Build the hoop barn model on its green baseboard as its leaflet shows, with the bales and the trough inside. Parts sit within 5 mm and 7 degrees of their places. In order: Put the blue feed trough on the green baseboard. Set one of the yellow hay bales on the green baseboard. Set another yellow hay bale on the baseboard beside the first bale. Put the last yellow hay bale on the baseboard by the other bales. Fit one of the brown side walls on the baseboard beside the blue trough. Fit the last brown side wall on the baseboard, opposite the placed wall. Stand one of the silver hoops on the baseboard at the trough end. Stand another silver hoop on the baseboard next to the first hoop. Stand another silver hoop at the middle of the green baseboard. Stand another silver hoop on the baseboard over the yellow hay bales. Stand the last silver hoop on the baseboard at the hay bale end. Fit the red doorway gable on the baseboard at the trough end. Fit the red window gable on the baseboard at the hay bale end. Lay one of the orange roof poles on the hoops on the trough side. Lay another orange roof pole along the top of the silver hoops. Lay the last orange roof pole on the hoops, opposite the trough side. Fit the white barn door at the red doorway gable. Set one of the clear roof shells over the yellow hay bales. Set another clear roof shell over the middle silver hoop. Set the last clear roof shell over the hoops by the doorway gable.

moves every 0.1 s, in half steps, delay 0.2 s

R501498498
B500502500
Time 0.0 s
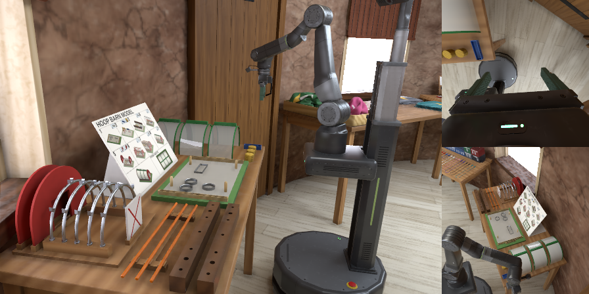C517 R561569713500600500517500599110e611467648

B502507500
B504514500
B505521500
B507528500
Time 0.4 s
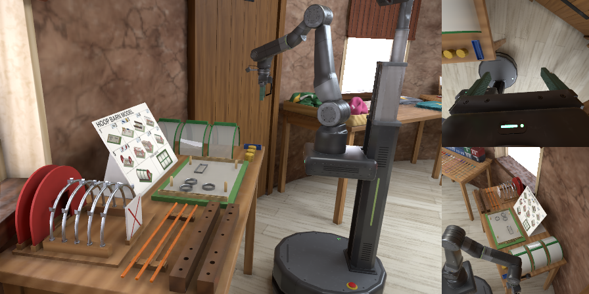C517 R560569711500600500517500599110e610467647

B508534500
B510540499
R501500498 B511546499
B513551500
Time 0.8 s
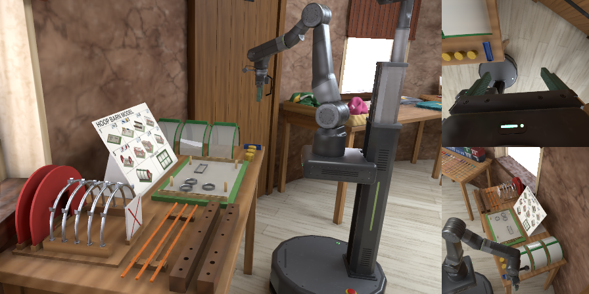C517 R555569698500600500517500599110e605467636

B514555500
B515559500
B515563499
B516566499
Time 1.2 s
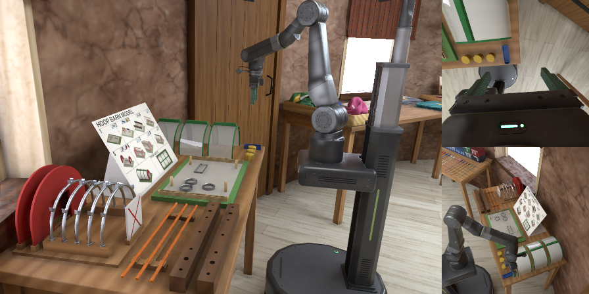C517 R545569677500600500517500598110e596467615

B517568500
B517569500
B517570499
B517570499
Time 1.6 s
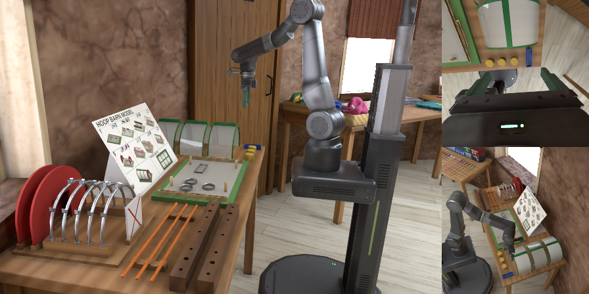C517 R533569650500600500517500598110e584467589

B517569500
B517567500
B516565499
B515562499
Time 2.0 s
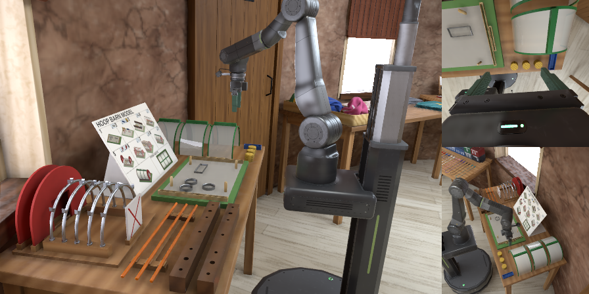C517 R521569621500600500518500598110e572467560

B515558500
B514554500
B512550500
B511545500
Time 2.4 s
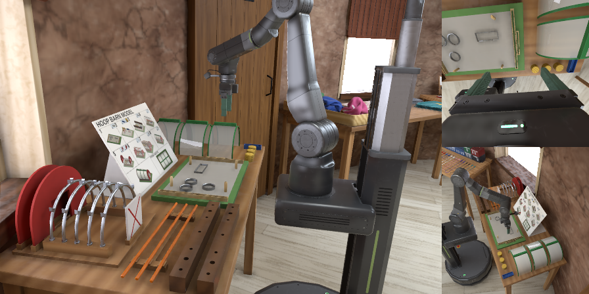C517 R509569596500600500518500598110e560467534

B510539500
B508533499
B506526499
B505519500
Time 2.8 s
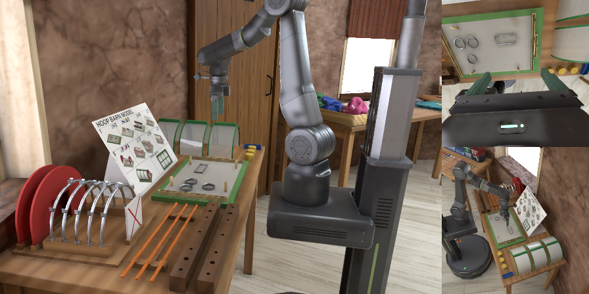C517 R501569579500600500518500598110e552467516

B503513500
hold
hold
hold
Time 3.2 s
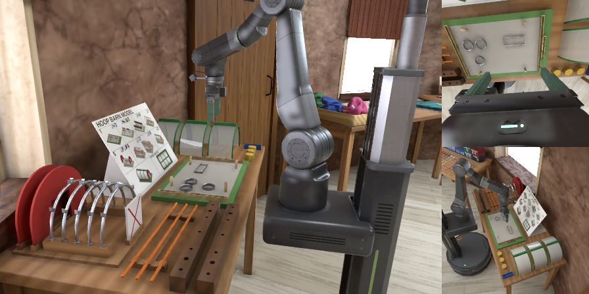C517 R498569572500600500518500598110e548467507

hold
hold
R514506513
R531514530
R546526550
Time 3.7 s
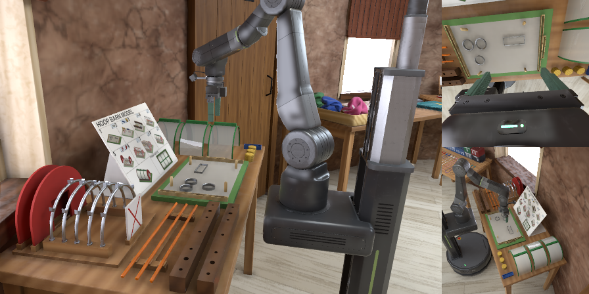C517 R499569572500600500518500598110e548467507

R557534565500500500460
R563536577500500500460
R564536579500500500460
R561538580
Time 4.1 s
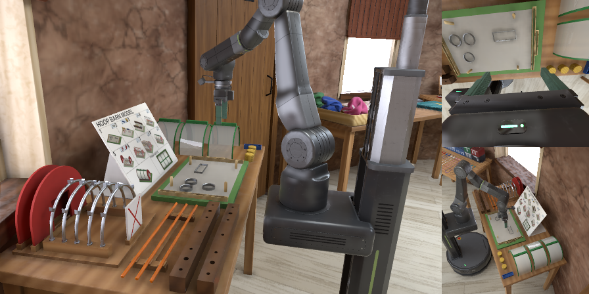C517 R508574582500600499518501598110e547469514

R558538583503500499460
R555536584503500499466
R553536585
R548536588
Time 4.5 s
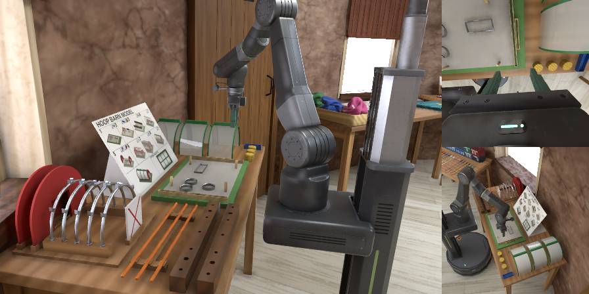C517 R521583601500600499518501598055e546474528

R545538589
R544538590
R542536592
R537536592
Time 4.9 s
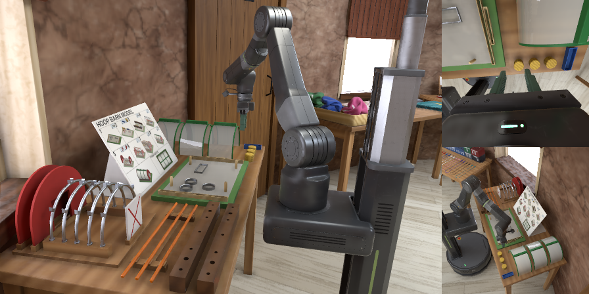C517 R532591620500600499518501598040e547482544

R534538593
R532538594
R529536595
R526536593
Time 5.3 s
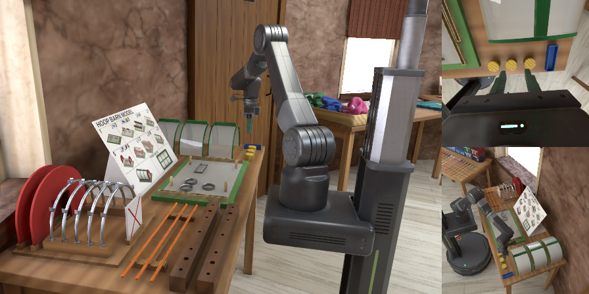C517 R540600641500600499518501598040e548496561

R522534587
R515526567
R510516543
R504506521
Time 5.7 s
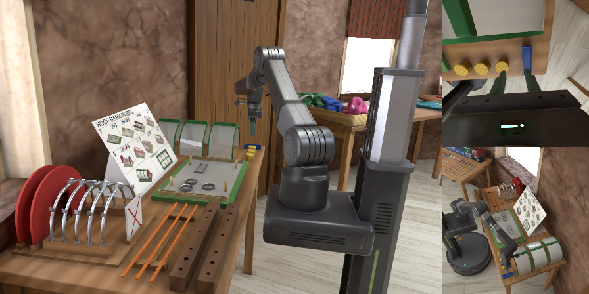C517 R545608662500600499518501598040e550514576

hold
hold
hold
hold
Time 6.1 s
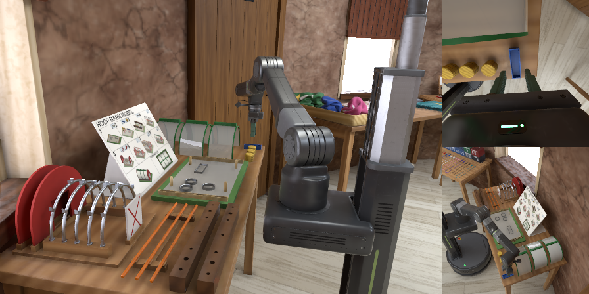C517 R547610668500600500518500598040e550521580

hold
R502496496
hold
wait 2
R499518497
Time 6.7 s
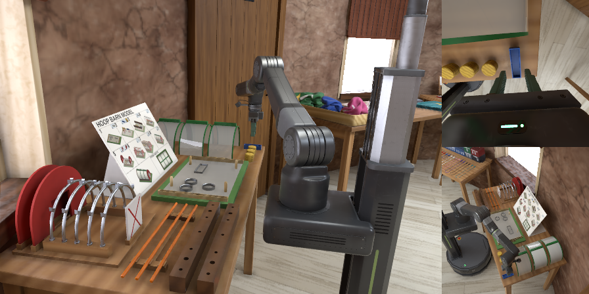C517 R547610668500600500518500598040e550521580

R499540497
R501554498
R503552499
R501546498
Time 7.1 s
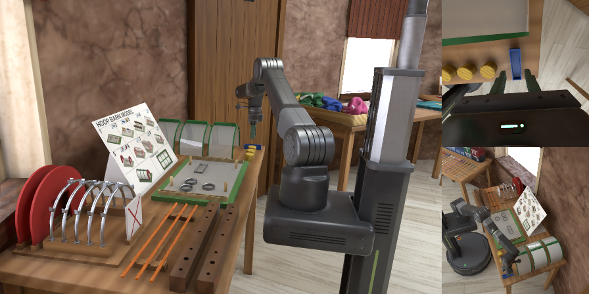C517 R547615668500600500518500598040e550523581

R501536498
R501520498
hold
hold
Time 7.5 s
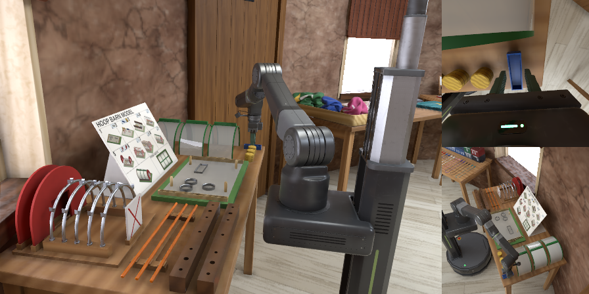C517 R547625668500600500518500598040e549528583

R499496497500500500482
hold
R500498500
hold
hold
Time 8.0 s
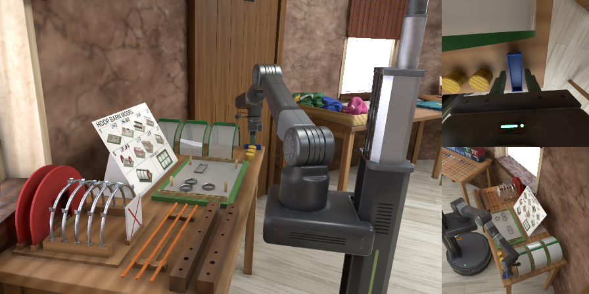C517 R547626668500600499518500598040e549528584

hold
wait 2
R501476494
R503454488502498501500
R507440468502492501500
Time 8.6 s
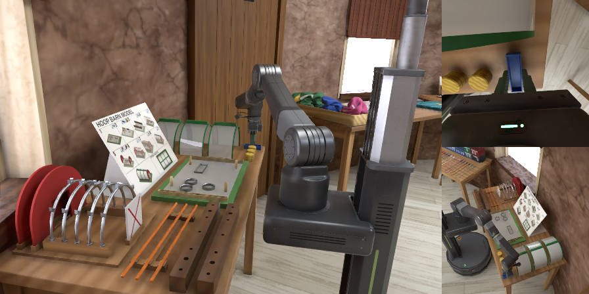C517 R547626668500600499518500598027e549528584

R511442444500484500500
R511454418500474500500
R511472398498468499500
R508484390498466499500
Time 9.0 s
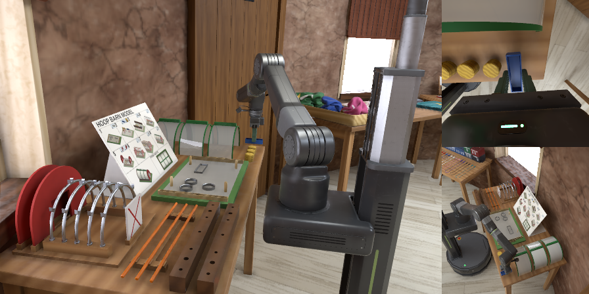C517 R548615662500600501512499599027e551516577

R502488388498464499500
R495490389500462500500
R486490394500462500500
R479490400498462499500
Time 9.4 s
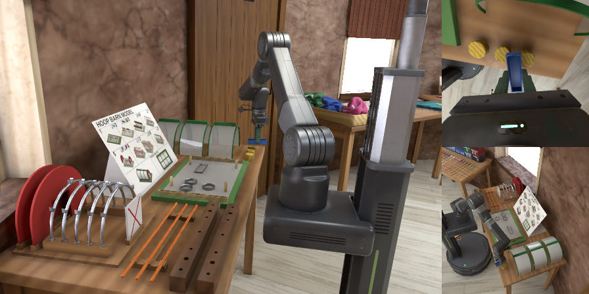C517 R549611639500600500486500599027e552497564

R473492404498462499500
R466492407500462500500
R457490412500462500500
R450490418500462500500
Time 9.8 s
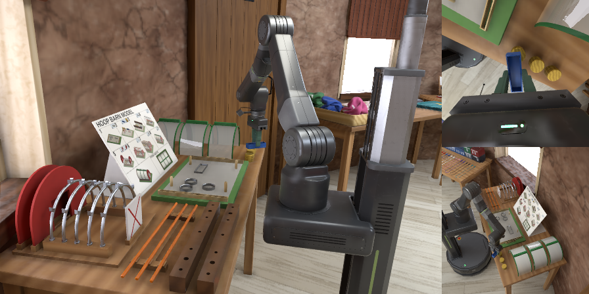C517 R545609617500600500458500591027e550486550

R444492422497462501500
R435494427497462501500
R427494432500462500500
R418496437500462500500
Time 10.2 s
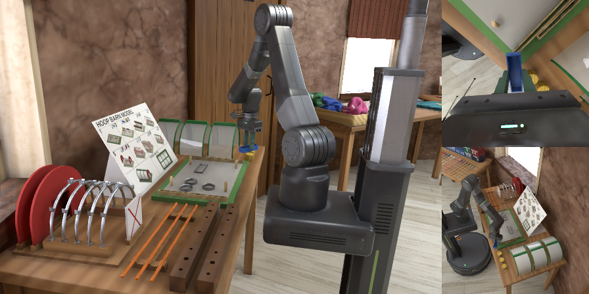C517 R535607599500600500434500575027e546479538

R414498442499462502500
R407502448499462502500
R401502451499464502500
R399502457500464500500
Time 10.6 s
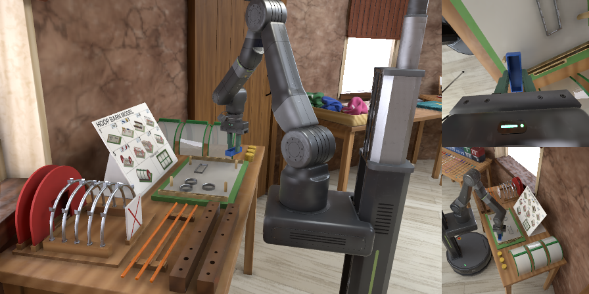C517 R517607585500600500415500552027e539477530

R400504464500466500500
R416514473499474502500
R438528482499482502500
R465536490499490502500
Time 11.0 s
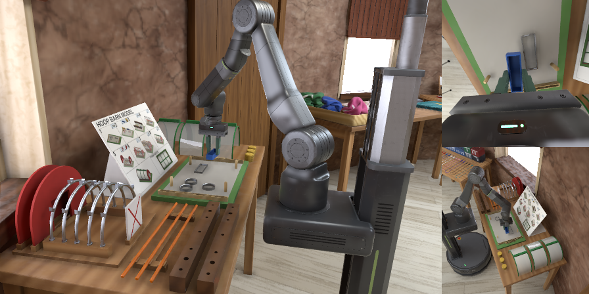C517 R495608576501600500404501527027e528479525

R484536496
R498522499500498500500
R501506498
hold
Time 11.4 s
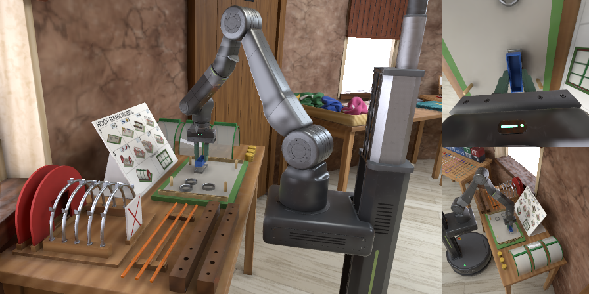C517 R486615573500600500402500519027e520484526

hold
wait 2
R503498499
R504498500
hold
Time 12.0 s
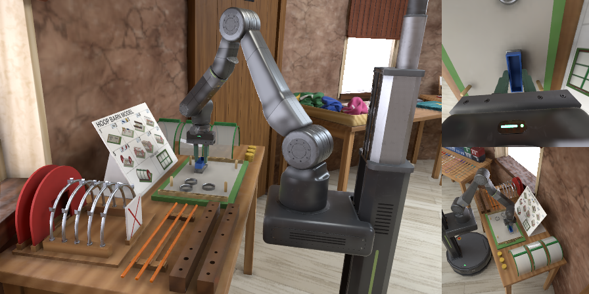C517 R486616573501600500402501518027e519485527

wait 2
R501500498
R500504500
R500508500
R500508500
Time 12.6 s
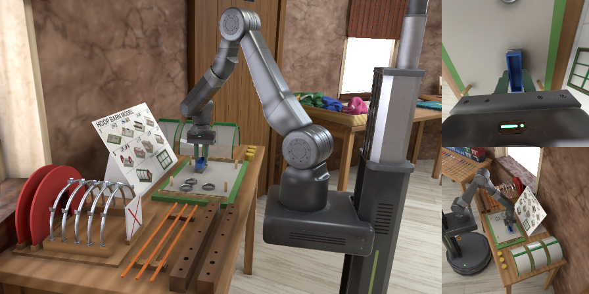C517 R486616573501600500402501518027e519485527

R501506498
R501506498
R501508498
R501508498
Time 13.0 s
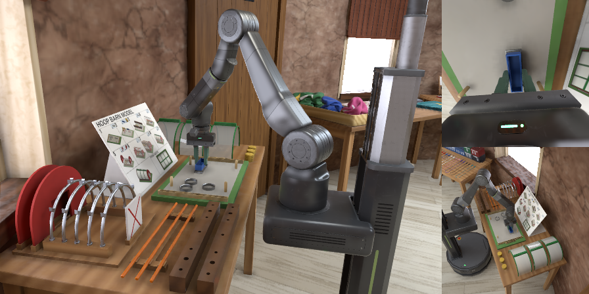C517 R486618574501600500402501518027e518486528

R503508499
R503508497
R502506496
R501502498
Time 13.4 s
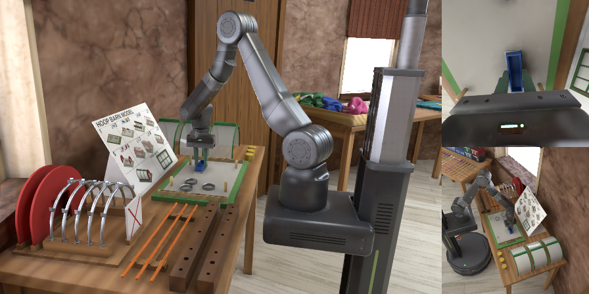C517 R486620574501600500402501518027e517487529

hold
hold
R501498498
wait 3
R501498498500500500515
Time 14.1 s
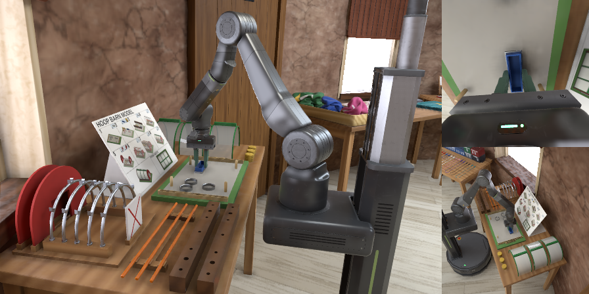C517 R486621574501600500402501518027e517487529

R501498498500500500510
hold
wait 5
R503480499
R504460500
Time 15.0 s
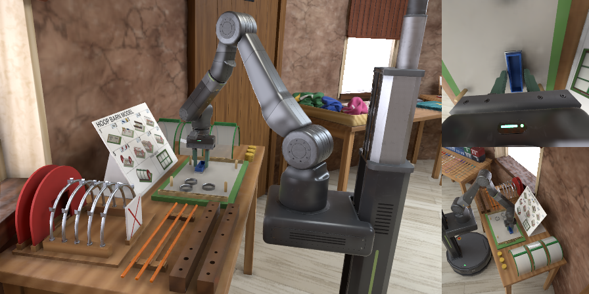C517 R486621574501600500402501518037e517487529

R514448504502506501500
R525446508500512500515
R544462519500520500500
R561482530500528500500
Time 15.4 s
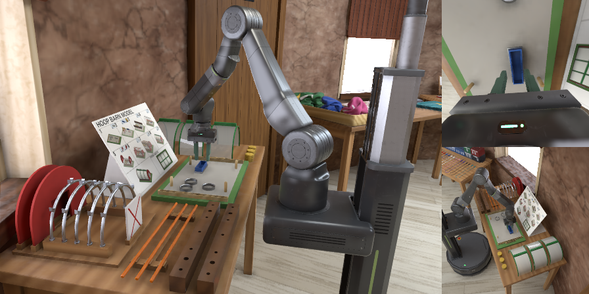C517 R488612574500600500402500521037e521483526

R571496537500532500500
R574502540500536500500
R573502544500538500500
R570502545500536500500
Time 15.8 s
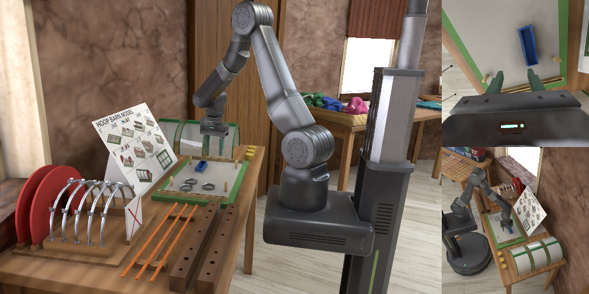C517 R501609582500600500409500541052e529480528

R568504549502536501500
R567506552503536499500
R563506555501536498500
R561508556500538500500
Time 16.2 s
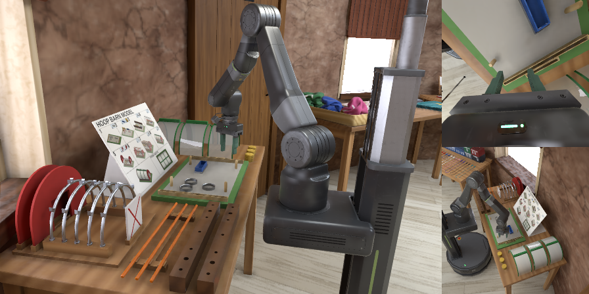C517 R516610592499600500424499565052e536480535

R559508560500538500500
R559508560501536498500
R554508562501534498500
R547510559502532501500
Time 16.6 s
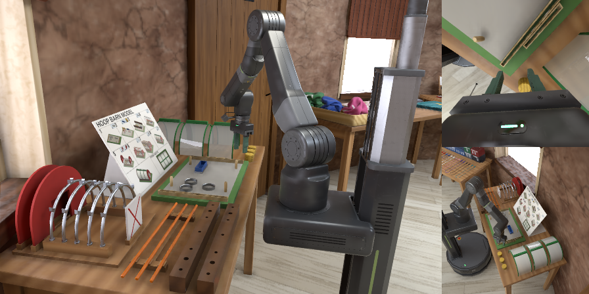C517 R529612606500600499445500584052e541484544

R535508545502526501500
R522504529501516498500
R512500514501508498500
hold
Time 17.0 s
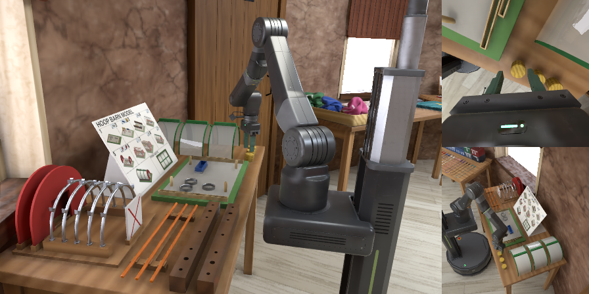C517 R538614617499600500465500594052e546488552

hold
hold
hold
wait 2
R498498499
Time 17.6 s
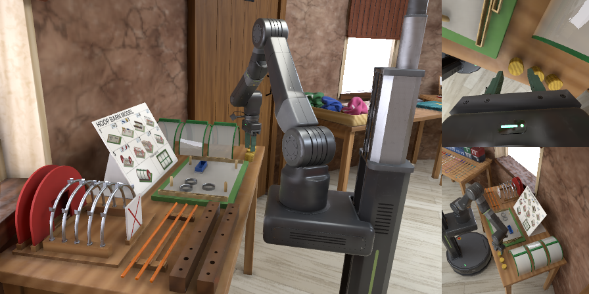C517 R539614618500600500467500594052e546489553

hold
R499500497
hold
hold
R502512501
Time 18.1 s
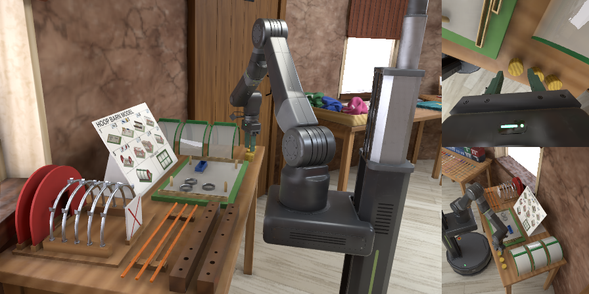C517 R539614618500600500467500594052e546489553

R502528501
R500534500
R501534498
R501530498
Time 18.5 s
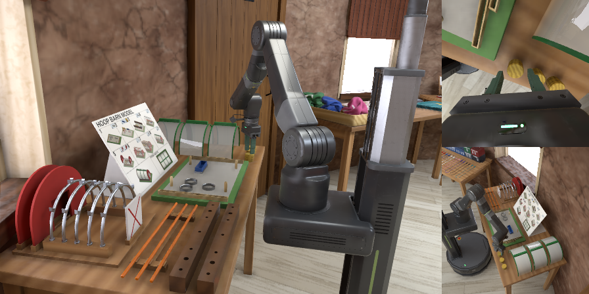C517 R539618619500600500467500594052e545491555

R501526498
R501514498
hold
hold
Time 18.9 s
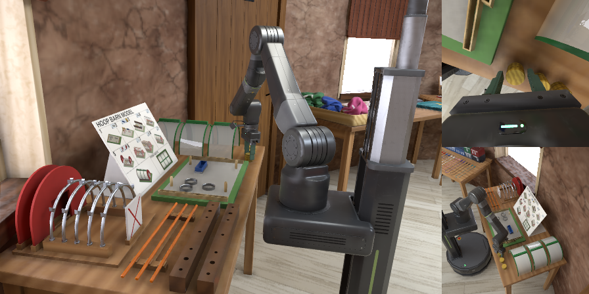C517 R539625619500600500467500594052e544495559

R501498498500500500482
hold
hold
hold
hold
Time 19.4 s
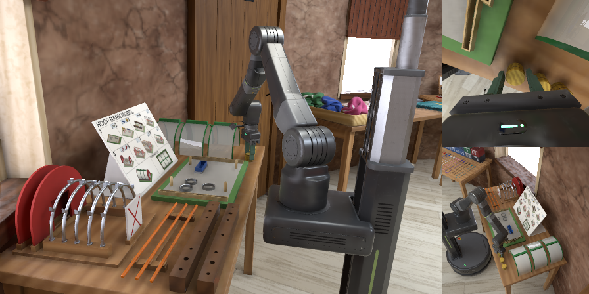C517 R539625619500600500467500594039e544495559

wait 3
R499480497
R497458492
R489444480502502501500
R479442463500506500500
R464452441500510500500
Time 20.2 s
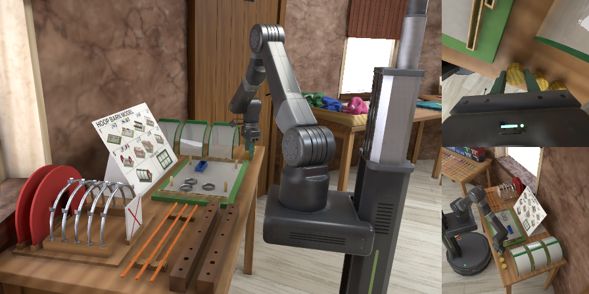C517 R539621618500600500467500594039e545493557

R450464422500512500500
R445474414500512500500
R444478411497512501500
R444480411497514501500
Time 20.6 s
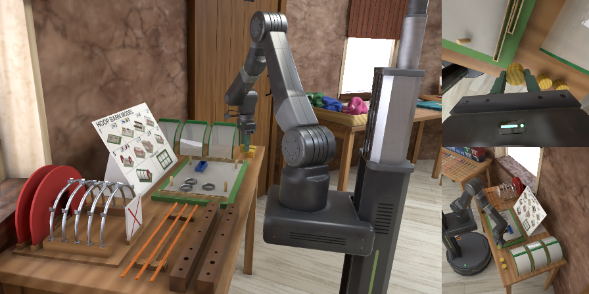C517 R531611607500600501473499596039e543484544

R442484410500514500500
R443490409500514500500
R443494409499514502500
R442498410499514502500
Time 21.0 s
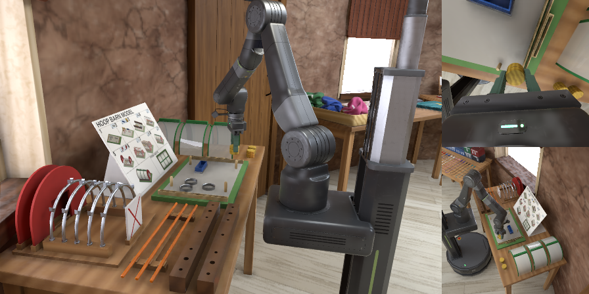C517 R519607587500600501483499599039e539477531

R443500409498514499500
R443500409498514499500
R442500410499514502500
R442502410499512502500
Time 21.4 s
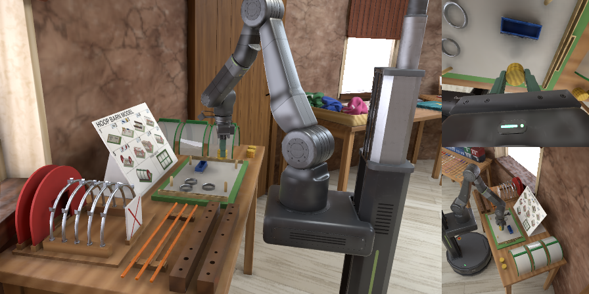C517 R506606568501600501494499600039e535474519

R443502409499512502500
R442500410499514502500
R442500410499514502500
R442502410497514501500
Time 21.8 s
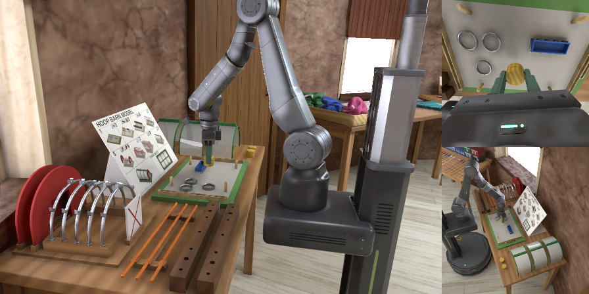C517 R494607548501600501504499600039e531473509

R445504414497514501500
R455516431500510500500
R468528452500506500500
R482536475497504501500
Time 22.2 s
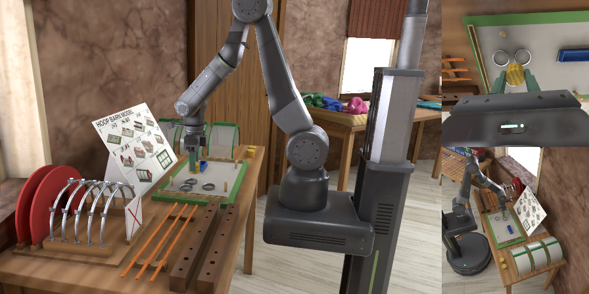C517 R483607531500600500513499599039e526473499

R493534491
R499522497
hold
hold
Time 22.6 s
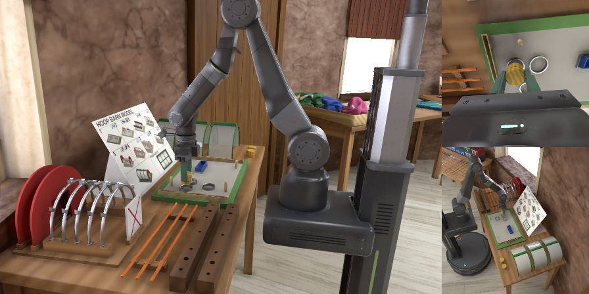C517 R477614522500600500518500598039e518477497

hold
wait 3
R504500502
hold
hold
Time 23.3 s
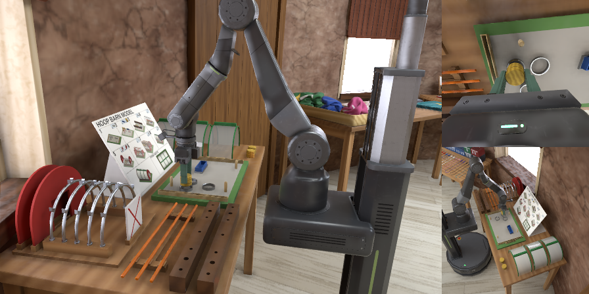C517 R477615522500600500518500598039e517477497

R501498498
hold
R500502500
R499508502
R500510500
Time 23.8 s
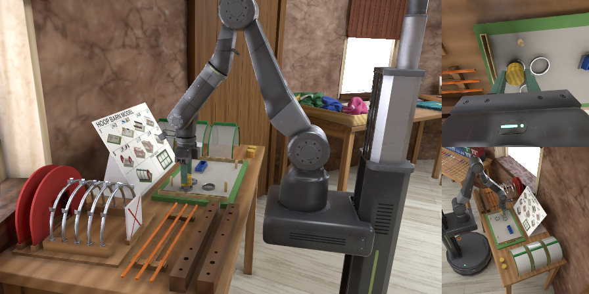C517 R477615522500600500518500598039e517477497

R502510501
R503510499
R503510499
R501510498
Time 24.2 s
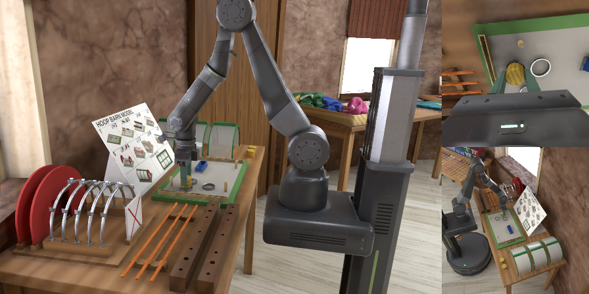C517 R477617522500600500518500598039e516478498

R500508500
R502504501
hold
hold
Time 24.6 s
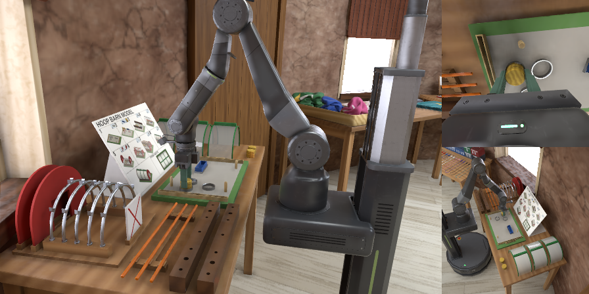C517 R477620522500600500518500598039e513480498

hold
R501500498500500500514
R501500498500500500510
hold
R502500501
hold
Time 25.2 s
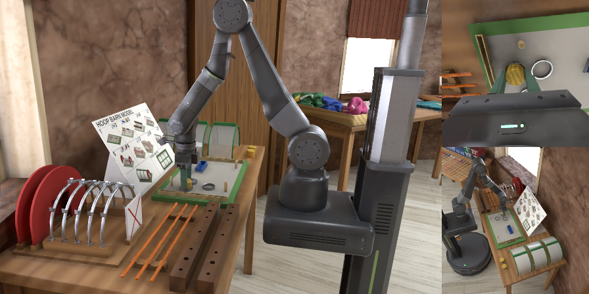C517 R477620522500600500518500598047e513480498

hold
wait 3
R501478498
R502456501
R505438504
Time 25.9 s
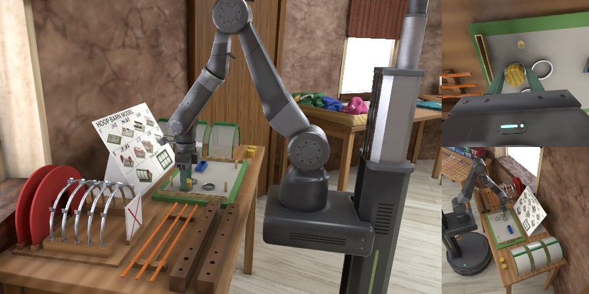C517 R477620522500600500518500598049e513480498

R510432513500500500503
R522448531
R533472551
R544490571
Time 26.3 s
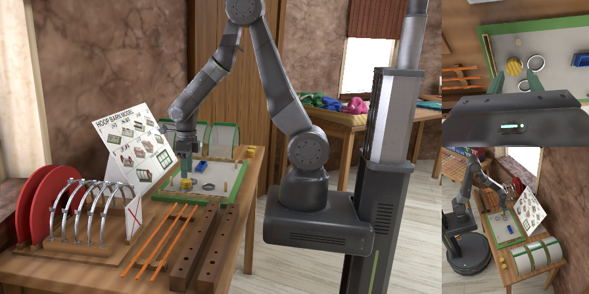C517 R477608524500600500518500598049e524474497

R551498585
R555502591
R557504591
R557504591
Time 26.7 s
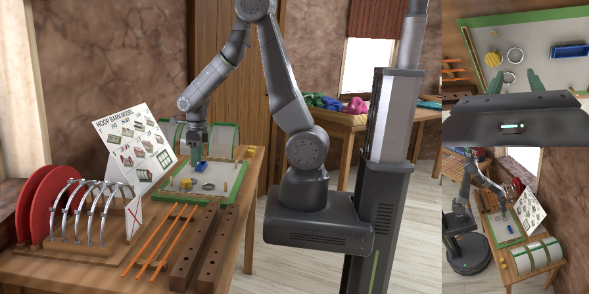C517 R486605538500600499518501598052e530472503

R554502593
R554502593
R557502591
R555502591
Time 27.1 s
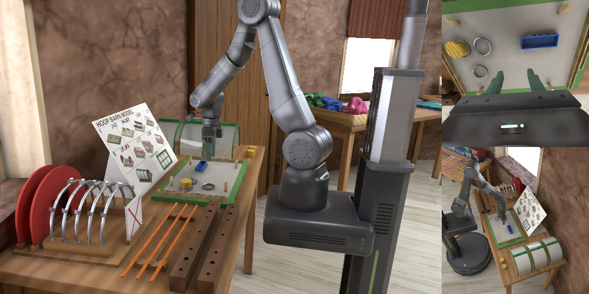C517 R498605558500600499518501598052e533473514

R555502591
R554504593
R554502593
R555502591
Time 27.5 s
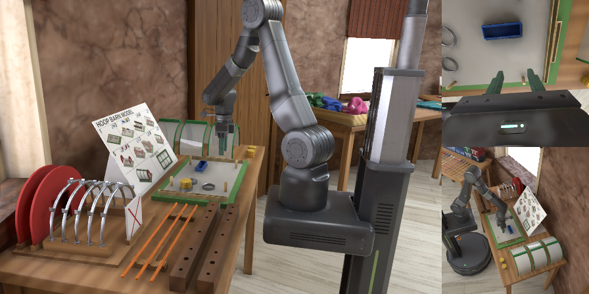C517 R510606578500600499518501598052e536476526

R556502589
R556502589
R553504590
R553506590
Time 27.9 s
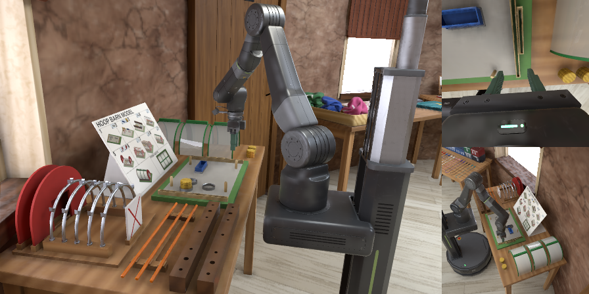C517 R522607599500600499518501598052e540481538

R554508588
R553510585
R549510579
R537508561
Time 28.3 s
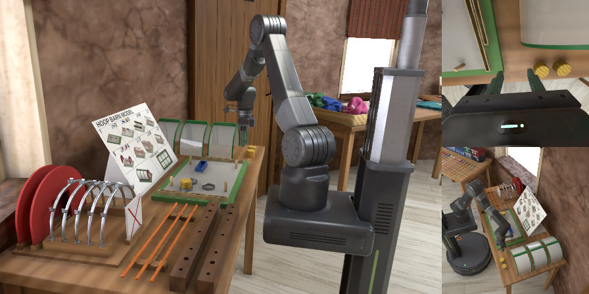C517 R532608616500600499518501598052e544488551

R525506539
R512502518
R505498504
hold
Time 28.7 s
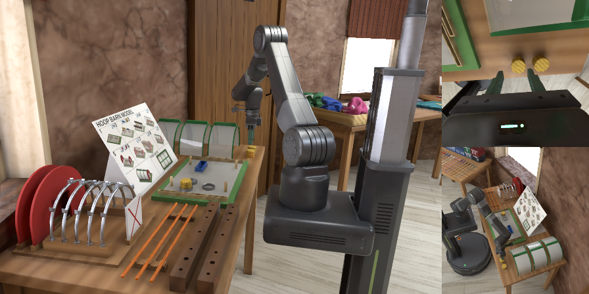C517 R542610633500600499518501598052e548495560

hold
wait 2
R499498497
hold
R499498497
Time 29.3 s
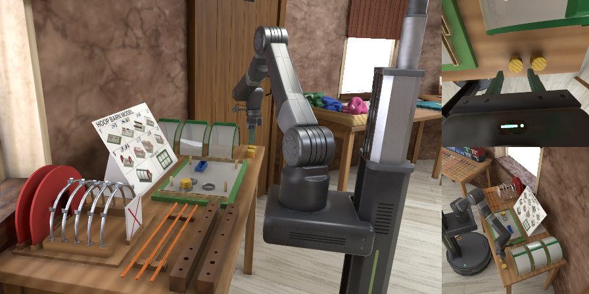C517 R542610633500600500518500598052e548495560

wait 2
R501520498
R500540500
R500548500
R500546500
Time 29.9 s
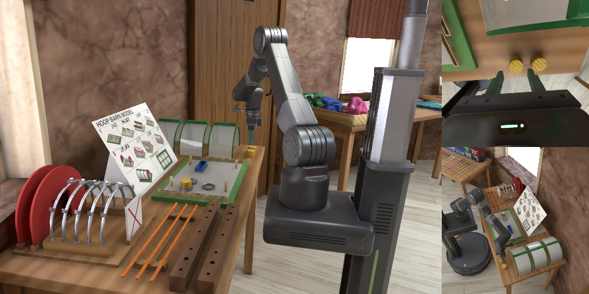C517 R542612633500600500518500598052e548496561

R501542498
R501534498
R501520498
hold
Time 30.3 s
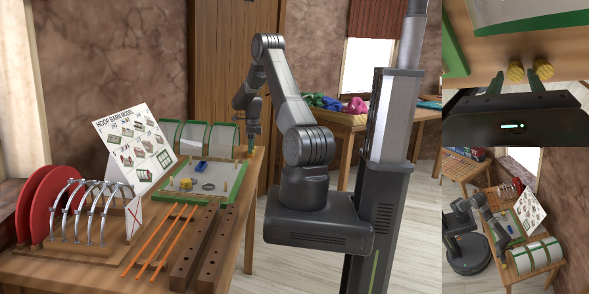C517 R542622634500600500518500598052e546501565

hold
R501498498502500501483
R501498498
hold
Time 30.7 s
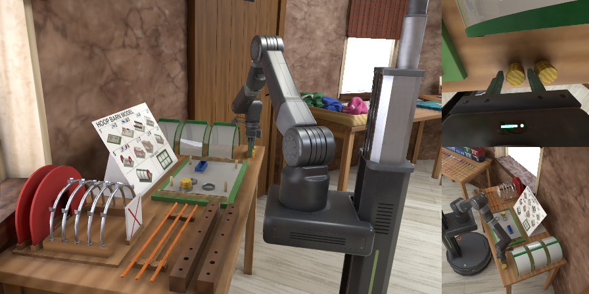C517 R542625634500600500518500598052e546502567

hold
hold
hold
hold
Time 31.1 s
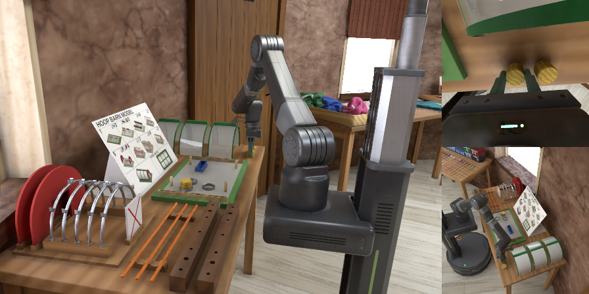C517 R542625634500600500518500598039e546502566

hold
R500478496
R498458488
R491452470
R484458450
R475464426
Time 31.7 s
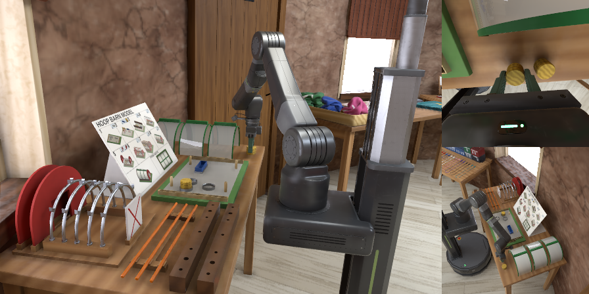C517 R541620632500600501518499598039e546499564

R469470409
R463476402
R462478401
R458476404
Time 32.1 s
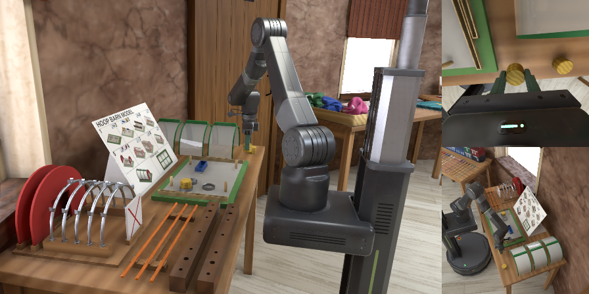C517 R536612616500600501518499598039e545489552

R456476405
R451480405
R448484406
R446490407
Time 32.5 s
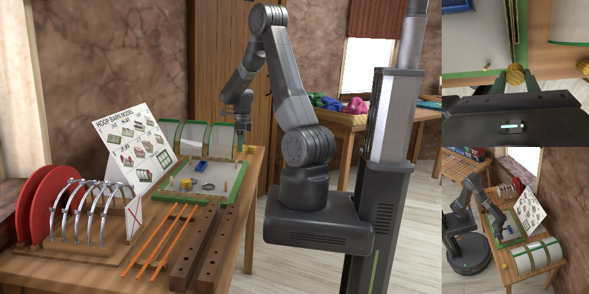C517 R526608595500600501518499598039e542480538

R443496409
R440498411
R439500413
R436500414
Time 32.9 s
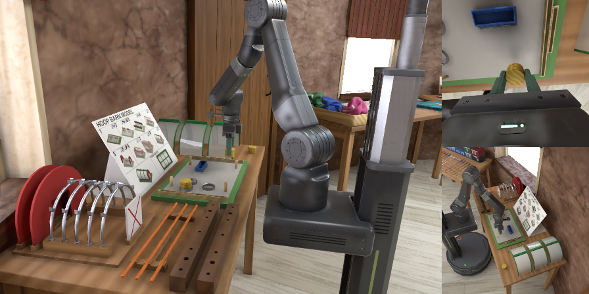C517 R514606575500600501518499598039e539475525

R434502415
R430502418
R427500421
R424500424
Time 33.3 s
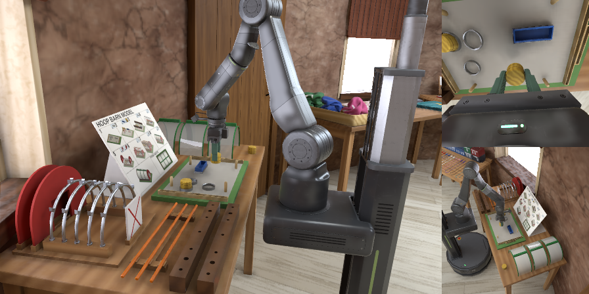C517 R500607556500600501518499598039e534473514

R426504429
R441516445
R457528462
R474536480
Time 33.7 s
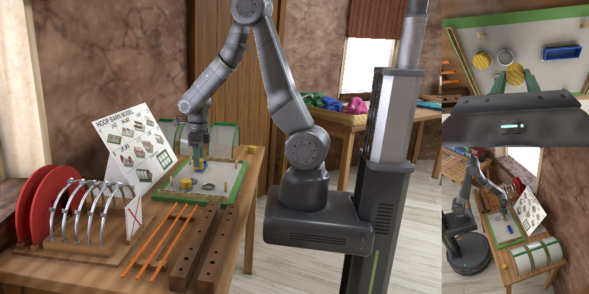C517 R484608541500600501518499598039e527474506

R489536491
R499522497
hold
hold
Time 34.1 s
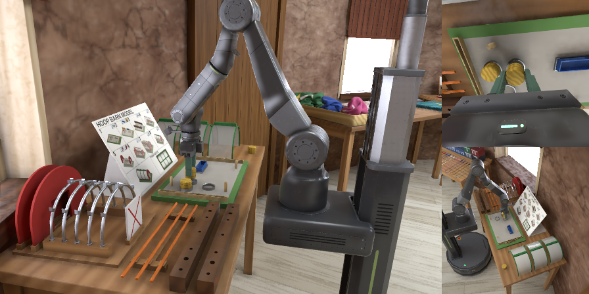C517 R479614537500600500518500598039e519478505

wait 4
R502500501
hold
hold
hold
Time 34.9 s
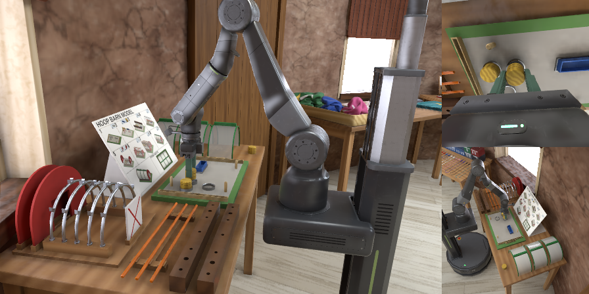C517 R479615537500600500518500598039e518478506

R503500499
R503504499
R502508501
R500510500
R501510498
R503510499
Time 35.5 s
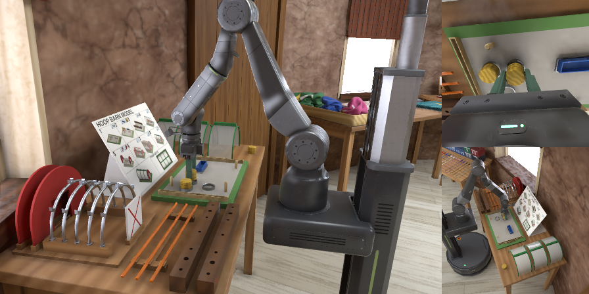C517 R479617537500600500518500598039e517479506

R503510499
R500510500
R501506498
R503502499
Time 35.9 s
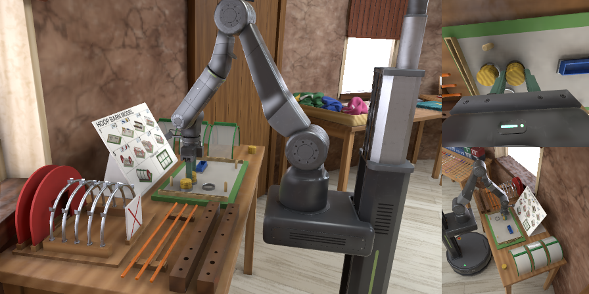C517 R479619537500600500518500598039e515480507

hold
hold
R500500500500500500514
R500500500500500500510
hold
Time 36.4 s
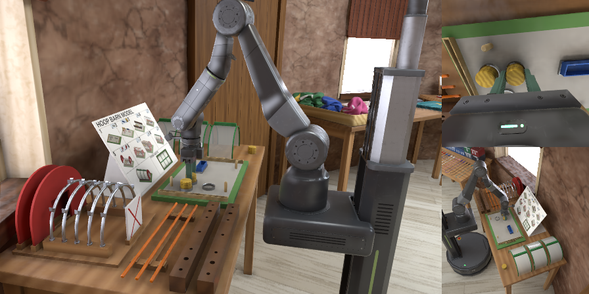C517 R479620537500600500518500598039e514481507

R503500499
hold
hold
hold
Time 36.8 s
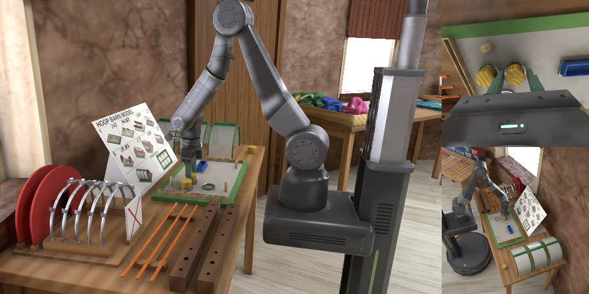C517 R479620537500600500518500598049e514481507

hold
R501478498
R503454499
R506434502
R511430509500500500503
R527446524
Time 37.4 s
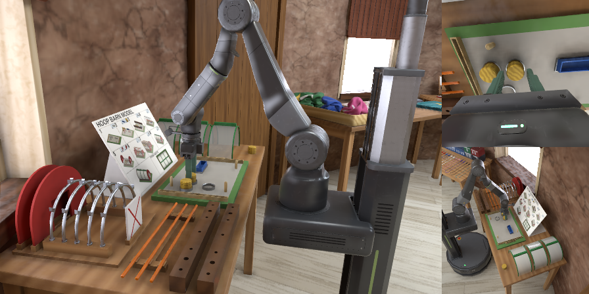C517 R480614537500600500518500598049e518478506

R545470543
R561490561
R571502574
R573506579
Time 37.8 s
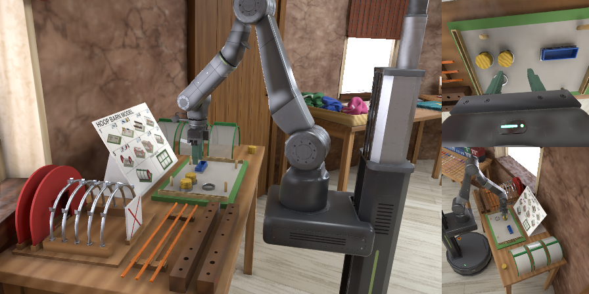C517 R486604544500600500518500598052e529473505

R572506581
R569504584
R567504587
R565506588
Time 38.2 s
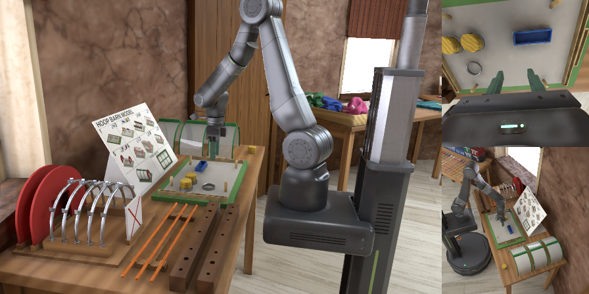C517 R502605561500600500518500598052e534473514

R564506590
R561506591
R557506591
R553506594
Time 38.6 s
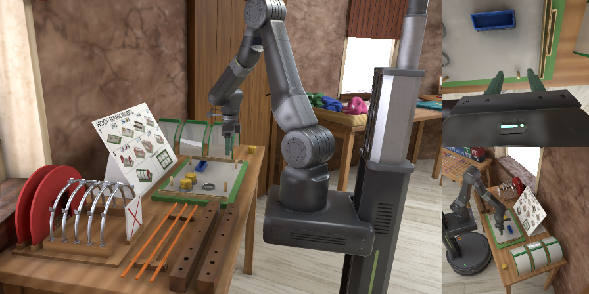C517 R516606581499600500518500598052e538475526

R553504596
R551504595
R546504596
R543506599
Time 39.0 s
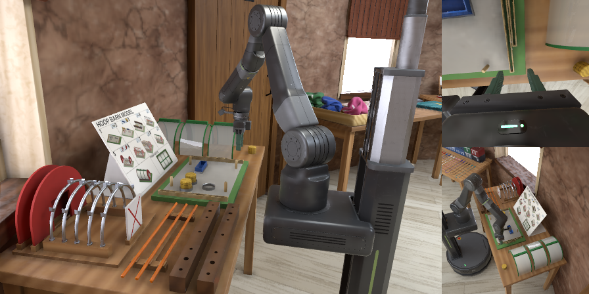C517 R528608602500600500518500598052e542481539

R540506600
R538504599
R536504600
R532504598
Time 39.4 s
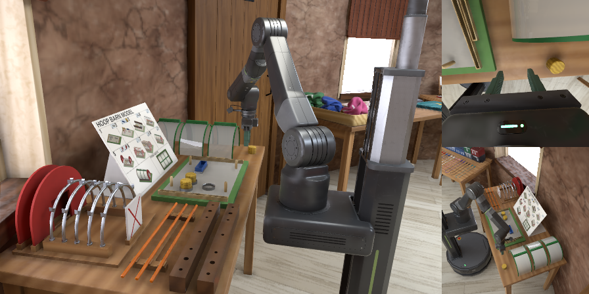C517 R537609624500600500518500598052e545489553

R528504592
R522502570
R513502547
R506498522
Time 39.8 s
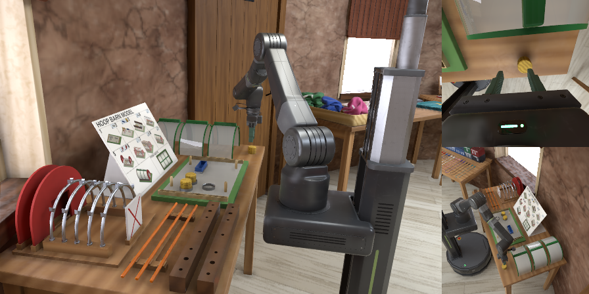C517 R543610645500600500518500598052e548500566

R502498505
hold
hold
hold
hold
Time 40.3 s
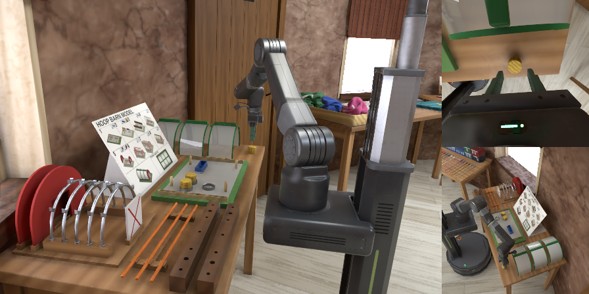C517 R545611650500600500518500598052e549505569

R499498497
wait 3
R502518496
R502538496
R502548496
R502548496
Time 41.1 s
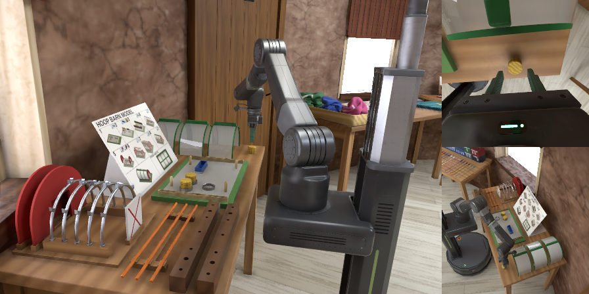C517 R544613649500600500518500598052e549505570

R502542496
R501534498
R501520498
hold
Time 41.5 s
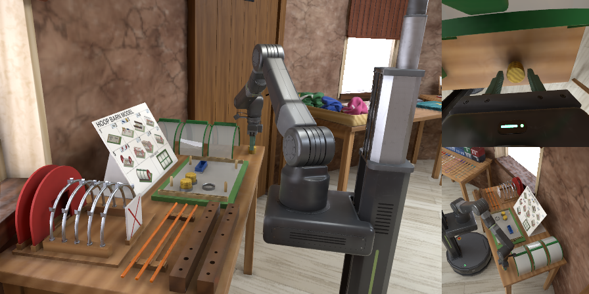C517 R545623649500600500518500598052e548510573

hold
R501498498500500500483
hold
hold
hold
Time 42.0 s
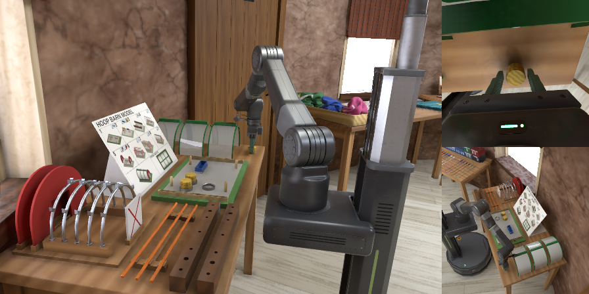C517 R545625649500600500518500598052e548511574

hold
hold
R500476496
R500456489
R497448466
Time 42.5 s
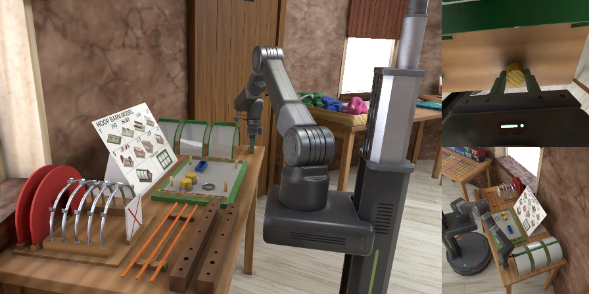C517 R545625649500600500518500598039e548511574

R495452441
R489456417
R488464401
R483474393
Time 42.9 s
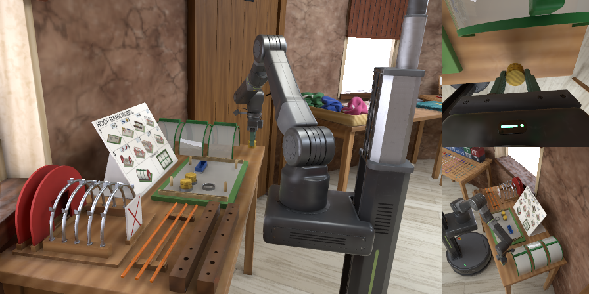C517 R544614640500600501518499598039e548502567

R481482392
R478486393
R476488392
R472488392
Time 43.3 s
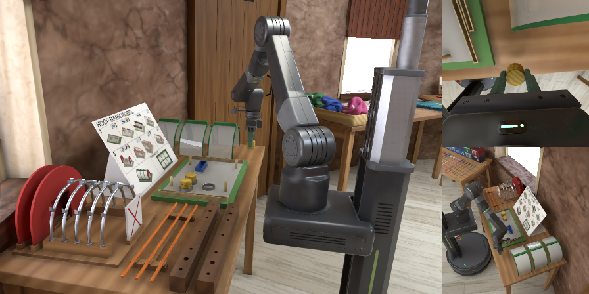C517 R540609617500600501518499598039e548488552

R469488393
R467490395
R464490396
R459492398
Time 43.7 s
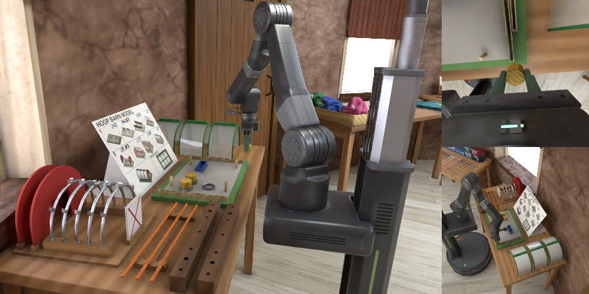C517 R533607594500600501518499598039e546478537

R457496397
R456500399
R453500402
R448500402
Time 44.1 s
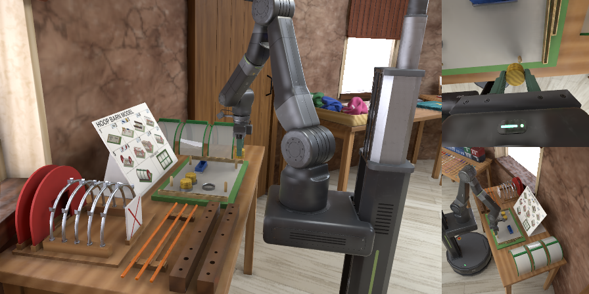C517 R525606572500600501518499598039e544472523

R446500403
R443502404
R442502406
R439502409
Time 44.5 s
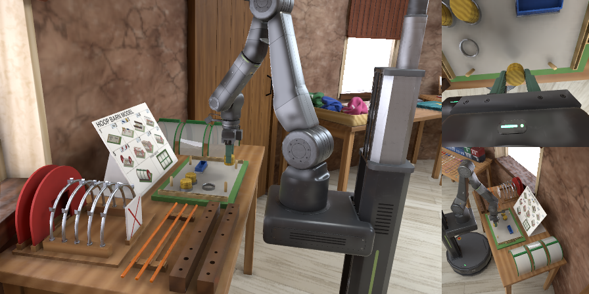C517 R513606551500600501518499598039e541469511

R439504413
R448514428
R461526449
R477536473
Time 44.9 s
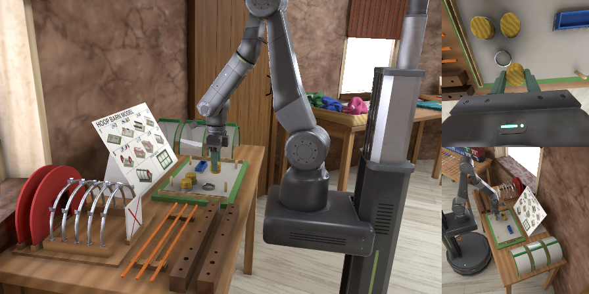C517 R501608531501600501518499598039e537469501

R488538488
R497524497
hold
hold
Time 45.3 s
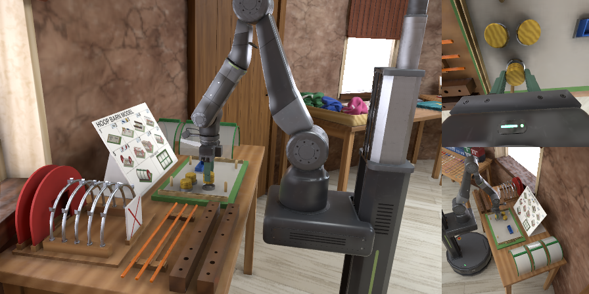C517 R496615526500600500518500598039e527472499

hold
R500500500
hold
R500502500
R500504500
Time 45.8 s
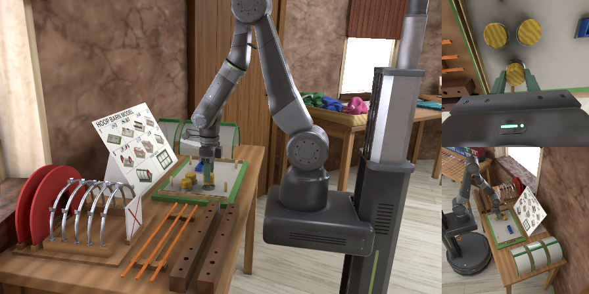C517 R496615526500600500518500598039e526473500

R502506501
R502508501
R502510501
R500510500
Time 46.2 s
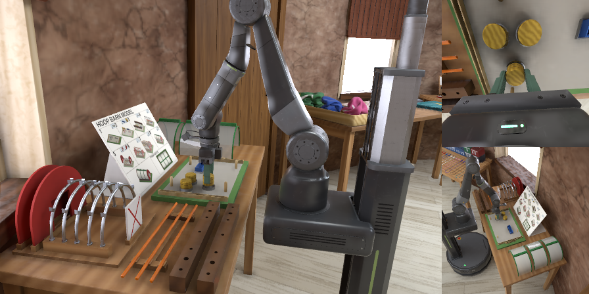C517 R496617526500600500518500598039e525474500

R501508498
R501508498
R500510500
R500510500
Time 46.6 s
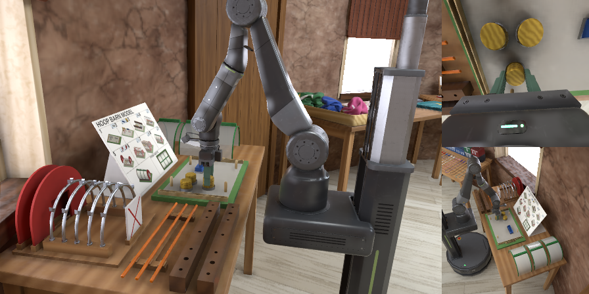C517 R496619526500600500518500598039e523475501

R500506500
hold
hold
R500500500
hold
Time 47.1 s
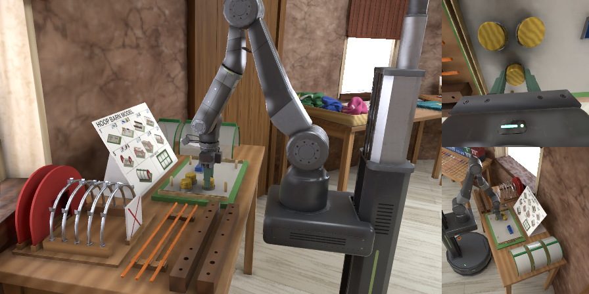C517 R496620526500600500518500598039e521476502

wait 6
R500500500500500500514
R500500500500500500510
hold
hold
R503498499
hold
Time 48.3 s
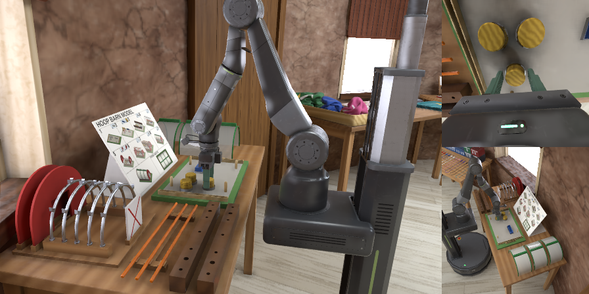C517 R496620526500600500518500598049e521476502

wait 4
R502500501
hold
hold
R503496499
R503480499
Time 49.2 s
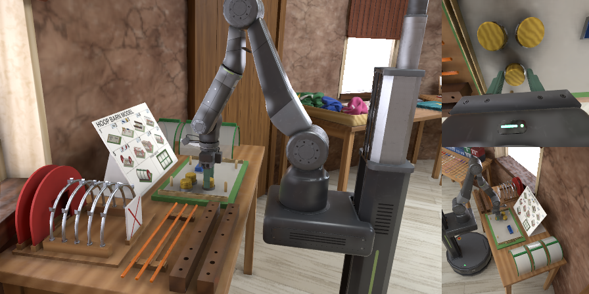C517 R496620526500600500518500598049e521476502

R501462498
R500442496500496500500
R498432490500492500500
R493446480500482500500
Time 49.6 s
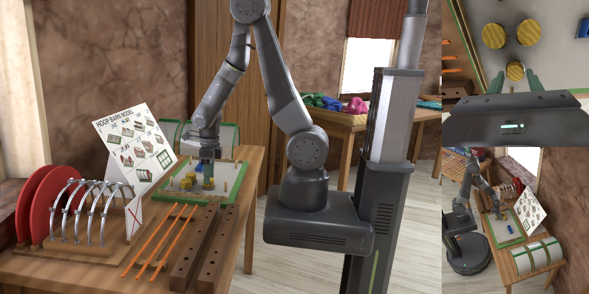C517 R496615526500600500517500598049e525473500

R487470469500472500500
R484488461500466500500
R485498459500464500500
R488504456500464500500
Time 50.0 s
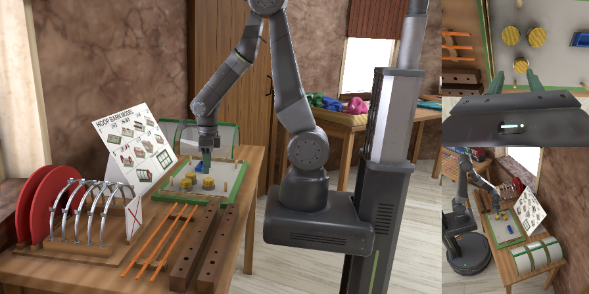C517 R494605521500600500501500600049e536468495

R490506452500464500500
R491506450500464500500
R491504449500464500500
R495504446498464499500
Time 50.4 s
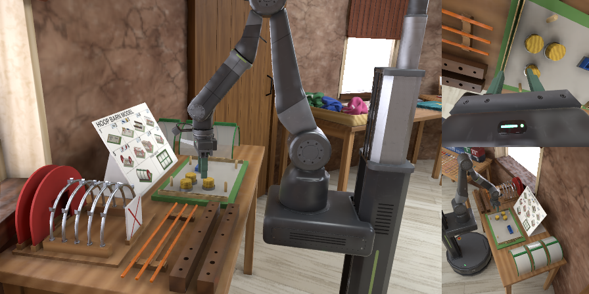C517 R491606511500600501474499597049e536468491

R496506442498464499500
R498508438499464502500
R500508435499464502500
R500506433500464500500
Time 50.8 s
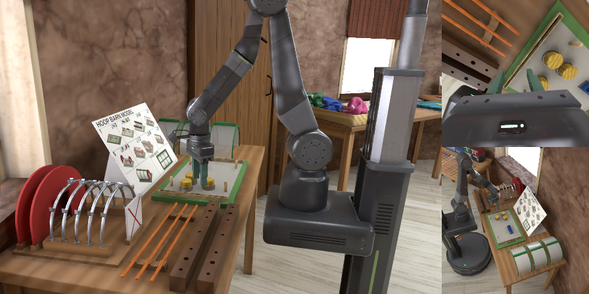C517 R490607499500600501449500586049e535469485

R501506431498464499500
R504508428498464499500
R506508424500466500500
R507508423500466500500
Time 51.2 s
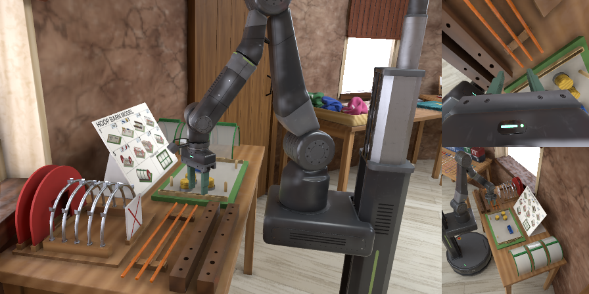C517 R490609484500600501427500569049e534469478

R508508419497464501500
R510510415497464501500
R511510413498464499500
R513508414498466499500
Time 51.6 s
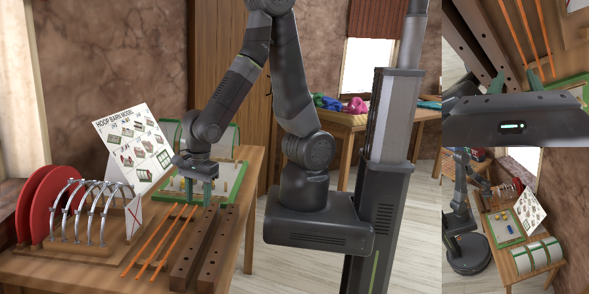C517 R492611466500600501412499547049e535470470

R513508419498468499500
R511506437498476499500
R507504457498484499500
R504502480
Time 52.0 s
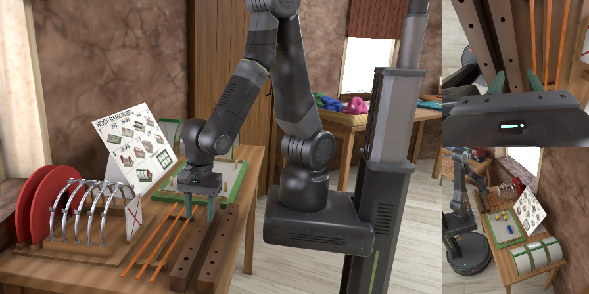C517 R494613448500600501403500523049e535472460

hold
hold
hold
hold
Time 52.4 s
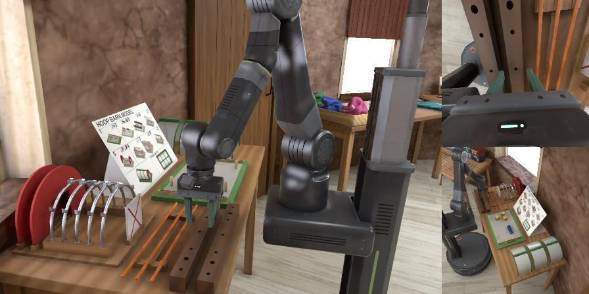C517 R495613444500600500402500518049e536473457

hold
R500498504
hold
hold
R500500500
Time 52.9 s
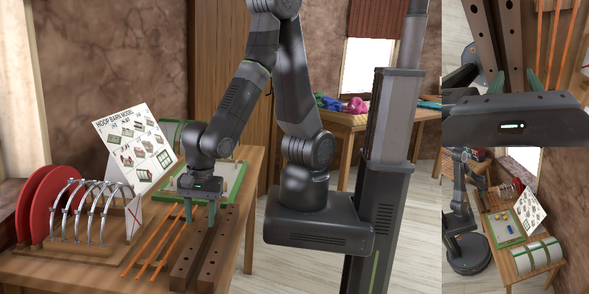C517 R495613444500600500402500518049e536473457

hold
R500508500
R500524500
R500536500
R500538500
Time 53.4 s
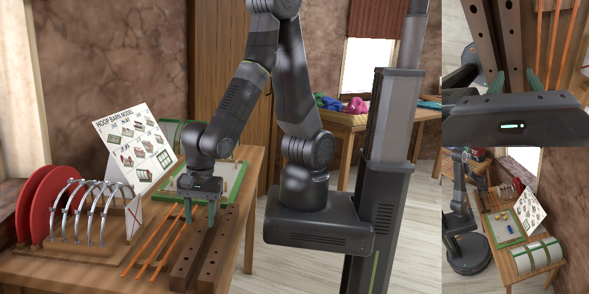C517 R495614444500600500402500519049e535473457

R500536500
R502534501
R502524501
R501510503
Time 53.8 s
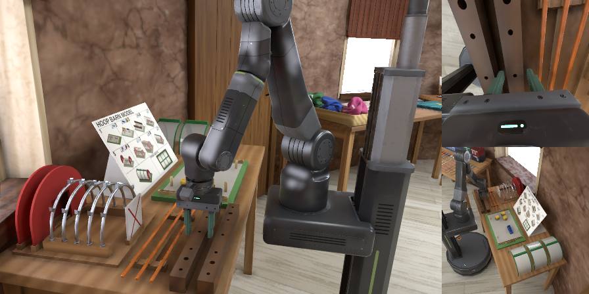C517 R494622444500600500402500519049e528478451

hold
hold
R502498501500500500475
hold
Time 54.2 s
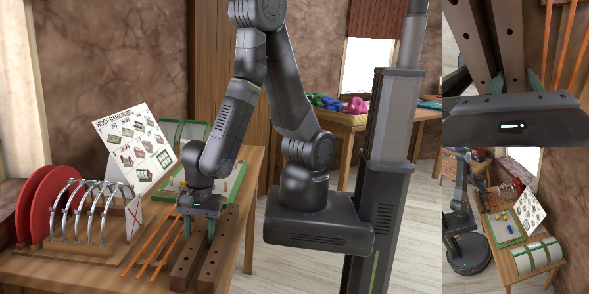C517 R494626444500600500402500519049e526480449

hold
hold
hold
hold
hold
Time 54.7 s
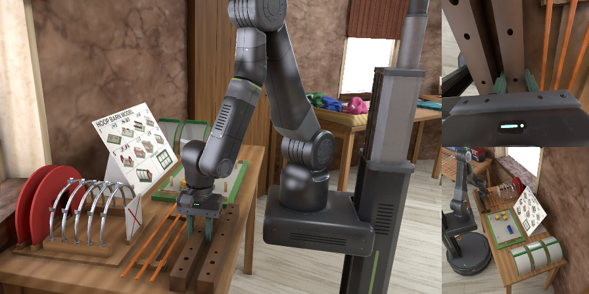C517 R495625444500600500402500519036e526480449

hold
R500480504
R499458508
R495440526
R491434546
R485446572
R480462594
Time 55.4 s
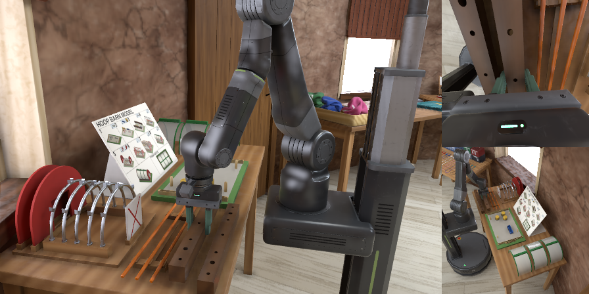C517 R494618446500600500402500518036e531475455

R478472604502500501500
R477478605
R477482605
R477486605
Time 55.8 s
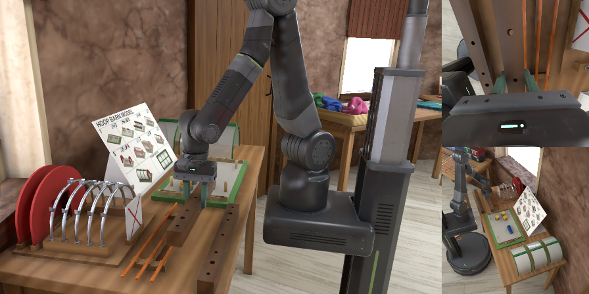C517 R490609465500600500402500518036e536470469

R477490605
R475490605
R476490607
R476490607
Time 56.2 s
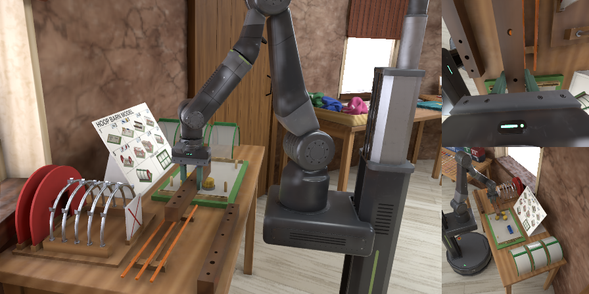C517 R484606487500600500402500518036e534469480

R477492605
R477492605
R477490605
R477490605
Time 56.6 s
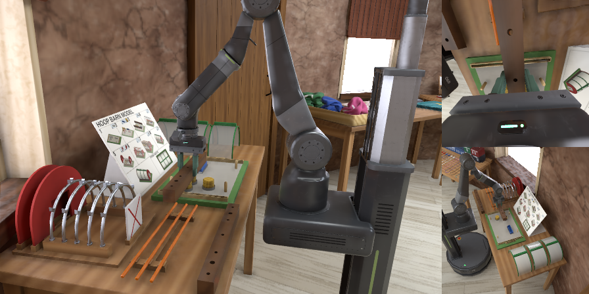C517 R479604510500600500402500518036e530471490

R477490605
R474492606
R475492605
R477494599
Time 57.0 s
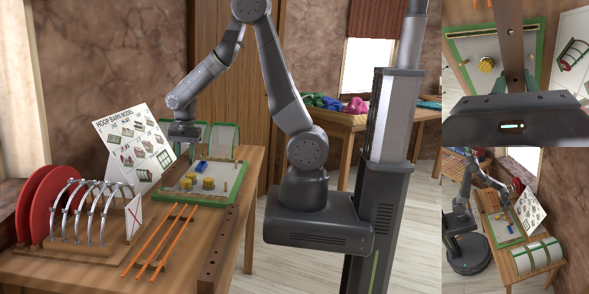C517 R474602533500600500402500518036e525473501

R483506580
R487520557
R491532531
R497534512
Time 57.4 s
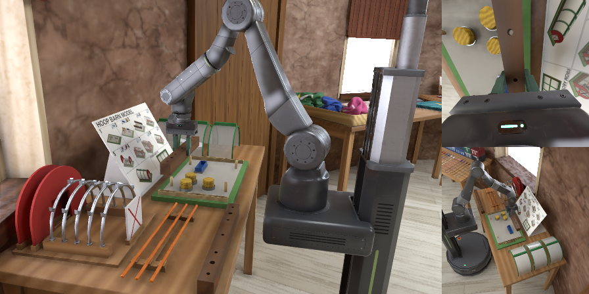C517 R469602554500600500402500518036e520478511

R502520501
R503504499
hold
hold
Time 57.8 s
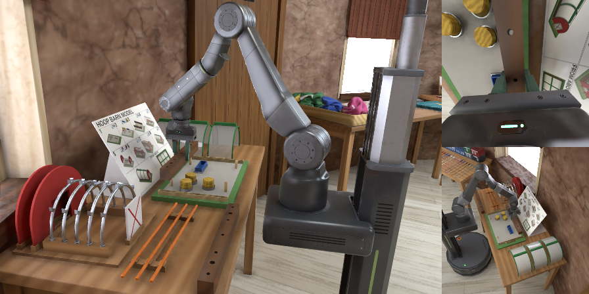C517 R468608559500600500402500518036e515482515

hold
hold
R502496496
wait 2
R501498498
hold
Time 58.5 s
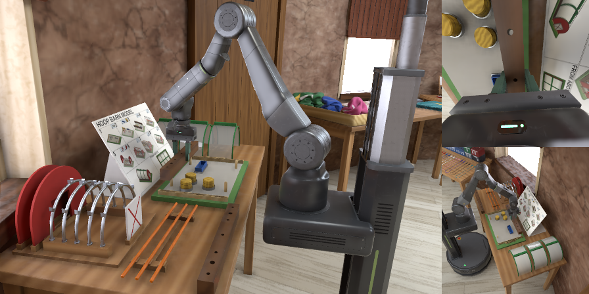C517 R468608558500600501402500518036e516482515

hold
R501500498
R501504498
R501508498
R503508499
R503508499
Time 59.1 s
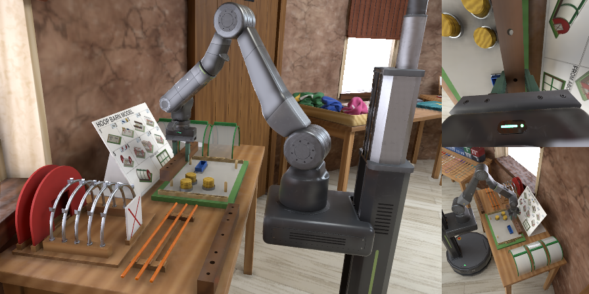C517 R468609558500600500402500518036e515483515

R501508498
R501508498
R501508498
R503508499
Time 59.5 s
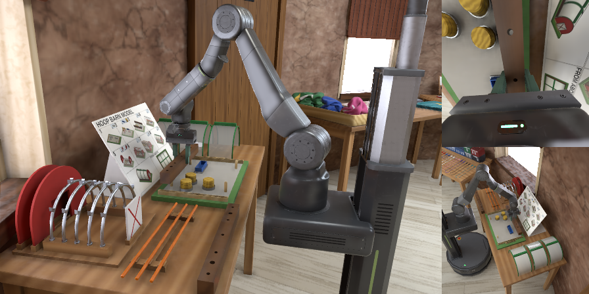C517 R468612558500600500402500518036e514484516

R503508499
R501508498
R501508498
R503508499
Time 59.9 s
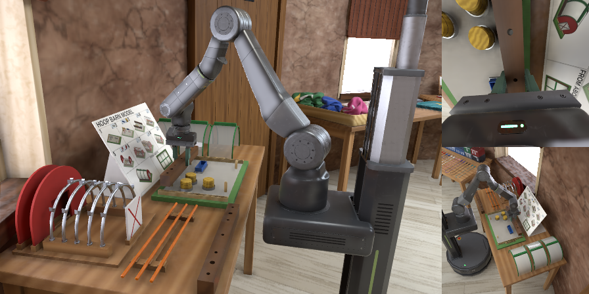C517 R468614558500600500402500518036e512485517

R503508499
R501508498
R501508498
R501508498
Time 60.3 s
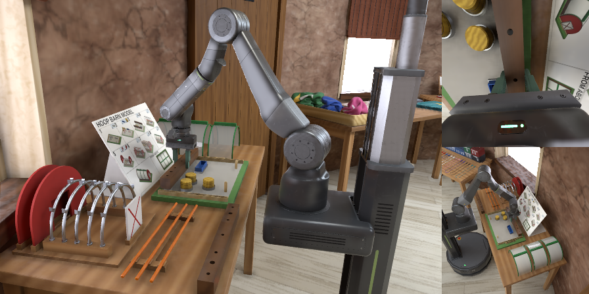C517 R468617558500600500402500518036e511486518

R503508499
R503508499
R503508499
R501506498
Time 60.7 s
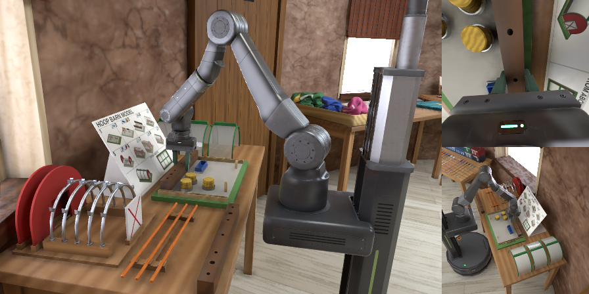C517 R468619558500600501402500518036e510488518

hold
hold
R501498498
hold
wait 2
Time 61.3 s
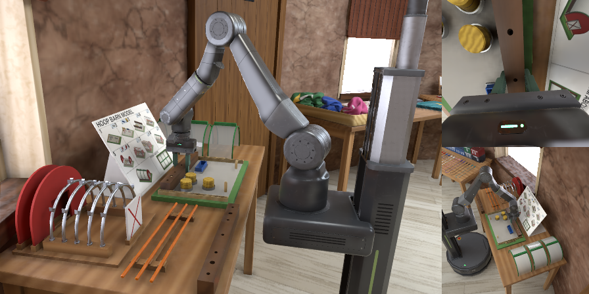C517 R468620558500600500402500518036e509488519

hold
hold
hold
hold
R501498498500500500514
R501498498500500500509
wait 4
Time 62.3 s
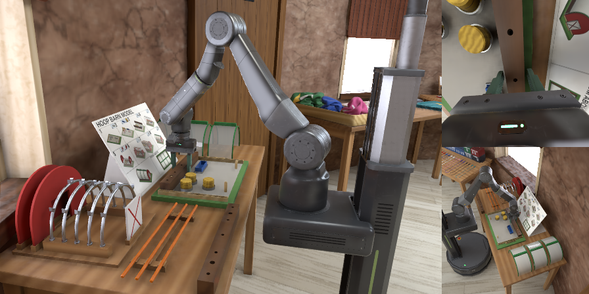C517 R468620558500600500402500518050e509488519

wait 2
R503480499
R503460499
R504438495
R505428489502500501505
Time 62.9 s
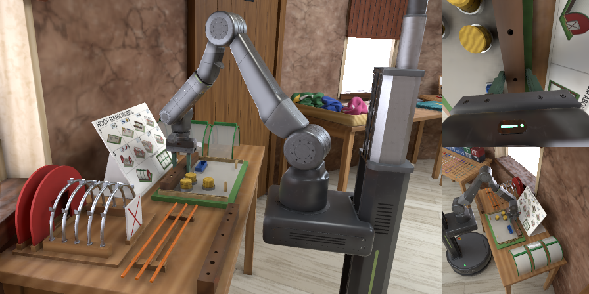C517 R468619558500600500402500518045e510488518

R509440473
R517466455500500500500
R525488430
R533500412
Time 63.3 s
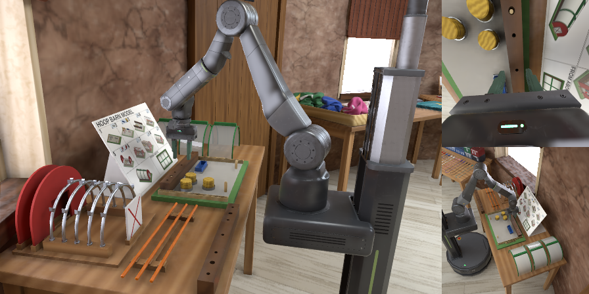C517 R469606555499600501402499518045e518480513

R537504403
R538506401
R536508400
R536508400
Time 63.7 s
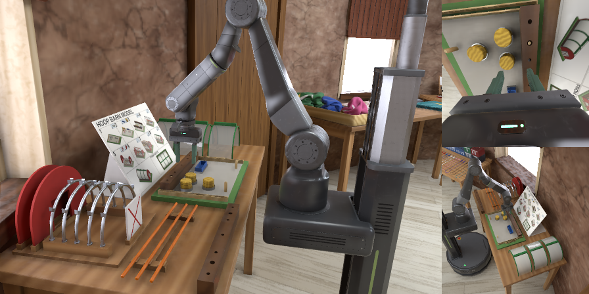C517 R475605538500600501402499519050e524475503

R537508403
R537508403
R536506400
R536506400
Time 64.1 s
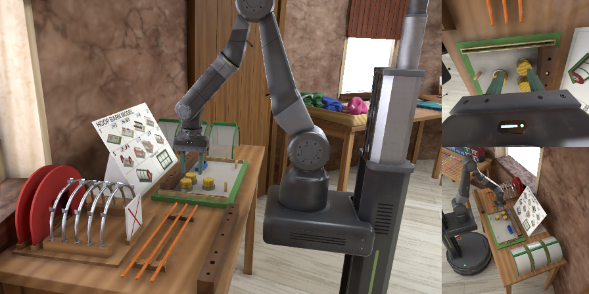C517 R483607516500600501402499518050e529471493

R537508403
R537508403
R536508400
R536508400
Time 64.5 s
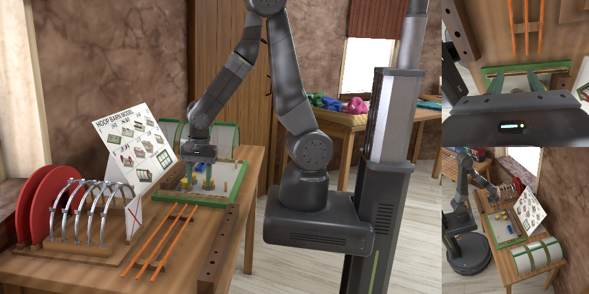C517 R491609495500600502402499518050e534469482

R535508402
R535508402
R536508400
R533508401
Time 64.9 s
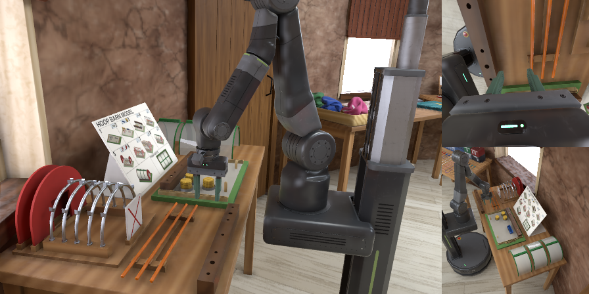C517 R499610473499600502402499518050e539468472

R532508403496500498500
R531508411
R524506432
R515504454
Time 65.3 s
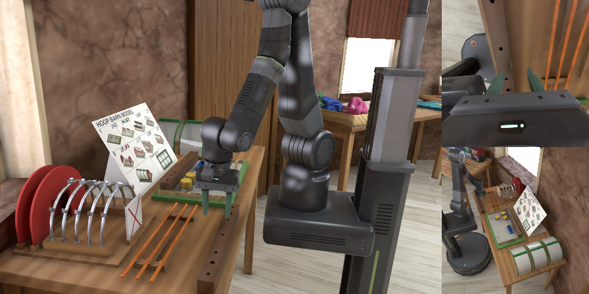C517 R506612452500600501402499518050e543469461

R508500477
hold
hold
R500500500
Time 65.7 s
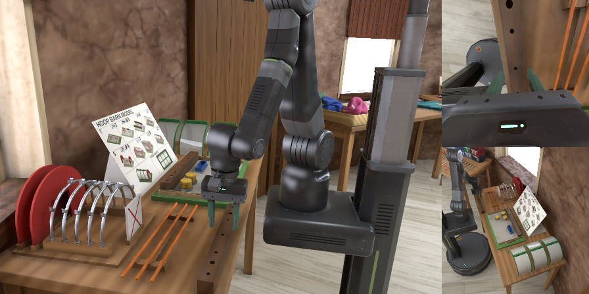C517 R510613441500600501402500518050e545470456

R500502500
R498516499
R496532498
R497540501
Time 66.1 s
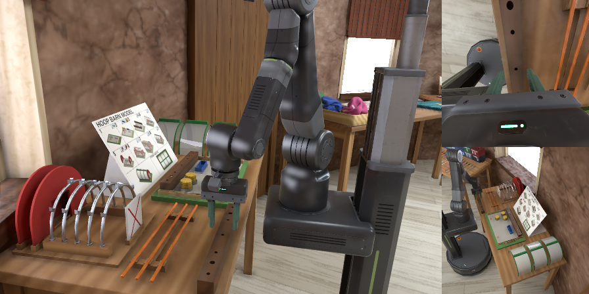C517 R510613441500600500402500518050e545470456

R499538502
R502534501
R502530501
R501518503
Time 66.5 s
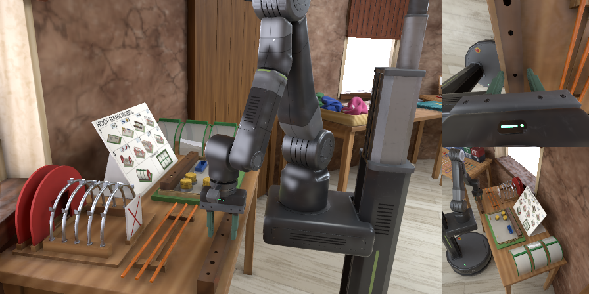C517 R510621441500600500402500518050e538475448

hold
hold
R502498501500500500474
hold
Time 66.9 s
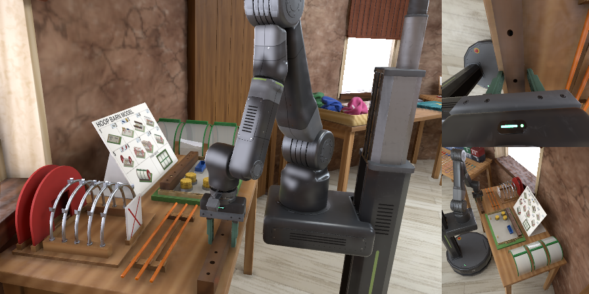C517 R510626441500600500402500518050e534478444

hold
R499500502
hold
hold
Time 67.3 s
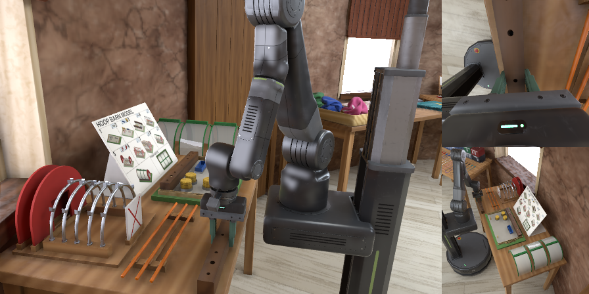C517 R510625441500600500402500518036e535478444

hold
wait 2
R500478504
R501456509
R504440528
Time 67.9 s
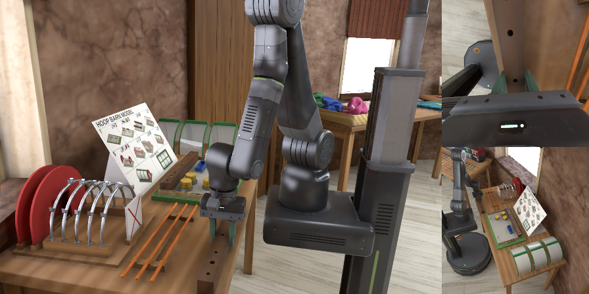C517 R510625441500600501402500518036e535478444

R505434550
R507444577
R507460596
R507472605
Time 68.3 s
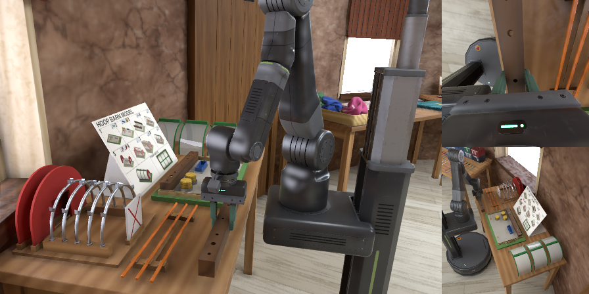C517 R510614447500600500402500518036e544470458

R509476608
R508482610
R507486612
R507490612
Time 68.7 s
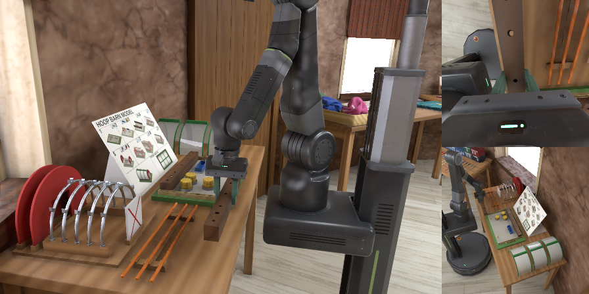C517 R512607468500600500402500518036e551465474

R509490612
R507490612
R508490610
R508490610
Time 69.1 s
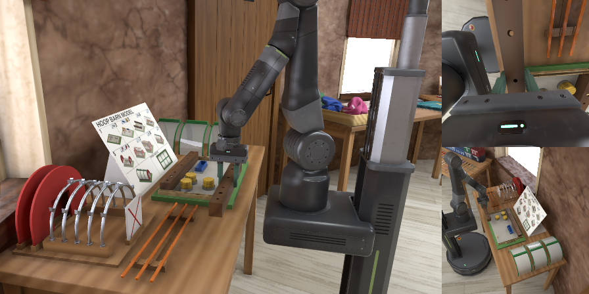C517 R513605492500600499402500518036e554464483

R507490612
R507490612
R507490612
R507492612
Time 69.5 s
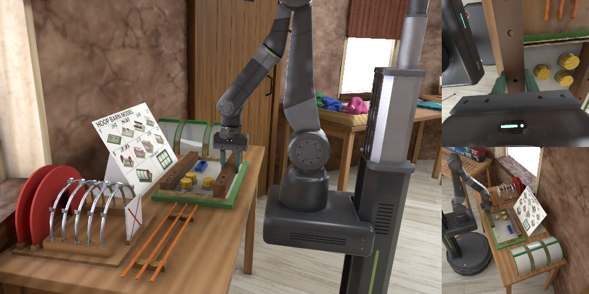C517 R515602516500600499402500518036e554464491

R507494607
R504506587
R504520562
R502532536
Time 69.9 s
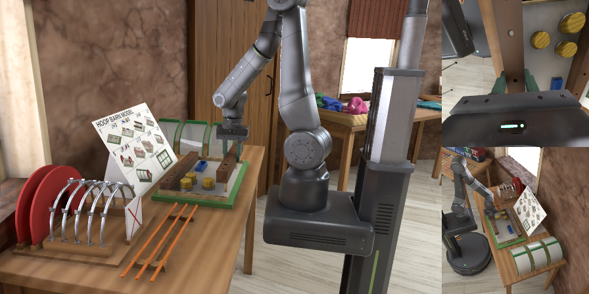C517 R517601540500600499402500518036e550465500

R500536515
R498524504
hold
hold
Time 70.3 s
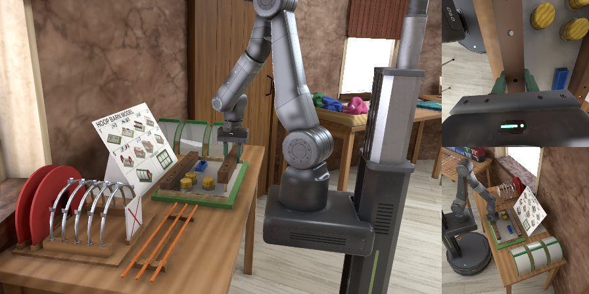C517 R517607549500600500402500518036e542469509

hold
R501500498
R501504498
R501508498
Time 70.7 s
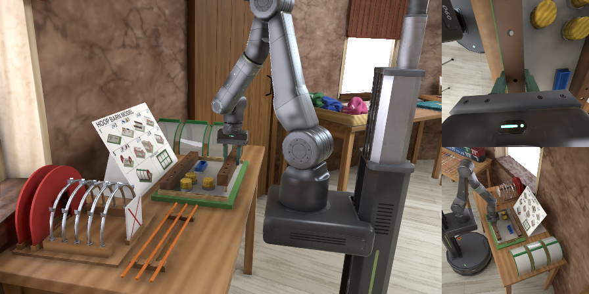C517 R517608549500600500402500518036e541469510

R500510500
R500510500
R501510498
R503508499
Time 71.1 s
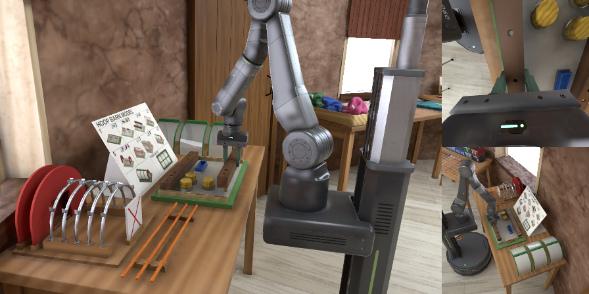C517 R517610549500600500402500518036e539470511

R503508499
R501510498
R501510498
R501508498
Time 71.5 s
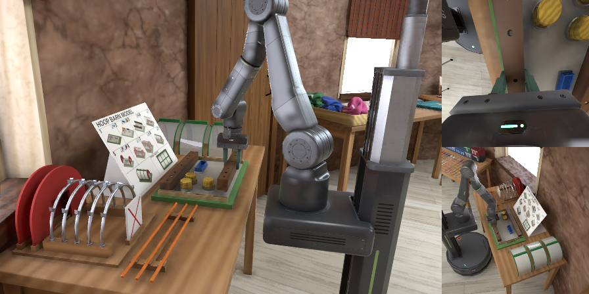C517 R517613549500600500402500518036e537471513

R500508500
R500510500
R501510498
R501508498
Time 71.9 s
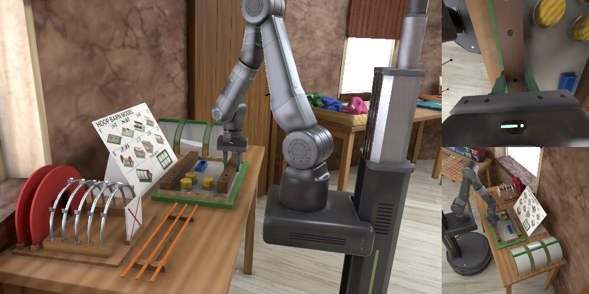C517 R517615549500600500402500518036e535472514

R501508498
R501508498
R501508498
R500508500
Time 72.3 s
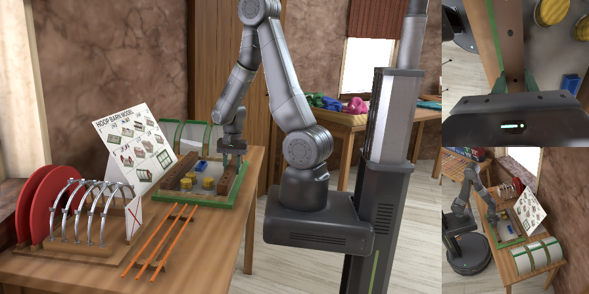C517 R517618549500600500402500518036e533474516

R500510500
R501506498
hold
hold
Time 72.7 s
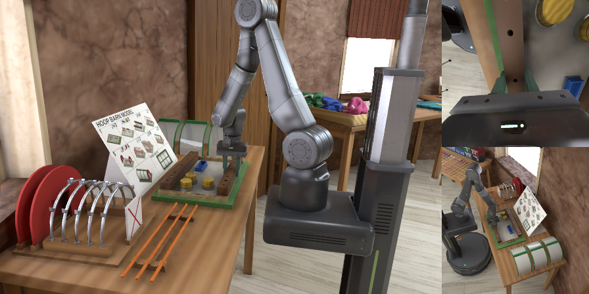C517 R517620549500600500402500518036e530475518

hold
R500502500500500500514
R501502498500500500509
hold
hold
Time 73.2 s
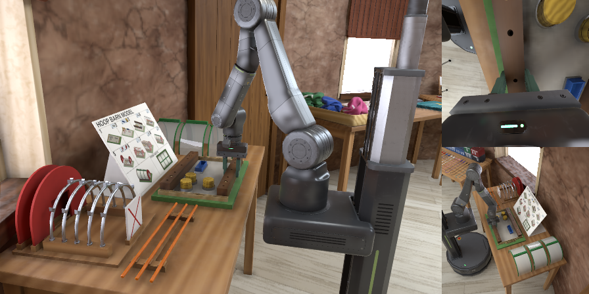C517 R517620549500600500402500518036e530476518

R500498500
hold
hold
hold
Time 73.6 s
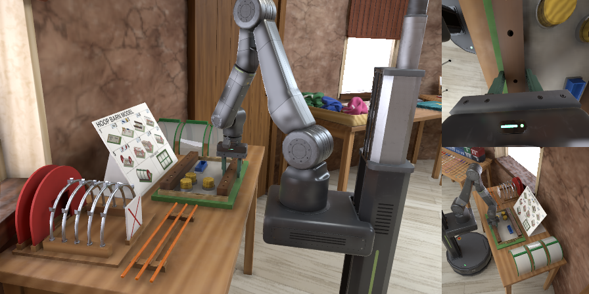C517 R517621549500600500402500518045e530476518

R503480499
R501458498
R500434496
R496422490500500500475
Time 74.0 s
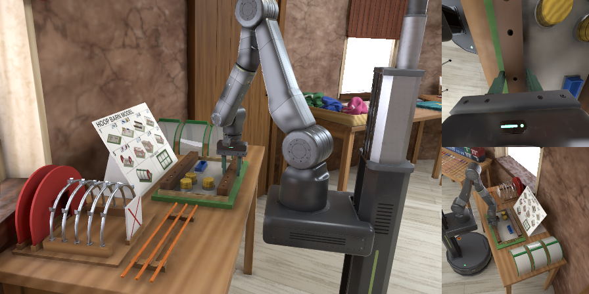C517 R517618549500600500402500518045e531475517

R482434475
R468454458
R452470438
R441478425
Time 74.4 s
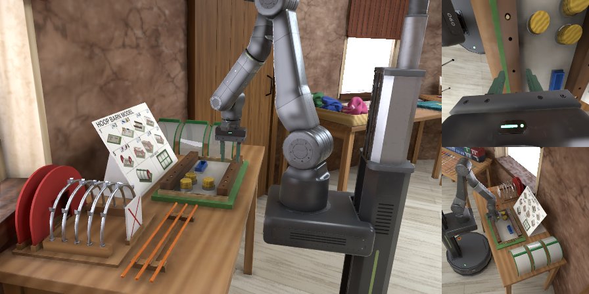C517 R514604545500600501402500519045e544468506

R437482419499498502500
R436484416
R436484416
R437484419
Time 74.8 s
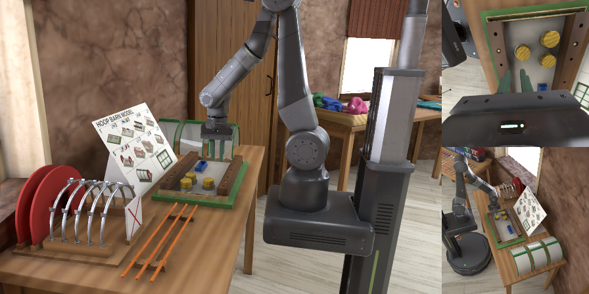C517 R502599529500600501402500518020e546466497

R435484418497498501500
R435484418
R435482418
R435482418
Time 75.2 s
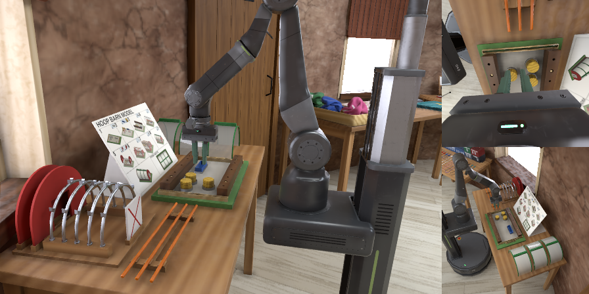C517 R487595511500600501401500517020e544466490

R437484419498498499500
R437484419
R435484418
R435484418499500502500
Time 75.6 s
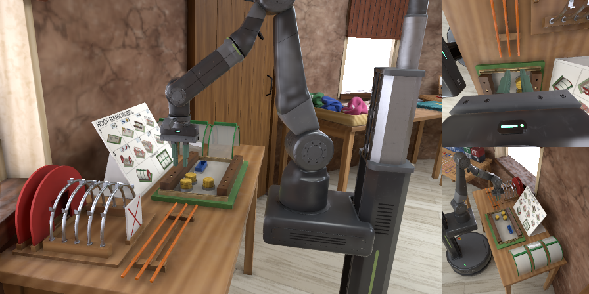C517 R475592496500600501401500516020e539467484

R437482419
R437482419
R437484419497498501500
R439484420
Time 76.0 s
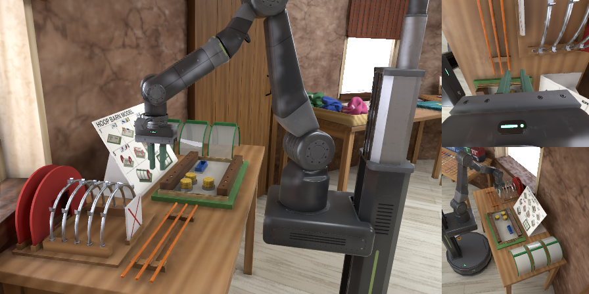C517 R459588475500600501401500516020e532470477

R440484422
R444484428500498500500
R458488445
R474494465
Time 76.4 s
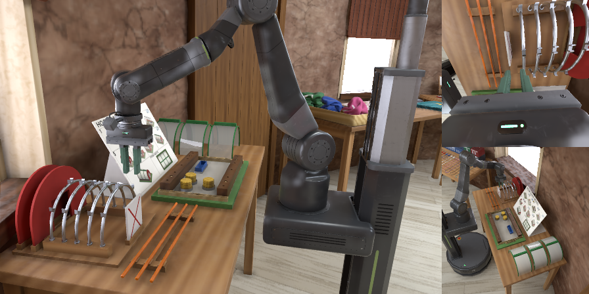C517 R446584458500600500401500515020e524475470

R487496484
hold
hold
hold
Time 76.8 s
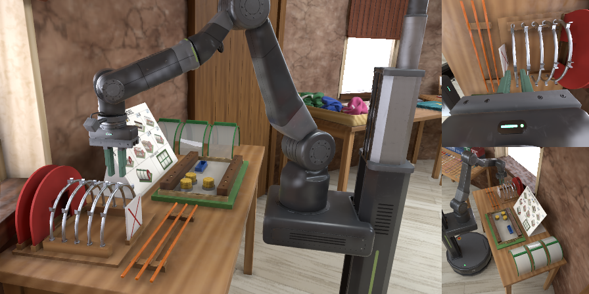C517 R440583451500600501401500514020e519478465

hold
hold
R503498503
R504498506
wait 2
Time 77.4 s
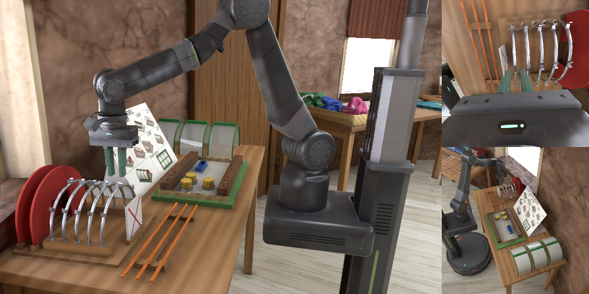C517 R440583451500600501401500514020e519478465

hold
R503514499
R501528498
R501536498
R502534501
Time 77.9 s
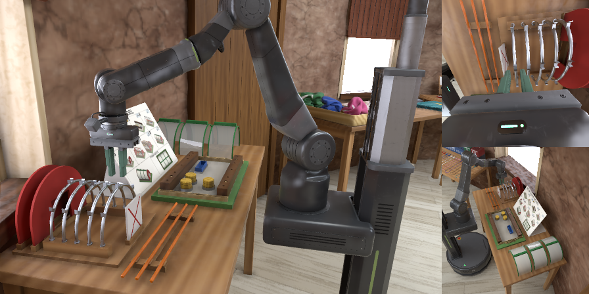C517 R440584451500600500401500514020e519478465

R504532502
R504528502
R502516501
hold
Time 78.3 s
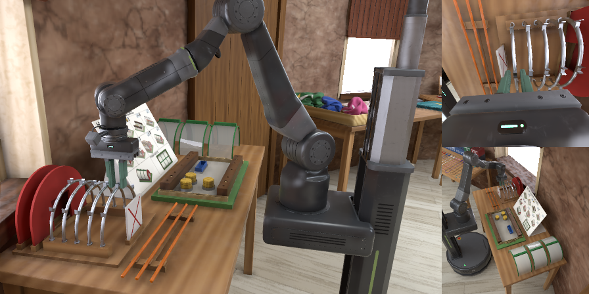C517 R440592451500600500401500514020e515481464

hold
R504498502499500502480
hold
R504498502500500500500
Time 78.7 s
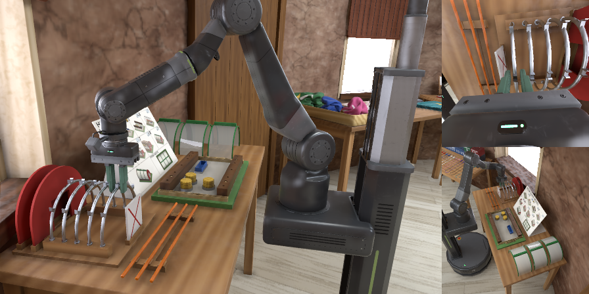C517 R440594451500600500401500514020e514482463

hold
hold
hold
hold
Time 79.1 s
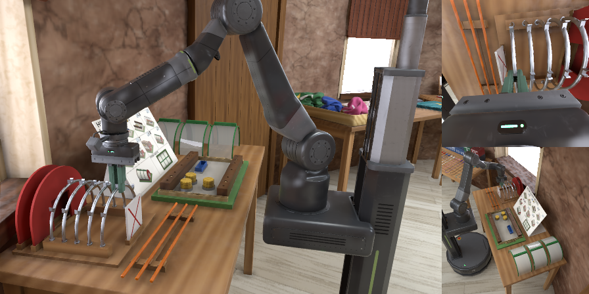C517 R440595451500600500401500514008e514481463

hold
R502484501
R502468501
R501460503
R504458506500502500500
R508454517500506500500
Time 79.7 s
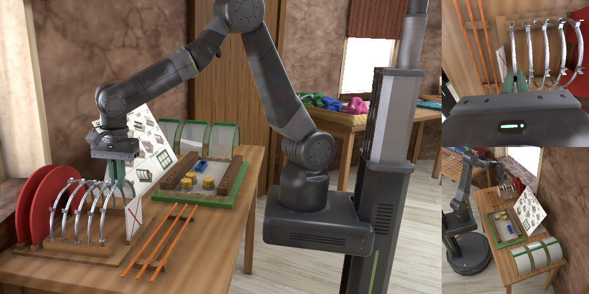C517 R440590451500600500401500514008e516480464

R515452530500510500500
R526464557500518500500
R537480583500526500500
R541488598500530500500
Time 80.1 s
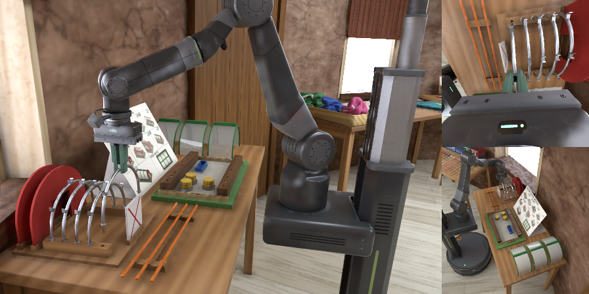C517 R442581456500600500402500520008e521477467

R544490601500532500500
R546492602500532500500
R546492602500532500500
R546492602501534498500
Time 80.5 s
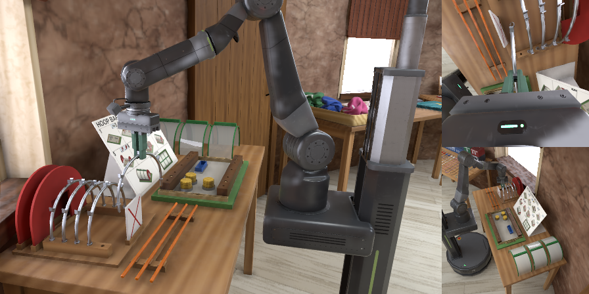C517 R451579477500600500409500542008e529472476

R546492602503534499500
R546492602503532499500
R544492601500532500500
R544494601500534500500
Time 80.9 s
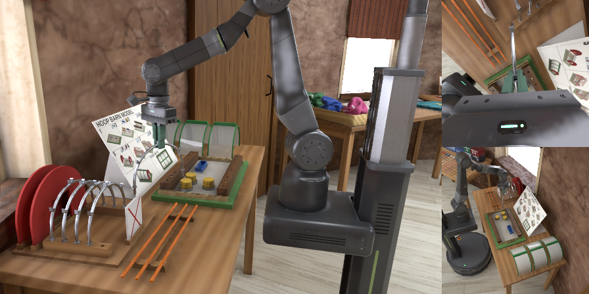C517 R460577499500600500423500563008e536468484

R544494601503534499500
R544492601503532499500
R543492603500532500500
R543492603500534500500
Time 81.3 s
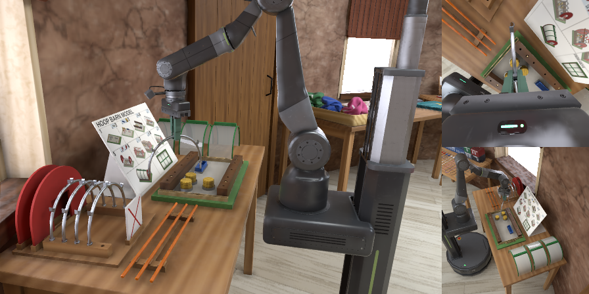C517 R470576521500600500441500581008e541467491

R544492601503534499500
R544492601503532499500
R544492601501532498500
R543492603500532500500
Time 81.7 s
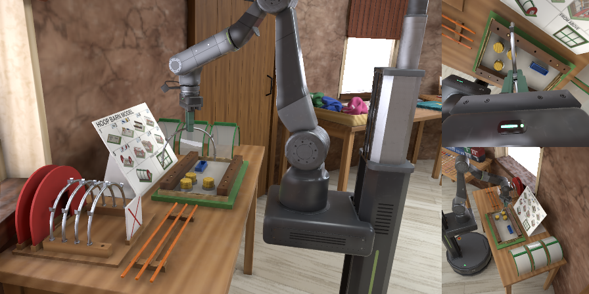C517 R479575543500600500463500593008e543467498

R544494601502534501500
R544494601503534499500
R542492600501532498500
R542492600501532498500
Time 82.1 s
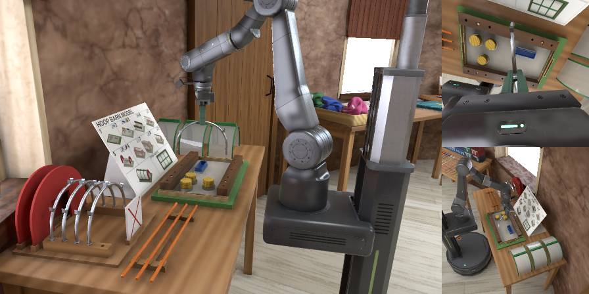C517 R489573566500600500488500599008e543468506

R542496596503532499500
R534508578502526501500
R524520556500518500500
R513532530500510500500
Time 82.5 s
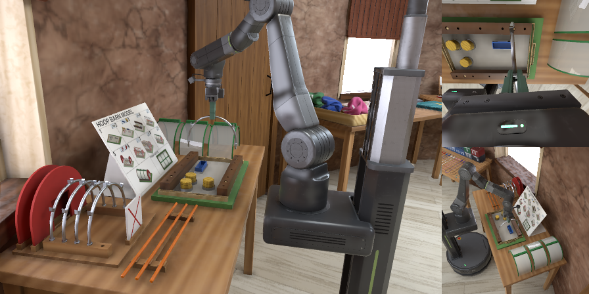C517 R498573587500600500511500599008e542471516

R506536511
R502522501503502499500
hold
hold
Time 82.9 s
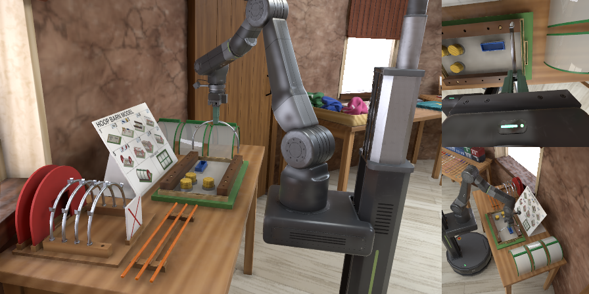C517 R500580593500600499518501598008e539474523

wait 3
R501498494
hold
R500498496
hold
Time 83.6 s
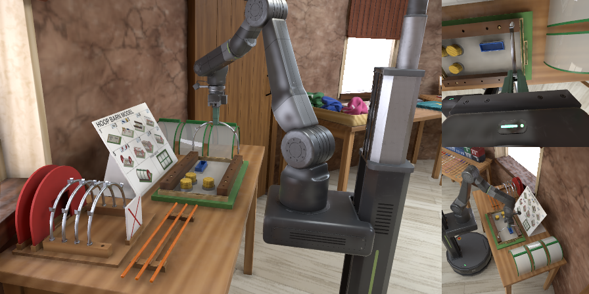C517 R500580593501600500518500598008e539474523

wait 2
R502502496
R502506496
R502508496
R501508498
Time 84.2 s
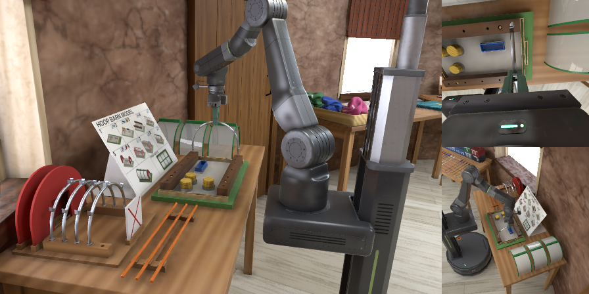C517 R500580593501600500518500598008e539474523

R501508498
R501508498
R501508498
R501508498
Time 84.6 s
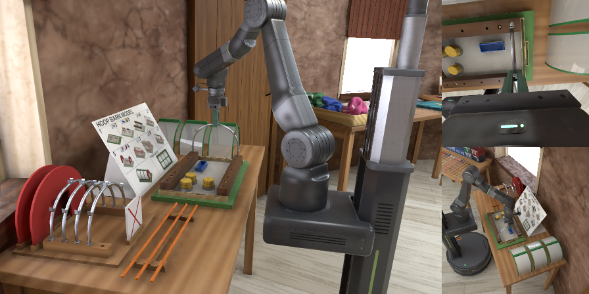C517 R500582593501600500518500598008e538475524

R501508498
R502508496
R502508496
R501508498
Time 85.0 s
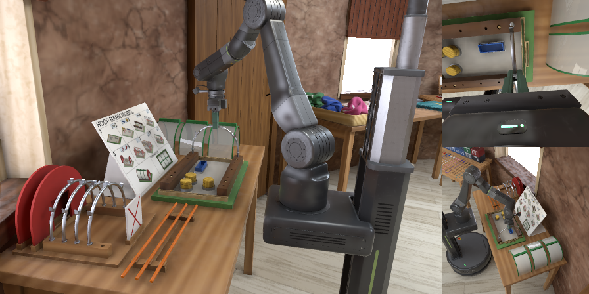C517 R500585593501600500518500598008e537475525

R501508498
R501508498
R502508496
R502508496
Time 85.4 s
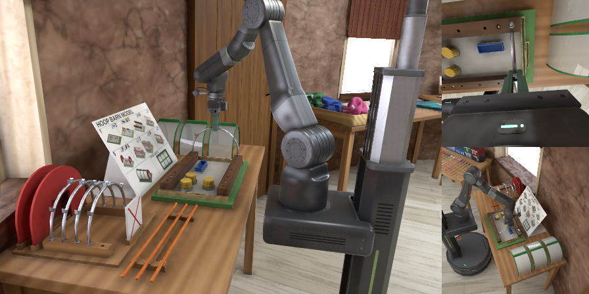C517 R500587593501600500518500598008e537476526

hold
R501500498
hold
hold
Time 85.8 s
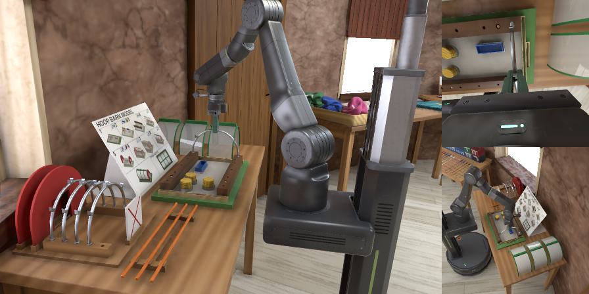C517 R500589593501600500518500598008e536476526

R501500498500500500515
R501500498500500500511
hold
hold
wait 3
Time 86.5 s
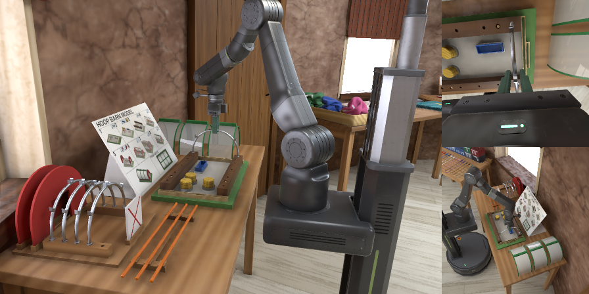C517 R500589593501600500518500598019e536476527

hold
R501478498
R502454496
R499434491
R494430484500496500500
R484446465500488500500
R476472444500482500500
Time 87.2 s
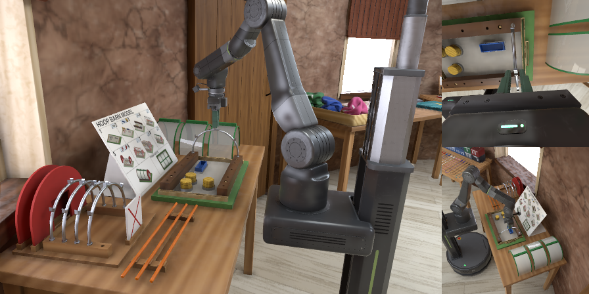C517 R500580592501600500518500598019e539474523

R466492422500476500500
R457502408500470500500
R453506400500468500500
R453506400500468500500
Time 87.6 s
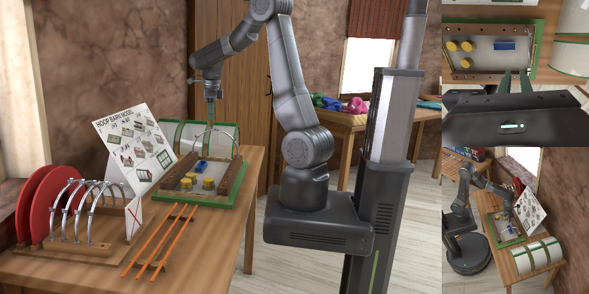C517 R494573581500600500505500600019e541470515

R453506400500468500500
R453506400499468502500
R453506400497468501500
R454506402497466501500
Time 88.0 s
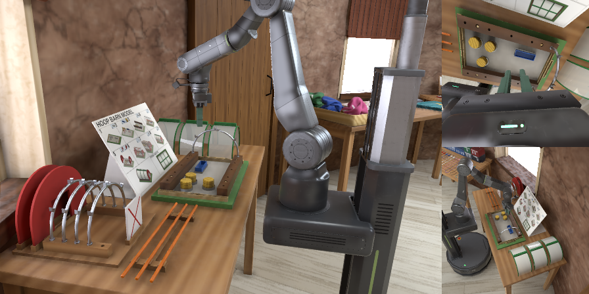C517 R484575560501600501481499598019e541468505

R453506402499466502500
R453508400500468500500
R453508400500468500500
R453506402497468501500
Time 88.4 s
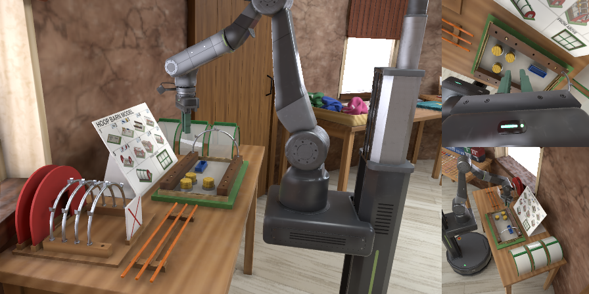C517 R473576538500600501457499590019e540467497

R453506402497468501500
R453506402499468502500
R453506402500468500500
R453506402498468499500
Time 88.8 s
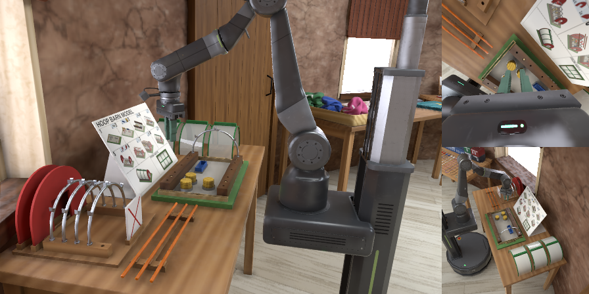C517 R463578516500600501437500577019e536468491

R453508402497468501500
R454508404499468502500
R454506402499468502500
R454506402497468501500
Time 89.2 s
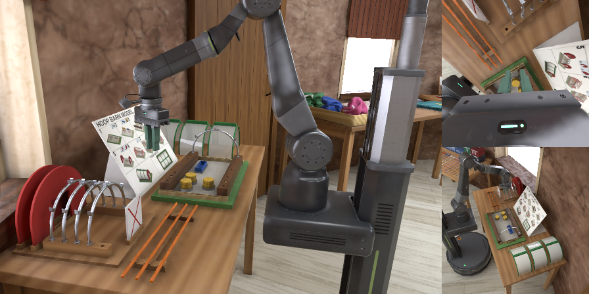C517 R452580495500600501420500560019e529471483

R454506402498468499500
R454506404500468500500
R456506405499468502500
R458506410497470501500
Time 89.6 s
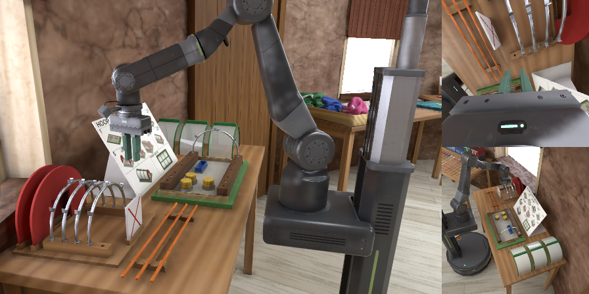C517 R442581473500600501408500538019e521475475

R468504432497478501500
R479502456499486502500
R493498480500492500500
hold
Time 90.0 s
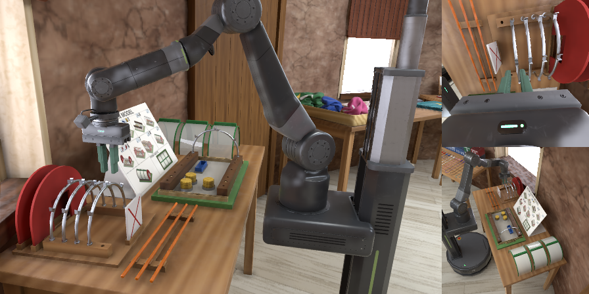C517 R433583454500600500402500518019e514481466

R501498503
hold
hold
hold
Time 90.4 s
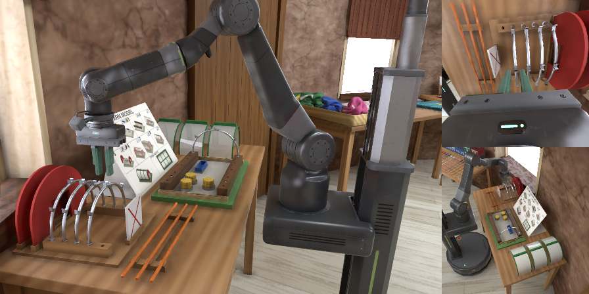C517 R432583452500600501401500514019e513482465

R503498503
hold
R503498503
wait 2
R503514503
R503530503
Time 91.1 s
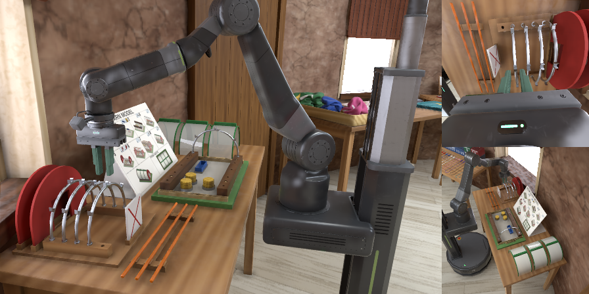C517 R432583452500600501401500514019e513482465

R504538502
R502536501
R502530501
R502526501
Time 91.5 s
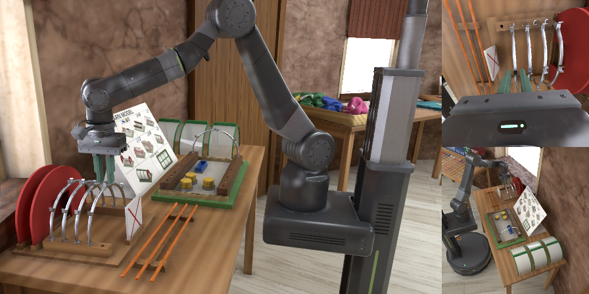C517 R432590452500600501401500514019e511483464

R504516502
hold
hold
R501498503499500502481
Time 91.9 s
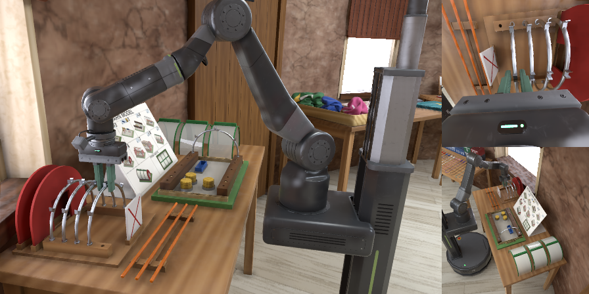C517 R432595452500600501401500514019e509485463

hold
R502498501
hold
hold
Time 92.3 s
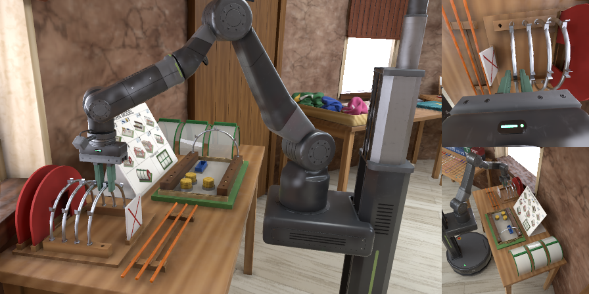C517 R432595452500600500401500514011e509485463

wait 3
R502484501
R502470501
R504462502
R505460504
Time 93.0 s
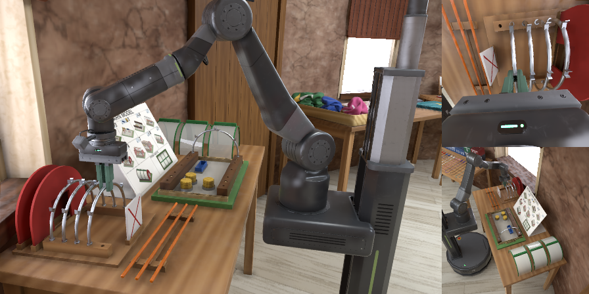C517 R432594452500600500401500514008e509485463

R508450512500504500500
R512446523500510500500
R526458546500518500500
R539476571500526500500
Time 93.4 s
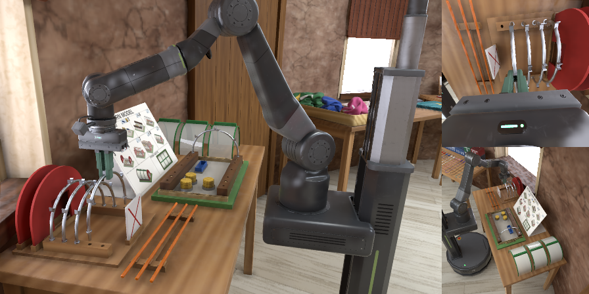C517 R432585453499600500401499515008e513482465

R548486588498532499500
R552490594500534500500
R553492596501536498500
R554492597501536498500
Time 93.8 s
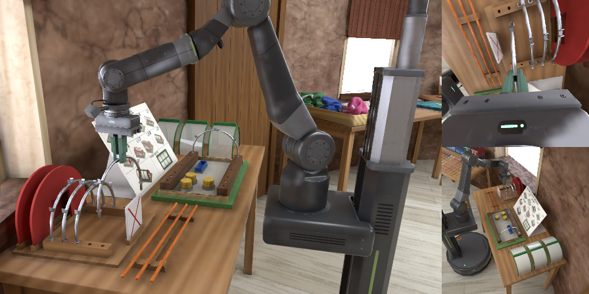C517 R439578467500600500406500533008e521476473

R553492596500536500500
R553492596502536501500
R555492595503536499500
R553492594501536498500
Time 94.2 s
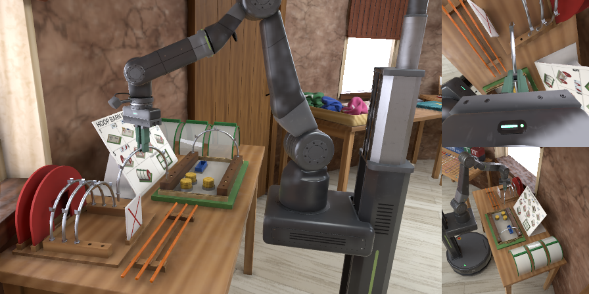C517 R451577488500600499418500558008e530471481

R553492596500536500500
R553494596500536500500
R553492596502536501500
R553492594503538499500
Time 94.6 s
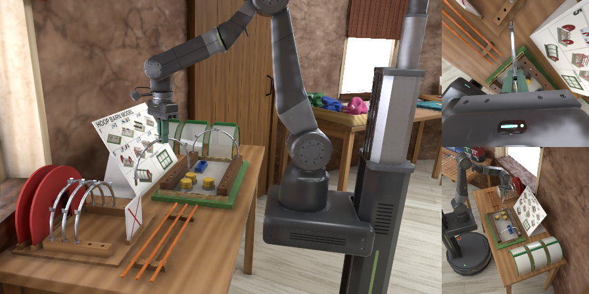C517 R462576509500600500437500578008e538468488

R553492594501538498500
R551494595501536498500
R551494595501536498500
R551492595502536501500
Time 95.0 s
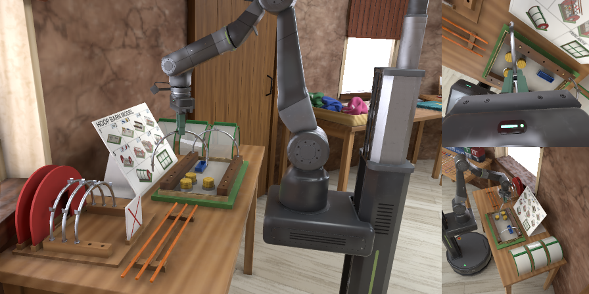C517 R473574530500600500461500592008e543466494

R553492596502536501500
R553492596501536498500
R552494594501536498500
R549496590501534498500
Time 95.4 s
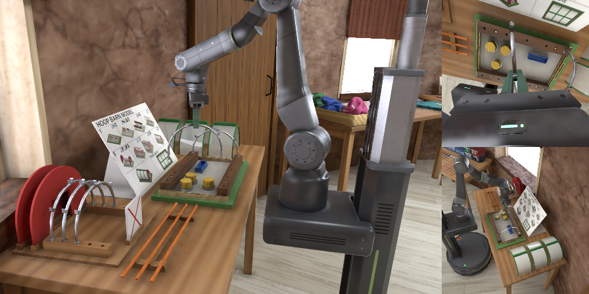C517 R484573551499600500488500599008e546466500

R539508573503528499500
R527522553502520501500
R514532528500510500500
R506534511500504500500
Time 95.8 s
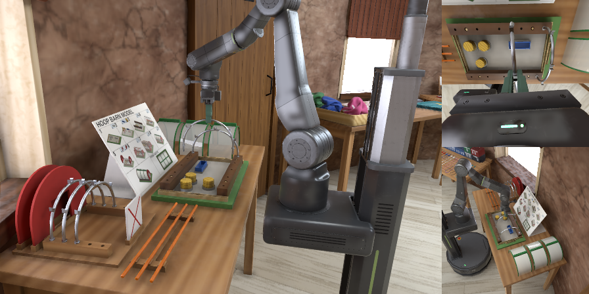C517 R495573570500600499513500599008e545468508

R502522501
R503506499
hold
hold
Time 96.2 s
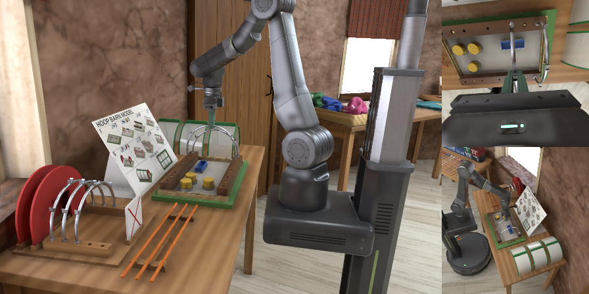C517 R496580574500600499518501598008e542469512

hold
hold
R500500496
R499500493
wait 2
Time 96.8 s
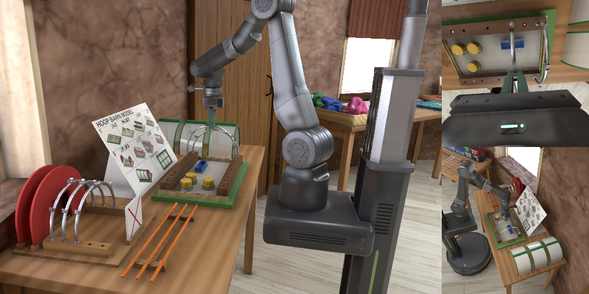C517 R496580574500600500518500598008e542469512

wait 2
R503504499
R503508499
R503508499
R501508498
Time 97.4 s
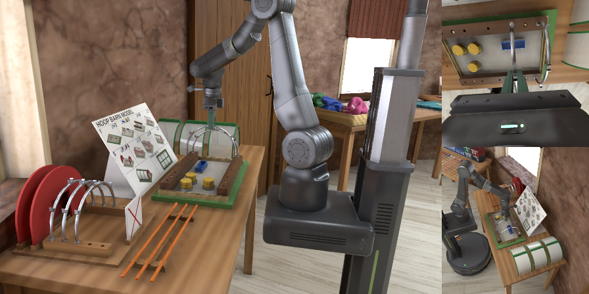C517 R496580573500600500518500598008e542469512

R501508498
R501508498
R501508498
R501508498
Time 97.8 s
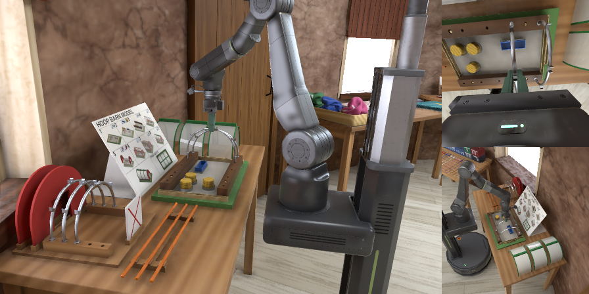C517 R496583573500600500518500598008e541470513

R501508498
R501508498
R501510498
R501510498
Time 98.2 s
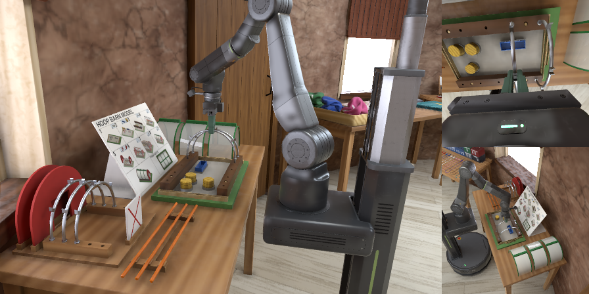C517 R496585573500600500518500598008e540470514

R501508498
R501508498
R501508498
R503506499
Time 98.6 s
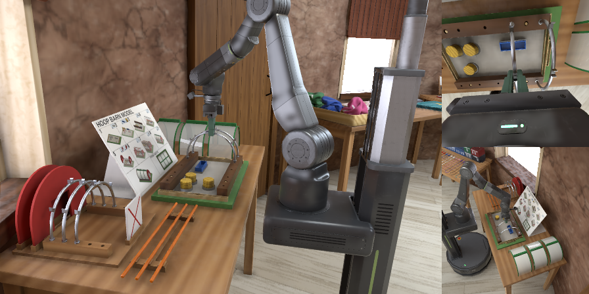C517 R496587573500600500518500598008e539471515

hold
hold
hold
R501498498500500500514
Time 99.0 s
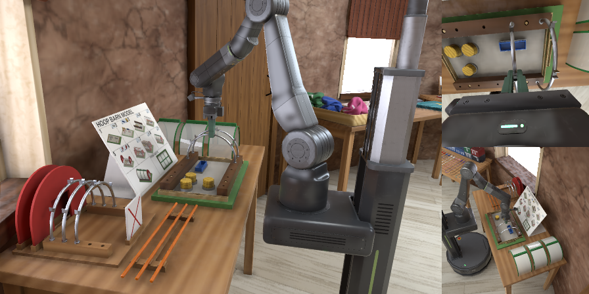C517 R497589573500600500518500598008e539471515

R501498498500500500511
hold
hold
hold
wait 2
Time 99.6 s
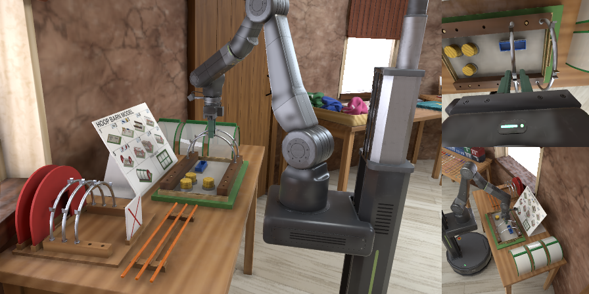C517 R497588573500600499518501598019e538471515

hold
hold
hold
R501496498
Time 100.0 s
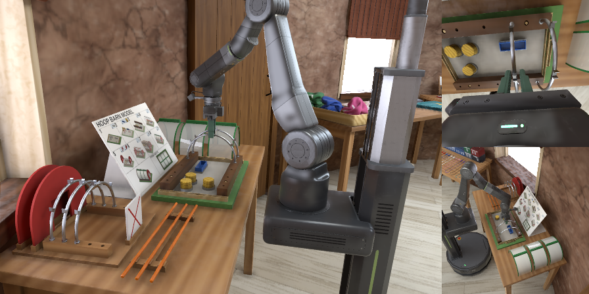C517 R497588573500600499518501598019e539471515

R501480498
R499458497
R499440493500498500500
R495434485500496500500
R484450467500488500500
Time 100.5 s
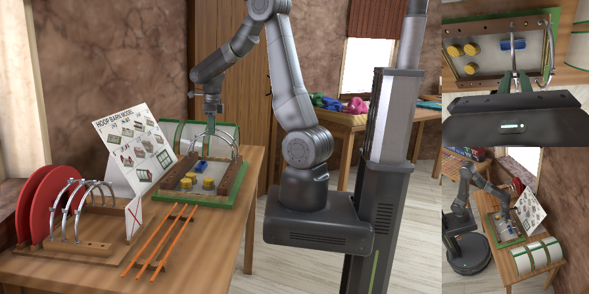C517 R496584573500600500518500598019e540470513

R471474446500480500500
R457494427500472500500
R449502415500468500500
R445506409500466500500
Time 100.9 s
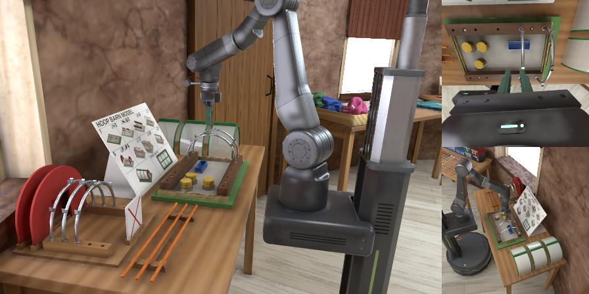C517 R493574567500600500509500600019e545468507

R446508407500466500500
R446508407499464502500
R446506407499464502500
R446506407500466500500
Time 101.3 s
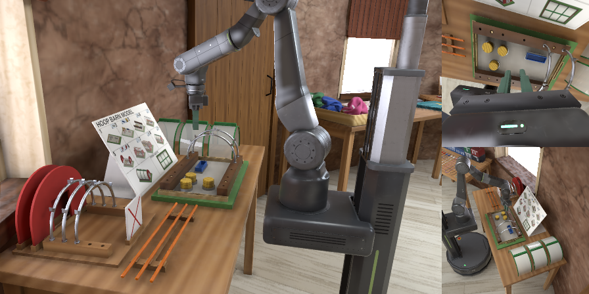C517 R481575548501600500484500599019e543467500

R445506409500466500500
R445508409497464501500
R445508409497464501500
R445506409499466502500
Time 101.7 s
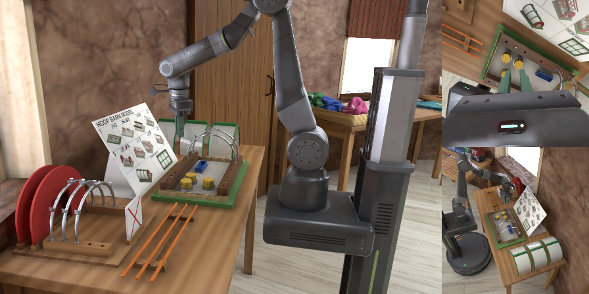C517 R469577528501600501459499591019e539468494

R445506409500466500500
R445506409500466500500
R445508409497464501500
R445508409497464501500
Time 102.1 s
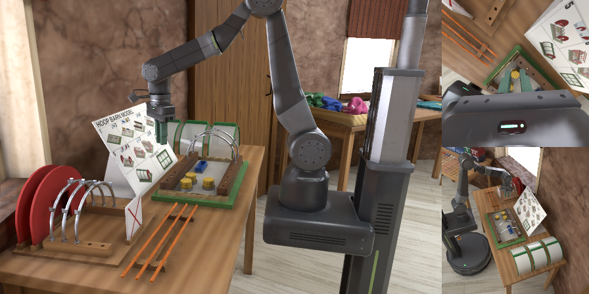C517 R457578508500600501436500577019e532470488

R445506409499466502500
R447506410499466502500
R447506410500466500500
R447506410500464500500
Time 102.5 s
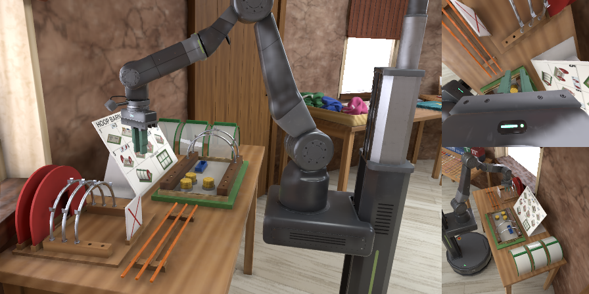C517 R444580488500600501418500557019e523474481

R447506410497464501500
R447506415497466501500
R451506421499470502500
R463504439499476502500
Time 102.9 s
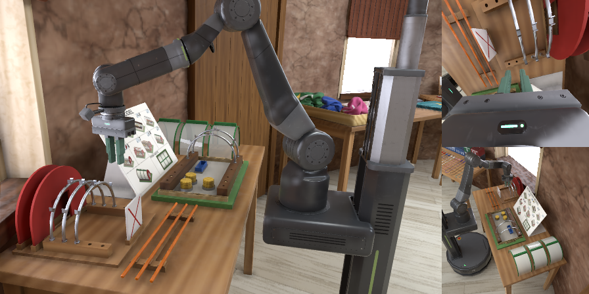C517 R434582470500600501407500536019e514480472

R478502460499484502500
R491500481
R500498496500498500500
hold
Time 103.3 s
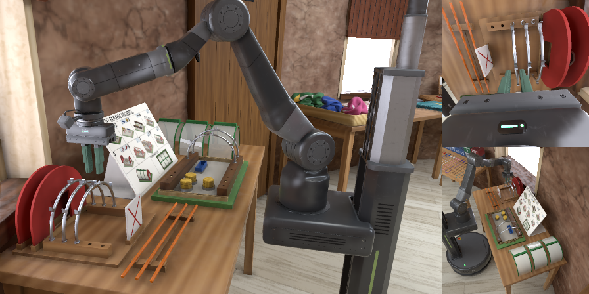C517 R424583454500600501401500515019e507486465

hold
hold
R502498501
R503498503
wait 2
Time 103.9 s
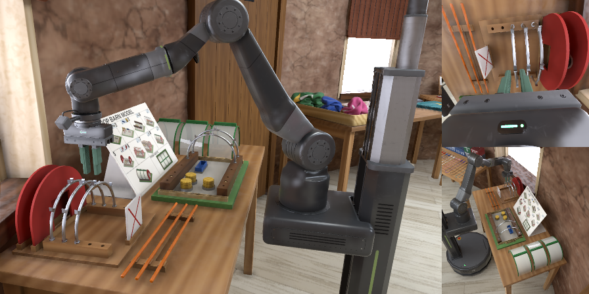C517 R423583453500600501401500514019e507486464

hold
R503514503
R503530503
R501536503
R502534501
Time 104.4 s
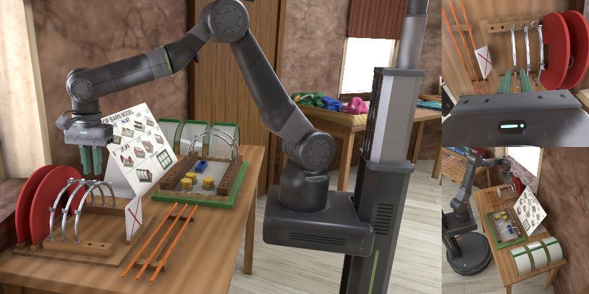C517 R423584454500600501401500514019e507486464

R502530501
R504526502
R504516502
hold
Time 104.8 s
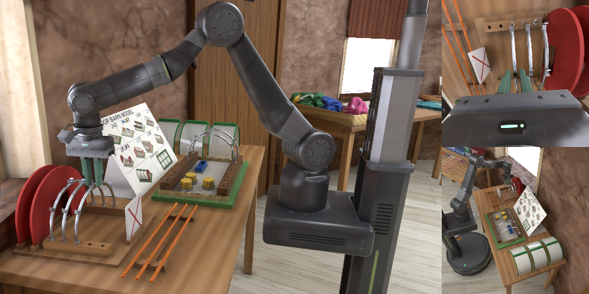C517 R423592454500600501401500514019e504489464

hold
R501498503497500501481
R501498503
R502498501500500500500
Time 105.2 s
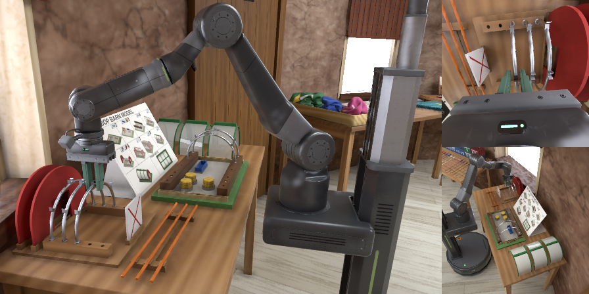C517 R424594454500600501401500514019e503490463

hold
R502498501
hold
hold
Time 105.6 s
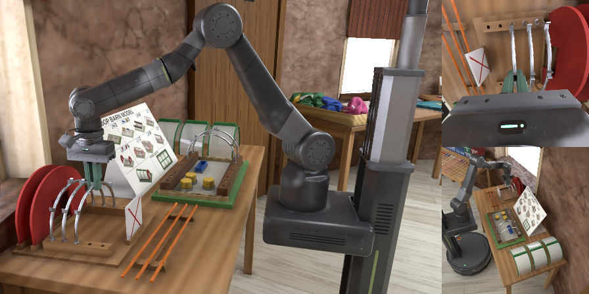C517 R423594454500600500401500514008e503489463

hold
R502484501
R502470501
R504462502
R503462503
R507452509500504500500
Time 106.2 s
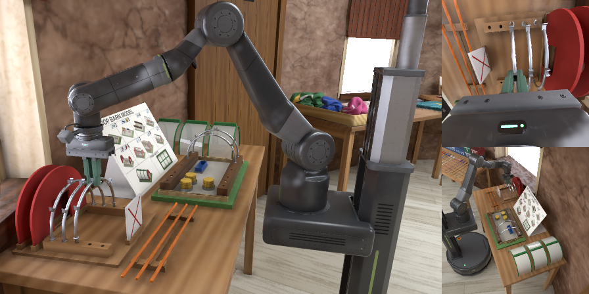C517 R423590454500600500401500514008e504489464

R514446519500508500500
R529456539500516500500
R541472557500526500500
R550484571500532500500
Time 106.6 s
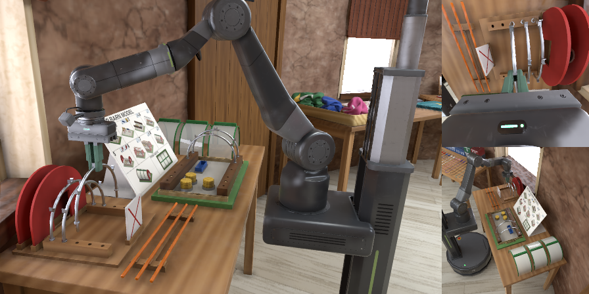C517 R425581456500600500402500519008e509485466

R554490577500534500500
R557492581500536500500
R558492579500536500500
R558492579501536498500
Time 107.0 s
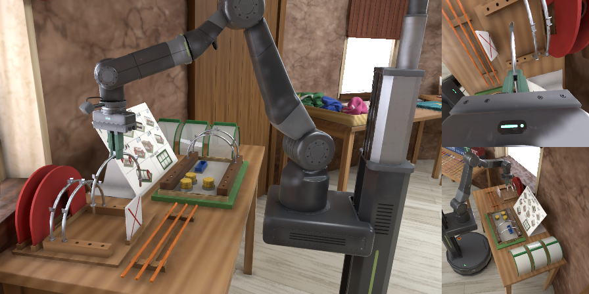C517 R436578472500600500409500542008e517478473

R558492579501538498500
R557492581500538500500
R557492581500536500500
R558492579500536500500
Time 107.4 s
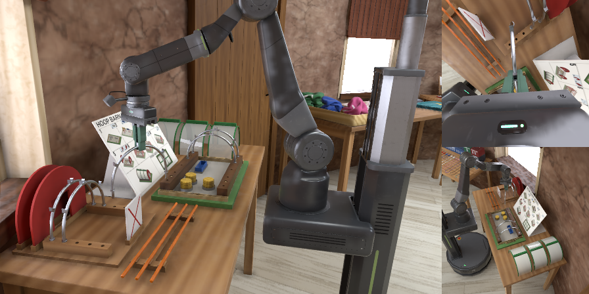C517 R448576489500600500425500566008e527472481

R556492578503536499500
R556492578503536499500
R556492578500536500500
R558492579500536500500
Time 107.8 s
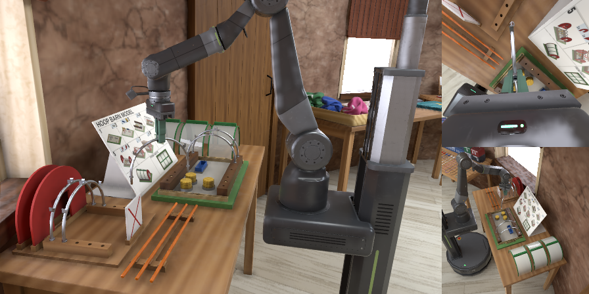C517 R460575507500600500446500584008e536468487

R558492579501536498500
R556492578501536498500
R556494578502536501500
R555492580502536501500
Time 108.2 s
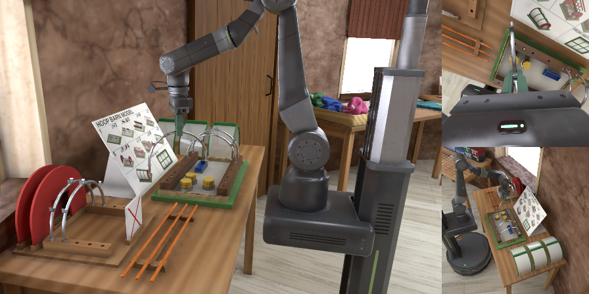C517 R472573524500600499470501596008e543466492

R556492578501536498500
R554494577501536498500
R551498574501534498500
R544508560500528500500
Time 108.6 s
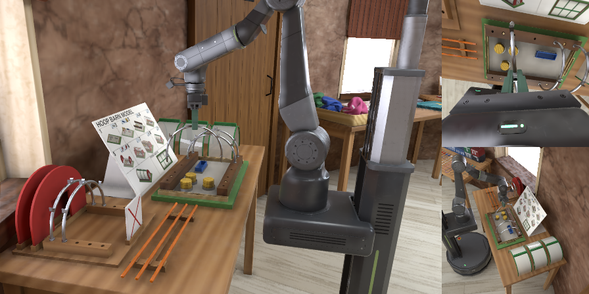C517 R484572541500600499498501600008e548465496

R531522544502520501500
R518532523503512499500
R507534509
R502522501
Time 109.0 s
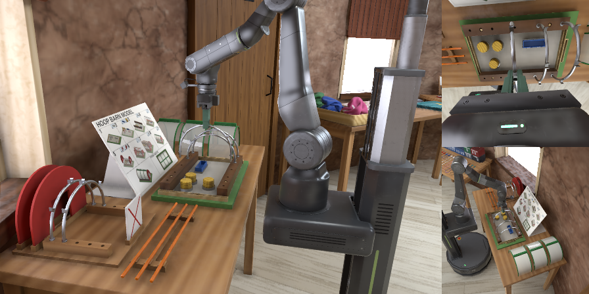C517 R492575553500600500517500599008e549465500

hold
hold
hold
hold
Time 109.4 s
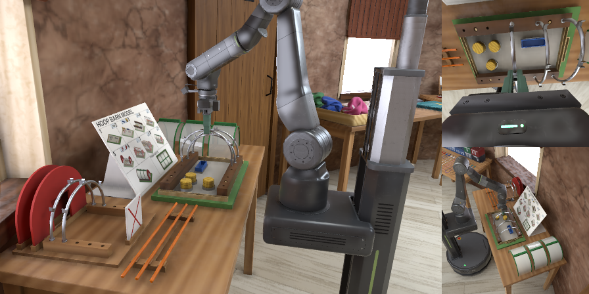C517 R493579554500600500518500598008e546466502

hold
R501500498
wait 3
R501502498
R502506496
R502508496
R501508498
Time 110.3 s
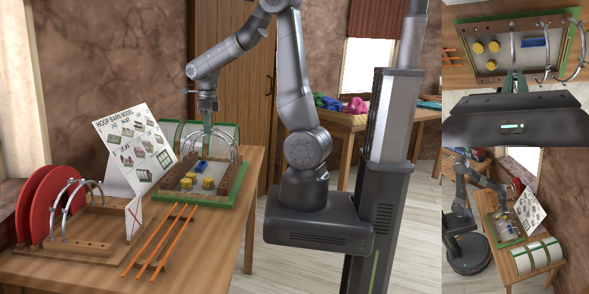C517 R493580554500600500518500598008e546466502

R501510498
R501510498
R501508498
R501508498
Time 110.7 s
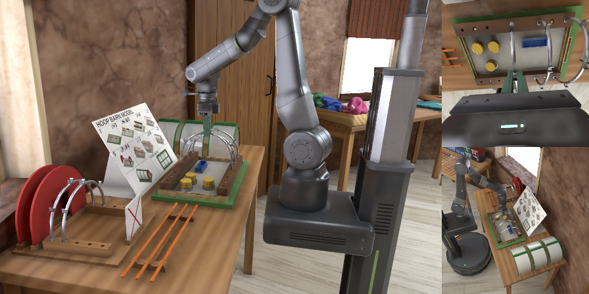C517 R493582553500600500518500598008e545467502

R503510499
R503510499
R500508500
R500508500
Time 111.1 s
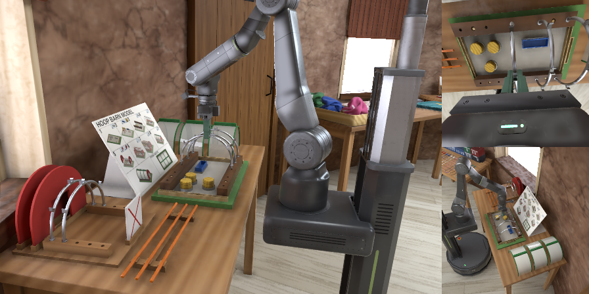C517 R493585553500600500518500598008e544467503

R501510498
R501510498
R501508498
R501508498
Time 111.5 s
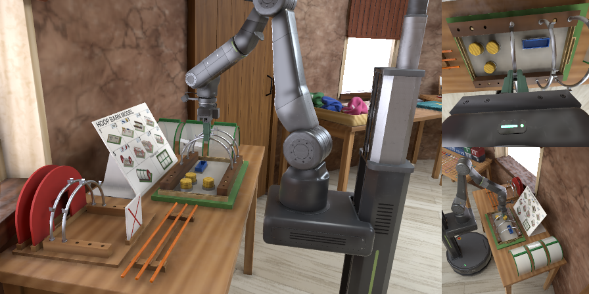C517 R493587553500600500518500598008e543468504

R503506499
hold
R501502498
hold
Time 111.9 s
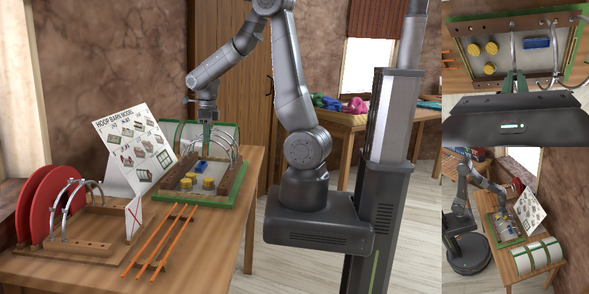C517 R493588553500600500518500598008e542468505

hold
R501498498
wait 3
R500500500500500500514
R500500500500500500511
hold
hold
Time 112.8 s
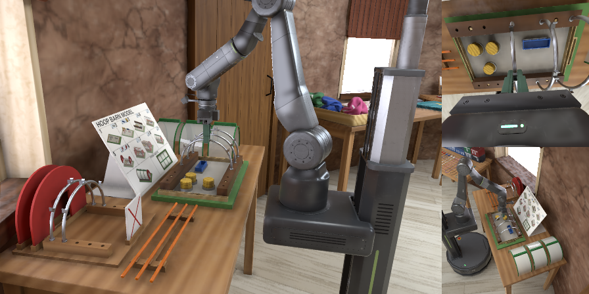C517 R493588553500600500518500598009e541468505

hold
hold
hold
hold
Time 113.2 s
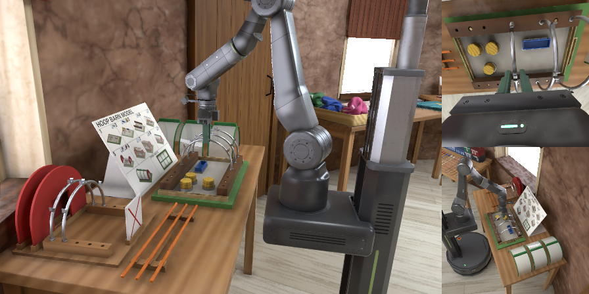C517 R493588553500600500518500598019e541468505

hold
R503478499
R502456496
R499436493500498500500
R492430488500494500500
R479448472500486500500
R464474452500478500500
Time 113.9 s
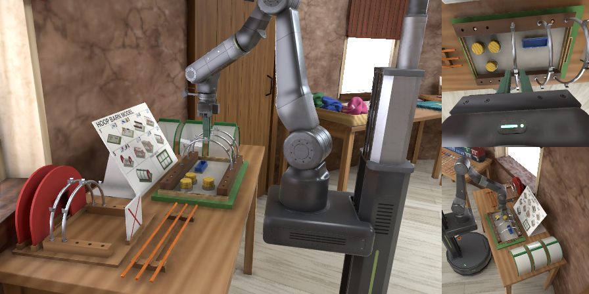C517 R493580553500600500517500599019e546466502

R449494435500472500500
R441504425500466500500
R437508419500462500500
R437510419499462502500
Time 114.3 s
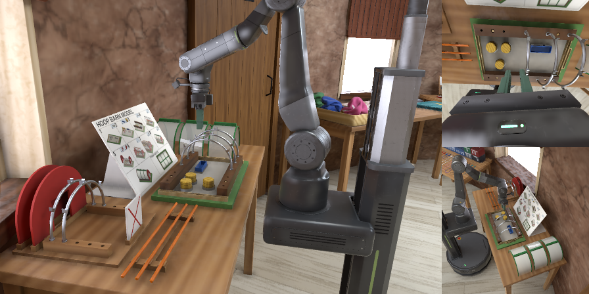C517 R485573544500600501502499600019e548465497

R437510419499462502500
R437508417498462499500
R436508416498462499500
R437508419499462502500
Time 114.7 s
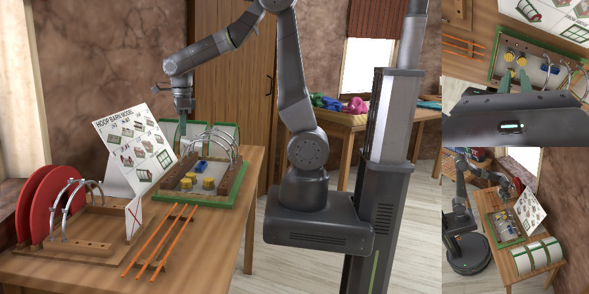C517 R471575526500600501474499597019e542467493

R437510419499462502500
R437508419499462502500
R437508419497462501500
R437508419497462501500
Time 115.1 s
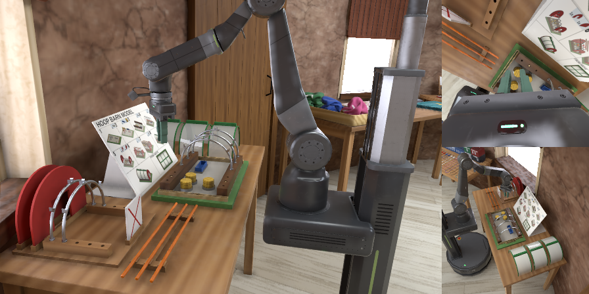C517 R457577508500600501447499585019e533469488

R437510419500462500500
R439508420500462500500
R439508420499462502500
R438508421499462502500
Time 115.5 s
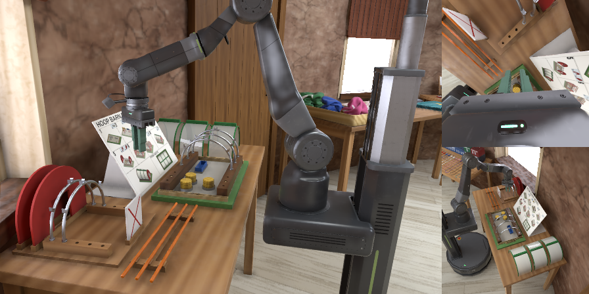C517 R443579490501600501425500566019e522474481

R439508420499462502500
R439508420497462501500
R440506422497464501500
R444506428500466500500
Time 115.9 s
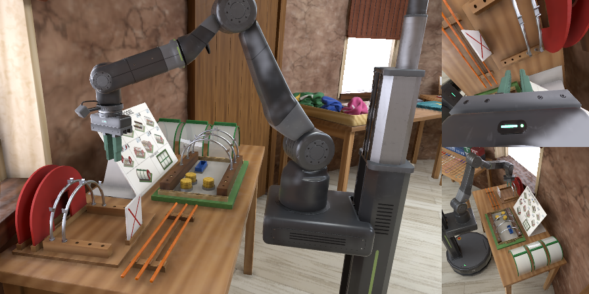C517 R429581472500600501409500542019e512481473

R456506444500474500500
R472504464499482502500
R487500484
hold
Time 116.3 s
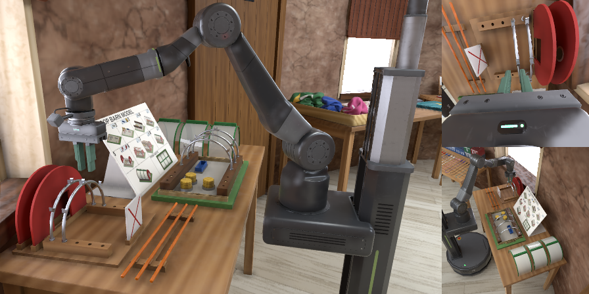C517 R417583457501600501402500518019e502490465

hold
hold
hold
R503498503
R505496504
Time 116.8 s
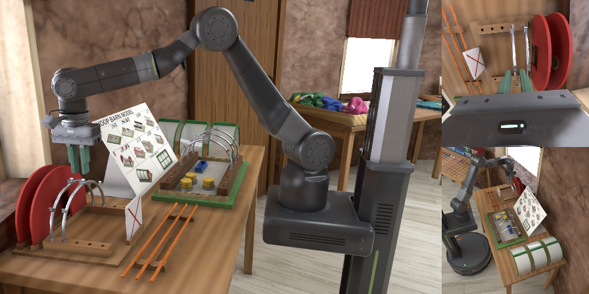C517 R415583454500600500401500515019e501491464

hold
hold
hold
R502516501
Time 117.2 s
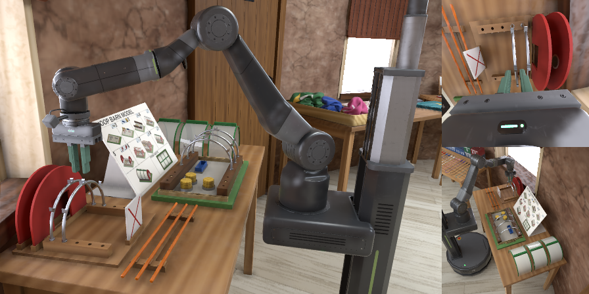C517 R415583455500600500401500515019e501491465

R502530501500498500500
R501536503
R501534503
R502532501
R504528502
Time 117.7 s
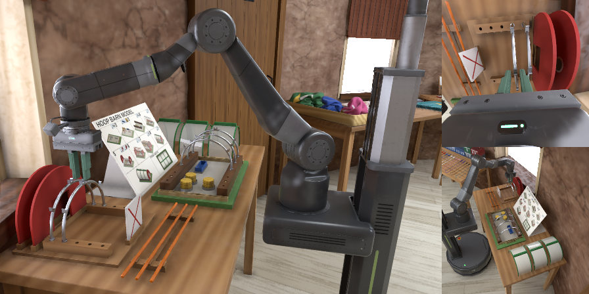C517 R415589455500600500401500514019e500493464

R504516502
hold
hold
R502496501500500500481
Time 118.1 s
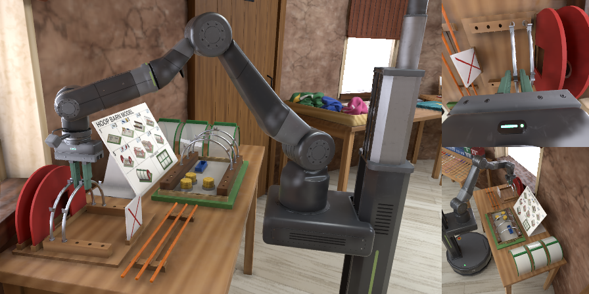C517 R415595455500600500401500514019e498495463

hold
hold
hold
hold
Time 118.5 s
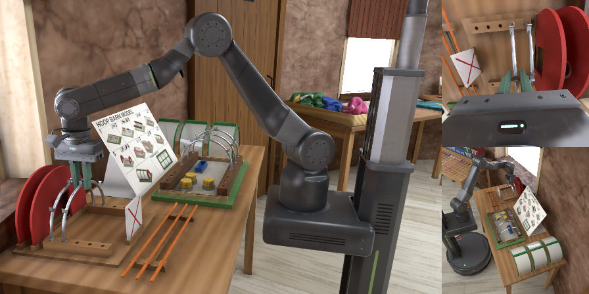C517 R415595455500600501401500514015e498495463

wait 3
R501484503
R501472503
R504464502
R504462502
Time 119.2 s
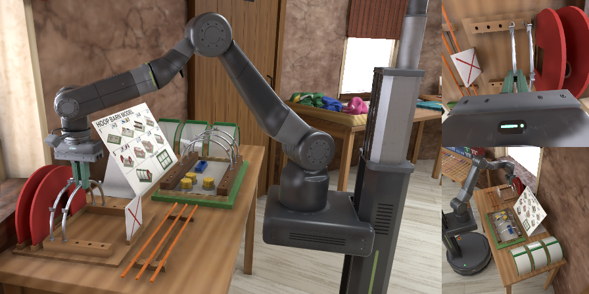C517 R415594455500600501401500514008e498494463

R508452508500504500500
R515444515500510500500
R530454532500518500500
R543472547500526500500
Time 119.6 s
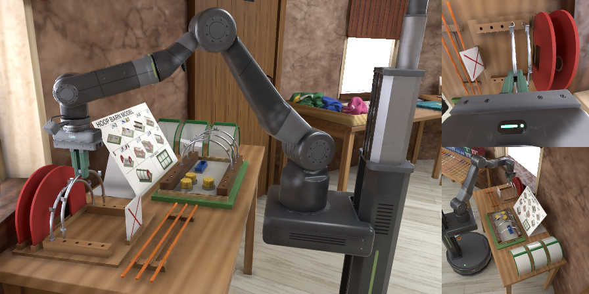C517 R415585455500600501401500515008e501491465

R555484556498532499500
R559490560500534500500
R560492563500536500500
R562492563500536500500
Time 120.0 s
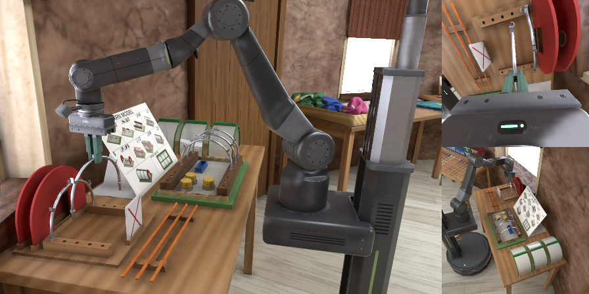C517 R424578464500600500406500533008e509484470

R561492565501536498500
R560492564501536498500
R559492562500536500500
R560492563500536500500
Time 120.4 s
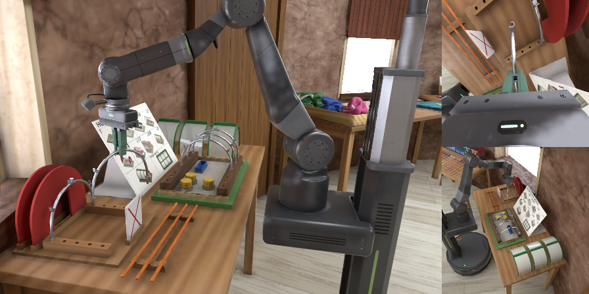C517 R437577478500600500418500557008e519476477

R560492563501536498500
R560494563501536498500
R560492563500536500500
R561492561500536500500
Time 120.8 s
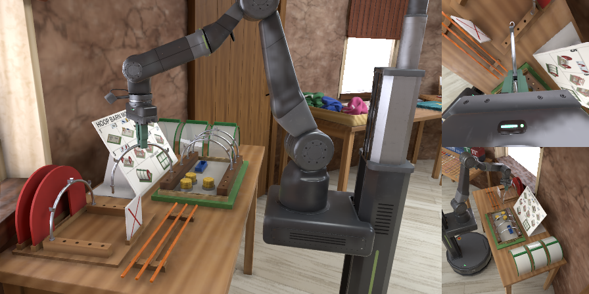C517 R449576492500600500437500578008e529471483

R561492561503536499500
R559492562503536499500
R559492562500536500500
R560494563500536500500
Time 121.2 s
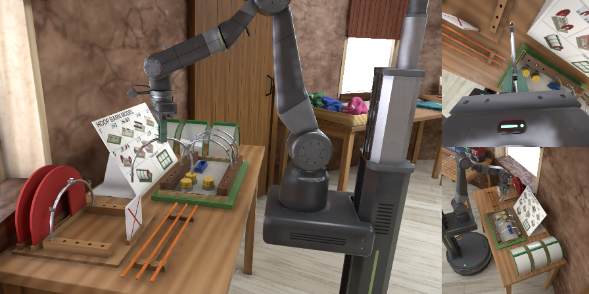C517 R462574505500600500461500592008e539467487

R560494563501536498500
R559492562501536498500
R557492559500536500500
R558498557500534500500
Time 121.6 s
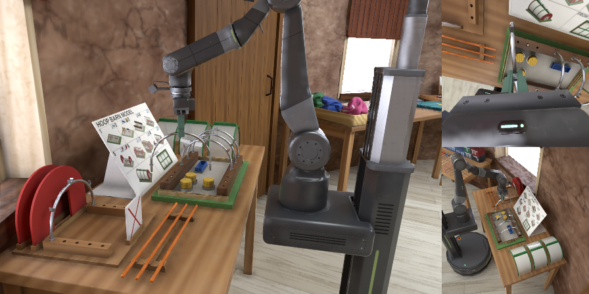C517 R475573519500600500487500599008e547465490

R547510548503528499500
R535524536503520499500
R519532521500512500500
R509534508500506500500
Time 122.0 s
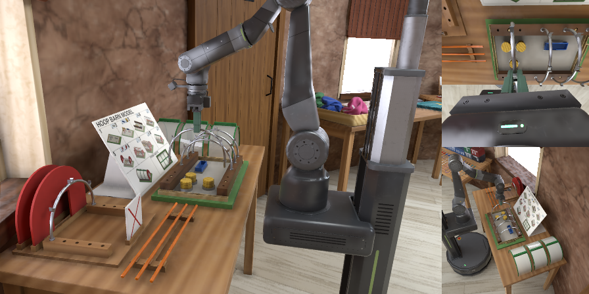C517 R486573531500600500512500599008e553464492

R504522502
hold
hold
hold
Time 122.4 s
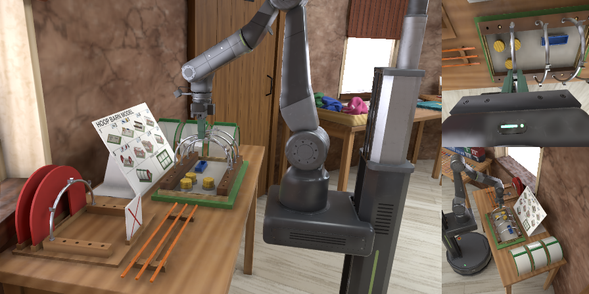C517 R489580534501600500518500598008e550465494

hold
hold
R499500497
hold
R499500497
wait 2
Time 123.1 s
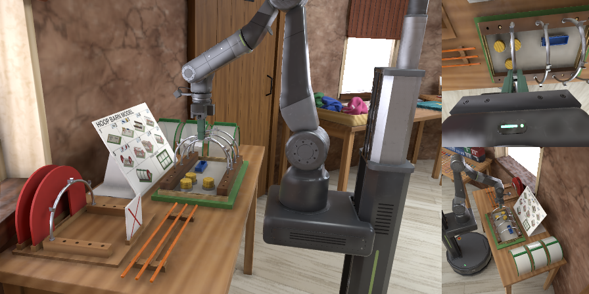C517 R489580534501600500518500598008e550465494

hold
R503502499
R503508499
R501510498
R500510500
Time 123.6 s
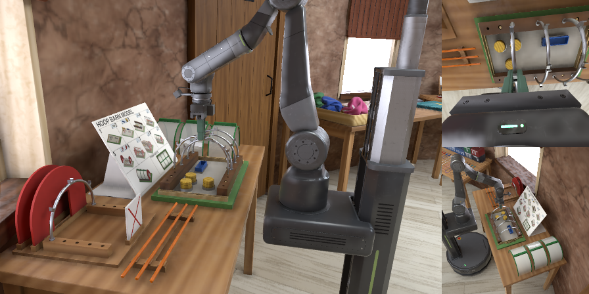C517 R489580534500600500518500598008e550465494

R502510501
R503510499
R501510498
R501512498
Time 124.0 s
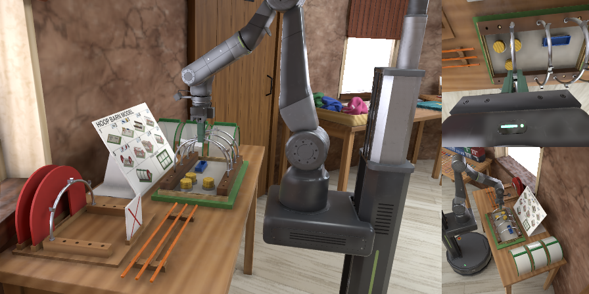C517 R489583534501600500518500598008e548465495

R500512500
R502510501
R503510499
R501510498
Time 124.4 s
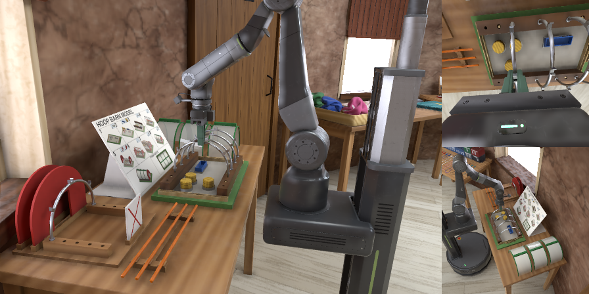C517 R489585534501600500518500598008e546466496

R500510500
R500508500
R503504499
hold
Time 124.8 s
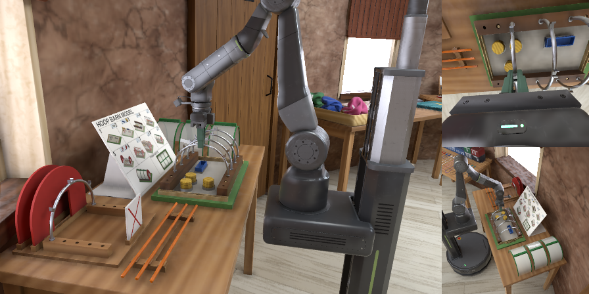C517 R489588534501600500518500598008e545466496

hold
hold
R500500500500500500514
R500500500500500500511
hold
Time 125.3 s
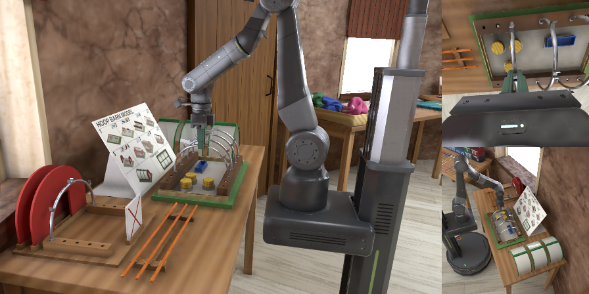C517 R489589534500600500518500598008e544466496

hold
hold
hold
hold
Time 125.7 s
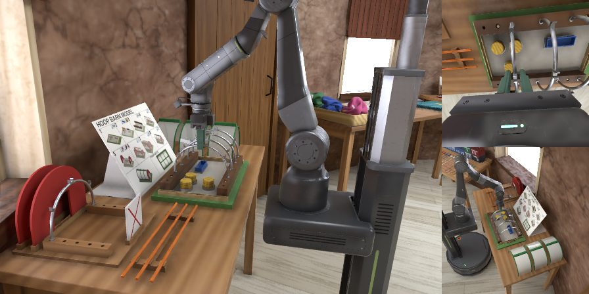C517 R489589534501600500518500598019e544466496

hold
R503478499
R501454498
R498432495500498500500
R491428490500494500500
R477446477500486500500
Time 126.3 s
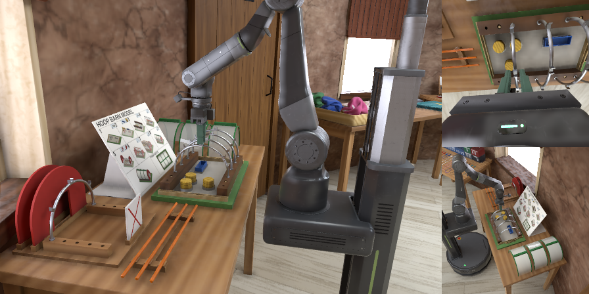C517 R489584534500600500518500598019e548465495

R461472464500478500500
R446494449500470500500
R436504440500466500500
R434508435500462500500
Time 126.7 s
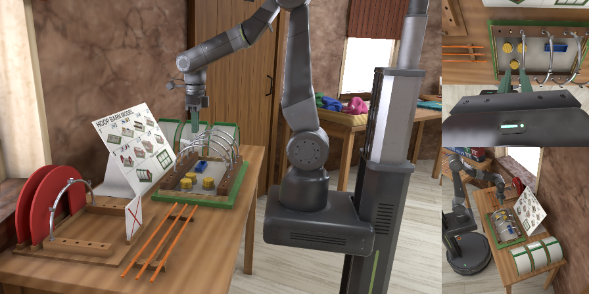C517 R482572528500600500505500600019e552464492

R432510434499462502500
R432510436499462502500
R433510437500462500500
R434510435500462500500
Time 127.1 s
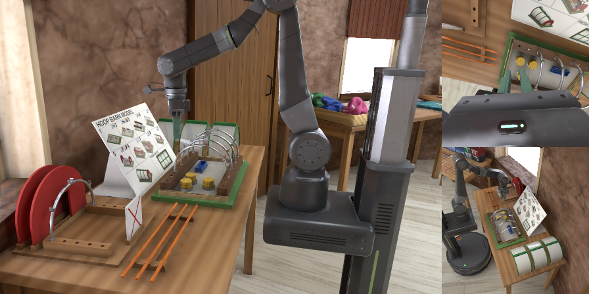C517 R468574514500600501477500597019e543466490

R434508435497462501500
R433508437497462501500
R433508437499462502500
R434510435499462502500
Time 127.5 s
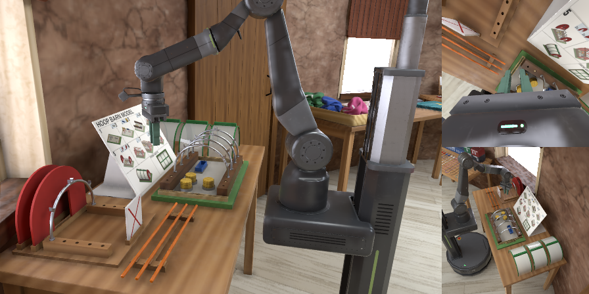C517 R453576500501600500450500587019e532470486

R434508435499462502500
R435508438500462500500
R435508438499462502500
R433510437499462502500
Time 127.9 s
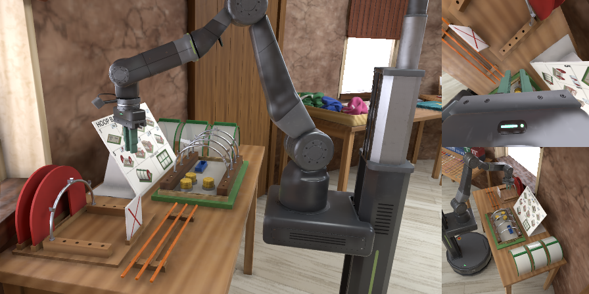C517 R438578485500600501427500569019e521475480

R433508437499462502500
R433508437500462500500
R436508436498462499500
R437508439497464501500
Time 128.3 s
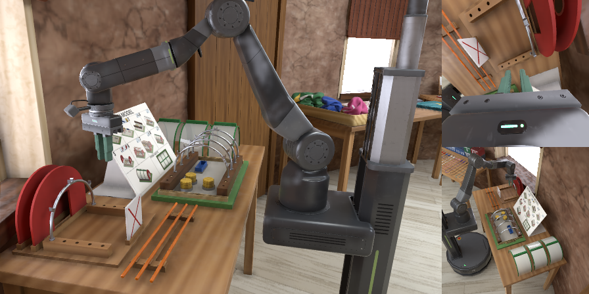C517 R423581471500600501411500545019e509483474

R441508445499466502500
R455506457499474502500
R471502470499482502500
R488498488
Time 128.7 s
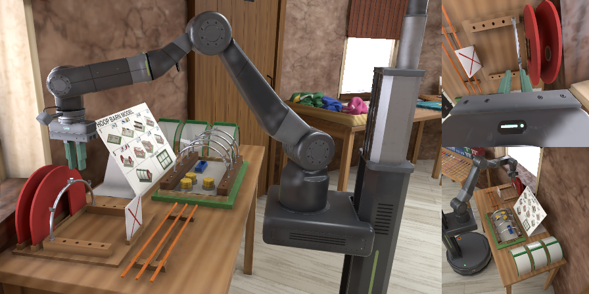C517 R409583458501600501402500520019e498494466

hold
hold
hold
R502498501
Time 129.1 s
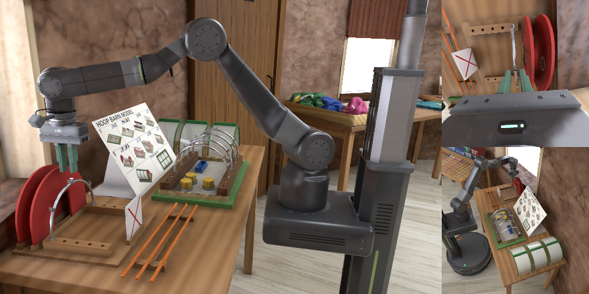C517 R406583456500600500401500514019e495497464

hold
R503498503
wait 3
R502512501
R504528502
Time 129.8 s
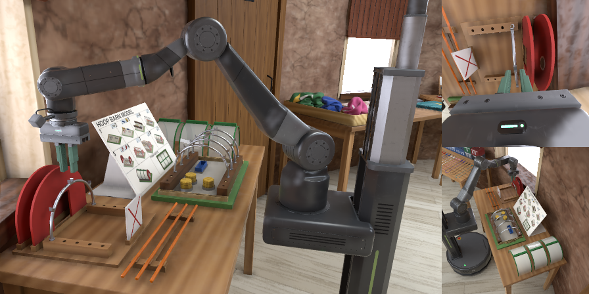C517 R406583456500600500401500514019e495497464

R504536502
R502534501
R502532501
R502528501
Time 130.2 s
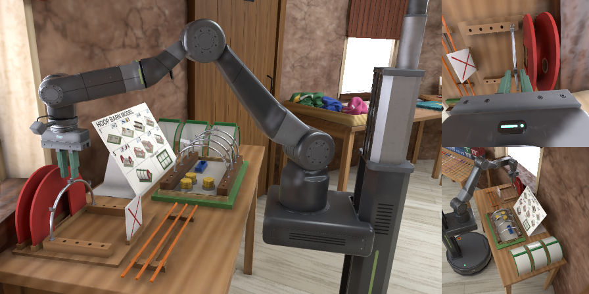C517 R407588456500600500401500514019e494498464

R501514503
hold
R504498502
R504498502500500500481
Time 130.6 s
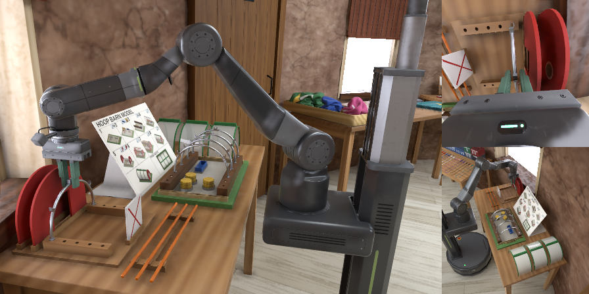C517 R406594456500600500401500514019e492500464

hold
hold
hold
R502498501
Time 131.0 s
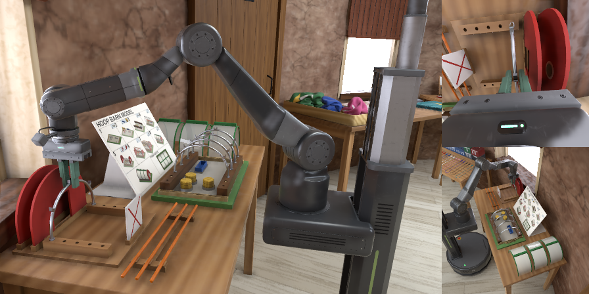C517 R407594456500600500401500514007e492500464

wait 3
R502486501
R502472501
R502462501
R503458503
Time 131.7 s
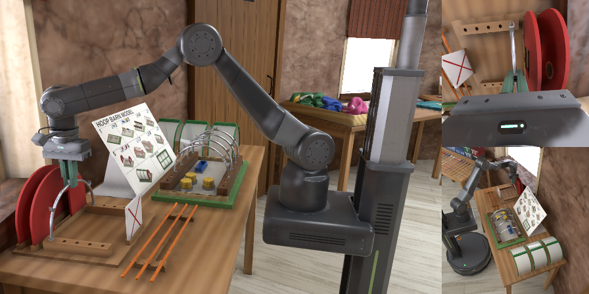C517 R406594456500600500401500514008e492500464

R508452508500504500500
R516446513500508500500
R534454523500516500500
R549470534500526500500
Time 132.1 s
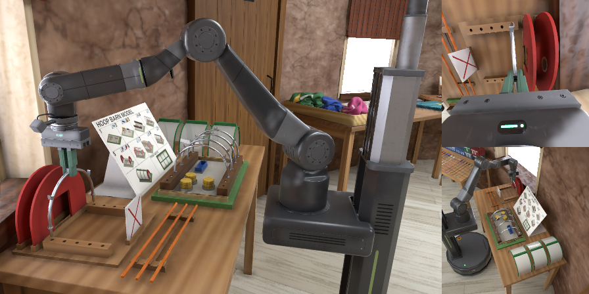C517 R407585456500600500401500516008e495497465

R557482544500532500500
R563490546500536500500
R563492546500536500500
R563492546501536498500
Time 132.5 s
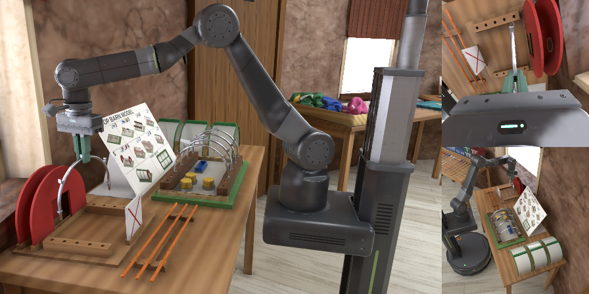C517 R416578463500600500406500533008e504488469

R565492547501536498500
R563492546500536500500
R563492546500536500500
R565492547500536500500
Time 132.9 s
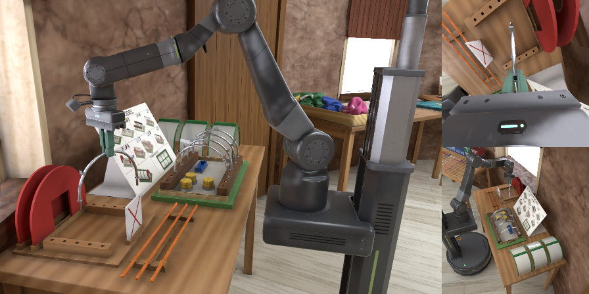C517 R429577473500600500418500558008e514480474

R565492547500536500500
R563492546501536498500
R564492544501534498500
R564492544500534500500
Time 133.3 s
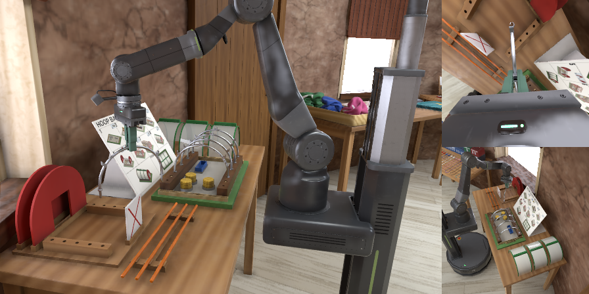C517 R441575482500600500434499576008e525473479

R564492544500536500500
R563494546500536500500
R563494546500536500500
R563492546501536498500
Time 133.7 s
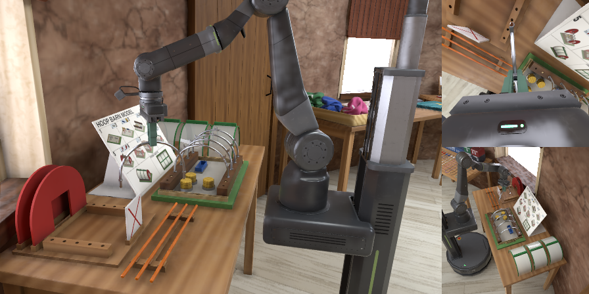C517 R456574493500600500460500592008e536468483

R564492544501536498500
R564492544500536500500
R564494544500536500500
R560498543500534500500
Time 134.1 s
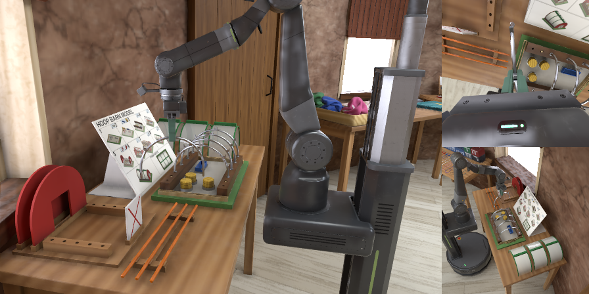C517 R470573503500600500487500599008e547465486

R550510536501528498500
R538522527501522498500
R523532516500514500500
R509534508
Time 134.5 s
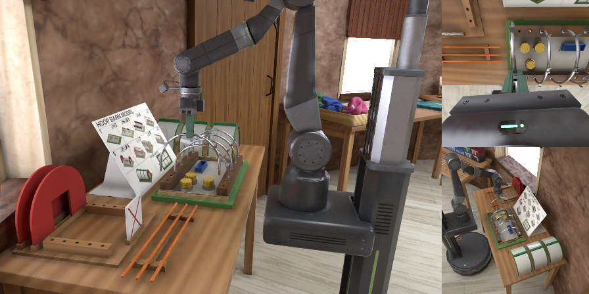C517 R482573512500600500512500599008e556463488

R503522503
hold
hold
hold
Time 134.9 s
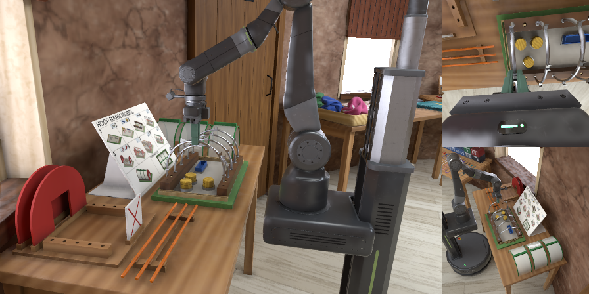C517 R485579515500600500518500598008e554464489

R501504498
R502508496
R501510498
R501508498
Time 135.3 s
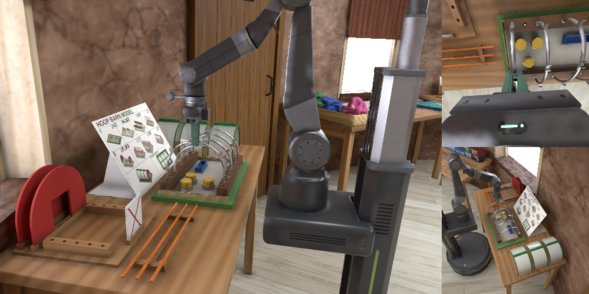C517 R485580514500600500518500598008e553464489

R500508500
R500510500
R500510500
R501508498
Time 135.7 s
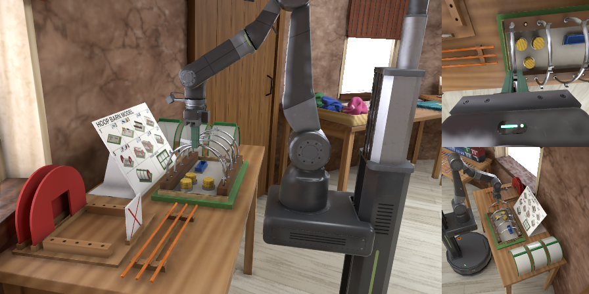C517 R485582514500600500518500598008e552464489

R503508499
R502510501
R502510501
R500510500
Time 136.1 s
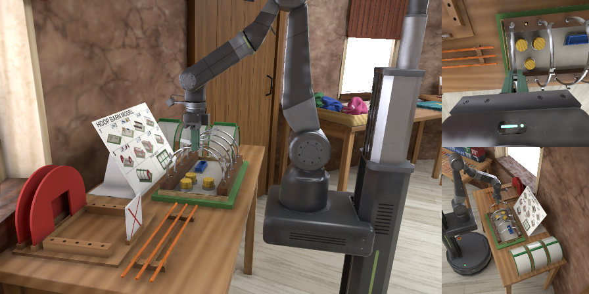C517 R485584514500600500518500598008e550464489

R501508498
R503508499
R502510501
R502510501
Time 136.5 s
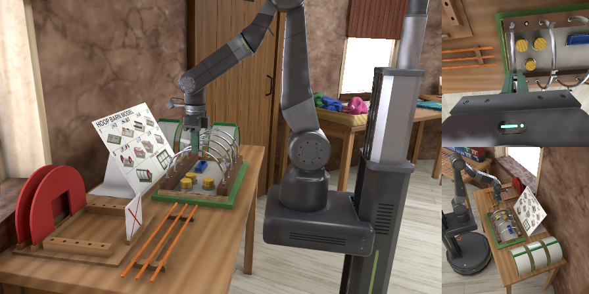C517 R485587514500600500518500598008e548465489

hold
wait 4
R501500498
hold
hold
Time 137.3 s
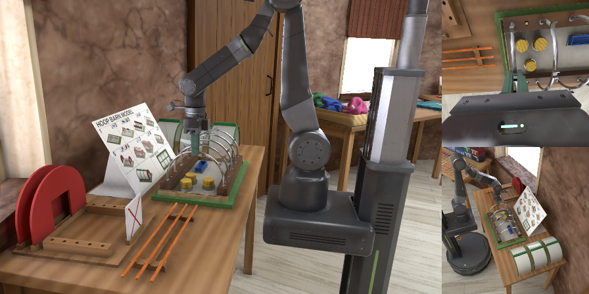C517 R485588514500600500518500598008e547465490

hold
R501500498500500500514
R501500498500500500511
hold
hold
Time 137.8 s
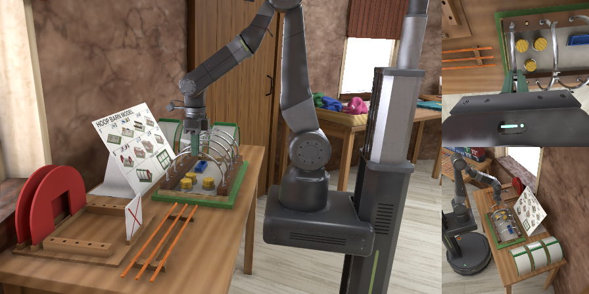C517 R485588514500600500518500598008e547465490

hold
hold
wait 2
R502478501
R500454500
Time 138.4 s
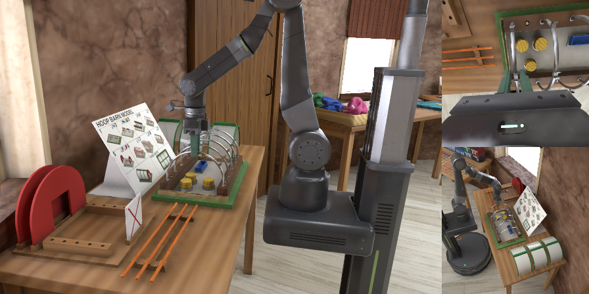C517 R485588514500600500518500598019e547465490

R499434497500498500500
R492428492500494500500
R473444482500486500500
R456470470500478500500
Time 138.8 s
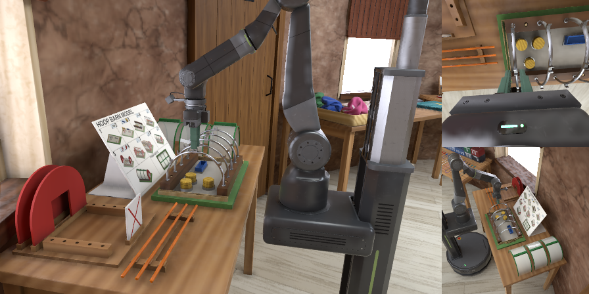C517 R485580514500600500517500598019e553464489

R440490462500470500500
R432500456500464500500
R426504454500462500500
R426504454500462500500
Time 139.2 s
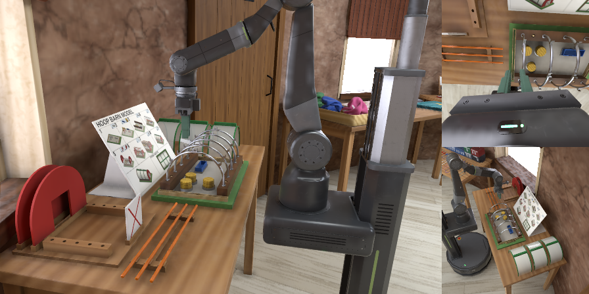C517 R476572508500600500502500600019e552464487

R428504454500462500500
R431504453497462501500
R431504453497462501500
R430502455500462500500
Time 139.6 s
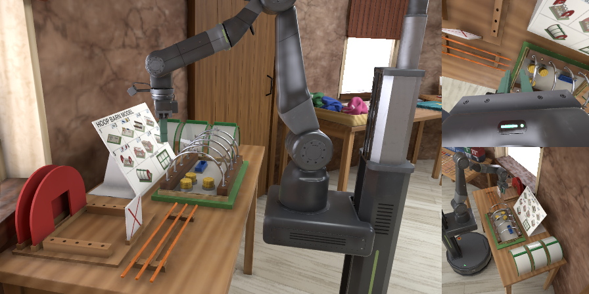C517 R460573498501600501473500596019e539467485

R428502454500462500500
R429504452499462502500
R430504455499462502500
R430502455499462502500
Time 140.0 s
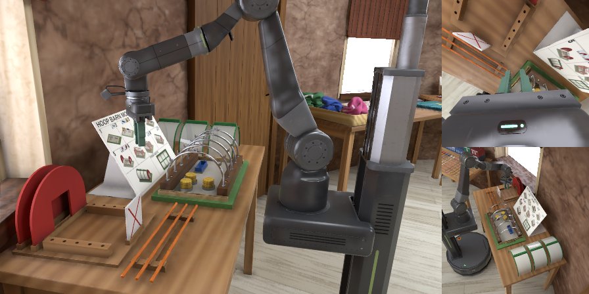C517 R444573487501600500446500584019e526472481

R430502455499464502500
R431502453499464502500
R431502453499462502500
R430504455500462500500
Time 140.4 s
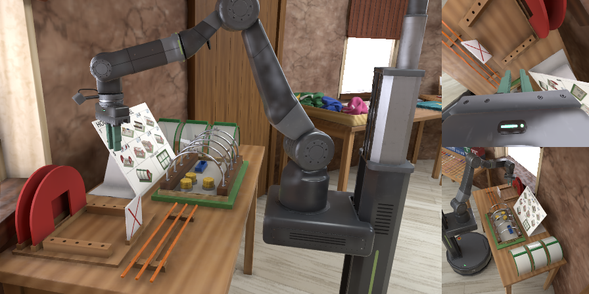C517 R428574477501600500425500566019e514480476

R430504455500462500500
R430504455499462502500
R434502457499464502500
R438502461499466502500
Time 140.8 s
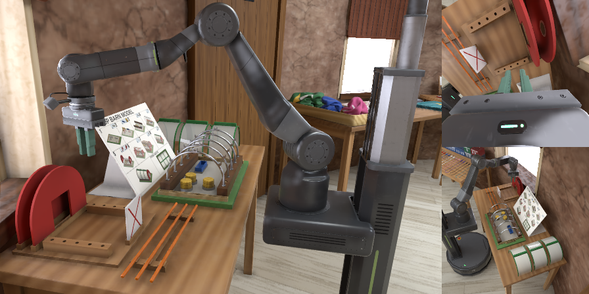C517 R412575467501600500409501541019e501490470

R452502469499474502500
R469500480499484502500
R486498492500492500500
R498498499
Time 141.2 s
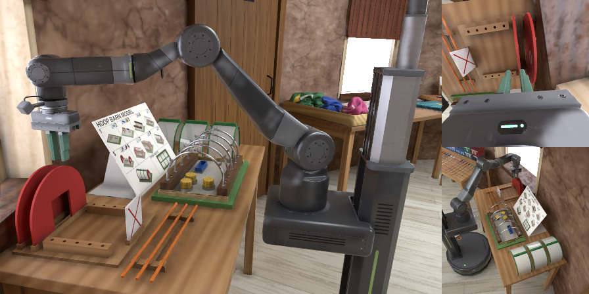C517 R399576458500600500402500518019e490502465

hold
R504496502499500502500
hold
hold
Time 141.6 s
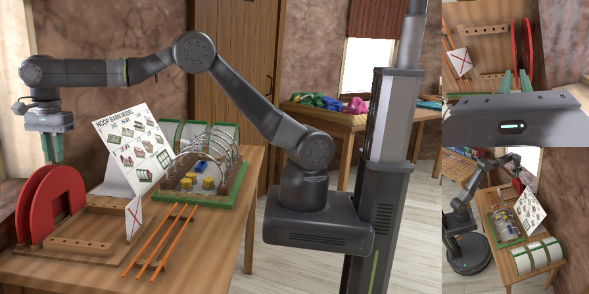C517 R397576457500600500401500514019e488505464

hold
hold
hold
R503498503
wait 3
R502518501
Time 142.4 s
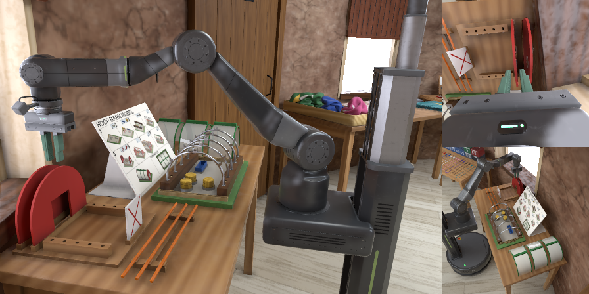C517 R397576457500600500401500514019e489504465

R501538503
R501546503
R504542502
R504540502
R504536502
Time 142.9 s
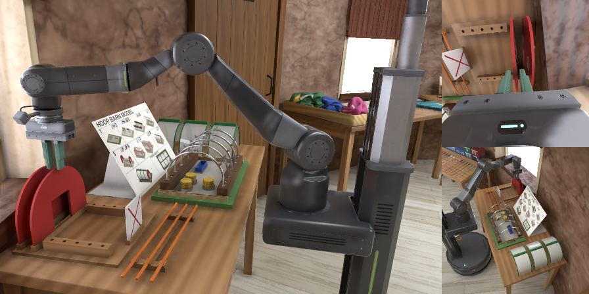C517 R397583457500600500401500514019e488506464

R502520501
hold
R504498502
R503498503500500500481
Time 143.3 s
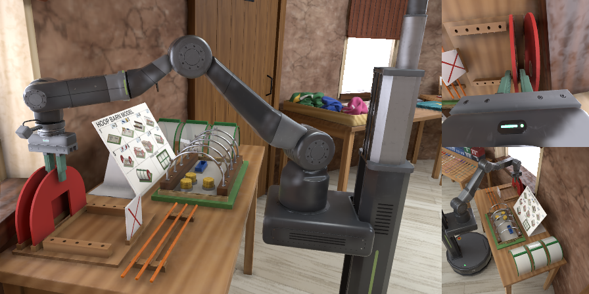C517 R397591457500600500401500514019e486507464

hold
hold
hold
hold
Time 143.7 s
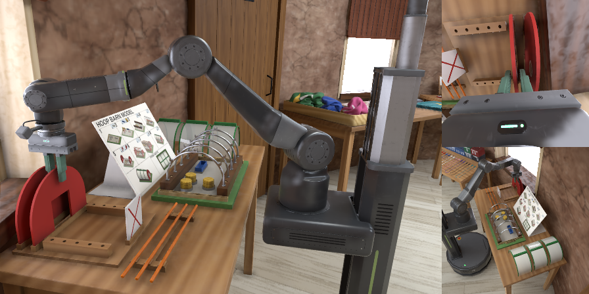C517 R397591457500600500401500514019e486507464

hold
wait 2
R502484501
R502468501
R505450504500502500500
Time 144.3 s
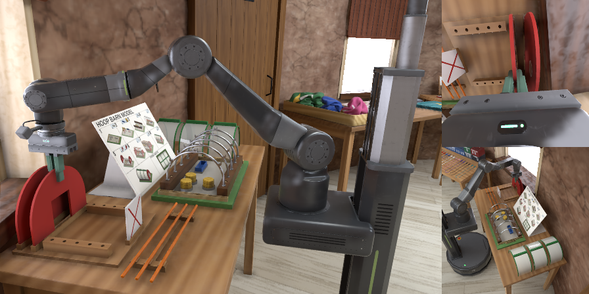C517 R397591457500600500401500514006e486507464

R509440510500504500500
R521436528499508502500
R537438546500514500500
R551444565500520500500
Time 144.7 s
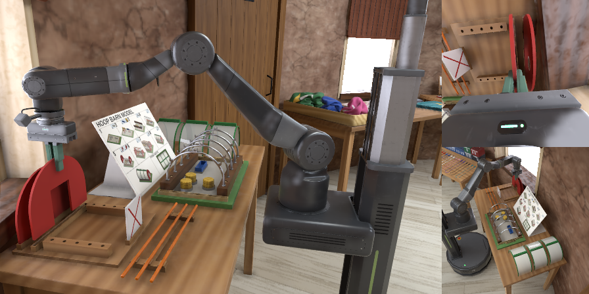C517 R398582458500600500401500516006e488504465

R557450576500524500500
R560454580498526499500
R561456580498526499500
R563458583500526500500
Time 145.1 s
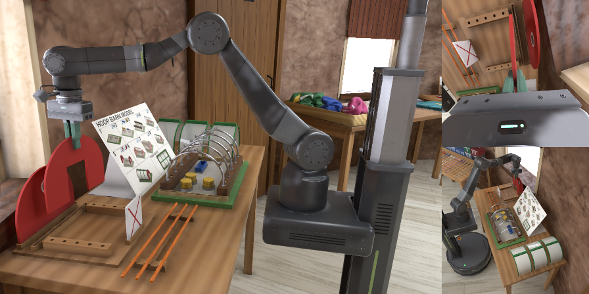C517 R407570471500600500404500529006e498492472

R563462583500526500500
R563466583500526500500
R564468586500526500500
R564468586501526498500
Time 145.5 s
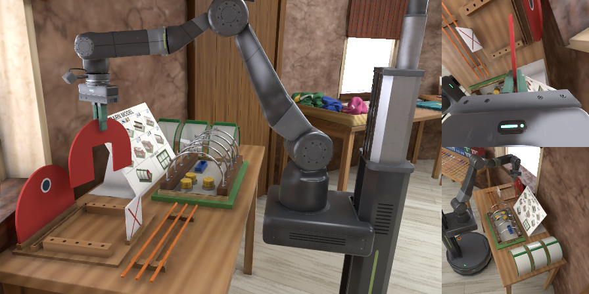C517 R420561489499600499412500548006e511481481

R563468583501528498500
R563468583500528500500
R564468584500526500500
R564468584500526500500
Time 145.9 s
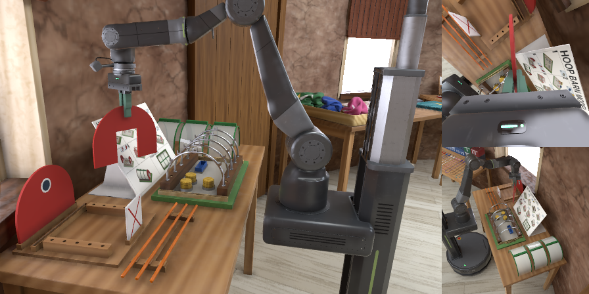C517 R433555507499600499424500565006e522474488

R563468583500526500500
R563468583500526500500
R563470583500528500500
R564474584500528500500
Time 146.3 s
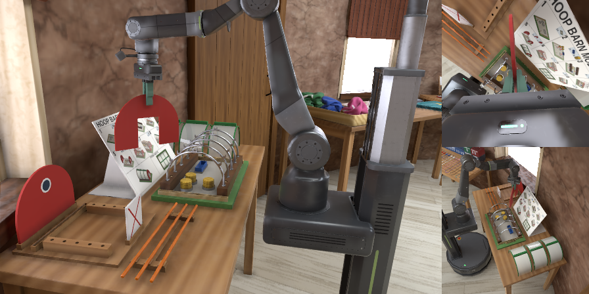C517 R447548526499600498438500579006e532470494

R566478585503528499500
R564484584503528499500
R564488584500526500500
R565492586500528500500
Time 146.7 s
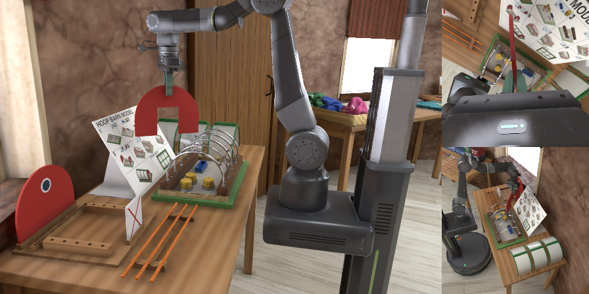C517 R461543544498600499456500590006e540468498

R565492586502528501500
R564492584502528501500
R564490584500528500500
R565492586500528500500
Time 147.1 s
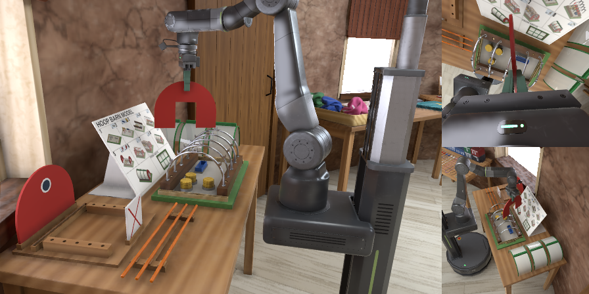C517 R473541561498600499474500596005e544467503

R565494586500528500500
R564494584502528501500
R560496578502526501500
R550512562501520498500
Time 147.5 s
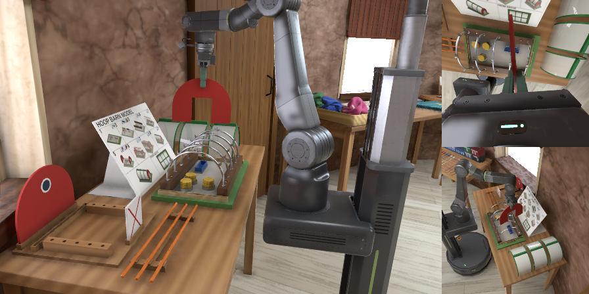C517 R489539583497600499497501600005e546468510

R537534546501514498500
R522562529502510501500
R515586517502506501500
R511600509500504500500
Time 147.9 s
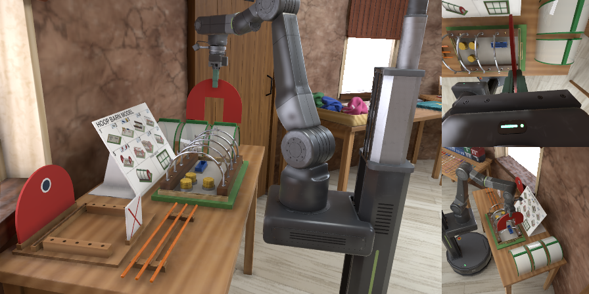C517 R499543597497600500513501599005e546470517

R509604508500504500500
R507602505
R504594502500502500500
R503572499
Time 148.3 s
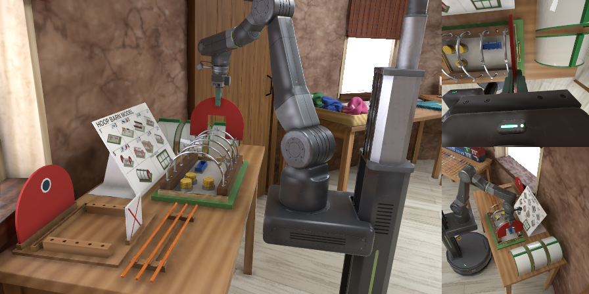C517 R502564601497600500517500598005e543473523

R503548499
R502522496
R502504496
hold
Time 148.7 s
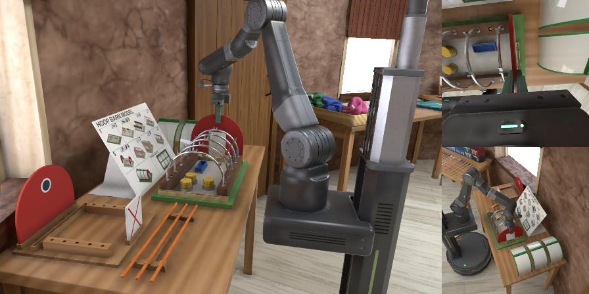C517 R502581601497600500518501598005e539476529

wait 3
R502498496
R501498494
hold
hold
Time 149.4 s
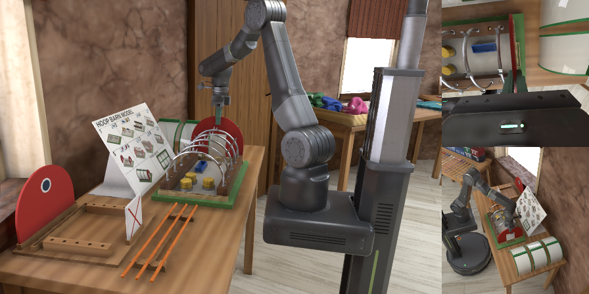C517 R502582601497600500518501598005e539476529

hold
R500502500
R500506500
R501506498
R502506496
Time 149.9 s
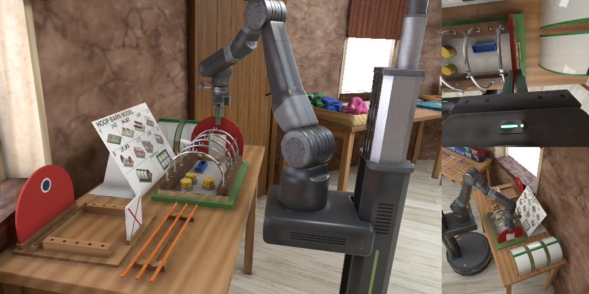C517 R502582601497600500518501598005e539476529

R501508498
R501508498
hold
hold
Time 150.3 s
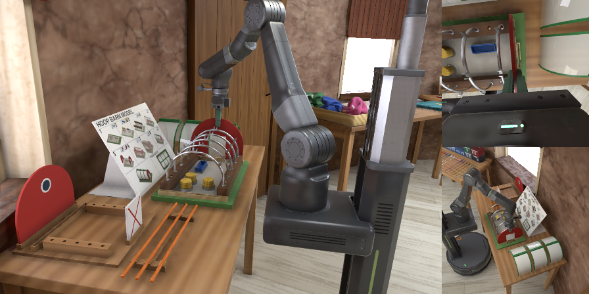C517 R502584601497600500518501598005e538477529

hold
R503500497
R506502496
R508504497
R505506498
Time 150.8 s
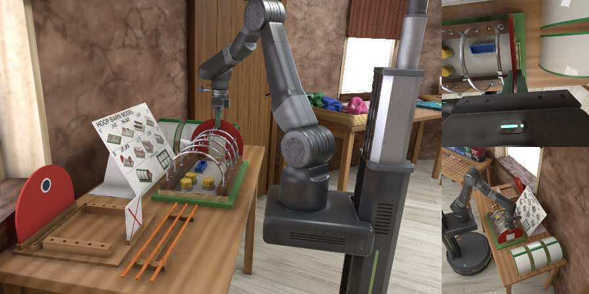C517 R502585601497600500518500598005e538477530

R501508498
R498508499500500496500
R496508498499500493500
R496508498
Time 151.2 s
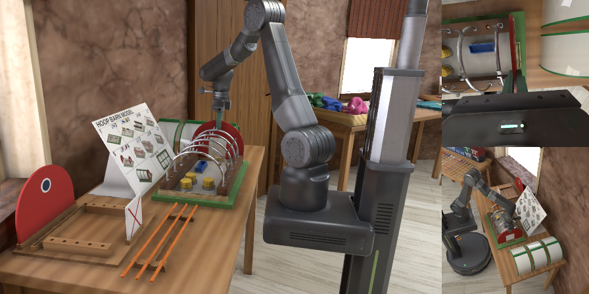C517 R503586601496600500518501598005e538477530

R499506497500500496500
hold
hold
hold
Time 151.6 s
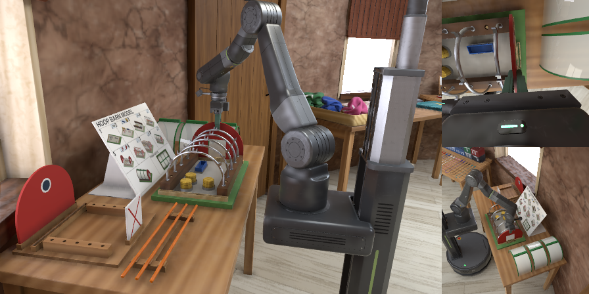C517 R502588601500600500518500598006e536479532

R503500497500500500514
R503500497500500500513
hold
hold
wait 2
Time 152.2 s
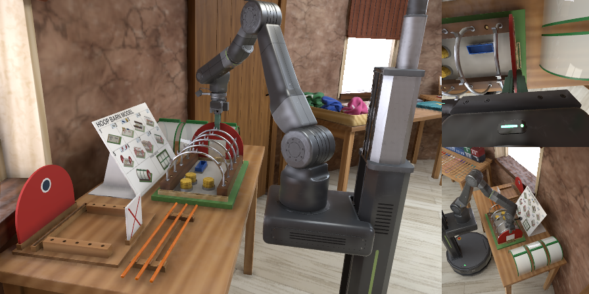C517 R502588601500600499518500598013e536479531

hold
hold
R501478498
R501454498
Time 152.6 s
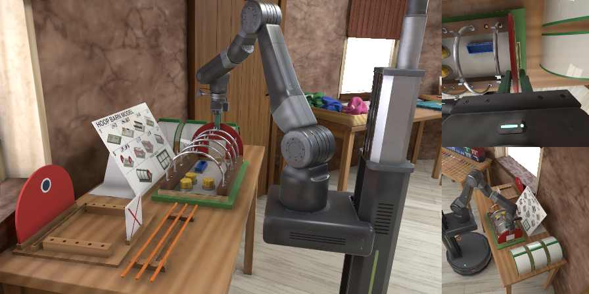C517 R502588601500600499518500598018e536479532

R499430497
R497418492500498500500
R489432480500494500500
R477454466500490500500
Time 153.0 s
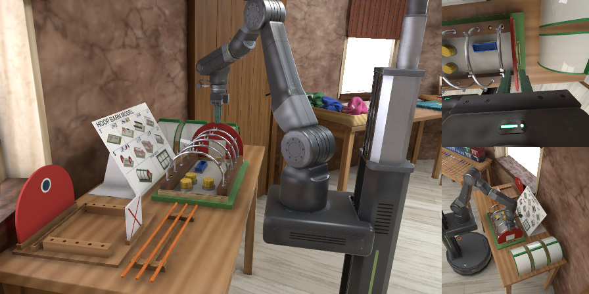C517 R502577601500600500518500598018e538476528

R457478447500484500500
R444494428500478500500
R437500419500474500500
R436502416500472500500
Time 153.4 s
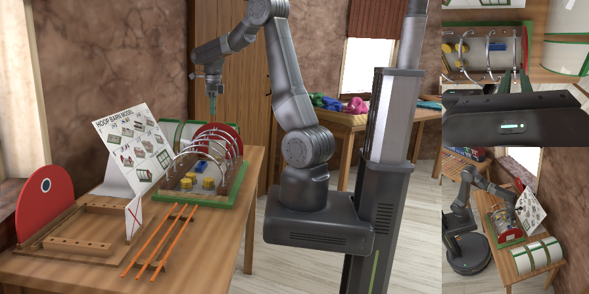C517 R495569592500600500508500600019e540473521

R434504415500472500500
R434504415499474502500
R436502416499474502500
R436502416500474500500
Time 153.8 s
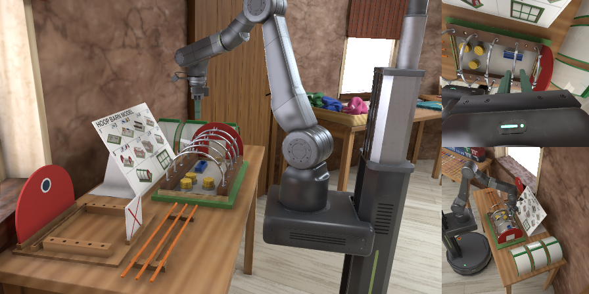C517 R480570574501600500488500599019e537472513

R434502415500474500500
R434504415499472502500
R436504416497472501500
R436502416497474501500
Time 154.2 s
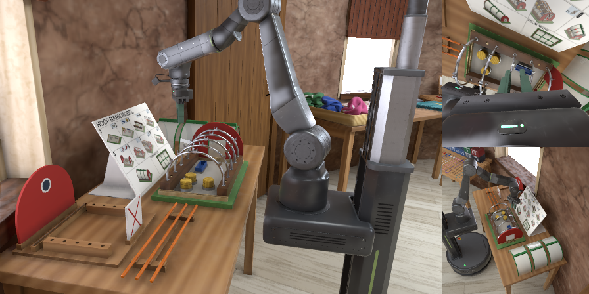C517 R465571556501600501468500595019e532472506

R436502416499474502500
R436502416500474500500
R436504416500472500500
R435504418499472502500
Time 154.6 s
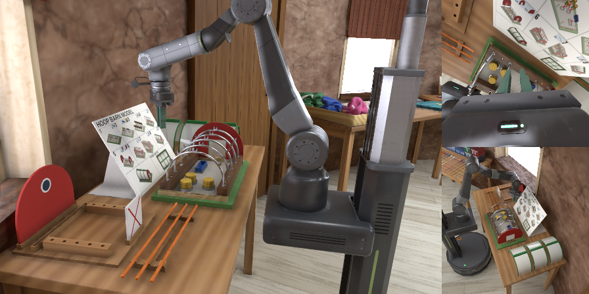C517 R451572538501600500449500586019e526473500

R435502418499474502500
R436502416499474502500
R436504416499474502500
R437504419500474500500
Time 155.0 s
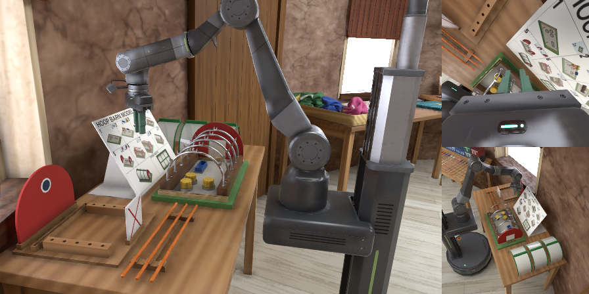C517 R436573519501600500433500574019e518477494

R437504419500472500500
R435502418499472502500
R435502418499474502500
R435504418499474502500
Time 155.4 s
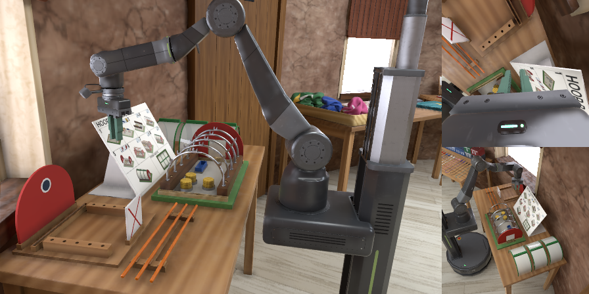C517 R422574501501600501419500559019e508482487

R435504418498474499500
R435502418498474499500
R435504418499472502500
R437504419499472502500
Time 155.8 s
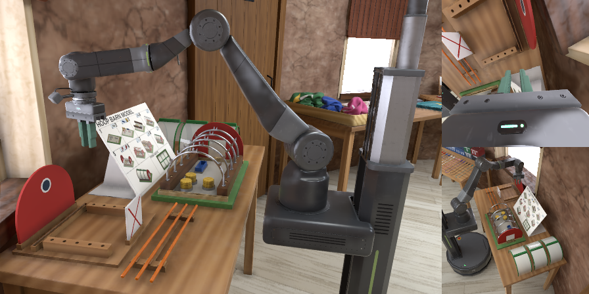C517 R407575483501600500409501541019e498492478

R440502422499474502500
R442502427499476502500
R456502444499482502500
R472502464500488500500
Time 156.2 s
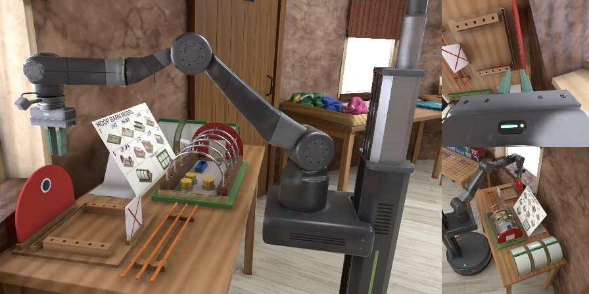C517 R393576465500600500402500522019e487506469

R487498484
hold
hold
hold
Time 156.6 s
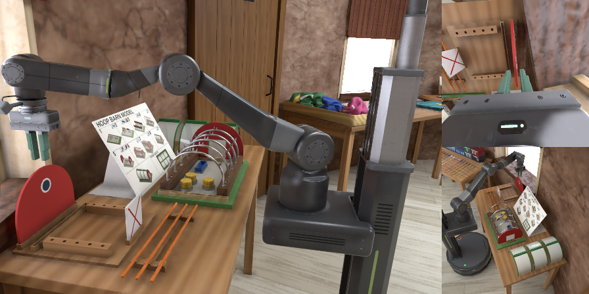C517 R387576458500600501401500514018e480518464

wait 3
R502498505
hold
R503498503
hold
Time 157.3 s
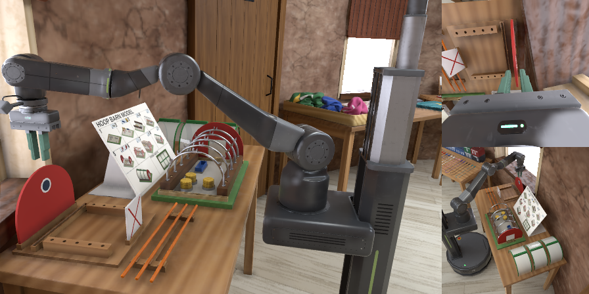C517 R387576459500600501401500515018e480518464

hold
R504518502
R504538502
R504546502
R504544502
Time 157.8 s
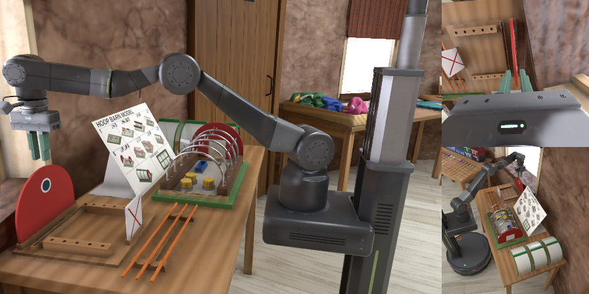C517 R387578459500600501401500515018e480517464

R504540502
R502536501
R502520501
hold
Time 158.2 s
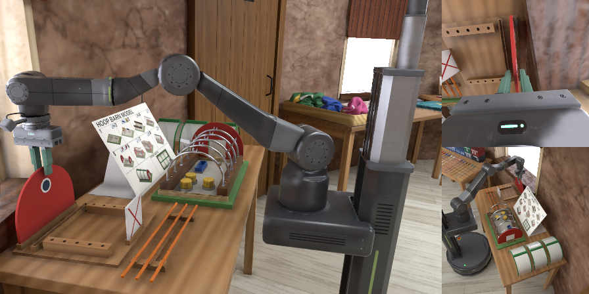C517 R387588459500600501401500515018e479518464

R504496502
R504498502499500502482
hold
hold
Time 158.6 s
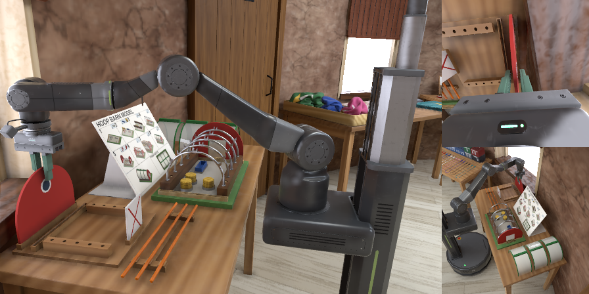C517 R387591459500600501401500515018e479519464

hold
hold
hold
hold
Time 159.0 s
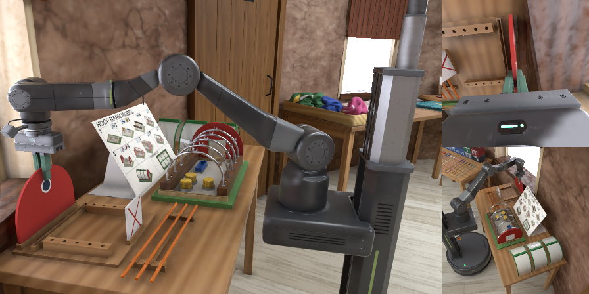C517 R387591459500600500401500515006e479518464

hold
R502484501
R502468501
R506450502
R514442502500504500500
R532448501500512500500
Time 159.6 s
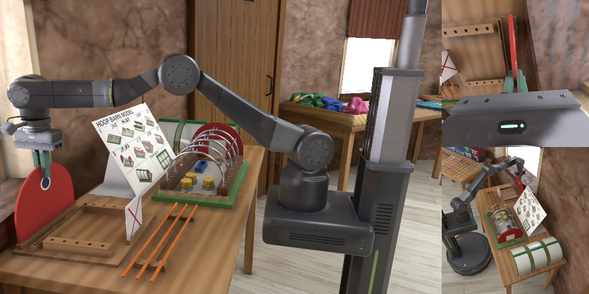C517 R387588459500600500401500515006e480517464

R555462499498520499500
R579476499498528499500
R593486500500534500500
R600492505500536500500
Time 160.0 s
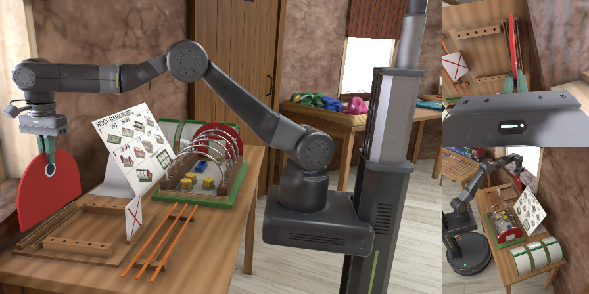C517 R394578458500600500403500523006e486508465

R597492511498538499500
R593492516498538499500
R593494518500538500500
R591494521500538500500
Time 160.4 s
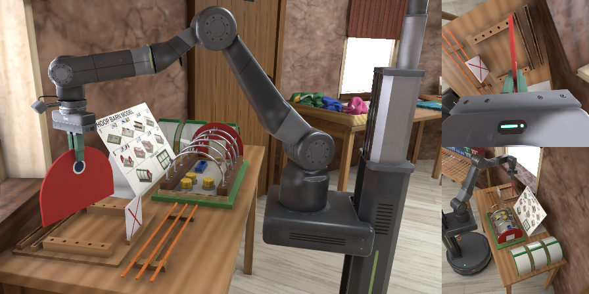C517 R414576459499600499412500548006e503489467

R589492527498538499500
R586492532498538499500
R585494536500536500500
R580494541500536500500
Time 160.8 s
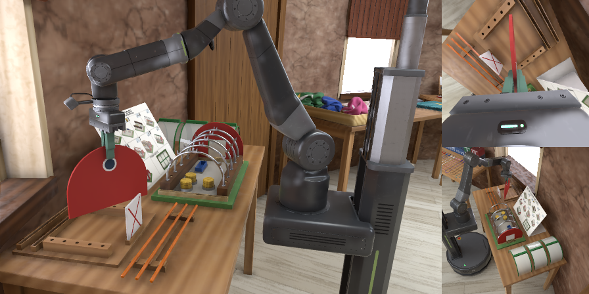C517 R433575464498600499430500572006e518477471

R579494544500538500500
R577494548500538500500
R576492552500538500500
R572492556500538500500
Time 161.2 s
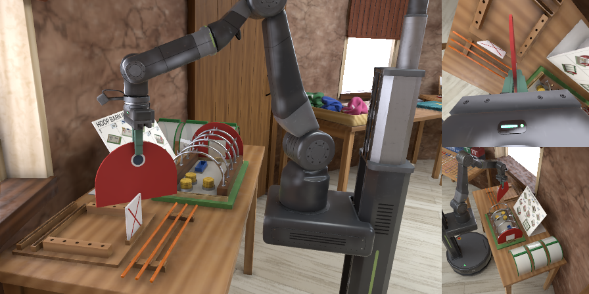C517 R451575472498600499453500588006e533470477

R572494561500536500500
R570496565500536500500
R567494568500538500500
R563494572500538500500
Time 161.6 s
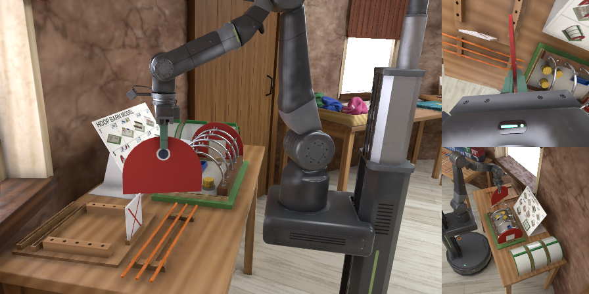C517 R467573485497600499480500598006e547465482

R558498573500536500500
R544514560501528498500
R530528543501520498500
R516538524
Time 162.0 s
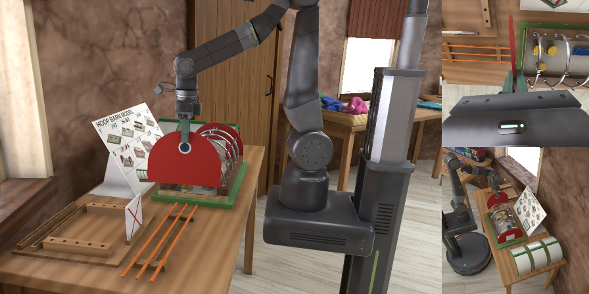C517 R481573500496600500509501600006e558463486

R507538509502504501500
R502524501
hold
R502498501
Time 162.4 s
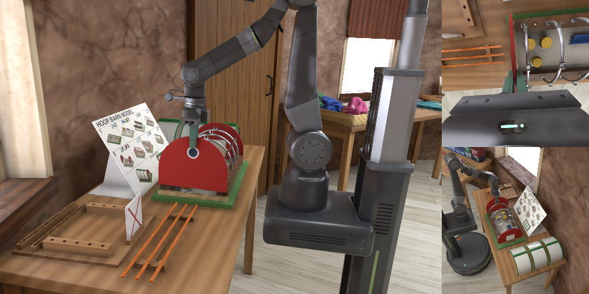C517 R485580506497600500518500598006e556463487

hold
hold
R500502500
R498506499
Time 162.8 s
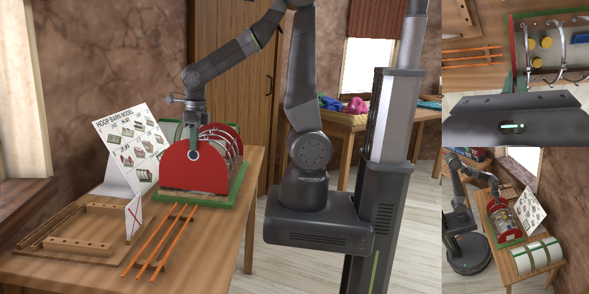C517 R485581506497600501518500598006e555463487

R498508499
R500508500
R502508501
R503508499
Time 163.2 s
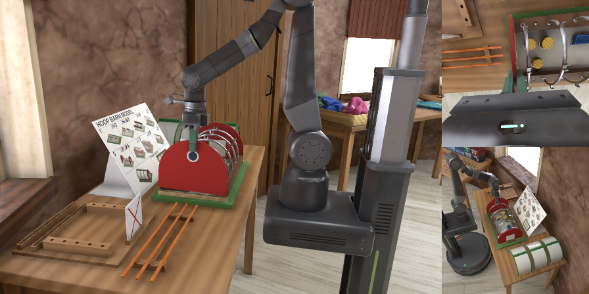C517 R484583506497600501518500598006e554464487

hold
R500504500
hold
hold
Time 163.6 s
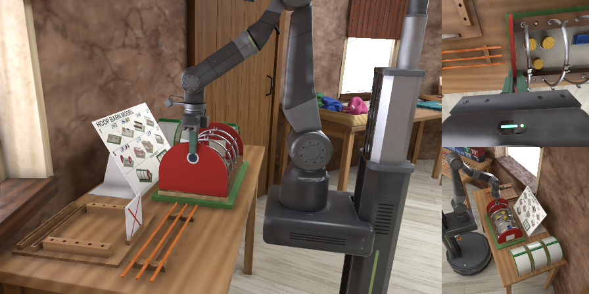C517 R484584506498600501518500598006e553464487

R501498498
R501494498
R501494498
hold
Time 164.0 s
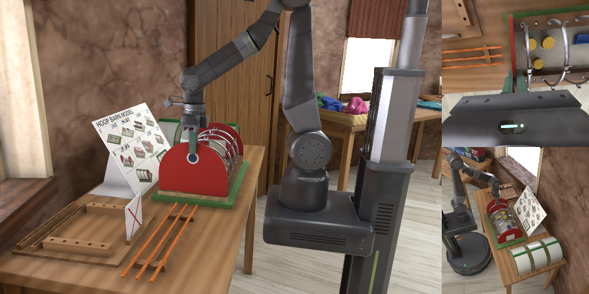C517 R484584506498600501518500598006e552464487

R500502500
R500508500
hold
hold
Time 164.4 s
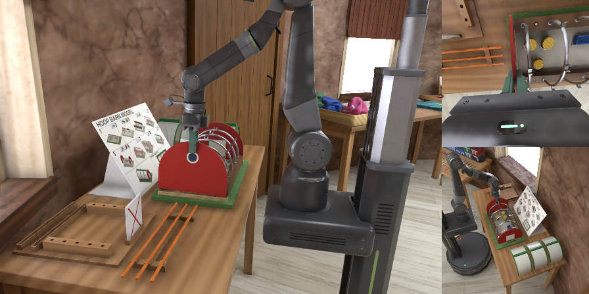C517 R484584506497600501518500598006e553464487

hold
hold
hold
R501500498
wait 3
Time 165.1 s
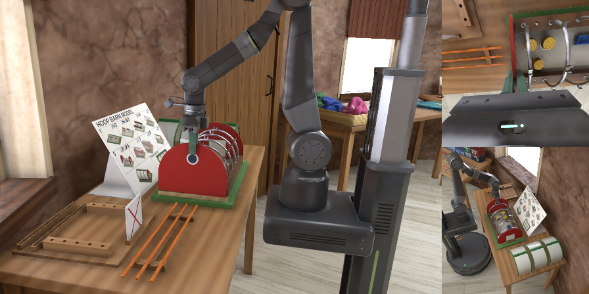C517 R484585506497600501518500598006e552464487

R503500499
R505502498
R505506498
R503508499
R500508500498500499500
R498508499499500497500
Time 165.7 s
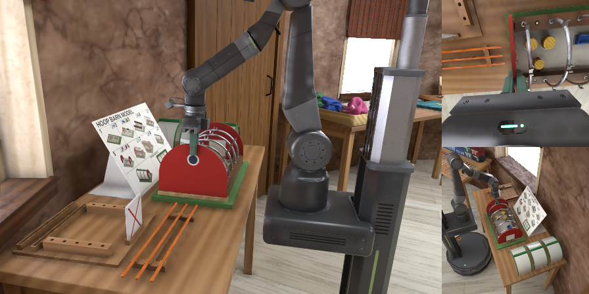C517 R485586506497600501518500598006e552464487

R496508498498500495500
R496508500
R498506499497500497500
hold
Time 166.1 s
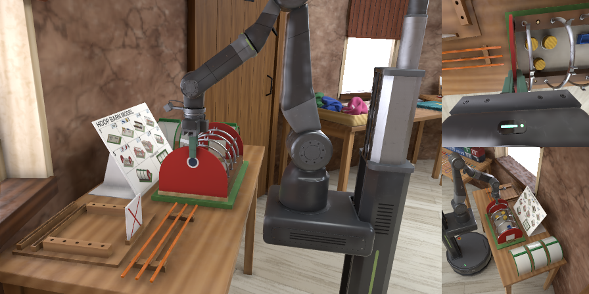C517 R484588506499600501519499598006e549465487

hold
R501502498500500500514
R501502498500500500512
hold
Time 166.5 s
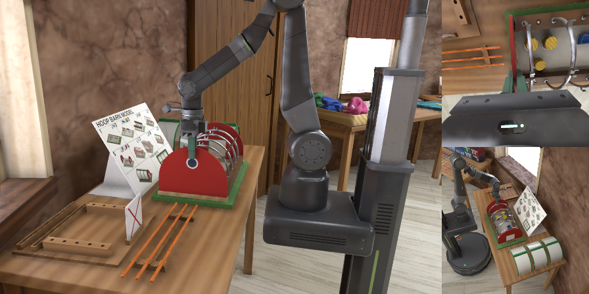C517 R484588506500600501519499598006e547465487

hold
hold
hold
hold
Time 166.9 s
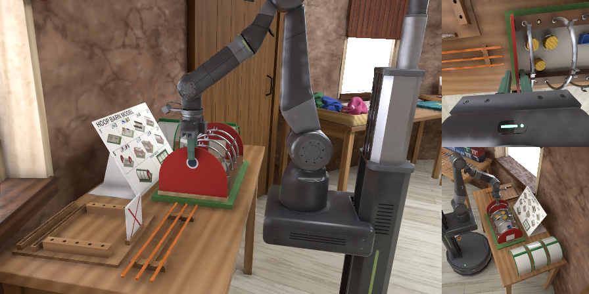C517 R484589505500600501518499598018e547465487

hold
R502478501
R502456501
R501432498500498500500
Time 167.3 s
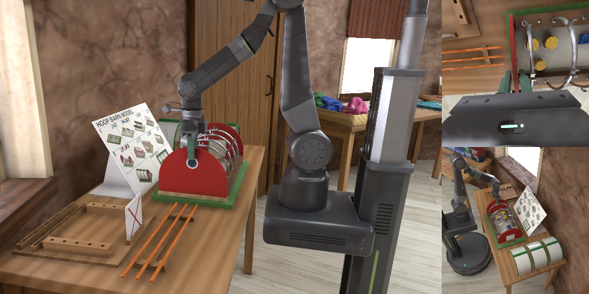C517 R484588505500600500518499598018e547465487

R498420495500492500500
R494438489500482500500
R493468482500472500500
R490492476498466499500
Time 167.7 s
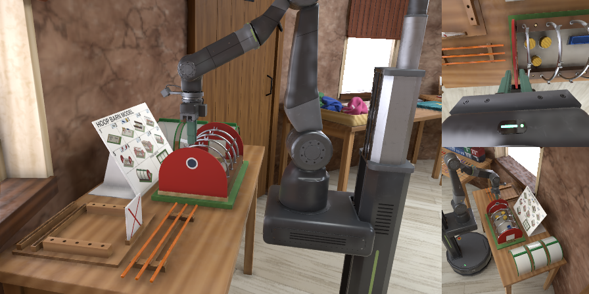C517 R483573505500600500514500599018e557463487

R489504474498464499500
R490516472500464500500
R491522470500464500500
R494526467500464500500
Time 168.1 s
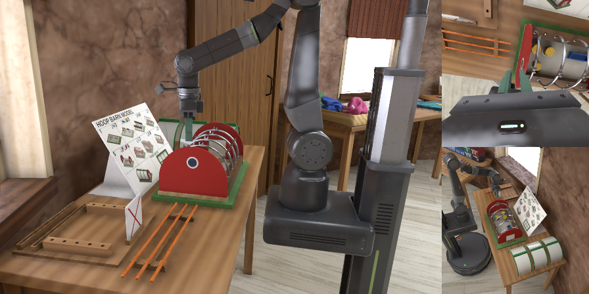C517 R481572500500600500489500599018e558463486

R494530467500464500500
R495534465500464500500
R496538464500464500500
R497540460499464502500
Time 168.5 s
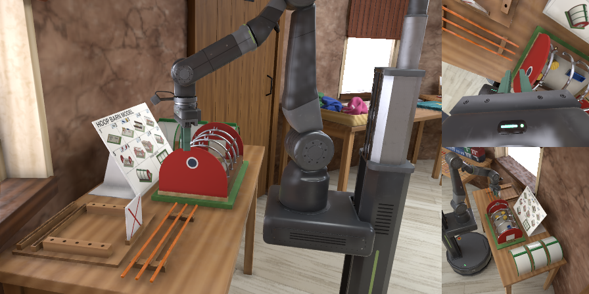C517 R480578492500600500462500592018e554464485

R498540458499464502500
R501540457500464500500
R499542456500464500500
R502546455498464499500
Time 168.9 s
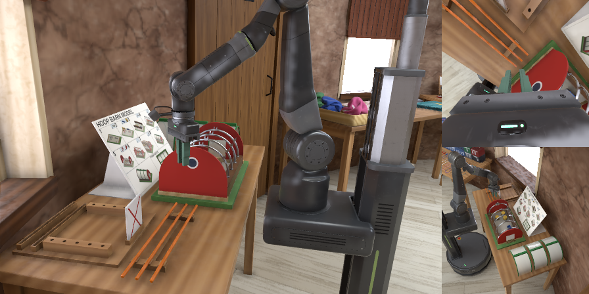C517 R479587483500600501438499578018e547465482

R503548451498464499500
R504550450499464502500
R505550448499464502500
R507552447500464500500
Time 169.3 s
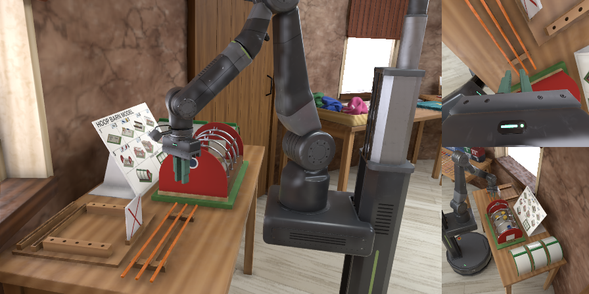C517 R479598473500600500419500559018e539468476

R506554444498464499500
R506556444498466499500
R507552449499468502500
R506540459499474502500
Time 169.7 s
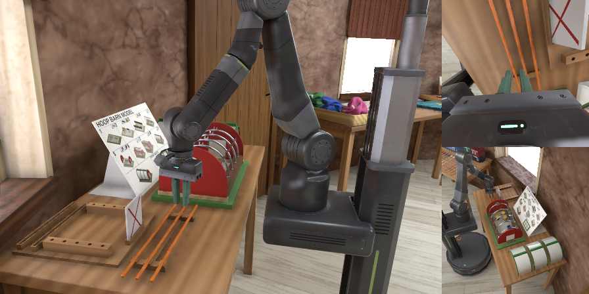C517 R480608463500600501407500537018e530472468

R505524474498484499500
R503510488498492499500
hold
R502500501
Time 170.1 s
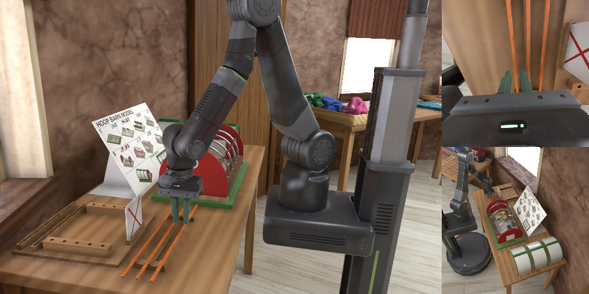C517 R481618453500600500402500518018e524477459

hold
R502502501
R501516503
R501530503
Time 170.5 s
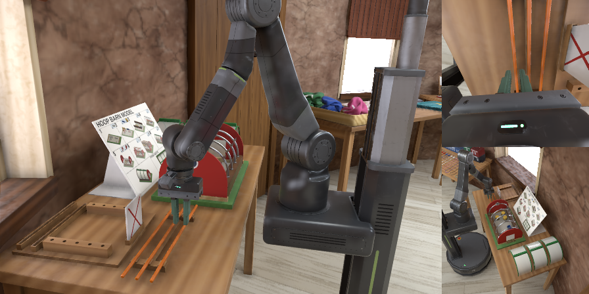C517 R481618453500600500402500518018e524477459

R501534503
R501530503
R502518501
R502506501
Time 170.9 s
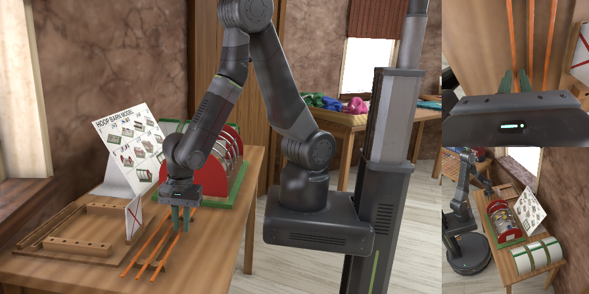C517 R481624453500600500402500518018e519480456

hold
R501498503500500500482
hold
hold
hold
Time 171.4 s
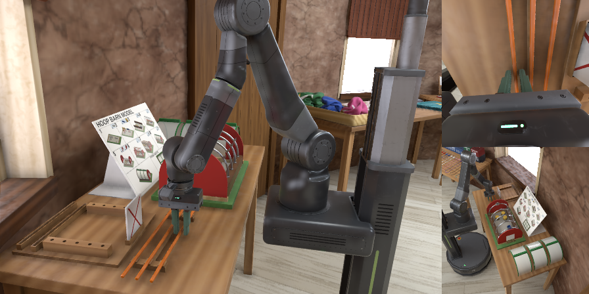C517 R481626453500600500402500518018e517482455

hold
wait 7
R503476503
R501450503
R499422508
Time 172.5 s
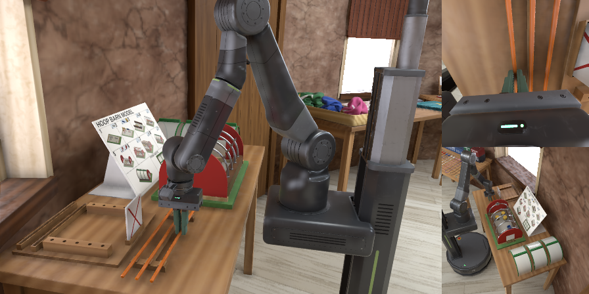C517 R481626453500600500402500518007e517482455

R495404513
R490394519
R488392523
R490390524
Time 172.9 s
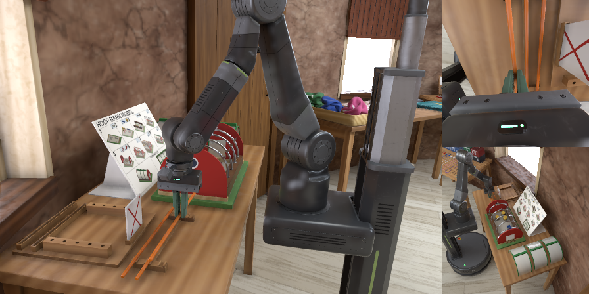C517 R480610455500600500402500518007e529473463

R489392526
R487402529
R486418538
R483446556
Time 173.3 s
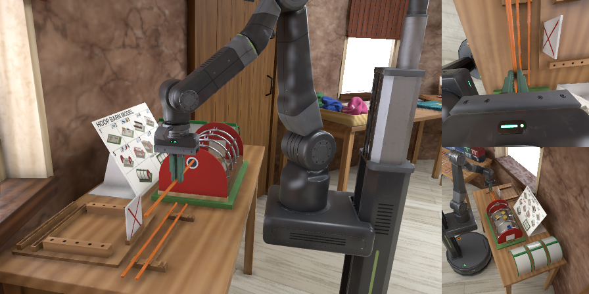C517 R478586460500600500402500518007e545466474

R478474578
R477492595
R481500607
R485504611
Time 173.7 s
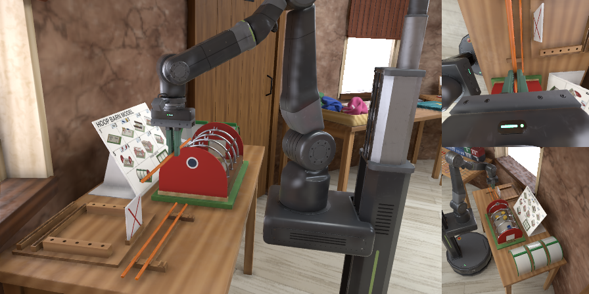C517 R474574471500600500402500518007e551464480

R489506613
R494506612
R497506614
R500506613
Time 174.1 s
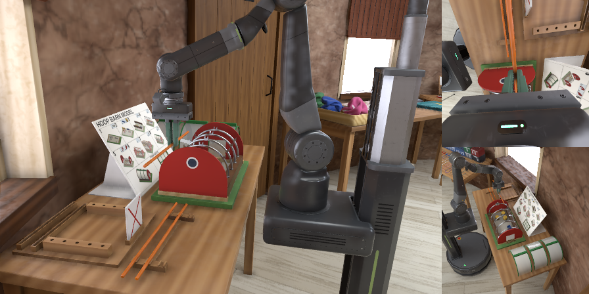C517 R470574495501600499402501518007e547465485

R502506612
R506504613
R506504613
R509506612
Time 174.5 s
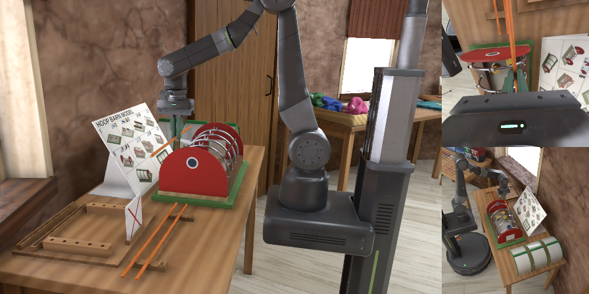C517 R470575519500600499402501518007e542466491

R510506611
R511506611
R512508605
R511520583
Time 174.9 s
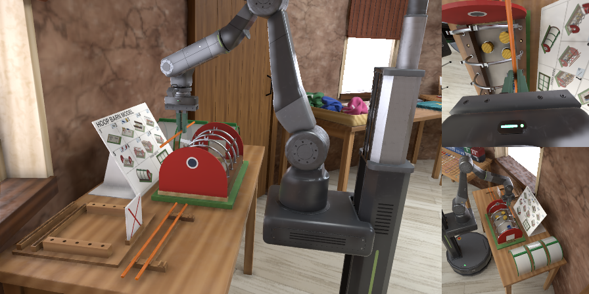C517 R471576544500600499402501518007e536469500

R509534556
R505542528
R502540512
R502524501
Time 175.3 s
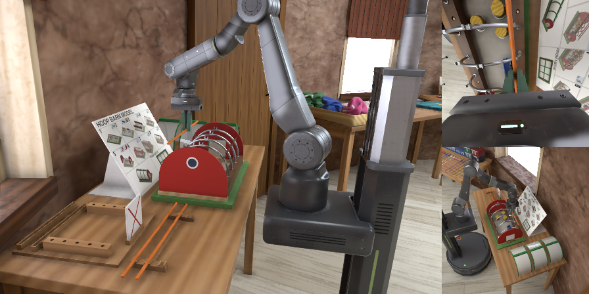C517 R473581562501600499402501518007e531473510

hold
hold
hold
hold
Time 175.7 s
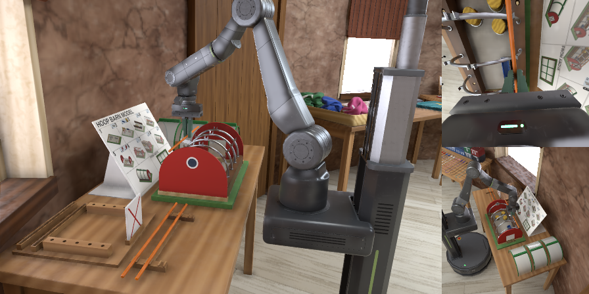C517 R473587564501600500402501518007e528475512

hold
R502498496
R500498496
hold
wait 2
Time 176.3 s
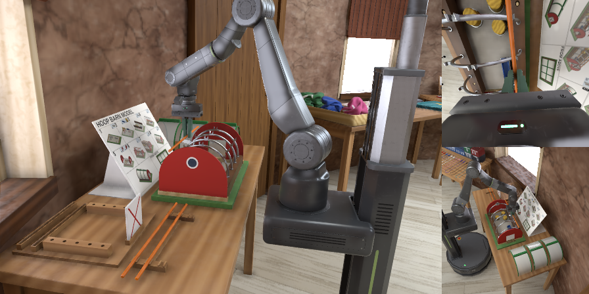C517 R473587564500600500402500518007e528475512

R503508499
R503516497
R503520497
R501520498
R501512498
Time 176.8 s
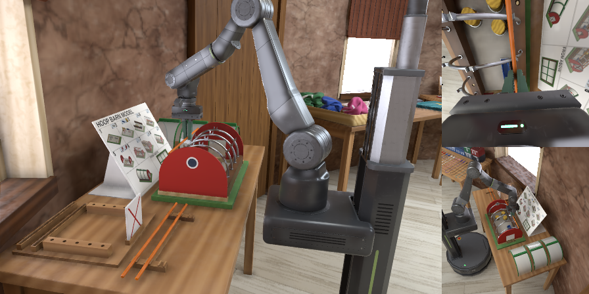C517 R473589564500600500402500518007e528475512

hold
hold
R503500499
R503504499
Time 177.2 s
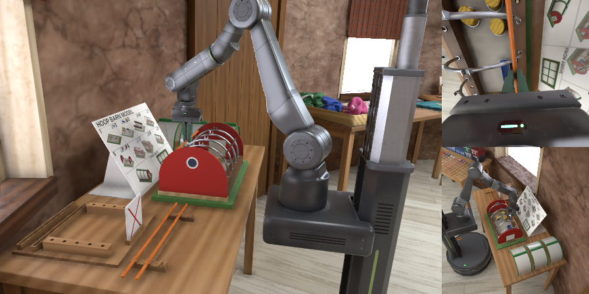C517 R473591564500600500402500518007e526476513

R503508499
R501508498
R501510498
R501510498
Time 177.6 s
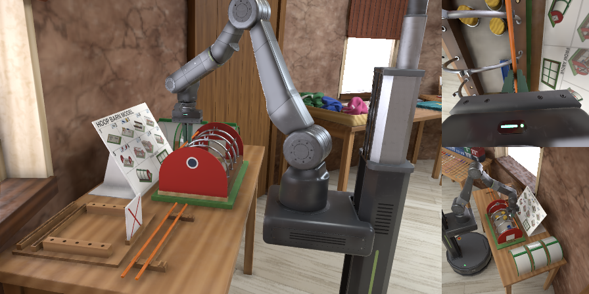C517 R473593564500600500402501518007e526476514

R503508499
R503504499
hold
hold
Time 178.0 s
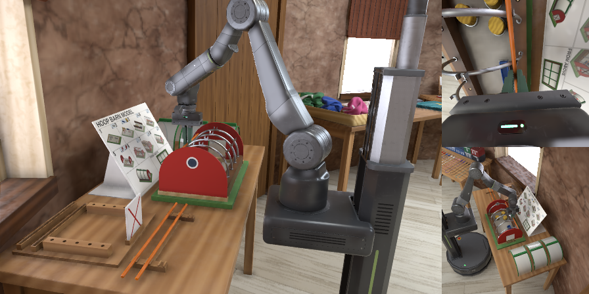C517 R473595564500600500402500518007e525477514

R501500498500500500515
R501500498500500500511
hold
hold
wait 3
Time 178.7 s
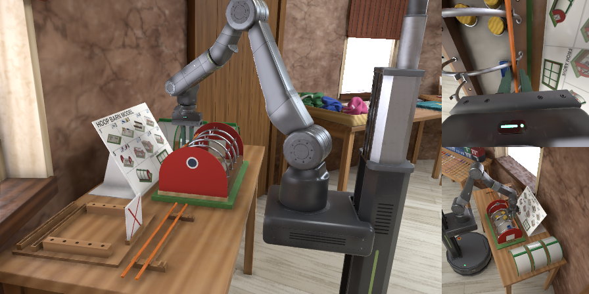C517 R473595564501600500402501518018e524477514

hold
R503478499
R503456499
R502434494
R501422487
R502432470
R501454451
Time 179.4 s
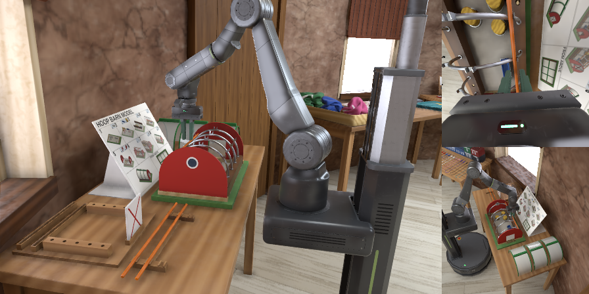C517 R473587563500600500402500518018e528474512

R502476425
R499488404
R501494396
R501496394
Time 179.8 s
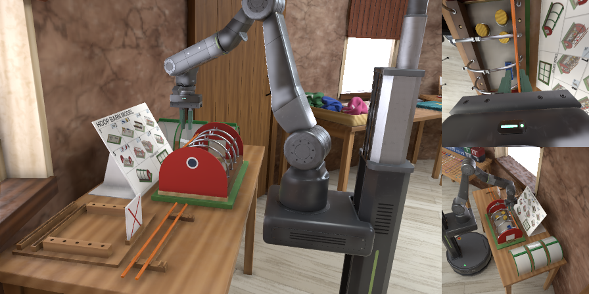C517 R473576553500600500402500518018e536470504

R501496394
R501496394
R501496394
R501498396
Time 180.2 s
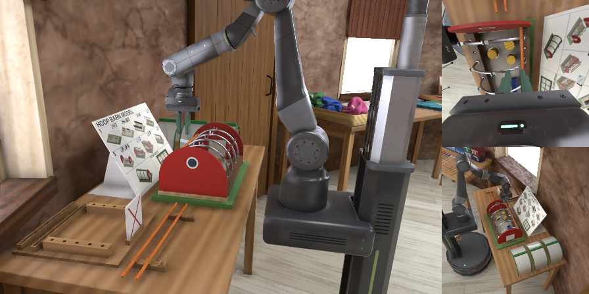C517 R473575530500600501402500518018e542467494

R500510398
R500524402
R500542409
R501560416
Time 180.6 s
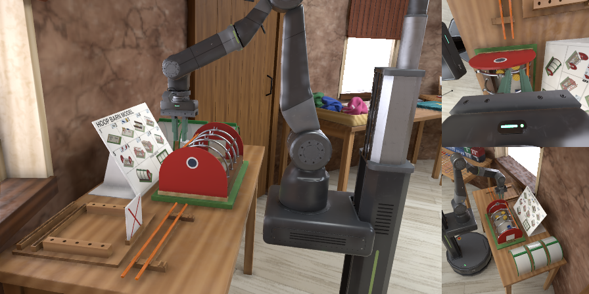C517 R473576508501600501402500518018e547465488

R501568420
R499570421
R499570421
R501570422
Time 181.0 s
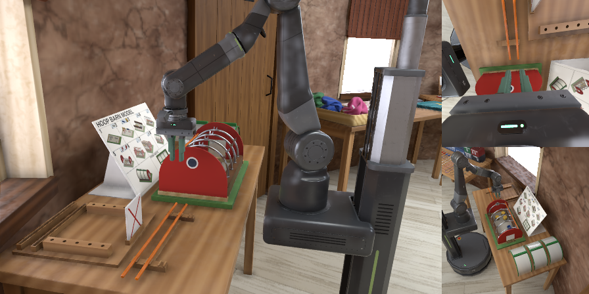C517 R473587489501600501402501518018e541467482

R501568422
R501568422
R500566424
R501562431499500502500
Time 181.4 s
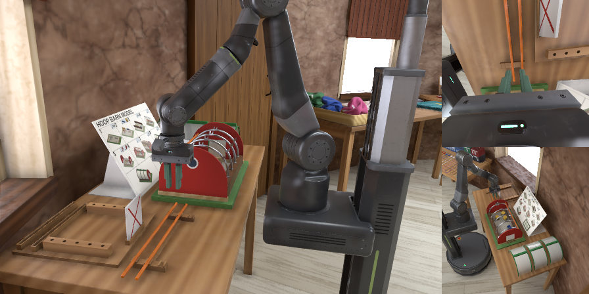C517 R473603471501600501402501518018e530471473

R500548448
R501532466
R501514483
hold
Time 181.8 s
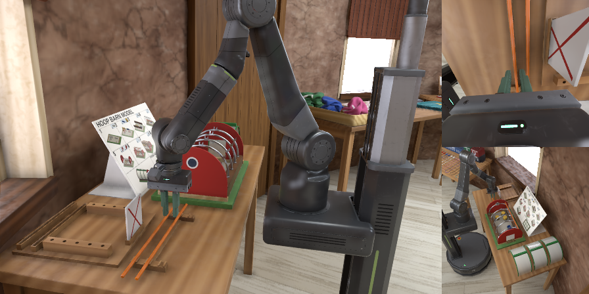C517 R473616457500600501402500518018e521478462

hold
hold
hold
hold
R500500504
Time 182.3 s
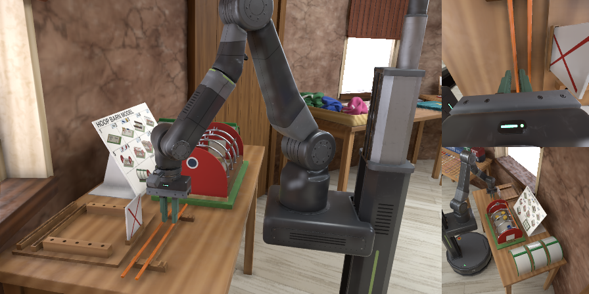C517 R473618454500600500402500518018e520479460

hold
hold
hold
R502516501
R502532501
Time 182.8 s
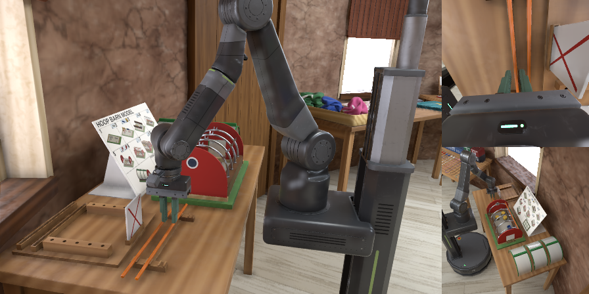C517 R473618455500600500402500518018e520479460

R502536501
R502530501
R502518501
hold
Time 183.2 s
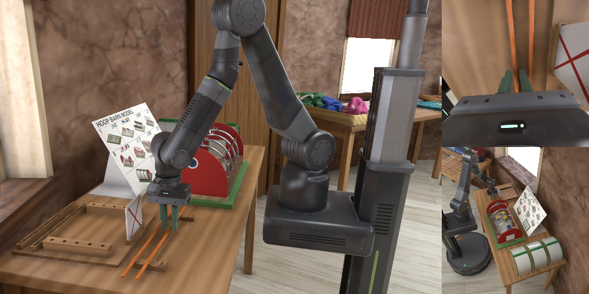C517 R473624455500600500402500518018e515482458

hold
R501498503500500500482
hold
hold
hold
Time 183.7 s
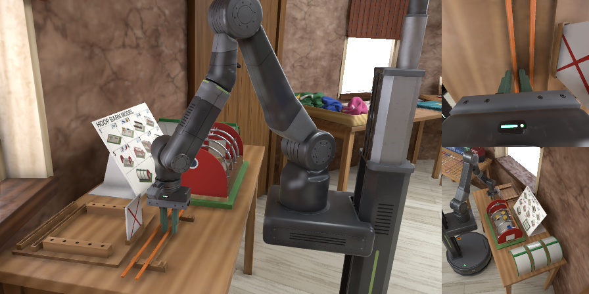C517 R473626455500600500402500518018e514484457

R502498501
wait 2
R502478501
R503452503
R503424508
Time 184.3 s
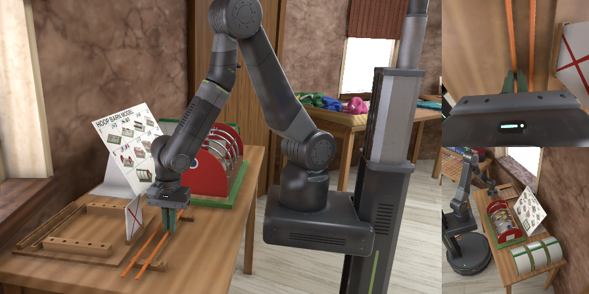C517 R473625455500600501402500518007e514484457

R503406512
R505396515
R505392519
R504392521
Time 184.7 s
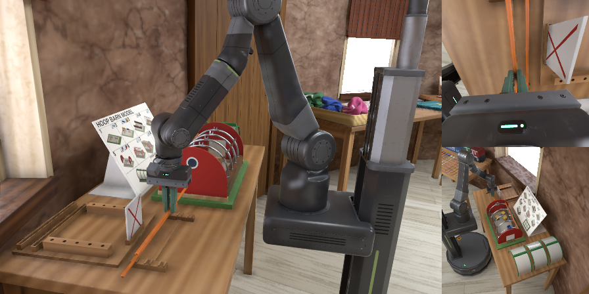C517 R473608456500600500402500518007e525476463

R506394522
R506400522
R507412529
R509438550
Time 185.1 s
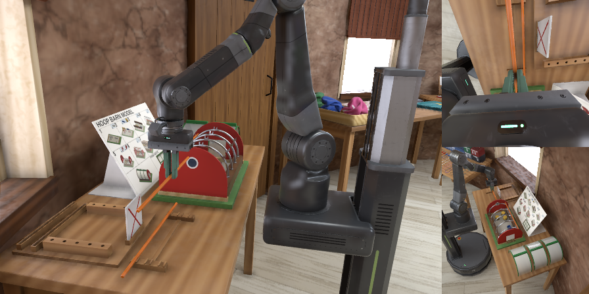C517 R474585461500600500402500518007e542467473

R514464569
R519484588
R522492603
R524496608
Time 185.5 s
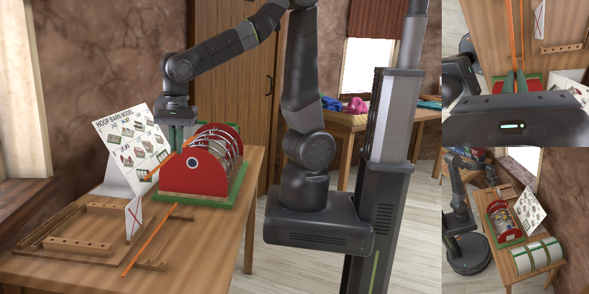C517 R477573473500600500402500518007e553464480

R522496607
R521498609
R523498610
R524498608
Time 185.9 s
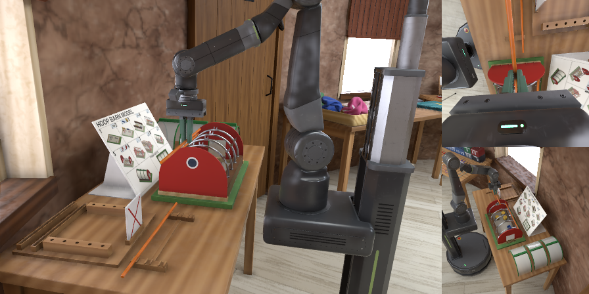C517 R481572496500600500402500518007e558463485

R522496607
R521496609
R521498609
R521498609
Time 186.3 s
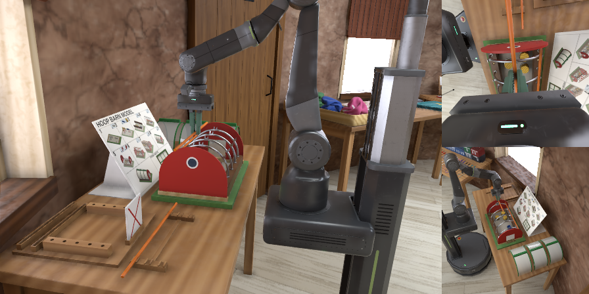C517 R486571519500600500402500518007e558463489

R520496606
R520498606
R522500603
R517512583
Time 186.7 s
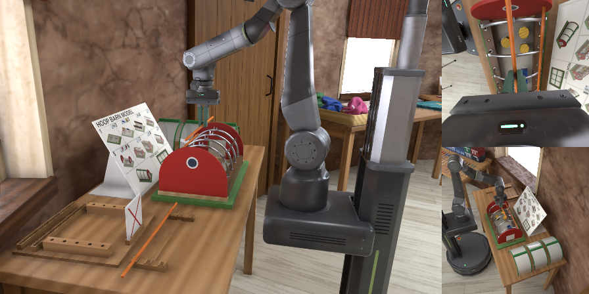C517 R491570543500600500402500518007e554464494

R511526561
R505536535
R503536514
R502522501
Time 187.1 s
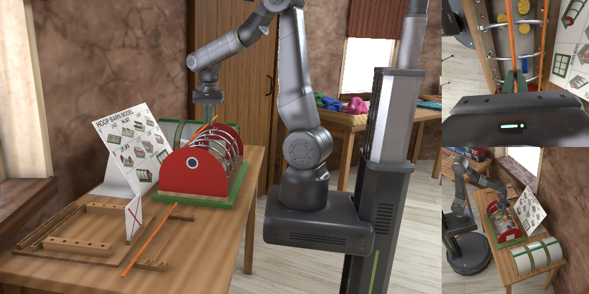C517 R494574559500600500402500518007e549466502

R503508499
hold
hold
hold
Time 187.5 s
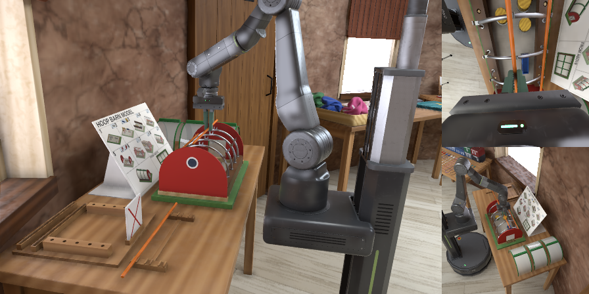C517 R494578560500600500402500518007e546467504

hold
R500498496
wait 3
R501502498
R501506498500502500500
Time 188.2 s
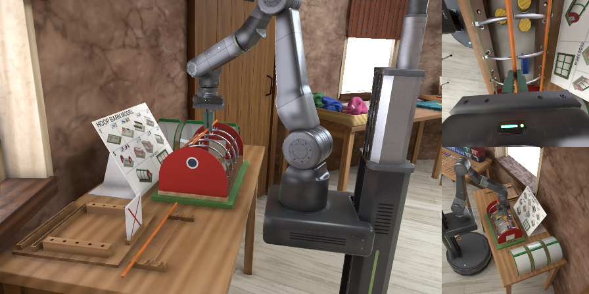C517 R494578560500600500402500518007e546467504

R501510498
R501510498
R500510500
R500510500
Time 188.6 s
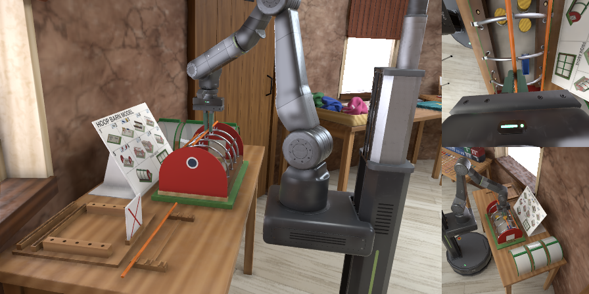C517 R494580560500600500402500519007e545467504

R501510498
R501510498
R501508498
R501508498
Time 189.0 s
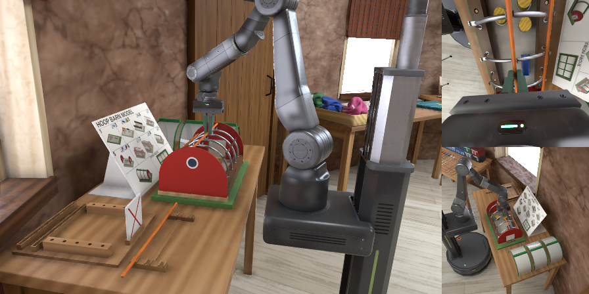C517 R494582560500600500402500519007e544468505

R503510499
R503510499
R501508498
hold
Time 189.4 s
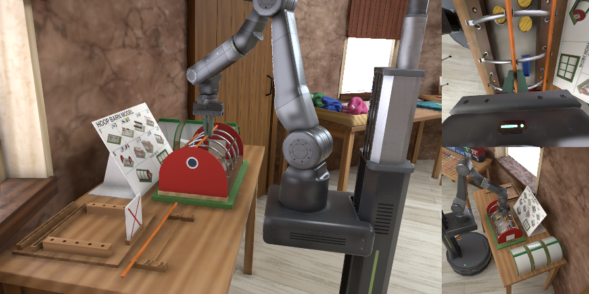C517 R494584560500600500402500519007e543468506

hold
hold
R501500498500500500514
R501500498500500500511
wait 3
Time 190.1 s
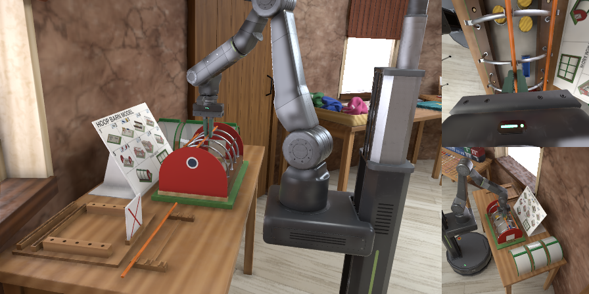C517 R494585560500600500402500519007e542468506

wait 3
R501478498
R500458496
R497452481501500503500
R491456464
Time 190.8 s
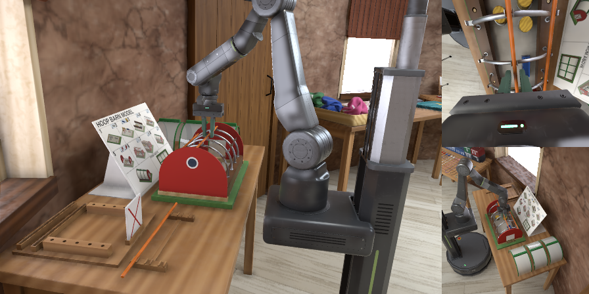C517 R494585560500600500402500519018e543468506

R484470437500500504500
R477486412499500506500
R473496400501500507500
R472498397501500507500
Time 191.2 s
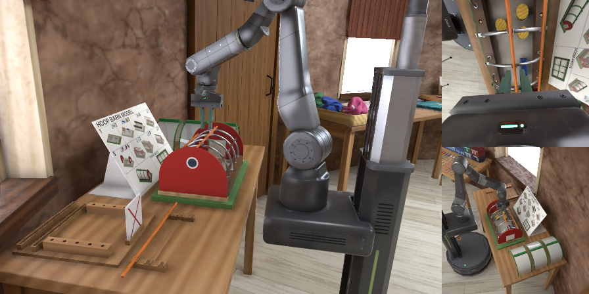C517 R491575552498600501402498519018e550465499

R472498397499500506500
R470498396499500506500
R471498394501500507500
R471498394501500509500
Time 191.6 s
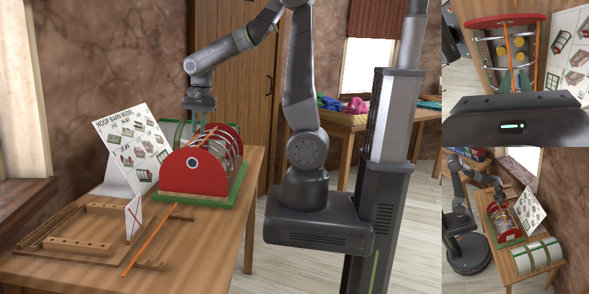C517 R485574530493600502402493519018e556463491

R472504397499500508500
R471514401499500508500
R474536408499498506500
R477556416499498506500
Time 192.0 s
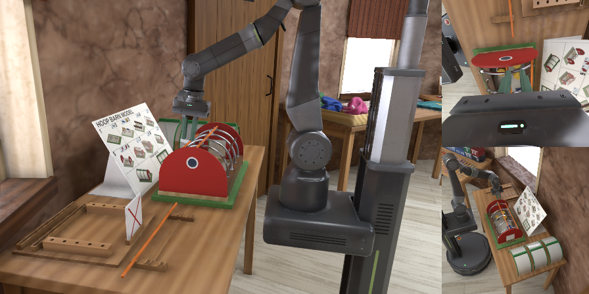C517 R479574507488599503403488519018e559463487

R476570423499500506500
R477574425
R479576426500500504500
R479574426499500506500
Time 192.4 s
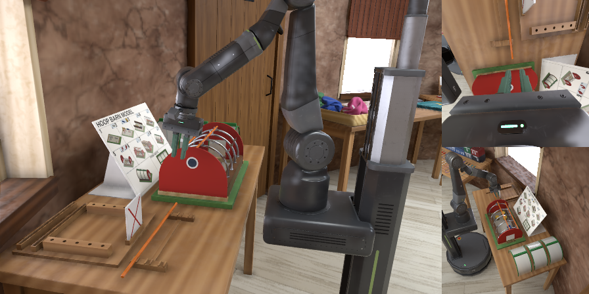C517 R474585489483599504403483518018e551464483

R480574424499500506500
R477574425499500506500
R478572428499498506500
R481568433
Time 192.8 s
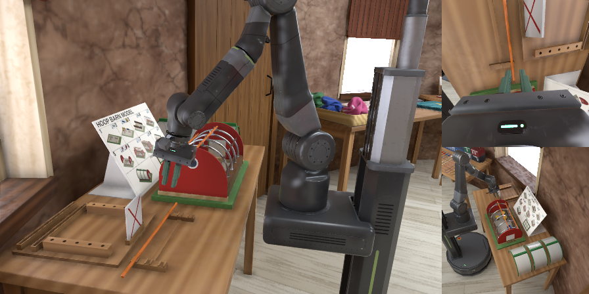C517 R469601472480598505404480518018e535469473

R487554449498500504500
R493536466498500504500
R496516483
R500504496
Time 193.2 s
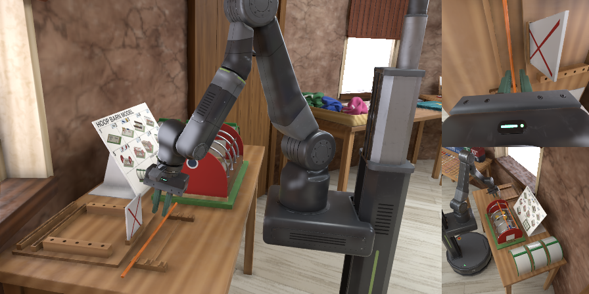C517 R465615458477597505404477518018e522478461

hold
hold
hold
hold
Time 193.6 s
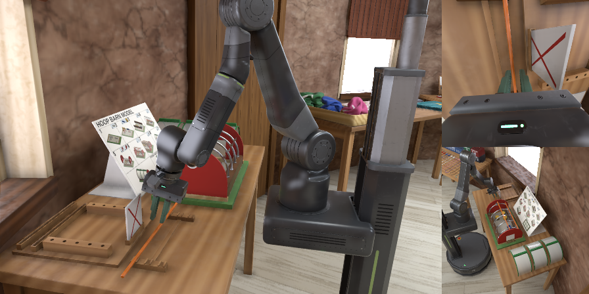C517 R464618456476597504405476518018e520479459

R501500503
R502500505
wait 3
R500516500
R500532500
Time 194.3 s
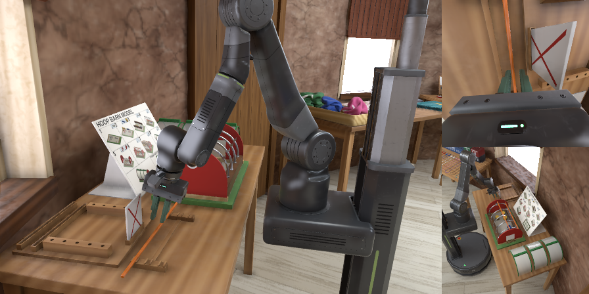C517 R464618456476597504405476518018e520479459

R502536501
R502530501
R502518501
hold
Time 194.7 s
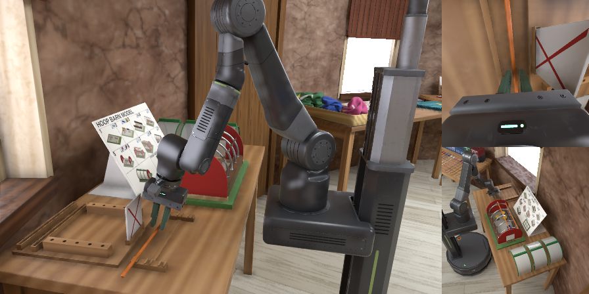C517 R464624456477597505404476518018e515483457

hold
R502498501500500500482
hold
hold
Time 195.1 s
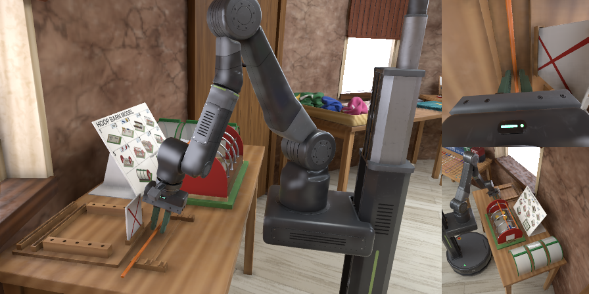C517 R464626456476597504405476518018e513484457

hold
hold
hold
hold
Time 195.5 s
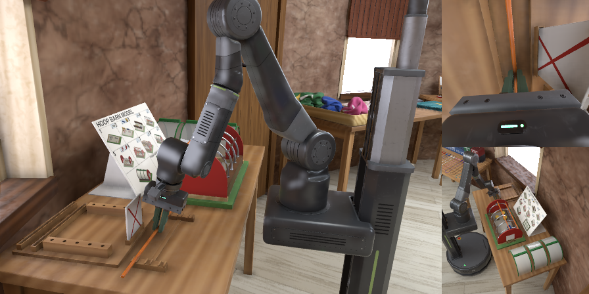C517 R464626456477597505404476517007e513484457

hold
R501478503
R503456503
R508430506
R513410510
R518400514501500498500
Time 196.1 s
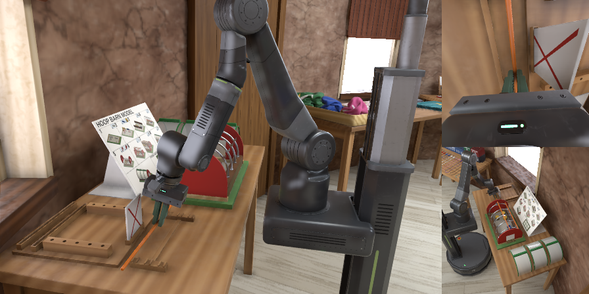C517 R464619456476597504405476517007e517481458

R522398516499500497500
R523398518500500496500
R524398521
R523400523500500496500
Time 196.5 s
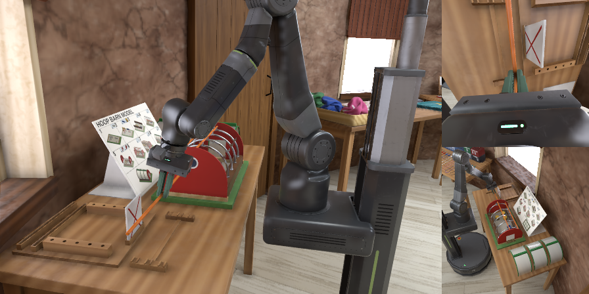C517 R468598459477597504404477517007e536470467

R524406525
R530426532500500496500
R536450543500502496500
R546478561501502494500
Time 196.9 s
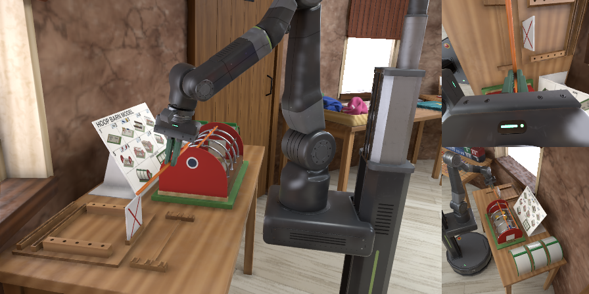C517 R473577464480598503404479517007e555464478

R556496578499500491500
R556502587499500491500
R554504593501500494500
R551506595501500494500
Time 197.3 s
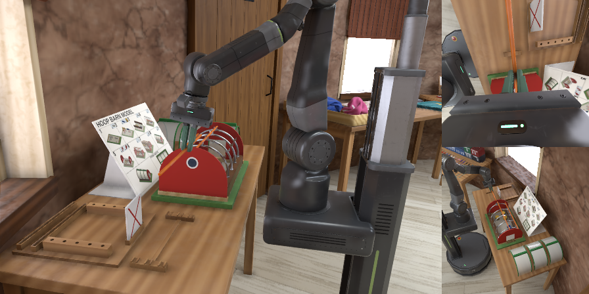C517 R482573476484599502403484518007e567462485

R546506596501500494500
R542506596501500492500
R541506598501502492500
R540506600501502494500
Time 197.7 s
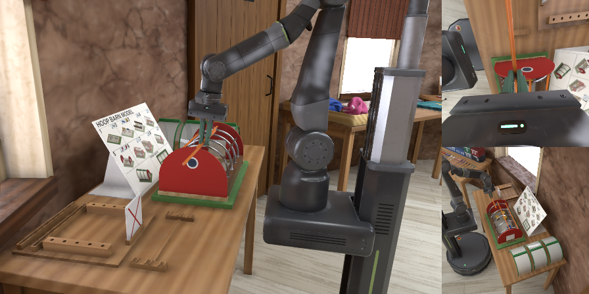C517 R495574499489599501402489518007e575462487

R538506601501500494500
R536508600501500494500
R533508601502500494500
R532506603502500494500
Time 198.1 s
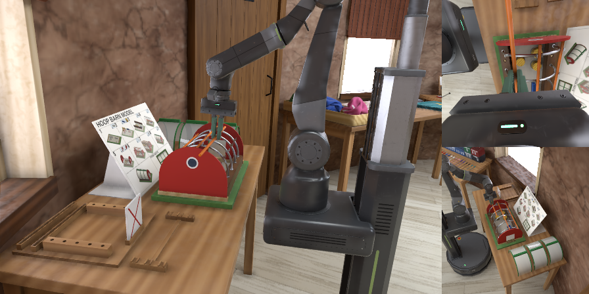C517 R503575520494600500402494518007e574462486

R532506603502500494500
R529506601501500494500
R527510594501500494500
R519526573
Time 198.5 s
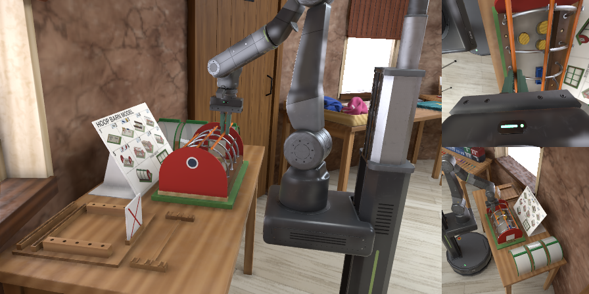C517 R510576539497600500402497518007e567462489

R512538549
R506542527
R502538510503500499500
R501522503
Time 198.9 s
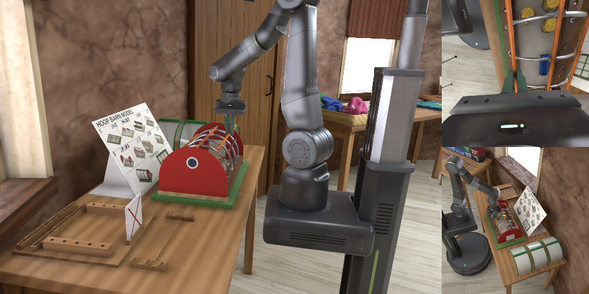C517 R514582556499600499402499518007e557464498

R500506500
R501500498
hold
hold
hold
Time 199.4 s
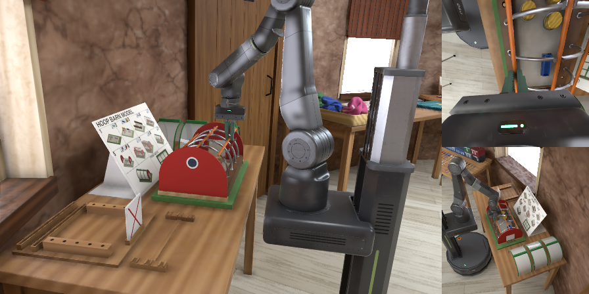C517 R514587556500600500402500518007e554465501

R499500497
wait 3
R501508498
R499516497
R499520497
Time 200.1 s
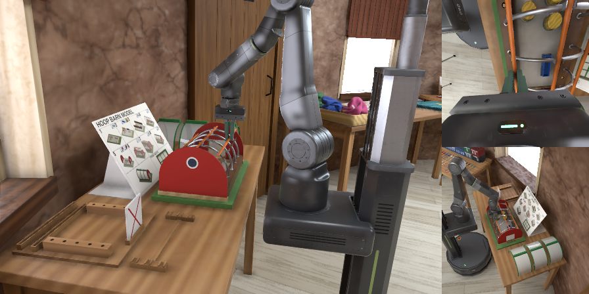C517 R514587556500600500402500518007e554465501

R501520498
R501512498
hold
hold
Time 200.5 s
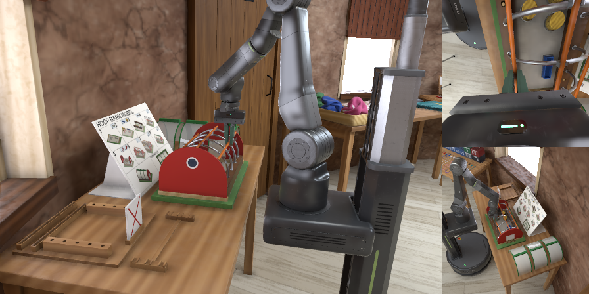C517 R514591556500600500402500518007e551465503

R501500498
R501504498
R501508498
R500510500
R500510500
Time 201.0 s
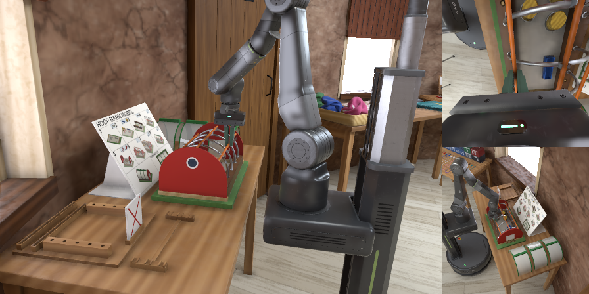C517 R514592556500600500402500518007e551466504

R500510500
R501510498
hold
hold
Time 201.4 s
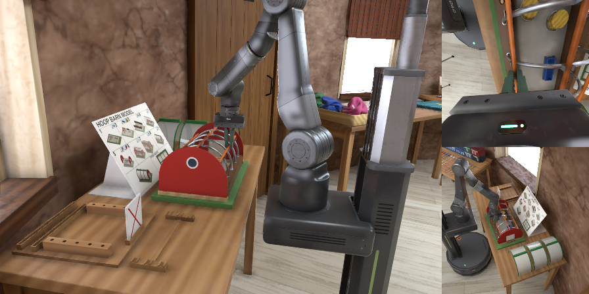C517 R514594556500600500402500518007e549466505

hold
R500500500500500500514
R500500500500500500511
hold
R501500498
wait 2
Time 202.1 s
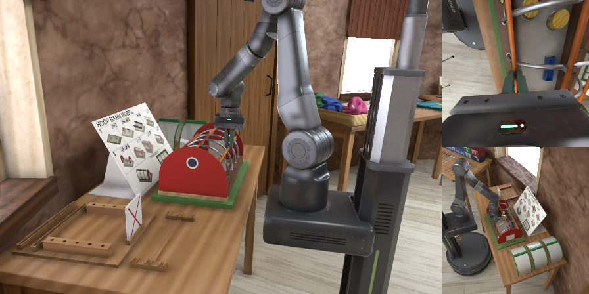C517 R514595556500600500402500518015e548466506

hold
hold
R501480498
R501456498
R501430498
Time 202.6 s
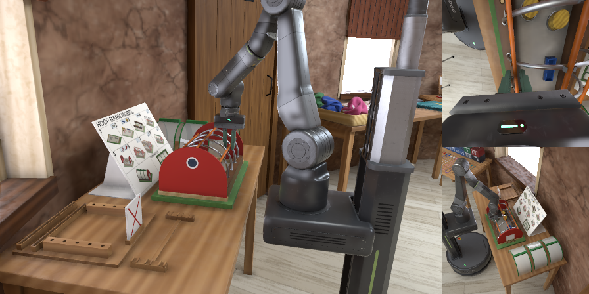C517 R514595556500600500402500518018e548466506

R500416496500502500540
R494424484497506501540
R485444470496512500540
R470468448493520501540
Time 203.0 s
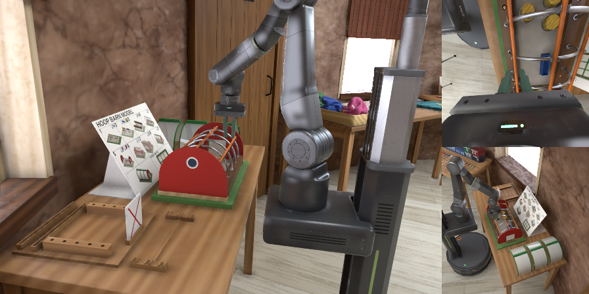C517 R514581556500600500402499519018e557464498

R461486429492528503540
R455498418490532502540
R452500414490534504538
R451502412489534506500
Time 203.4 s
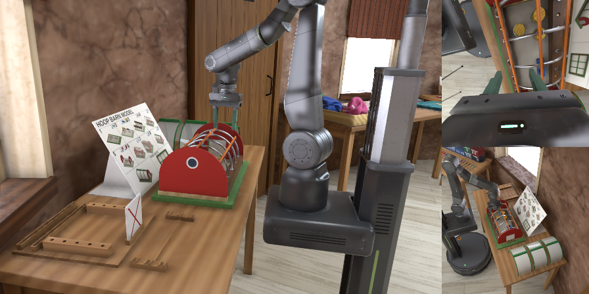C517 R508573545498600496406499533068e563463492

R451502412489534506500
R450502414491534507500
R450502414491536507500
R450502414490536509500
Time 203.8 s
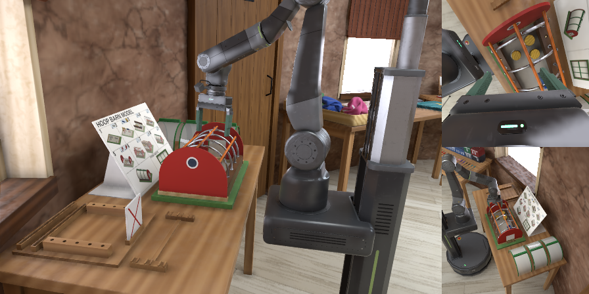C517 R497573526493599490417500556106e565462489

R450502414492534509500
R449504415492534509500
R447508415492536509500
R447516415493536510500
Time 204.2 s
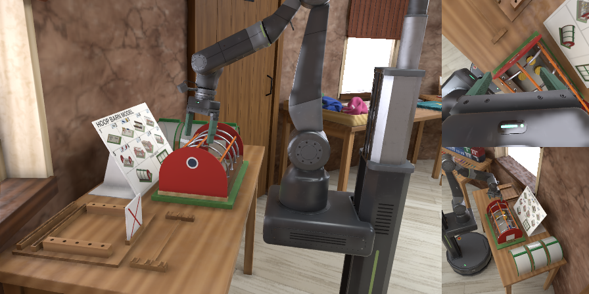C517 R487574508485598488434499575106e566462487

R449522415493534510500
R449528415493534512500
R448534417495534511500
R448536417497534512500
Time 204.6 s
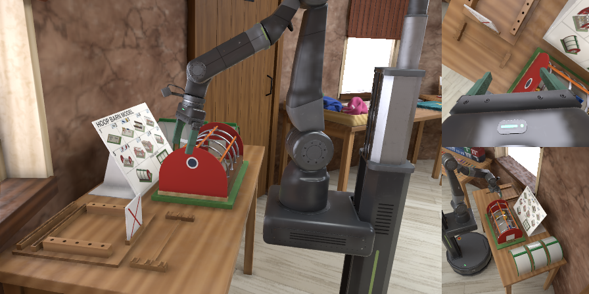C517 R475577489475596489457499590106e562463486

R448536417497536512500
R450536418496536514500
R449536420496534514500
R451536421497532512500
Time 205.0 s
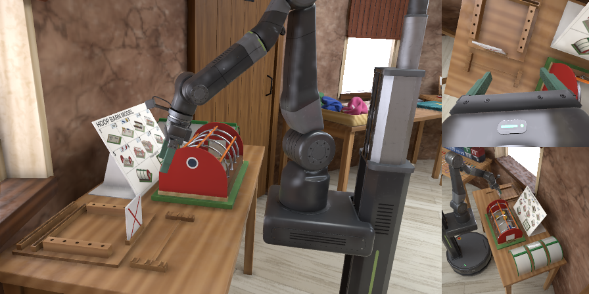C517 R464584471465594495482499598106e550465479

R456534425498530510500
R466526442499524508500
R477518462499516506500
R490510483
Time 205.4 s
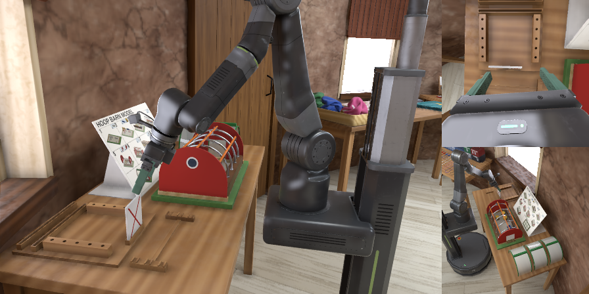C517 R454592454458591504507499600106e537470468

R497502497
R501498503499500502500
hold
R502500501
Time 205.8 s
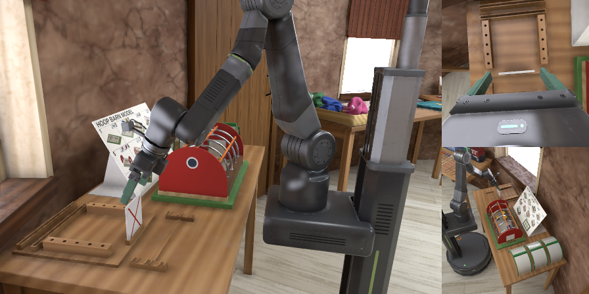C517 R450594449456589507514499599106e532472464

hold
R502502501
R501514503
R503526503
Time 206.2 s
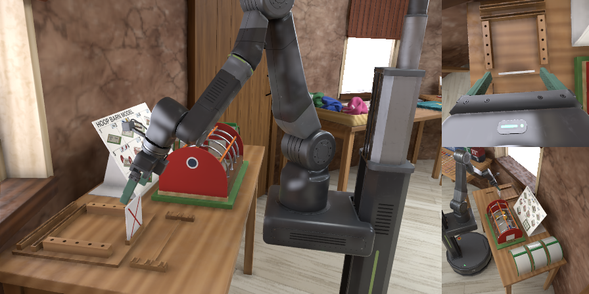C517 R450594449455589507515500599106e532472464

R501532503
R501532503
R501532503
R502526501
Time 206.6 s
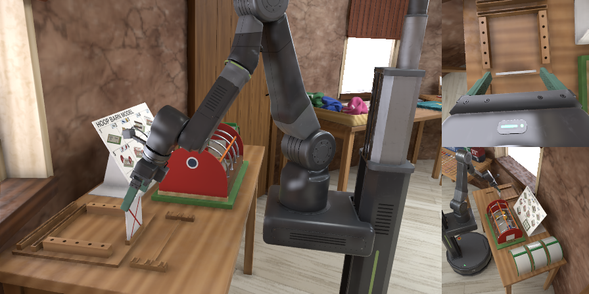C517 R450600449455589507515499599106e529474462

R502514501
hold
hold
R502500501500500500480
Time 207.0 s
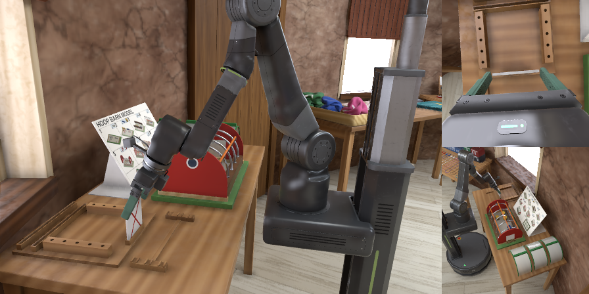C517 R450605449455589507515499599106e524477461

hold
hold
hold
hold
hold
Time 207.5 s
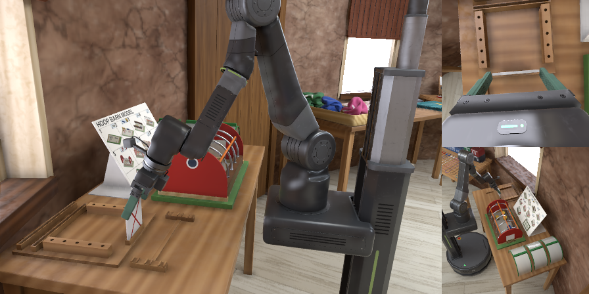C517 R450605449455589507515499599094e524477461

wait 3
R501498503
R503498503
R503498503
hold
hold
R504484502
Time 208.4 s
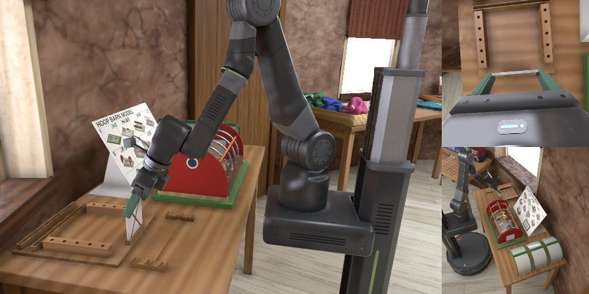C517 R451605449455589507515499599091e524477461

R503468503
R504450506500498500500
R505440515500494500500
R513434536500486500500
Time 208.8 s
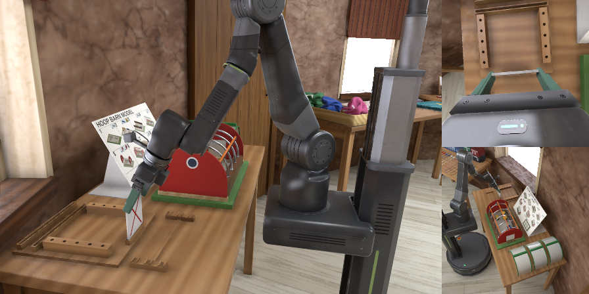C517 R451601450455589507514500599091e527475462

R520436561500478500500
R525438578500472500500
R529442586500470500500
R530442589502468501500
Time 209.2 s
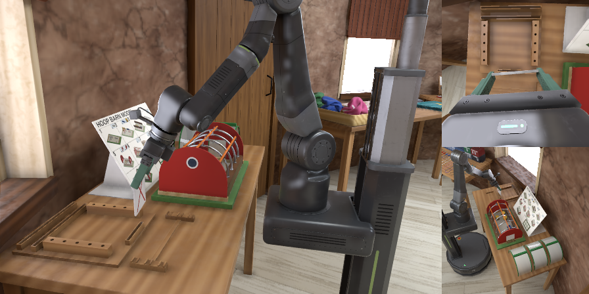C517 R454587459455589500502500600091e539468471

R528442588503468499500
R528442588503468499500
R528442588501466498500
R530442587501466498500
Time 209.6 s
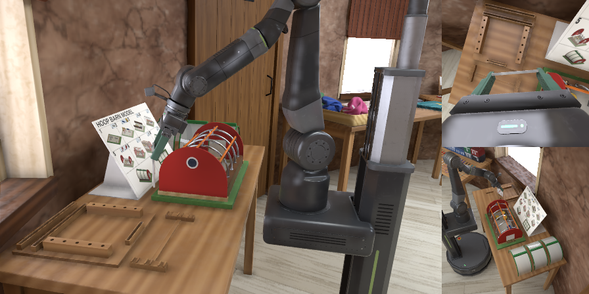C517 R460574478456589490478500597091e556463482

R530444587500468500500
R530446589502468501500
R530448593503466499500
R531456596503464499500
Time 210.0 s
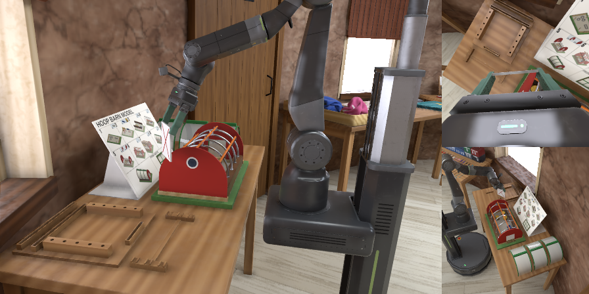C517 R466562497459589478454501589091e567462487

R532468598501464498500
R535478602501464498500
R536486604501462498500
R536490604501462498500
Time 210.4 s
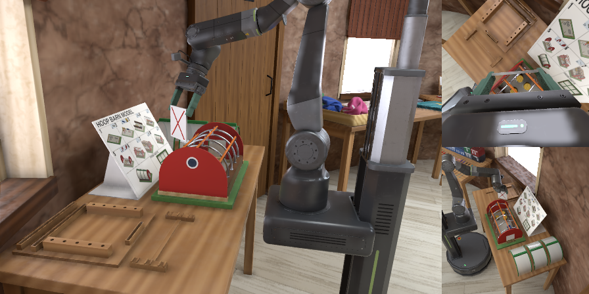C517 R473553517466589469432500573091e566462489

R536492604502462496500
R536490604503462499500
R538490605501462498500
R539490603501464498500
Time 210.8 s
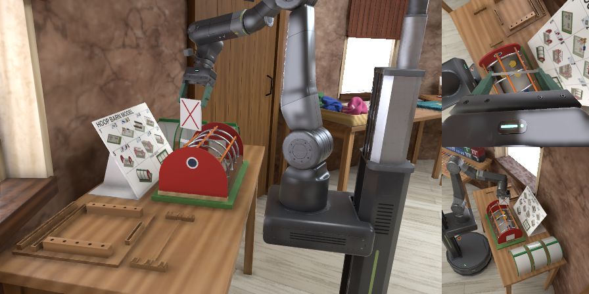C517 R481550539476589460414500551091e556464498

R539492603501464498500
R537490603501470498500
R536490604501478498500
R535490602501488498500
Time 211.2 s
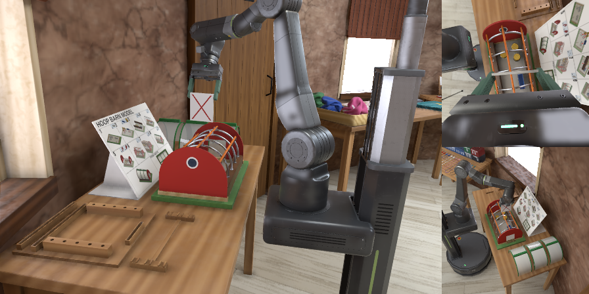C517 R488548562488589456403500526091e547468512

R535490602
R535488602
R534490599502500501500
R529500586
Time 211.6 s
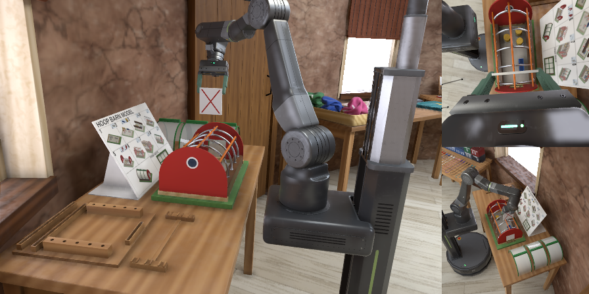C517 R496545585492589455402500518091e541475527

R523518568
R515548546
R510576528
R507594518
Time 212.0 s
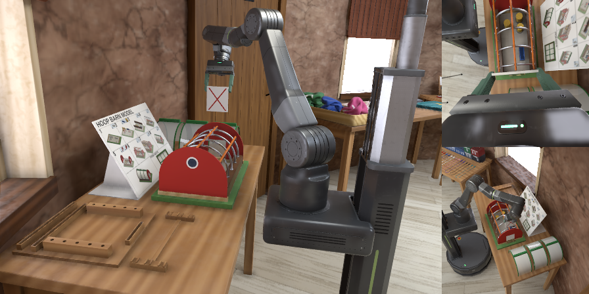C517 R501548603492589455402500518091e539483541

R507602514
R503606508
R501606503
R503604499
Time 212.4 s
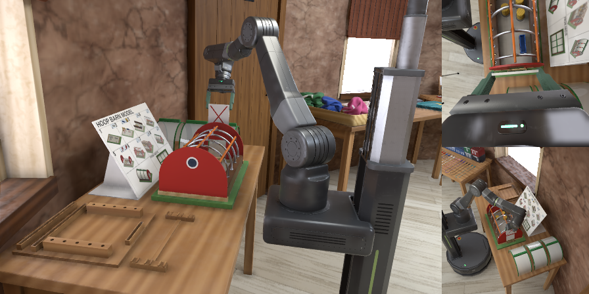C517 R503569608492589455402500518091e537489548

R503598497
R502574496
R501548498
R501522498
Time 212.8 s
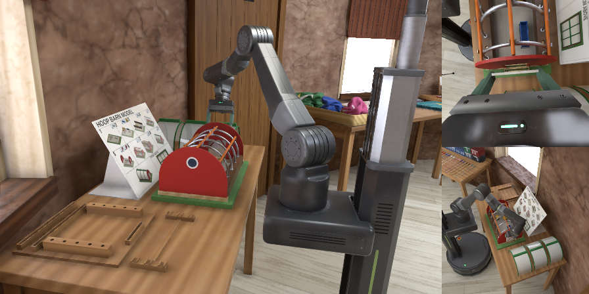C517 R503591608492589455402500518091e534495555

hold
hold
hold
hold
R502498496
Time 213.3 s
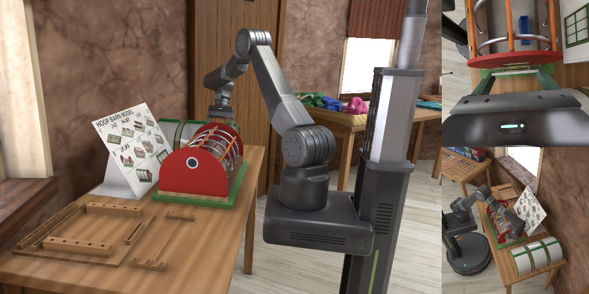C517 R503596608492589455402500518091e533497556

hold
R500498496
hold
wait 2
R502498496
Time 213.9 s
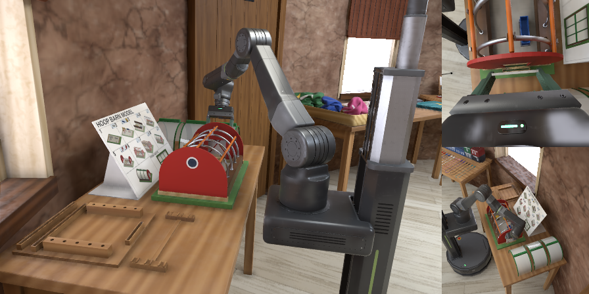C517 R502596607492589455402500518091e533497556

R501502494
R499504491
R500504489
R501504492
R501506494
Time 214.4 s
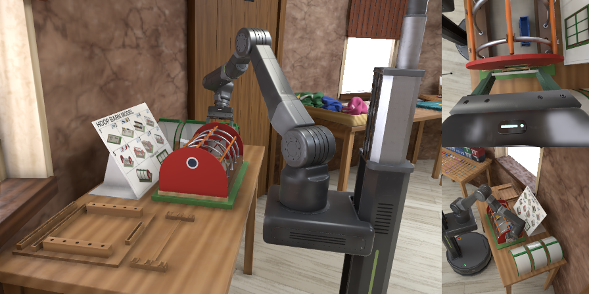C517 R502597606492589455402500518091e532497556

R501506494
R502508496
R501508498
R501508498
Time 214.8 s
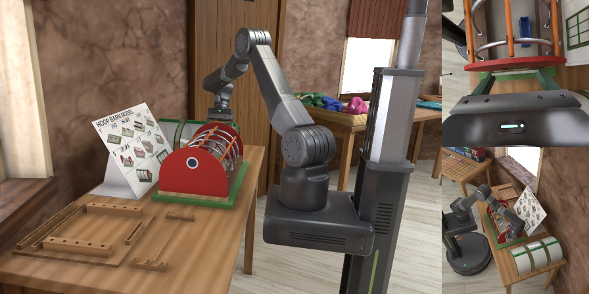C517 R502598605492589455402500518091e532497556

R501508498
R502510496
R503512499
R503508499
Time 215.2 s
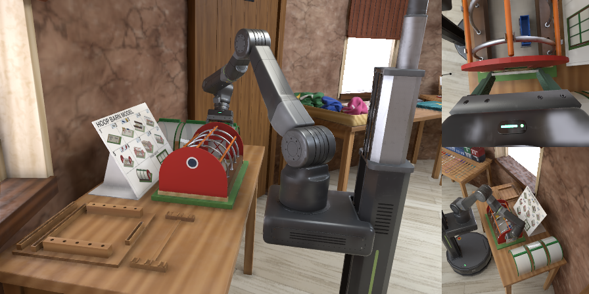C517 R502600605492589455402500518091e532498556

R501506498
hold
hold
hold
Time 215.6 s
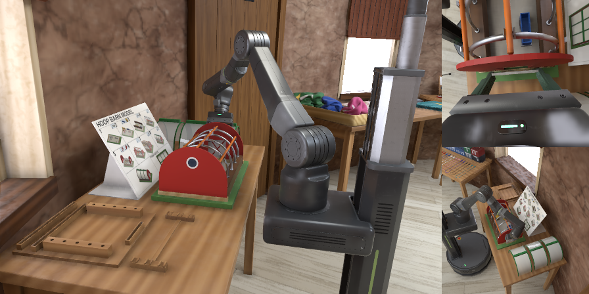C517 R502602605492589455402500518091e531499557

R503498499500500500514
R503498499500500500510
hold
hold
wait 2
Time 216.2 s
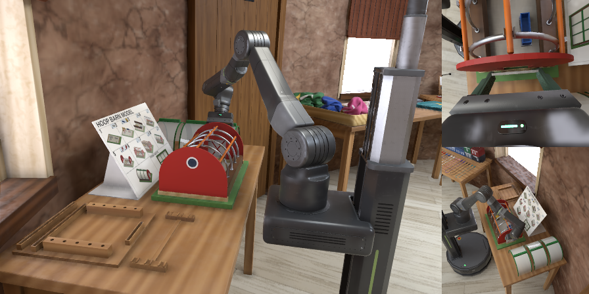C517 R502602605492589455402500518091e531499557

hold
hold
hold
hold
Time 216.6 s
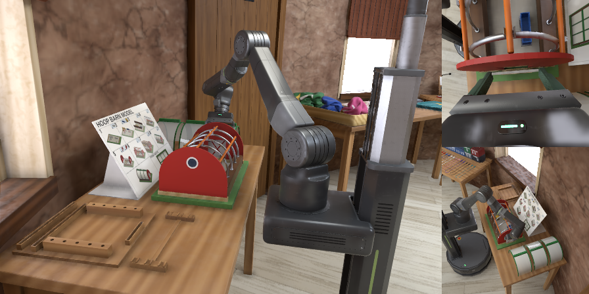C517 R502602605492589455402500518101e531499557

R502476496
R501452498
R501424498
R501404498500500500460
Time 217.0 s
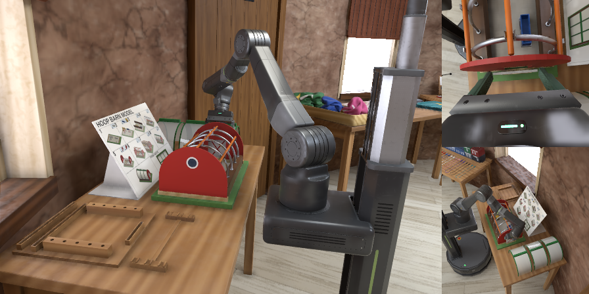C517 R502599605492589455402500518101e532498556

R503394499502504501460
R503400503503510499460
R508430512505520498500
R509462519508530497500
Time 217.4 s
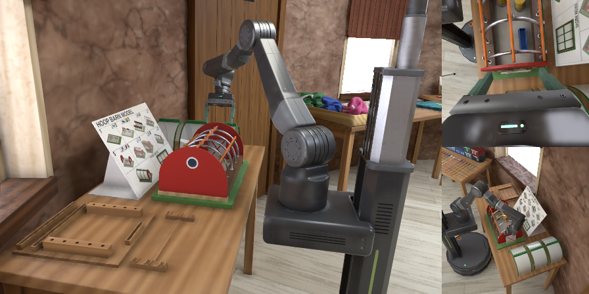C517 R502579606491590457402500521101e535491550

R510484524510534498460
R510494524510536498469
R511502526509536495500
R510506528509536493500
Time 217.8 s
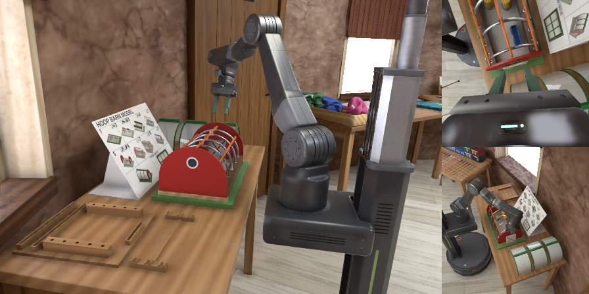C517 R504571610484592465409500542032e539487547

R510508528509536493500
R509508530509536493500
R510508533509536493500
R509510534508536492500
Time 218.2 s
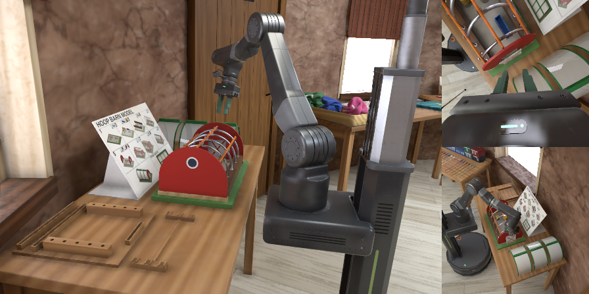C517 R506573617480595476424501565030e542485546

R509512536508536492500
R508512538508536491500
R508512538507536490500
R505512539506536492500
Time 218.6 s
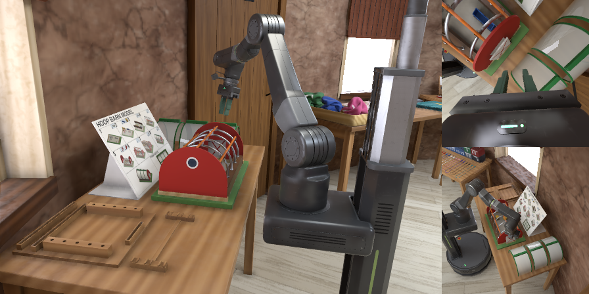C517 R508576625481597487445500583030e542486548

R506514542504536491500
R506514542505536489500
R505514545505534489500
R505514545503534488500
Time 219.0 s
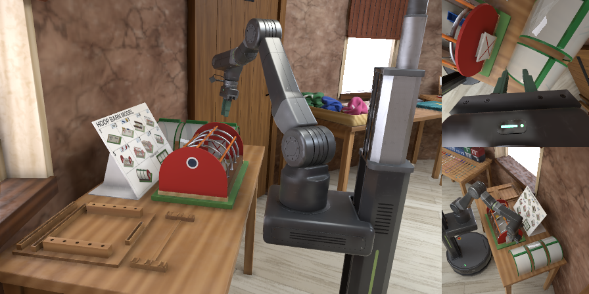C517 R509579635486599495470501595030e540490552

R506516548502536490500
R503516549502536490500
R504516547500534489500
R504514543499530491500
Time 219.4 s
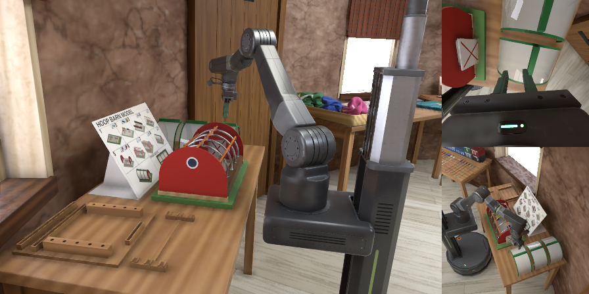C517 R510583645493600500496500600030e537497558

R502510531501524494500
R503506519502514496500
R501502507501506498500
hold
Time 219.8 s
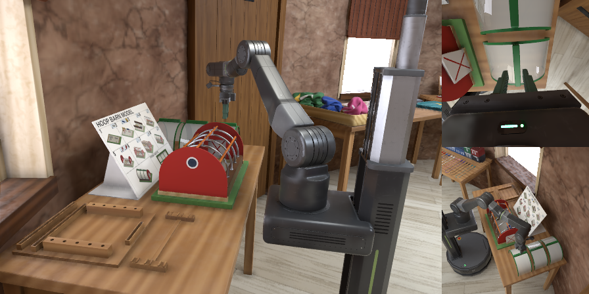C517 R510586654500600500517500599030e534507566

hold
hold
R502516496
R503532497
R503538499
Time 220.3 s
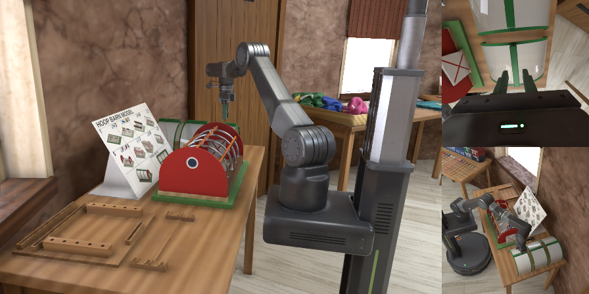C517 R510586655500600500518500598030e533509567

R503532499
R502518496
R502504496
hold
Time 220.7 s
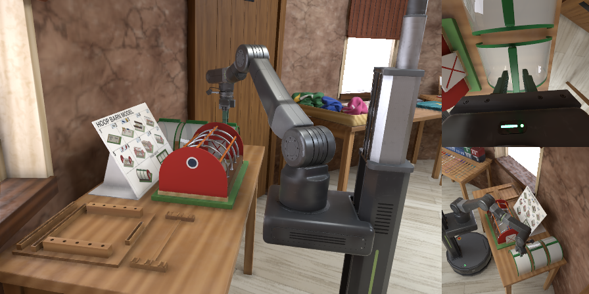C517 R510594655500600500518500598030e533511568

R501498498500500500478
hold
hold
hold
hold
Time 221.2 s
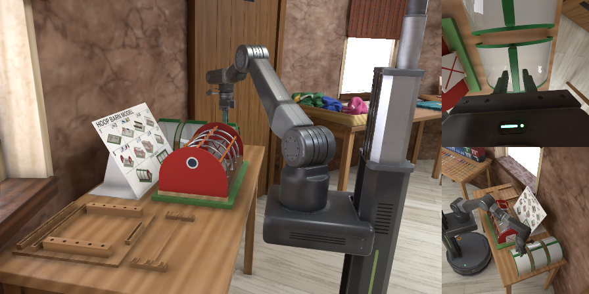C517 R510594655500600500518500598030e533511568

hold
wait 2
R502478496
R500454496
R498424490500496500500
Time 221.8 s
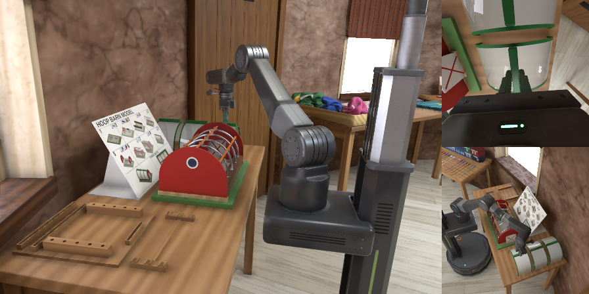C517 R510594655500600500518500598015e533511568

R494406482500494500500
R491396475500492500500
R488396471500490500500
R484398465500488500500
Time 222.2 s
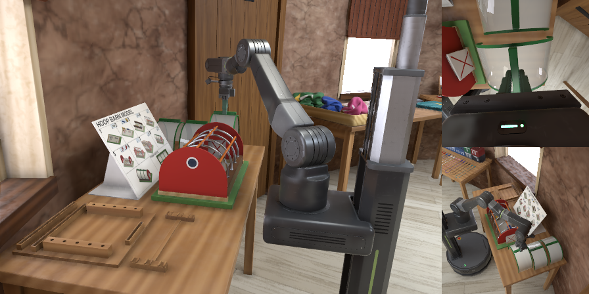C517 R509577652500600500515500599015e534506565

R483402458500486500500
R481406448500482500500
R479410443500482500500
R476422438500480500500
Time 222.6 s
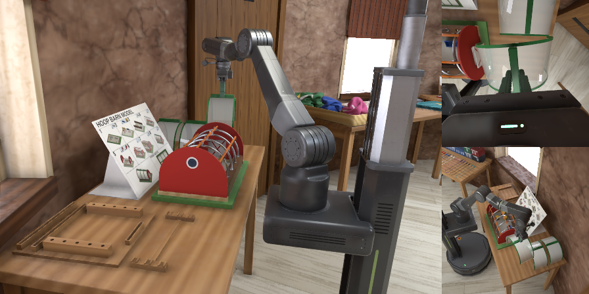C517 R505556644500600500505500600015e534498557

R474440428500476500500
R471466414500470500500
R469486404500466500500
R469498398499466502500
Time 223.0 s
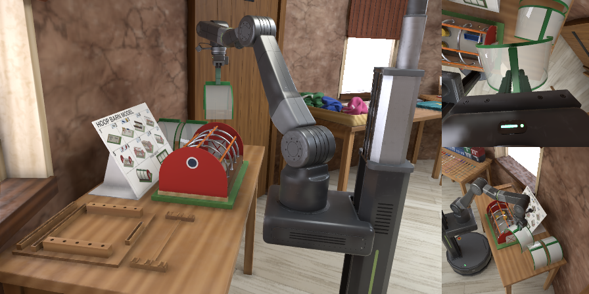C517 R499541630500600500488500599015e534488546

R472502397499466502500
R475504396500464500500
R475504394500464500500
R478504393498464499500
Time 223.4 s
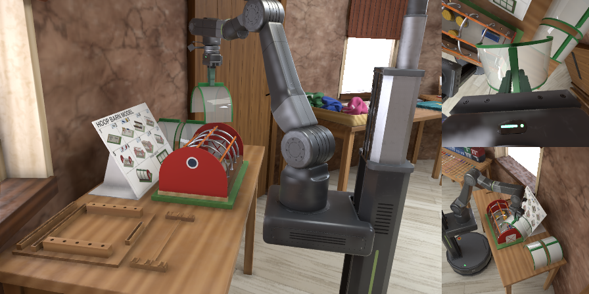C517 R493541608500600500462500593015e537477529

R482504394498464499500
R484506393500464500500
R487506392499466502500
R491504392499466502500
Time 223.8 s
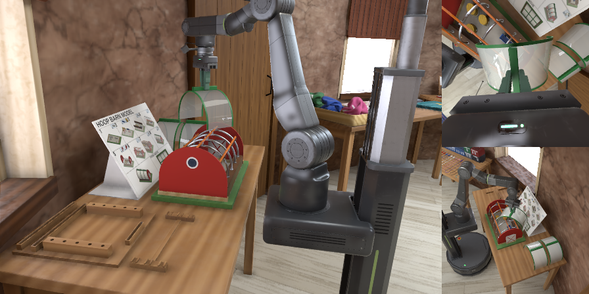C517 R488543586500600500438500579015e542470514

R493506393500464500500
R495510394498464499500
R497514394498466499500
R499518395500466500500
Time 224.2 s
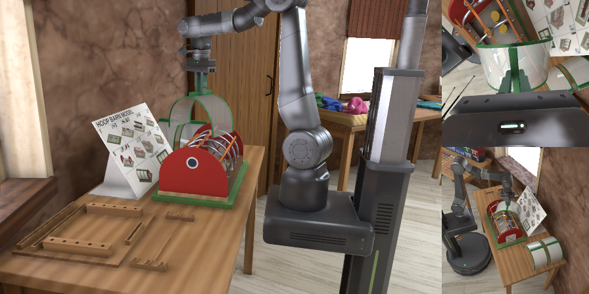C517 R486545562500600501419500559015e550465501

R503520395500466500500
R505522396497466501500
R508524399497468501500
R507532418500474500500
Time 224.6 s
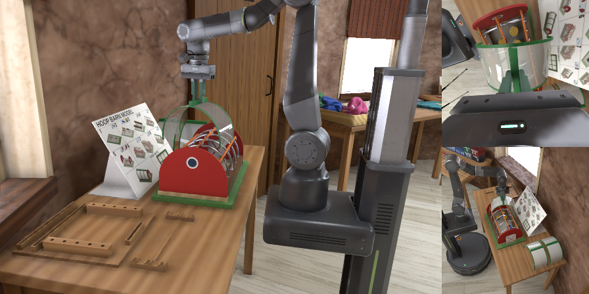C517 R486550539500600501407500536015e559463492

R506540440500480500500
R503542467
R501538487498496499500
R501522498
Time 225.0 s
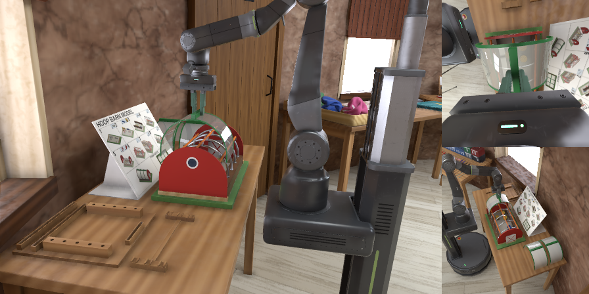C517 R487557523500600501402500519015e565462488

R500506500
hold
hold
hold
hold
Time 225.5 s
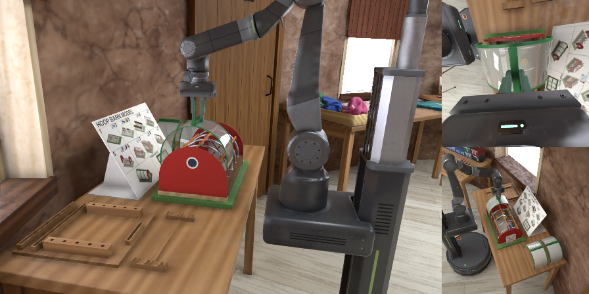C517 R487562523500600500402500518015e563463488

hold
R500500500
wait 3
R502514501
R502532501
R500544500
R501546498
R503544499
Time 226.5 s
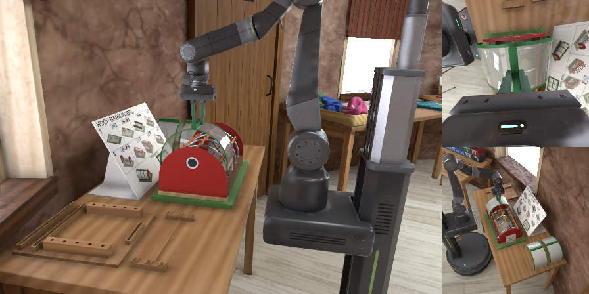C517 R487565523500600500402500518015e561463489

R502538501
R502522501
hold
R501498498
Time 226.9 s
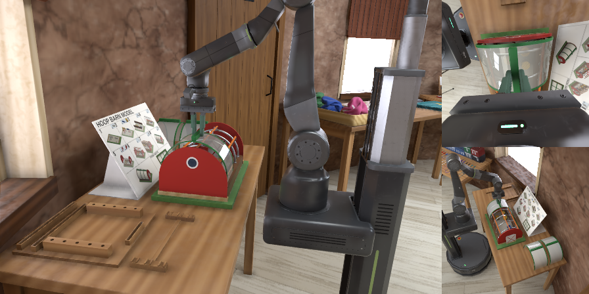C517 R487575523500600500402500518015e555464490

hold
hold
R500502500
R500508500
R502510501
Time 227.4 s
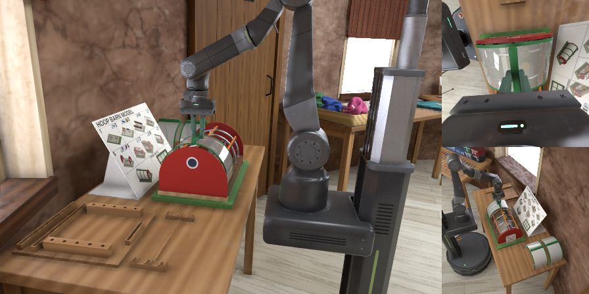C517 R487576523500600500402500518015e555464490

R503510499
R503510499
R501510498
hold
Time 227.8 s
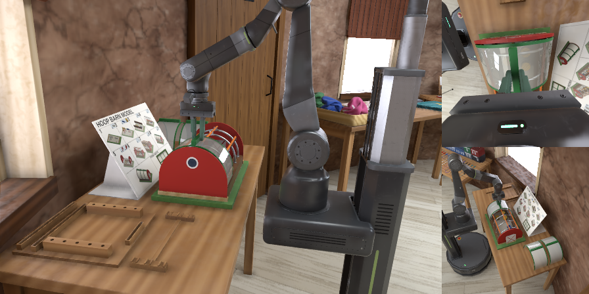C517 R487578523500600500402500518015e553464491

hold
hold
R502502501500500500515
R502500501500500500510
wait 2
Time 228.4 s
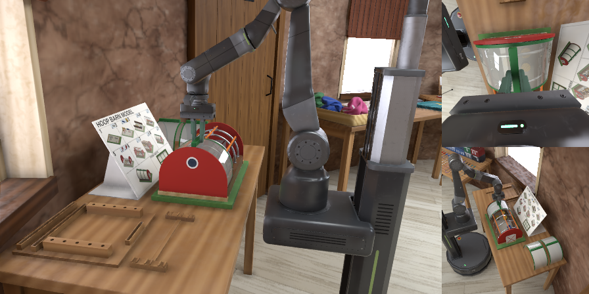C517 R487579523500600500402500518015e553464491

R500500500
hold
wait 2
R501482498
R501464498
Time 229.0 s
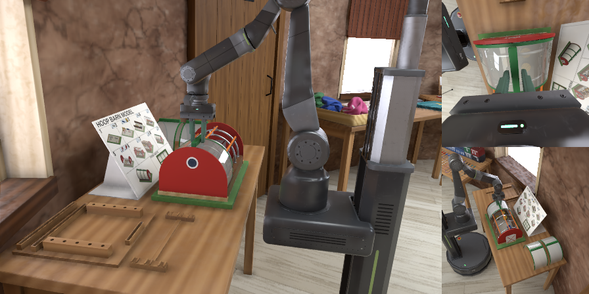C517 R487580523500600500402500518025e552464491

R502460501
R502466501
R500480500
R501492498
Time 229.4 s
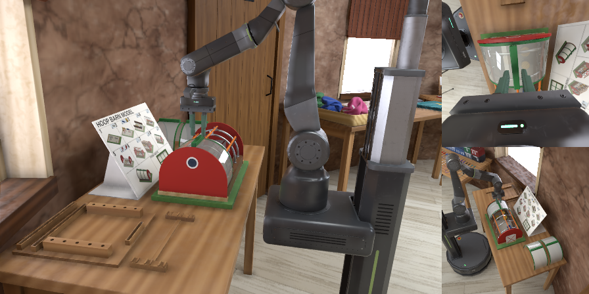C517 R487574523500600500402500518025e556463490

hold
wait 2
B500495500
B500486500
B500476500
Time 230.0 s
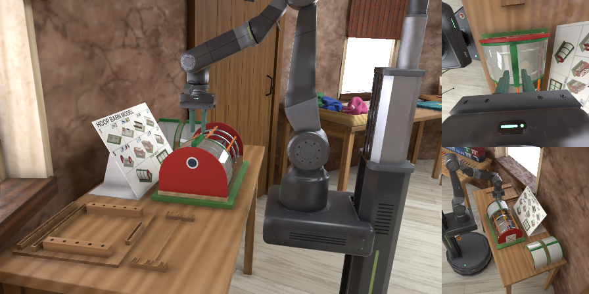C517 R487571523500600500402500518025e558463490

R502500505 B500466500
B500457499
B500450499
B500444499
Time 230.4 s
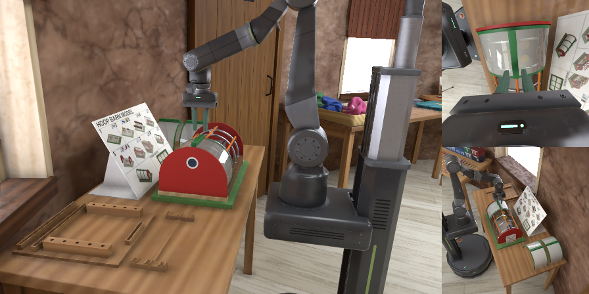C517 R489571532500600500402500518025e559463499

B500439500
B500435500
B500432499
B499432499
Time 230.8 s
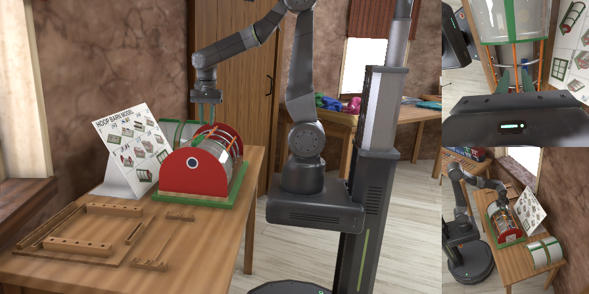C517 R493571556500600500402500518025e564463523

B499433499
B500435500
B500438500
B500444499
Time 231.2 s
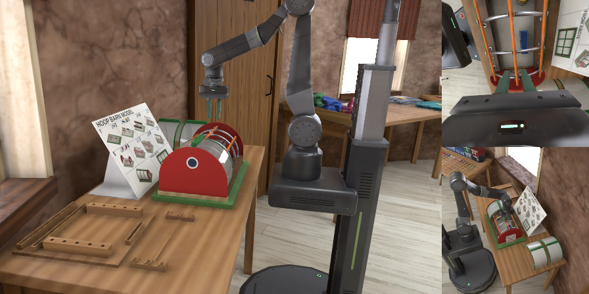C517 R499571585500600500402500519025e569463552

B500451499
B500458500
B500466500
B500476500
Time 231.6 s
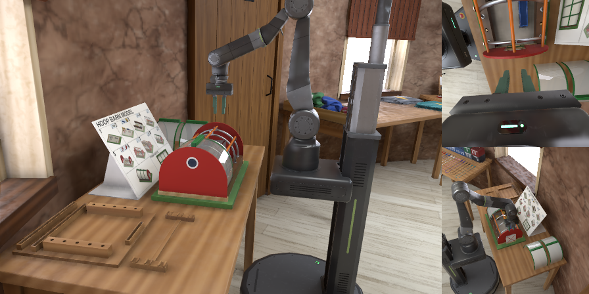C517 R503571610500600500402500519025e574463576

B500486500
hold
hold
R498500504500506500500
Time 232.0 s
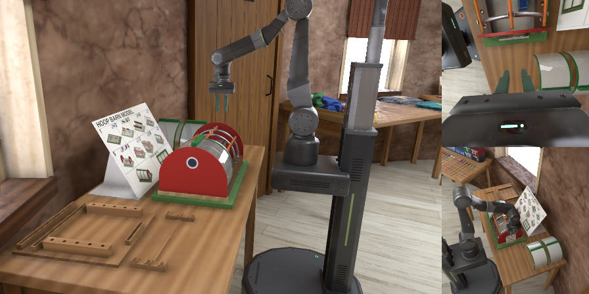C517 R505571621500600500402500519025e576463587

R495504513500512500500
R490508524500520500500
R487508531500528500500
R485510535500534500500
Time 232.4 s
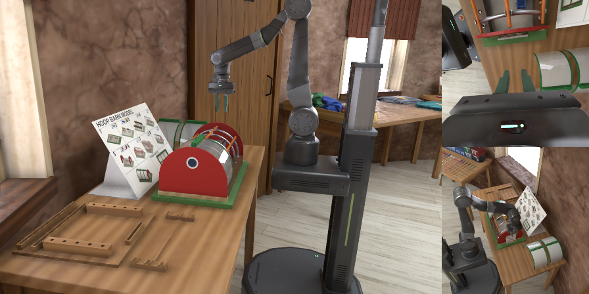C517 R505572622500600500403500523025e575463588

R484512537500536500505
R483512536500536500500
R481510535502536501500
R479510534502536501500
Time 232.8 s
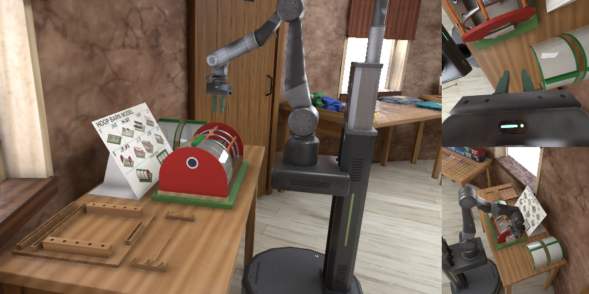C517 R501574630500600499411501546025e568465591

R479512534500536500500
R479510534500536500500
R480510533502536501500
R478510532502536501500
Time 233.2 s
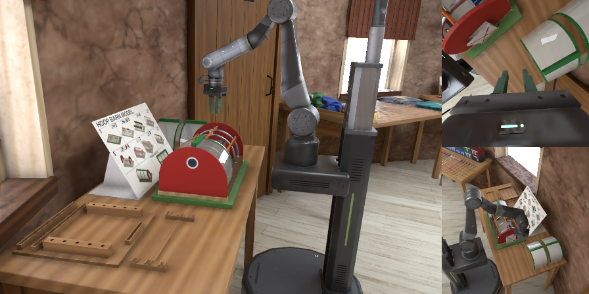C517 R497577637500600500427500568030e561467595

R476510531500536500500
R474512530500536500500
R474512530500536500500
R474510530502536501500
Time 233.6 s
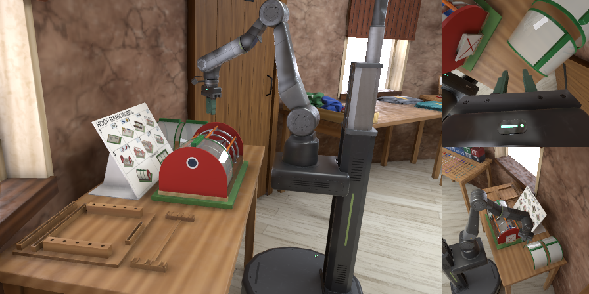C517 R492579645500600500448500586030e554469600

R473510528502536501500
R471510527500536500500
R471510527500536500500
R471510527500536500500
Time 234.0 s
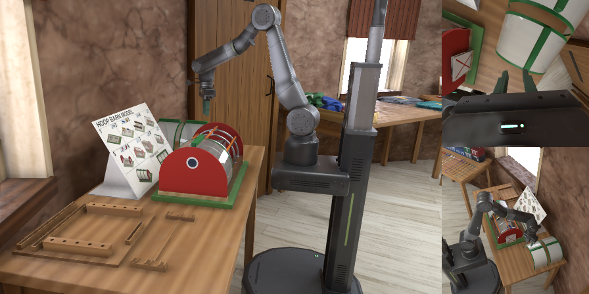C517 R485582651500600500474500596030e547473604

R470510524502536501500
R471510522502532501500
R476508520499528502500
R483504515499522502500
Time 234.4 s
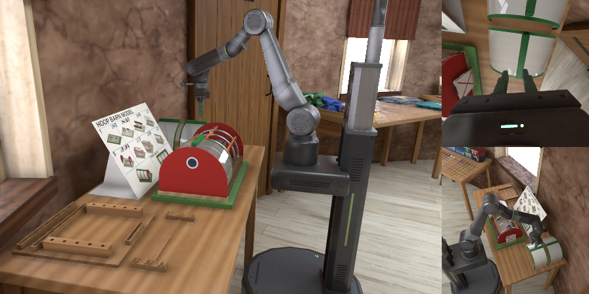C517 R478584657501600500501500600030e540477608

R490502509502514501500
hold
hold
hold
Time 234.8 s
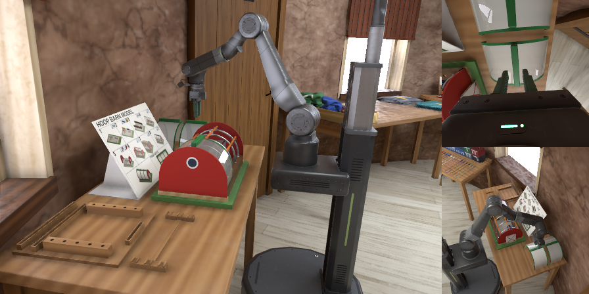C517 R474586661500600500518500598030e536480611

hold
hold
hold
R503498499
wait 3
R503516499
R505534498
R503540497
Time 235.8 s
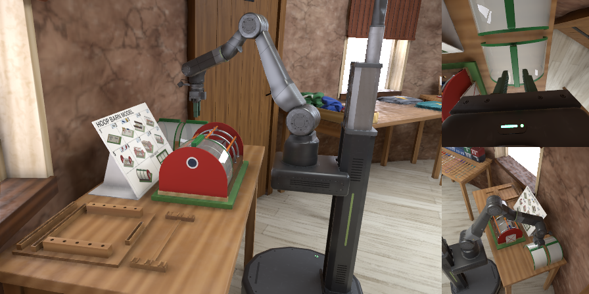C517 R474586661500600501518499598030e537480611

R503534499
R503518499
hold
hold
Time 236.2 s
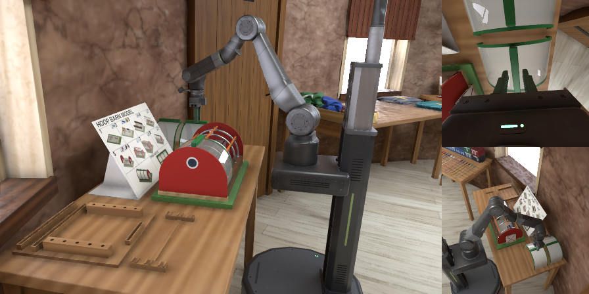C517 R474594661500600500518499598030e534482612

R501500498500500500478
R501500498
hold
hold
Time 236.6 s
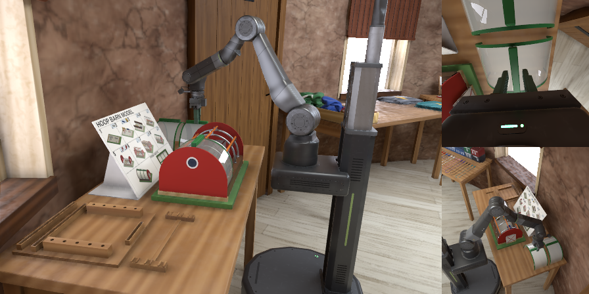C517 R475594661500600500518499598030e533483613

hold
hold
hold
hold
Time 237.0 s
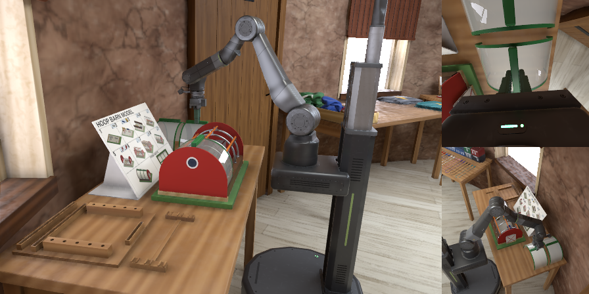C517 R474594661500600500518500598015e533483613

R503478497
R504454495500498500500
R511430485500488500500
R520412474500480500500
R526404463500472500500
R527406457500468500500
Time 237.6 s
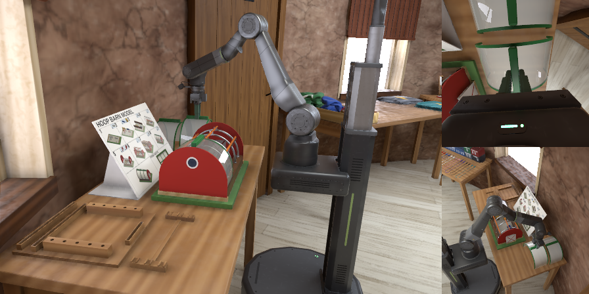C517 R475586660500600500514500599015e538479610

R525408452498468499500
R524408449498468499500
R525408447500468500500
R522412444500468500500
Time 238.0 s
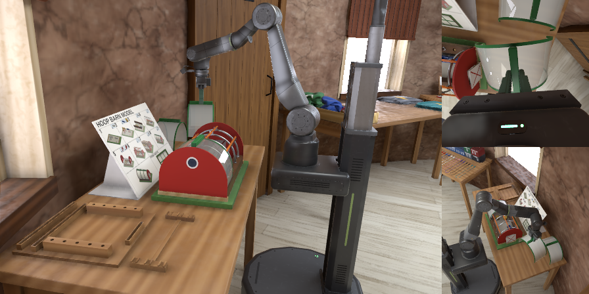C517 R481566651500600500492500600015e550471602

R522420438500468500500
R520430432500466500500
R520452426500464500500
R518476421498464499500
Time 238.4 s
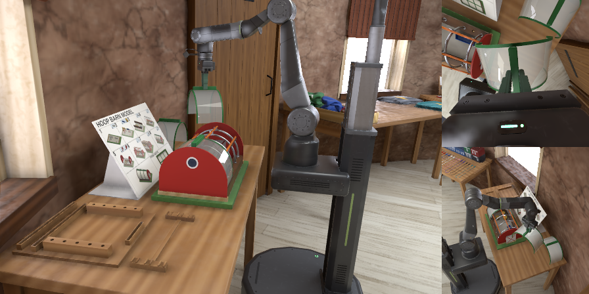C517 R485547639500600500468500595015e563466594

R516494416498464499500
R515506413500464500500
R513512408500464500500
R513516403497464501500
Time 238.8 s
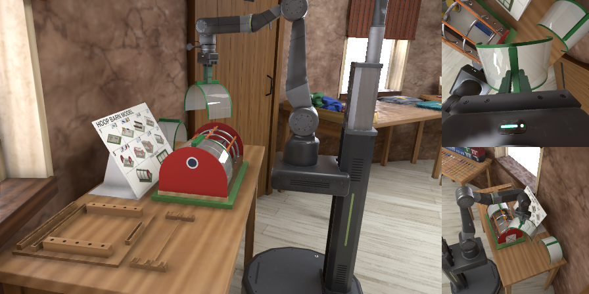C517 R489541622500600500443500582015e573464588

R510518400497464501500
R508518399498466499500
R506518398500466500500
R504520398500466500500
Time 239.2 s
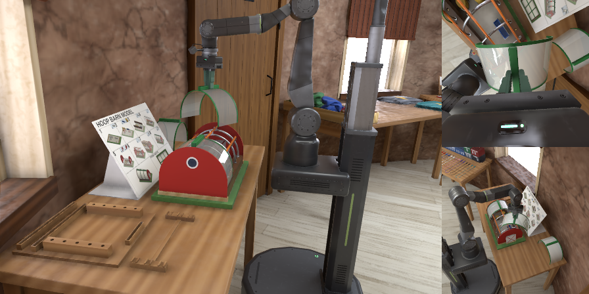C517 R492544601500600500423500564015e580463584

R503520395498468499500
R501520396497470501500
R500520398497470501500
R498522402498470499500
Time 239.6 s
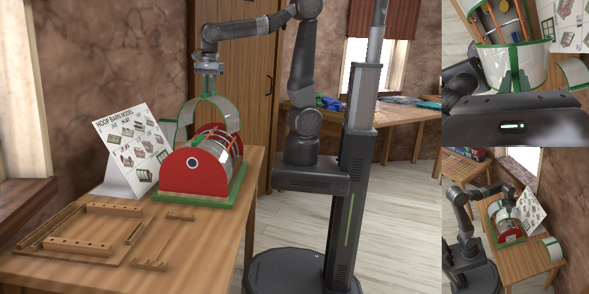C517 R493549579500600501409500542015e581463582

R498530419498476499500
R499538441498484499500
R499542467
R499538487499498502500
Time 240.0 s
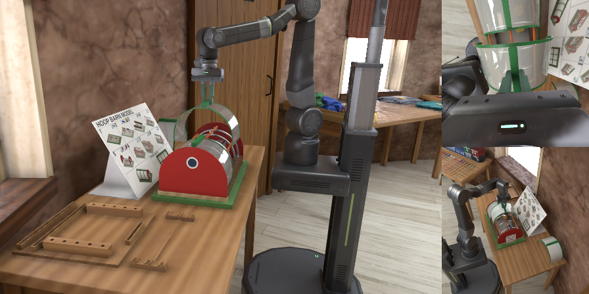C517 R493554558500600500402500522015e577463578

R501522498
hold
hold
hold
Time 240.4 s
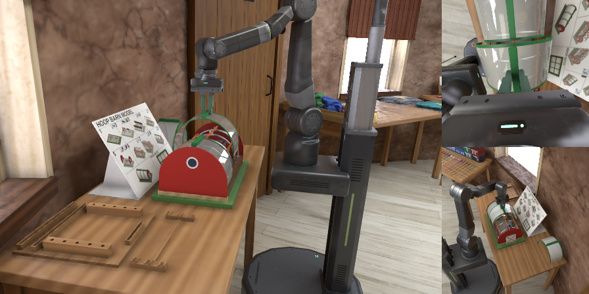C517 R493562553500600500402500518015e573464576

hold
R499498502
R498498504
hold
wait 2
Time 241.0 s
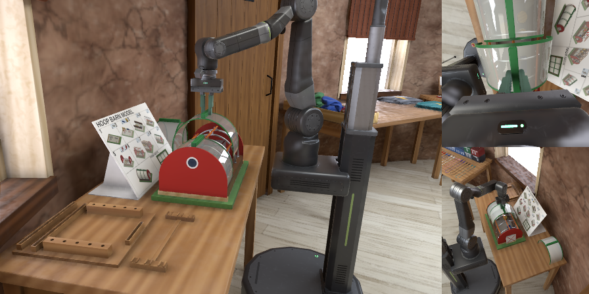C517 R492562553500600500402500518015e573464576

R503516503
R505532504
R504542502
R502546501
R502546501
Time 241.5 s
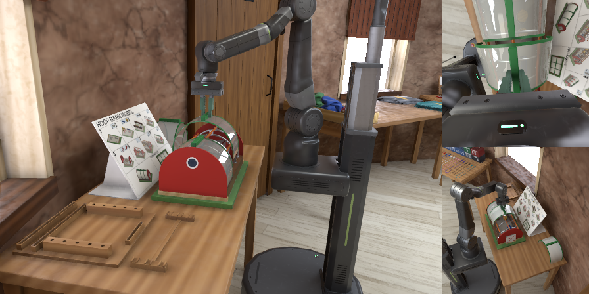C517 R493565554500600500402500518015e572464575

R501538503
R501522503
hold
R502498501
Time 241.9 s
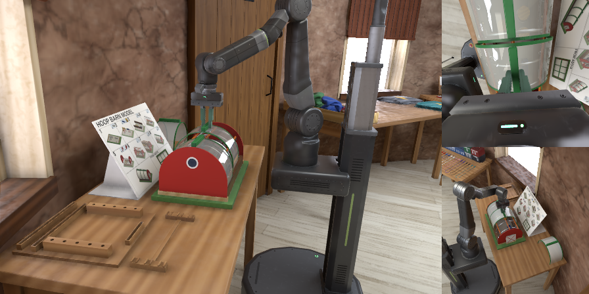C517 R493575554500600500402500518015e567465573

hold
hold
R502502501
R502508501
R502510501
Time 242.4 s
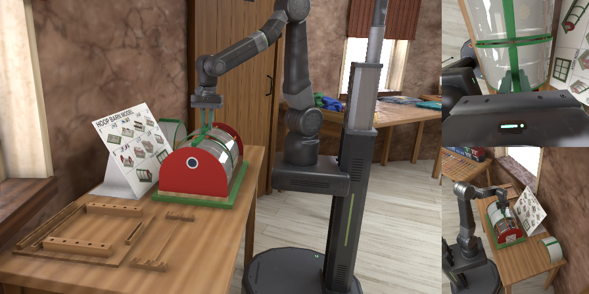C517 R493576554500600500402500518015e567465573

R502510501
R502510501
R502510501
hold
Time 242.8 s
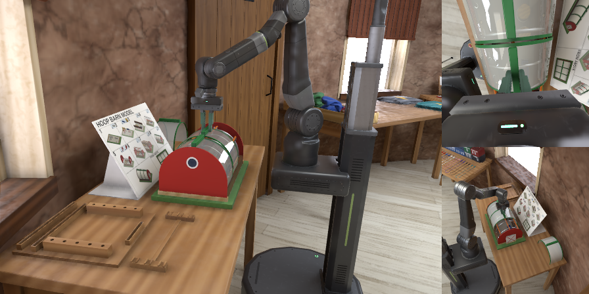C517 R493578554500600500402500518015e566466572

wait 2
R499500502
R499500502500500500514
R502500501500500500510
R502500501
hold
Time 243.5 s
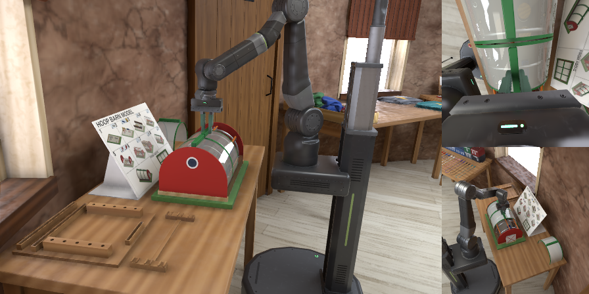C517 R493579554500600500402500518015e565466572

hold
hold
hold
hold
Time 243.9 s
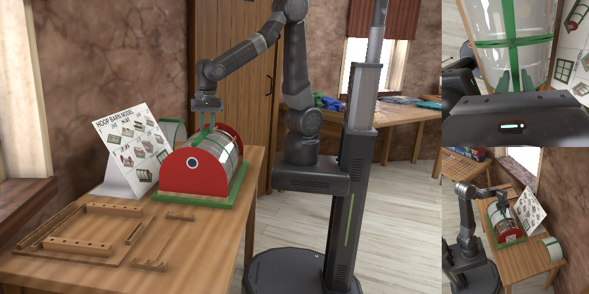C517 R493580554500600500402500518025e565466572

hold
R501480503
R500462504
R496454514500504500500
R489458526500510500505
R477476549500520500500
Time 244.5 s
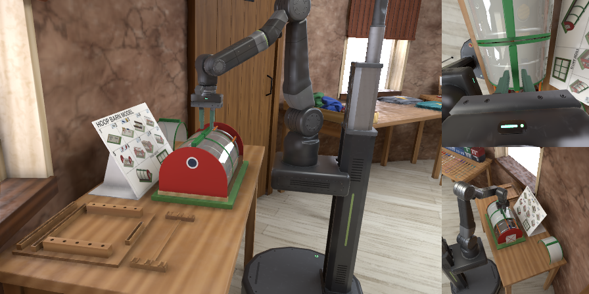C517 R493574554500600500402500519025e567465573

R468496569500528500500
R462508584500532500500
R460512589500534500500
R458512593500536500500
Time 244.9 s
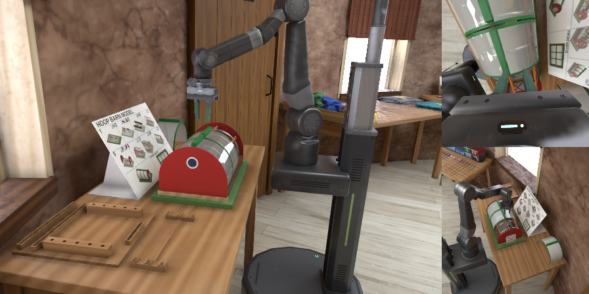C517 R487571566500600500406500535030e567465576

R458514593502536501500
R456514592502536501500
R457512590502536501500
R459512591502536501500
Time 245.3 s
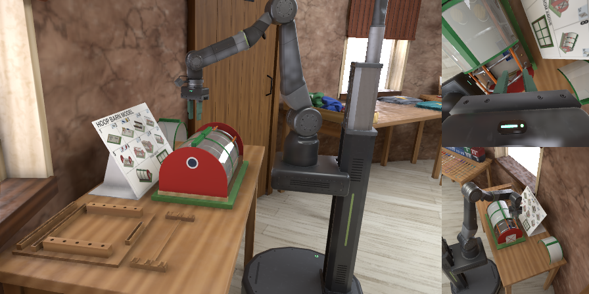C517 R477574586500600500419500559030e558467579

R459514591500534500500
R459514591500534500500
R459512591502536501500
R459512591502536501500
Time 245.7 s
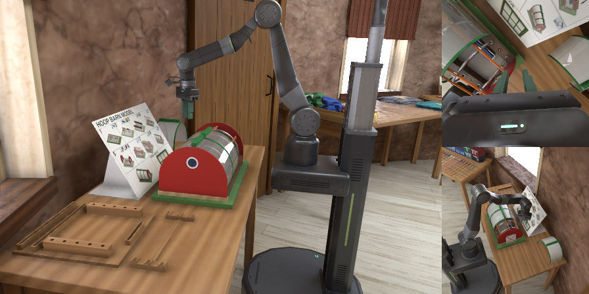C517 R468577606500600499437501578030e547471585

R459512591502536501500
R459512591502536501500
R460512589500536500500
R459512591500536500500
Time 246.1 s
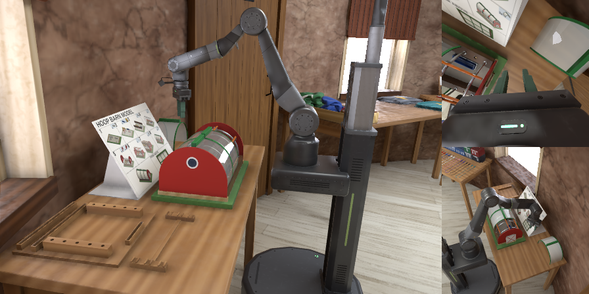C517 R458580626500600500461500592030e535477594

R459514591502536501500
R459514591502534501500
R460512589501534503500
R461512586501534503500
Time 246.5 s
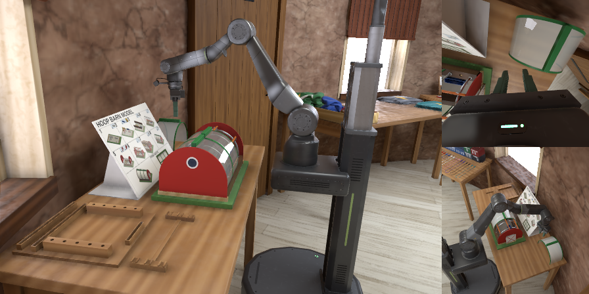C517 R449583646501600500488500599030e525486604

R464510580500532500500
R472508562500524500500
R481506540502516501500
R493500517502508501500
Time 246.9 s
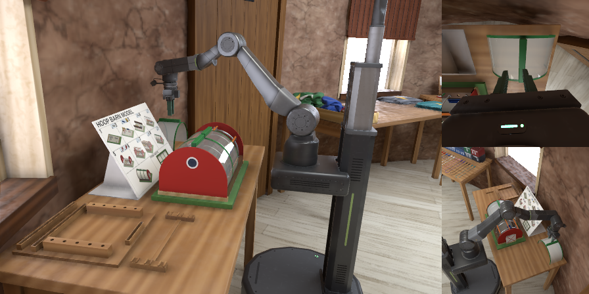C517 R440585665501600499512501599030e515499615

hold
hold
R501498498
R501500498
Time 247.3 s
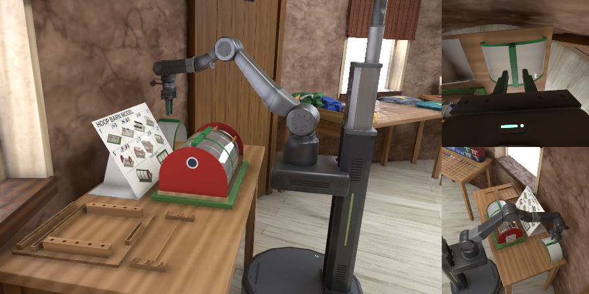C517 R438586669501600500517500598030e512503618

R502516496
R505532493500502500500
R505538493
R502532496
R501518498
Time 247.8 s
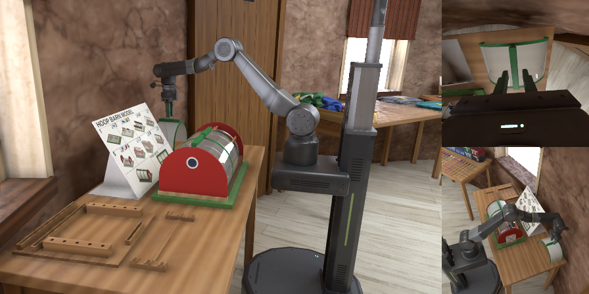C517 R439590668501600500518500598030e512504618

hold
hold
R503498499502500501478
hold
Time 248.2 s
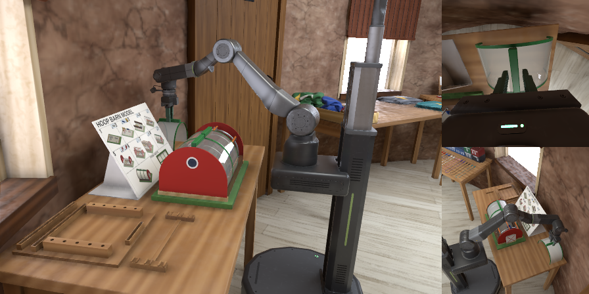C517 R439594668501600500518500598030e511505619

hold
hold
R501498498
hold
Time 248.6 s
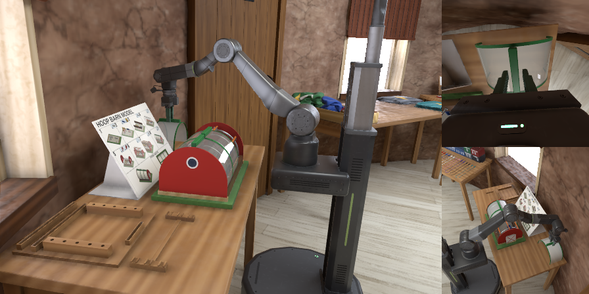C517 R439594668500600501518499598030e511505618

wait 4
R502496496
hold
R503498497
hold
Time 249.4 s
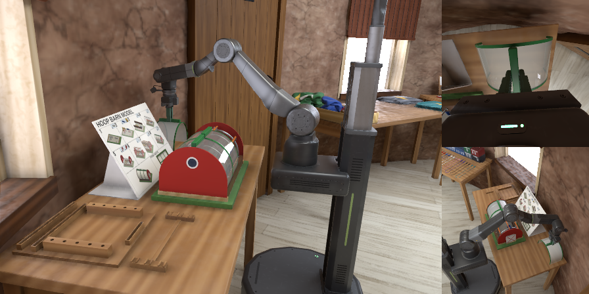C517 R439594668500600501518499598015e511505618

hold
R503476497
R507454494500496500500
R523434482499488502500
R537426468500480500500
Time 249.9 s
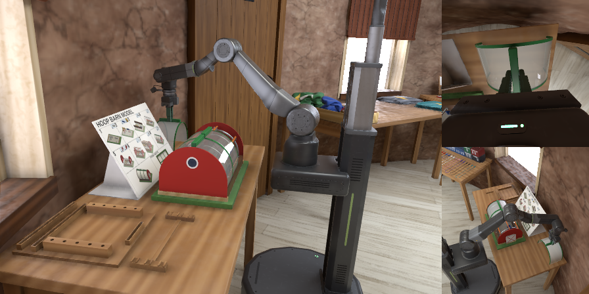C517 R439593668500600500518499598015e512504618

R552422455500472500500
R559426447498468499500
R563428444498466499500
R561428443500464500500
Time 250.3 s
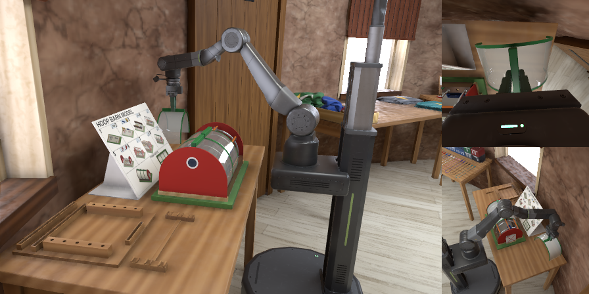C517 R446578661500600500504500600015e521492613

R560428441501464498500
R558428440501466498500
R554428438500464500500
R555428437498464499500
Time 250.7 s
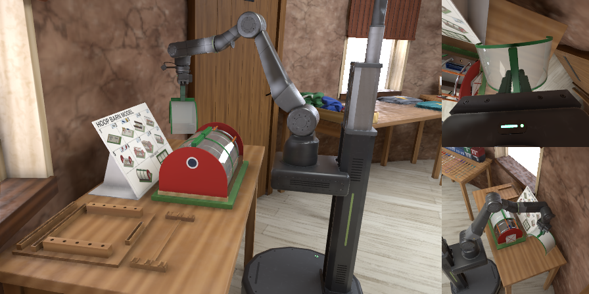C517 R459563649500600500477500597015e536478604

R553432436498464499500
R552438435500464500500
R549452432500464500500
R549468430501464498500
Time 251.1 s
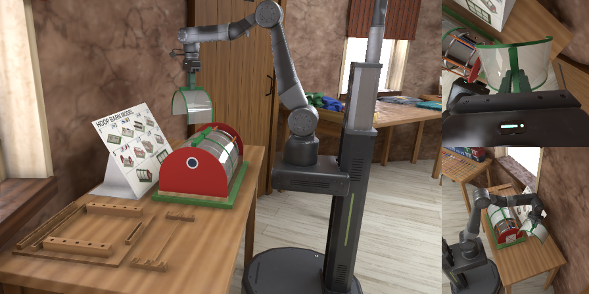C517 R471548636500600500452500588015e552470595

R547486431501464498500
R545498430498464499500
R542508427498464499500
R540516426500462500500
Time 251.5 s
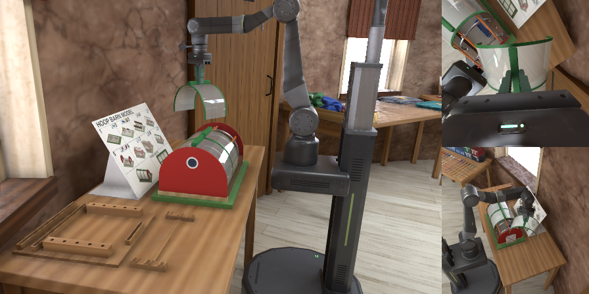C517 R481541621500600501430499571015e566465588

R539524423500462500500
R537530422498464499500
R535534423498464499500
R534536425498464499500
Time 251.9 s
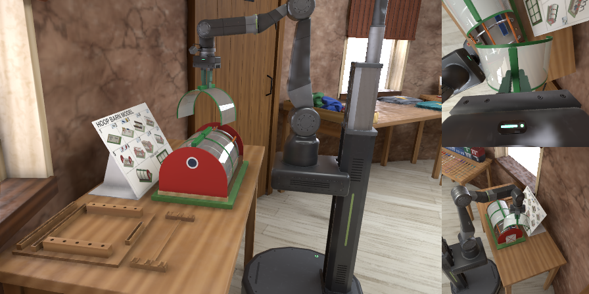C517 R490544605500600501412500548015e578463585

R528544434500470500500
R520552448499478502500
R511550470498486499500
R505540489498494499500
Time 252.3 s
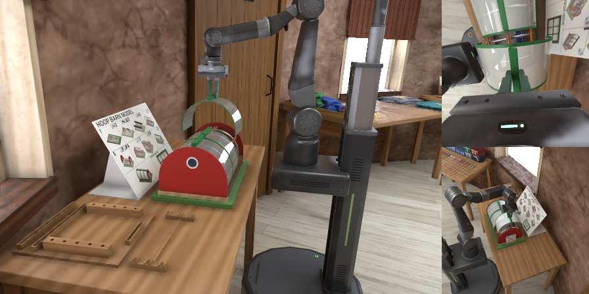C517 R497553589500600501403500524015e583462583

R503522499
R503506499
hold
hold
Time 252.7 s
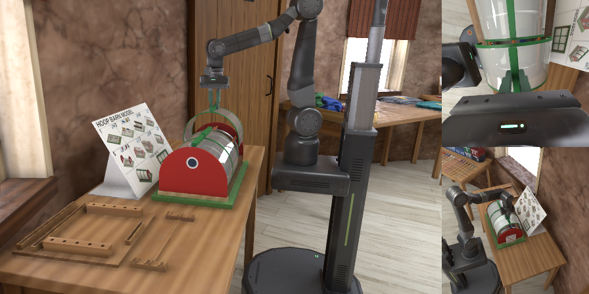C517 R498562585500600500402500518015e581463583

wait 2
R499498502
hold
R501500503
hold
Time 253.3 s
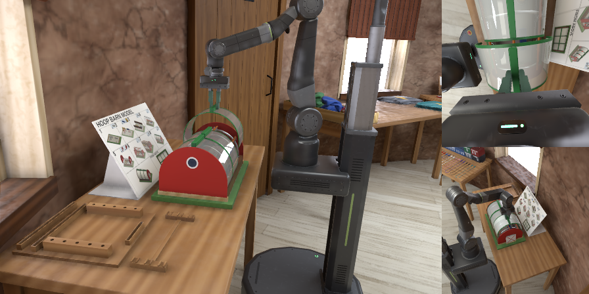C517 R498562585500600500402500518015e581463583

hold
R500498500
R500506500
R500522500
R498536499
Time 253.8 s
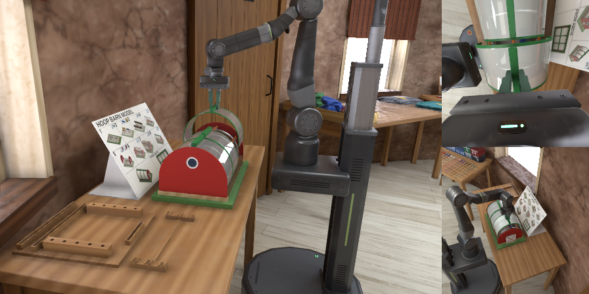C517 R498562585500600500402500518015e581463583

R498544499
R500546500
R502542501
R502530501
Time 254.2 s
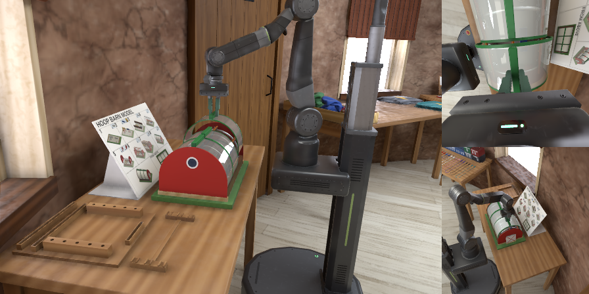C517 R498571585500600500402500518015e577463582

hold
R502502501
hold
hold
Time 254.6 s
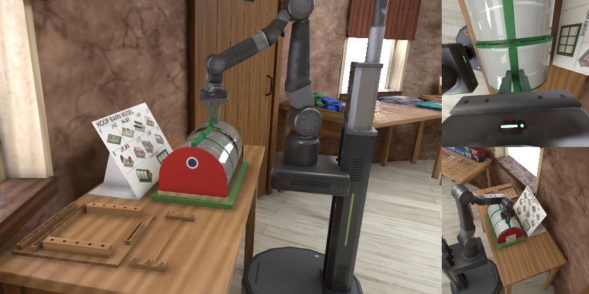C517 R498576585500600500402500518015e573464581

R500500500
R500504500
R502508501
R502510501
R502510501
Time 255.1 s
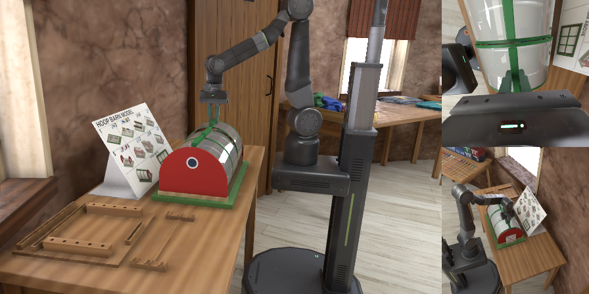C517 R498577585500600500402500518015e573464581

R500510500
R500508500
hold
hold
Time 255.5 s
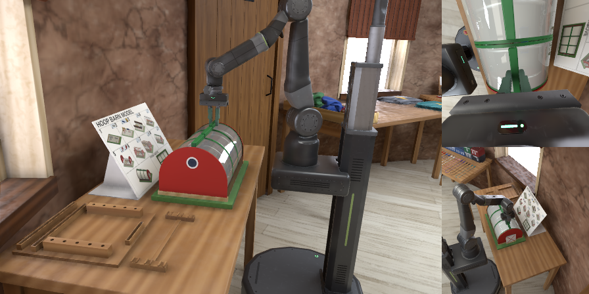C517 R498579585500600500402500518015e571464581

hold
R502500501500500500515
R502500501500500500510
hold
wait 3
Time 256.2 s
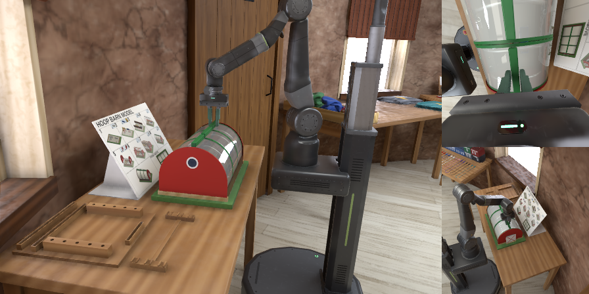C517 R498580585500600500402500518027e571464581

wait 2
R500474500500500500540
R503448499500500500540
R514432497500500500540
R528430495500500500540
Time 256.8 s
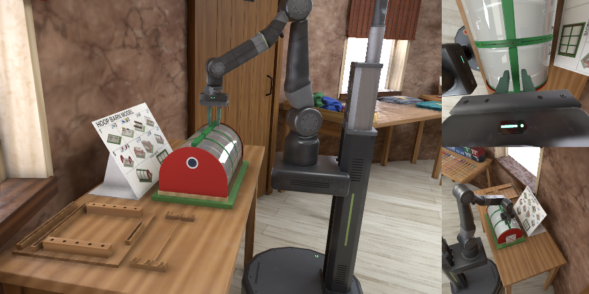C517 R498578585500600500402500518025e572464581

R556442491500500500540
R584460486498500499540
R597470482498500499534
R594474483
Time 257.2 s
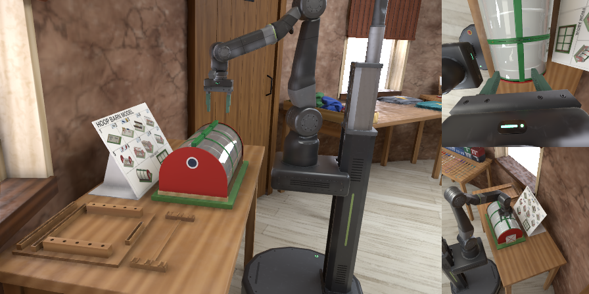C517 R504564583500600500402500518076e587462583

R577480487
R557488489
R529494493
hold
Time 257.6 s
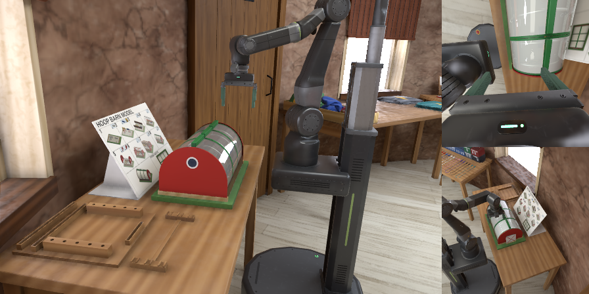C517 R524558580499600500402499518110e609464590

hold
hold
hold
hold
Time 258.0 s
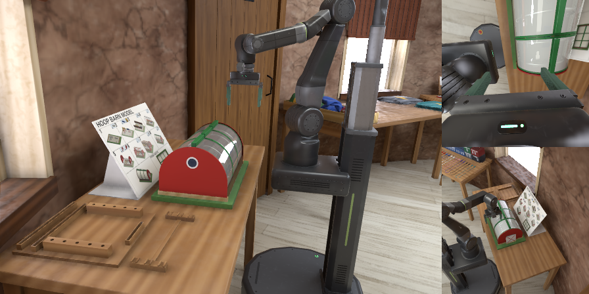C517 R528557579500600500402500518110e613465592

hold
R498500499
hold
hold
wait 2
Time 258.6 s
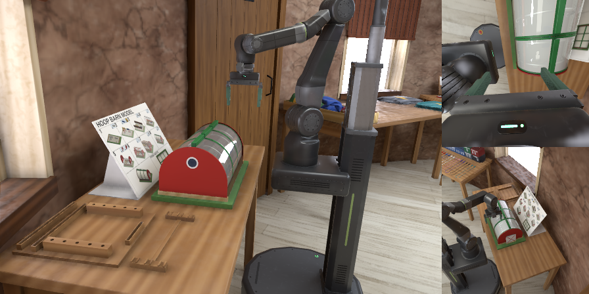C517 R527557579500600500402500518110e613465592

hold
hold
hold
hold
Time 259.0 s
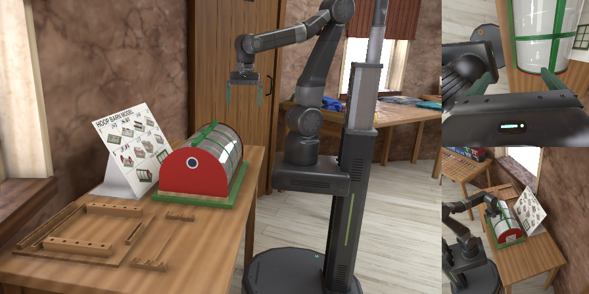C517 R527557579500600500402500518110e613465592

hold
hold
hold
hold
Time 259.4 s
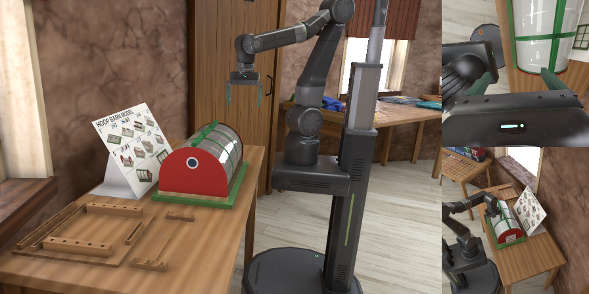C517 R527557579500600500402500518110e613465592

done
